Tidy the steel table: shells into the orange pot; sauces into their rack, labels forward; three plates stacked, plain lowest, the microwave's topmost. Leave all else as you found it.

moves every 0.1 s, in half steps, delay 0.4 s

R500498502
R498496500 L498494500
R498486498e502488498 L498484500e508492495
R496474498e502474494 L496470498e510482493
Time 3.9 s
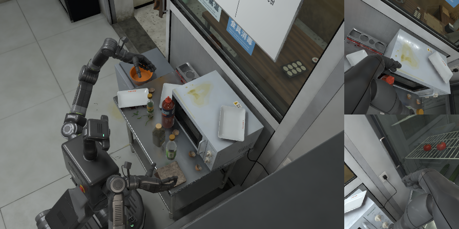C557 R500824386556545569580491441096t515488623i521606624m504606625r487607622l472604602e454847301 L476812517557545432442464427096t515512623i521394624m504394625r487393622l472396602e392849540

R498462498e502458494 L496460496e509470489
R498454498500500498500e498450494 L498454498e509464487
R498444500e494442494 L500446500502500498500e511456485
R498446502e494442494 L500448502e507454485
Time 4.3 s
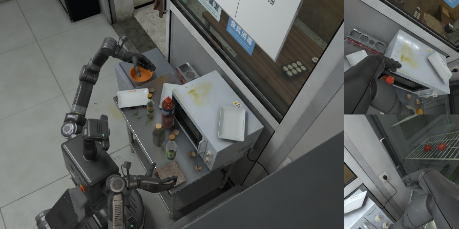C557 R499822386556545570580491441096t515488623i521606624m504606625r487607622l472604602e454845301 L476809517558545432442464427096t515512623i521394624m504394625r487393622l472396602e393847539

R500454502e494446494 L500454502500500500500e503458488
R502458502e496450494 L502458504e503460490
R502456502e496448494 L502456502e501458490
R502456502e496448496 L500458502e501458490
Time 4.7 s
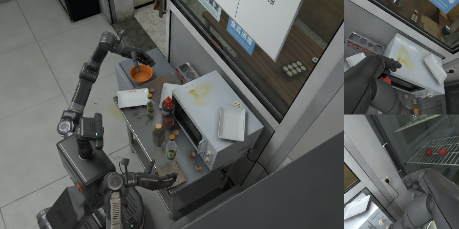C557 R499811385557544570580491441096t515488623i521606624m504606625r487607622l472604602e453833300 L475798516558545432441465427096t515512623i521394624m504394625r487393622l472396602e395838536

R500458504e498450496 L500460502e501462492
R500458504e498450496 L502460504e503460492
R502456504e498450496 L502458504e503458492
R502454502e496450496 L502456504e503458492
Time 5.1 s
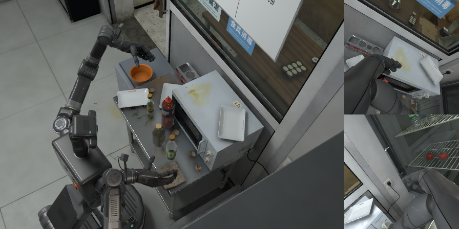C557 R499802385557544570580491441096t515488623i521606624m504606625r487607622l472604602e451822299 L475789517558545432441465427096t515512623i521394624m504394625r487393622l472396602e396829534

R502458502500500502500e498450498 L502458504e504460494
R502456504e498450498 L502458502e504458494
R502458504e500452498 L504460504e504460494
R502456504e500452498 L504458504e506460494
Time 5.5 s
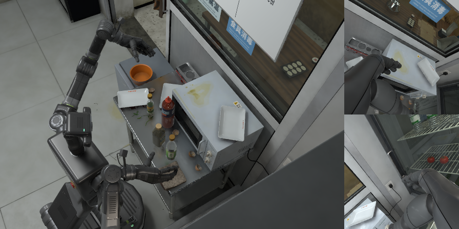C557 R499793385557544570580491441096t515488623i521606624m504606625r487607622l472604602e451812298 L475781517558545432441465427096t515512623i521394624m504394625r487393622l472396602e396820532

R502458504e500454498 L502458504e508460493
R502458504e500454500 L502462504498500502500e508464495
R502464504e504458498 L502466504e508468497
R502470502e506464498 L500472502e506474500
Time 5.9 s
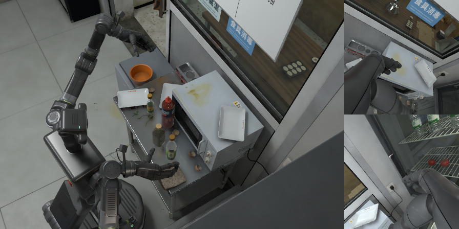C557 R499784386556545570580491441096t515488623i521606624m504606625r487607622l472604602e451802298 L476772517558545432441465427096t515512623i521394624m504394625r487393622l472396602e397812531

R502482502e506478498 L500482502e508486499
R500492502e504492500 Le508498497
hold
L500498502
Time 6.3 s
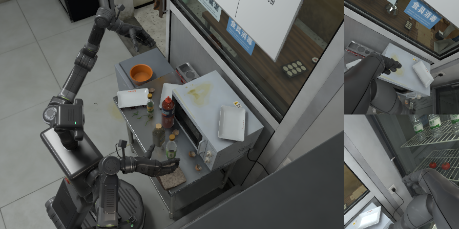C557 R500777386556545570580491441096t515488623i521606624m504606625r487607622l472604602e451793298 L476765517557545432442464427096t515512623i521394624m504394625r487393622l472396602e399805530

hold
hold
B500500499
B500502492
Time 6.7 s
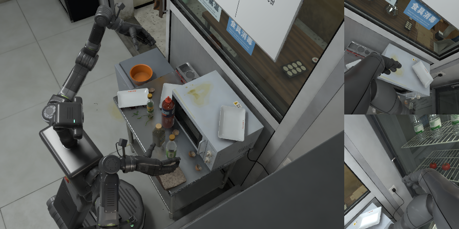C557 R500776386556545570580491441096t515488623i521606624m504606625r487607622l472604602e452792297 L476764517557545432442464427096t515512623i521394624m504394625r487393622l472396602e400805530

B500505480
B500508466
B499510455
B499512445
B500514436
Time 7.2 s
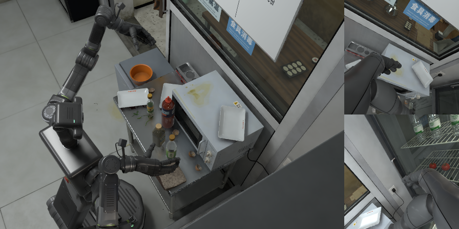C557 R499776384557545569579491440096t515488623i521606624m504606625r487607622l472604602e448792297 L478764516556545431441464428096t515512623i521394624m504394625r487393622l472396602e402805531

B500516429
B500517424
B500517422
B500517422
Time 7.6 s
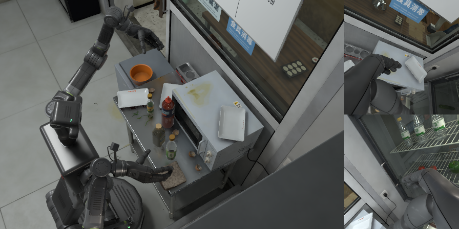C557 R491776374566545560570491429096t515488623i521606624m504606625r487607622l472604602e426792295 L488764508546545423431464437096t515512623i521394624m504394625r487393622l472396602e418805533

B499517424
B499516428
B500514436
B500512444
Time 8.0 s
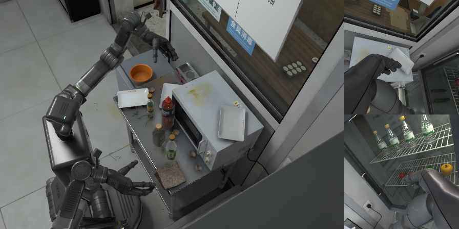C557 R476776361578545544552491415096t515488623i521606624m504606625r487607622l472604602e394792298 L503764492528545415419464454096t515512623i521394624m504394625r487393622l472396602e440805531

B500510454
B500508466
B500505479
B499502491
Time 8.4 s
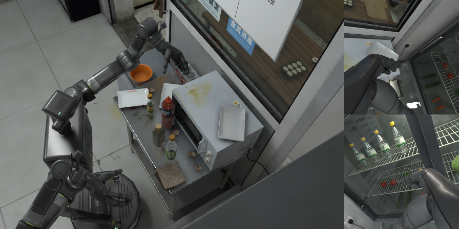C557 R459776352585544527534491406096t515488623i521606624m504606625r487607622l472604602e368792306 L513764474510545411411464472096t515512623i521394624m504394625r487393622l472396602e459805526

hold
hold
hold
hold
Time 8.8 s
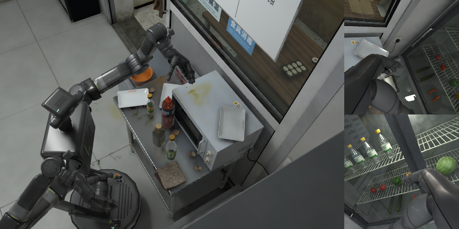C557 R452776349587545519525491404096t515488623i521606624m504606625r487607622l472604602e359792310 L516764466501545411409464480096t515512623i521394624m504394625r487393622l472396602e465804524

hold
hold
Lr500502500
Li501500500m501500500r500520501l501508504
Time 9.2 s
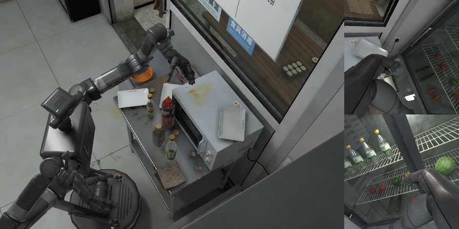C557 R452776348587545519525491404096t515488623i521606624m504606625r487607622l472604602e359792310 L516764466502545411409464480096t515512623i521394624m504394625r487393622l472396602e465805524

Li502500500r501551487l503537506
Li502500500m502500500r502562457l507561486
Lr502541448l506553460
Lr502515463l504526456
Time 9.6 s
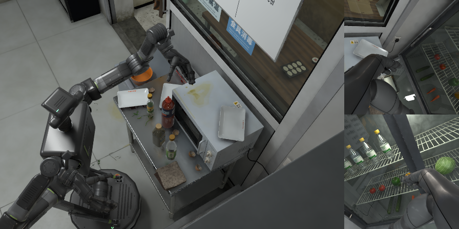C557 R452776349587545519525491404096t515488623i521606624m504606625r487607622l472604602e359792310 L516764466502545411409464480096t515512623i521394624m504394625r487395622l472396602e465805524

Lr501501487l500503474
Ll500500492
L502500500t500498501i500506501m500503500r500499496l501500495
L506506494506500498500t500492501i500511501m500508500
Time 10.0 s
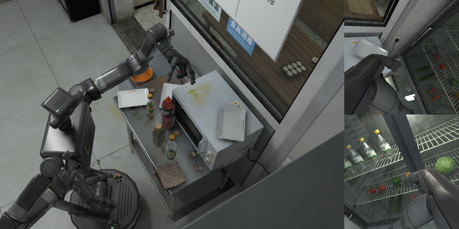C557 R452776349587545519525491404096t515488623i521606624m504606625r487607622l472604602e359792310 L516764466502545411409464480096t515512623i523394624m506394625r489460576l479461579e465805524

L513516487514500493500t500489501i501514501m500512500
L520542478521498488500t500488501i501512500m500512500
L526572474527498488500t500488500i500511500m500512500
L528592472529498488500t500488500i500511500m500512500
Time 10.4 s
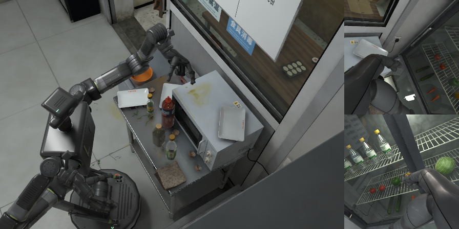C557 R452776349587545519525491404096t515488623i521606624m504606625r487607622l472604602e359792310 L516764466502545411409464480096t515511623i523399625m506396625r490460568l479461561e465804523

L528598472529498486500t500488500i500512500m500512500
L526602472529496486500t500488500i500512500m500512500
L524600472529496486500t500489500i500512500m500512500
L520600472529496488500t500491500i500511500m500512500
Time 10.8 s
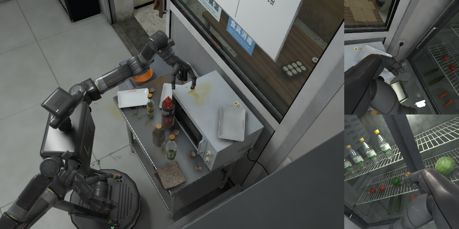C557 R452776349587545519525491404096t515488623i521606624m504606625r487607622l472604602e359792310 L521775461507559420407475474068t515496625i524415626m506411625r490460566l479461560e466810523

L518602473529496488500t500491500i500506500m500511500
L518604473527496488500t500491500i500504500m500505500e500538502
L516606473527496488500t500496500m500503500
L514604475525496490500t500496500
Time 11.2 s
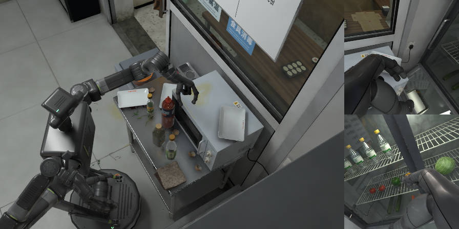C557 R452776349587545519525491404096t515488623i521606624m504606625r487607622l472604602e359792310 L526797456515574434406491468038t515481625i524430626m506427625r490460566l479461560e468820523

L512608473525496490500t500494499i499504499m500505499r500500499l500499499
L512604473525494490500t500498500i500500499m500501500r499500500l500499500
L510604473523494490500i500499500r499500500e505538482
L510606475521496490500r500500501e503540482
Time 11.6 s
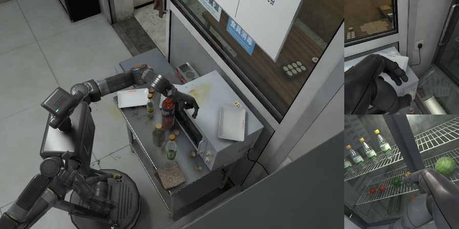C557 R452776349587545519525491404096t515488623i521606624m504606625r487607622l472604602e359791310 L530819450524584451407506465023t515473625i524435626m506435625r490460566l479461560e468829523

L508608477521496488500e502542478
L508606477521496488500e502542474
L508608477521496490500e502542470
L509608479520496493500e502542468
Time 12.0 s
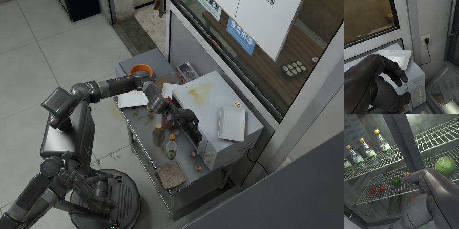C557 R452776348587545519525491404096t515488623i521606624m504606625r487607622l472604602e359792310 L533842445531589467409518463019t515470625i524436625m506436625r489460566l479460560e469837519

L509610479520496493500e499544464
L509610479520494493500e499544458
L509606481520494493500e499542454
L509608481520494495500e496544448
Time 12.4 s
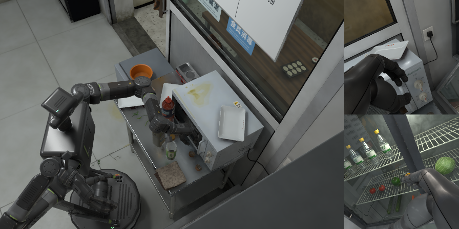C557 R452776349587545519525491404096t515488623i521606624m504606625r487607622l472604602e359792310 L535864440539591482412531465020t515471625i524435626m506436625r490460566l479460560e469846513

L509606479520494497500e496542442
L508604477520494499500e493540432
L509600479520494499500e491538428
L509586485516494499500e489532437
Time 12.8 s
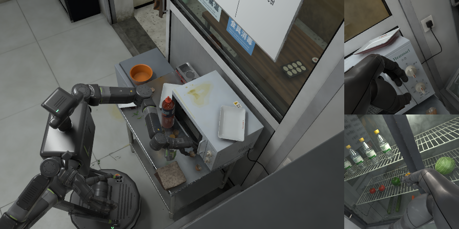C557 R452776348587545519525491404096t515488623i521606624m504606625r487607622l472604602e359792310 L537888437543590497415540467020t515471625i524435626m506436625r490460567l479460560e469855504

L512574493512496501500
L512556503
L512536505502500500500
L506518506
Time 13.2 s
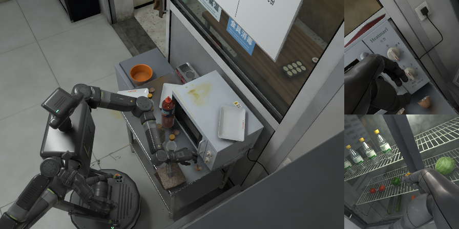C557 R452776348587545519525491404096t515488623i521606624m504606625r487607622l472604602e359791310 L539909432544589512417546469020t515471625i524435626m506436625r490460567l479460560e467863490

hold
L500500502
hold
hold
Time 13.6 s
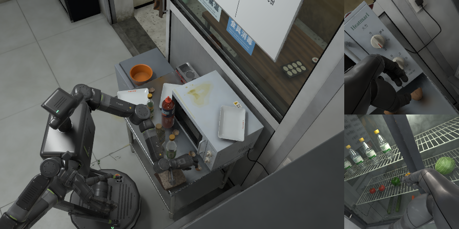C557 R452776349587545519525491404096t515488623i521606624m504606625r487607622l472604602e359791310 L541920432544588516417547470020t515471625i524435626m506436625r490460567l479460560e465866486

hold
hold
L500496504
hold
L502498502
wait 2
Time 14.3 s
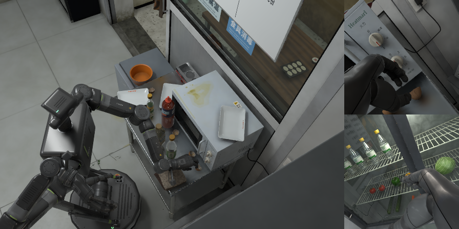C557 R452776348587545519525491404096t515488623i521606624m504606625r487607622l472604602e359791310 L541920433544588516417547470020t515471625i524435626m506436625r490460567l479460560e465866486

L509516509
L519534517500498500500
L524548520
L523550516
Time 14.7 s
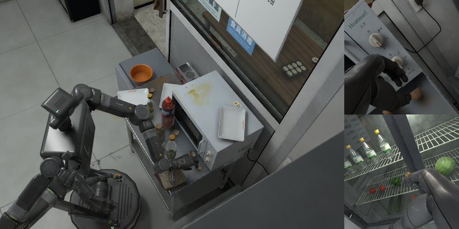C557 R452776348587545519525491404096t515488623i521606624m504606625r487607622l472604602e359791310 L541920433544588516417547470020t515471625i524435626m506436625r490460567l479460560e465866486

L521546515
L517540511
L507530508
L500520504e497502488
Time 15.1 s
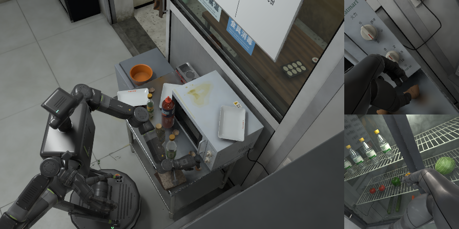C557 R452776349587545519525491404096t515488623i521606624m504606625r487607622l472604602e359791310 L546928436544588517417547469020t515471625i524435626m506436625r490460567l479460560e463869483

L498510502
L500502502
hold
hold
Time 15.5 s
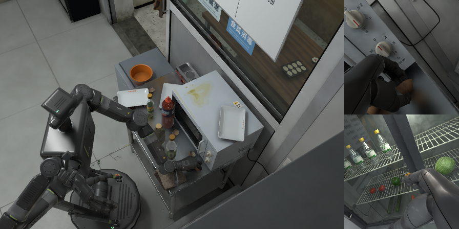C557 R452776348587545519525491404096t515488623i521606624m504606625r487607622l472604602e359791310 L547935437544588517417547469020t515471625i524435626m506436625r490460567l479460560e462871479

L500500502t500494500i500505500m500505500
hold
L500500502t500494500i500506500m500505500
Lt500495500i500506500m500505500
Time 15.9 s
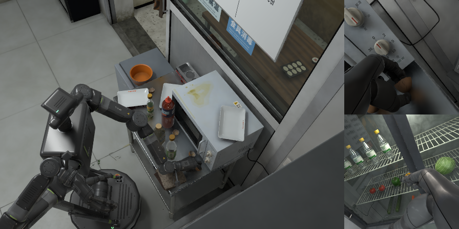C557 R452776348587545519525491404096t515488623i521606624m504606625r487607622l472604602e359791310 L547936437544588516417547469020t515470625i524435626m506436625r490460567l479460560e462871478

Lt500495500i500506500m500505500
Lt500495500i500506500m500506500
Lt500497499i500503499m500501499
Lt500493497m500502498r500500498l500500498
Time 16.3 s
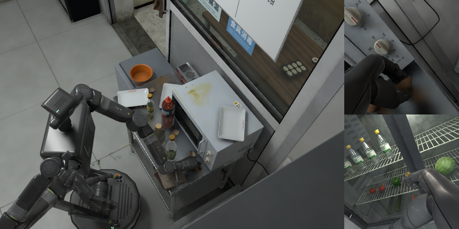C557 R452776348587545519525491404096t515488623i521606624m504606625r487607622l472604602e359791310 L547936437544588516417547469007t515464625i524442626m506442626r490460567l479460560e462871478

L498490500i499501499r500500497
L494476498t501494498r500500497l500500497e499502516
L490462497r500500497e500502524
L486456497
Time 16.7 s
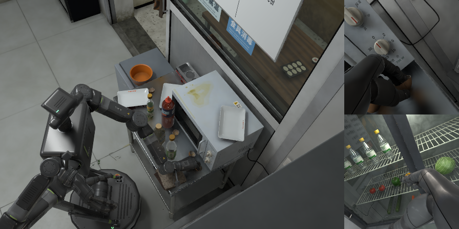C557 R452776348587545519525491404096t515488623i521606624m504606625r487607622l472604602e359791310 L547936437544588516417547469004t515463625i524445626m506444626r490460566l479460559e462871478

L488456495i500502499r500499498l500500498
L492464497500502500500
L494476498
hold
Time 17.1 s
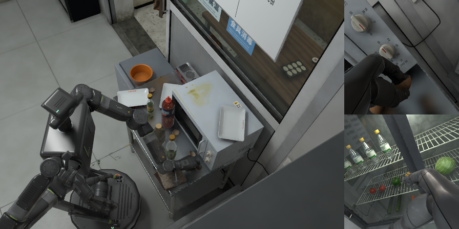C557 R452776349587545519525491404096t515488623i521606624m504606625r487607622l472604602e359791310 L545929436544588516417547469003t515462624i523445626m506444625r490460562l478460557e462871483

hold
hold
hold
L494478498498500500500
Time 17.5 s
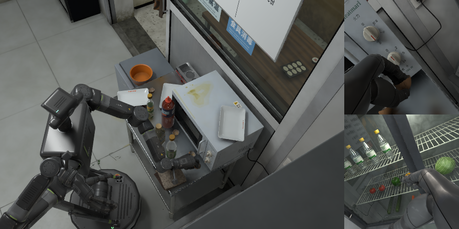C557 R452776348587545519525491404096t515488623i521606624m504606625r487607622l472604602e359791310 L544924435544588516417547470003t515462624i524445625m506444625r490459561l478460555e463870486

L486452499
L476424504494502500500e515476541
L469410510492502501500e516470553
L467398518490502501500e514466557
L466394525490502503500e510466557
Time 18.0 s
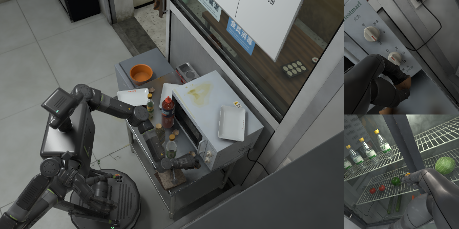C557 R452776348587545519525491404096t515488623i521606624m504606625r487607622l472604602e359791310 L543921435544588515417547470003t515462624i524445625m506444625r490459561l478460555e464869488

L468394534490500501500e506464560
L471396544492500501500e504464560
L478402556492498501500e499464562
L483406567492496501500e495462567
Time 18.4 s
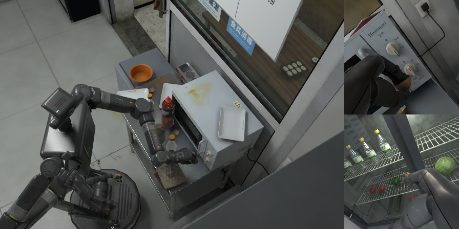C557 R452776349587545519525491404096t515488623i521606624m504606625r487607622l472604602e359791310 L536902437544589510416545468003t515462624i524445625m506444625r490459561l478460555e466862500

L488414579492494499500e489464569
L490424587494492498500e483466571
L495430595496490498500
L497436598496490498500
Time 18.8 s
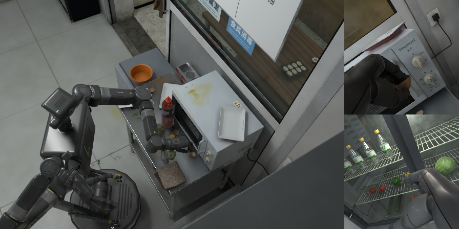C557 R452776348587545519525491404096t515488623i521606624m504606625r487607622l472604602e359791310 L531881446544590504417543465003t515462624i524445625m506444625r490459561l478460555e466854513

L501446602498488500500
L504454606498486500500e466470563
L506462610500484500500e462470563
L506466612500482500500e460476557
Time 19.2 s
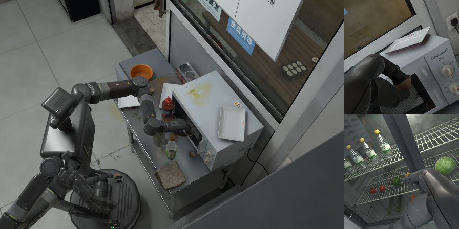C557 R452776349587545519525491404096t515488623i521606624m504606625r487607622l472604602e359792310 L529866464545589503419542459003t515462624i524445625m506444625r490459561l478460555e462848528

L506472612500480500500e461484547
L506480612500478502500e461482545
L508488612502476502500e463482541
L506492614502476502500
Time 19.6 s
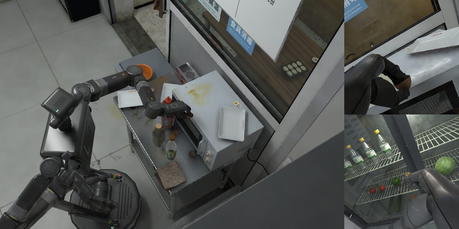C557 R452776349587545519525491404096t515488623i521606624m504606625r487607622l472604602e359792310 L529857486545589507424542450003t515462624i524445625m506444625r490459561l478460555e454843541

L504498612502476504500
L502506612502474504500
L502514610504474504500
L500520610504474506500e470492522
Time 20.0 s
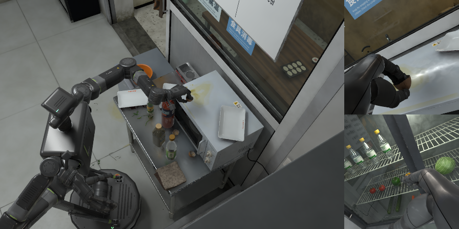C557 R452776349587545519525491404096t515488623i521606624m504606625r487607622l472604602e359792310 L530853509543589514433542439003t515462624i524445625m506444625r490459561l478460555e446840550

L496524609502474506500
L494530609502474506500
L490540605502476506500
L487544603503476508500
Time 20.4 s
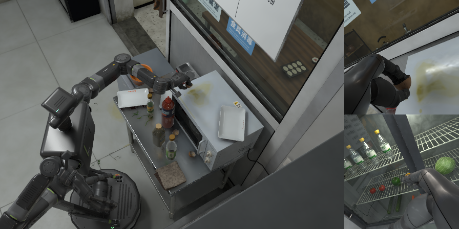C557 R452776349587545519525491404096t515488623i521606624m504606625r487607622l472604602e359792310 L530855533537590523443541429003t515462624i524445625m506444625r490459561l478460555e439839555

L483548599503476508500
L481552598503476508500e483502509
L479558592501478508500e481502509
L476560590501478508500
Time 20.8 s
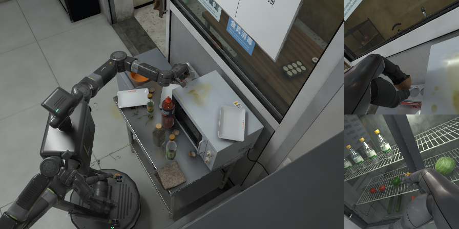C557 R452776349587545519525491404096t515488623i521606624m504606625r487607622l472604602e359792310 L528862556528591530455540420003t515462624i524445625m506444625r490459561l478460555e433839558

L472564586501480508500
L470568582501480508500
L468570579501482508500
L465572575501482510500
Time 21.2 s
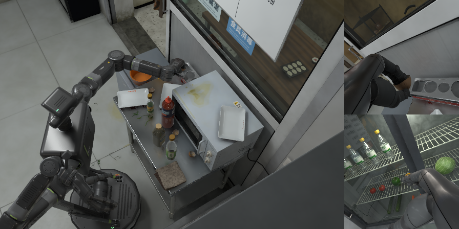C557 R452776349587545519525491404096t515488623i521606624m504606625r487607622l472604602e359792310 L523873576517593534467538414003t515462624i524445625m506444625r490459561l478460555e430840560

L461574573501484510500
L459576567499486508500
L454576563499486508500
L450576562497488508500e498512498
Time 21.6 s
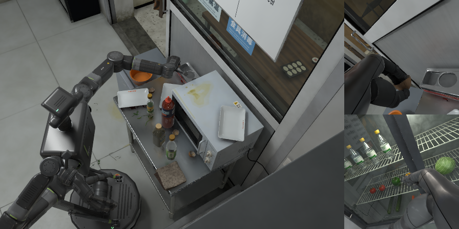C557 R452776349587545519525491404096t515488623i521606624m504606625r487607622l472604602e359792310 L516888594506593536477536410003t515462624i524445625m506444625r490459561l478460555e429844560

L446576558497490508500
L440576555497490508500
L435576547497492508500
L429572545495496508500
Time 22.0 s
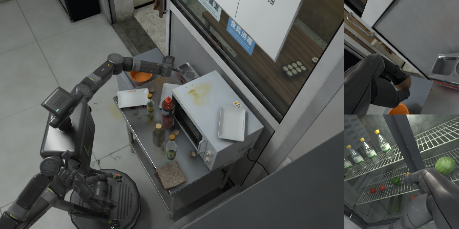C557 R452776349587545519525491404096t515488623i521606624m504606625r487607622l472604602e359792310 L506904608496594535484534407003t515462624i524445625m506444625r490459561l478460555e428847559

L425568540492498507500
L417564538492498505500
L414560532492500503500
L410558529490504503500
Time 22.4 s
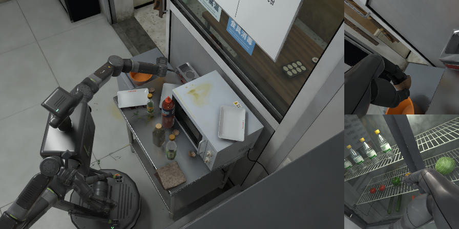C557 R452776349587545519525491404096t515488623i521606624m504606625r487607622l472604602e359792310 L493921619489594531488530405003t515462624i524445625m506444625r490459561l478460555e425852559

L407560523490504503500
L409562519490504503500
L417566514490506503500
L427568511492506501500
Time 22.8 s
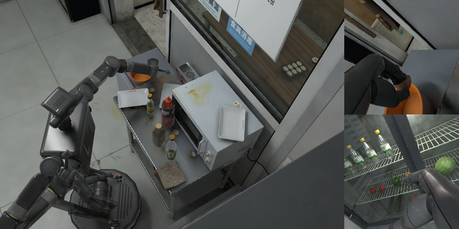C557 R452776349587545519525491404096t515488623i521606624m504606625r487607622l472604602e359792310 L475935627486596526488524404003t515462624i524445625m506444625r490459561l478460555e417853562

L446566506494504500500
L466560502496502500500
L484546499498502500500
L494532498
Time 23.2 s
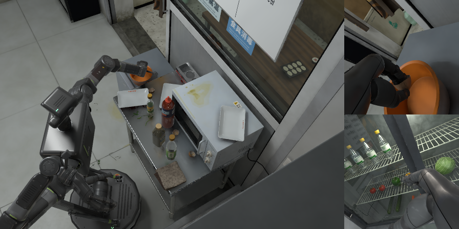C557 R452776349587545519525491404096t515488623i521606624m504606625r487607622l472604602e359792310 L457948631485597519483517403003t515462624i524445625m506444625r490459561l478460555e410856562

L500516500
hold
hold
L502498498
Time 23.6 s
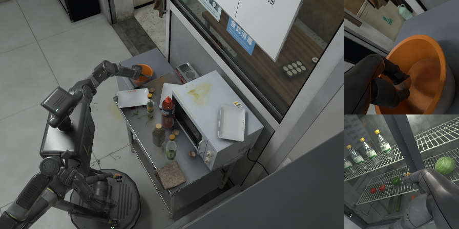C557 R452776349587545519525491404096t515488623i521606624m504606625r487607622l472604602e359792310 L450960632486598517482514403003t515462624i524445625m506444625r490459561l478460555e412864558

hold
hold
L502498496
hold
L502496498
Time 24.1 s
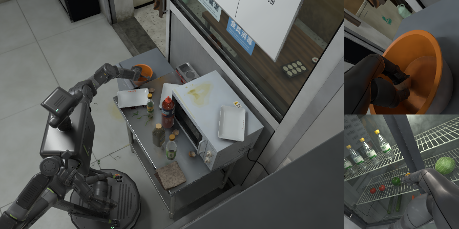C557 R452776349588545519525491404096t515488623i521606624m504606625r487607622l472604602e359792310 L450962632486597517482515403003t515462624i524445625m506444625r490459561l478460555e412865557

hold
L502498498
L502498498498500500500
Lt501498500i500501500m500501500
Lt500499500i500501500m500501500
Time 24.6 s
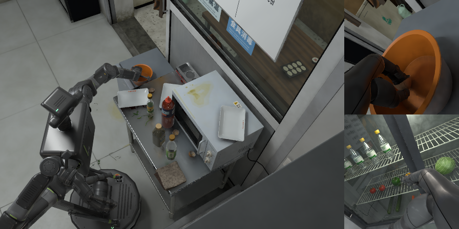C557 R452776349587545519525491404096t515488623i521606624m504606625r487607622l472604602e359792310 L450962632486597517482515403003t515462624i524445625m506444625r490459561l478460555e412865558

Lt500501500i500499500m500499500
Lt500502500i500498500m500498500
Lt500502500i500497500m500497500
Lt500503500i500496500m500497500
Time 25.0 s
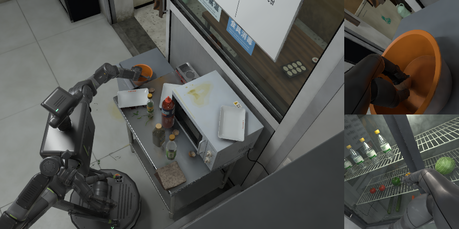C557 R452776349587545519525491404096t515488623i521606624m504606625r487607622l472604602e359792310 L450962631486598516482514403004t515463625i524445626m507444626r490459561l478460555e412865558

Lt500506500i500493500m500494500r500500502l500500502
Lr500501503l501501502
Ll501501503
Lr500500502l500500502
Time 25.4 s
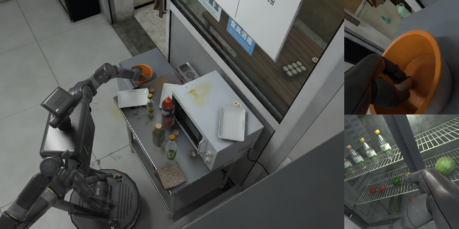C557 R452776349587545519525491404096t515488623i521606624m504606625r487607622l472604602e359792310 L450962631486598516482514403009t515465625i524442625m507441626r490459561l478460555e412865558

Lr500500502l500500502
hold
hold
hold
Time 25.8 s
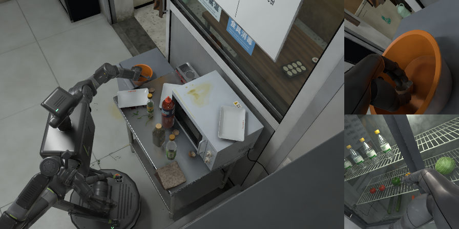C557 R452776349587545519525491404096t515488623i521606624m504606625r487607622l472604602e359792310 L450962631486598516482514403019t515470625i524436625m507436626r490460564l479461558e412865558

L506486500504500500500e503486508
L514466503506498500500
L531444510512496501500
L551430512518496501500
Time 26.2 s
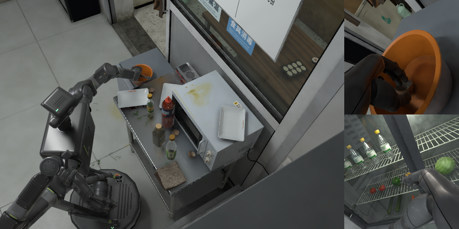C557 R452776349587545519525491404096t515488623i521606624m504606625r487607622l472604602e359792310 L450962631486598516482514403019t515470625i524436626m507436626r490460566l479461559e412865558

L569422513524496500500
L581420508526496500500
L588422502524498498500
L592422493520500499500
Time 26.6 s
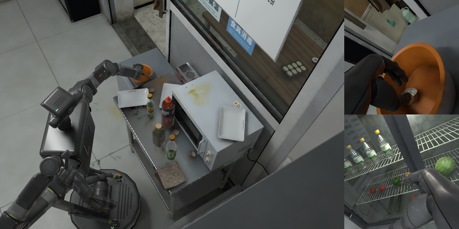C557 R452776349588545519525491404096t515488623i521606624m504606625r487607622l472604602e359792310 L456952634485596524483522404019t515470625i524436626m507436626r490460566l479461559e413859560

L589422485516504499500
L586424476514506497500
L584424468512508497500
L579424460508510497500
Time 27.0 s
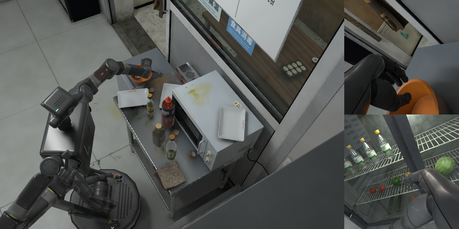C557 R452776349587545519525491404096t515488623i521606624m504606625r487607622l472604602e359792310 L473935635486591539485537408020t515470625i524436626m507436626r490460566l479461559e420857559

L575424454506512496500e513470507
L571424451504512496500e509468507
L566422443502514496500
L562422437502514496500
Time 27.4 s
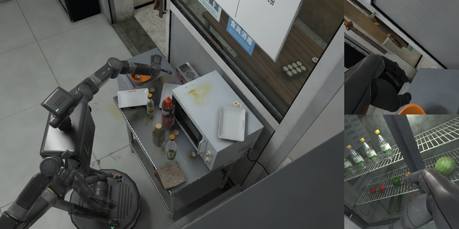C557 R452776349588545519525491404096t515488623i521606624m504606625r487607622l472604602e359792310 L490920629490588547481545413020t515470625i524436626m507436626r490460566l479461559e425853559

L557422434502516496500
L553422428500518498500
L549422424498518498500
L544426421496518496500
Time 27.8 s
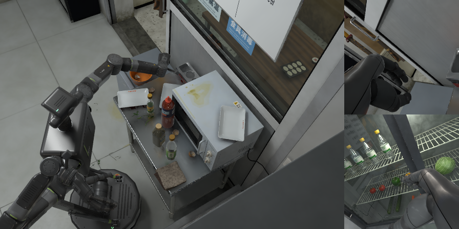C557 R452776349587545519525491404096t515488623i521606624m504606625r487607622l472604602e359792310 L504904618497587549475547416020t515470625i524436626m507436626r490460566l479461559e425847560

L542428419496518496500
L536430417498518496500e506480502
L536432411498520496500e506478502
L531434407496522496500
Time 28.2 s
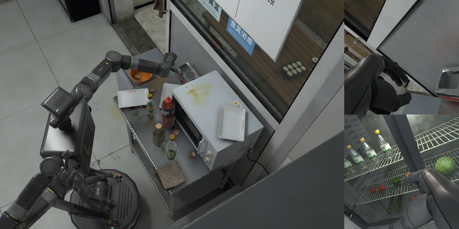C557 R452776349587545519525491404096t515488623i521606624m504606625r487607622l472604602e359792310 L515888602505587548465547419020t515470625i524436626m507436626r490460566l479461559e425842562

L527440404496522498500
L525442402496522496500
L521450398496522496500
L516454395496522496500
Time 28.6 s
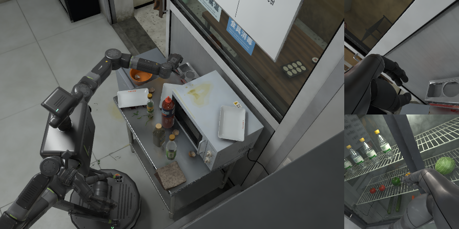C557 R452776349587545519525491404096t515488623i521606624m504606625r487607622l472604602e359792310 L522874584515588545455546424020t515470625i524436626m507436626r490460566l479461559e426839562

L514462391496524496500
L510468391496524496500e521492490
L506474389496524496500
L504478387496522496500
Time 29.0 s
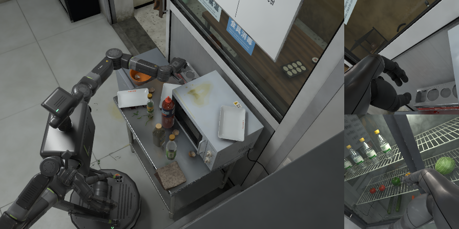C557 R452776349587545519525491404096t515488623i521606624m504606625r487607622l472604602e359792310 L526863563524589540444546431020t515470625i524436626m507436626r490460566l479461559e429838561

L502486388496522498500
L502492386496522498500
L502496386498522496500
L500502386498520496500e542508469
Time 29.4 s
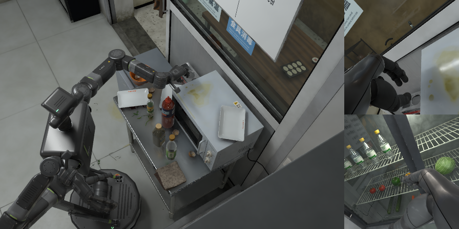C557 R452776349587545519525491404096t515488623i521606624m504606625r487607622l472604602e359792310 L527857540533589533435546440020t515470625i524436626m507436626r490460566l479461559e434837558

L500510386498520498500
L500514386498520498500
L502520386498518500500
L504526389500516500500e552520440
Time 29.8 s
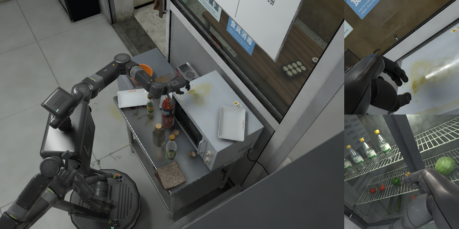C557 R452776349587545519525491404096t515488623i521606624m504606625r487607622l472604602e359792310 L528856516539588526427547449020t515470625i524436626m507436626r490460566l479461559e443840552

L508532389500514500500e551520436
L510538391500512500500e549524428
L512544395502508500500e546526422
L515550397502506502500e542528417
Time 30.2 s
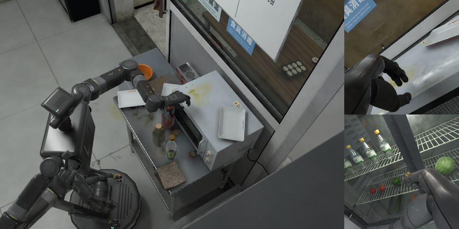C557 R452776349587545519525491404096t515488623i521606624m504606625r487607622l472604602e359792310 L528860492543588520422547459020t515470625i524436626m507436626r490460566l479461559e453844542

L517556403502504502500e536530413
L519562406504500502500e530530412
L518572414506496504500e525532406
L516580421506492506500e517536401
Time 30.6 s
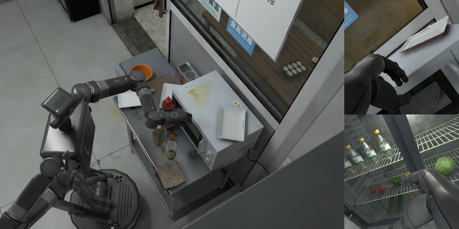C557 R452776349587545519525491404096t515488623i521606624m504606625r487607622l472604602e359792310 L530869469543588518419547465020t515470625i524436626m507436626r490460566l479461559e463849526

L513590437506486506500e509536401
L507598455508476505500e499538400
L501602484513468507500e489540411
L493596511513466507500e485538427
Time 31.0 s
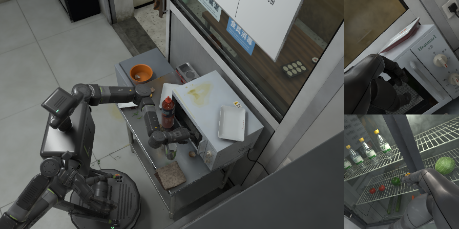C557 R452776348587545519525491404096t515488623i521606624m504606625r487607622l472604602e359792310 L534884451540589523419546464020t515470625i524436626m507436626r490460566l479461559e468856506

L490586531510468505500e482534449
L493576537508472503500e481528463
L498562534506480504500
L504546524504488502500
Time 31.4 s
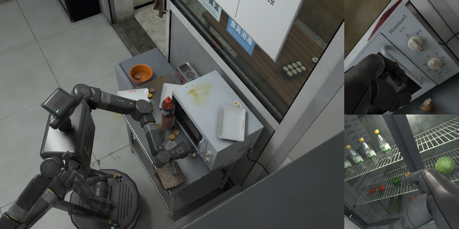C557 R452776348587545519525491404096t515488623i521606624m504606625r487607622l472604602e359791310 L534905446530588537425546452020t515470625i524436626m507436626r490460566l479461559e466864488

L505528514
L502512506
hold
hold
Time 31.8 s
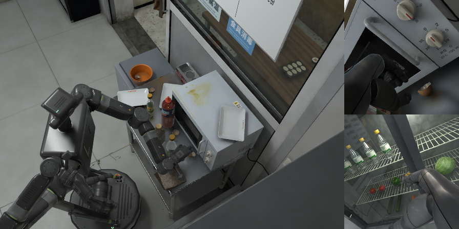C557 R452776349587545519525491404096t515488623i521606624m504606625r487607622l472604602e359791310 L533918453521586545432547443020t515470625i524436626m507436626r490460566l479461559e463869481

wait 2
L500500504
hold
L500500504
hold
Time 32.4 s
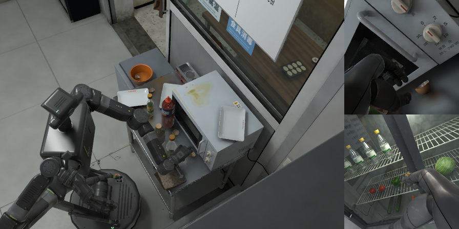C557 R452776349587545519525491404096t515488623i521606624m504606625r487607622l472604602e359791310 L533920453522586546432547443020t515470625i524436626m507436626r490460566l479461559e463869481

hold
L509516507
L517532513
L521544516
L521546515
L519546513
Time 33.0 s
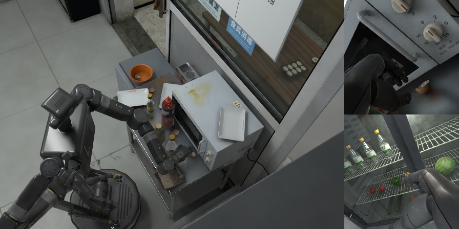C557 R452776348587545519525491404096t515488623i521606624m504606625r487607622l472604602e359791310 L533920454522586546432547443020t515470625i524436626m507436626r490460566l479461559e463870481

L515538509
L511532507
L504524504
L502514500
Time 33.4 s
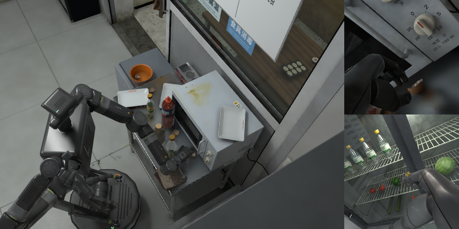C557 R452776349587545519525491404096t515488623i521606624m504606625r487607622l472604602e359791310 L537929457521586546432547443020t515470625i524436626m507436626r490460566l479461559e461872475

hold
L500500502t500501500
hold
Lt500497500i500503500m500503500
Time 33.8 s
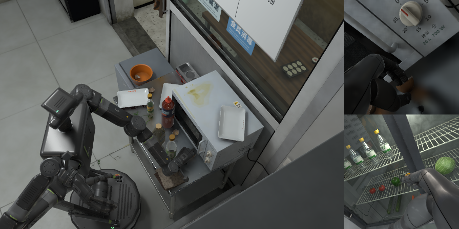C557 R452776348587545519525491404096t515488623i521606624m504606625r487607622l472604602e359791310 L539936457521586546432547443019t515470625i524436626m507436626r490460566l479461559e459872470

Lt500495500i500505500m500506500
Li500506500
Lt500495500i500506500m500506500
Lt500495500i500506500m500506500
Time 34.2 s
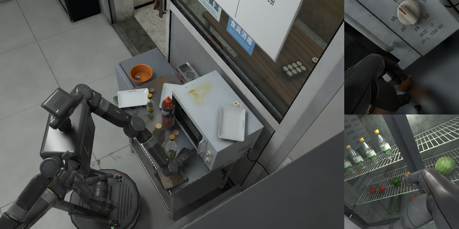C557 R452776349587545519525491404096t515488623i521606624m504606625r487607622l472604602e359791310 L539936457522586545432547443019t515470624i524436626m507436626r490460566l479461559e459872471

Lt500495500i500506500m500506500
Lt500498500
Lt501495498i499502499m499502498r500500499l500499499
L500496502r500500497l500499498
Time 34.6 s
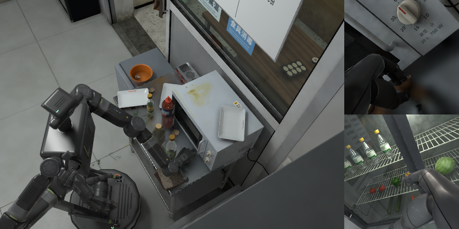C557 R452776348587545519525491404096t515488623i521606624m504606625r487607622l472604602e359791310 L539936457521586546432547443006t515464625i524443626m507443626r490460566l479461559e459873471

L496484498t501494498l501500498
L492468497r500500497l501500498
L488458495
L486456497e515488535
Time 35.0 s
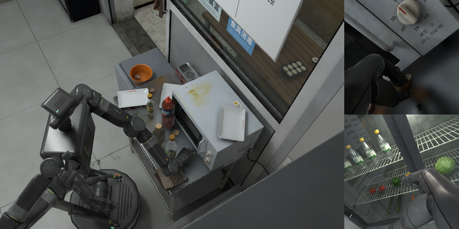C557 R452776348587545519525491404096t515488623i521606624m504606625r487607622l472604602e359791310 L539936457522586546432547443003t515464625i524446626m506446626r490460565l478461559e459872471

L488462497r500499499l500499499
L492470499500500500500
L496484498
hold
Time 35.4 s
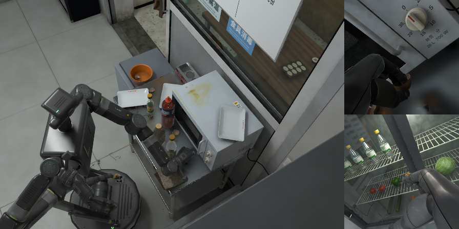C557 R452776349587545519525491404096t515488623i521606624m504606625r487607622l472604602e359791310 L537929456522586545432547443003t515463624i523445626m506445625r490460562l479461556e461871477

hold
hold
hold
L497482490498502500500
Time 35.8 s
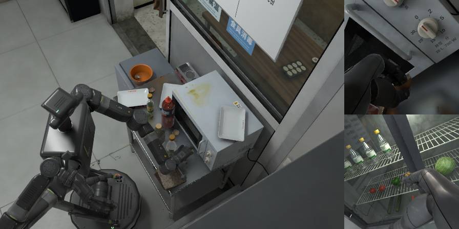C557 R452776348587545519525491404096t515488623i521606624m504606625r487607622l472604602e359792310 L536924456522586545432547443003t515463624i523445626m506445625r490459561l479460555e462870480

L490468477496506502500
L480472449494512504500
L470490424491518509500
L465504402487524511500
L465504404485528509500e494502478
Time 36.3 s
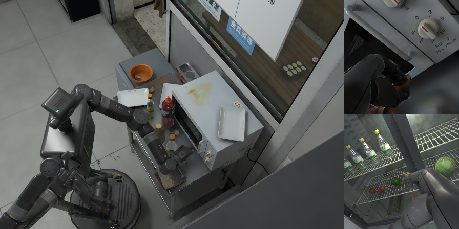C557 R452776349587545519525491404096t515488623i521606624m504606625r487607622l472604602e359792310 L535922454522587544432546444003t515463624i523445626m506445625r490459561l479460555e463869481

L474482424480530505500e503494510
L487452457476530502500e513488545
L502424502476526498500e518482577
L511404535478520496500t500496499i500502499m500501500e517474595
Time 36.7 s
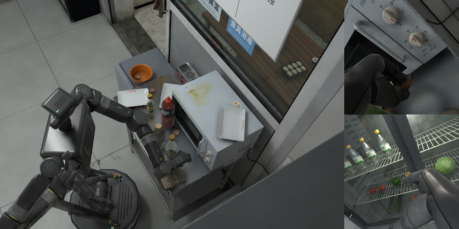C557 R452776348587545519525491404096t515488623i521606624m504606625r487607622l472604602e359792310 L529921437522591535422538451003t515463624i523445626m506445625r490459561l479460555e462870476

L514398559481514493500e513468599
L513400567483510493500e507468596
L509406574483506493500e499468592
L506410576485502493500e492470587
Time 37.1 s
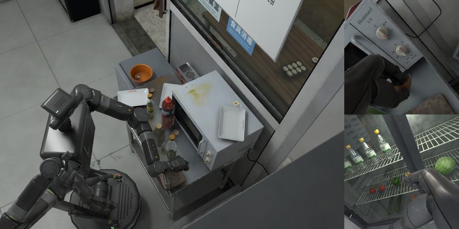C557 R452776348587545519525491404096t515488623i521606624m504606625r487607622l472604602e359791310 L527910429528595515413531462003t515463624i523445626m506445625r490459561l479460555e465867490

L504412582485500493500e486470585
L500418584487500493500e482470584
L496420588487498493500
L491424591488496495500
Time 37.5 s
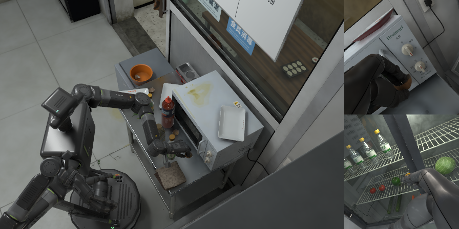C557 R452776349587545519525491404096t515488623i521606624m504606625r487607622l472604602e359792310 L529889443533594502412531464003t514463624i524446625m506445626r490459561l479460555e465860510

L487428593490494495500
L485432597492492497500e461468575
L483438597494490496500e459466571
L479440600494486498500e455464569
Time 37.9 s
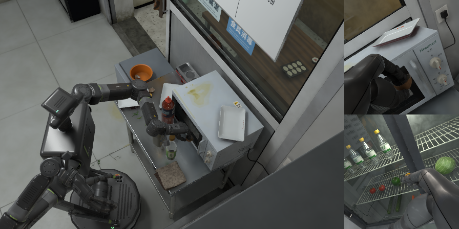C557 R452776349587545519525491404096t515488623i521606624m504606625r487607622l472604602e359792310 L529872460538592493414533461003t514463624i524446625m506445626r490459561l479460555e460854527

L477448600496484500500
L477450602498482500500
L473460602502478504500
L470466604504474506500
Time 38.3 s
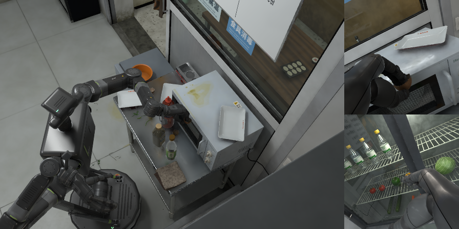C557 R452776349587545519525491404096t515488623i521606624m504606625r487607622l472604602e359792310 L525858479542590490418533453003t514463624i524446625m506445626r490459561l479460555e451848542

L461484601505472508500
L453504598505470510500
L442530586503468512500e443486538
L437548573503470512500
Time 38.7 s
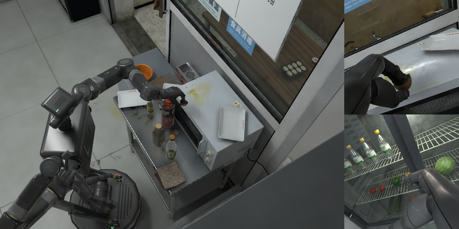C557 R452776349587545519525491404096t515488623i521606624m504606625r487607622l472604602e359792310 L520849501542591495425531442003t514463624i524446625m506445626r490459561l479460555e442842552

L432562561501472510500
L432568551501474510500
L439566543501476510500
L446560534501480508500
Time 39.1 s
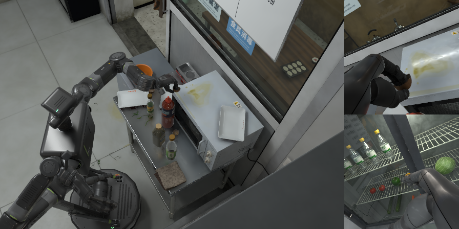C557 R452776349587545519525491404096t515488623i521606624m504606625r487607622l472604602e359792310 L508851520535593506437528428003t514463624i524446625m506445626r490459561l479460555e430839560

L460550525500486506500
L471538516500490506500
L486520507500494504500
L496506502
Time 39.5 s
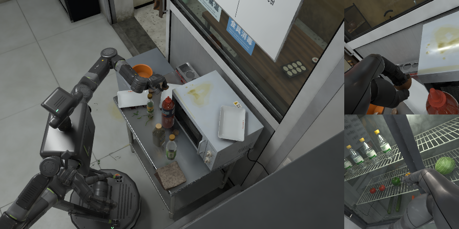C557 R452776349588545519525491404096t515488623i521606624m504606625r487607622l472604602e359792310 L494865531528595512449525418003t514463624i524446625m506445626r490459561l479460555e418839565

hold
hold
hold
hold
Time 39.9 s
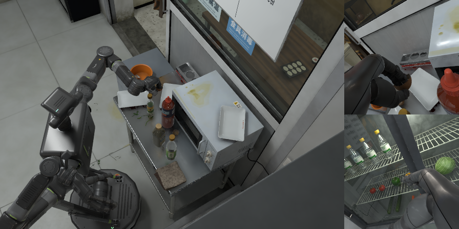C557 R452776349587545519525491404096t515488623i521606624m504606625r487607622l472604602e359792310 L489872534525596514454524415003t514463624i524446625m506445626r490459561l479460555e415839566

L504498498
L506500498
hold
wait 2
Lt501495499m500502499 B500503500
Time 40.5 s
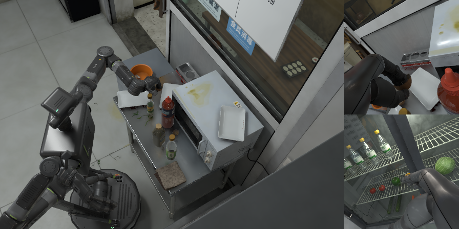C557 R452776349588545519525491404096t515488623i521606624m504606625r487607622l472604602e359792310 L489872534524596514454524415003t514463624i524446625m506445626r490459561l479460555e415839566

B499510500
B498522500
B497533500
B496543500
B495550501
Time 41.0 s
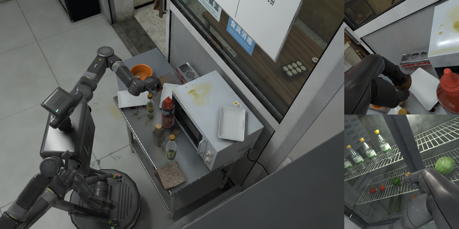C557 R452776349587545519525491404096t515488623i521606624m504606625r487607622l472604602e359792312 L489872534524596514454524415003t514463625i524446625m506445626r490459561l479460555e415839567

L502500502498500500500 B495557501
L502498498 B495559501
B495559500
B495557500
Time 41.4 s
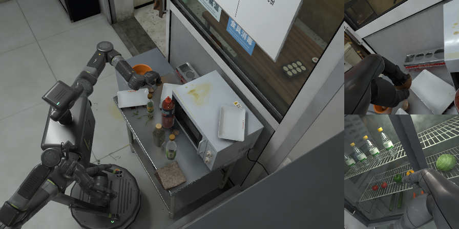C557 R451776364587545519525491404096t515488623i521606624m504606625r487607622l472604602e357791330 L487872550524596514454524415002t514462625i524445625m506445626r490459561l479460555e413838585

B495553500
B496547501
B497537501
B497528500
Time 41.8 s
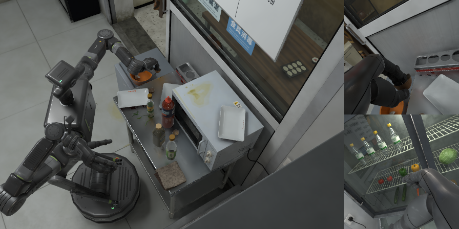C557 R448776390587545519526491404096t515488623i521606624m504606625r487607622l472604602e355792354 L485872575524596513454523414002t514462625i524445625m506445626r490459561l479460555e411839610

B497516500
hold
hold
hold
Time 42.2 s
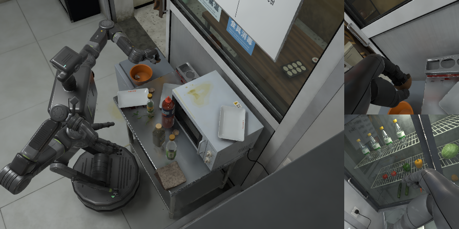C557 R450777407587545519526492404096t515488623i521606624m504606625r487607622l472604602e354792370 L485872592524596514454523414002t514462625i524445625m506445626r490459561l479460555e409838626

hold
hold
hold
hold
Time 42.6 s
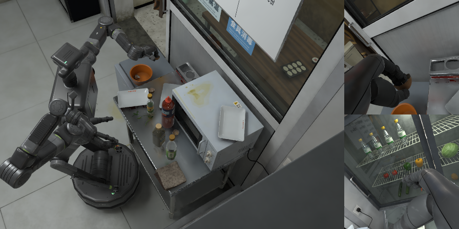C557 R447776409587545519526492404096t515488623i521606624m504606625r487607622l472604602e352791373 L483871595524596514454524414002t514462625i524445625m506445626r490459561l479460555e407837628

hold
hold
hold
L506516504502500500500
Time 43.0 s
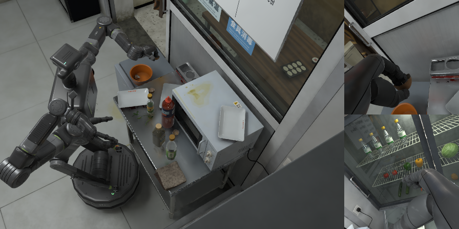C557 R447776411587545519526491404096t515488623i521606624m504606625r487607622l472604602e352790373 L483872596524596514454524414002t514462625i524445625m506445626r490459561l479460555e406837629

R498500506 L520534503506498498500
L534562504508496497500
L541584507510496497500
L543600511510496497500
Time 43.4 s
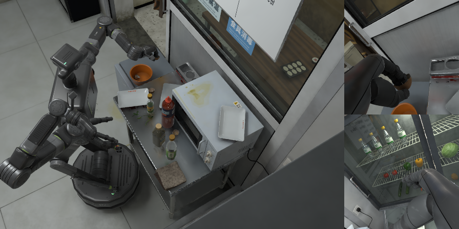C557 R447776410587545519526491404096t515488623i521606624m504606625r487607622l472604602e352791373 L483871595524596514454524414002t514462625i524445625m506445626r490459561l479460555e407838628

L541604513512496495500
L534606520512498495500
L524608524512498495500e530550468
L507606536514498497500
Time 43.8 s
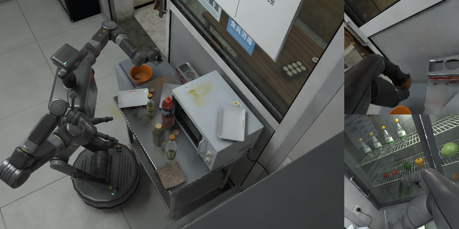C557 R448776410587545519526491404096t515488623i521606624m504606625r487607622l472604602e352791373 L491885596525595520457530415002t514462625i524445625m506445626r490459561l479460555e413847624

R496498504 L487602547516498499500
L462592557516498501500
L444580560514500501500
L430568559514502503500
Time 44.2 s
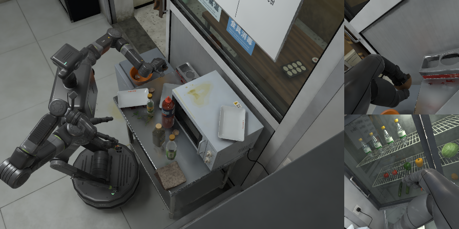C557 R447776410587545519526491404096t515488623i521606624m504606625r487607622l472604602e352791373 L498907600526592529459538417002t514462625i524445625m506445626r490459561l479460555e417857620

L420564558514502505500
L414560552513502507500e475496510
L411554551511504509500
L407548547507504510500
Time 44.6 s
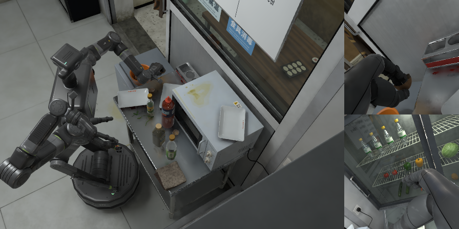C557 R447776410587545519526491404096t515488623i521606624m504606625r487607622l472604602e352791373 L490925612525589539459546421002t514462625i524445625m506445626r490459561l479460555e410860621

L403546543503500510500
L406546529495494508500
L417546514484488505500
L452532507474488498500
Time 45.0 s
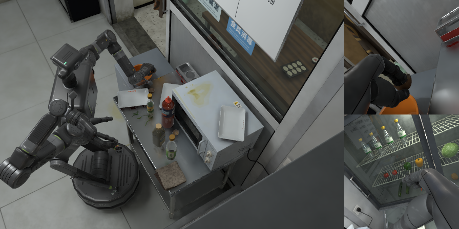C557 R447776410587545519526491404096t515488623i521606624m504606625r487607622l472604602e352791373 L472937623522586546455551427002t514462625i524445625m506445626r490459561l479460555e403857624

L489520509467490492500
L513510513463492491500
L523510514461496489500
L529518518463498487500
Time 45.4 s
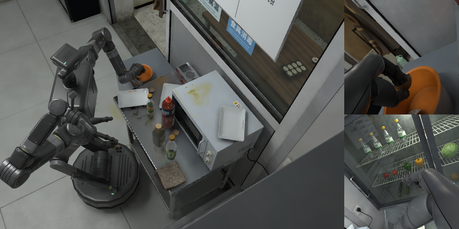C557 R447776410587545519526491404096t515488623i521606624m504606625r487607622l472604602e352791373 L454946628516590541456544421002t514462625i524445625m506445626r490459561l479460555e397855626

L529532516465498489500
L523546512473498492500
L517554509481500493500
L508550505490500495500e517532487
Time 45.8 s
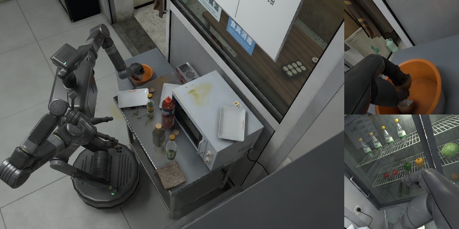C557 R447776410587545519526491404096t515488623i521606624m504606625r487607622l472604602e352791373 L457949629521596518462525411002t514462625i524445625m506445626r490459561l479460555e396849628

L502536504
L500520502
hold
hold
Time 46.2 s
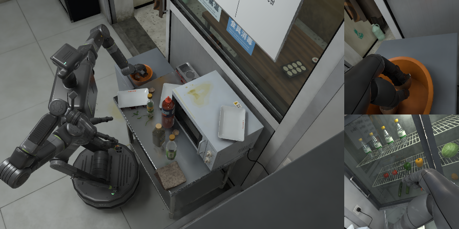C557 R447776410587545519526491404096t515488623i521606624m504606625r487607622l472604602e352791373 L462958630527596501464511407002t514462625i524445625m506445626r490459561l479460555e397854626

hold
hold
hold
L494502504
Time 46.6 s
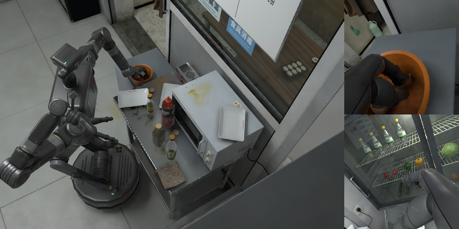C557 R447776410587545519526491404096t515488623i521606624m504606625r487607622l472604602e352791373 L463962630528596500465511407002t514462625i524445625m506445626r490459561l479460555e398856625

L494504504
hold
L498502502
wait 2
Lt501498499i500501500m500501499
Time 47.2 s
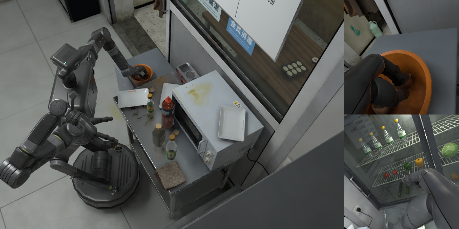C557 R447776410587545519526491404096t515488623i521606624m504606625r487607622l472604602e352791373 L462962631528596501465511407002t514462625i524445625m506445626r490459561l479460555e398856625

Lt500501500i500501500m500501500
Li500499500m500499500
Lt500501500i500498500m500498500
Lt500502500i500497500m500497500
Lt500503500i500496500m500497500
Lt500507500i500492500m500493500r500500502l500500501
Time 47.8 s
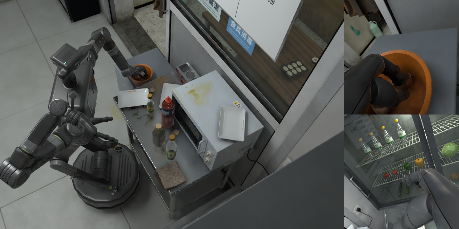C557 R447776410587545519526491404096t515488623i521606624m504606625r487607622l472604602e352791373 L462962631528596501465511407004t514464625i524445625m506444626r490459561l479460555e398855625

Lr500501503l500500502
hold
Lr500500502l500500502
Lt501500500r500500502
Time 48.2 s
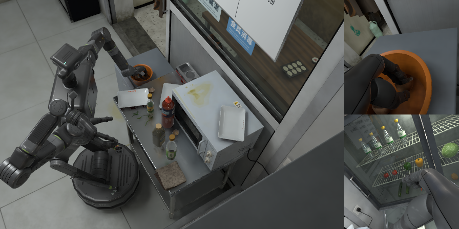C557 R447776410587545519526491404096t515488623i521606624m504606625r487607622l472604602e352791373 L462962631528596501465511407012t514467625i524440625m506440626r490459561l479460556e398855625

hold
Ll500501501
hold
L496494504502498500500
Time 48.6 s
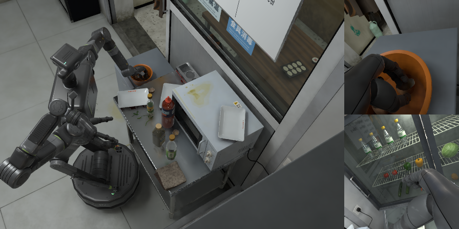C557 R447776410587545519526491404096t515488623i521606624m504606625r487607622l472604602e352791373 L462962631528596501465511407020t515471625i524436625m506436626r491460565l478460558e398855625

L494484506506496504500
L493482509515492507500
L489490509523488512500
L488496507529486514500
L488494507531484516500
L496472502531484516500
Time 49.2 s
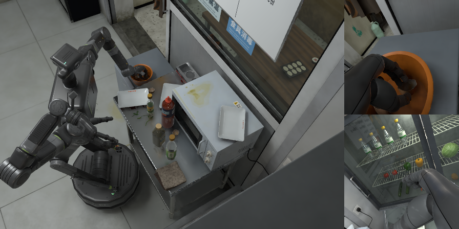C557 R447776410587545519526491404096t515488623i521606624m504606625r487607622l472604602e352791373 L462960632526597504466513407020t515471625i524436625m506436626r491460566l478461559e398854626

L510442493531488514500
L526420478527494508500
L543416461518500503500
L554422448508506497500e534498494
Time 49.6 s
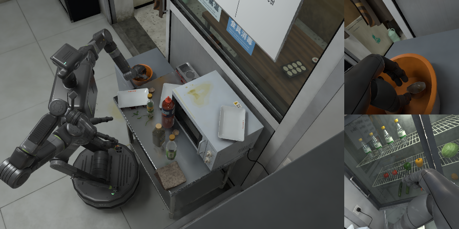C557 R447776410587545519526491404096t515488623i521606624m504606625r487607622l472604602e352791373 L459957634514595526474529408020t515471625i524436625m506436626r491460566l478461559e401859623

L564432437502510494500
L567440431497512490500
L565450425491512489500
L558458420487512487500
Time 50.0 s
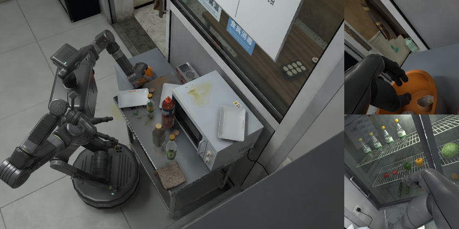C557 R447776410587545519526491404096t515488623i521606624m504606625r487607622l472604602e352791373 L465941628508590542475543413020t515471625i524436625m506436626r491460566l478461559e405858623

L552466410483512487500
L539472403479512489500e538520475
L521476400475514494500e534516477
L492474416474518496500e512500495
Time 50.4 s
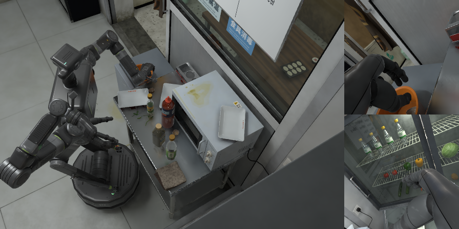C557 R447776410587545519526491404096t515488623i521606624m504606625r487607622l472604602e352791373 L479929613517591538471541414020t515471625i524436625m506436626r491460566l478461559e411860621

L462464445472522498500
L442462478472522500500
L442470496474520500500
L456492503480516501500
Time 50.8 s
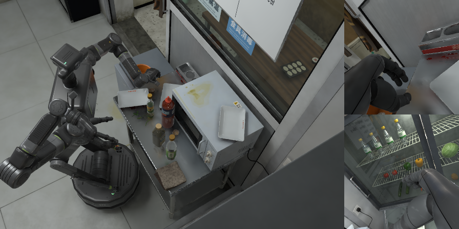C557 R447776410587545519526491404096t515488623i521606624m504606625r487607622l472604602e352791373 L487923592526594521465530411020t515471625i524436625m506436626r491460566l478461559e415861618

L476514504488510501500
L490522503494506500500
L496514504
hold
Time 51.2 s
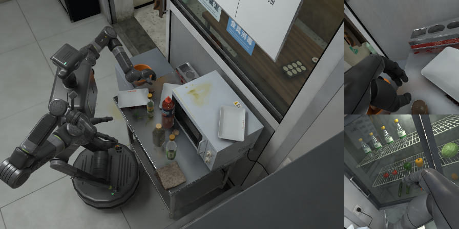C557 R447776410587545519526491404096t515488623i521606624m504606625r487607622l472604602e352791373 L476916586528596500452514414020t515471625i524436625m506436626r491460566l478461559e404849626

hold
hold
hold
L506522502
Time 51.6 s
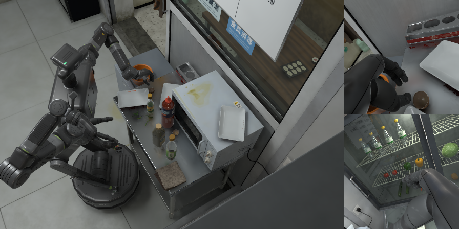C557 R448776410587545519526491404096t515488623i521606624m504606625r487607622l472604602e352790373 L475919586527596495448510415020t515471625i524436625m506436626r491460566l478461559e402848627

L512546499
L516562499500498500500
L518564499
L514556499
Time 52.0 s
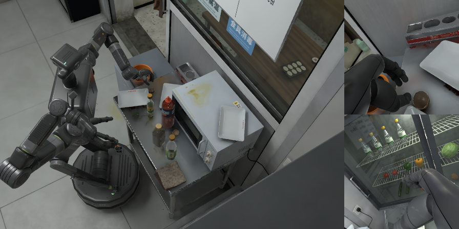C557 R447776410587545519526491404096t515488623i521606624m504606625r487607622l472604602e352791373 L475919586527596495448511415020t515471625i524436625m506436626r491460566l478461559e403849627

L508542499e523530480
L504522502
L500508502
L498502502
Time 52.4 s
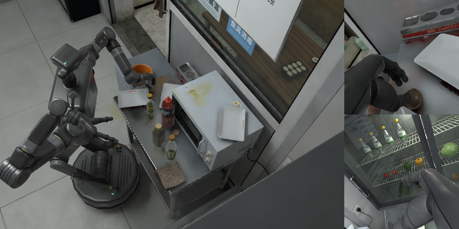C557 R447776410587545519526491404096t515488623i521606624m504606625r487607622l472604602e352791373 L479932585527596496449510415020t515471625i524436625m506436626r491460566l478461559e406858623

hold
Lt500496500i500503500m500503500
Lt500494500i500505500m500506500
Lt500494500i500506500
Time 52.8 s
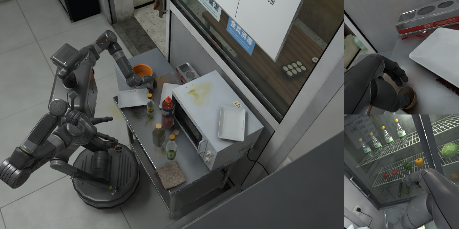C557 R447776410587545519526491404096t515488623i521606624m504606625r487607622l472604602e352790373 L480936585527596496449511415020t515471625i524436625m506436626r491460566l478461559e407859622

Lt500494500i500506500m500506500
Lt500495500i500506500m500506500
Lt500495500i500506500m500506500
L498498502t500494500i500506500m500506500
L494484502t500496499i499502499m500502499
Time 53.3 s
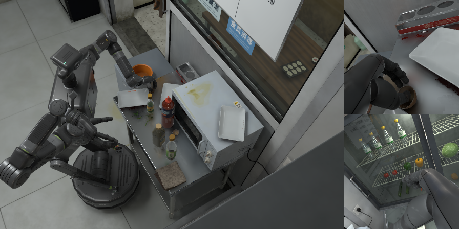C557 R447776410587545519526491404096t515488623i521606624m504606625r487607622l472604602e352790373 L480936585527596496449511415009t515465625i524441626m506441626r491460566l478461559e407859622

L490470503t500495498i499502498r500500498l501500498
L488458505t500495497r500500497
L488454505l501500497
L490460505r499500497
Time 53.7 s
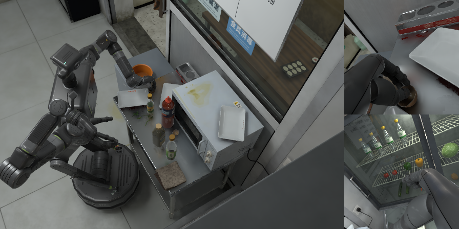C557 R447776410587545519526491404096t515488623i521606624m504606625r487607622l472604602e352790373 L480935585527596496449511415000t515462626i525446627m507447627r491460566l478461559e407858622

L492470503
L494486502498502500500
hold
hold
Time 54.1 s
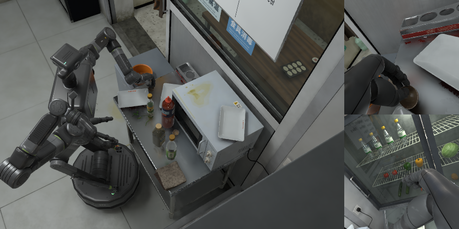C557 R447776410587545519526491404096t515488623i521606624m504606625r487607622l472604602e352790373 L478926585527596496449511415000t515460624i524446625m507446625r491460563l479461556e405853625

hold
L506494506504496498500
L517490511510492497500m499502499r500499499l500499499
L533504518518486497500
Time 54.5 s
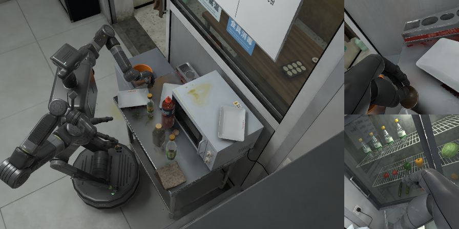C557 R447776410587545519526491404096t515488623i521606624m504606625r487607622l472604602e352790373 L477924585527596495448510415000t515460624i524446625m507446625r490460561l479461556e404852626

L544522527524480496500
L538526549528478498500
L521518573530480502500e536528475
L495508591531482506500e518504493
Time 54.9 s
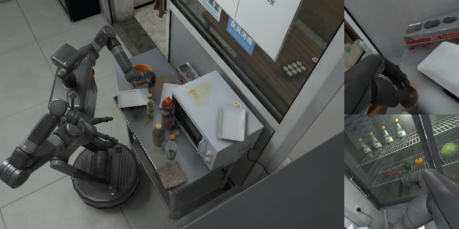C557 R447776410587545519526491404096t515488623i521606624m504606625r487607622l472604602e352790373 L481923587529596503453517413000t515460624i524446625m506447625r490459561l479460555e407855624

L471502596529484510500e502494502
L453508596525486512500e489488509
L442520590521490515500
L438536585515492515500
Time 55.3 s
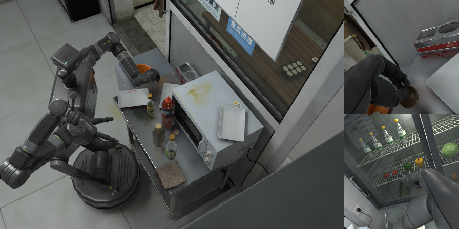C557 R448776410587545519526491404096t515488623i521606624m504606625r487607622l472604602e352791373 L486927601525593526465534413000t515460624i524446625m506447625r490459561l478460555e412860620

L437550577507496516500
L439564569503498514500
L440572561499498512500
L443580548493498509500
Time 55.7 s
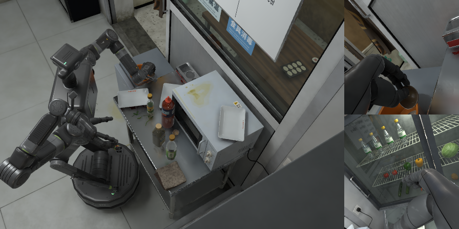C557 R447776410587545519526491404096t515488623i521606624m504606625r487607622l472604602e352791373 L475930621514590542468544416000t515460624i524446625m506447625r490459561l478460555e407856623

L447584540488500505500t501497500
L462572523480502495500
L479550510471504488500
L498518498467504482500
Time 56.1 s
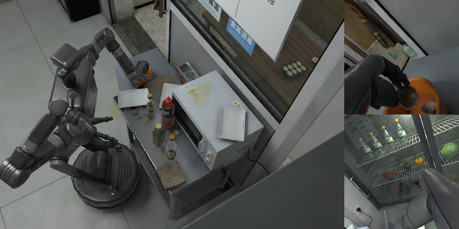C557 R447776410587545519526491404096t515488623i521606624m504606625r487607622l472604602e352791373 L462944633505591542466541415000t515460624i524446625m506447625r490459561l478460555e403857624

L509498489466506480500t500496499i499502500m500502499
L517492487468506480500
L517500487473506482500
L515522489477504484500e506500500
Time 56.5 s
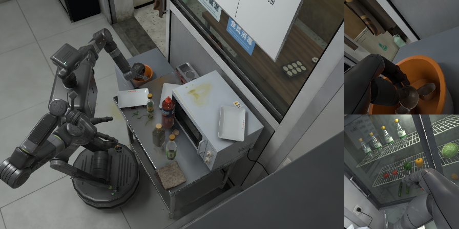C557 R447776410587545519526491404096t515488623i521606624m504606625r487607622l472604602e352791373 L458955635512596524466527410000t515461625i524446625m506447625r490459561l478460555e399856625

L511540491483502489500
L508544495491502493500
L500534500
L496520502
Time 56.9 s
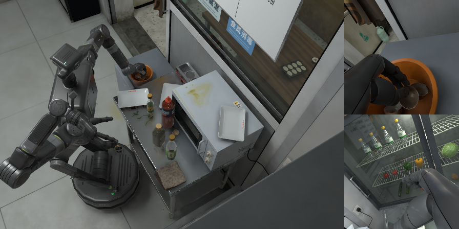C557 R447776410587545519526491404096t515488623i521606624m504606625r487607622l472604602e352791373 L462956631525597504465513407000t515460625i523446626m506447625r490459561l478460555e397852627

L498508502
hold
hold
hold
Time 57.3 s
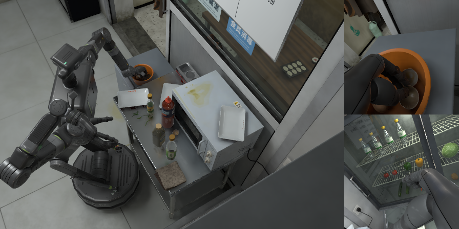C557 R447776410587545519526491404096t515488623i521606624m504606625r487607622l472604602e352791373 L463963630528596501465511407000t515461625i523446626m506447625r490459561l478460555e398856625

Lt500498500i500501500m500501500
L498500502t500501500i500499500m500499500
Li500499500m500499500
Lt500502500i500498500m500498500
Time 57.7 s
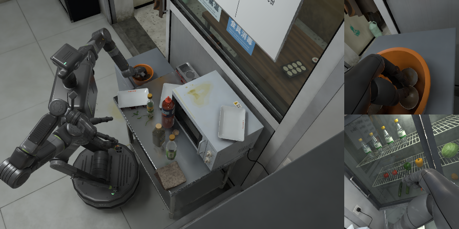C557 R447776410587545519526491404096t515488623i521606624m504606625r487607622l472604602e352791373 L463963630528596501465511407000t515461625i523446626m506447625r490459561l478460555e398857625

Lt500503500i500497500m500497500
Lt500505500i500495500m500495500
Lt500509500i500491500m500490500r500500502l500500502
Lt500513499i500487499m500486500r500500503l500502503
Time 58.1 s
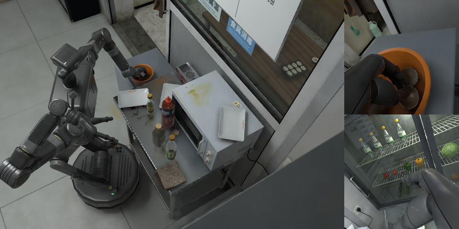C557 R447776410587545519526491404096t515488623i521606624m504606625r487607622l472604602e352791373 L463963630528596501465511407002t515462625i523445626m506446625r490459561l478460555e398856625

Lt500516499i500484499m500483500
Lt500516500i500484500m500483500r500500502l501501503
Lm500490500r500500502
Lr500500502
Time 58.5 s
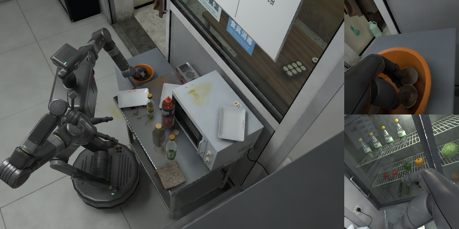C557 R447776410587545519526491404096t515488623i521606624m504606625r487607622l472604602e352791373 L463963630528596501465511407020t515471625i523435626m506436625r490459562l478460556e398856625

hold
hold
hold
hold
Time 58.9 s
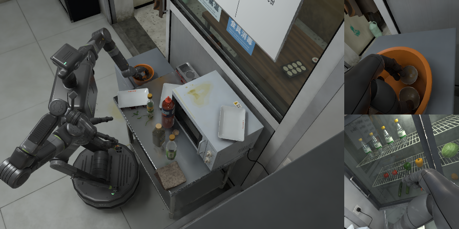C557 R447776410587545519526491404096t515488623i521606624m504606625r487607622l472604602e352791373 L463963630528596501465511407051t515486625i523420626m506420625r490459565l479461559e398856625

hold
L498500502
L494488502504500502500
L486474505512500503500
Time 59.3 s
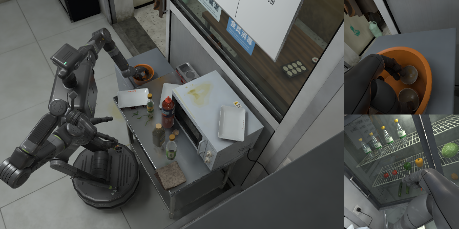C557 R447776410587545519526491404096t515488623i521606624m504606625r487607622l472604602e352791373 L463963630528596501465511407052t515487625i523420626m506420625r490459566l479461559e398856625

L480468507522502504500
L475470508531506506500
L478472506534508504500
L486470505536510501500
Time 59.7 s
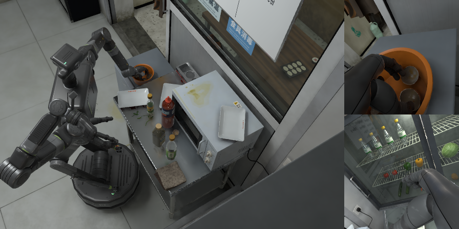C557 R447776410587545519526491404096t515488623i521606624m504606625r487607622l472604602e352791373 L462960631527596504464514408052t515487625i523420626m506420625r490459566l479461559e398855626

L500464498536514497500
L514458493536520495500
L531448484532524494500
L542438475527526492500
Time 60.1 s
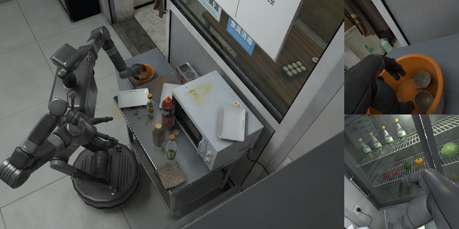C557 R447776410587545519526491404096t515488623i521606624m504606625r487607622l472604602e352791373 L458953633525593526459534415052t515487625i523420626m506420625r490459566l479461559e397854626

L551430460525528490500
L556428448521530490500
L558428440518530493500
L555430434514528495500e518490501
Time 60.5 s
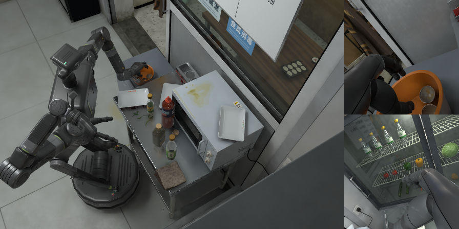C557 R447776410587545519526491404096t515488623i521606624m504606625r487607622l472604602e352791373 L464941630534584541449553433052t515487625i523420626m506420625r490459566l479461559e397854626

L551432428512526497500
L549432424510524499500
L544436423508524501500
L544436421506524502500
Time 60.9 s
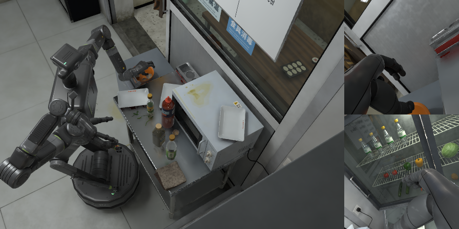C557 R447776410587545519526491404096t515488623i521606624m504606625r487607622l472604602e352791373 L476926617546577544439564453052t515487625i523420626m506420625r490459566l479461559e399851627

L540434419506524504500
L540434417504524504500
L538432419504522506500
L536432419504522506500e547510485
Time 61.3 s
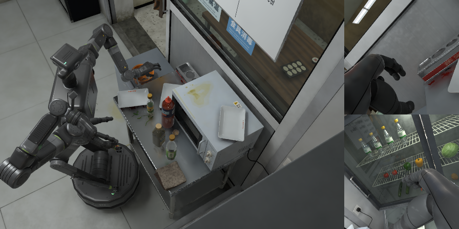C557 R447776410587545519526491404096t515488623i521606624m504606625r487607622l472604602e352791373 L487912600553574541432566468052t515487625i523420626m506420625r490459566l479461559e402850627

L532430419505524508500
L530428418505524510500
L528426420505524510500
L526424420505524510500
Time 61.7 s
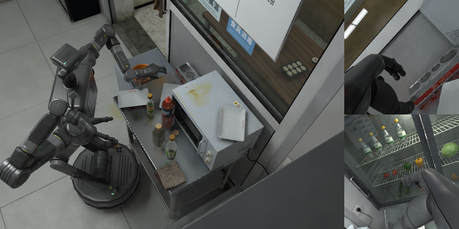C557 R447776410587545519526491404096t515488623i521606624m504606625r487607622l472604602e352790373 L495898582556575535425564482052t515487625i523420626m506420625r490459566l479461559e407850625

L524424420505524512500
L522424418505526514500e584494464
L518426418505528514500e585486460
L516426417507528516500e591480453
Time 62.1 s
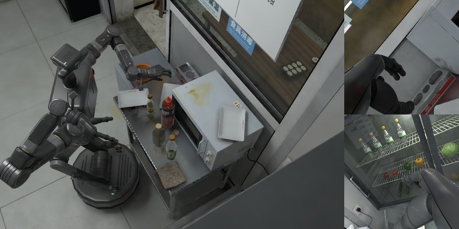C557 R447776410587545519526491404096t515488623i521606624m504606625r487607622l472604602e352790373 L502882565556578528419558498052t515487625i523420626m506420625r490459566l479461559e416850623

L512430415507530518500
L510436413507532520500
L504448414507534520500
L498460416509534519500
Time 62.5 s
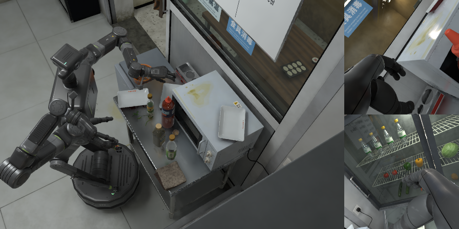C557 R447776410587545519526491404096t515488623i521606624m504606625r487607622l472604602e352790373 L506867546552583522414549517052t515487625i523420626m506420625r490459566l479461559e430847616

L490478419509534517500
L484492419511534517500e562478437
L478506419511534517500
L474516420513534517500
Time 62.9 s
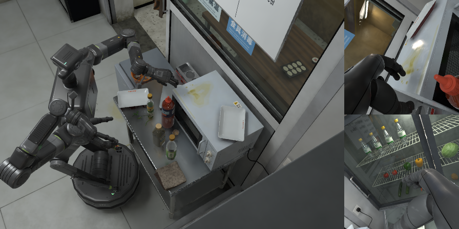C557 R447776410587545519526491404096t515488623i521606624m504606625r487607622l472604602e352790373 L508856528544588516415535540052t515487625i523420626m506420625r490459566l479461559e445841607

L468532416513534515500
L461542411513534515500
L458552413513532513500
L456558415515530511500
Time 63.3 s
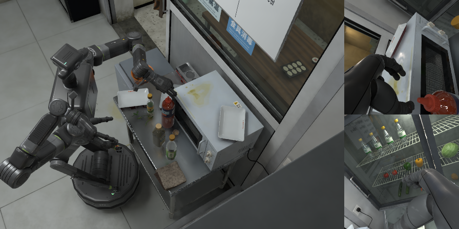C557 R447776410587545519526491404096t515488623i521606624m504606625r487607622l472604602e352790374 L504856510536592514424520562052t515487625i523420626m506420625r490459566l479461559e454838596

L463560431513524509500
L470558446509518507500e520520440
L480550469504512504500e511516459
L487540487
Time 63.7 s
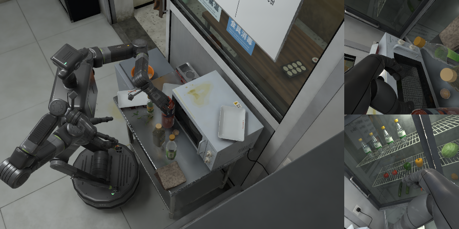C557 R447776410587545519526491404096t515488623i521606624m504606625r487607622l472604602e352790374 L496867491531594517440506579052t515487625i523420626m506420625r490459566l479461559e462840582

L494526496500502500500
hold
hold
hold
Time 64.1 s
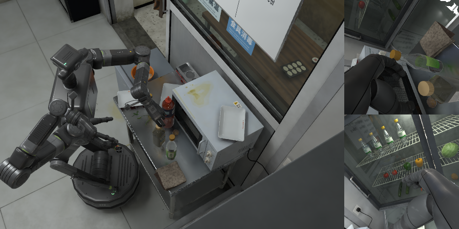C557 R447776410587545519526491404096t515488623i521606624m504606625r487607622l472604602e352790374 L491877483529594519447500585052t515487625i523420626m506420625r490459566l479461559e464844575

hold
hold
hold
L496498504
hold
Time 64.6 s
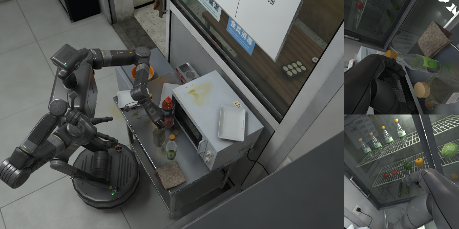C557 R447776410587545519526491404096t515488623i521606624m504606625r487607622l472604602e352790374 L491879483529594518447500585052t515487625i523420626m506420625r490459566l479461559e464845575

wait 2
L496518502
L494536502
L494550504
L496552504498500500500
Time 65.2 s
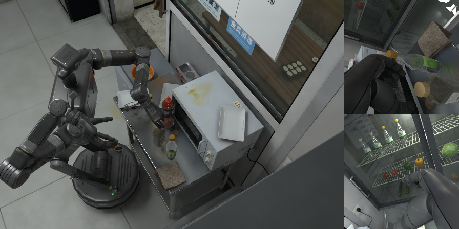C557 R447776410587545519526491404096t515488623i521606624m504606625r487607622l472604602e352790374 L491879483529594518447500585052t515487625i523420626m506420625r490459566l479461559e464845575

L496546502
L496536502
L498520502
hold
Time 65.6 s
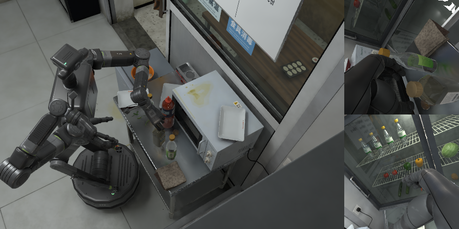C557 R447776410587545519526491404096t515488623i521606624m504606625r487607622l472604602e352790374 L491887483529594518447500585052t515487625i523420626m506420625r490459566l479461559e462850576

hold
hold
Lt500493500i500505500m500505500
hold
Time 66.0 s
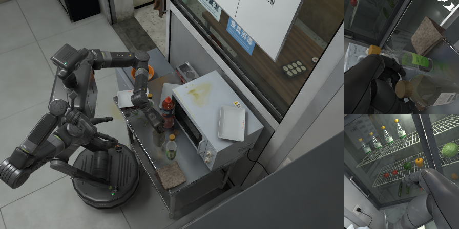C557 R447776410587545519526491404096t515488623i521606624m504606625r487607622l472604602e352790374 L491892483529594518447500585052t515487625i523420626m506420625r490459566l479461559e461853576

Lt500493500i500505500m500505500
Lt500495500i500505500m500505500
Lt500495500i500506500m501505500
Lt500495500i500506500m501505500
Lt500495500i500506500m500505500
Lt500499499i500506500m500505500
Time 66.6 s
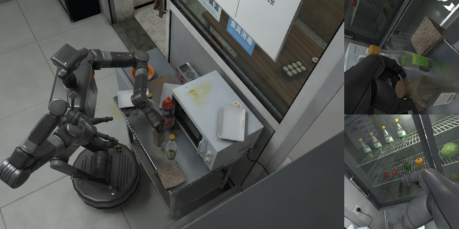C557 R447776410587545519526491404096t515488623i521606624m504606625r487607622l472604602e352790374 L491892483529594518447500585040t515480625i523425626m506426625r490459566l479461559e461853576

Li500506500m499500500
Lt501492498i500502499m500502499
Lt501484497i499504498m500505498r500500498l500499498
Lt501482496i499505498m500506498r500500497l501500497
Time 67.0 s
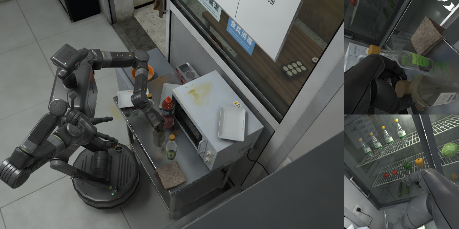C557 R447776410587545519526491404096t515488623i521606624m504606625r487607622l472604602e352790374 L491892483529594518447500585030t515476625i523432626m506431626r490459566l479461559e461853576

L496494502t501485497l501500497
L496482500i499507499m500507498r500500497l501500497
L498474500r500500497
L498472500500500498500t500484496i499508498m500508497l500500498
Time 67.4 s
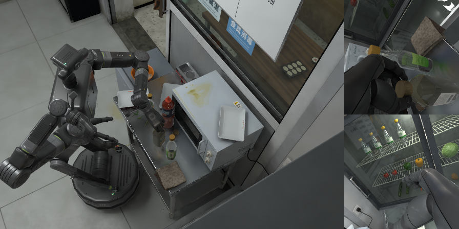C557 R447776410587545519526491404096t515488623i521606624m504606625r487607622l472604602e352790374 L491892483529594518447500585028t515475624i524433625m506431625r490459564l479461558e461853576

L496476502t500483495i499509497m499509496r500500497l500500498
L496484502t500481495i499510497m499510496l500500498
Lr500499497l500499498
hold
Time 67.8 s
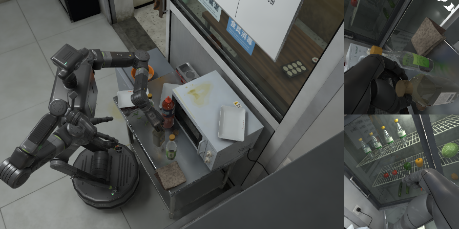C557 R448776410587545519526491404096t515488623i521606624m504606625r487607622l472604602e352790374 L491890483529594518447500585028t516474625i524433626m507431626r490459561l479461555e461851576

Ll500499499
Lr500499499l500499499
hold
L496496500500502500500
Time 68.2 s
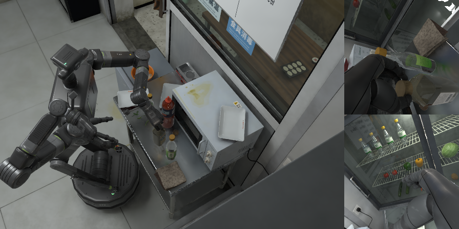C557 R447776410587545519526491404096t515488623i521606624m504606625r487607622l472604602e352790374 L491887483529594518447500585027t515474625i524434625m506431625r490459558l479460552e462851576

L496496500500506500500r499499499l500499499
L496496498500512498500
L496498498500516498500
L494498498500520500500
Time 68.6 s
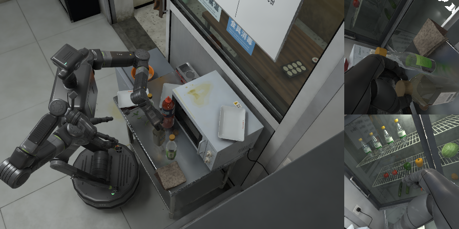C557 R447776410587545519526491404096t515488623i521606624m504606625r487607622l472604602e352790374 L491887483529594518447500585027t515474625i524434625m506431625r490458557l478459551e462851576

L496498496500526500500e506486496
L496496496500530500500
L496496494500534500500
L493498492500538500500
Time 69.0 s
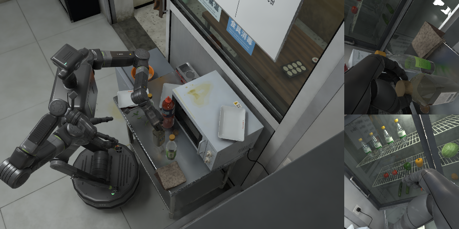C557 R447776410587545519526491404096t515488623i521606624m504606625r487607622l472604602e352790374 L490887482531594515456500590027t515474625i524434625m506431625r490457556l478458551e461850577

L493498492498540500500
L494498494498540500500
L496498494500540500500
L495498492500540500500
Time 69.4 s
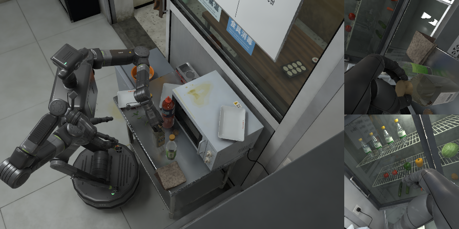C557 R447776410587545519526491404096t515488623i521606624m504606625r487607622l472604602e352790374 L490887480533594508477499597027t515474625i524434625m506431625r490457556l478458551e461847580

L495498492500540500500
L493498492498540500500
L493498492498540498500
L496498494500540498500
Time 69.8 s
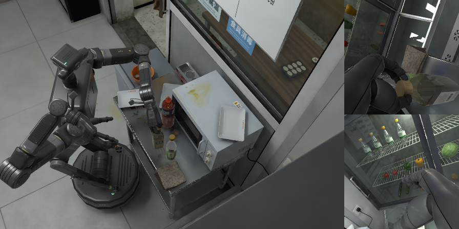C557 R447776410587545519526491404096t515488623i521606624m504606625r487607622l472604602e352790374 L490888478534594499506499600027t515474625i524434625m506431625r490457556l478458551e461845581

L496498494500542500500
L495498492500540500500
L495498492500540500500
L495498492500540500500
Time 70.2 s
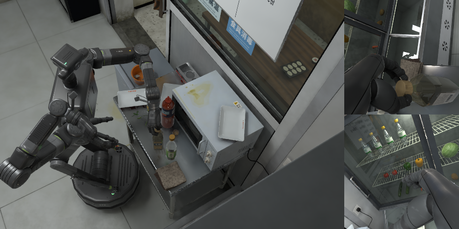C557 R447776410587545519526491404096t515488623i521606624m504606625r487607622l472604602e352790374 L489888475533594488534500594027t515474625i524434625m506431625r490457556l478458551e462845579

L496500494500538500500
L496502494500534498500
L496504496500530500500e512500451
L496504496500526500500
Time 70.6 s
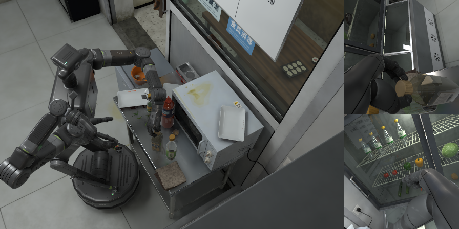C557 R447776410587545519526491404096t515488623i521606624m504606625r487607622l472604602e352790374 L489888473528594480559500580027t515474625i524434625m506431625r490457556l478458551e464847573

L496506498500522500500
L496506498500516498500
L496504498500512498500
L496504500500508500500
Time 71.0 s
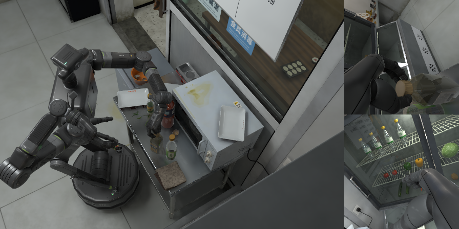C557 R447776410587545519526491404096t515488623i521606624m504606625r487607622l472604602e352790374 L488890471522594473577500564027t515474625i524434625m506431625r490457556l478458551e465848567

L496502502500506500500
L498500502
L498500502
hold
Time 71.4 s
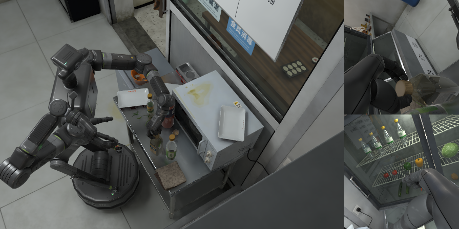C557 R447776410587545519526491404096t515488623i521606624m504606625r487607622l472604602e352790374 L488891470519594471584500555027t515474625i524434625m506431625r490457556l478458551e465849564

hold
Lt500482495i498509497m500509497
L496500502t500491498i499504499m500504499
Lt501500500i501500500m499500500
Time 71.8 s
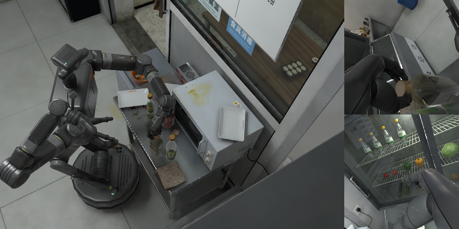C557 R447776410587545519526491404096t515488623i521606624m504606625r487607622l472604602e352790374 L488892469519594471585500553027t515474625i524434625m506431625r490457556l478458551e465849564

Lt500501500i500499500m500499500
Lt500501500i500498500m500498500
Lt500501500i500497500m500498500
Lt500502500i500496500m500497500
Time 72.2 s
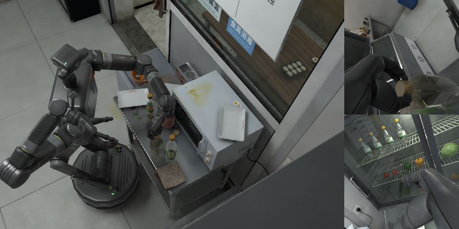C557 R447776410587545519526491404096t515488623i521606624m504606625r487607622l472604602e352790374 L488892469519594471585500553028t515475625i524433625m506431625r490457556l478458551e465849564

Lt500509499i500491500m500492500r500502503l500501501
Lt500512499i500490500m501490500r500502506l501502505
Lt500508500m501494500r500502506l501502504
Lt500503500r500500503l501501506
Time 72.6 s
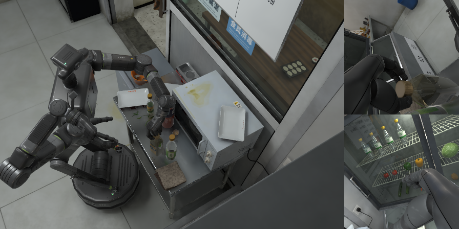C557 R447776410587545519526491404096t515488623i521606624m504606625r487607622l472604602e352790374 L488892469519594471585500553033t515478625i524431625m506429625r490457556l478458551e465849564

Lt500499500r500500502
Lr500500502l500501504
Ll500500502
L496498504r500500502l500500501
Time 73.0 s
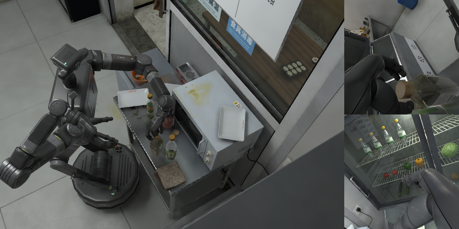C557 R447776410587545519526491404096t515488623i521606624m504606625r487607622l472604602e352790374 L488892469519594471585500553053t515488624i524421625m506420626r490460562l478460555e465849564

L496486504r500500502
L496468504
L498454506498492498500
L501452508498480494500e506472506
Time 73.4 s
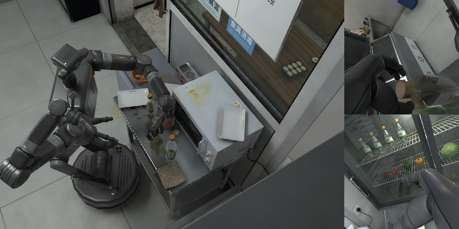C557 R447776410587545519526491404096t515488623i521606624m504606625r487607622l472604602e352790374 L488892469519594471585500553052t515487624i524420625m507420626r490460564l478461559e465849564

L505462514495472492500e501476520
L509476517495468492500e498486522
L516482521494466494500e497488520
L522476522494464494500
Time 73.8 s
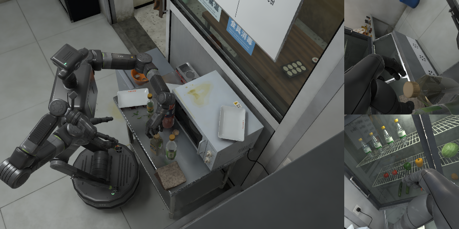C557 R447776410587545519526491404096t515488623i521606624m504606625r487607622l472604602e352790374 L488884470522593471581499559052t515487624i524420625m507420626r490460566l478461559e466845567

L524472520496466494500
L521472516496472496500
L515478513498478496500
L511482513498482496500
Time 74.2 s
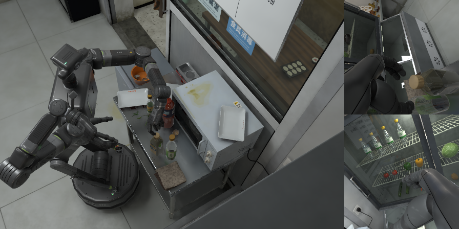C557 R447776410587545519526491404096t515488623i521606624m504606625r487607622l472604602e352790374 L493879474533591475564498577052t515487624i524420625m507420626r490460566l478461559e464842575

L505488508498488498500
L500496506
hold
hold
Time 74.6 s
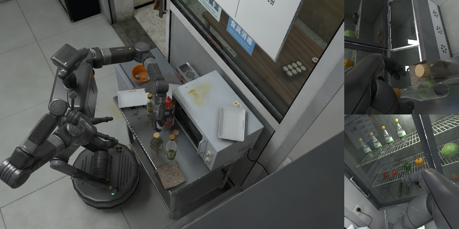C557 R447776410587545519526491404096t515488623i521606624m504606625r487607622l472604602e352790374 L497874476540590480550498587052t515487624i524420625m507420626r490460566l478461559e463838579

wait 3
Le504530474
Le501560462
L498500502e497574456
Le494574450
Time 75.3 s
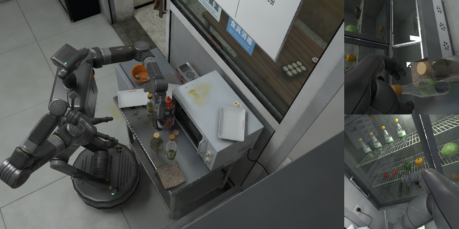C557 R447776410587545519526491404096t515488623i521606624m504606625r487607622l472604602e352790374 L497874477540589480548498588052t515487624i524420625m507420626r490460566l478461559e463838580

Le494566446
Le492566440
Le489562437
Le485560431
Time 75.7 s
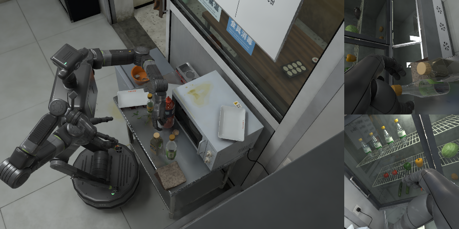C557 R447776410587545519526491404096t515488623i521606624m504606625r487607622l472604602e352790374 L497874477540589480548498588052t515487624i524420625m507420626r490460566l478461559e461852575

Le485552429
Le490534441
hold
hold
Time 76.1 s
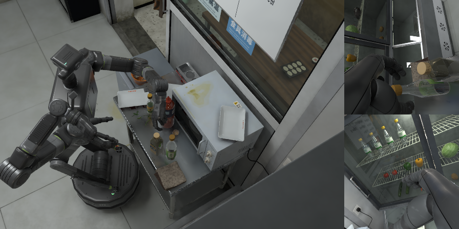C557 R447776410587545519526491404096t515488623i521606624m504606625r487607622l472604602e352790374 L497874477540589480548498588052t515487624i524420625m507420626r490460566l478461559e457866566

hold
L502490506500494500500t500495500i499505500m500506500
L509484509498488500500t500489500i499511500m500511500e514480499
L517500515494478502500t500488500i500512500m500513500e507486514
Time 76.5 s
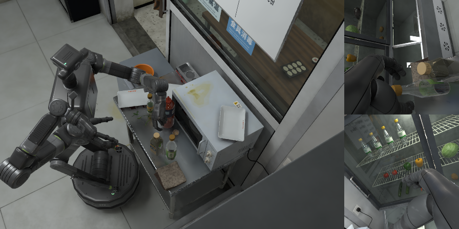C557 R447776410587545519526491404096t515488623i521606624m504606625r487607622l472604602e352790374 L497874477540589480548498588052t515487624i524420625m507420626r490460566l478461559e455871561

L524526520492470503500t500489500i500511500m500506500e493504515
L530542522492466503500t500497500i500505500m500506500
L530546522492464503500t500497500i500503500
L528546522492462501500t501497499i500503499m500503499
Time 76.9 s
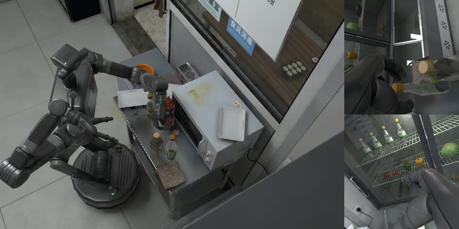C557 R447776410587545519526491404096t515488623i521606624m504606625r487607622l472604602e352790374 L499872478541589482543499590037t515480624i523428626m507428626r490460566l478461559e456869564

L526546520494462500500t501486496i499508498m499507497r500500498l501500498
L521548518496462498500t500499500i500501500m500501500r500500501l501500500
L519550515496462496500t501493498i500503499m500504499r500500499l501500499
L513550509496462494500t500506502i501496501m500497501r500500501l500500501
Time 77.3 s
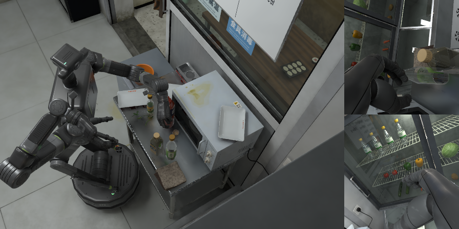C557 R447776410587545519526491404096t515488623i521606624m504606625r487607622l472604602e352790374 L506880482542590487519505598023t515473624i524435626m507435626r490460566l478461559e450875568

L508550505497462492500m500497501r500500501
L506548504499462492500t499505502
L506548504501462490500e482526469
L509544507503462488500e488518477
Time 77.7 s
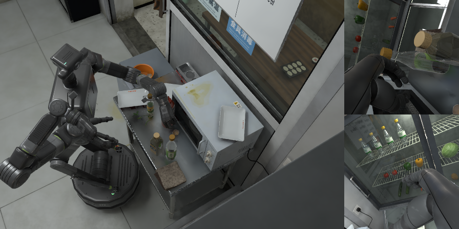C557 R447776410587545519526491404096t515488623i521606624m504606625r487607622l472604602e352790373 L511891485546589497492508599011t516466623i523440624m506439624r490460565l479461558e444882568

L513542515503462486500e486518473
L518540523503464486500
L520542527503466486500
L520546527503472488500
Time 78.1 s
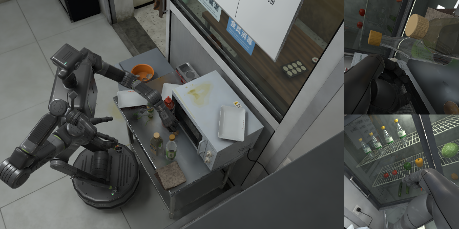C557 R447776410587545519526491404096t515488623i521606624m504606625r487607622l472604602e352790374 L513901486550586510465510593020t515471625i524436625m506436625r490460566l479461559e438888565

L516550525503478490500
L509546517503486492500
L505536510
L500520506
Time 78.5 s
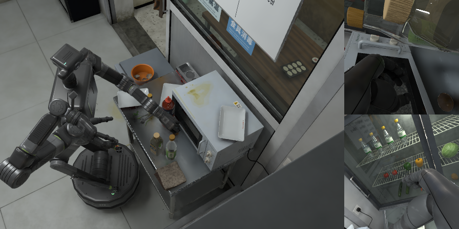C557 R447776410587545519526491404096t515488623i521606624m504606625r487607622l472604602e352790374 L517909491553581525444512582020t515471625i524436625m506436625r490460566l479461559e433893562

L498508504
hold
hold
L498522500
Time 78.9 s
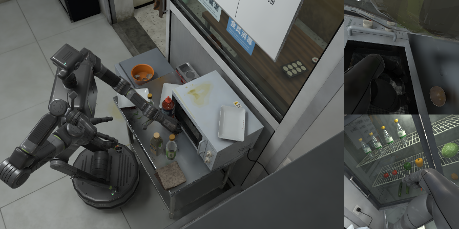C557 R447776410587545519526491404096t515488623i521606624m504606625r487607622l472604602e352790374 L520918494554578531438513577020t515471625i524436625m506436625r490460566l479461559e429896560

L498546500498498498500
L498564500
L498566500
L498558500
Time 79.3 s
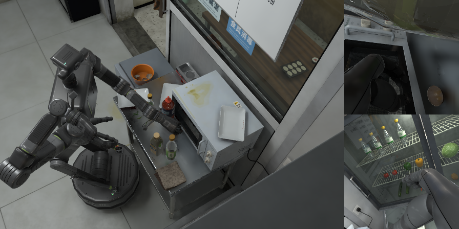C557 R447776410587545519526491404096t515488623i521606624m504606625r487607622l472604602e352790374 L520919494555578531438513577020t515471625i524436625m506436625r490460566l479461559e429896560

L496544502
L496522502
hold
L498500502
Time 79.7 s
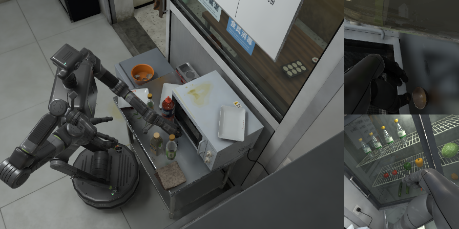C557 R447776410587545519526491404096t515488623i521606624m504606625r487607622l472604602e352790374 L520932494555578531437514577020t515471625i524436625m506436625r490460566l479461559e425898558

hold
Lt500496500i500503500m500503500
Lt500493500i500505500m500505500
Lm500506500
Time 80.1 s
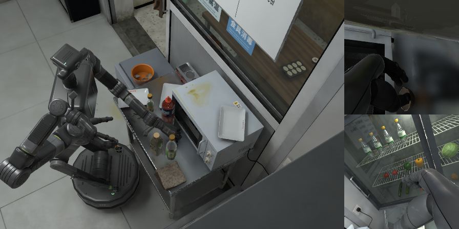C557 R447776410587545519526491404096t515488623i521606624m504606625r487607622l472604602e352790374 L520936493555578531437514577020t515471625i524436625m506436625r490460566l479461559e424899557

Lt500494500i500505500m500506500
Lt500495500i500505500m500506500
Lt500495500i500505500m500506500
Lt500494500i500506500m500506500
Lt500497499i499501500m500502499
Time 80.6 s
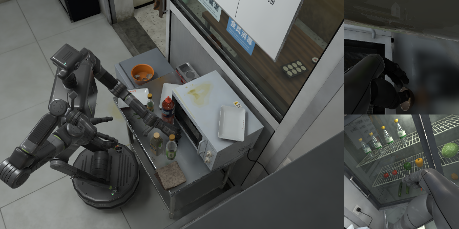C557 R447776410587545519526491404096t515488623i521606624m504606625r487607622l472604602e352790374 L520936494555578531437514577007t515464625i524441625m506442626r490460566l479461559e424899557

Lt500494498i499501499m500503498r500500498l500500499
Lr500500497l500500498
L498496502l501500497
L498482502m499504498r500500497
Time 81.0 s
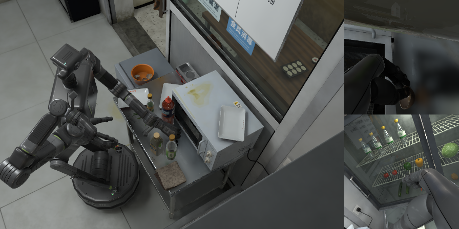C557 R447776410587545519526491404096t515488623i521606624m504606625r487607622l472604602e352790374 L520936494555578531437514577000t515461626i524447626m507446627r490460566l479461559e424899557

L498466502
L498456502r500499498l500499499
L498454502500502500500
L498458504
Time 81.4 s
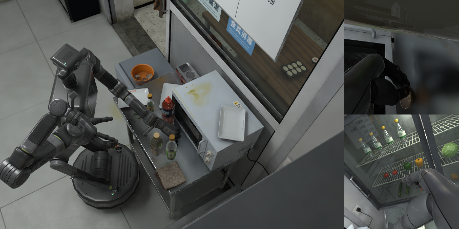C557 R447776410587545519526491404096t515488623i521606624m504606625r487607622l472604602e352790374 L520935494555578531437514577000t515460625i524446625m507446626r490460563l479461557e425898557

L498468504
L498482502
hold
hold
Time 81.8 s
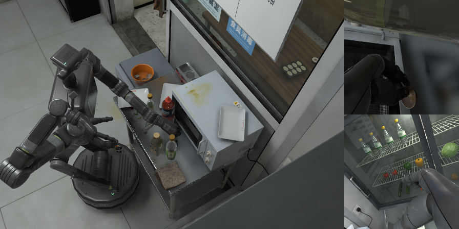C557 R447776410587545519526491404096t515488623i521606624m504606625r487607622l472604602e352790374 L520926494555578530438514577000t515460625i524446625m506446625r490459561l479460555e427897559

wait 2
L488478499496502502500
L476456498494504506500t499495498m500501499l500500499
L454436495491506509500e515490509
L433428495487510513500e509492515
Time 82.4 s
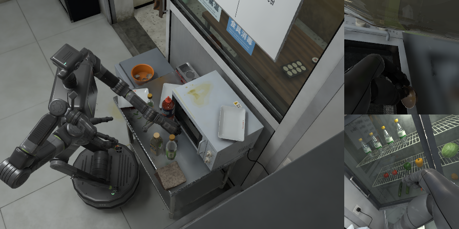C557 R447776410587545519526491404096t515488623i521606624m504606625r487607622l472604602e352790374 L520924494555578530438514577000t515460625i524446625m506446625r490459561l479460555e427897559

L420424500485512517500
L415424510483514519500
L414424524485514517500
L417424540487514517500
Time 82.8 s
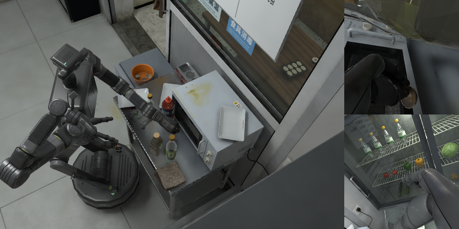C557 R447776410587545519526491404096t515488623i521606624m504606625r487607622l472604602e352790374 L513914492552582524440515579000t515460624i524446625m506446625r490459561l478460555e428896564

L428432561489512515500
L438436579491510515500
L451446594495510512500
L461454603497510510500
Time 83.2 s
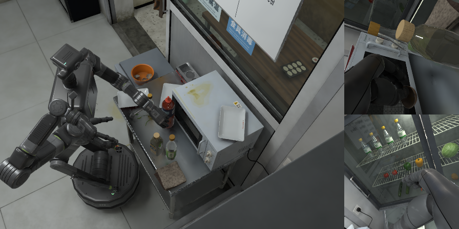C557 R447776410587545519526491404096t515488623i521606624m504606625r487607622l472604602e352790374 L496898494544589510446517583000t515460624i524446625m506446625r490459561l478460555e426895572

L472468612499508508500
L479476620498506506500
L485490621500506506500e448456580
L487500621e437458571
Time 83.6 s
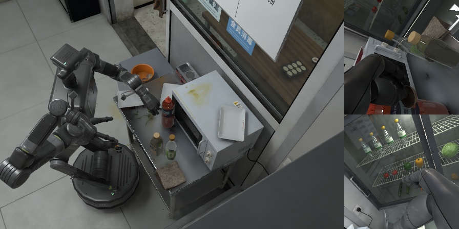C557 R447776410587545519526491404096t515488623i521606624m504606625r487607622l472604602e352790374 L484885510537593502452517586000t515460624i524446625m506446625r490459561l478460555e422889589

L485514619502502504500e426458564
L481526618504502502500e420458552
L478538614506502500500e418466536
L476548612506500500500e419476522
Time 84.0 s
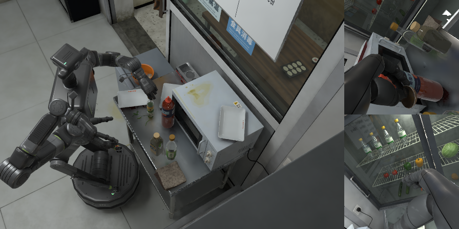C557 R447776410587545519526491404096t515488623i521606624m504606625r487607622l472604602e352790373 L480881533533594500456516588000t515460624i524446625m506446625r490459561l478460555e408879609

L476554608506498500500e426490507
L474558604506498500500e433500495
L473564598506498498500
L473566596506498498500
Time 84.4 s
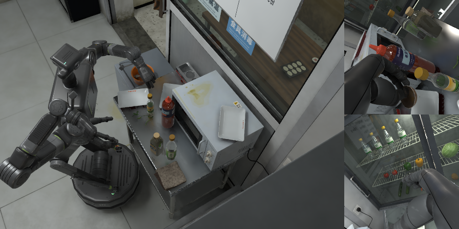C557 R447776410587545519526491404096t515488623i521606624m504606625r487607622l472604602e352791373 L477887556533594502457513589000t515460624i524446625m506446625r490459561l478460555e387870618

L473570594508498499500
L475570592508498499500
L477574592506498498500
L477574594504496498500
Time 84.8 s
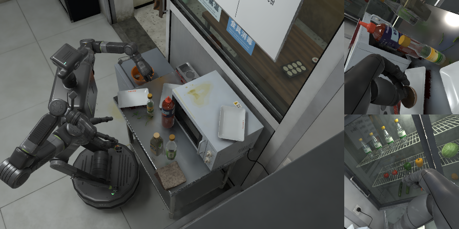C557 R447776410587545519526491404096t515488623i521606624m504606625r487607622l472604602e352790373 L472899578534594505456511589000t515460624i524446625m506446625r490459561l478460555e370872615

L479574592504496498500
L483574592504498498500
L485576593504498498500
L489576591
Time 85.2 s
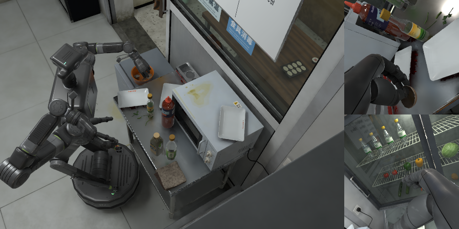C557 R447776410587545519526491404096t515488623i521606624m504606625r487607622l472604602e352790373 L467913597536593509454508589000t515460624i524446625m506446625r490459561l478460555e363874611

L493578591504498498500
L494580587
L496586577
L497590566502498500500
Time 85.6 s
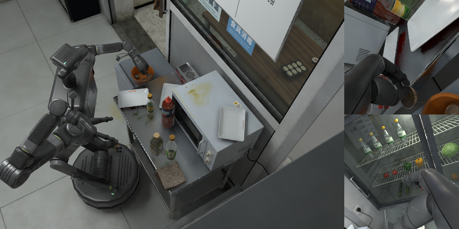C557 R447776410587545519526491404096t515488623i521606624m504606625r487607622l472604602e352790373 L464929616537592512453508588000t515460624i524446625m506446625r490459561l478460555e366877609

L499582548
L498572532
L497556518
L497542508
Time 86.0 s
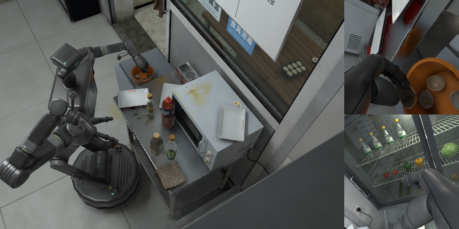C557 R447776410587545519526491404096t515488623i521606624m504606625r487607622l472604602e352791373 L463946632538592513452507588000t515460624i524446625m506446625r490459561l478460555e378882608

L498524504
hold
hold
hold
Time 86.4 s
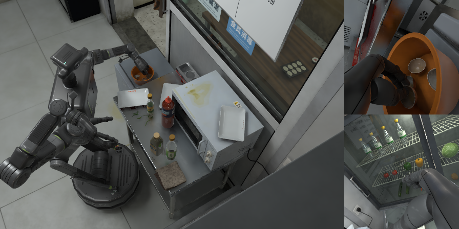C557 R447776410587545519526491404096t515488623i521606624m504606625r487607622l472604602e352791373 L463959638538591514452507587000t515460624i524446625m506446625r490459561l478460555e387885606

Lt499498500i500501500m500501500
Lt499500500i500501500m500501500
Lt500501500i500499500m500499500
Lt500501500i500498500m500498500
Lt500502500i500497500m500497500
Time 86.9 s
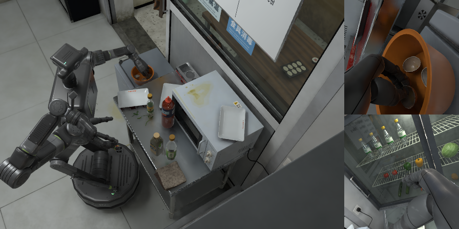C557 R447776410587545519526491404096t515488623i521606624m504606625r487607622l472604602e352791373 L463961638538591514452507587000t515460624i524446625m506446625r490459561l478460555e388885606

Lt500503500i500496500m500497500
Lt500509500i500491500m500492500r500500502l500500502
Lt500513500i500487500m500487500
Lt501517500i500484500m500484500r500500502
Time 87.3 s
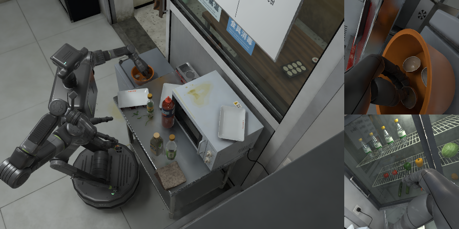C557 R447776410587545519526491404096t515488623i521606624m504606625r487607622l472604602e352791373 L463961638538591514451506587002t514461625i524444625m506444626r490459561l478460555e388885606

Lt501515500i500487500m500487500r500500502l500500502
Lr500500502
Lr500500502
hold
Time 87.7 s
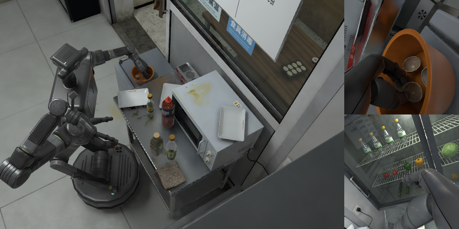C557 R447776410587545519526491404096t515488623i521606624m504606625r487607622l472604602e352791373 L463961638538591514451506587023t514472625i524433625m506433625r490459563l478460556e388885606

Lr500501501l501501501
hold
hold
Ll500500501
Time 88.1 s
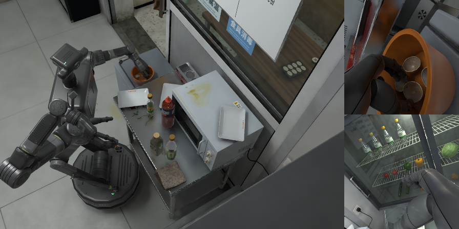C557 R447776410587545519526491404096t515488623i521606624m504606625r487607622l472604602e352791373 L463961638538591514451506587046t515484625i524423625m506423626r490459565l478460558e388885606

hold
L496490502
L492468499498498498500
L487444491500496498500
L482424475500492500500
L491416457500492500500
L512416441500490500500e436474509
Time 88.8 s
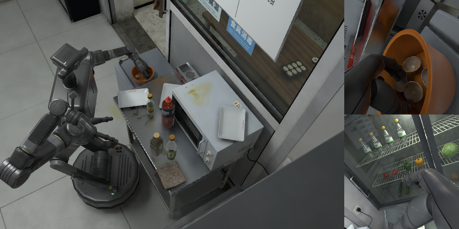C557 R447776410587545519526491404096t515488623i521606624m504606625r487607622l472604602e352791373 L463959638538591514451507587046t515484625i524423625m506423626r490460566l478461560e385884607

L535426431502490502500
L551434428502492504500
L559440426502492504500
L561444423502492504500
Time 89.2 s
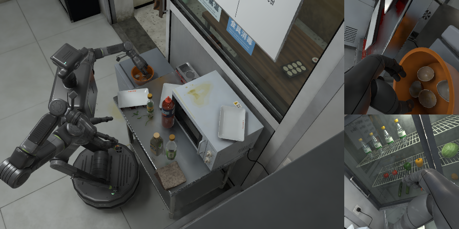C557 R447776410587545519526491404096t515488623i521606624m504606625r487607622l472604602e352791373 L461943631537591517447506585046t515484625i524423625m506423626r490460566l478461560e369880608

L560444421502494504500
L561446423504494504500
L561446423502494506500
L563448423503494508500e592510503
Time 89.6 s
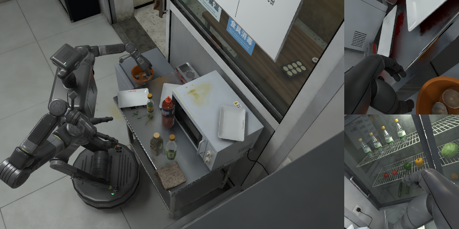C557 R447776410587545519526491404096t515488623i521606624m504606625r487607622l472604602e352790373 L472929615533592521441502581046t515484625i524423625m506423626r490460566l478461560e370876611

L563450423503494510500e606516492
L564450421501494512500e617518479
L565450423501494512500e626516469
L564450421499494512500e631516456
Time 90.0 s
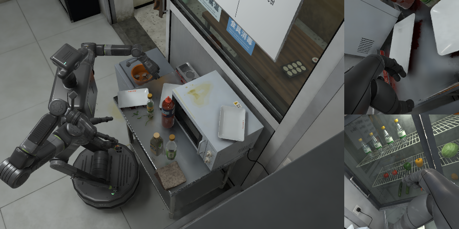C557 R447776410587545519526491404096t515488623i521606624m504606625r487607622l472604602e352791373 L485918599528593526438497578046t515484625i524423625m506423626r490460566l478461560e383876614

L556450418499492512500
L544444413497490510500
L516442413496488504500
L482440415496486498500
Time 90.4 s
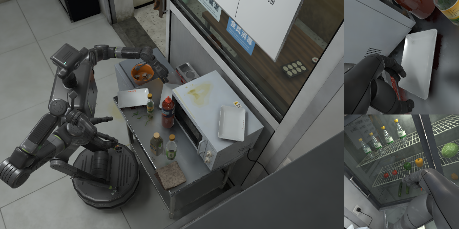C557 R447776410587545519526491404096t515488623i521606624m504606625r487607622l472604602e352791373 L499908582518594529435490575046t515484625i524423625m506423626r490460566l478461560e406878610

L450440423498486494500
L431442431497488492500
L421450438497488490500
L416456444497488488500e510520469
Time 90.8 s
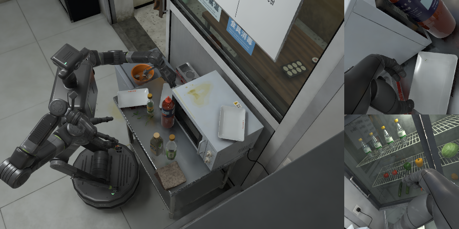C557 R448776410587545519526491404096t515488623i521606624m504606625r487607622l472604602e352791373 L505896564511595528430487570046t515484625i524423625m506423626r490460566l478461560e422880601

L418466450497490488500
L425478455497492490500
L442496468497494492500
L461514481498496496500
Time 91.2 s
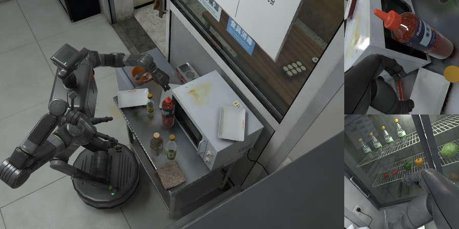C557 R447776410587545519526491404096t515488623i521606624m504606625r487607622l472604602e352790373 L492884549515595528423493564046t515484625i524423625m506423626r490460566l478461560e422882598

L477518494500498498500
L490512501
hold
hold
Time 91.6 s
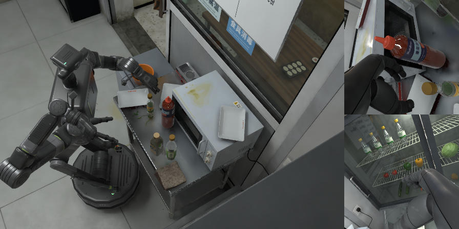C557 R447776410587545519526491404096t515488623i521606624m504606625r487607622l472604602e352790373 L478881540520594527419500559046t515484625i524423625m506423626r490460566l478461560e419886596

hold
hold
hold
L496502504
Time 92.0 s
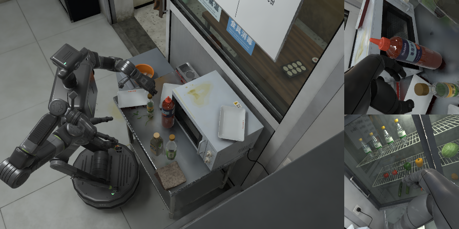C557 R447776410587545519526491404096t515488623i521606624m504606625r487607622l472604602e352790374 L477883539521594528419500559046t515484625i524423625m506423626r490460566l478461560e418886596

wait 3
L498520502
L498538502
L496552504
L496552504
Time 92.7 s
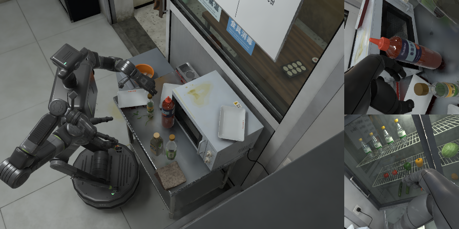C557 R447776410587545519526491404096t515488623i521606624m504606625r487607622l472604602e352790373 L476883539520594528419500559046t515484625i524423625m506423626r490460566l478461560e418886596

L498546504498500500500
L498536502
L498520502
L498508504500500500500
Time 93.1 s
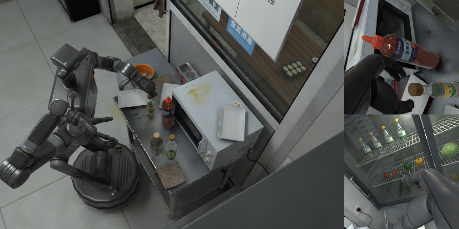C557 R447776410587545519526491404096t515488623i521606624m504606625r487607622l472604602e352790373 L476890539520594528419500559046t515484625i524423625m506423626r490460566l478461560e410888597

hold
L496500504
Lt500496500i500503500m500503500
Lt500494500i500505500m500505500
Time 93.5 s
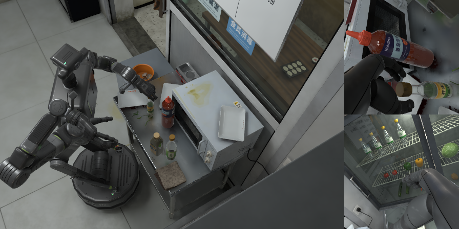C557 R447776410587545519526491404096t515488623i521606624m504606625r487607622l472604602e352790373 L477896539520594527419500559046t515484625i524423625m506423626r490460566l478461560e407889598

Lt500494500i500505500m500505500
Lt500494500i500505500m500505500
Lt500495500i500505500m500505500
Lt500495500i500505500m500505500
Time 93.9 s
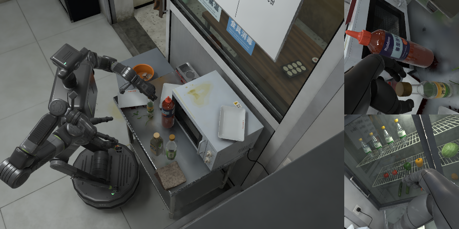C557 R447776410587545519526491404096t515488623i521606624m504606625r487607622l472604602e352790373 L476896539520594528419500559041t515481625i524425625m506426626r490460566l478461560e407889598

Lt500494500i500505500m500505500
Lt499494500i500505500m500505500
Lt499499499i500505500m500503500
Li500505500m500500499
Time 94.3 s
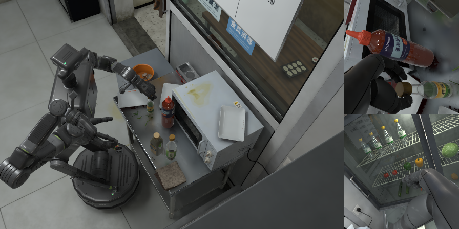C557 R447776410587545519526491404096t515488623i521606624m504606625r487607622l472604602e352790373 L476896539520594528419500559028t516475625i524432625m506432626r490460566l478461560e407889598

Lt500492498i500501499m500503498
Lt501485497i499502499m500505498r500499498l501500498
L498498504t501485497i499503499r500500497
L498484504i499505499m500506498r500500497l501500497
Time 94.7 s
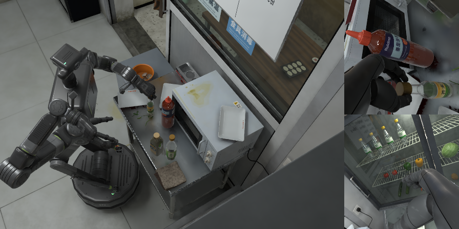C557 R447776410587545519526491404096t515488623i521606624m504606625r487607622l472604602e352790373 L476896539520594527419500559024t515474625i524437626m506434626r490460566l478461560e407889598

L496468502m500507497r500500497
L496454502i499506498m500508497r500500497l500500498
L496450502t501487497i499507498r500500497l500500498
L498456504t501485496m500509497r500500497l500500498
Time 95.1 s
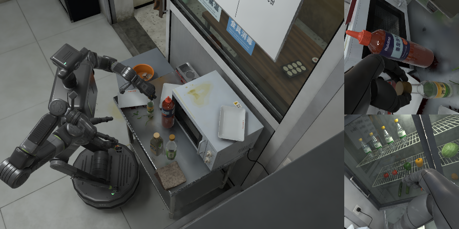C557 R447776410587545519526491404096t515488623i521606624m504606625r487607622l472604602e352790373 L476895539520594528419500559022t515471625i524435626m506434626r490460563l479460558e408889598

L498468504t501484495i499507498l500499498
L496482504r500499497l500499498
Ll500499498
Ll500499498
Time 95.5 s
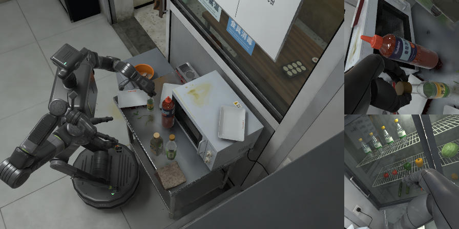C557 R447776410587545519526491404096t515488623i521606624m504606625r487607622l472604602e352790373 L476886539520594527419500559021t516471625i524436625m506434625r490460560l479460555e415887596

hold
Lr499499499l500499499
hold
hold
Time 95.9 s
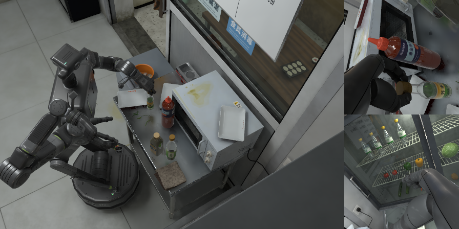C557 R447776410587545519526491404096t515488623i521606624m504606625r487607622l472604602e352790373 L476883539520594527419500559021t516471625i524436625m506434626r490459557l478459552e417886596

Lt500485496r500498499
hold
hold
L498500504
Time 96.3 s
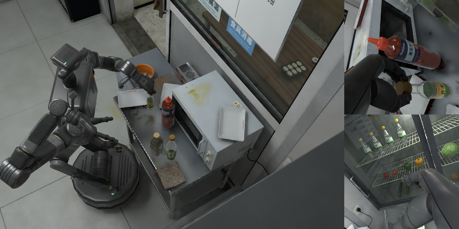C557 R447776410587545519526491404096t515488623i521606624m504606625r487607622l472604602e352790373 L476884539520594528419500559021t516471625i524436625m506434626r490458556l478458551e417886596

L504498506
L511494511500502498500
L521492516
L532490524500504500500
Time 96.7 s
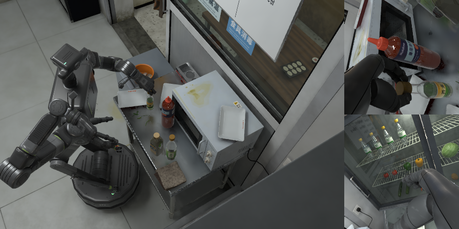C557 R447776410587545519526491404096t515488623i521606624m504606625r487607622l472604602e352790373 L476884539520594527419500559021t516471625i524436625m506434626r490457556l478458551e417886596

L544488531500506500500
L555488538500508500500
L565490543500508498500
L574490549500510498500e534482496
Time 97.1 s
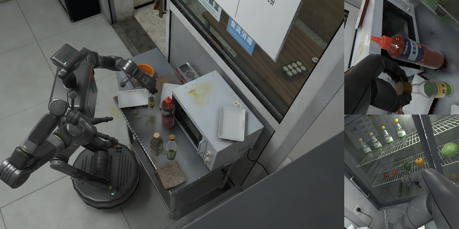C557 R447776410587545519526491404096t515488623i521606624m504606625r487607622l472604602e352790373 L481882542521594527420500560021t516471625i524436625m507434626r490457556l478458551e419885597

L582490554500510500500
L586492558498512500500
L589494562500512498500
L587494564500512498500
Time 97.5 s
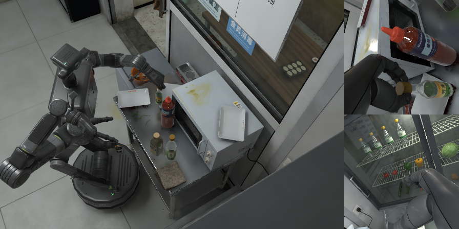C557 R447776410587545519526491404096t515488623i521606624m504606625r487607622l472604602e352790373 L495880550522594526424500565021t516471625i524436625m507434626r490457556l478458551e422881600

L587494564500514498500
L583496566500514498500
L581496568500514498500
L579496570500514498500
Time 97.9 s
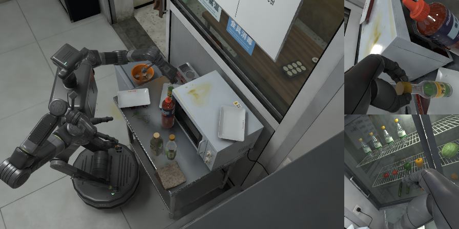C557 R447776410587545519526491404096t515488623i521606624m504606625r487607622l472604602e352790373 L514879562524594524430499571021t516471625i524436625m507434626r490457556l478458551e428875601

L573498571500516498500
L567500569502514498500
L559502566502512498500
L550504558500510498500
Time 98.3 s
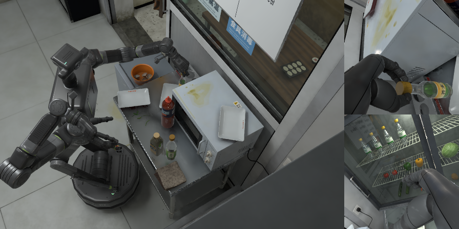C557 R447776410587545519526491404096t515488623i521606624m504606625r487607622l472604602e352791373 L532878576526594521438500578021t516471625i524436625m507434626r490457556l478458551e437867600

L540506549500508498500
L531506540502508498500
L520506531
L514506523
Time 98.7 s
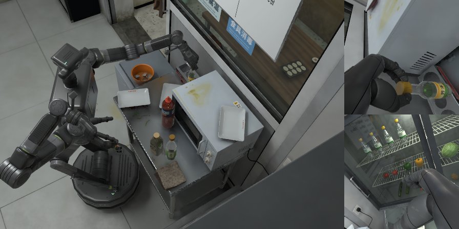C557 R447776410587545519526491404096t515488623i521606624m504606625r487607622l472604602e352791373 L545879589529594518445501583021t516471625i524436625m506434626r490457556l478458551e447857597

L507506514500500500500
L501504508
L498502504
hold
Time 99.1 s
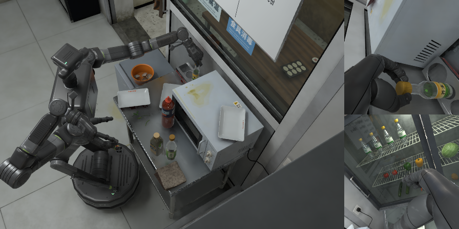C557 R447776410587545519526491404096t515488623i521606624m504606625r487607622l472604602e352791373 L551880596530594518448500585021t516471625i524436625m507434626r490457556l478458551e453850594

hold
hold
hold
hold
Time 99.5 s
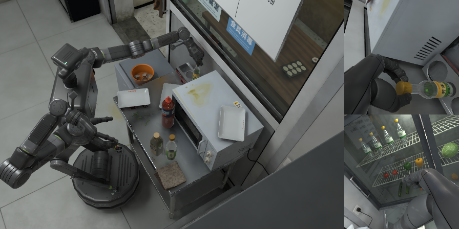C557 R447776410587545519526491404096t515488623i521606624m504606625r487607622l472604602e352791373 L552881597530594518448500585021t516471625i524436625m507434626r490457556l478458551e454849593

L494498498
hold
hold
L494498500
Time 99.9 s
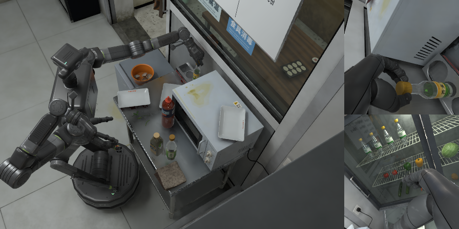C557 R447776410587545519526491404096t515488623i521606624m504606625r487607622l472604602e352791373 L552881597530594518448500585021t516471625i524436625m507434626r490457556l478458551e454849593

hold
hold
hold
hold
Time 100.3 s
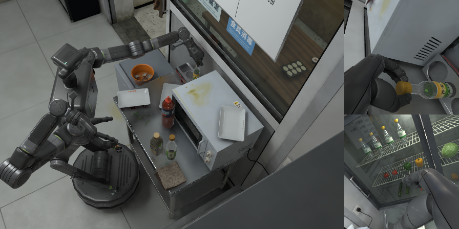C557 R447776410587545519526491404096t515488623i521606624m504606625r487607622l472604602e352791373 L552881596530594518448500585021t516471625i524436625m507434626r490457556l478458551e453849593

hold
L494502502
L492504501
L492506501
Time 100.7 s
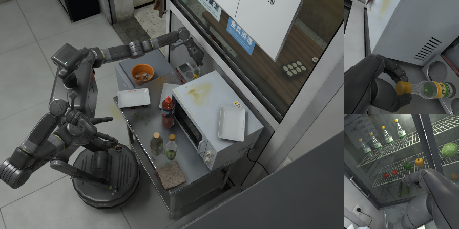C557 R447776410587545519526491404096t515488623i521606624m504606625r487607622l472604602e352791373 L552881596530594518448500585021t516471625i524436625m507434626r490457556l478458551e453849593

L492506501
L492508501
L494510500
L496514502
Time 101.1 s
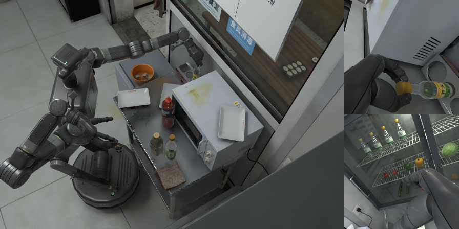C557 R447776410587545519526491404096t515488623i521606624m504606625r487607622l472604602e352791373 L551882596530594518448500585021t516471625i524436625m507434626r490457556l478458551e453850593

L496514502
L496510500
L496502500
hold
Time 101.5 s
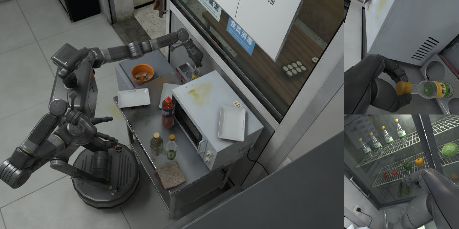C557 R447776410587545519526491404096t515488623i521606624m504606625r487607622l472604602e352791373 L551884596530594518448500585021t516471625i524436625m507434626r490457556l478458551e452852593

hold
L498518502500500502500
L500538502
L500546502498502502500
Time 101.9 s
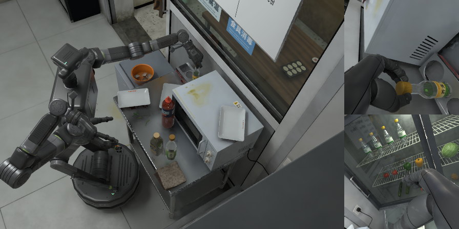C557 R447776410587545519526491404096t515488623i521606624m504606625r487607622l472604602e352791373 L551886596530594518448500585021t516471625i524436625m507434626r490457556l478458551e452852593

L500536502498500502500
L498520502
hold
hold
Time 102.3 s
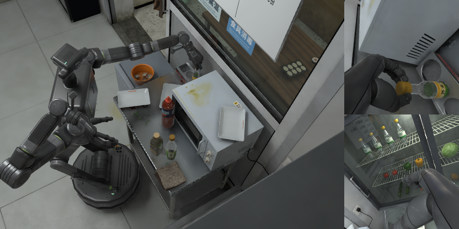C557 R447776410587545519526491404096t515488623i521606624m504606625r487607622l472604602e352791373 L552892596528594517448500586021t516471625i524436625m507434626r490457556l478458551e453852591

hold
L496502500t500489497i499506498m499507497
Lt500496499i500502499m500502499
L496500500t500501500i500499500m500499500
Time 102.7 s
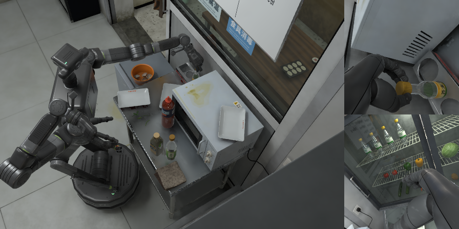C557 R447776410587545519526491404096t515488623i521606624m504606625r487607622l472604602e352791373 L552894597528595517448500585021t516471625i524436625m507434626r490457556l478458551e454852590

Lt500501500i500498500m501498500
Lt500501500i500498500m500498500
Lt500502500i500497500m500498500
Lt500506500i500495500m500495500r500501501l500501501
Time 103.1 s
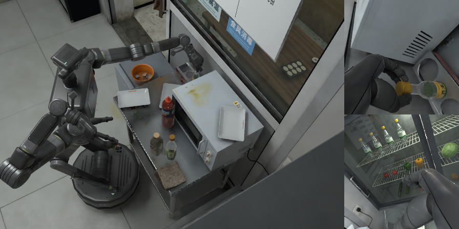C557 R447776410587545519526491404096t515488623i521606624m504606625r487607622l472604602e352791373 L552895596528595517448500585023t516472625i524436625m506434626r490457556l478458551e454851590

Lt500510500i500490500m500490500r500501502l500500503
Lt500512499i500488500m500489499r500502506l500501504
Lr500501504l501502506
Lm500497500r500503504
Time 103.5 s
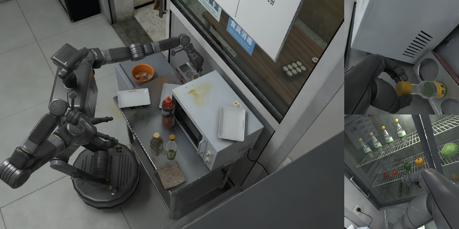C557 R447776410587545519526491404096t515488623i521606624m504606625r487607622l472604602e352791373 L552894597528595517448500585029t516475625i524432625m506430626r490457556l478458551e454851590

Li499499500r500502503l500500502
Lr500501503l500500502
Lr500500502
L494496500t499500501r500500502
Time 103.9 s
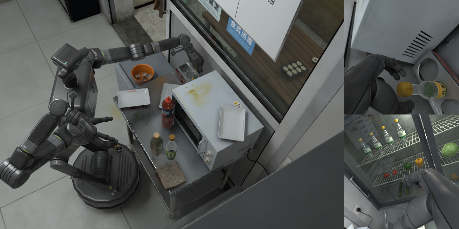C557 R447776410587545519526491404096t515488623i521606624m504606625r487607622l472604602e352791373 L552895596528595517448500585052t515487624i524420625m507420625r490460561l478460557e454851590

L490480497500502498500r500499502l501501501
L483460489500502496500
L470446472497502492500t500499500
L457440457495504488500
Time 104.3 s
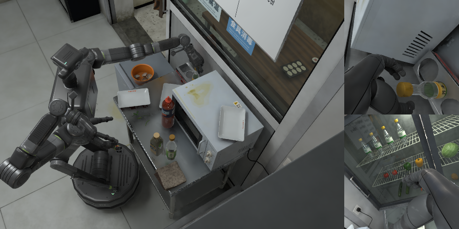C557 R447776410587545519526491404096t515488623i521606624m504606625r487607622l472604602e352791373 L552894596528595517448500585053t515487624i523420625m507420625r490461564l478460559e454851590

L448438444493508486500
L445434436491508487500
L447436428489508489500
L450438423489506489500
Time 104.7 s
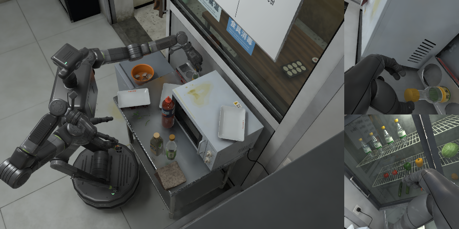C557 R447776410587545519526491404096t515488623i521606624m504606625r487607622l472604602e352791373 L547884591533593516450503587052t515487625i523420625m507420625r490460566l479461560e447859595

L456442419489506493500
L460448415490506495500
L463456408490506497500
L465462404492506497500
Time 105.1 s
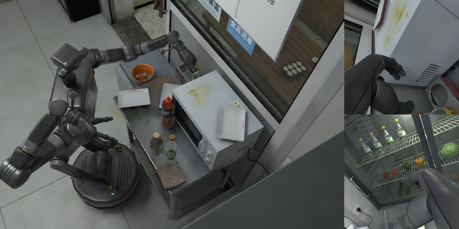C557 R447776410587545519526491404096t515488623i521606624m504606625r487607622l472604602e352791373 L537870575542590508455513589052t515486625i523420625m507420625r490460566l479461560e440866599

L469470402492504499500
L471476398492504501500
L474484396
L474490396496500500500
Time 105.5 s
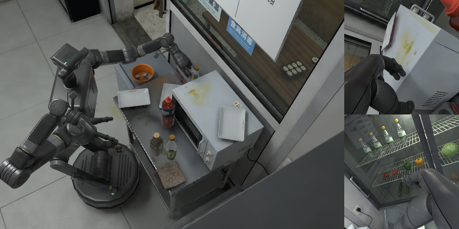C557 R447776410587545519526491404096t515488623i521606624m504606625r487607622l472604602e352791373 L530861556545589501459519589052t515486625i523420625m507420625r490460566l479461560e440868596

L474496394498498500500
L472502396498496502500e535510429
L470510396500496502500e531512424
L464516396502494502500e527514424
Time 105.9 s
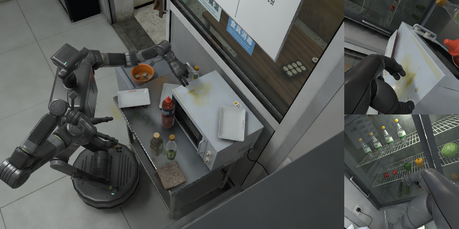C557 R447776410587545519526491404096t515488623i521606624m504606625r487607622l472604602e352790373 L525857534545589498460522589052t515486625i523420625m507420625r490460566l479461560e445870588

L459520399504494502500
L453524403504492502500
L447524406506490504500e521500430
L441526408508488503500e530478448
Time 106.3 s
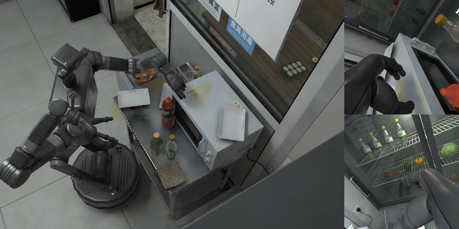C557 R447776410587545519526491404096t515488623i521606624m504606625r487607622l472604602e352790373 L519859512544590500457521588052t515486625i523420625m507420625r490460566l479461560e449873576

L437524412512488503500e539456457
L434526417512486505500e540452447
L430528421514486505500e539452433
L431534427514486505500e533460423
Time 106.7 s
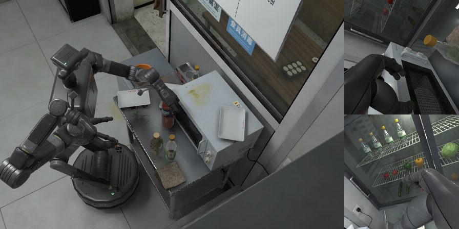C557 R447776410587545519526491404096t515488623i521606624m504606625r487607622l472604602e352790374 L509864491541591507451516585052t515486625i523420625m507420625r490460566l479461560e453873565

L441536440512488503500e525464430
L452540453510490503500e511482437
L468538474506494504500
L481534487
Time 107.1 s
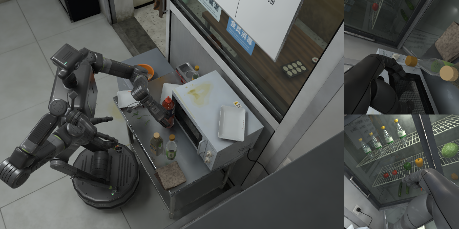C557 R447776410587545519526491404096t515488623i521606624m504606625r487607622l472604602e352790374 L495870475537590521442505581052t515486625i523420625m507420625r490460566l479461560e460864555

L492520499
L496508500500500500500
hold
hold
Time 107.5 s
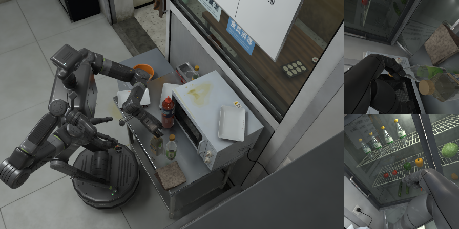C557 R447776410587545519526491404096t515488623i521606624m504606625r487607622l472604602e352790374 L488878468535590528438500578052t515486625i523420625m507420625r490460566l479461560e461864548

hold
hold
L498498504
L500498506
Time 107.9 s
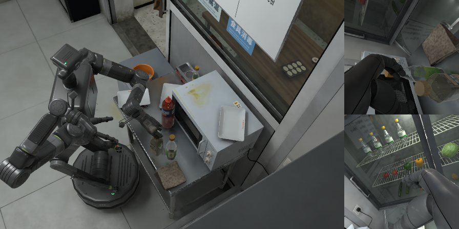C557 R447776410587545519526491404096t515488623i521606624m504606625r487607622l472604602e352790374 L488879467534590528438500578052t515486625i523420625m507420625r490460566l479461560e460864548

hold
hold
hold
L496516502
L496536502
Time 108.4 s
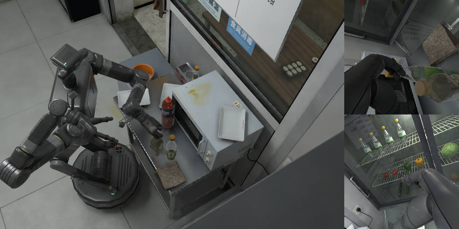C557 R447776410587545519526491404096t515488623i521606624m504606625r487607622l472604602e352790374 L488879468534590528438500578052t515486625i523420625m507420625r490460566l479461560e460864548

L496550502
L498552502
L498544502498502500500
L498534502
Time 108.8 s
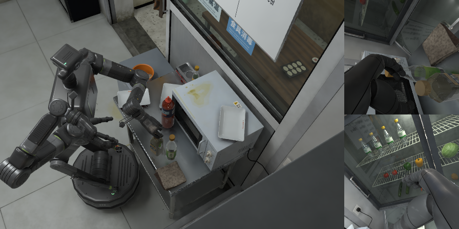C557 R447776410587545519526491404096t515488623i521606624m504606625r487607622l472604602e352790374 L488881468534590528438500578052t515486625i523420625m507420625r490460566l479461560e459866549

L496518504
hold
hold
L498500502
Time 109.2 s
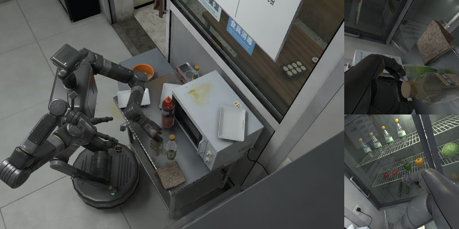C557 R447776410587545519526491404096t515488623i521606624m504606625r487607622l472604602e352790374 L488891467534590527438500579052t515486625i523420625m507420625r490460566l479461560e457870551

Lt500497500i500502500m500503500
Lt500495500i500505500m500505500
Lm500505500
Lt500495500i500505500m500505500
Lt500496500i500505500m500505500
Lt500496500m500505500
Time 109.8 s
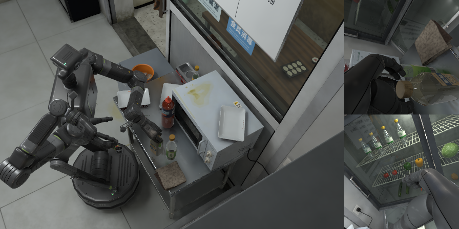C557 R447776410587545519526491404096t515488623i521606624m504606625r487607622l472604602e352790374 L488892468534590527438500579049t515485625i523421625m507421625r490460566l479461560e456871551

Lt500495500i500504500m500505500
Lt500495500i500504500m500505500
Lt500495500i500504500m500505500
Lt500500499i500504500m500500499
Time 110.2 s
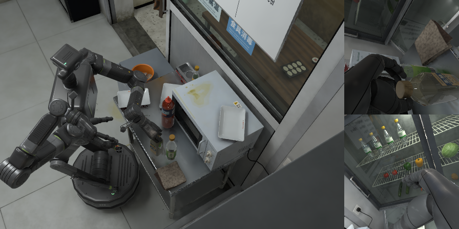C557 R447776410587545519526491404096t515488623i521606624m504606625r487607622l472604602e352790374 L488892468534590527438500579037t515480625i523428625m506428625r490460566l479461560e456871551

Li500505500m500500499
Lt500496499i501500500m500502499
Lt501488498i500502499m500506499r500500499l500500499
Lt501483497i499505498m500508498r500500497l501500497
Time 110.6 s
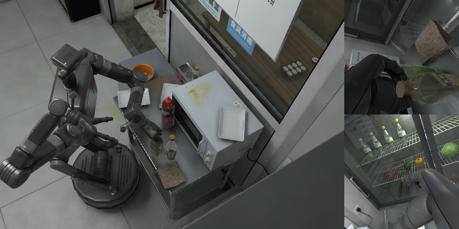C557 R447776410587545519526491404096t515488623i521606624m504606625r487607622l472604602e352790374 L488892468534590527438500579030t515477625i523432625m507431626r490460566l479461560e456871551

L496496502
L498484502m499508498r500500497l501500497
L498466502i499506498m499509497r500500497l501500497
L498452502t500484496i499508498m499510496
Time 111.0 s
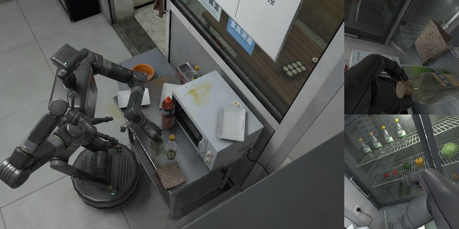C557 R447776410587545519526491404096t515488623i521606624m504606625r487607622l472604602e352790374 L488892468534590527438500579028t515476624i524433625m507432626r490460565l479461559e456871552

L496446500500500500500t500482495m500511496r500500497l500500498
L496450500t500481495i499509498r500500497l500500498
L496462500l500500498
L498478502r500499498l500499498
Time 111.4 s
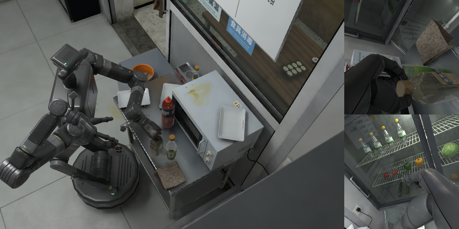C557 R448776410587545519526491404096t515488623i521606624m504606625r487607622l472604602e352790374 L488889468534590527438500579027t516475624i524433625m506432626r490460561l480461555e458869551

hold
hold
Lr499499499l500499499
hold
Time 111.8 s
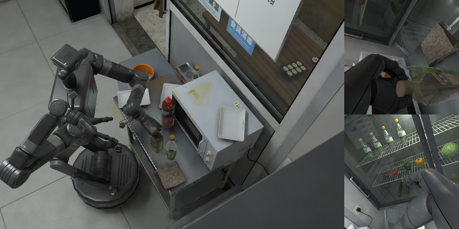C557 R447776410587545519526491404096t515488623i521606624m504606625r487607622l472604602e352790374 L488880467534590527438500579027t516475625i524433625m507432626r491460558l479461553e460865548

hold
Lr500498499l500499499
hold
hold
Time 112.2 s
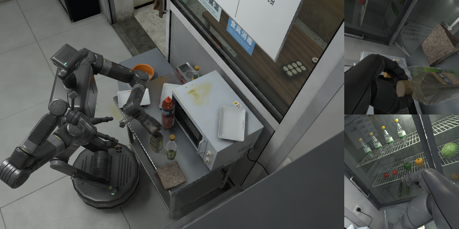C557 R447776410587545519526491404096t515488623i521606624m504606625r487607622l472604602e352790374 L488880467534590527438500579027t516475625i524433625m507432626r490459557l479460552e460865548

hold
hold
hold
hold
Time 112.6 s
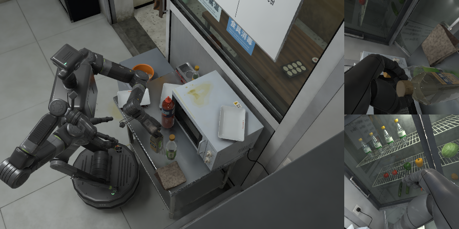C557 R447776410587545519526491404096t515488623i521606624m504606625r487607622l472604602e352790374 L488880467534590527438500579027t516475625i524433625m507432626r490457556l478458551e460865548

L496494504
L497490508500502500500
L495484512500504500500
L493480521500508498500
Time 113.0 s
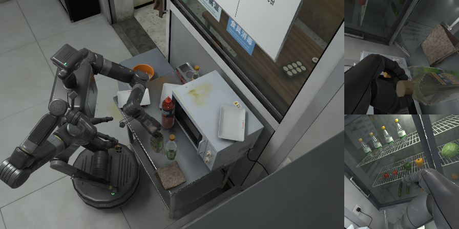C557 R447776410587545519526491404096t515488623i521606624m504606625r487607622l472604602e352790374 L488880467534590527438500579027t516475625i524433625m507432626r490457556l478458551e460865548

L490472529500512498500
L487468539500516500500e510478529
L482462549500520500500e518458549
L478456562500522500500e515454563
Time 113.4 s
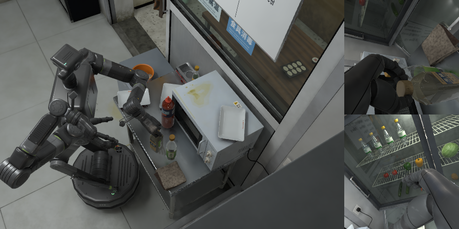C557 R447776410587545519526491404096t515488623i521606624m504606625r487607622l472604602e352790374 L488878469535590526440500580027t516475625i524433625m507432626r490457556l478458551e460865551

L475452572500526500500e503464570
L472450580500530502500
L468452589502530502500t499481495m499512496
L469454595500530500500
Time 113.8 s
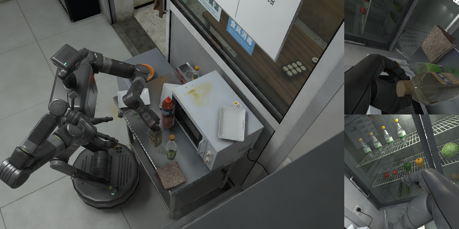C557 R447776410587545519526491404096t515488623i521606624m504606625r487607622l472604602e352790374 L486872477538590522450500587027t516475625i524433625m507432626r490457556l478458551e462859563

L471460602500526500500
L478468606500522500500e450494588
L488476607500518502500e442498582
L496482609500514502500e436496579
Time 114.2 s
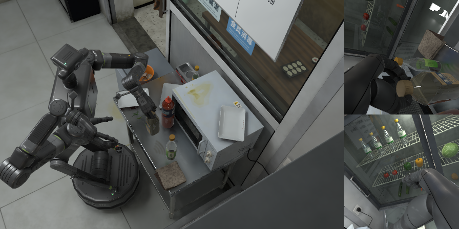C557 R447776410587545519526491404096t515488623i521606624m504606625r487607622l472604602e352790374 L480862493542590514469500595027t516475625i524434625m506432626r490457556l478458551e457854583

L508492612500510502500e427490577
L518500611500506500500
L530506608
L538512606
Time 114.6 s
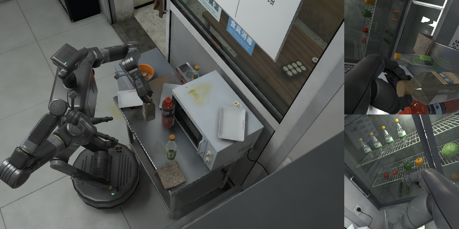C557 R447776410587545519526491404096t515488623i521606624m504606625r487607622l472604602e352790373 L477856514544590507484500599027t515475625i524434625m506432626r490457556l478458551e442853605

L545516601500496500500
L551518601500494500500
L555520600500494500500
L555520598502492500500
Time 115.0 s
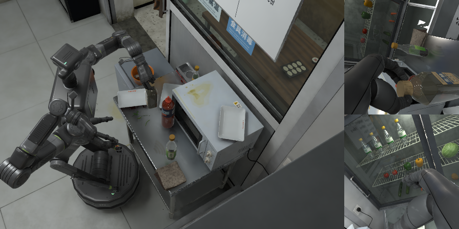C557 R447776411587545519526491404096t515488623i521606624m504606625r487607622l472604602e352791373 L482857536544590505488500599027t515475625i524434625m506432626r490457556l478458551e423849620

L555520596502492500500
L557520596500492500500t499481495m500512495
L555520596500492500500
L555518596500492498500
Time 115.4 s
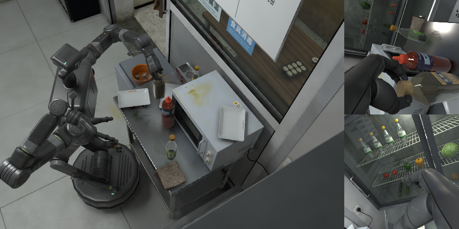C557 R447776410587545519526491404096t515488623i521606624m504606625r487607622l472604602e352791373 L493861556543590506485500599027t515475625i524434625m506432626r490457556l478458551e414847624

L555514596502492498500
L555514598502492500500
L553514598502492500500
L551516597500492498500
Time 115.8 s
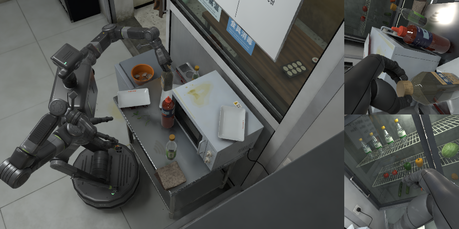C557 R447776410587545519526491404096t515488623i521606624m504606625r487607622l472604602e352791373 L506865576542590509479500598027t515475625i524434625m506432626r490457556l478458551e415848624

L551516595500492498500
L549516593502494500500
L544516583502494500500
L539516573502494498500
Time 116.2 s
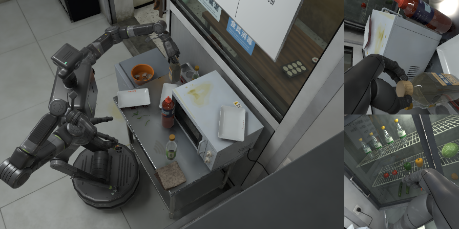C557 R447776410587545519526491404096t515488623i521606624m504606625r487607622l472604602e352791373 L518869596542590511474500597027t515475625i524434625m506432626r490457556l478458551e421849621

L531514562
L524510552502496500500
L517508541
L512506527
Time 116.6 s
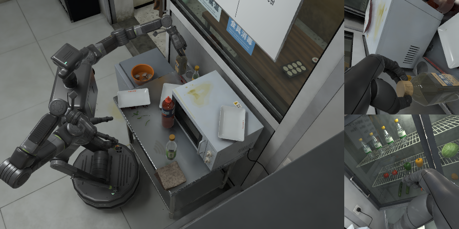C557 R448776410587545519526491404096t515488623i521606624m504606625r487607622l472604602e352791373 L528873614542590513470500595027t515475625i524434625m506432626r490457556l478458551e432847615

L507504518
L501502510
L498500504
L496498502t501481495m500512495
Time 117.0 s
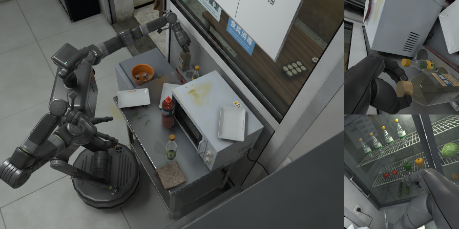C557 R447776410587545519526491404096t515488623i521606624m504606625r487607622l472604602e352791373 L534876624541590514468500595027t515475625i524434625m506432626r490457556l478458551e440843610

hold
hold
hold
hold
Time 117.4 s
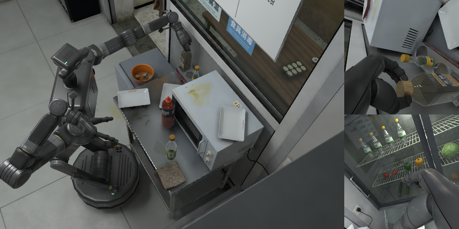C557 R447776410587545519526491404096t515488623i521606624m504606625r487607622l472604602e352791373 L535877626541590514468500595027t515475625i524434625m506433626r490457556l478458551e442841609

hold
L494498500
hold
hold
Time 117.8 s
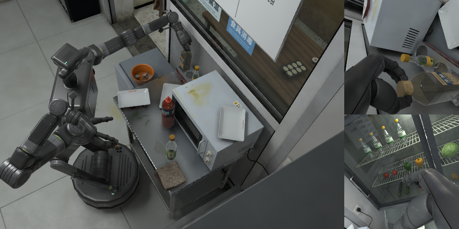C557 R447776410587545519526491404096t515488623i521606624m504606625r487607622l472604602e352791373 L535877626542590515468500595027t515475625i524434625m507433626r490457556l478458551e442841609

L496498500
hold
L498500500
L498502498
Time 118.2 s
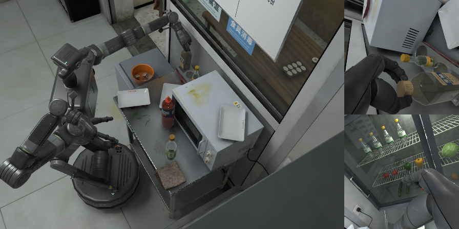C557 R447776410587545519526491404096t515488623i521606624m504606625r487607622l472604602e352791373 L535877626542590515467500595027t515475625i524434625m507433626r490457556l478458551e442842609

L498504498500498500500
L498504498
L498506500
L498508500
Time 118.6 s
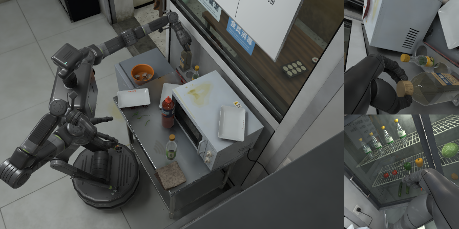C557 R447776410587545519526491404096t515488623i521606624m504606625r487607622l472604602e352791373 L535878626542590515467500595027t515475625i524434625m507433626r490457556l478458551e442842609

L496512500
L494514500
L494512502
hold
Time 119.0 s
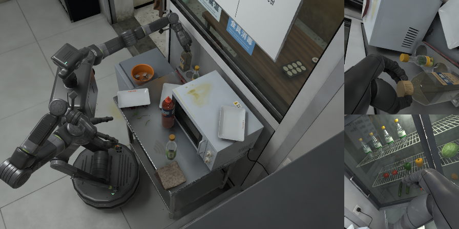C557 R447776410587545519526491404096t515488623i521606624m504606625r487607622l472604602e352791373 L536879625541590515467500594027t515475625i524434625m507433626r490457556l478458551e442842609

hold
hold
L498504502
L496500504500502500500
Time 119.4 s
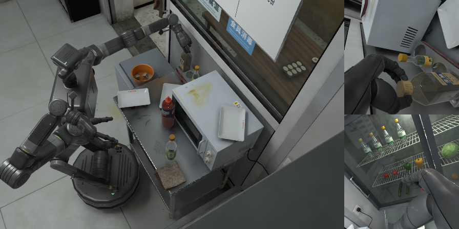C557 R447776410587545519526491404096t515488623i521606624m504606625r487607622l472604602e352791373 L535881625542590515467500594027t515475625i524434625m507433625r490457556l478458551e442843609

hold
L496498504
hold
L496494500
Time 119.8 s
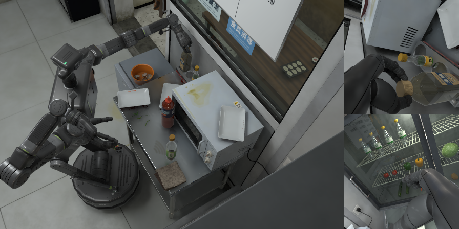C557 R447776410587545519526491404096t515488623i521606624m504606625r487607622l472604602e352791373 L535880625542590515467500594027t515475625i524434625m507433625r490457556l478458551e442843609

L494500498
L494502500
L496506502
L496506502
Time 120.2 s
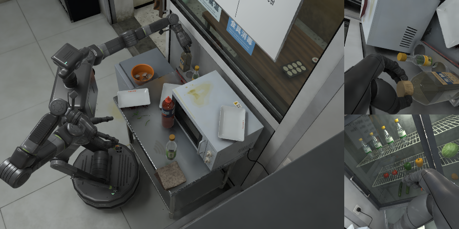C557 R448776411587545519526491404096t515488623i521606624m504606625r487607622l472604602e352791373 L536881626542590515467500595027t515475625i524434625m507433625r490457556l478458551e442842608

L496506500
L496504500
hold
Lt501481495i498507498m499512494
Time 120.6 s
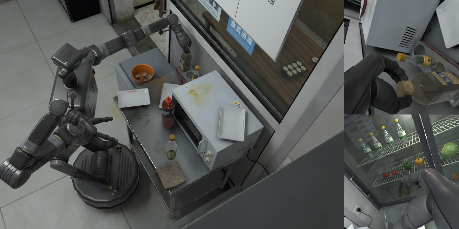C557 R447776410587545519526491404096t515488623i521606624m504606625r487607622l472604602e352791373 L535882626542590515467500595027t515475625i524434625m507433625r490457556l478458551e442843608

hold
hold
L492514499
L490530499500500498500
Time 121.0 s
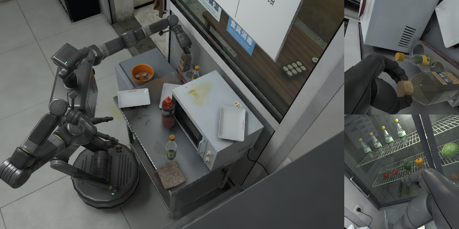C557 R447776410587545519526491404096t515488623i521606624m504606625r487607622l472604602e352791373 L535883626542590515467500595027t515475625i524434625m507433625r490457556l478458551e442843608

L488538499
L490530501500500496500
L492518501
hold
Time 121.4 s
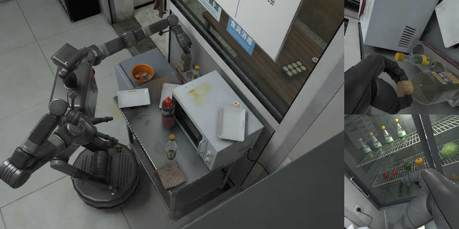C557 R447776410587545519526491404096t515488623i521606624m504606625r487607622l472604602e352791373 L535885626542590515468499595027t516475625i523434625m507433625r490457556l478458551e441846609

hold
hold
L498504502t500485497i499505499m500509497
Lt500495499i500502500m500503499
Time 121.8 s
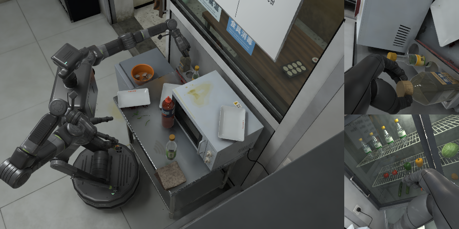C557 R447776410587545519526491404096t515488623i521606624m504606625r487607622l472604602e352791373 L534890625543589515467500595027t516475625i523434625m506433625r490457556l478458551e439849609

Lt500501500i500499500m500499500
Lt500501500i500499500m500499500
Lt500501500i500498500m500498500
Lt500502500i500497500m500498500
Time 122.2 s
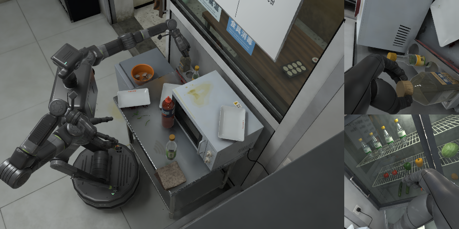C557 R447776410587545519526491404096t515488623i521606624m504606625r487607622l472604602e352791373 L534891626543589515467500595028t516476625i523434625m506433625r490457556l478458551e440849609

Lt501505500i500494500m500494500r500501501l500501501
L496500500t500509499i500490500m500491500r500503503
Lt500506499r500502506l500501504
L496500502r500501504l501501503
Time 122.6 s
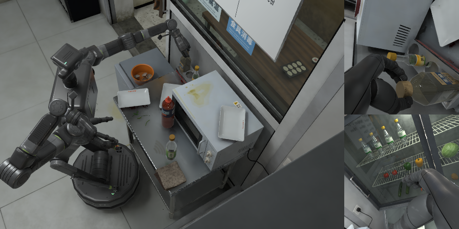C557 R447776410587545519526491404096t515488623i521606624m504606625r487607622l472604602e352791373 L534891625543589515467500595032t515478625i523432625m506430625r490457556l478458551e440849609

Lr500500503l501501506
Lr500500502l500500503
Lr500500502l500500503
Lr500500502l500500502
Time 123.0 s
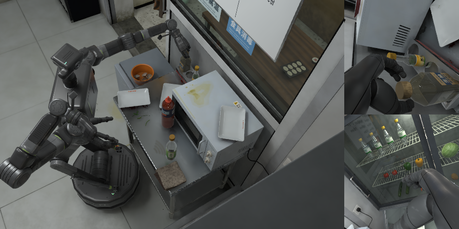C557 R447776410587545519526491404096t515488623i521606624m504606625r487607622l472604602e352791373 L534891625543589515467500595048t515485624i523422625m506422625r490460560l478460553e439849609

L496496500r500500502
L496480494498498500500r500500502
L493460482496496500500r500500502
L487446461492494499500l501501501e473504520
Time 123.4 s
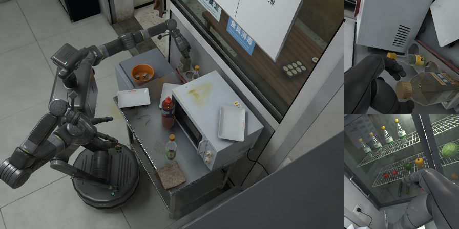C557 R447776410587545519526491404096t515488623i521606624m504606625r487607622l472604602e352791373 L534891625543589515467500595049t515486624i523422625m507421625r490460563l478460558e439849609

L483440437488494497500
L482444417486492497500
L485448403484490497500
L489456399484488497500
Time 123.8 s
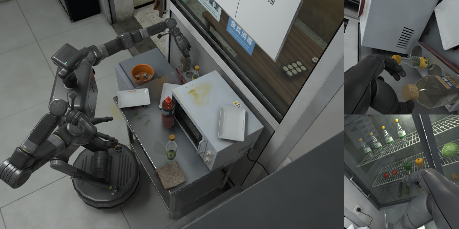C557 R447776410587545519526491404096t515488623i521606624m504606625r487607622l472604602e352791373 L533883621543589514465503594049t515486624i523422625m506421625r490460566l478461559e435849612

L493460398484488497500
L494466396486490499500
L496468394486490499500e519506487
L494472394488488499500
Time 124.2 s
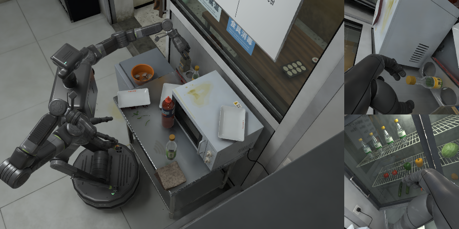C557 R447776410587545519526491404096t515488623i521606624m504606625r487607622l472604602e352791373 L531872602544590508459512590049t515486624i523422625m506421625r490460566l479461560e427852616

L494472394488488499500
L492474392490488499500
L492476392490486501500
L492478390492484501500
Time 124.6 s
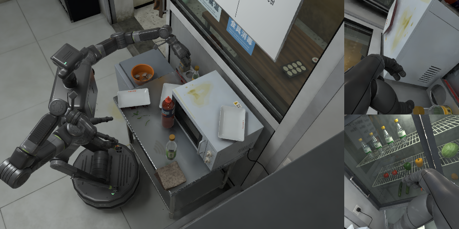C557 R447776410587545519526491404096t515488623i521606624m504606625r487607622l472604602e352791373 L530866579544590504451520585049t515486624i523422625m506421625r490460566l479461560e427854616

L492482388494484500500
L490486390496486500500
L490490390496486502500
L488494389498484504500
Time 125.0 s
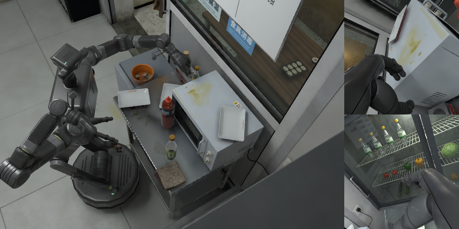C557 R447776410587545519526491404096t515488623i521606624m504606625r487607622l472604602e352791373 L529861556543590503443525578049t515486624i523422625m506421625r490460566l479461560e433856611

L488498389500482504500
L486502387500482504500
L484502389502482504500
L482502389506482506500
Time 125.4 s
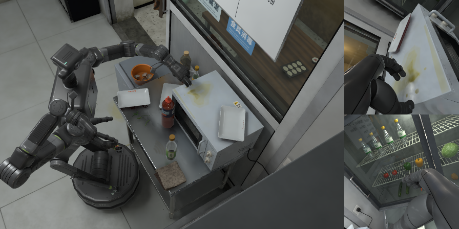C557 R447776410587545519526491404096t515488623i521606624m504606625r487607622l472604602e352791373 L528858532541591506434525571049t515486624i523422625m506421625r490460566l479461560e444858599

L478504387509482507500
L476504389509482507500
L472504392511480507500
L468504392511480507500
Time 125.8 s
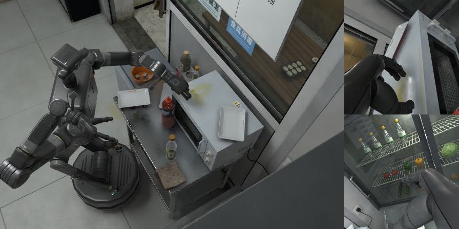C557 R447776410587545519526491404096t515488623i521606624m504606625r487607622l472604602e352790374 L525859509537592513425521562049t515486624i523422625m506421625r490460566l479461560e456859580

L466504390513480507500e522458362
L464506392513480507500e518434366
L465508398515480507500e511418377
L468516416513482507500e500426392
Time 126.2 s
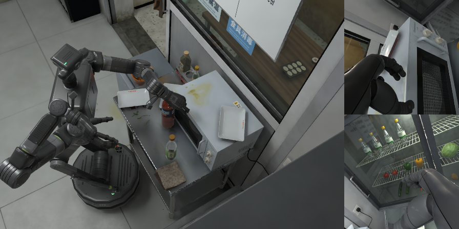C557 R447776410587545519526491404096t515488623i521606624m504606625r487607622l472604602e352790374 L519860485529593524416512552049t515486624i523422625m506421625r490460566l479461560e464855556

L473522434508484505500e491440406
L481528459504490504500e489462435
L489528481502496502500e491478461
L494520496e494488474
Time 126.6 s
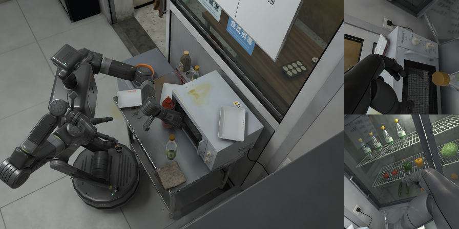C557 R447776410587545519526491404096t515488623i521606624m504606625r487607622l472604602e352790374 L512862464519591537408503540049t515486624i523422625m506421625r490460566l479461560e467841533

hold
hold
hold
L496516502e495498482
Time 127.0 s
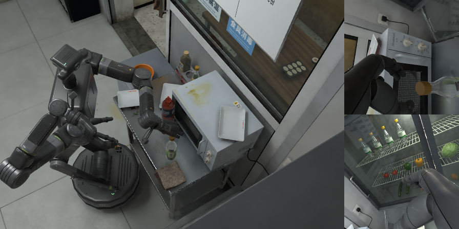C557 R447776410587545519526491404096t515488623i521606624m504606625r487607622l472604602e352790374 L510867458516590541407500536049t515486624i523422625m506421625r490460566l479461560e466836527

L496534502e497492482
L498546502e497492482
L498548504e495500484
L496542504e493510482
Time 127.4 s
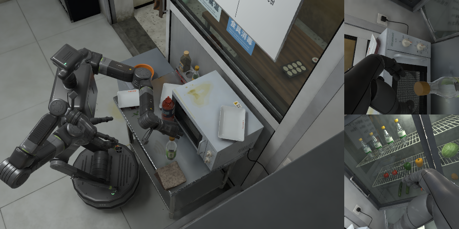C557 R447776410587545519526491404096t515488623i521606624m504606625r487607622l472604602e352790374 L510869458516590541407500536049t515486624i523422625m506421625r490460566l479461560e466835528

L496532504e492512478
L496520504
hold
hold
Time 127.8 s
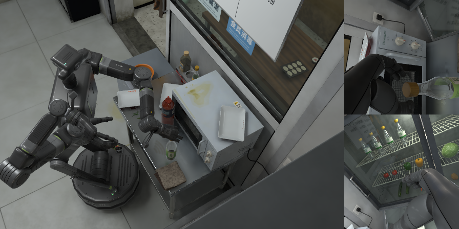C557 R447776410587545519526491404096t515488623i521606624m504606625r487607622l472604602e352790374 L510878458516590541407500536049t515486624i523422625m506421625r490460566l479461560e467835528

hold
Lt500495500i500505500m500505500
hold
Lt500495500i500505500m500505500
Lt499496500i500505500m500505500
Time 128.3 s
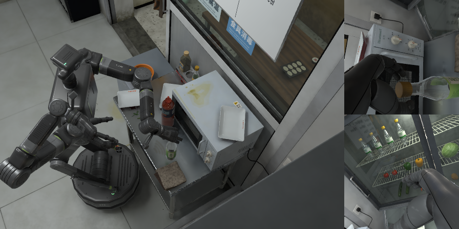C557 R447776410587545519526491404096t515488623i521606624m504606625r487607622l472604602e352790374 L510881458516590541407500536049t515486624i523422625m506421625r490460566l479461560e467836529

Li500505500m500505500
Lt500497500i500505500m500505500
Lt500497500i500505500m500505500
Lt500497500i500505500m500505500
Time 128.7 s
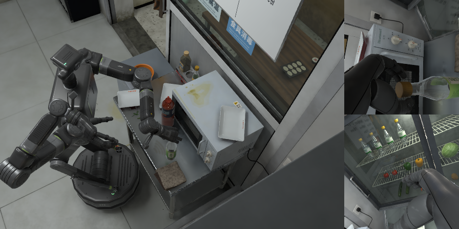C557 R447776410587545519526491404096t515488623i521606624m504606625r487607622l472604602e352790374 L510881458516590541407500536038t515480624i523428625m506427625r490460566l479461560e467836529

Lt500496500i500505500m500505500
Lt500496500i500505500m500501500
Lt500501500i500505500
Lt500496499i500502499m500503498
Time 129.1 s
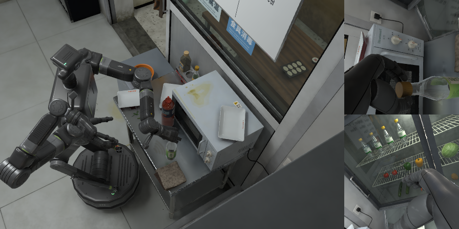C557 R447776410587545519526491404096t515488623i521606624m504606625r487607622l472604602e352790374 L510881458516590541407500536028t515477624i523434625m506433625r490460566l479461560e467836529

Lt501490498i500503498m500506498r500500498l500499498
Lt501484497i499505498m499507498r500500497l501500497
L496490502i499506498m499507498l501500497
L496474502i499507498m499508497r500500497l501500497
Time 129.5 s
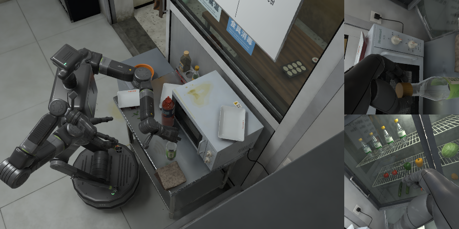C557 R447776410587545519526491404096t515488623i521606624m504606625r487607622l472604602e352790374 L510881458516590541407500536026t515477624i524438626m506434625r490460566l479461560e467836529

L496458504m500509497r500500497e497474480
L496448504r500500497l500500498e498454478
L496448504r500500497l500500498e498452476
L496458502e494470478
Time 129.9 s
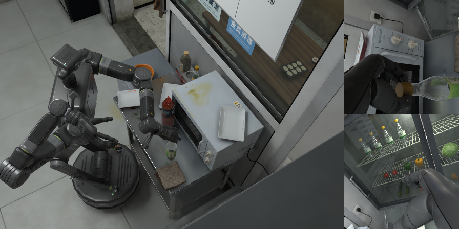C557 R447776410587545519526491404096t515488623i521606624m504606625r487607622l472604602e352790374 L510879458516590541407500536024t515474624i524437625m506435626r490460563l479461556e467835529

L494472502r500499497l500499498e494482474
L496486502e492494478
Le494502474
Lt500486496r499499499l500499499
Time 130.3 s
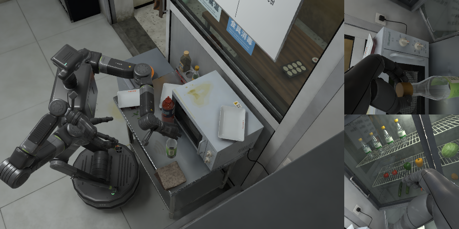C557 R447776410587545519526491404096t515488623i521606624m504606625r487607622l472604602e352790374 L510869458516590541407500536024t516475624i524437625m506435626r491460559l479461554e467828529

hold
hold
Lr500499499l500499499
L496498504
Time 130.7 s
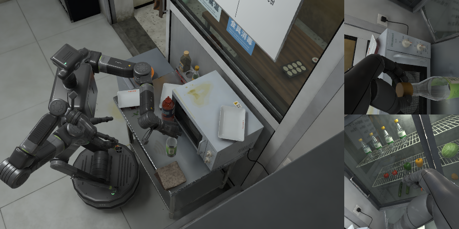C557 R448777410587545519526491404096t515488623i521606624m504606625r487607622l472604602e352791374 L510869458515590541407500536024t516475624i524437625m506435626r490459557l479460552e467827529

hold
hold
hold
hold
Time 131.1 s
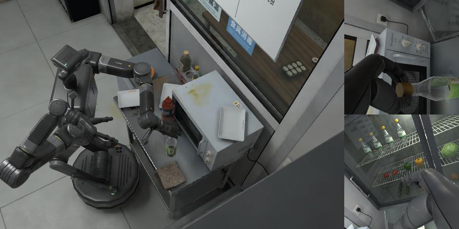C557 R447776410587545519526491404096t515488623i521606624m504606625r487607622l472604602e352791374 L510868458516590541407500536024t516475624i524437625m506435626r490458556l478458551e467826529

hold
L493498509500502500500
L487496515500506500500
L478492524500510500500
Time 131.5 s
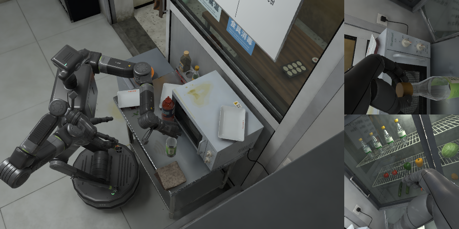C557 R447776410587545519526491404096t515488623i521606624m504606625r487607622l472604602e352791374 L510868458516590541407500536024t516475624i524437625m506435626r490458556l478458551e467826529

L470490532500514500500
L463488543500520500500e507478542
Re517512481 L458486551500524500500e506468554
L452482560500528500500e505478564
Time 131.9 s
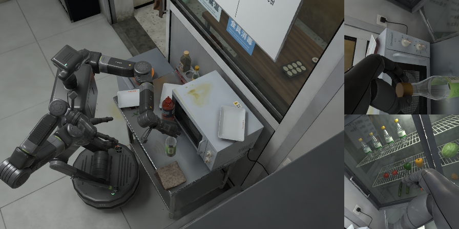C557 R447776410587545519526491404096t515488623i521606624m504606625r487607622l472604602e352791374 L508867460517590540408500539024t516475624i524437625m506435626r490458556l478458551e468826533

L445484568500532502500t499486496r500499500e500492576
L443482574500536502500e496496585
L440484581502538502500e491514591
L444478582500538500500e483512597
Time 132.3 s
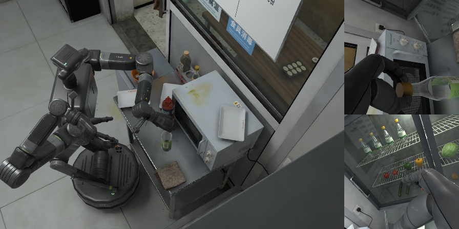C557 R447776410587545519526491404096t515488623i521606624m504606625r487607622l472604602e352790374 L500865470524590536416501554024t516475624i524437625m506435626r490458556l478458551e470822548

L446488586500538502500e475512600
L452484588500538502500e463504603
L455486592500538500500e450504612
L463488595500536500500
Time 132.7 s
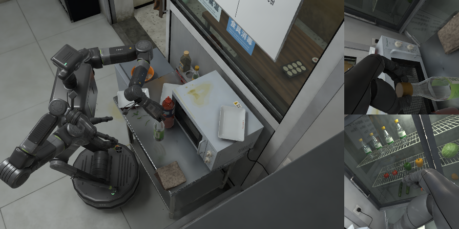C557 R447776410587545519526491404096t515488623i521606624m504606625r487607622l472604602e352791374 L489862485533590529434500575024t515475624i524437625m506435626r490457556l478458551e467823571

L469490601500534502500
L479492602500532502500
L490494605500528500500
L502494606500522500500
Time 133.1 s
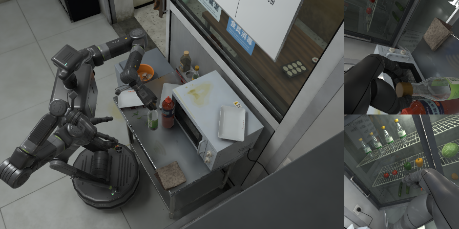C557 R447776410587545519526491404096t515488623i521606624m504606625r487607622l472604602e352791374 L481859503540590519456500590024t515475624i524437625m506435626r490457556l478458551e455824596

L512494607500518500500
L522496609500512500500
L530498608500508500500
L538498606
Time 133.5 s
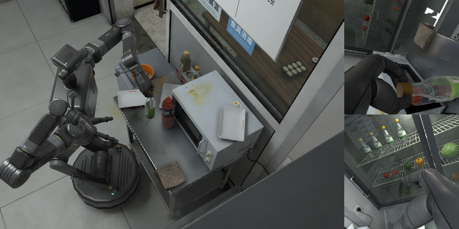C557 R447776411587545519526491404096t515488623i521606624m504606625r487607622l472604602e352791374 L478858524543590511475500597024t515475624i524437625m506435626r490457556l478458551e432826619

L542498605502504500500
L546498603502502500500
L550500603
L553502598500498500500
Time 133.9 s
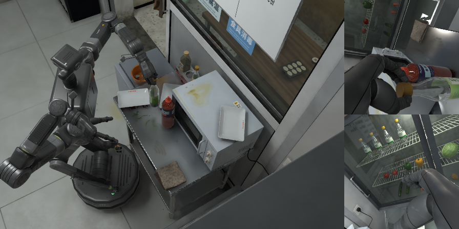C557 R447776410587545519526491404096t515488623i521606624m504606625r487607622l472604602e352791374 L484858545543590508481501598024t515475624i524437625m506435626r490457556l478458551e413827628

L553502594
L557502590e532498494
L558504586502498500500
L562504580
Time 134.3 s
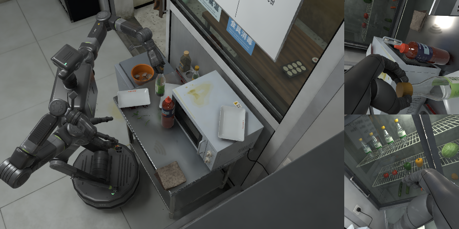C557 R447776410587545519526491404096t515488623i521606624m504606625r487607622l472604602e352791374 L495858566543590508481500598024t515475624i524437625m506435626r490457556l478458551e407828629

L564506576500498500500
L567508569500498498500
L569508563502496498500
L570510559t499486497m500509496
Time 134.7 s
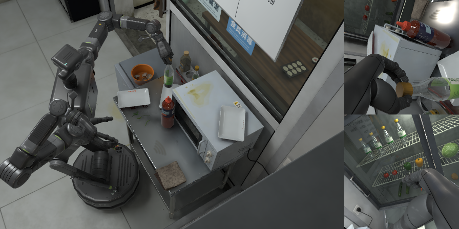C557 R447776410587545519526491404096t515488623i521606624m504606625r487607622l472604602e352791374 L508859584542590508480500598024t515475624i524437625m506435626r490457556l478458551e412828628

L570510555
L568508551500498500500
L563506544
L555506536
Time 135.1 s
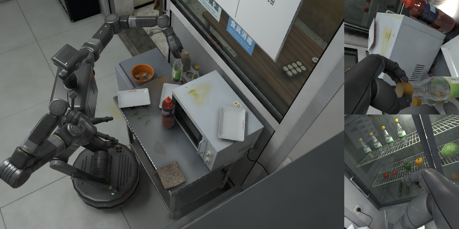C557 R447776410587545519526491404096t515488623i521606624m504606625r487607622l472604602e352791374 L523861597543590509479500598024t515475624i524438625m506435626r490457556l478458551e423830623

L544506531502498498500
L532502526
L523502518
L515500511t501485496
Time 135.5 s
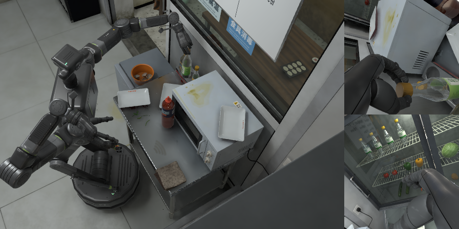C557 R447776410587545519526491404096t515488623i521606624m504606625r487607622l472604602e352792373 L537863606542590508478501598024t514475624i524438625m507435625r490457556l478458551e439830614

L507500508
hold
L496498502
hold
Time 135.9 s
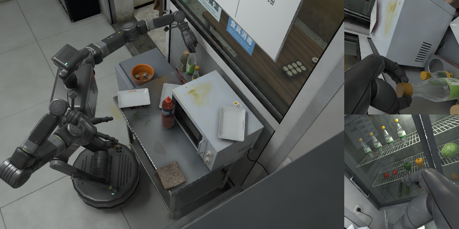C557 R447776410587545519526491404096t515488623i521606624m504606625r487607622l472604602e352792373 L543864610543590509478501597024t514475624i524438625m507435625r490457556l478458551e448828606

hold
hold
hold
hold
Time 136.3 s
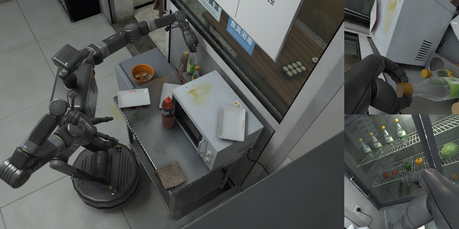C557 R447776410587545519526491404096t515488623i521606624m504606625r487607622l472604602e352792373 L544864611543590509478500597023t515475624i524438625m507435625r490457556l478458551e449827604

hold
hold
hold
hold
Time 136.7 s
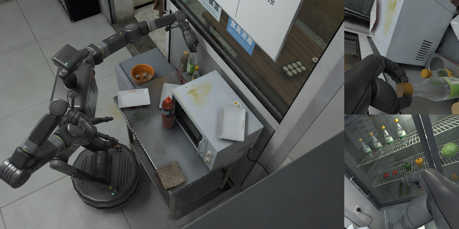C557 R447776410587545519526491404096t515488623i521606624m504606625r487607622l472604602e352792373 L544864610543590510478500597023t515475624i524438625m507435625r490457556l478458551e449827604

hold
L494500500
L494504498
L494508496
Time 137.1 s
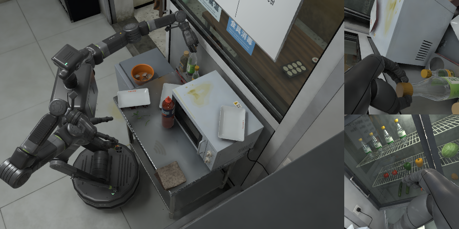C557 R447776410587545519526491404096t515488623i521606624m504606625r487607622l472604602e352792373 L544864610543590510478500597023t515475624i524438625m507435625r490457556l478458551e449827604

L494510496
L494512496
L494512498i498505499
L496512500
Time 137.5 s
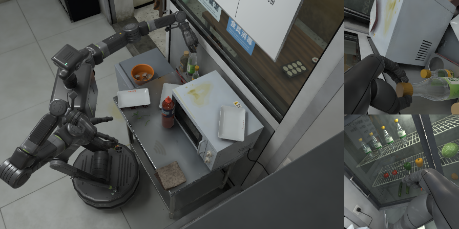C557 R447776410587545519526491404096t515488623i521606624m504606625r487607622l472604602e352792373 L544865610543590510478500597023t515475624i524438625m507435625r490457556l478458551e448828605

L496512500
L494512500
L494508500
hold
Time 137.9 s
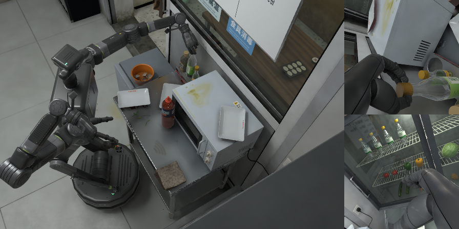C557 R447776410587545519526491404096t515488623i521606624m504606625r487607622l472604602e352792373 L544868610543590510478500597024t515475624i523437625m507435625r490457556l478458551e448830605

hold
hold
L494518500
L492536501e507512491
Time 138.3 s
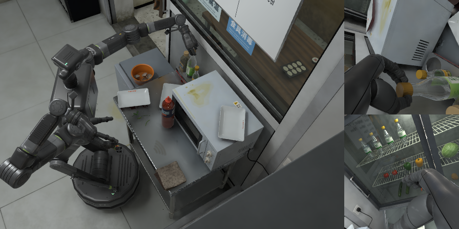C557 R447776410587545519526491404096t515488623i521606624m504606625r487607622l472604602e352792373 L544870609543590510478500597024t515475624i523437625m507435625r490457556l478458551e448831606

L492546501e507514491
L494538500
L494522500500500498500
L496506500
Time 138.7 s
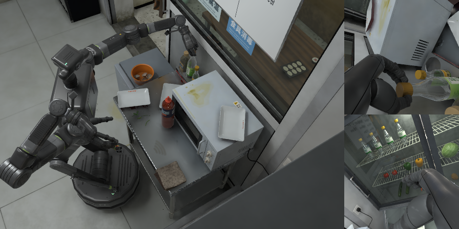C557 R447776410587545519526491404096t515488623i521606624m504606625r487607622l472604602e352792373 L544874609543590510478500597024t515475624i523437625m507435625r490457556l478458551e447832606

hold
hold
L496502500t500489498i500504499m500507497
Lt500496499i500501499m500502499
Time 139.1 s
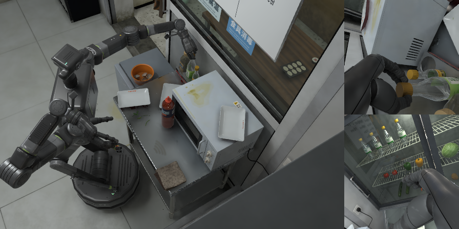C557 R447776410587545519526491404096t515488623i521606624m504606625r487607622l472604602e352792373 L543879609543590510477500597024t515475624i523437625m507435625r490457556l478458551e446834607

Lt500501500i500499500m500499500
L494500502t500501500i500498500m500499500
Lt500502500i500498500m500498500
Lt500502500i500497500m500498500
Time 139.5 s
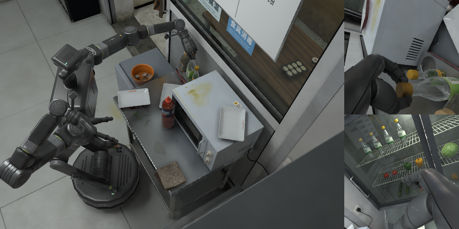C557 R447776410587545519526491404096t515488623i521606624m504606625r487607622l472604602e352791373 L543879609543590510477501597024t515476624i523437625m507435625r490457556l478458551e446834606

Lt500505500i500493500m500493500r500501501l500501501
Lt500510500i500487500m500489500r500502504l500500503
Lt500507500m500490500r500501504l500501504
Lt500503500r500501507l501503504
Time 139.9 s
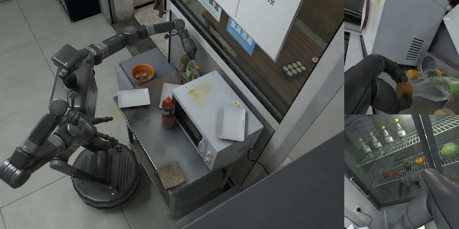C557 R447776410587545519526491404096t515488623i521606624m504606625r487607622l472604602e352791373 L543879609543590510477500597029t515478624i523434625m507433626r490457556l478458551e446834607

Lm499498500l501502505
Lr500501505
Lr500500502
Lr500500501l500500502
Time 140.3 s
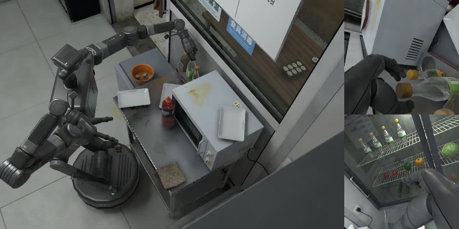C557 R447776410587545519526491404096t515488623i521606624m504606625r487607622l472604602e352791373 L543879609543590510477500597049t515486624i523422625m507422626r490459561l478460555e446834607

L496498500l500500501
L496480500
L496462498498496500500
L493450486494488498500
L490454473490478497500
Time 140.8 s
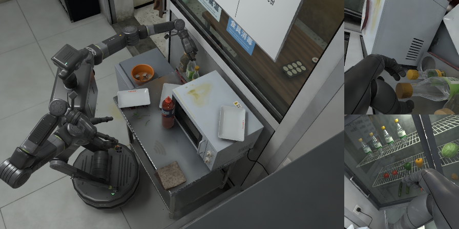C557 R447776410587545519526491404096t515488623i521606624m504606625r487607622l472604602e352791373 L543879609543590510477500597049t515485624i523422625m506421626r490460566l479461559e446834607

L489462461488470495500
L487474453484468495500e462498531
L486476447482468495500e470494524
L488470447480466495500e477490518
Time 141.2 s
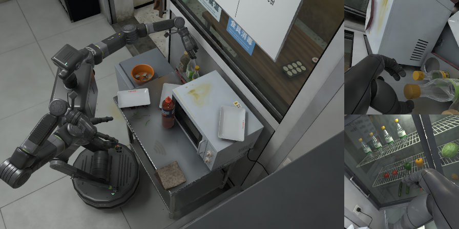C557 R447776410587545519526491404096t515488623i521606624m504606625r487607622l472604602e352791373 L543871607543590510472503596049t515485624i523422625m506421626r490460566l479461559e441832612

L488464449480466497500e485486511
L488460451480466499500e494484504
L491462453480468501500e500480500
L495464456480470501500
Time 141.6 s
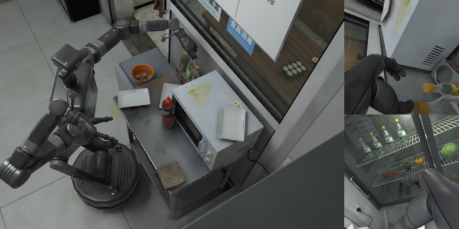C557 R447776410587545519526491404096t515488623i521606624m504606625r487607622l472604602e352791373 L541865597543590510451514586049t515485624i523422625m506421626r490460566l479461559e432831619

L495468462480472503500
L498470470482476503500
L498476478486482503500
L499482484490488503500
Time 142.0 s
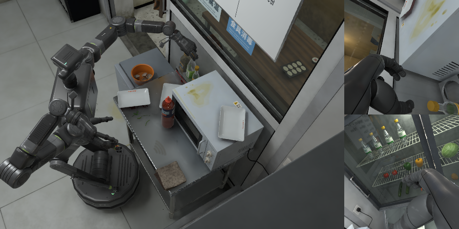C557 R447776410587545519526491404096t515488623i521606624m504606625r487607622l472604602e352791374 L539857586541591508432525569049t515485624i523422625m506421626r490460566l479461559e428828621

L497492492494494502500
hold
hold
hold
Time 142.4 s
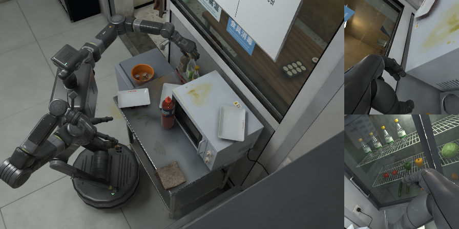C557 R447776410587545519526491404096t515488623i521606624m504606625r487607622l472604602e352791374 L539851580538592504422530555049t515485624i523422625m506421626r490460566l479461559e429825620

hold
hold
L498502504
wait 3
L496500504 B501498501
B503492503
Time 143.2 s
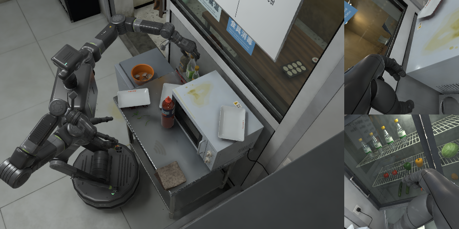C557 R447776410587545519526491404096t515488623i521606624m504606625r487607622l472604602e352791374 L539851579537593503421530553049t515485624i523422625m506421626r490460566l479461559e429825620

B506482506
B509473509
B512462513
B515454516
B518449517
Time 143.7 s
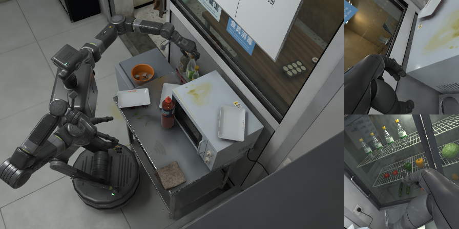C557 R448776409587545520526491404096t515488623i521606624m504606625r487607622l472604602e354792370 L539851578537593503420531552049t515485624i523422625m506421626r490460566l479461559e430825617

B521444519
B522441520
B523438521
B523437522
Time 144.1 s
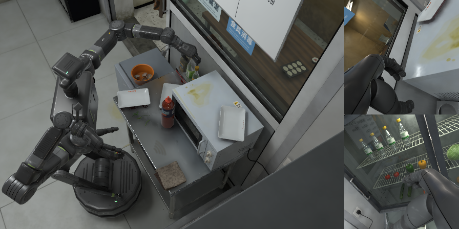C557 R457775394587544524531491405096t515488623i521606624m504606625r487607622l472604602e368793349 L540850567538592505418531548049t515485624i523422625m506421626r490460566l479461559e432825600

B522439522
B520441520
B519444519
B518449518
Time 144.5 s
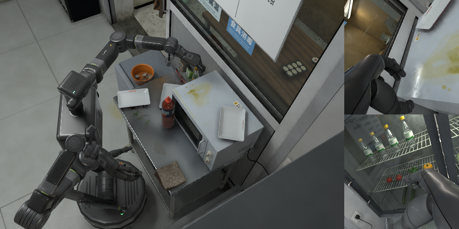C557 R475776372584545529537491407096t515488623i521606624m504606625r487607622l472604602e387792322 L547851549537593507415530543049t515485624i523422625m506421626r490460566l479461559e436825577

B516456516
B513463513
B509472509
B506482506
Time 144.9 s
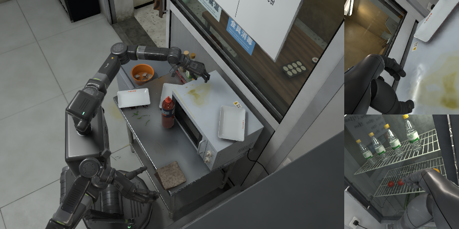C557 R490776353583545534542491410096t515488623i521606624m504606625r487607622l472604602e405792299 L552850535536593510413530538049t515485624i523422625m506421626r490460566l479461559e439825556

B503491503
hold
L498500504
hold
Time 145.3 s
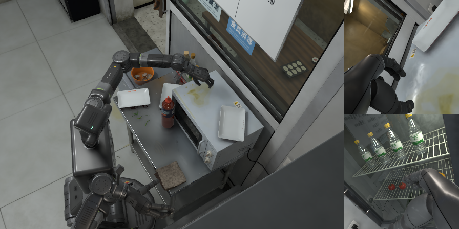C557 R500776343582545537545492411096t515488623i521606624m504606625r487607622l472604602e415792288 L556851527536593511412530536049t515485624i523422625m506421626r490460566l479461559e442825545

hold
hold
hold
hold
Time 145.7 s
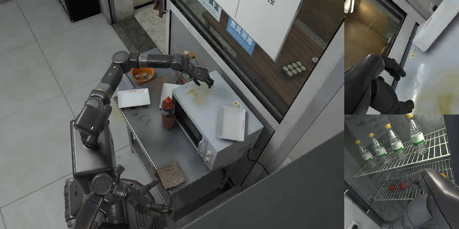C557 R499776344582545537545491411096t515488623i521606624m504606625r487607622l472604602e416792287 L555851528536593510412530535049t515485624i523422625m506421626r490460566l479461559e442825544

hold
L498486500498494498500t500501500i500499500m500499500
L498474498496488496500t500506500i500493500m500494500
L496478494491478493500t500512500i500488500m500488500
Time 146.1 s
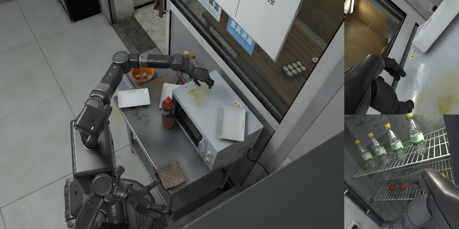C557 R499776343582545537545491411096t515488623i521606624m504606625r487607622l472604602e416792287 L555851527536593511412530536049t515485624i523422625m506421626r490460566l479461559e442825544

L493492490489470491500t500516500i500484500m500484500
L493504488485466491500t500517500i500485500m500484499
L493508488485466491500i500490500
L493512486483464491500
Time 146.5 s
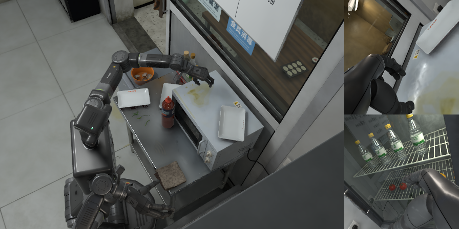C557 R499776344582545537545491411096t515488623i521606624m504606625r487607622l472604602e416792287 L555847527538592511410534527061t515491625i523415625m506415626r490460566l479461559e441824545

L495514486483464491500
L495516486481464493500
L495516484481464493500
L493514484480464495500
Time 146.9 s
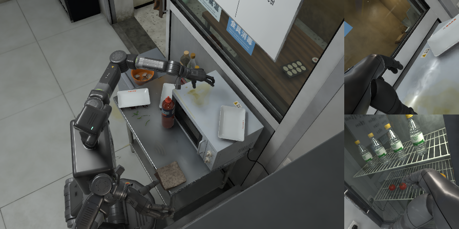C557 R499776344582545537545491411096t515488623i521606624m504606625r487607622l472604602e416792287 L553849524541591511409541501093t515508624i523399626m506400625r490460566l479461559e438826546

L491516485480464497500
L489512487480466497500e516504495
L487512487480466497500e516498495
L485510485478466498500e518504493
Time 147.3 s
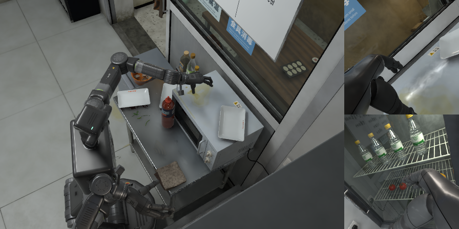C557 R499776344582545537545491411096t515488623i521606624m504606625r487607622l472604602e416792287 L551852521543590510415544472093t515508624i523399626m506399625r490460566l479461559e440829545

L481508485478466500500e518508493
L475508488478466500500e512506495
L471508492478466500500e508500497
L463504493478466500500e502500500
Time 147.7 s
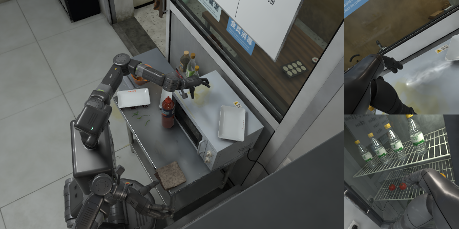C557 R499776344582545537545491411096t515488623i521606624m504606625r487607622l472604602e416792287 L548854518543590507426539445093t515508624i523399626m506399625r490460566l479461559e443830544

L456506495478466500500
L446504498480466499500
L438504503480466499500
L428504503480468497500
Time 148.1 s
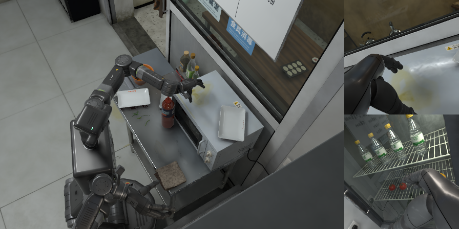C557 R499776344582545537545491411096t515488623i521606624m504606625r487607622l472604602e416792287 L542856516542591502443529423093t515508624i523399626m506399625r490460566l479461559e445831543

L420502508480466497500
L412506508480466499500
L411508511480468499500e449492514
L419516510482470499500e447490514
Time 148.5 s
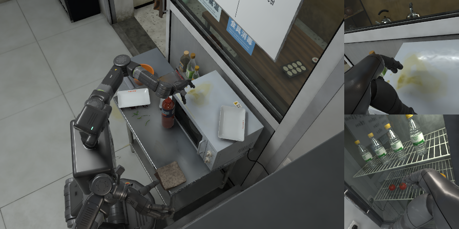C557 R499776343582545537545491411096t515488623i521606624m504606625r487607622l472604602e416792287 L529857516544590499464517408093t515508624i523399626m506399625r490460566l479461559e441832545

L432524509486476499500e453498509
L454530505490484501500
L476532504494492500500
L494520500
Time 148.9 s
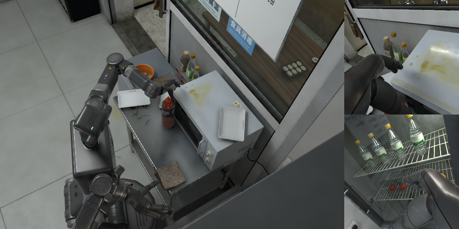C557 R499776344582545537545491411096t515488623i521606624m504606625r487607622l472604602e416792287 L511859518547588498487504401093t515508624i523399626m506399625r490460566l479461559e430831547

hold
hold
hold
hold
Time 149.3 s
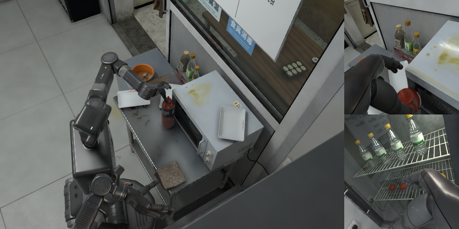C557 R499776344582545537545491411096t515488623i521606624m504606625r487607622l472604602e416792287 L504864518547588497495500400093t515508624i523399626m506399625r490460566l479461559e425832548

hold
hold
L508498499
hold
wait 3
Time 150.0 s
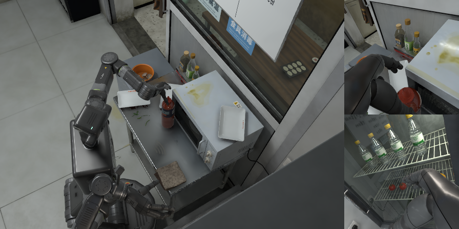C557 R499776344582545537545491411096t515488623i521606624m504606625r487607622l472604602e416792287 L504864518547588497495500400093t515508624i523399626m506399625r490460566l479461559e425832548

L502522500
L502550500
L500574500
L500586500
L500588500
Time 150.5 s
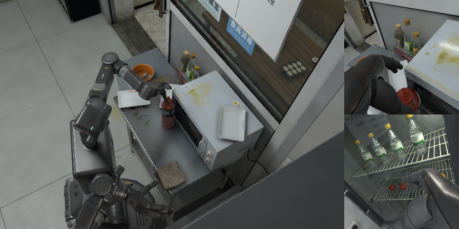C557 R499776344582545537545491411096t515488623i521606624m504606625r487607622l472604602e416792287 L505864518547588497495500400093t515508624i523399626m506399625r490460566l479461559e426833548

L500580500
L502564500e506514496
L502548500
L502524500502498500500
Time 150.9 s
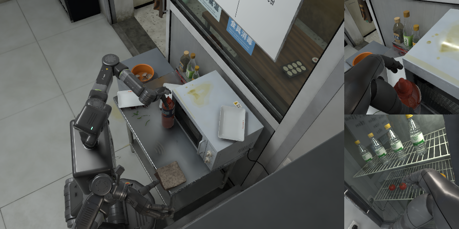C557 R499776344582545537545491411096t515488623i521606624m504606625r487607622l472604602e416792287 L504880518547588497495500400093t515508624i523399626m506399625r490460566l479461559e425838548

Lr500500501
hold
L502500502
Lt501494500i498502500m498507500
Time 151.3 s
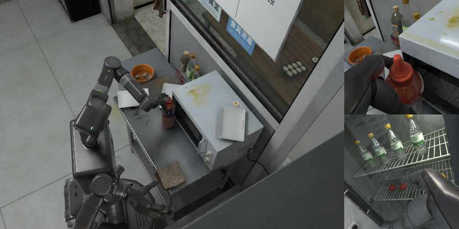C557 R499776344582545537545491411096t515488623i521606624m504606625r487607622l472604602e416792287 L504892518547588497495500400093t515508624i523399626m506399625r490460566l479461559e425840547

Lt503484501i498512502m498517501
Lt503480500i499515502m498516500
Lt503482499i499514501m499515500
Li500509500m500512500
Li500509500
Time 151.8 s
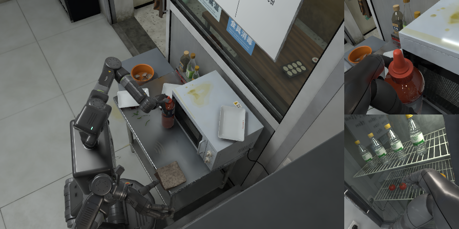C557 R499776344582545537545491411096t515488623i521606624m504606625r487607622l472604602e416792287 L504893518547588498495501400087t515504625i522401626m505403625r490460566l479461559e425841547

Lt501491500i500509499
hold
Li500508499
Li500508499
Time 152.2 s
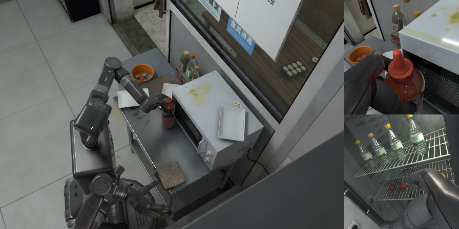C557 R499776344582545537545491411096t515488623i521606624m504606625r487607622l472604602e416792287 L504893518547588499495501400061t518491625i521414627m504417626r490460566l479461559e425841547

Li500507499
hold
hold
hold
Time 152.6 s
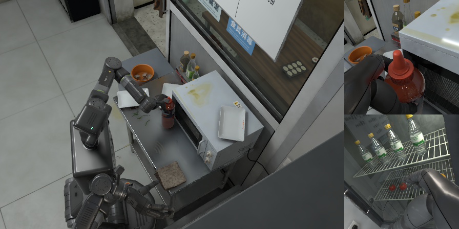C557 R499776344582545537545491411096t515488623i521606624m504606625r487607622l472604602e416792287 L504893518547588499495501400059t518492625i521418626m504419626r490460566l479461559e426841547

hold
L502494498
L502490500
L504482500
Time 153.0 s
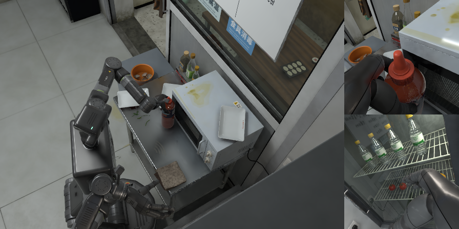C557 R499776344582545537545491411096t515488623i521606624m504606625r487607622l472604602e416792287 L504893518547588499495501400058t518492625i522419626m504420626r490460566l479461559e426841547

L502476500
L502472500
L500472500
L502470500
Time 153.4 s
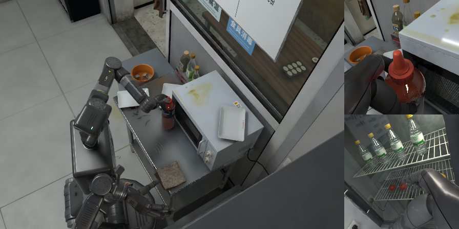C557 R499776344582545537545491411096t515488623i521606624m504606625r487607622l472604602e416792287 L504892518547588498495501400058t518492625i522419626m504420626r490460566l479461559e426840547

L502470500
L502474500
L502478500
L502484500
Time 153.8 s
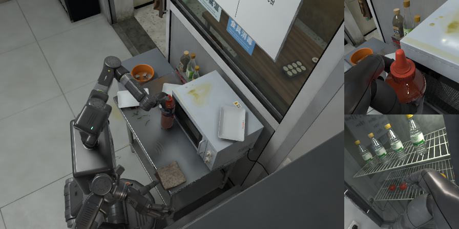C557 R499776344582545537545491411096t515488623i521606624m504606625r487607622l472604602e416792287 L504886518547588498495501400058t518492625i521419626m504420626r490460566l479461559e425839548

L502488500
hold
hold
hold
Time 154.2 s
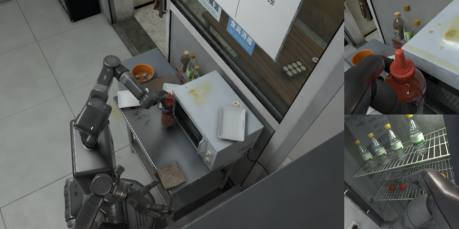C557 R499776344582545537545491411096t515488623i521606624m504606625r487607622l472604602e416792287 L504882518547588498495501400058t518492625i521419626m504420626r490460566l479461559e425838548

L498496502
L494492502500498500500
L490488505500494500500
L485486509500490500500
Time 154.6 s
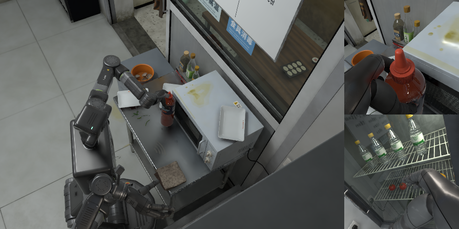C557 R499776344582545537545491411096t515488623i521606624m504606625r487607622l472604602e416792287 L504882518547588498495501400058t518492625i521419626m504420626r490460566l479461559e425837548

L481484515498486500500
L478480522500482500500
L474476530500480500500
L475476540500478502500
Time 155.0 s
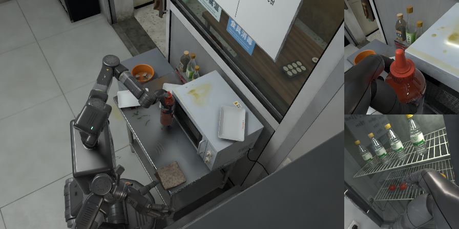C557 R499776344582545537545491411096t515488623i521606624m504606625r487607622l472604602e416792287 L502880519547588500499501400058t518492625i521419626m504421626r490460566l479461559e424837548

L480476550500476502500
L488476555500478500500
L499476562500480500500
L511478565500484500500
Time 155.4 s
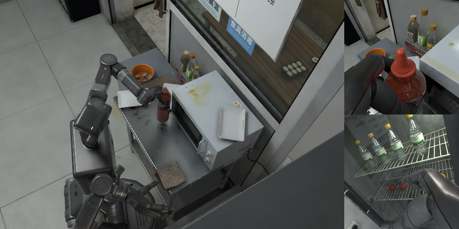C557 R499776344582545537545491411096t515488623i521606624m504606625r487607622l472604602e416792287 L497877526546588507513500401058t518492625i521419626m504421626r490460566l479461559e420835549

L527482566500490500500
L541484567500494500500
L555486564
L564488559500502500500e526498500
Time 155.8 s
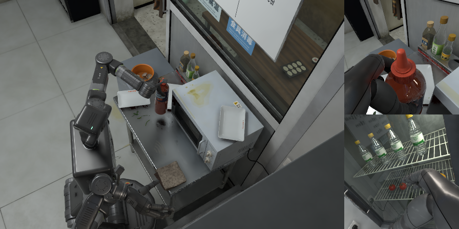C557 R499776344582545537545491411096t515488623i521606624m504606625r487607622l472604602e416792287 L495872539545588513527500404058t517492625i521419626m504421626r490460566l479461559e416832549

L574492557500506498500
L582494554500510498500
L586498550500512500500
L590500548502514500500
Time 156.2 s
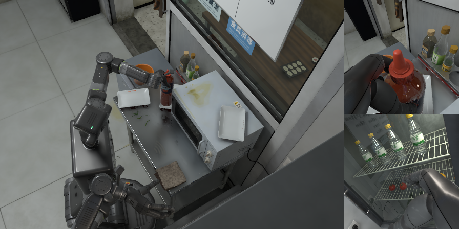C557 R499776344582545537545491411096t515488623i521606624m504606625r487607622l472604602e416792287 L506870552544589514529500404058t517492625i521419626m504421626r490460566l479461559e419832549

L589504544502514498500
L587506540500514498500
L583506538500516500500e557502484
L581506536500516500500
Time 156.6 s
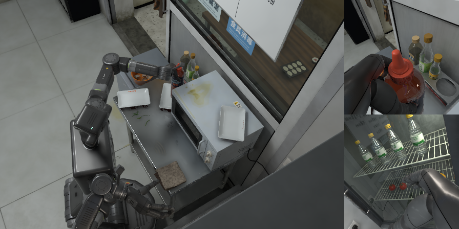C557 R499776344582545537545491411096t515488623i521606624m504606625r487607622l472604602e416792287 L523871563545589510521500402058t517492625i521419626m504421626r490460566l479461559e430834547

L575508533502514498500
L568510529502512498500
L562510526502510498500
L556508522500510498500
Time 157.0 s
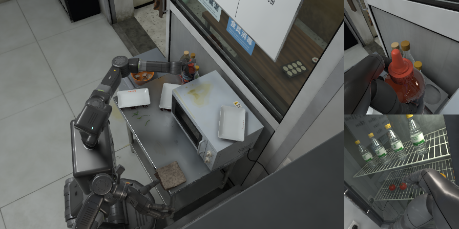C557 R499776344582545537545491411096t515488623i521606624m504606625r487607622l472604602e416793287 L540873572546589504511499401058t518492625i521419626m504421626r490460566l479461559e442835544

L545508517500508500500
L537506513500506500500
L529502510502504498500
L521500507502504498500
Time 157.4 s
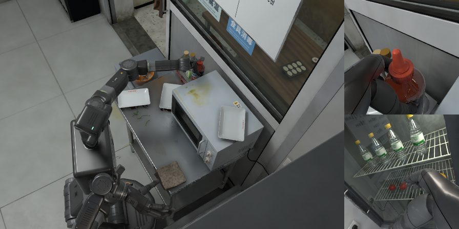C557 R500776344582545537545491411096t515488623i521606624m504606625r487607622l472604602e416793287 L553876578546589501503500400058t518492625i521419626m504421626r490460566l479461559e454837538

L512498503
L508496501
L504496500
hold
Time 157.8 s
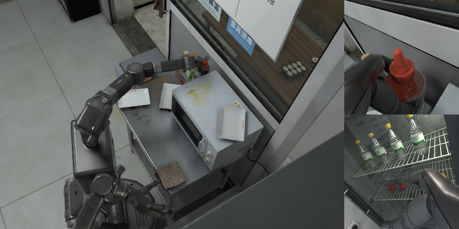C557 R500776344582545537545491411096t515488623i521606624m504606625r487607622l472604602e416793287 L560877581547588499499500400058t518492625i521419626m504421626r490460566l479461559e461837534

hold
hold
hold
hold
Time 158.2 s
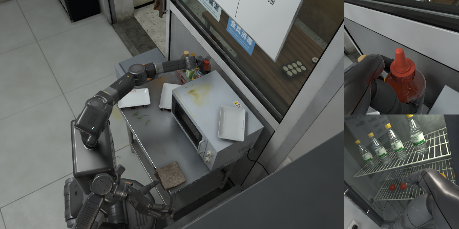C557 R500776344582545537545491411096t515488623i521606624m504606625r487607622l472604602e416793287 L561878581547588499499500400058t518492625i521419626m504421626r490460566l479461559e462837533

hold
hold
hold
hold
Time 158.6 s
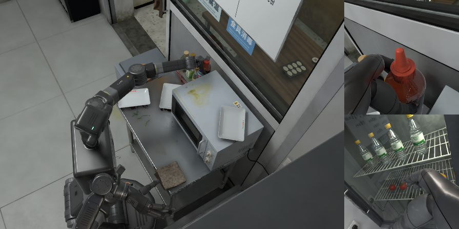C557 R500776344582545537545491411096t515488623i521606624m504606625r487607622l472604602e416793287 L561878581547588500499500400058t518492625i521419626m504421626r490460566l479461559e462837533

hold
hold
hold
hold
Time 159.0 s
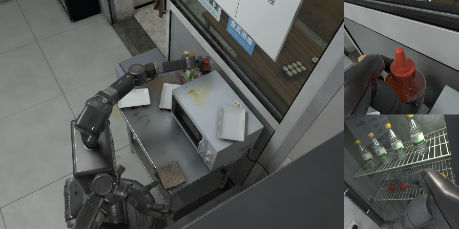C557 R500776344582545537545491411096t515488623i521606624m504606625r487607622l472604602e416793287 L561878581547588500499500400058t518492625i521419626m504421626r490460566l479461559e462837533

hold
hold
hold
hold
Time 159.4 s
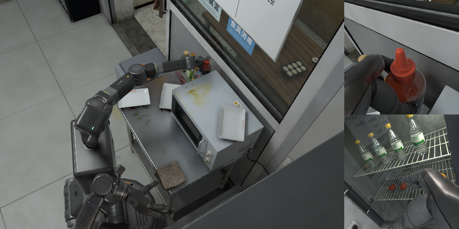C557 R500776344582545537545491411096t515488623i521606624m504606625r487607622l472604602e416793287 L561878581547588500499500400058t518492625i521419626m504421626r490460566l479461559e462837533

hold
hold
hold
hold
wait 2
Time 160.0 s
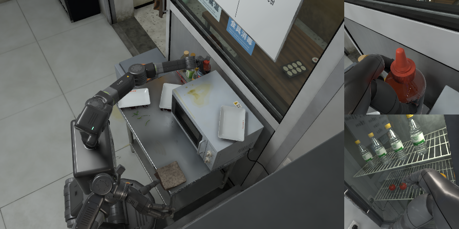C557 R500776344582545537545491411096t515488623i521606624m504606625r487607622l472604602e416793287 L561878581547588500499500400058t518492625i521419626m504421626r490460566l479461559e462837533

hold
hold
hold
hold
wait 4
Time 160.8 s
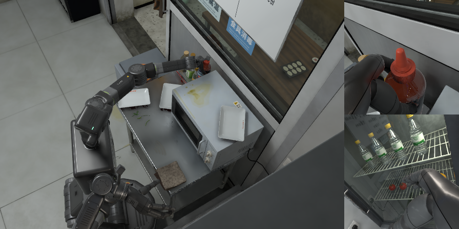C557 R500776344582545537545491411096t515488623i521606624m504606625r487607622l472604602e416793287 L561878581547588500499500400058t518492625i521419626m504421626r490460566l479461559e462837533

hold
hold
hold
hold
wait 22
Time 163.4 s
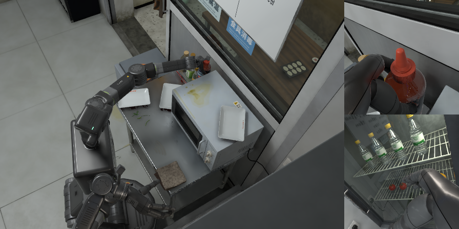C557 R500776344582545537545491411096t515488623i521606624m504606625r487607622l472604602e416793287 L561878581547588500499500400058t518492625i521419626m504421626r490460566l479461559e462837533

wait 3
L500494500
L500494502
L502494504
L502496506
L503496508
L503494510
L505494510
L505494508
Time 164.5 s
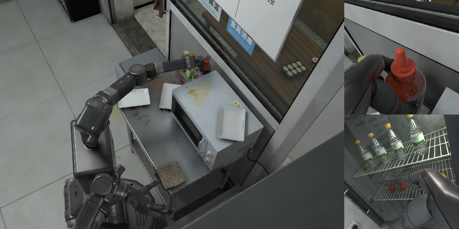C557 R500776344582545537545491411096t515488623i521606624m504606625r487607622l472604602e416793287 L561878582547588500499500400058t518492625i521419626m504421626r490460566l479461559e463837532

L502494506
L502494506
hold
L500494502
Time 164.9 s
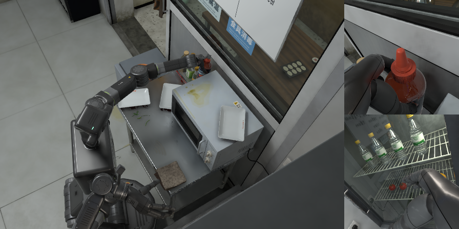C557 R500776344582545537545491411096t515488623i521606624m504606625r487607622l472604602e416793287 L562878585547588499499500400058t518492625i521419626m504421626r490460566l479461559e466837530

hold
hold
hold
hold
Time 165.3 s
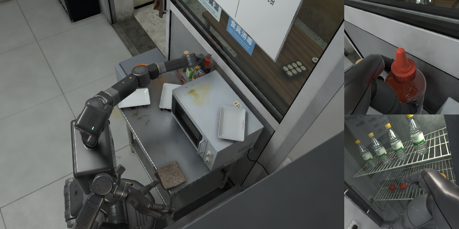C557 R500776344582545537545491411096t515488623i521606624m504606625r487607622l472604602e416793287 L563878586547588499499500400058t518492625i521419626m504421626r490460566l479461559e467836529

hold
hold
hold
L500494498
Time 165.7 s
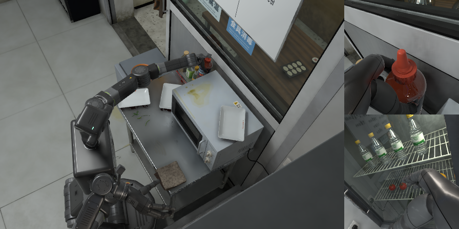C557 R500776344582545537545491411096t515488623i521606624m504606625r487607622l472604602e416793287 L563878586547588500499500400058t518492625i521419626m504421626r490460566l479461559e467836529

L500494496
L502494494
L502494494
L502494494
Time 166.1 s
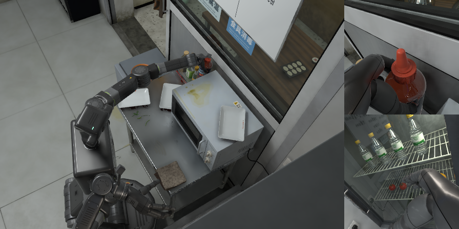C557 R500776344582545537545491411096t515488623i521606624m504606625r487607622l472604602e416793287 L563878586547588500499500400058t518492625i521419626m504421626r490460566l479461559e467836529

L502492494
L502492494
L502494494
L502494496
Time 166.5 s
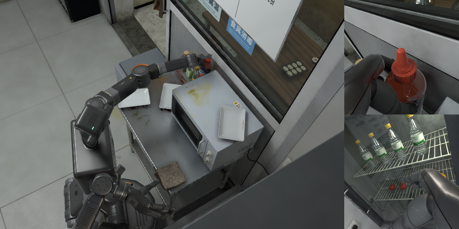C557 R500776344582545537545491411096t515488623i521606624m504606625r487607622l472604602e416793287 L563878585547588500499500400058t518492625i521419626m504421626r490460566l479461559e467836529

L502494496
hold
hold
hold
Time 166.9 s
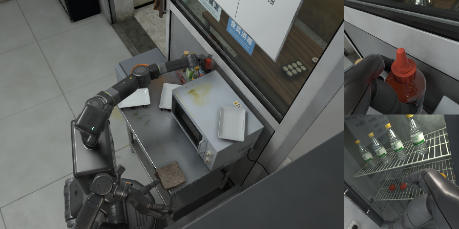C557 R500776344582545537545491411096t515488623i521606624m504606625r487607622l472604602e416793287 L564877584547588500499500400058t518492625i521419626m504421626r490460566l479461559e468836528

hold
hold
hold
hold
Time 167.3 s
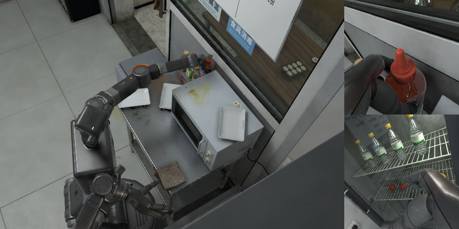C557 R500776344582545537545491411096t515488623i521606624m504606625r487607622l472604602e416793287 L564877584547588500499500400058t518492625i521419626m504421626r490460566l479461559e468836528

hold
hold
hold
hold
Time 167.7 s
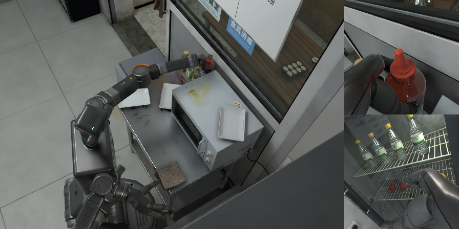C557 R500776344582545537545491411096t515488623i521606624m504606625r487607622l472604602e416793287 L564877584547588500499500400058t518492625i521419626m504421626r490460566l479461559e468836528

hold
hold
hold
hold
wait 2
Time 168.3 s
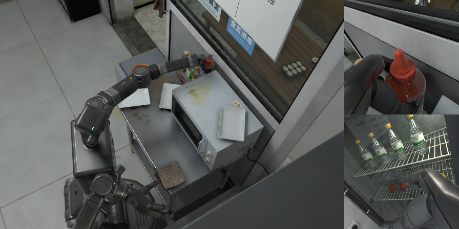C557 R500776344582545537545491411096t515488623i521606624m504606625r487607622l472604602e416793287 L564877584547588500499500400058t518492625i521419626m504421626r490460566l479461559e468836528

hold
hold
hold
hold
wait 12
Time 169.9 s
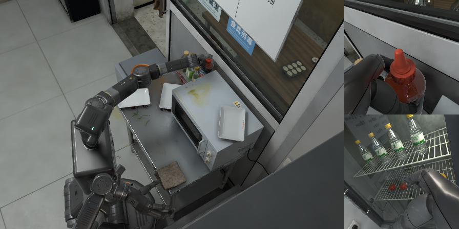C557 R500776344582545537545491411096t515488623i521606624m504606625r487607622l472604602e416793287 L564877584547588500499500400058t518492625i521419626m504421626r490460566l479461559e468836528

hold
hold
hold
hold
hold
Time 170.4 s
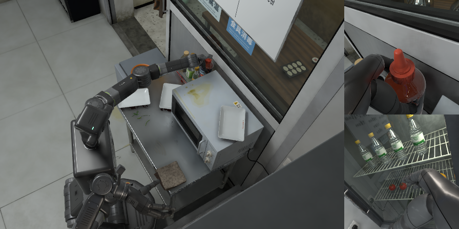C557 R500776344582545537545491411096t515488623i521606624m504606625r487607622l472604602e416793287 L564877584547588500499500400058t518492625i521419626m504421626r490460566l479461559e468836528

hold
hold
hold
hold
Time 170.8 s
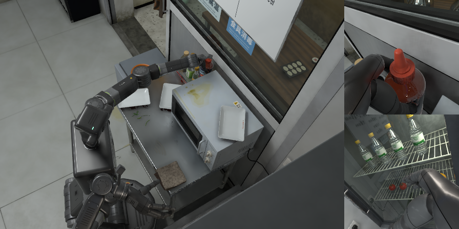C557 R500776344582545537545491411096t515488623i521606624m504606625r487607622l472604602e416793287 L564877584547588500499500400057t518492625i521419626m504421626r490460566l479461559e468836528

hold
hold
hold
hold
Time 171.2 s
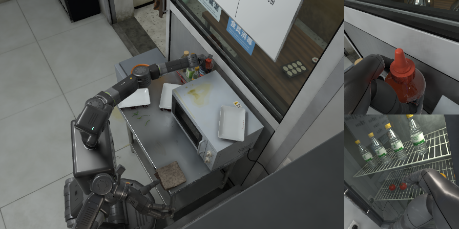C557 R500776344582545537545491411096t515488623i521606624m504606625r487607622l472604602e416793287 L564877584547588500499500400057t518492625i521419626m504421626r490460566l479461559e468836528

hold
hold
hold
hold
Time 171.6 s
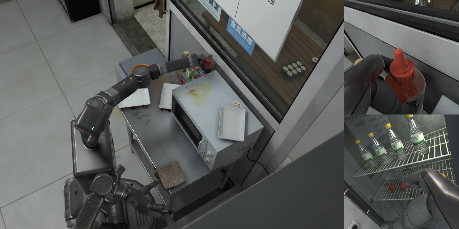C557 R500776344582545537545491411096t515488623i521606624m504606625r487607622l472604602e416793287 L564877584547588500499500400057t518492625i521419626m504421626r490460566l479461559e468836528

hold
hold
hold
hold
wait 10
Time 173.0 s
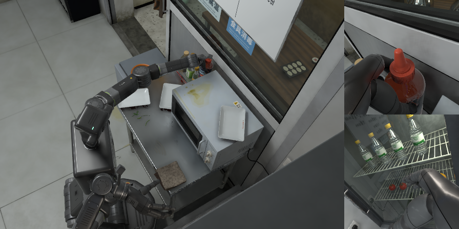C557 R500776344582545537545491411096t515488623i521606624m504606625r487607622l472604602e416793287 L564877584547588500499500400057t518492625i521419626m504421626r490460566l479461559e468836528

hold
hold
hold
hold
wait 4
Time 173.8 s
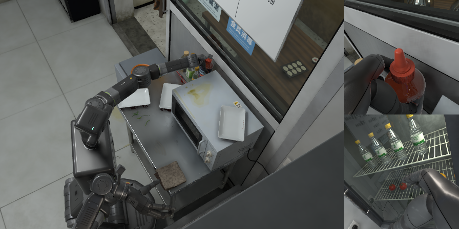C557 R500776344582545537545491411096t515488623i521606624m504606625r487607622l472604602e416793287 L564877584547588500499500400057t518492625i521419626m504421626r490460566l479461559e468836528

hold
hold
L496496498
L496498498
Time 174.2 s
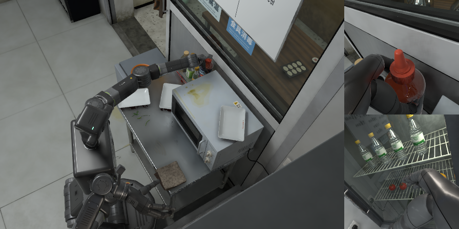C557 R500776344582545537545491411096t515488623i521606624m504606625r487607622l472604602e416793287 L564877584547588500499500400057t518492625i521419626m504421626r490460566l479461559e468836528

L494500498
L494500496
L494502496
L494502498
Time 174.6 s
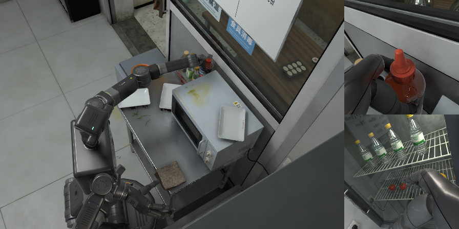C557 R500776344582545537545491411096t515488623i521606624m504606625r487607622l472604602e416793287 L564877584547588500499500400057t518492625i521419626m504421626r490460566l479461559e467836529

L496502500
L496500500
L498500498
L500498500
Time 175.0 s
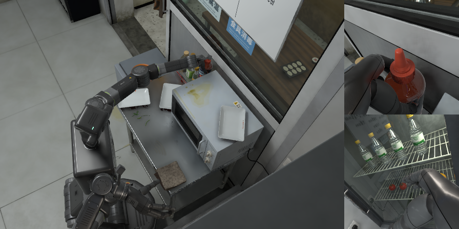C557 R500776344582545537545491411096t515488623i521606624m504606625r487607622l472604602e416793287 L563879584547588500499500400057t518492625i521419626m504421626r490460566l479461559e466837530

L502498500
L502498500
L498500500500502500500
L498502500
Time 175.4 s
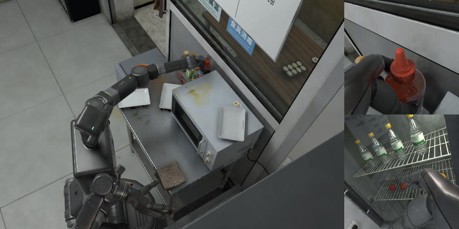C557 R500776344582545537545491411096t515488623i521606624m504606625r487607622l472604602e416793287 L562880584547588500499500400057t518492625i521419626m504421626r490460566l479461559e466838530

L498502500500506500500
L498502500498512500500
L496500502500518500500
L496500502500520500500e485496511
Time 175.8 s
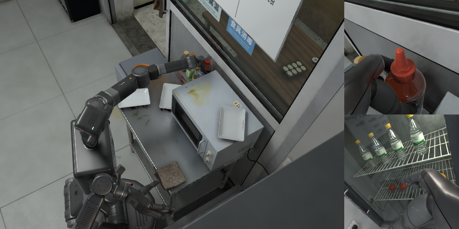C557 R500776344582545537545491411096t515488623i521606624m504606625r487607622l472604602e416793287 L563881584547588499498500400057t518492625i521419626m504421626r490460566l479461559e466838529

L498500502500524500500
L498500504500524500500
L496502500500518500500
L496496496502512498500
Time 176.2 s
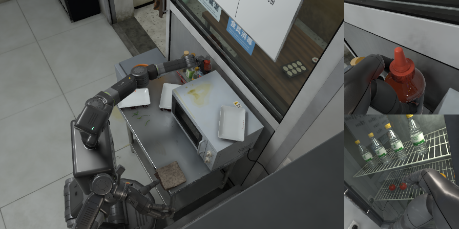C557 R500776344582545537545491411096t515488623i521606624m504606625r487607622l472604602e416792287 L562881585547588495489500401057t518492625i521419626m504421626r490460566l479461559e464839531

L494496494504502496500
L489496491504494494500
L489498489504492494500
L491500489504492496500
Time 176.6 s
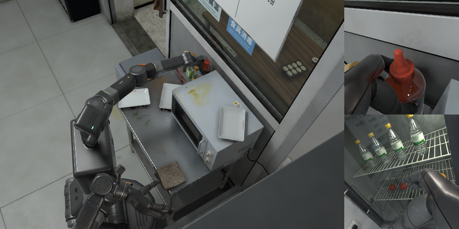C557 R500776344582545537545491411096t515488623i521606624m504606625r487607622l472604602e416792287 L562883585545588488475500403057t518492625i522419626m504421626r490460566l479461559e462839533

L495498492502494496500
L498498496
hold
hold
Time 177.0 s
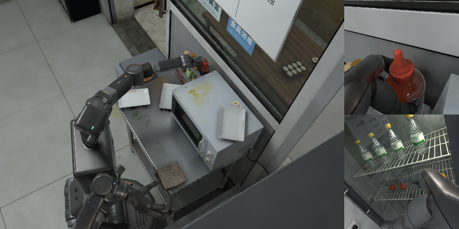C557 R500776344582545537545491411096t515488623i521606624m504606625r487607622l472604602e416792287 L560883584549587492478504403057t518492625i522419626m504421626r490460566l479461559e457841536

L500504496500494500500
L502514494500488500500
L501524490500484500500
L501526490500482502500
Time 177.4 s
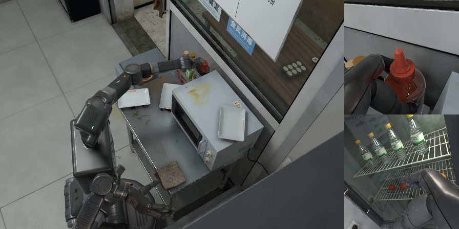C557 R500776344582545537545491411096t515488623i521606624m504606625r487607622l472604602e416792287 L560884583550586494480505402057t518492625i522419626m504421626r490460566l479461559e456841536

L501524492502484502500
L502518494502488500500
hold
hold
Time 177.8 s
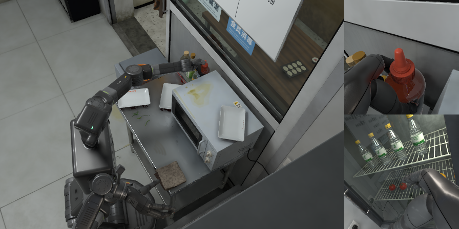C557 R500776344582545537545491411096t515488623i521606624m504606625r487607622l472604602e416792287 L560888582550586498488504401057t518492625i522419626m504421626r490460566l479461559e458843534

hold
L500498498
hold
hold
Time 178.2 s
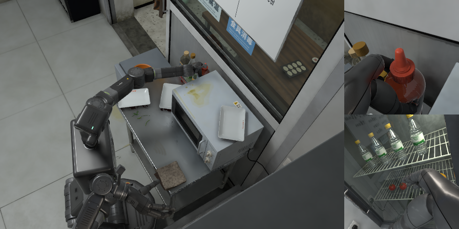C557 R500776344582545537545491411096t515488623i521606624m504606625r487607622l472604602e416792287 L561891582550586502495505400057t518492625i522419626m504421626r490460566l479461559e460844533

hold
hold
hold
hold
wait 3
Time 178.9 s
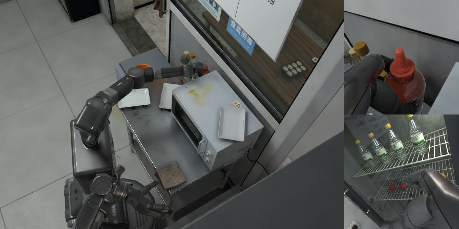C557 R500776344582545537545491411096t515488623i521606624m504606625r487607622l472604602e416792287 L561891582550586502495505400057t518492625i522419626m504421626r490460566l479461559e460844533

hold
hold
hold
hold
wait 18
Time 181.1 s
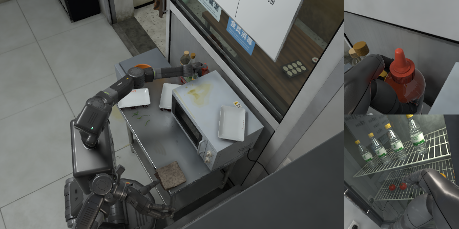C557 R500776344582545537545491411096t515488623i521606624m504606625r487607622l472604602e416792287 L561891582550586502495505400057t518492625i522419626m504421626r490460566l479461559e460844533

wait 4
Lt497501500i502494500m503491499
Lt496508499i503486499m503483498
Lt497513499i503482499m503479498
Lt498512499i502486499m501487499
Lt500505500i500497500m500497500
Lt501499500i499503500m499503500
Li499505501m499504501
Lt501498500i499502500
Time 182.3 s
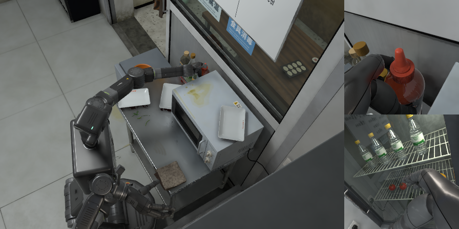C557 R499776344582545537545491411096t515488623i521606624m504606625r487607622l472604602e416792287 L561891581550586502495505400085t514502624i525402625m507402625r490460566l479461559e459844533

L500492500
L500474500
L500452500
L500432498e495470510
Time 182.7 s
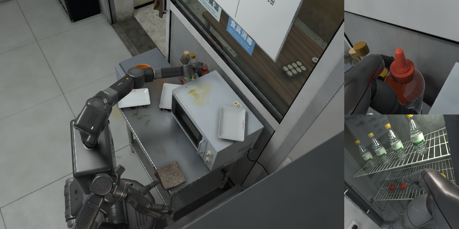C557 R499776344582545537545491411096t515488623i521606624m504606625r487607622l472604602e416792287 L561891582550586502495505400085t515503624i524403625m506403625r490460566l479461559e459844533

L500418498e499458512
L500408498e497460508
L492410495e489468511
L471420482e466474525
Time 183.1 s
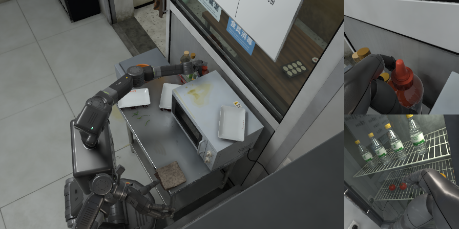C557 R500776344582545537545491411096t515488623i521606624m504606625r487607622l472604602e416792287 L561882581550586502495505400084t515503624i523404625m506404626r490460566l479461559e459841534

L450440472e444484534
L442458468e438486535
L448474470e446492526
L458484475
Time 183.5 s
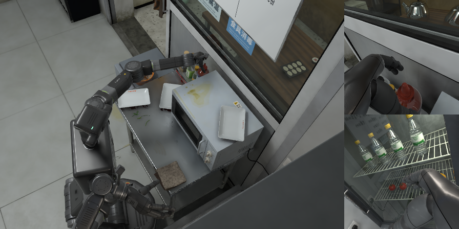C557 R500776344582545537545491411096t515488623i521606624m504606625r487607622l472604602e416792287 L558865580550586502495505400084t515503624i523404625m506404626r490460566l479461559e455834538

L473488482
L487496491498500502500
hold
hold
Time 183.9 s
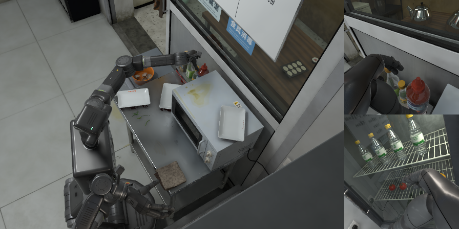C557 R499776344582545537545491411096t515488623i521606624m504606625r487607622l472604602e416792287 L547858574551586503495506400084t515503624i523404625m506404626r490460566l479461559e444832543

hold
Le504514498
Le508530495
Le509542491
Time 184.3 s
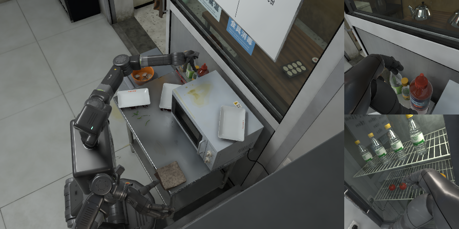C557 R499776344582545537545491411096t515488623i521606624m504606625r487607622l472604602e416792287 L545857573550587502495505400084t515503624i523404625m506404626r490460566l479461559e442832544

Le511538491
Le511536489
Le513540487
Le515538485
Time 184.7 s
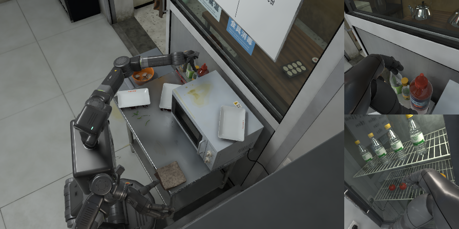C557 R499776344582545537545491411096t515488623i521606624m504606625r487607622l472604602e416792287 L545857573550587502495505400084t515503624i523404625m506404626r490460566l479461559e443837543

Le517538483
Le519538481
Le520540478
Le520536478
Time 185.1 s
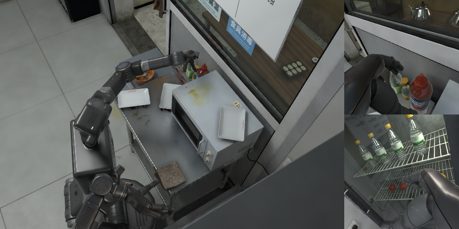C557 R499776344582545537545491411096t515488623i521606624m504606625r487607622l472604602e416792287 L545857573550587502495505400084t515503624i523404625m506404626r490460566l479461559e446845541

hold
hold
hold
L488496497502496502500t500495500i500504500m500503500
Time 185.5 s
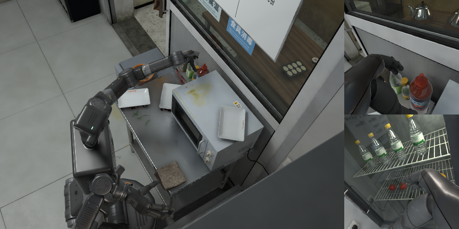C557 R499776344582545537545491411096t515488623i521606624m504606625r487607622l472604602e416792287 L545857573550587502495505400084t515503624i523404625m506404626r490460566l479461559e450852536

L473498494506494502500t500490500i500510500m500509500
L455522489508492505500t500487500i500513500m500512500
L441550486507490508500t500487500i500513500m500512500
L427566487505490508500t500488500i500513500m500512500
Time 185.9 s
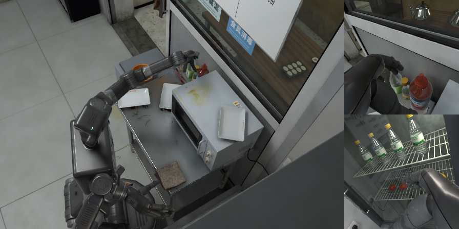C557 R499776344582545537545491411096t515488623i521606624m504606625r487607622l472604602e416792287 L544857573549587503496505400082t515502624i523404625m506404626r490460566l479461559e450853536

L421568490501490508500t500489500i500512500m500512500
L417568490495492508500t500490500i500512500m500513500
L417568494489494509500t500491500i500512500m500513500
L416568498487498511500t500491500i500505500m500506500
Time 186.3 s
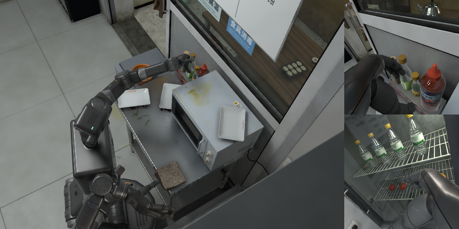C557 R499776344582545537545491411096t515488623i521606624m504606625r487607622l472604602e416792287 L532865570546588510502510401051t515486624i523421625m506419626r490460566l479461559e439858539

L418568500483500511500t500495500i500504500m500505499
L416568504481500511500t501491498i500505499m500506498r500500499l500500499
L414568506479502512500t500499500i500502500m500502500l501500500e413452514
L415564510479504514500t500496499i500502499m500502499e421444512
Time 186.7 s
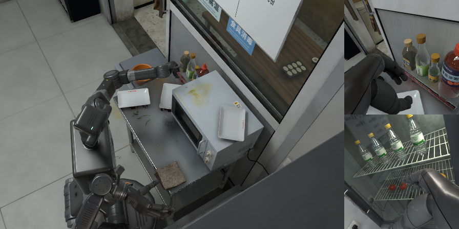C557 R499776344582545537545491411096t515488623i521606624m504606625r487607622l472604602e416792287 L514880569540591507506505400025t515475624i523435625m506434626r490460566l479461559e421860542

L415562514477504516500t501483495i499508498m500508497r500500498l500500498e434480497
L415560518475504516500t499500500i500499500m500500501r500500501l500500501e443514484
L412562524473504518500t501492498i499504499m500503499r500500499l500500499e446528478
L414556532471504518500t499510503i501495502m500494502r500500501l500500501e457520481
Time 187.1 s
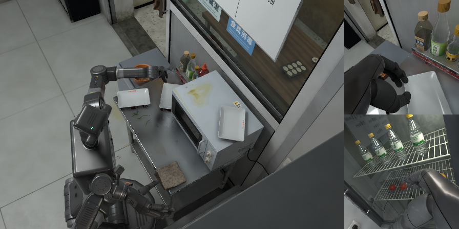C557 R499776344582544537545491411096t515488623i521606624m504606625r487607622l472604602e416792287 L496894570533594494505491400017t515470624i523438625m506438625r490460566l479461559e403851545

L415552540469504518500e471510488
L417544546469506520500i501496501l500500501
L421538550469506520500
L428532553467506520500i500499500
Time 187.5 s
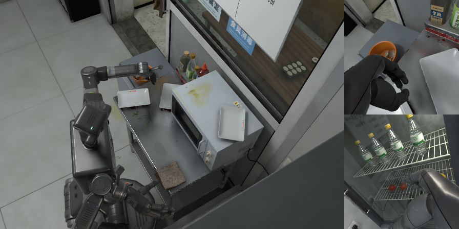C557 R499776344582545537545491411096t515488623i521606624m504606625r487607622l472604602e416792287 L477907574521594474504473404006t516462622i523441624m506441624r490460565l479461559e392855541

L434528553467506520500
L443522548473506518500
L451520542477504516500
L456520535477504514500
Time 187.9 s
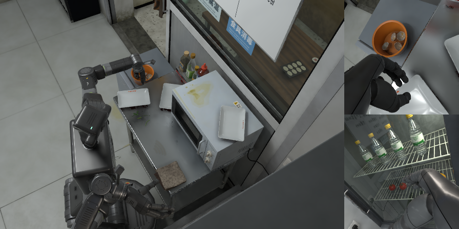C557 R499776344582545537545491411096t515488623i521606624m504606625r487607622l472604602e416792287 L460915584507587452505452413018t515470624i524437625m506437625r490460566l479461559e392854542

L462522529479504514500
L471524516483504511500
L484524499489502509500
L493520490494502506500
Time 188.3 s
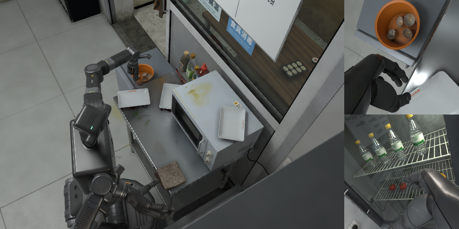C557 R499776344582545537545491411096t515488623i521606624m504606625r487607622l472604602e416792287 L448919592496577436509436423018t515470624i524437625m506437625r490460566l479461559e403852545

hold
hold
hold
hold
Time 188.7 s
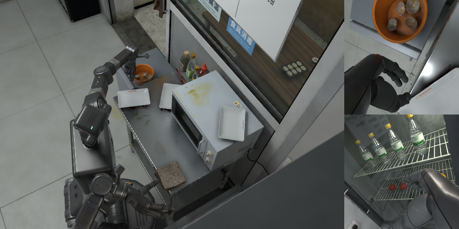C557 R499776344582545537545491411096t515488623i521606624m504606625r487607622l472604602e416792287 L443924593491569429511429430018t515470624i524437625m506437625r490460566l479461559e412856544

hold
hold
hold
hold
L505510486
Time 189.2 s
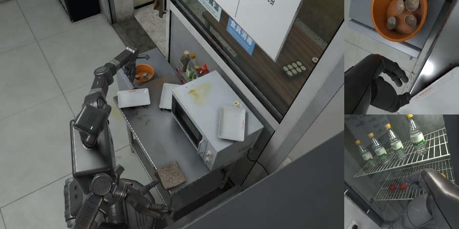C557 R499776344582545537545491411096t515488623i521606624m504606625r487607622l472604602e416792287 L443925593490569429511430430018t515470624i524437625m506437625r490460566l479461559e412856544

L506522473
L507534461498498500500
L509538457
L511532455
L511520459500500498500
L509510465
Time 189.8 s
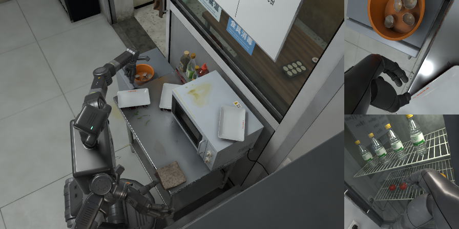C557 R499776344582545537545491411096t515488623i521606624m504606625r487607622l472604602e416792287 L444928590490569429511430430018t515470624i524437625m506437625r490460566l479461559e409858543

L506504471
L505500484
hold
hold
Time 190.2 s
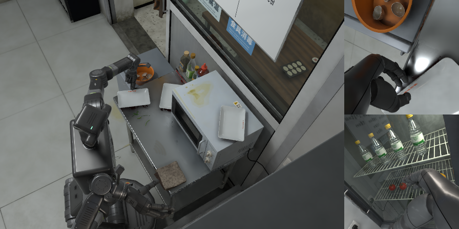C557 R499776344582545537545491411096t515488623i521606624m504606625r487607622l472604602e416792287 L446934581491569428511429430018t515470624i524437625m506437625r490460566l479461559e402860542

hold
L500502502500500502500t500497500i500503500m500503500
L500504504t500495500i500505500m500505500
L500504506i500506500m500505500
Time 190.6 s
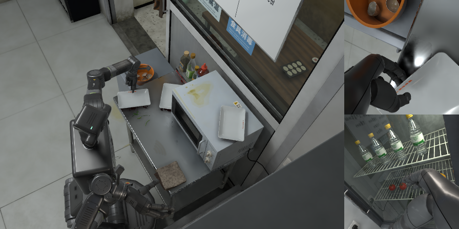C557 R499776344582545537545491411096t515488623i521606624m504606625r487607622l472604602e416792287 L446934578491569428511429430019t515470624i524437626m506436625r490460566l479461559e401860541

L502504504t500496500i500506500m500505500
L502502502t500496500i500506500m500505500
Lt500496500i500506500m500505500
Lt500496500i500505500m500499500
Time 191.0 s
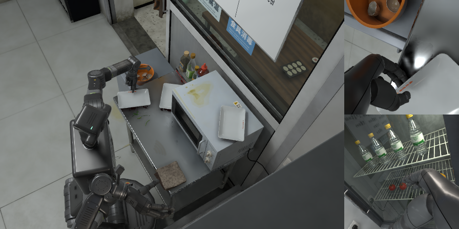C557 R499776344582545537545491411096t515488623i521606624m504606625r487607622l472604602e416792287 L446935579491569428512429431010t515466624i524441626m506441625r490460566l479461559e402861541

L502498500t500495500i500503499
Lt502485494i497509496m499508496r500500499l500500499
Lt501489496i497495501m498509494r500500498l500500498
Lt505473484i497500499m499515490
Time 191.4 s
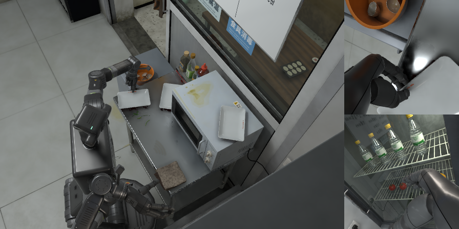C557 R499776344582545537545491411096t515488623i521606624m504606625r487607622l472604602e416792287 L446936580491569428512429430001t515462625i524447626m506445626r490460566l479461559e403861541

Lt508464477i497498499m500516489
Lt509462474i497497500
Lt509463473i497503498m502517490
Lt509466475i499509496
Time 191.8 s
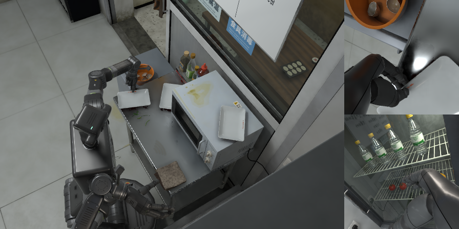C557 R499776344582545537545491411096t515488623i521606624m504606625r487607622l472604602e416792287 L446936580491569428512429430000t515459623i522445627m504445624r490460564l478461558e403861541

Lt508468477m503520489
hold
hold
hold
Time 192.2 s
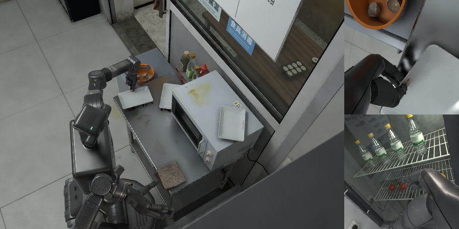C557 R499776344582545537545491411096t515488623i521606624m504606625r487607622l472604602e416792287 L446935580491569428511429430000t516452619i519440626m502442625r490460564l478461558e403861541

L500482500494500500500
L500462500486500501500
L502448502482498499500
L502446500482498499500t505472479i500514495
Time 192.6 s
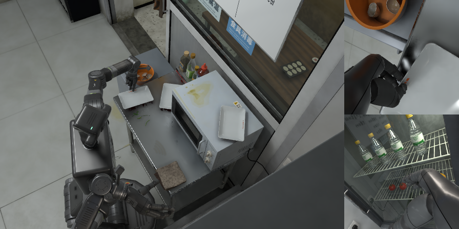C557 R499776344582545537545491411096t515488623i521606624m504606625r487607622l472604602e416792287 L446936580491569428511429430000t516452619i519440626m500442625r490460564l478461558e403861541

L502452500484500499500t502475482m505516490
L502460500486500499500t499477484i501517495m505514491
L502476500t498479485m504512492
Lt497481487i501517495m503510494
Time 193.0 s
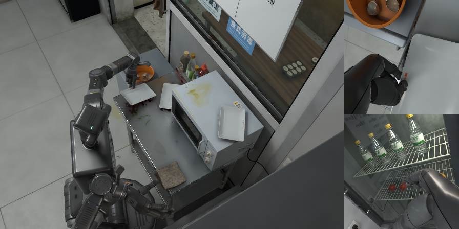C557 R499776344582545537545491411096t515488623i521606624m504606625r487607622l472604602e416792287 L446927580492561421510422438000t522446617i519436627m501446624r490460564l478461558e405858543

hold
hold
L498502498502502498500
L496506498503504492500
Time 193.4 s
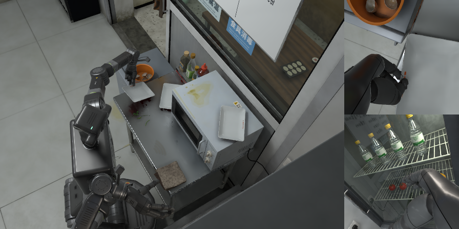C557 R499776344582545537545491411096t515488623i521606624m504606625r487607622l472604602e416792287 L446921580493556418510418443000t524445616i519435627m502449622r490460564l478461558e407857543

L492510499505504486500
L490514499509506481500
L488520499510508477500
L488522501512510473500e449500488
L490524503510508471500e455508483
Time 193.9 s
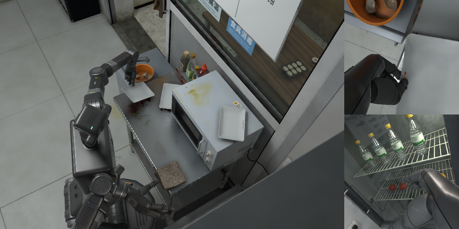C557 R499776344582545537545491411096t515488623i521606624m504606625r487607622l472604602e416792287 L445922580493558419505419442000t524445616i519435627m502449622r490460564l478461558e403856543

L492522505510508471500
L492522505508508475500
L494520504508508477500
L496516502507506481500
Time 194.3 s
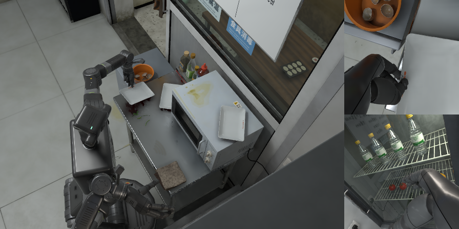C557 R499776344582545537545491411096t515488623i521606624m504606625r487607622l472604602e416792287 L442927580500565424488424436000t524445616i519435627m502449622r490460564l478461558e393857541

L498512502505504486500
L498510502503502490500
L500506502503502492500
L502502500
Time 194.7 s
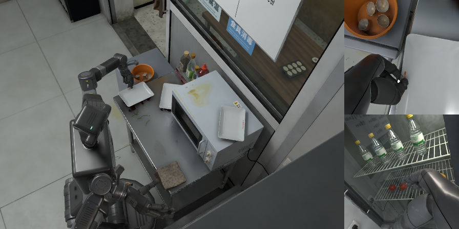C557 R499776344582545537545491411096t515488623i521606624m504606625r487607622l472604602e416792287 L441932582507568427471432433000t524445616i519435627m502449622r490460564l478461558e388862537

hold
hold
hold
Lt498490494i501509498m502505497
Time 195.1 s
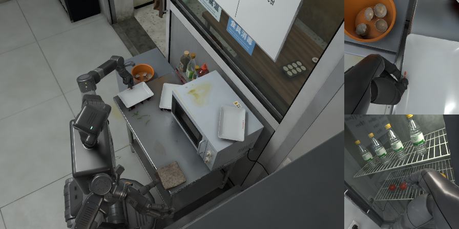C557 R499776344582545537545491411096t515488623i521606624m504606625r487607622l472604602e416792287 L440934582511569429464436432000t524445616i519435627m502449622r490460564l478461558e387864536

L502498498t501500500i500501500m500501500
Lt500501500i500499500m500499500
Lt499502500i499498500m499498500
Lt499502500i499498500m499498500
Lt499504501i500498500m499497500
Lt497510503i502498499m500494501r500500501l500500501
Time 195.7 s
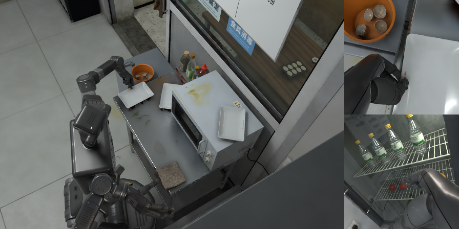C557 R499776344582545537545491411096t515488623i521606624m504606625r487607622l472604602e416792287 L440934582511570429464436432000t525446617i518434627m501448623r490460564l478461558e387864536

Lt497508503m501496501
Lt498505502m501499500
hold
Li500501500
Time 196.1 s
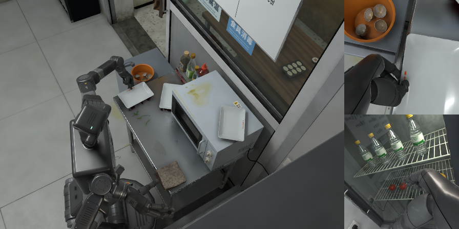C557 R499776344582545537545491411096t515488623i521606624m504606625r487607622l472604602e416792287 L440934582511569429464436432000t523451618i518431627m501444623r490460564l478461558e387864536

hold
L500498502i500502500
L498498506
L493496515
L486494523
L486492523498492504500t498504502i501502500m501498501
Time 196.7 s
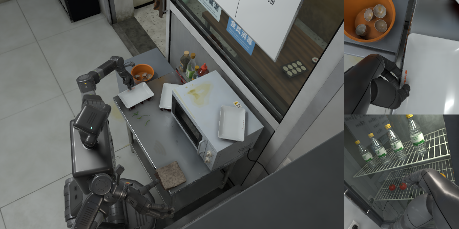C557 R499776344582545537545491411096t515488623i521606624m504606625r487607622l472604602e416792287 L440934582511569429464436432005t521456620i520430626m501442623r490460565l478461558e388864536

L491492517497478510500t496508503i503504500m502496502r500500501
L497490510495468514500t495510503i503504499m502496502l501500501
L501488508495464516500t496508502i502503499m503497501
L500488506495462516500t497506501i501502499
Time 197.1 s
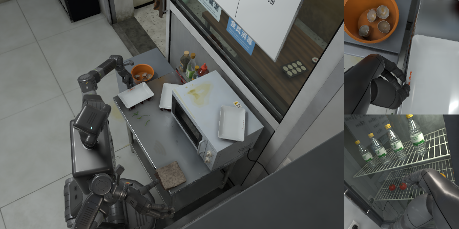C557 R499776344582545537545491411096t515488623i521606624m504606625r487607622l472604602e416792287 L438934586512569429465436432005t521456620i520431626m502442623r490460565l478461558e390863537

L500488506495462516500i501501500m502498500
L498488506495464516500t499502501
L501488508495464516500
L500488506495464516500
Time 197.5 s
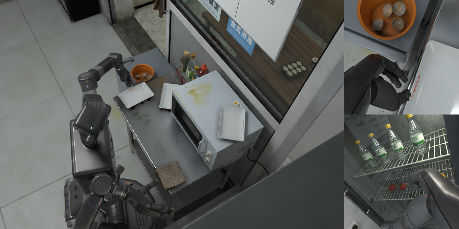C557 R499776344582545537545491411096t515488623i521606624m504606625r487607622l472604602e416792287 L437932588521568430487431429015t516467624i523436625m505438625r490460566l479461559e389860538

L500488506495464514500e499482508
L500490504495468512500
L500492504495474512500
L502492502497482510500
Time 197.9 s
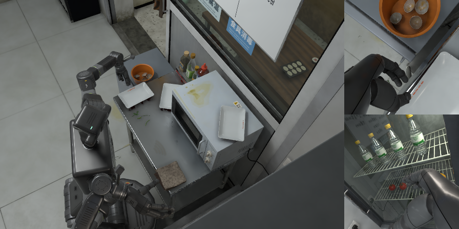C557 R499776344582545537545491411096t515488623i521606624m504606625r487607622l472604602e416792287 L437930590531569435515429431018t515469625i524437625m506436625r490460566l479461559e388858539

L502494502498488506500
L502496500498492504500
hold
hold
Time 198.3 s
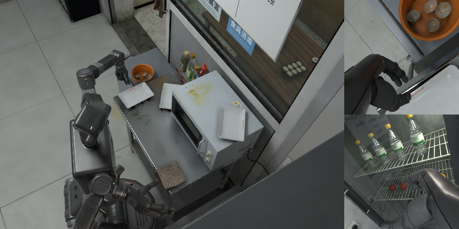C557 R499776344582545537545491411096t515488623i521606624m504606625r487607622l472604602e416792287 L437928592538570440535429440018t515469625i524437625m506436625r490460566l479461559e388855540

hold
L509512489
L518528479502502500500
L524532468
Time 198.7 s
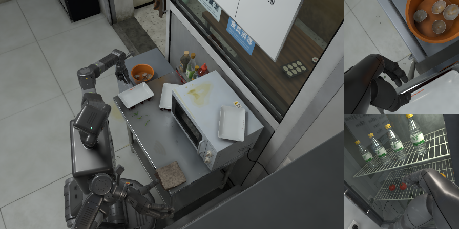C557 R499776344582545537545491411096t515488623i521606624m504606625r487607622l472604602e416792287 L437928592540570441540429442018t515469625i524437625m506436625r490460566l479461559e389855540

L526528466502502500500
L524516468
L520508472
L511502483
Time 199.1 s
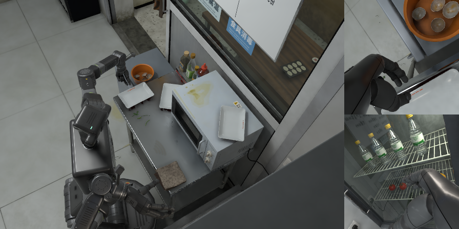C557 R499776344582545537545491411096t515488623i521606624m504606625r487607622l472604602e416792287 L439932589539571441539429441018t515469625i524437625m506436625r490460566l479461559e388857539

hold
hold
Lm500499501
Lt500496500i500503500m500501501
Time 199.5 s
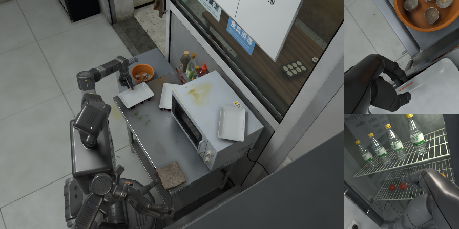C557 R499776344582545537545491411096t515488623i521606624m504606625r487607622l472604602e416792287 L444935583539571441539430440017t515469625i524437625m506437625r490460566l479461559e387859538

L502502500498500498500t500494500i500505500m500503501
L500504502t500494500i500505500m500499501
L500506504t500494500i500506500
L498506504t500495500i500506500
Lt500495500i500506500
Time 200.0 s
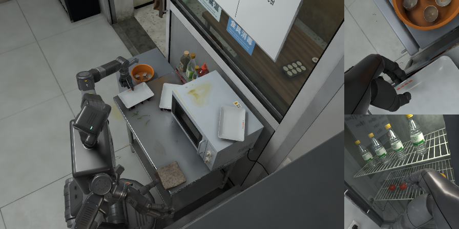C557 R499776344582545537545491411096t515488623i521606624m504606625r487607622l472604602e416792287 L443935583539571441539430440014t515468625i524438626m506438625r490460566l479461559e387859538

Lt500498499i500502499m500498501
Lt502482493i498509496m500505498r500500499l500500499
Lt504467482i496516492m499513494r500500497l500500497
Lt501482492i496507496
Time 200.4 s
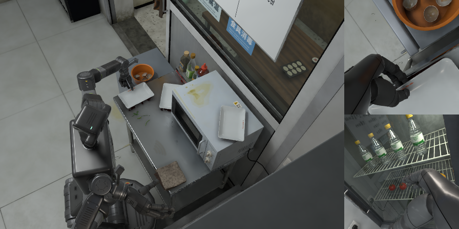C557 R499776344582545537545491411096t515488623i521606624m504606625r487607622l472604602e416792287 L443936584539570441538429441003t515461625i524444626m506442624r490460566l479461559e388860538

Lt500487494i496508496m500516490
Lt501483491
Lt504478488m502516490
Lt506473485m503515489
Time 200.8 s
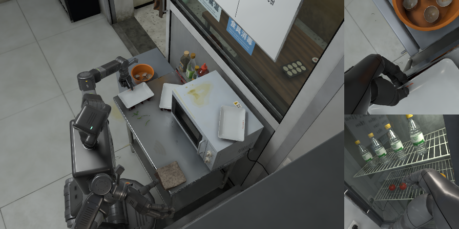C557 R499776344582545537545491411096t515488623i521606624m504606625r487607622l472604602e416792287 L443936584539570441538429441000t515458624i524446625m505445623r490460564l479461557e388860538

Lt508469483i499508496
Lt507469484
hold
hold
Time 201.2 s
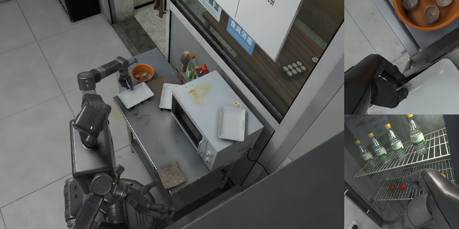C557 R499776344582545537545491411096t515488623i521606624m504606625r487607622l472604602e416792287 L443937584539570441538429441000t514459623i521447624m502447622r491460563l479461557e388860538

hold
L502480500494500498500
L502460502490500495500
L502446502485500493500
L500442502483500491500m502508497
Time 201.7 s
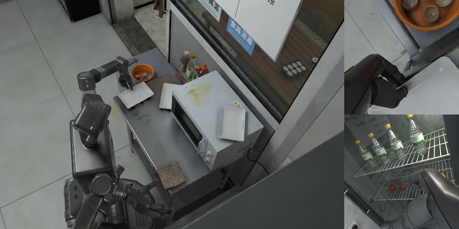C557 R499776344582545537545491411096t515488623i521606624m504606625r487607622l472604602e416792287 L443937584539570441538429441000t514458622i520445624m503446622r491460563l479461557e388860538

L500448502485500493500m502513494
L502460500490500495500i500513495
L502476500494500496500t502474486m500514492
Lt500474486m500515490
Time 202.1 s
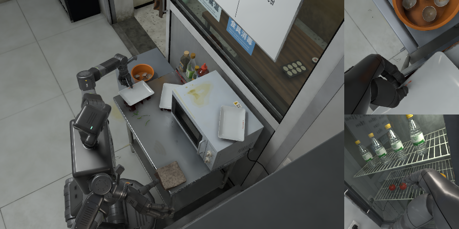C557 R499776344582545537545491411096t515488623i521606624m504606625r487607622l472604602e416792287 L443928584542564435535423447000t516457622i520443625m503448620r491460563l479461556e388857539

Lt498476487m499515489
L504498498i500513495m499515489
hold
hold
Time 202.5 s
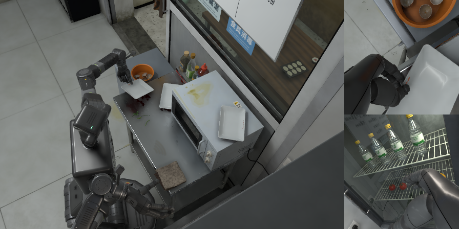C557 R499776344582545537545491411096t515488623i521606624m504606625r487607622l472604602e416792287 L443922585545558432532418452000t521455622i519441625m506449621r491460563l479461556e388856540

L502500496504500498500
L502504496508500493500
L502506494511500489500
L502508494517500487500e460514477
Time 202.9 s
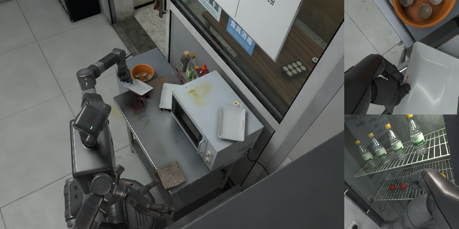C557 R499776344582545537545491411096t515488623i521606624m504606625r487607622l472604602e416792287 L443922584545558431532418452000t522454622i518441625m505453619r491460563l479461556e388856540

L502512494521500484500
L504514494523500482500
L506516494525500480500
L506516494525498480500
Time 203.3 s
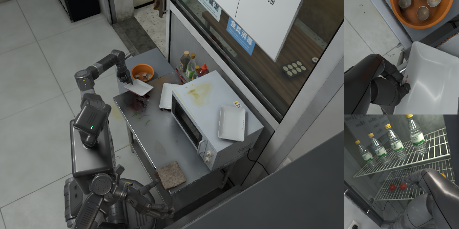C557 R499776344582545537545491411096t515488623i521606624m504606625r487607622l472604602e416792287 L443923584548559435527420447000t522454622i518441625m505454618r491460563l479461556e383858536

L506518496525498482500
L508516497523500482500
L508518497521500482500
L508516497519500485500
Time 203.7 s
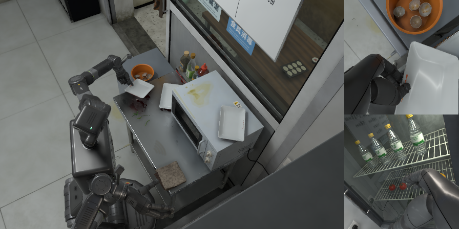C557 R499776344582545537545491411096t515488623i521606624m504606625r487607622l472604602e416792287 L444927583556563445517427434000t523453621i518440625m505455618r491460563l479461556e374864529

L506512500517500487500
L506510500513500489500
L506508500509498491500
L506504500506498496500
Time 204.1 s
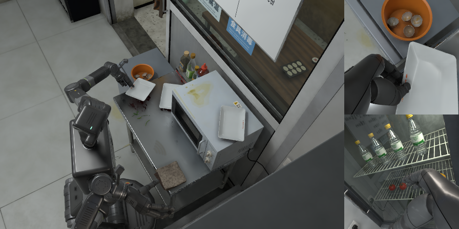C557 R499776344582545537545491411096t515488623i521606624m504606625r487607622l472604602e416792287 L445931583564563456509437423000t523453621i518440625m505456617r491460563l479461556e371871521

L502500500504500498500
L502500498
hold
hold
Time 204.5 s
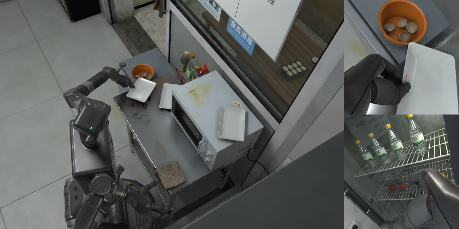C557 R499776344582545537545491411096t515488623i521606624m504606625r487607622l472604602e416792287 L446933584568562462505444418000t524453621i518440625m505456617r491460563l479461556e370875518

L502500498504500498500
L500504496510500495500
L500510494514500493500
L500512494516500493500
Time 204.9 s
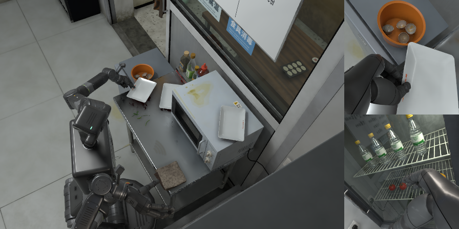C557 R499776344582545537545491411096t515488623i521606624m504606625r487607622l472604602e416792287 L446933584569562462504445417000t524452621i518440625m505457616r491460563l479461556e370875517

L502508494514500495500
L500504496510500495500
L500502498
hold
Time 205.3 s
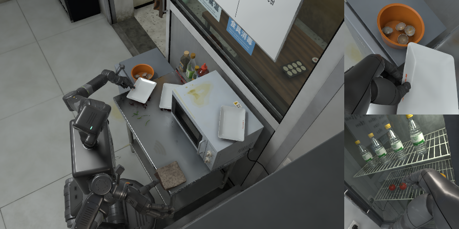C557 R499776344582545537545491411096t515488623i521606624m504606625r487607622l472604602e416792287 L446935583571562466502451413000t524452621i518440625m505457616r491460563l479461556e369878513

hold
hold
L504498500487484509500t496489495i501507498m500498501
L504496502473468518500t499500500i500501500m500501500
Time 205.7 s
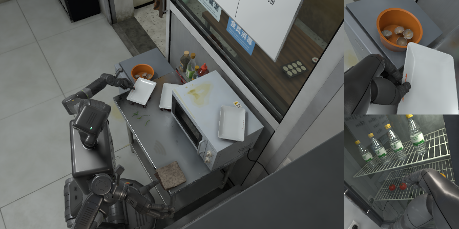C557 R499776344582545537545491411096t515488623i521606624m504606625r487607622l472604602e416792287 L446936583573562470501456410000t524452621i518440625m505457616r491460563l479461556e368880511

L506492504464460523500t500501500i500499500m500500499
L506492504458456525500t499502500i499498500m500500499
L506494504454454525500t498502500i499497500m500499499e528472550
L504494504456454525500t498502500i499497500m500499499
L504494502460456523500t494509501i501497500m500493503r500500501l500500501
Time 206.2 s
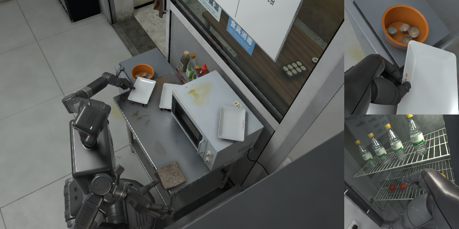C557 R499776344582545537545491411096t515488623i521606624m504606625r487607622l472604602e416792287 L446936583572564473517446418000t525453621i518439626m505455618r491460563l479461556e369877515

L504496500463462521500t490512502i504499500m501488505r500500502l500500502
L504498498469470518500t488513502i504501500m501485506
L504496500479478514500t494506501i504501500m502486505r500500502l500500502
L502498500488488507500i503501500m503488505
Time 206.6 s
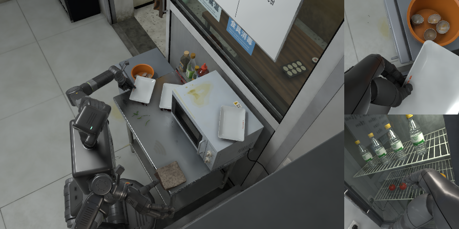C557 R499776344582545537545491411096t515488623i521606624m504606625r487607622l472604602e416792287 L446935584569568475550431449000t526459622i517436626m504451618r491460563l479461557e376872525

Lm503490504
Lm502491503
hold
hold
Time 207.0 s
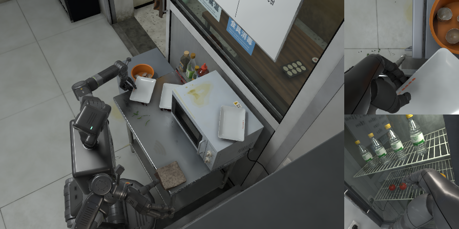C557 R499776344582545537545491411096t515488623i521606624m504606625r487607622l472604602e416792287 L447935584566571476566430474018t514471624i522436626m506438624r491460565l479461559e382870529

L502506502500496500500
L506506502500490500500
L508508503500486500500m500493501
L510508503500486498500
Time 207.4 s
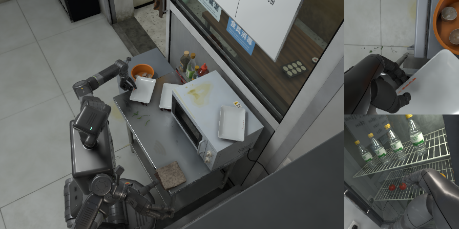C557 R499776343582545537545491411096t515488623i521606624m504606625r487607622l472604602e416792287 L447934584566571475567430475019t515470624i523437626m507436626r491460566l479461559e382870530

L508510503500488498500
L508510501500492498500
L506510502502496498500m500493502
hold
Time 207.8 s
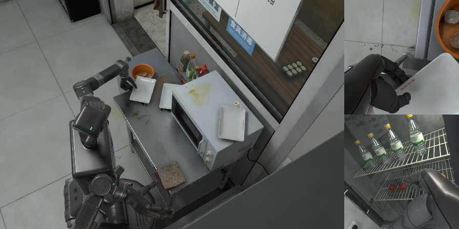C557 R499776343582544537545491411096t515488623i521606624m504606625r487607622l472604602e416792287 L447934585567572481569430482019t515470624i523437626m507436625r491460566l479461559e383870530

Lm500493502
hold
Lt500499501i500503500m500498502
L504512498498500496500t500496501i500506500m500503501
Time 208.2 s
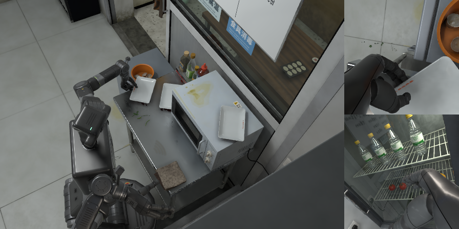C557 R499776343582545537545491411096t515488623i521606624m504606625r487607622l472604602e416792287 L448935586568572485570430484019t515470624i523437626m506437625r491460566l479461559e383871529

L502512500498500494500m500504500
L500512500t500494500i500506500m500499501
L498510498t500494500i500506500m500496501
L498508498t500494500i500506500
L498510498t500494500i500505500
Lt501494498i500504498m500498501
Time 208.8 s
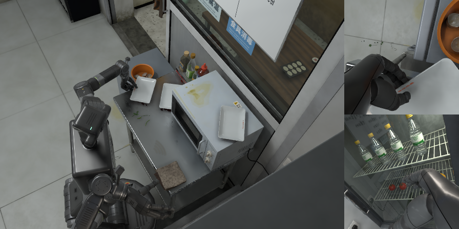C557 R499776344582545537545491411096t515488623i521606624m504606625r487607622l472604602e416792287 L448936586569571484569429485009t515467625i523442626m506444624r491460566l479461559e383871529

Lt502483493i498509496m500502500r499499498l500500498
Lt504472486i496514493m500507497r500500497l501500497
Lt504469484i496515493m500508496r500500497
L502502498500500498500t504469485i496516493r500500497l501499497
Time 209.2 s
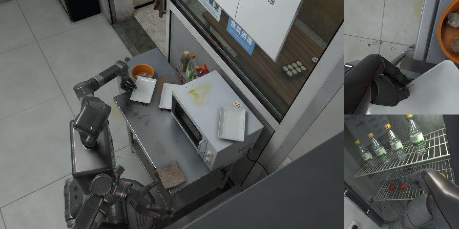C557 R499776343582545537545491411096t515488623i521606624m504606625r487607622l472604602e416792287 L447936586570570484569429485001t515462625i524447627m506446623r491460566l479461559e383872529

L500486500499500492500r500500497
L498466500499500486500m499508496r500500497l500500498
L498450500499500482500r500500497l500500498
L498444500499500482500
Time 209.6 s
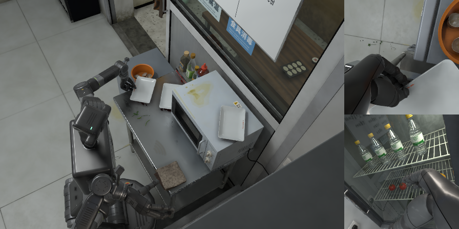C557 R499776343582545537545491411096t515488623i521606624m504606625r487607622l472604602e416792287 L447936586570570484569429485000t515460624i524448625m506448623r490460563l479461557e383872529

L498450498497502484500r500499497l500499498e479492493
L500458498497502486500
L502474500
Li495514493m499509495r499499499l500499499
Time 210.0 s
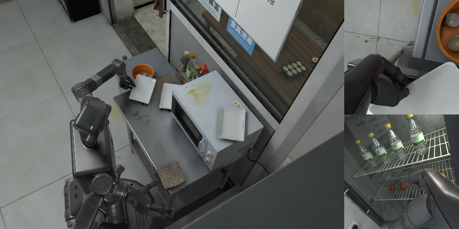C557 R499776344582545537545491411096t515488623i521606624m504606625r487607622l472604602e416792287 L447929586576563484562422487000t515460624i525449626m506447623r490460559l479460554e379872527

hold
hold
L510486497500498498500t506470485i498516493m500508496r500498499
L520476497500496498500
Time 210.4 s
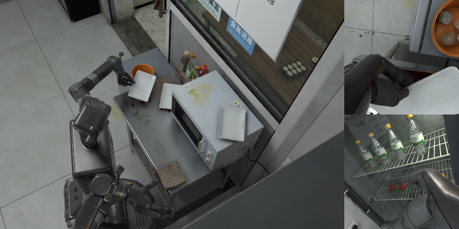C557 R499776344582545537545491411096t515488623i521606624m504606625r487607622l472604602e416792287 L446922586580557482556418488000t514460624i524449625m506447623r491459557l479459552e377871526

L540472497500492500500
L560478496500488500500
L584482494498484500500
L598490493498480500500
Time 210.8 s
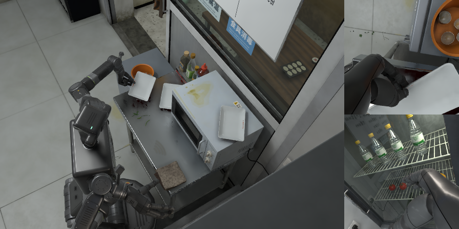C557 R499776344582545537545491411096t515488623i521606624m504606625r487607622l472604602e416792287 L447921586581557483555417488000t514460624i521448626m505447622r490457556l478458551e377870527

L608496490498480500500
L607504486498484500500e562500524
L599510481496492498500e562500520
L586512476494498498500
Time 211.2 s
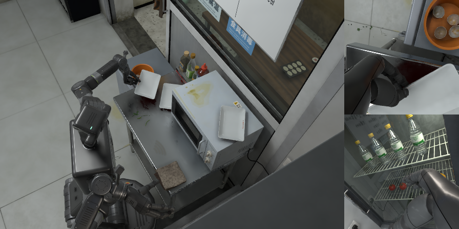C557 R499776344582545537545491411096t515488623i521606624m504606625r487607622l472604602e416792287 L461917585582557490557418494000t514460624i521448626m506447622r490457556l478458551e385870531

L572514469494506500500
L560514464494510500500
L545518461496512498500
L534522465496510500500
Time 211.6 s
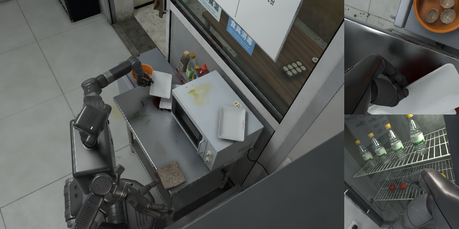C557 R499776344582545537545491411096t515488623i521606624m504606625r487607622l472604602e416792287 L482919583582557496557418501000t514460624i521448626m506447622r490457556l478458551e398871535

L518526479499506508500
L509526489501504516500
L506526496503502518500
L506522500503500518500
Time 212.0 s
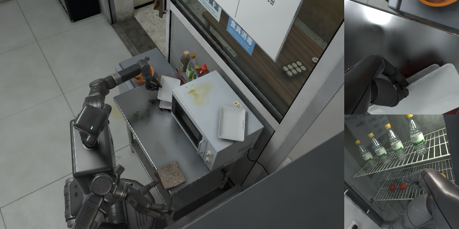C557 R499776344582545537545491411096t515488623i521606624m504606625r487607622l472604602e416792287 L493922575582557489557418501000t514460624i521448626m506447622r490457556l478458551e406873534

L504516498503500514500
L502508500503500510500
L500504500500500506500
L502500500
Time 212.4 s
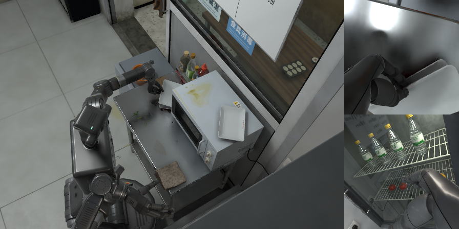C557 R499776344582545537545491411096t515488623i521606624m504606625r487607622l472604602e416792287 L495929573575565488565424499000t513460624i521448625m506447622r490457556l478458551e412874535

hold
hold
L504496498t504478490i499513494m500508496
L506494498t501492498i500504499m500503499
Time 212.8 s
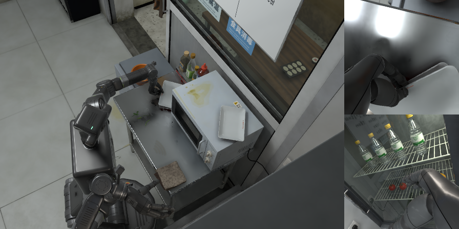C557 R499776344582545537545491411096t515488623i521606624m504606625r487607622l472604602e416792287 L494931573571570488570429498000t513460624i521448626m506446623r490457556l478458551e414874535

L508494499t500501500i500499500m500499500
L508494499t500501500i500499500
L506494500t500501500i499498500m500498500
L504494500t500502500i499498500m500498500
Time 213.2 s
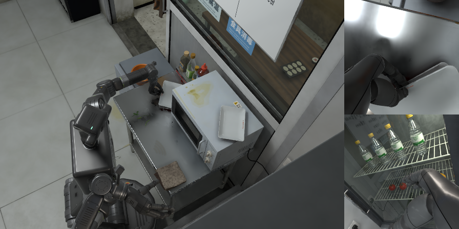C557 R499776344582545537545491411096t515488623i521606624m504606625r487607622l472604602e416792287 L495930573571570488570429498000t513460624i521448626m506446623r490457556l478458551e414874535

L496496500t501506500i499493500m500494501r500501501l500501501
L488496501t501507500i502489499m500490501r500501502l500502504
L478498502t502506500i502490499m500490501r500502506l500501503
L470498504502500502500i503496499m500495501r500501504l501501505
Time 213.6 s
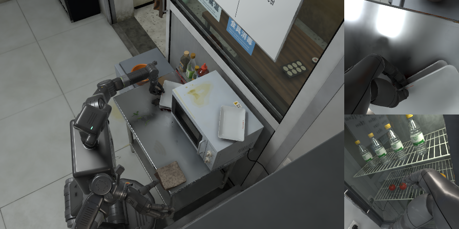C557 R499776344582545537545491411096t515488623i521606624m504606625r487607622l472604602e416792287 L496929573571570488570429498003t513462624i520445626m506443623r490457556l478458551e415873535

L464492505506502504500i502501500m500501501r500501507l501501504
L462482507510506505500m500504500r500501505l501501504
L456480507519512509500r500501503l500500502
L454484507525516512500m500502500r500500501l500500501
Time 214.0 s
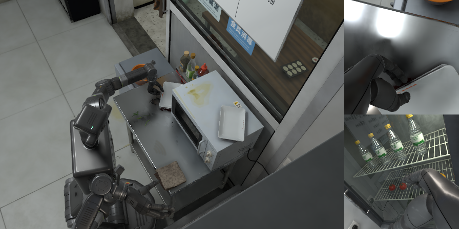C557 R499776344582545537545491411096t515488623i521606624m504606625r487607622l472604602e416792287 L491929574570570489570429498021t515469624i522434625m506433625r490459561l478460555e411873535

L457488509529520512500r500500501l500500501e453466511
L461492511529520514500e457464511
L465496511531520514500
L471500510531520514500
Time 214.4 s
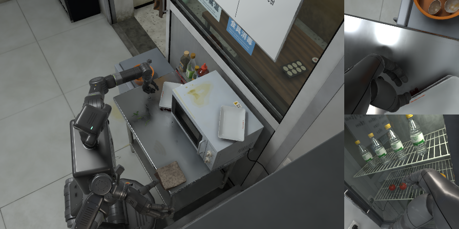C557 R499776344582545537545491411096t515488623i521606624m504606625r487607622l472604602e416792287 L482926575566575493573434484018t515470624i523437625m506437625r490460565l478461559e401868537

L477502512531520514500
L483504513531520514500
L489506515531520514500
L499508516531520514500
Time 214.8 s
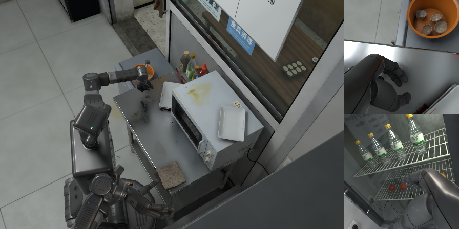C557 R499776344582545537545491411096t515488623i521606624m504606625r487607622l472604602e416792287 L473926578558582501575448459018t515470624i523437625m506437625r490460566l478461560e393862539

L507508520531520514500
L518508521529520514500
L528506520529522514500
L536504521529524512500
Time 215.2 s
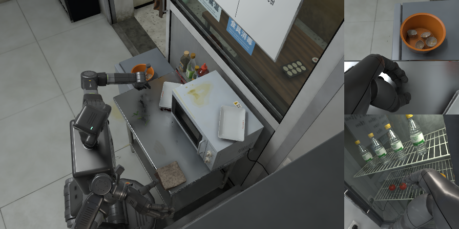C557 R499776344582545537545491411096t515488623i521606624m504606625r487607622l472604602e416792287 L470927582550586512572466439018t515470624i523437625m506437625r490460566l478461560e392860539

L548496523529526512500
L558490522527526514500
L570478519525526514500
L578470518523528514500
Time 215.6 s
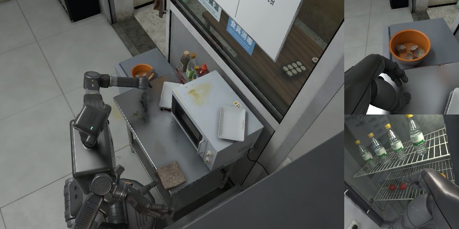C557 R499776344582545537545491411096t515488623i521606624m504606625r487607622l472604602e416792287 L475929587545587522562488423018t515470624i523437625m506437625r490460566l478461560e397862539

L585458516521530513500e550506502
L591448513519532513500e552498504
L593436509519532511500e552498502
L590432503517530511500e548494502
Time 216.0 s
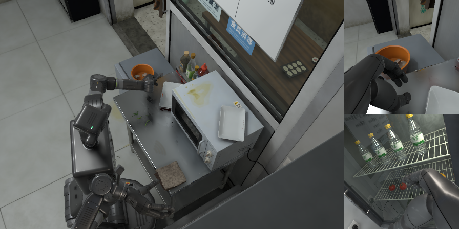C557 R499776344582545537545491411096t515488623i521606624m504606625r487607622l472604602e416792287 L488925592541586530546508412018t515470624i523437625m506437625r490460566l478461560e406867538

L588426496517530511500
L584420492515530509500
L581416486513530507500
L577418480513530507500
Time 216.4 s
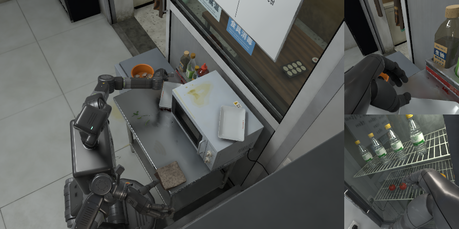C557 R499776344582545537545491411096t515488623i521606624m504606625r487607622l472604602e416792287 L507913594541586531524523406018t515470624i523437625m506437625r490460566l478461560e417867539

L574416475512530505500
L572414469512530505500
L567414463512530503500e530476504
L565416455512532503500e526474504
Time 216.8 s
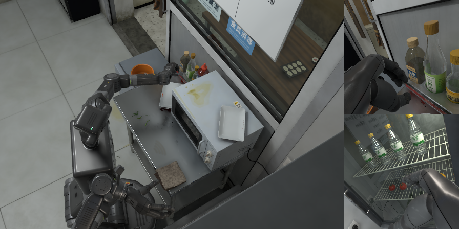C557 R499776344582545537545491411096t515488623i521606624m504606625r487607622l472604602e416792287 L523896592542585531502533406018t515470624i523437625m506437625r490460566l478461560e426864540

L560418447514532501500e522476504
L558422438514534501500
L551430430514536499500
L546434422512536497500
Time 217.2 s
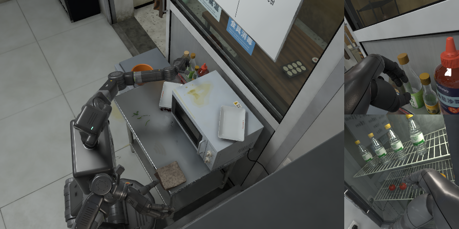C557 R499776344582545537545491411096t515488623i521606624m504606625r487607622l472604602e416792287 L538879584546584529480541411018t515470624i523437625m506437625r490460566l478461560e432859540

L542442415512536495500
L535448409514538495500
L529456404514538495500
L525462400514536493500e502494502
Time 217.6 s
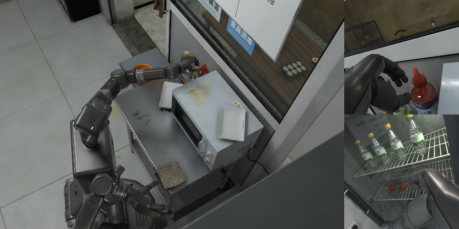C557 R499776344582545537545491411096t515488623i521606624m504606625r487607622l472604602e416792287 L549864570553581525460550423018t515470624i523437625m506437625r490460566l478461560e436856540

L521468396513536491500e500494502
L516476395513538491500
L512480393511538491500
L510486391511536491500
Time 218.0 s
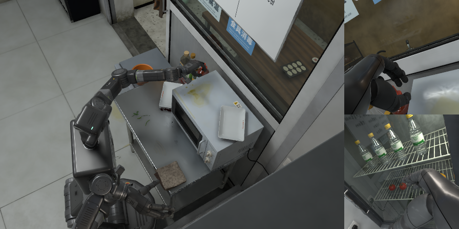C557 R499776344582545537545491411096t515488623i521606624m504606625r487607622l472604602e416792287 L555854550561577518444558441018t515470624i523437625m506437625r490460566l478461560e437855541

L506490389513536491500
L504494387515536491500
L504498387513534489500e513510491
L504502389513534489500
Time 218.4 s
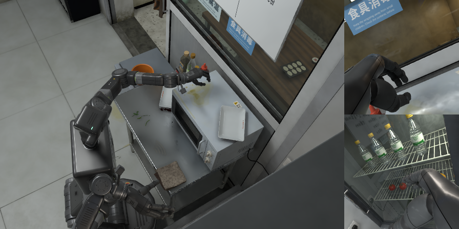C557 R499776344582545537545491411096t515488623i521606624m504606625r487607622l472604602e416792287 L558849527570571508435567463018t515470624i523437625m506437625r490460566l478461560e438856540

L504506391513534489500
L506510395513532491500
L511516409512526493500
L515516427510522493500
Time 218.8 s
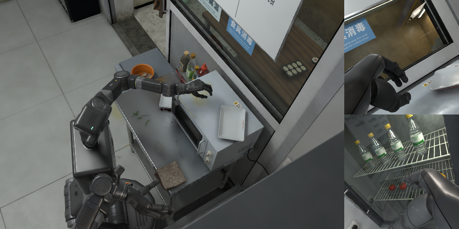C557 R499776343582545537545491411096t515488623i521606624m504606625r487607622l472604602e416792287 L559849503575566497434574487018t515470624i523437625m506437625r490460566l478461560e441858538

L518520451506514496500
L518518471504508498500
L513512487
L506504498500502500500
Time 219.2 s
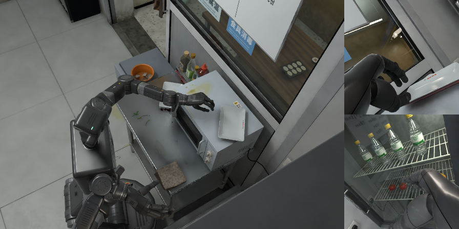C557 R499776343582545537545491411096t515488623i521606624m504606625r487607622l472604602e416792287 L561851483577562488438578507018t515470624i523437625m506437625r490460566l478461560e446863534

hold
hold
hold
hold
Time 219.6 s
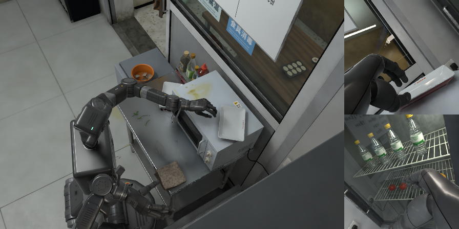C557 R499776343582545537545491411096t515488623i521606624m504606625r487607622l472604602e416792287 L563854479578562486439579511018t515470624i523437625m506437625r490460566l478461560e449864531

L500500504
hold
hold
L500500502
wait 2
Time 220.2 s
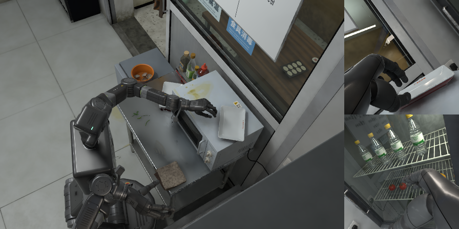C557 R499776343582545537545491411096t515488623i521606624m504606625r487607622l472604602e416792287 L563854479578562486439579511018t515470624i523437625m506437625r490460566l478461560e448864532

Le500510494
Le499532480
Le500550466
Le501558458
Le502560452
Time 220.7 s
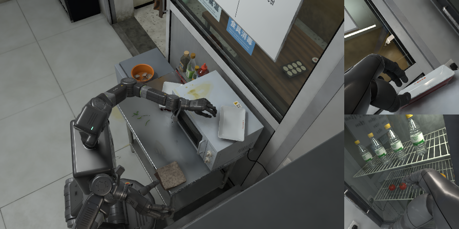C557 R499776343582545537545491411096t515488623i521606624m504606625r487607622l472604602e416792287 L563854480578562486439579511018t515470624i523437625m506437625r490460566l478461560e448865531

Le504560446
Le506556439
Le507556431
L502500502e511552425
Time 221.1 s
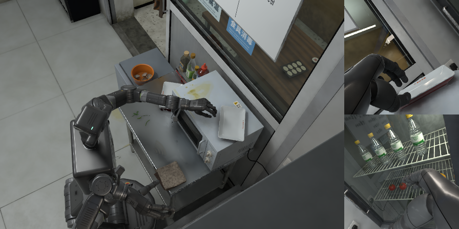C557 R499776343582545537545491411096t515488623i521606624m504606625r487607622l472604602e416792287 L563854479577562485439579511018t515470624i523437625m506437625r490460566l478461560e448876523

Le512550417
Le516544411
Le513532425
hold
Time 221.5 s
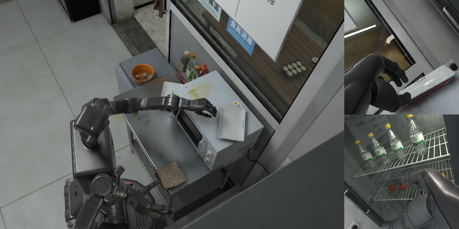C557 R499776343582545537545491411096t515488623i521606624m504606625r487607622l472604602e416792287 L563854479577562485439579511018t515470624i523437625m506437625r490460566l478461560e450887510

hold
hold
L512512503
L524526500
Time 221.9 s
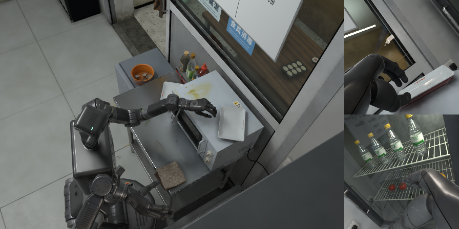C557 R499776343582545537545491411096t515488623i521606624m504606625r487607622l472604602e416792287 L563854479577561485439579511018t515470624i523437625m506437625r490460566l478461560e452893496

L536538497
L542540495502498500500
L542532495
L540522495
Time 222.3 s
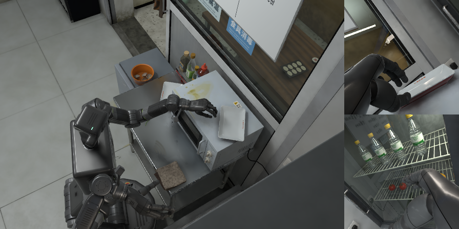C557 R499776343582545537545491411096t515488623i521606624m504606625r487607622l472604602e416792287 L565857479577562486439579511018t515470624i523437625m506437625r490460566l478461560e452893496

L534512498
L526506498
L516502499
Le501496508
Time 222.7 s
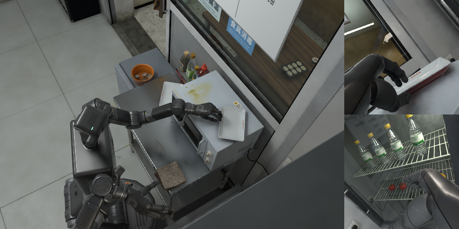C557 R499776343582545537545491411096t515488623i521606624m504606625r487607622l472604602e416792287 L573863478578562487439579511018t515470624i523437625m506437625r490460566l478461560e455893493

hold
hold
L498502502498502498500t500497500i500502500m500502500
L496504504t500495500i500504500m500505500
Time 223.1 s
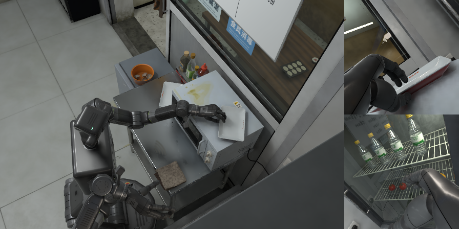C557 R500776343582545537545491411096t515488623i521606624m504606625r487607622l472604602e416792287 L577864477578562487439579511018t515470624i523437625m506437625r490460566l478461560e458891493

L496506504t500495500i500504500
L496504502t500495500i500504500m500505500
L498504502t500495500i500505500m500505500
L498504504t500495500m500505500
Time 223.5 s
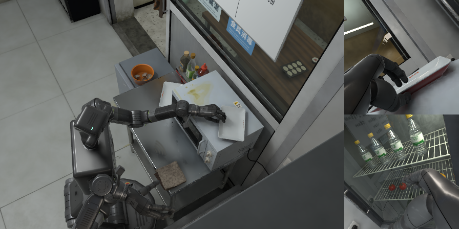C557 R499776343582545537545491411096t515488623i521606624m504606625r487607622l472604602e416792287 L577865477578561486440579511014t515468624i523438625m506439625r490460566l478461560e457891495

Lt500500499i500505500m500505500
Lt500501500i500505500m500504500
Lt500499500m500501500
L500502502t501487496i499504497m500505496r500500499l500500499
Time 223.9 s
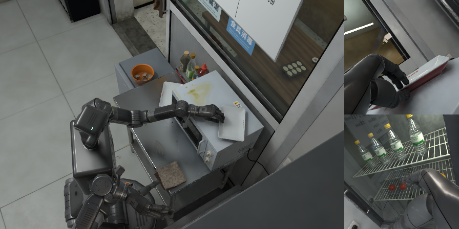C557 R499776343582545537545491411096t515488623i521606624m504606625r487607622l472604602e416792287 L576866477578561486440579511003t515463625i523444625m506445625r490460566l478461560e456892495

L500500502t502476490i498509495m499510493r500500497l501500497
L500484502498500496500t504469485i497513493m499515491
L500462502497500488500t503472486r500500497l501499497
L498448502497500484500r500500497l501499497
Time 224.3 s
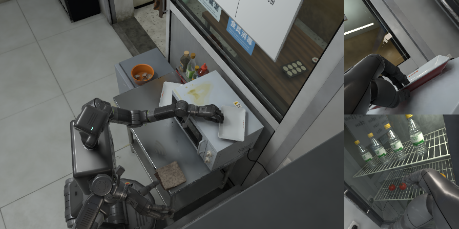C557 R499776343582545537545491411096t515488623i521606624m504606625r487607622l472604602e416792287 L576866477578561486440579511000t515462624i524447626m506447626r490460566l478461559e456892495

L498446502497500482500t504473487r500500497
L498452502497500484500i496514493r500500497l500500498
L498460502497500486500
L500476502i495515493r500499497l500500498
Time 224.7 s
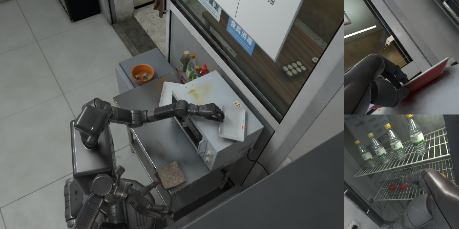C557 R500776343582545537545491411096t515488623i521606624m504606625r487607622l472604602e416792287 L576860477582556485445583510000t515459623i525447625m503447625r490460562l479460556e456891495

L500490502500500496500
L500498502
Lm501516491r499499498l500499499
L500498504
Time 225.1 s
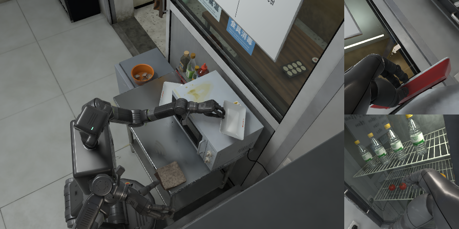C557 R499776343582545537545491411096t515488623i521606624m504606625r487607622l472604602e416792287 L576852477586548484453588508000t515459623i526447625m503446625r490460559l479460553e457890495

L497488510
L491480521500496498500t503474488m496515491r500498499l500499499
L483476537500494498500
L474482550500492500500
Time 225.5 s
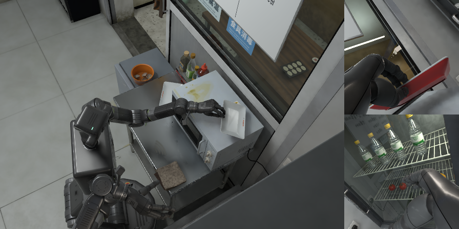C557 R500776343582545537545491411096t515488623i521606624m504606625r487607622l472604602e416792287 L576851477586548484453588508000t515459623i524446625m508446626r490459556l479459552e457890495

L461486573500490500500
L452490590500490500500e459504539
L449492598500490500500e451500550
L447490600500490498500e446494558
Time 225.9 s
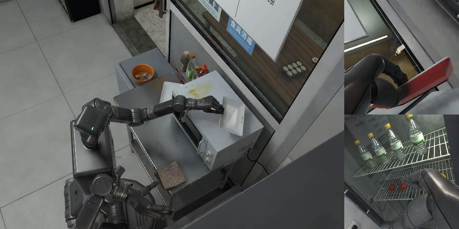C557 R500776343582545537545491411096t515488623i521606624m504606625r487607622l472604602e416792287 L572847484587547487453588507000t516459623i524446625m509446626r490457556l478458551e456890498

L445492600500492500500m495516490e441488564
L443492600500494500500
L445494598500494500500
L445494598500492498500
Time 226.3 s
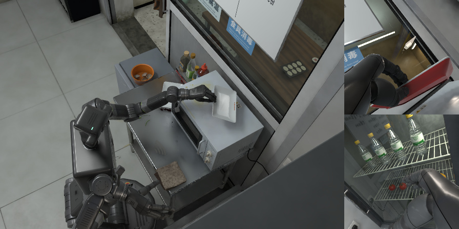C557 R499776343582545537545491411096t515488623i521606624m504606625r487607622l472604602e416792287 L562846503588547494453588504000t516459623i524446625m509446626r490457556l478458551e446890508

L445496596500492500500
L443496596500494500500t504474488m496517490
L443498594500494500500e418450556
L443500596500494500500e417446548
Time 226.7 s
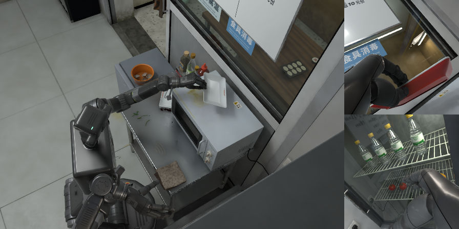C557 R499776344582545537545491411096t515488623i521606624m504606625r487607622l472604602e416792287 L550844524588547498453588501000t515458623i524446625m509446626r490457556l478458551e432885522

L443504594500494500500e424452536
L441506593502492500500e443478514
L438510591500492500500
L438514589500492500500
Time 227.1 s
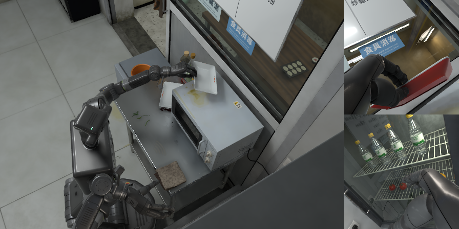C557 R499776344582545537545491411096t515488623i521606624m504606625r487607622l472604602e416792287 L538844544588547502453588499000t515458623i524446625m506446626r490457556l478458551e415875533

L438522585500494500500
L438530581500494500500
L437542573
L437556565500496500500
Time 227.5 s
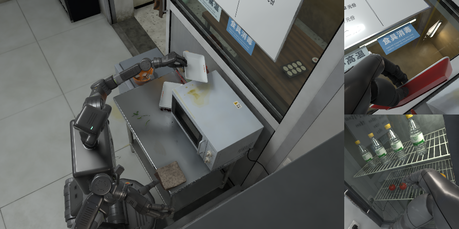C557 R499776344582545537545491411096t515488623i521606624m504606625r487607622l472604602e416792287 L524846564588547507453588497000t515458623i524446625m506446626r490457556l478458551e406875533

L441572548500500500500t506475488m498517489
L448586534500504500500e500528472
L459598517500508500500e502526472
L468606504502510502500
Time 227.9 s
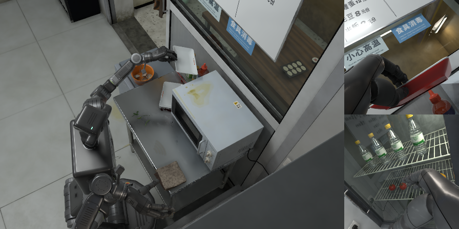C557 R499776344582545537545491411096t515488623i521606624m504606625r487607622l472604602e416792287 L510855580588547510453588496000t515458623i524446625m506446626r490457556l478458551e406882527

L477608492502514502500
L481608485500516500500
L486608479500516500500
L492606476500516500500
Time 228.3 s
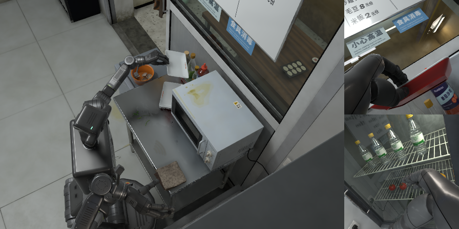C557 R499776344582545537545491411096t515488623i521606624m504606625r487607622l472604602e416792287 L500875584588547506453588498000t516459624i524446625m508446626r490457556l478458551e406888521

L494604474500518502500
L496600476500516502500
L499590480500514502500
L501578482500512502500
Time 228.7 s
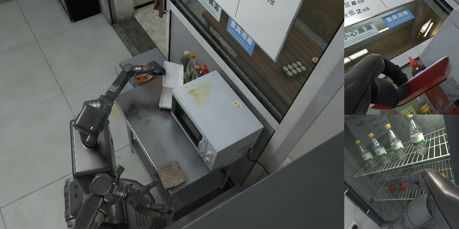C557 R499776344582545537545491411096t515488623i521606624m504606625r487607622l472604602e416792287 L497897580589546496454589504000t516459624i524446625m508446626r490457556l478458551e411891518

L501562488503508508500i496515493m497518489
L501552492503504514500
L502542496503502520500
L504534498501500520500
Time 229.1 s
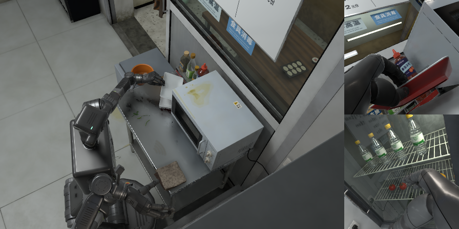C557 R499776344582545537545491411096t515488623i521606624m504606625r487607622l472604602e416792287 L496917576588547487454588509000t516459623i524446625m508446626r490457556l478458551e419888522

L502526500501500518500
L502518500501500514500
L502510500
Lt506473487i496513494m499517489
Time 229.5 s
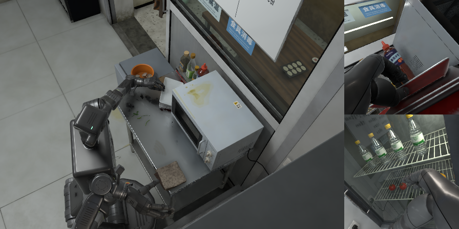C557 R499776344582545537545491411096t515488623i521606624m504606625r487607622l472604602e416792287 L496927575581557487444582511000t515459624i524447625m506446625r490457556l478458551e421886524

hold
hold
L506502496500498500500
L507502491500496500500
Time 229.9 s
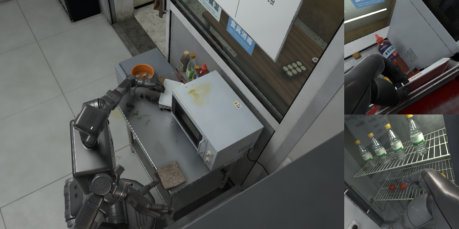C557 R499776344582545537545491411096t515488623i521606624m504606625r487607622l472604602e416792287 L496929575578561487440579512000t515459624i523447625m506447625r490457556l478458551e421886524

L507504487500494502500
L505502488e477518482
L503502492500496500500
hold
hold
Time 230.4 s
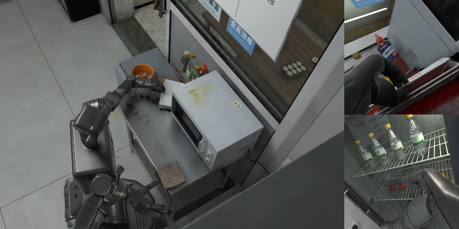C557 R499776344582545537545491411096t515488623i521606624m504606625r487607622l472604602e416792287 L497930573578562489439579510000t515459624i523447625m506447625r490457556l478458551e419889521

hold
L506498498t505479491i498510496m499512493
L508496497t502493498i499503499m500504498
L508494497t500501500i500499500m500499500
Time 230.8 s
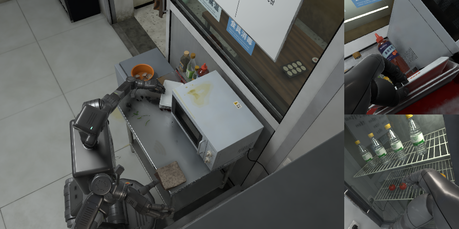C557 R499776344582545537545491411096t515488623i521606624m504606625r487607622l472604602e416792287 L496930573578562490439579509000t515459624i523447625m506447625r490457556l478458551e417890519

L510494497i500498500
L510494495t500501499i500498500m500498500
L508494497t501501499i500497500m500497500
L496494500t501504499i500494500m500493500r500501501l500501501
L486496503t501507500i500493500m499492500r500501502
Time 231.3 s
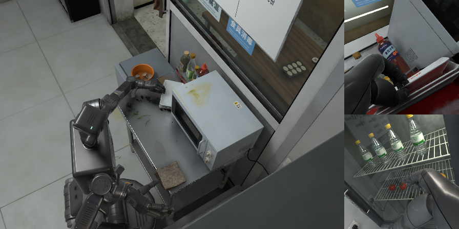C557 R499776344582545537545491411096t515488623i521606624m504606625r487607622l472604602e416792287 L497929573578562490439579509001t514462624i523446625m507446625r490457556l478458551e417890519

L476498504t500507501i500494501r500502506l501502505
L470498504t500507501r500501504l501501504
L468484504500500502500t500507501r500503504l501502504
L470464504502500506500t500502500r500501505l500501504
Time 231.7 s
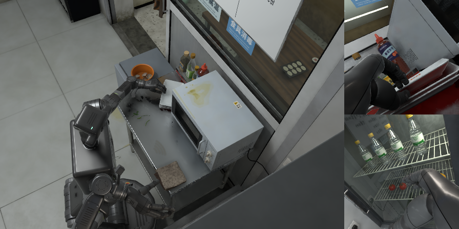C557 R499776344582545537545491411096t515488623i521606624m504606625r487607622l472604602e416792287 L497928573578562490439579509010t515466623i523441625m507440625r490458557l478459551e416891519

L478446498505498516500t500499500l500500504
L487436489508494525500t500497500r500499503
L503434482510492533500e414480500
L512438477510492533500e425466517
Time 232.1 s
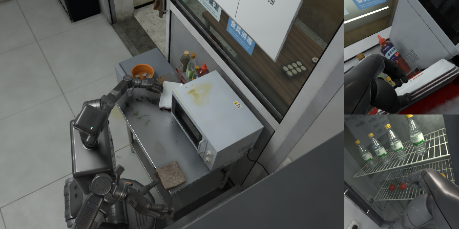C557 R499776344582545537545491411096t515488623i521606624m504606625r487607622l472604602e416792287 L490925574577563491438578510020t515472624i523437626m506437625r490461563l479461557e409891518

L510438473508496522500e441466518
L498434476503498508500
L481438483497502488500
L467446490492506473500
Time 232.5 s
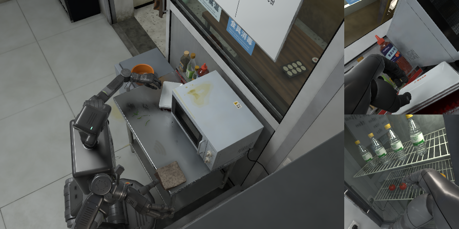C557 R499776344582545537545491411096t515488623i521606624m504606625r487607622l472604602e416792287 L488913571562579499422561511018t515470624i523437626m506437625r490460566l478461559e393888518

L463458493490508469500
L469464494490508471500
L478472496492506476500
L486480497495504482500
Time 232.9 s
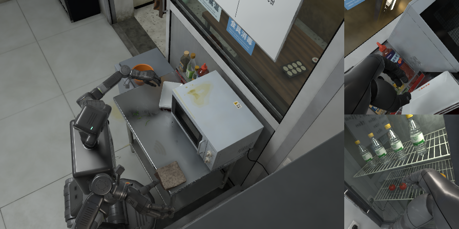C557 R499776344582545537545491411096t515488623i521606624m504606625r487607622l472604602e416792287 L485901567566575498425565511017t515469624i523437626m506437625r490460566l478461559e386886517

L494490496
hold
hold
L502500500
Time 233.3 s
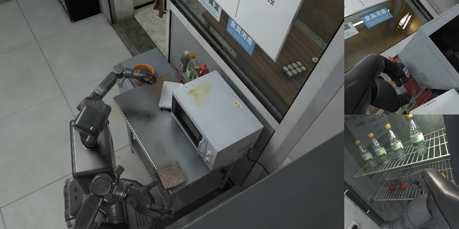C557 R499776344582545537545491411096t515488623i521606624m504606625r487607622l472604602e416792287 L480894566577563491438578510017t515469624i523437626m506437625r490460566l478461559e387890512

hold
hold
hold
L504498498
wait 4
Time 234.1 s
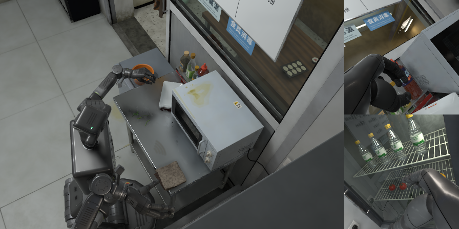C557 R499776344582545537545491411096t515488623i521606624m504606625r487607622l472604602e416792287 L479894566578562490439579510017t515469624i523437626m506437625r490460566l478461559e387890512

hold
hold
hold
hold
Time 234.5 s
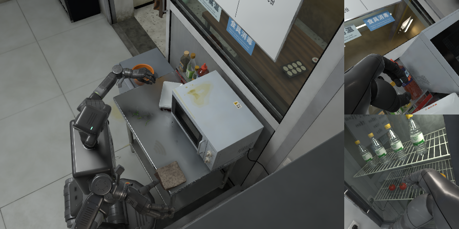C557 R499776344582545537545491411096t515488623i521606624m504606625r487607622l472604602e416792287 L480894565578562490439579510017t515469624i523437626m506437625r490460566l478461559e387890512

hold
hold
hold
hold
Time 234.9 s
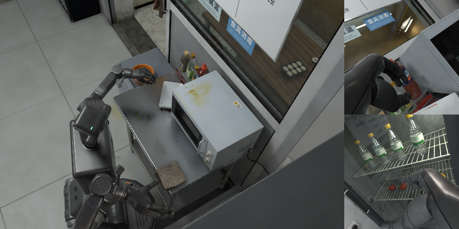C557 R499776344582545537545491411096t515488623i521606624m504606625r487607622l472604602e416792287 L480894565578562490439579510017t515469624i523437626m506437625r490460566l478461559e387890512

done
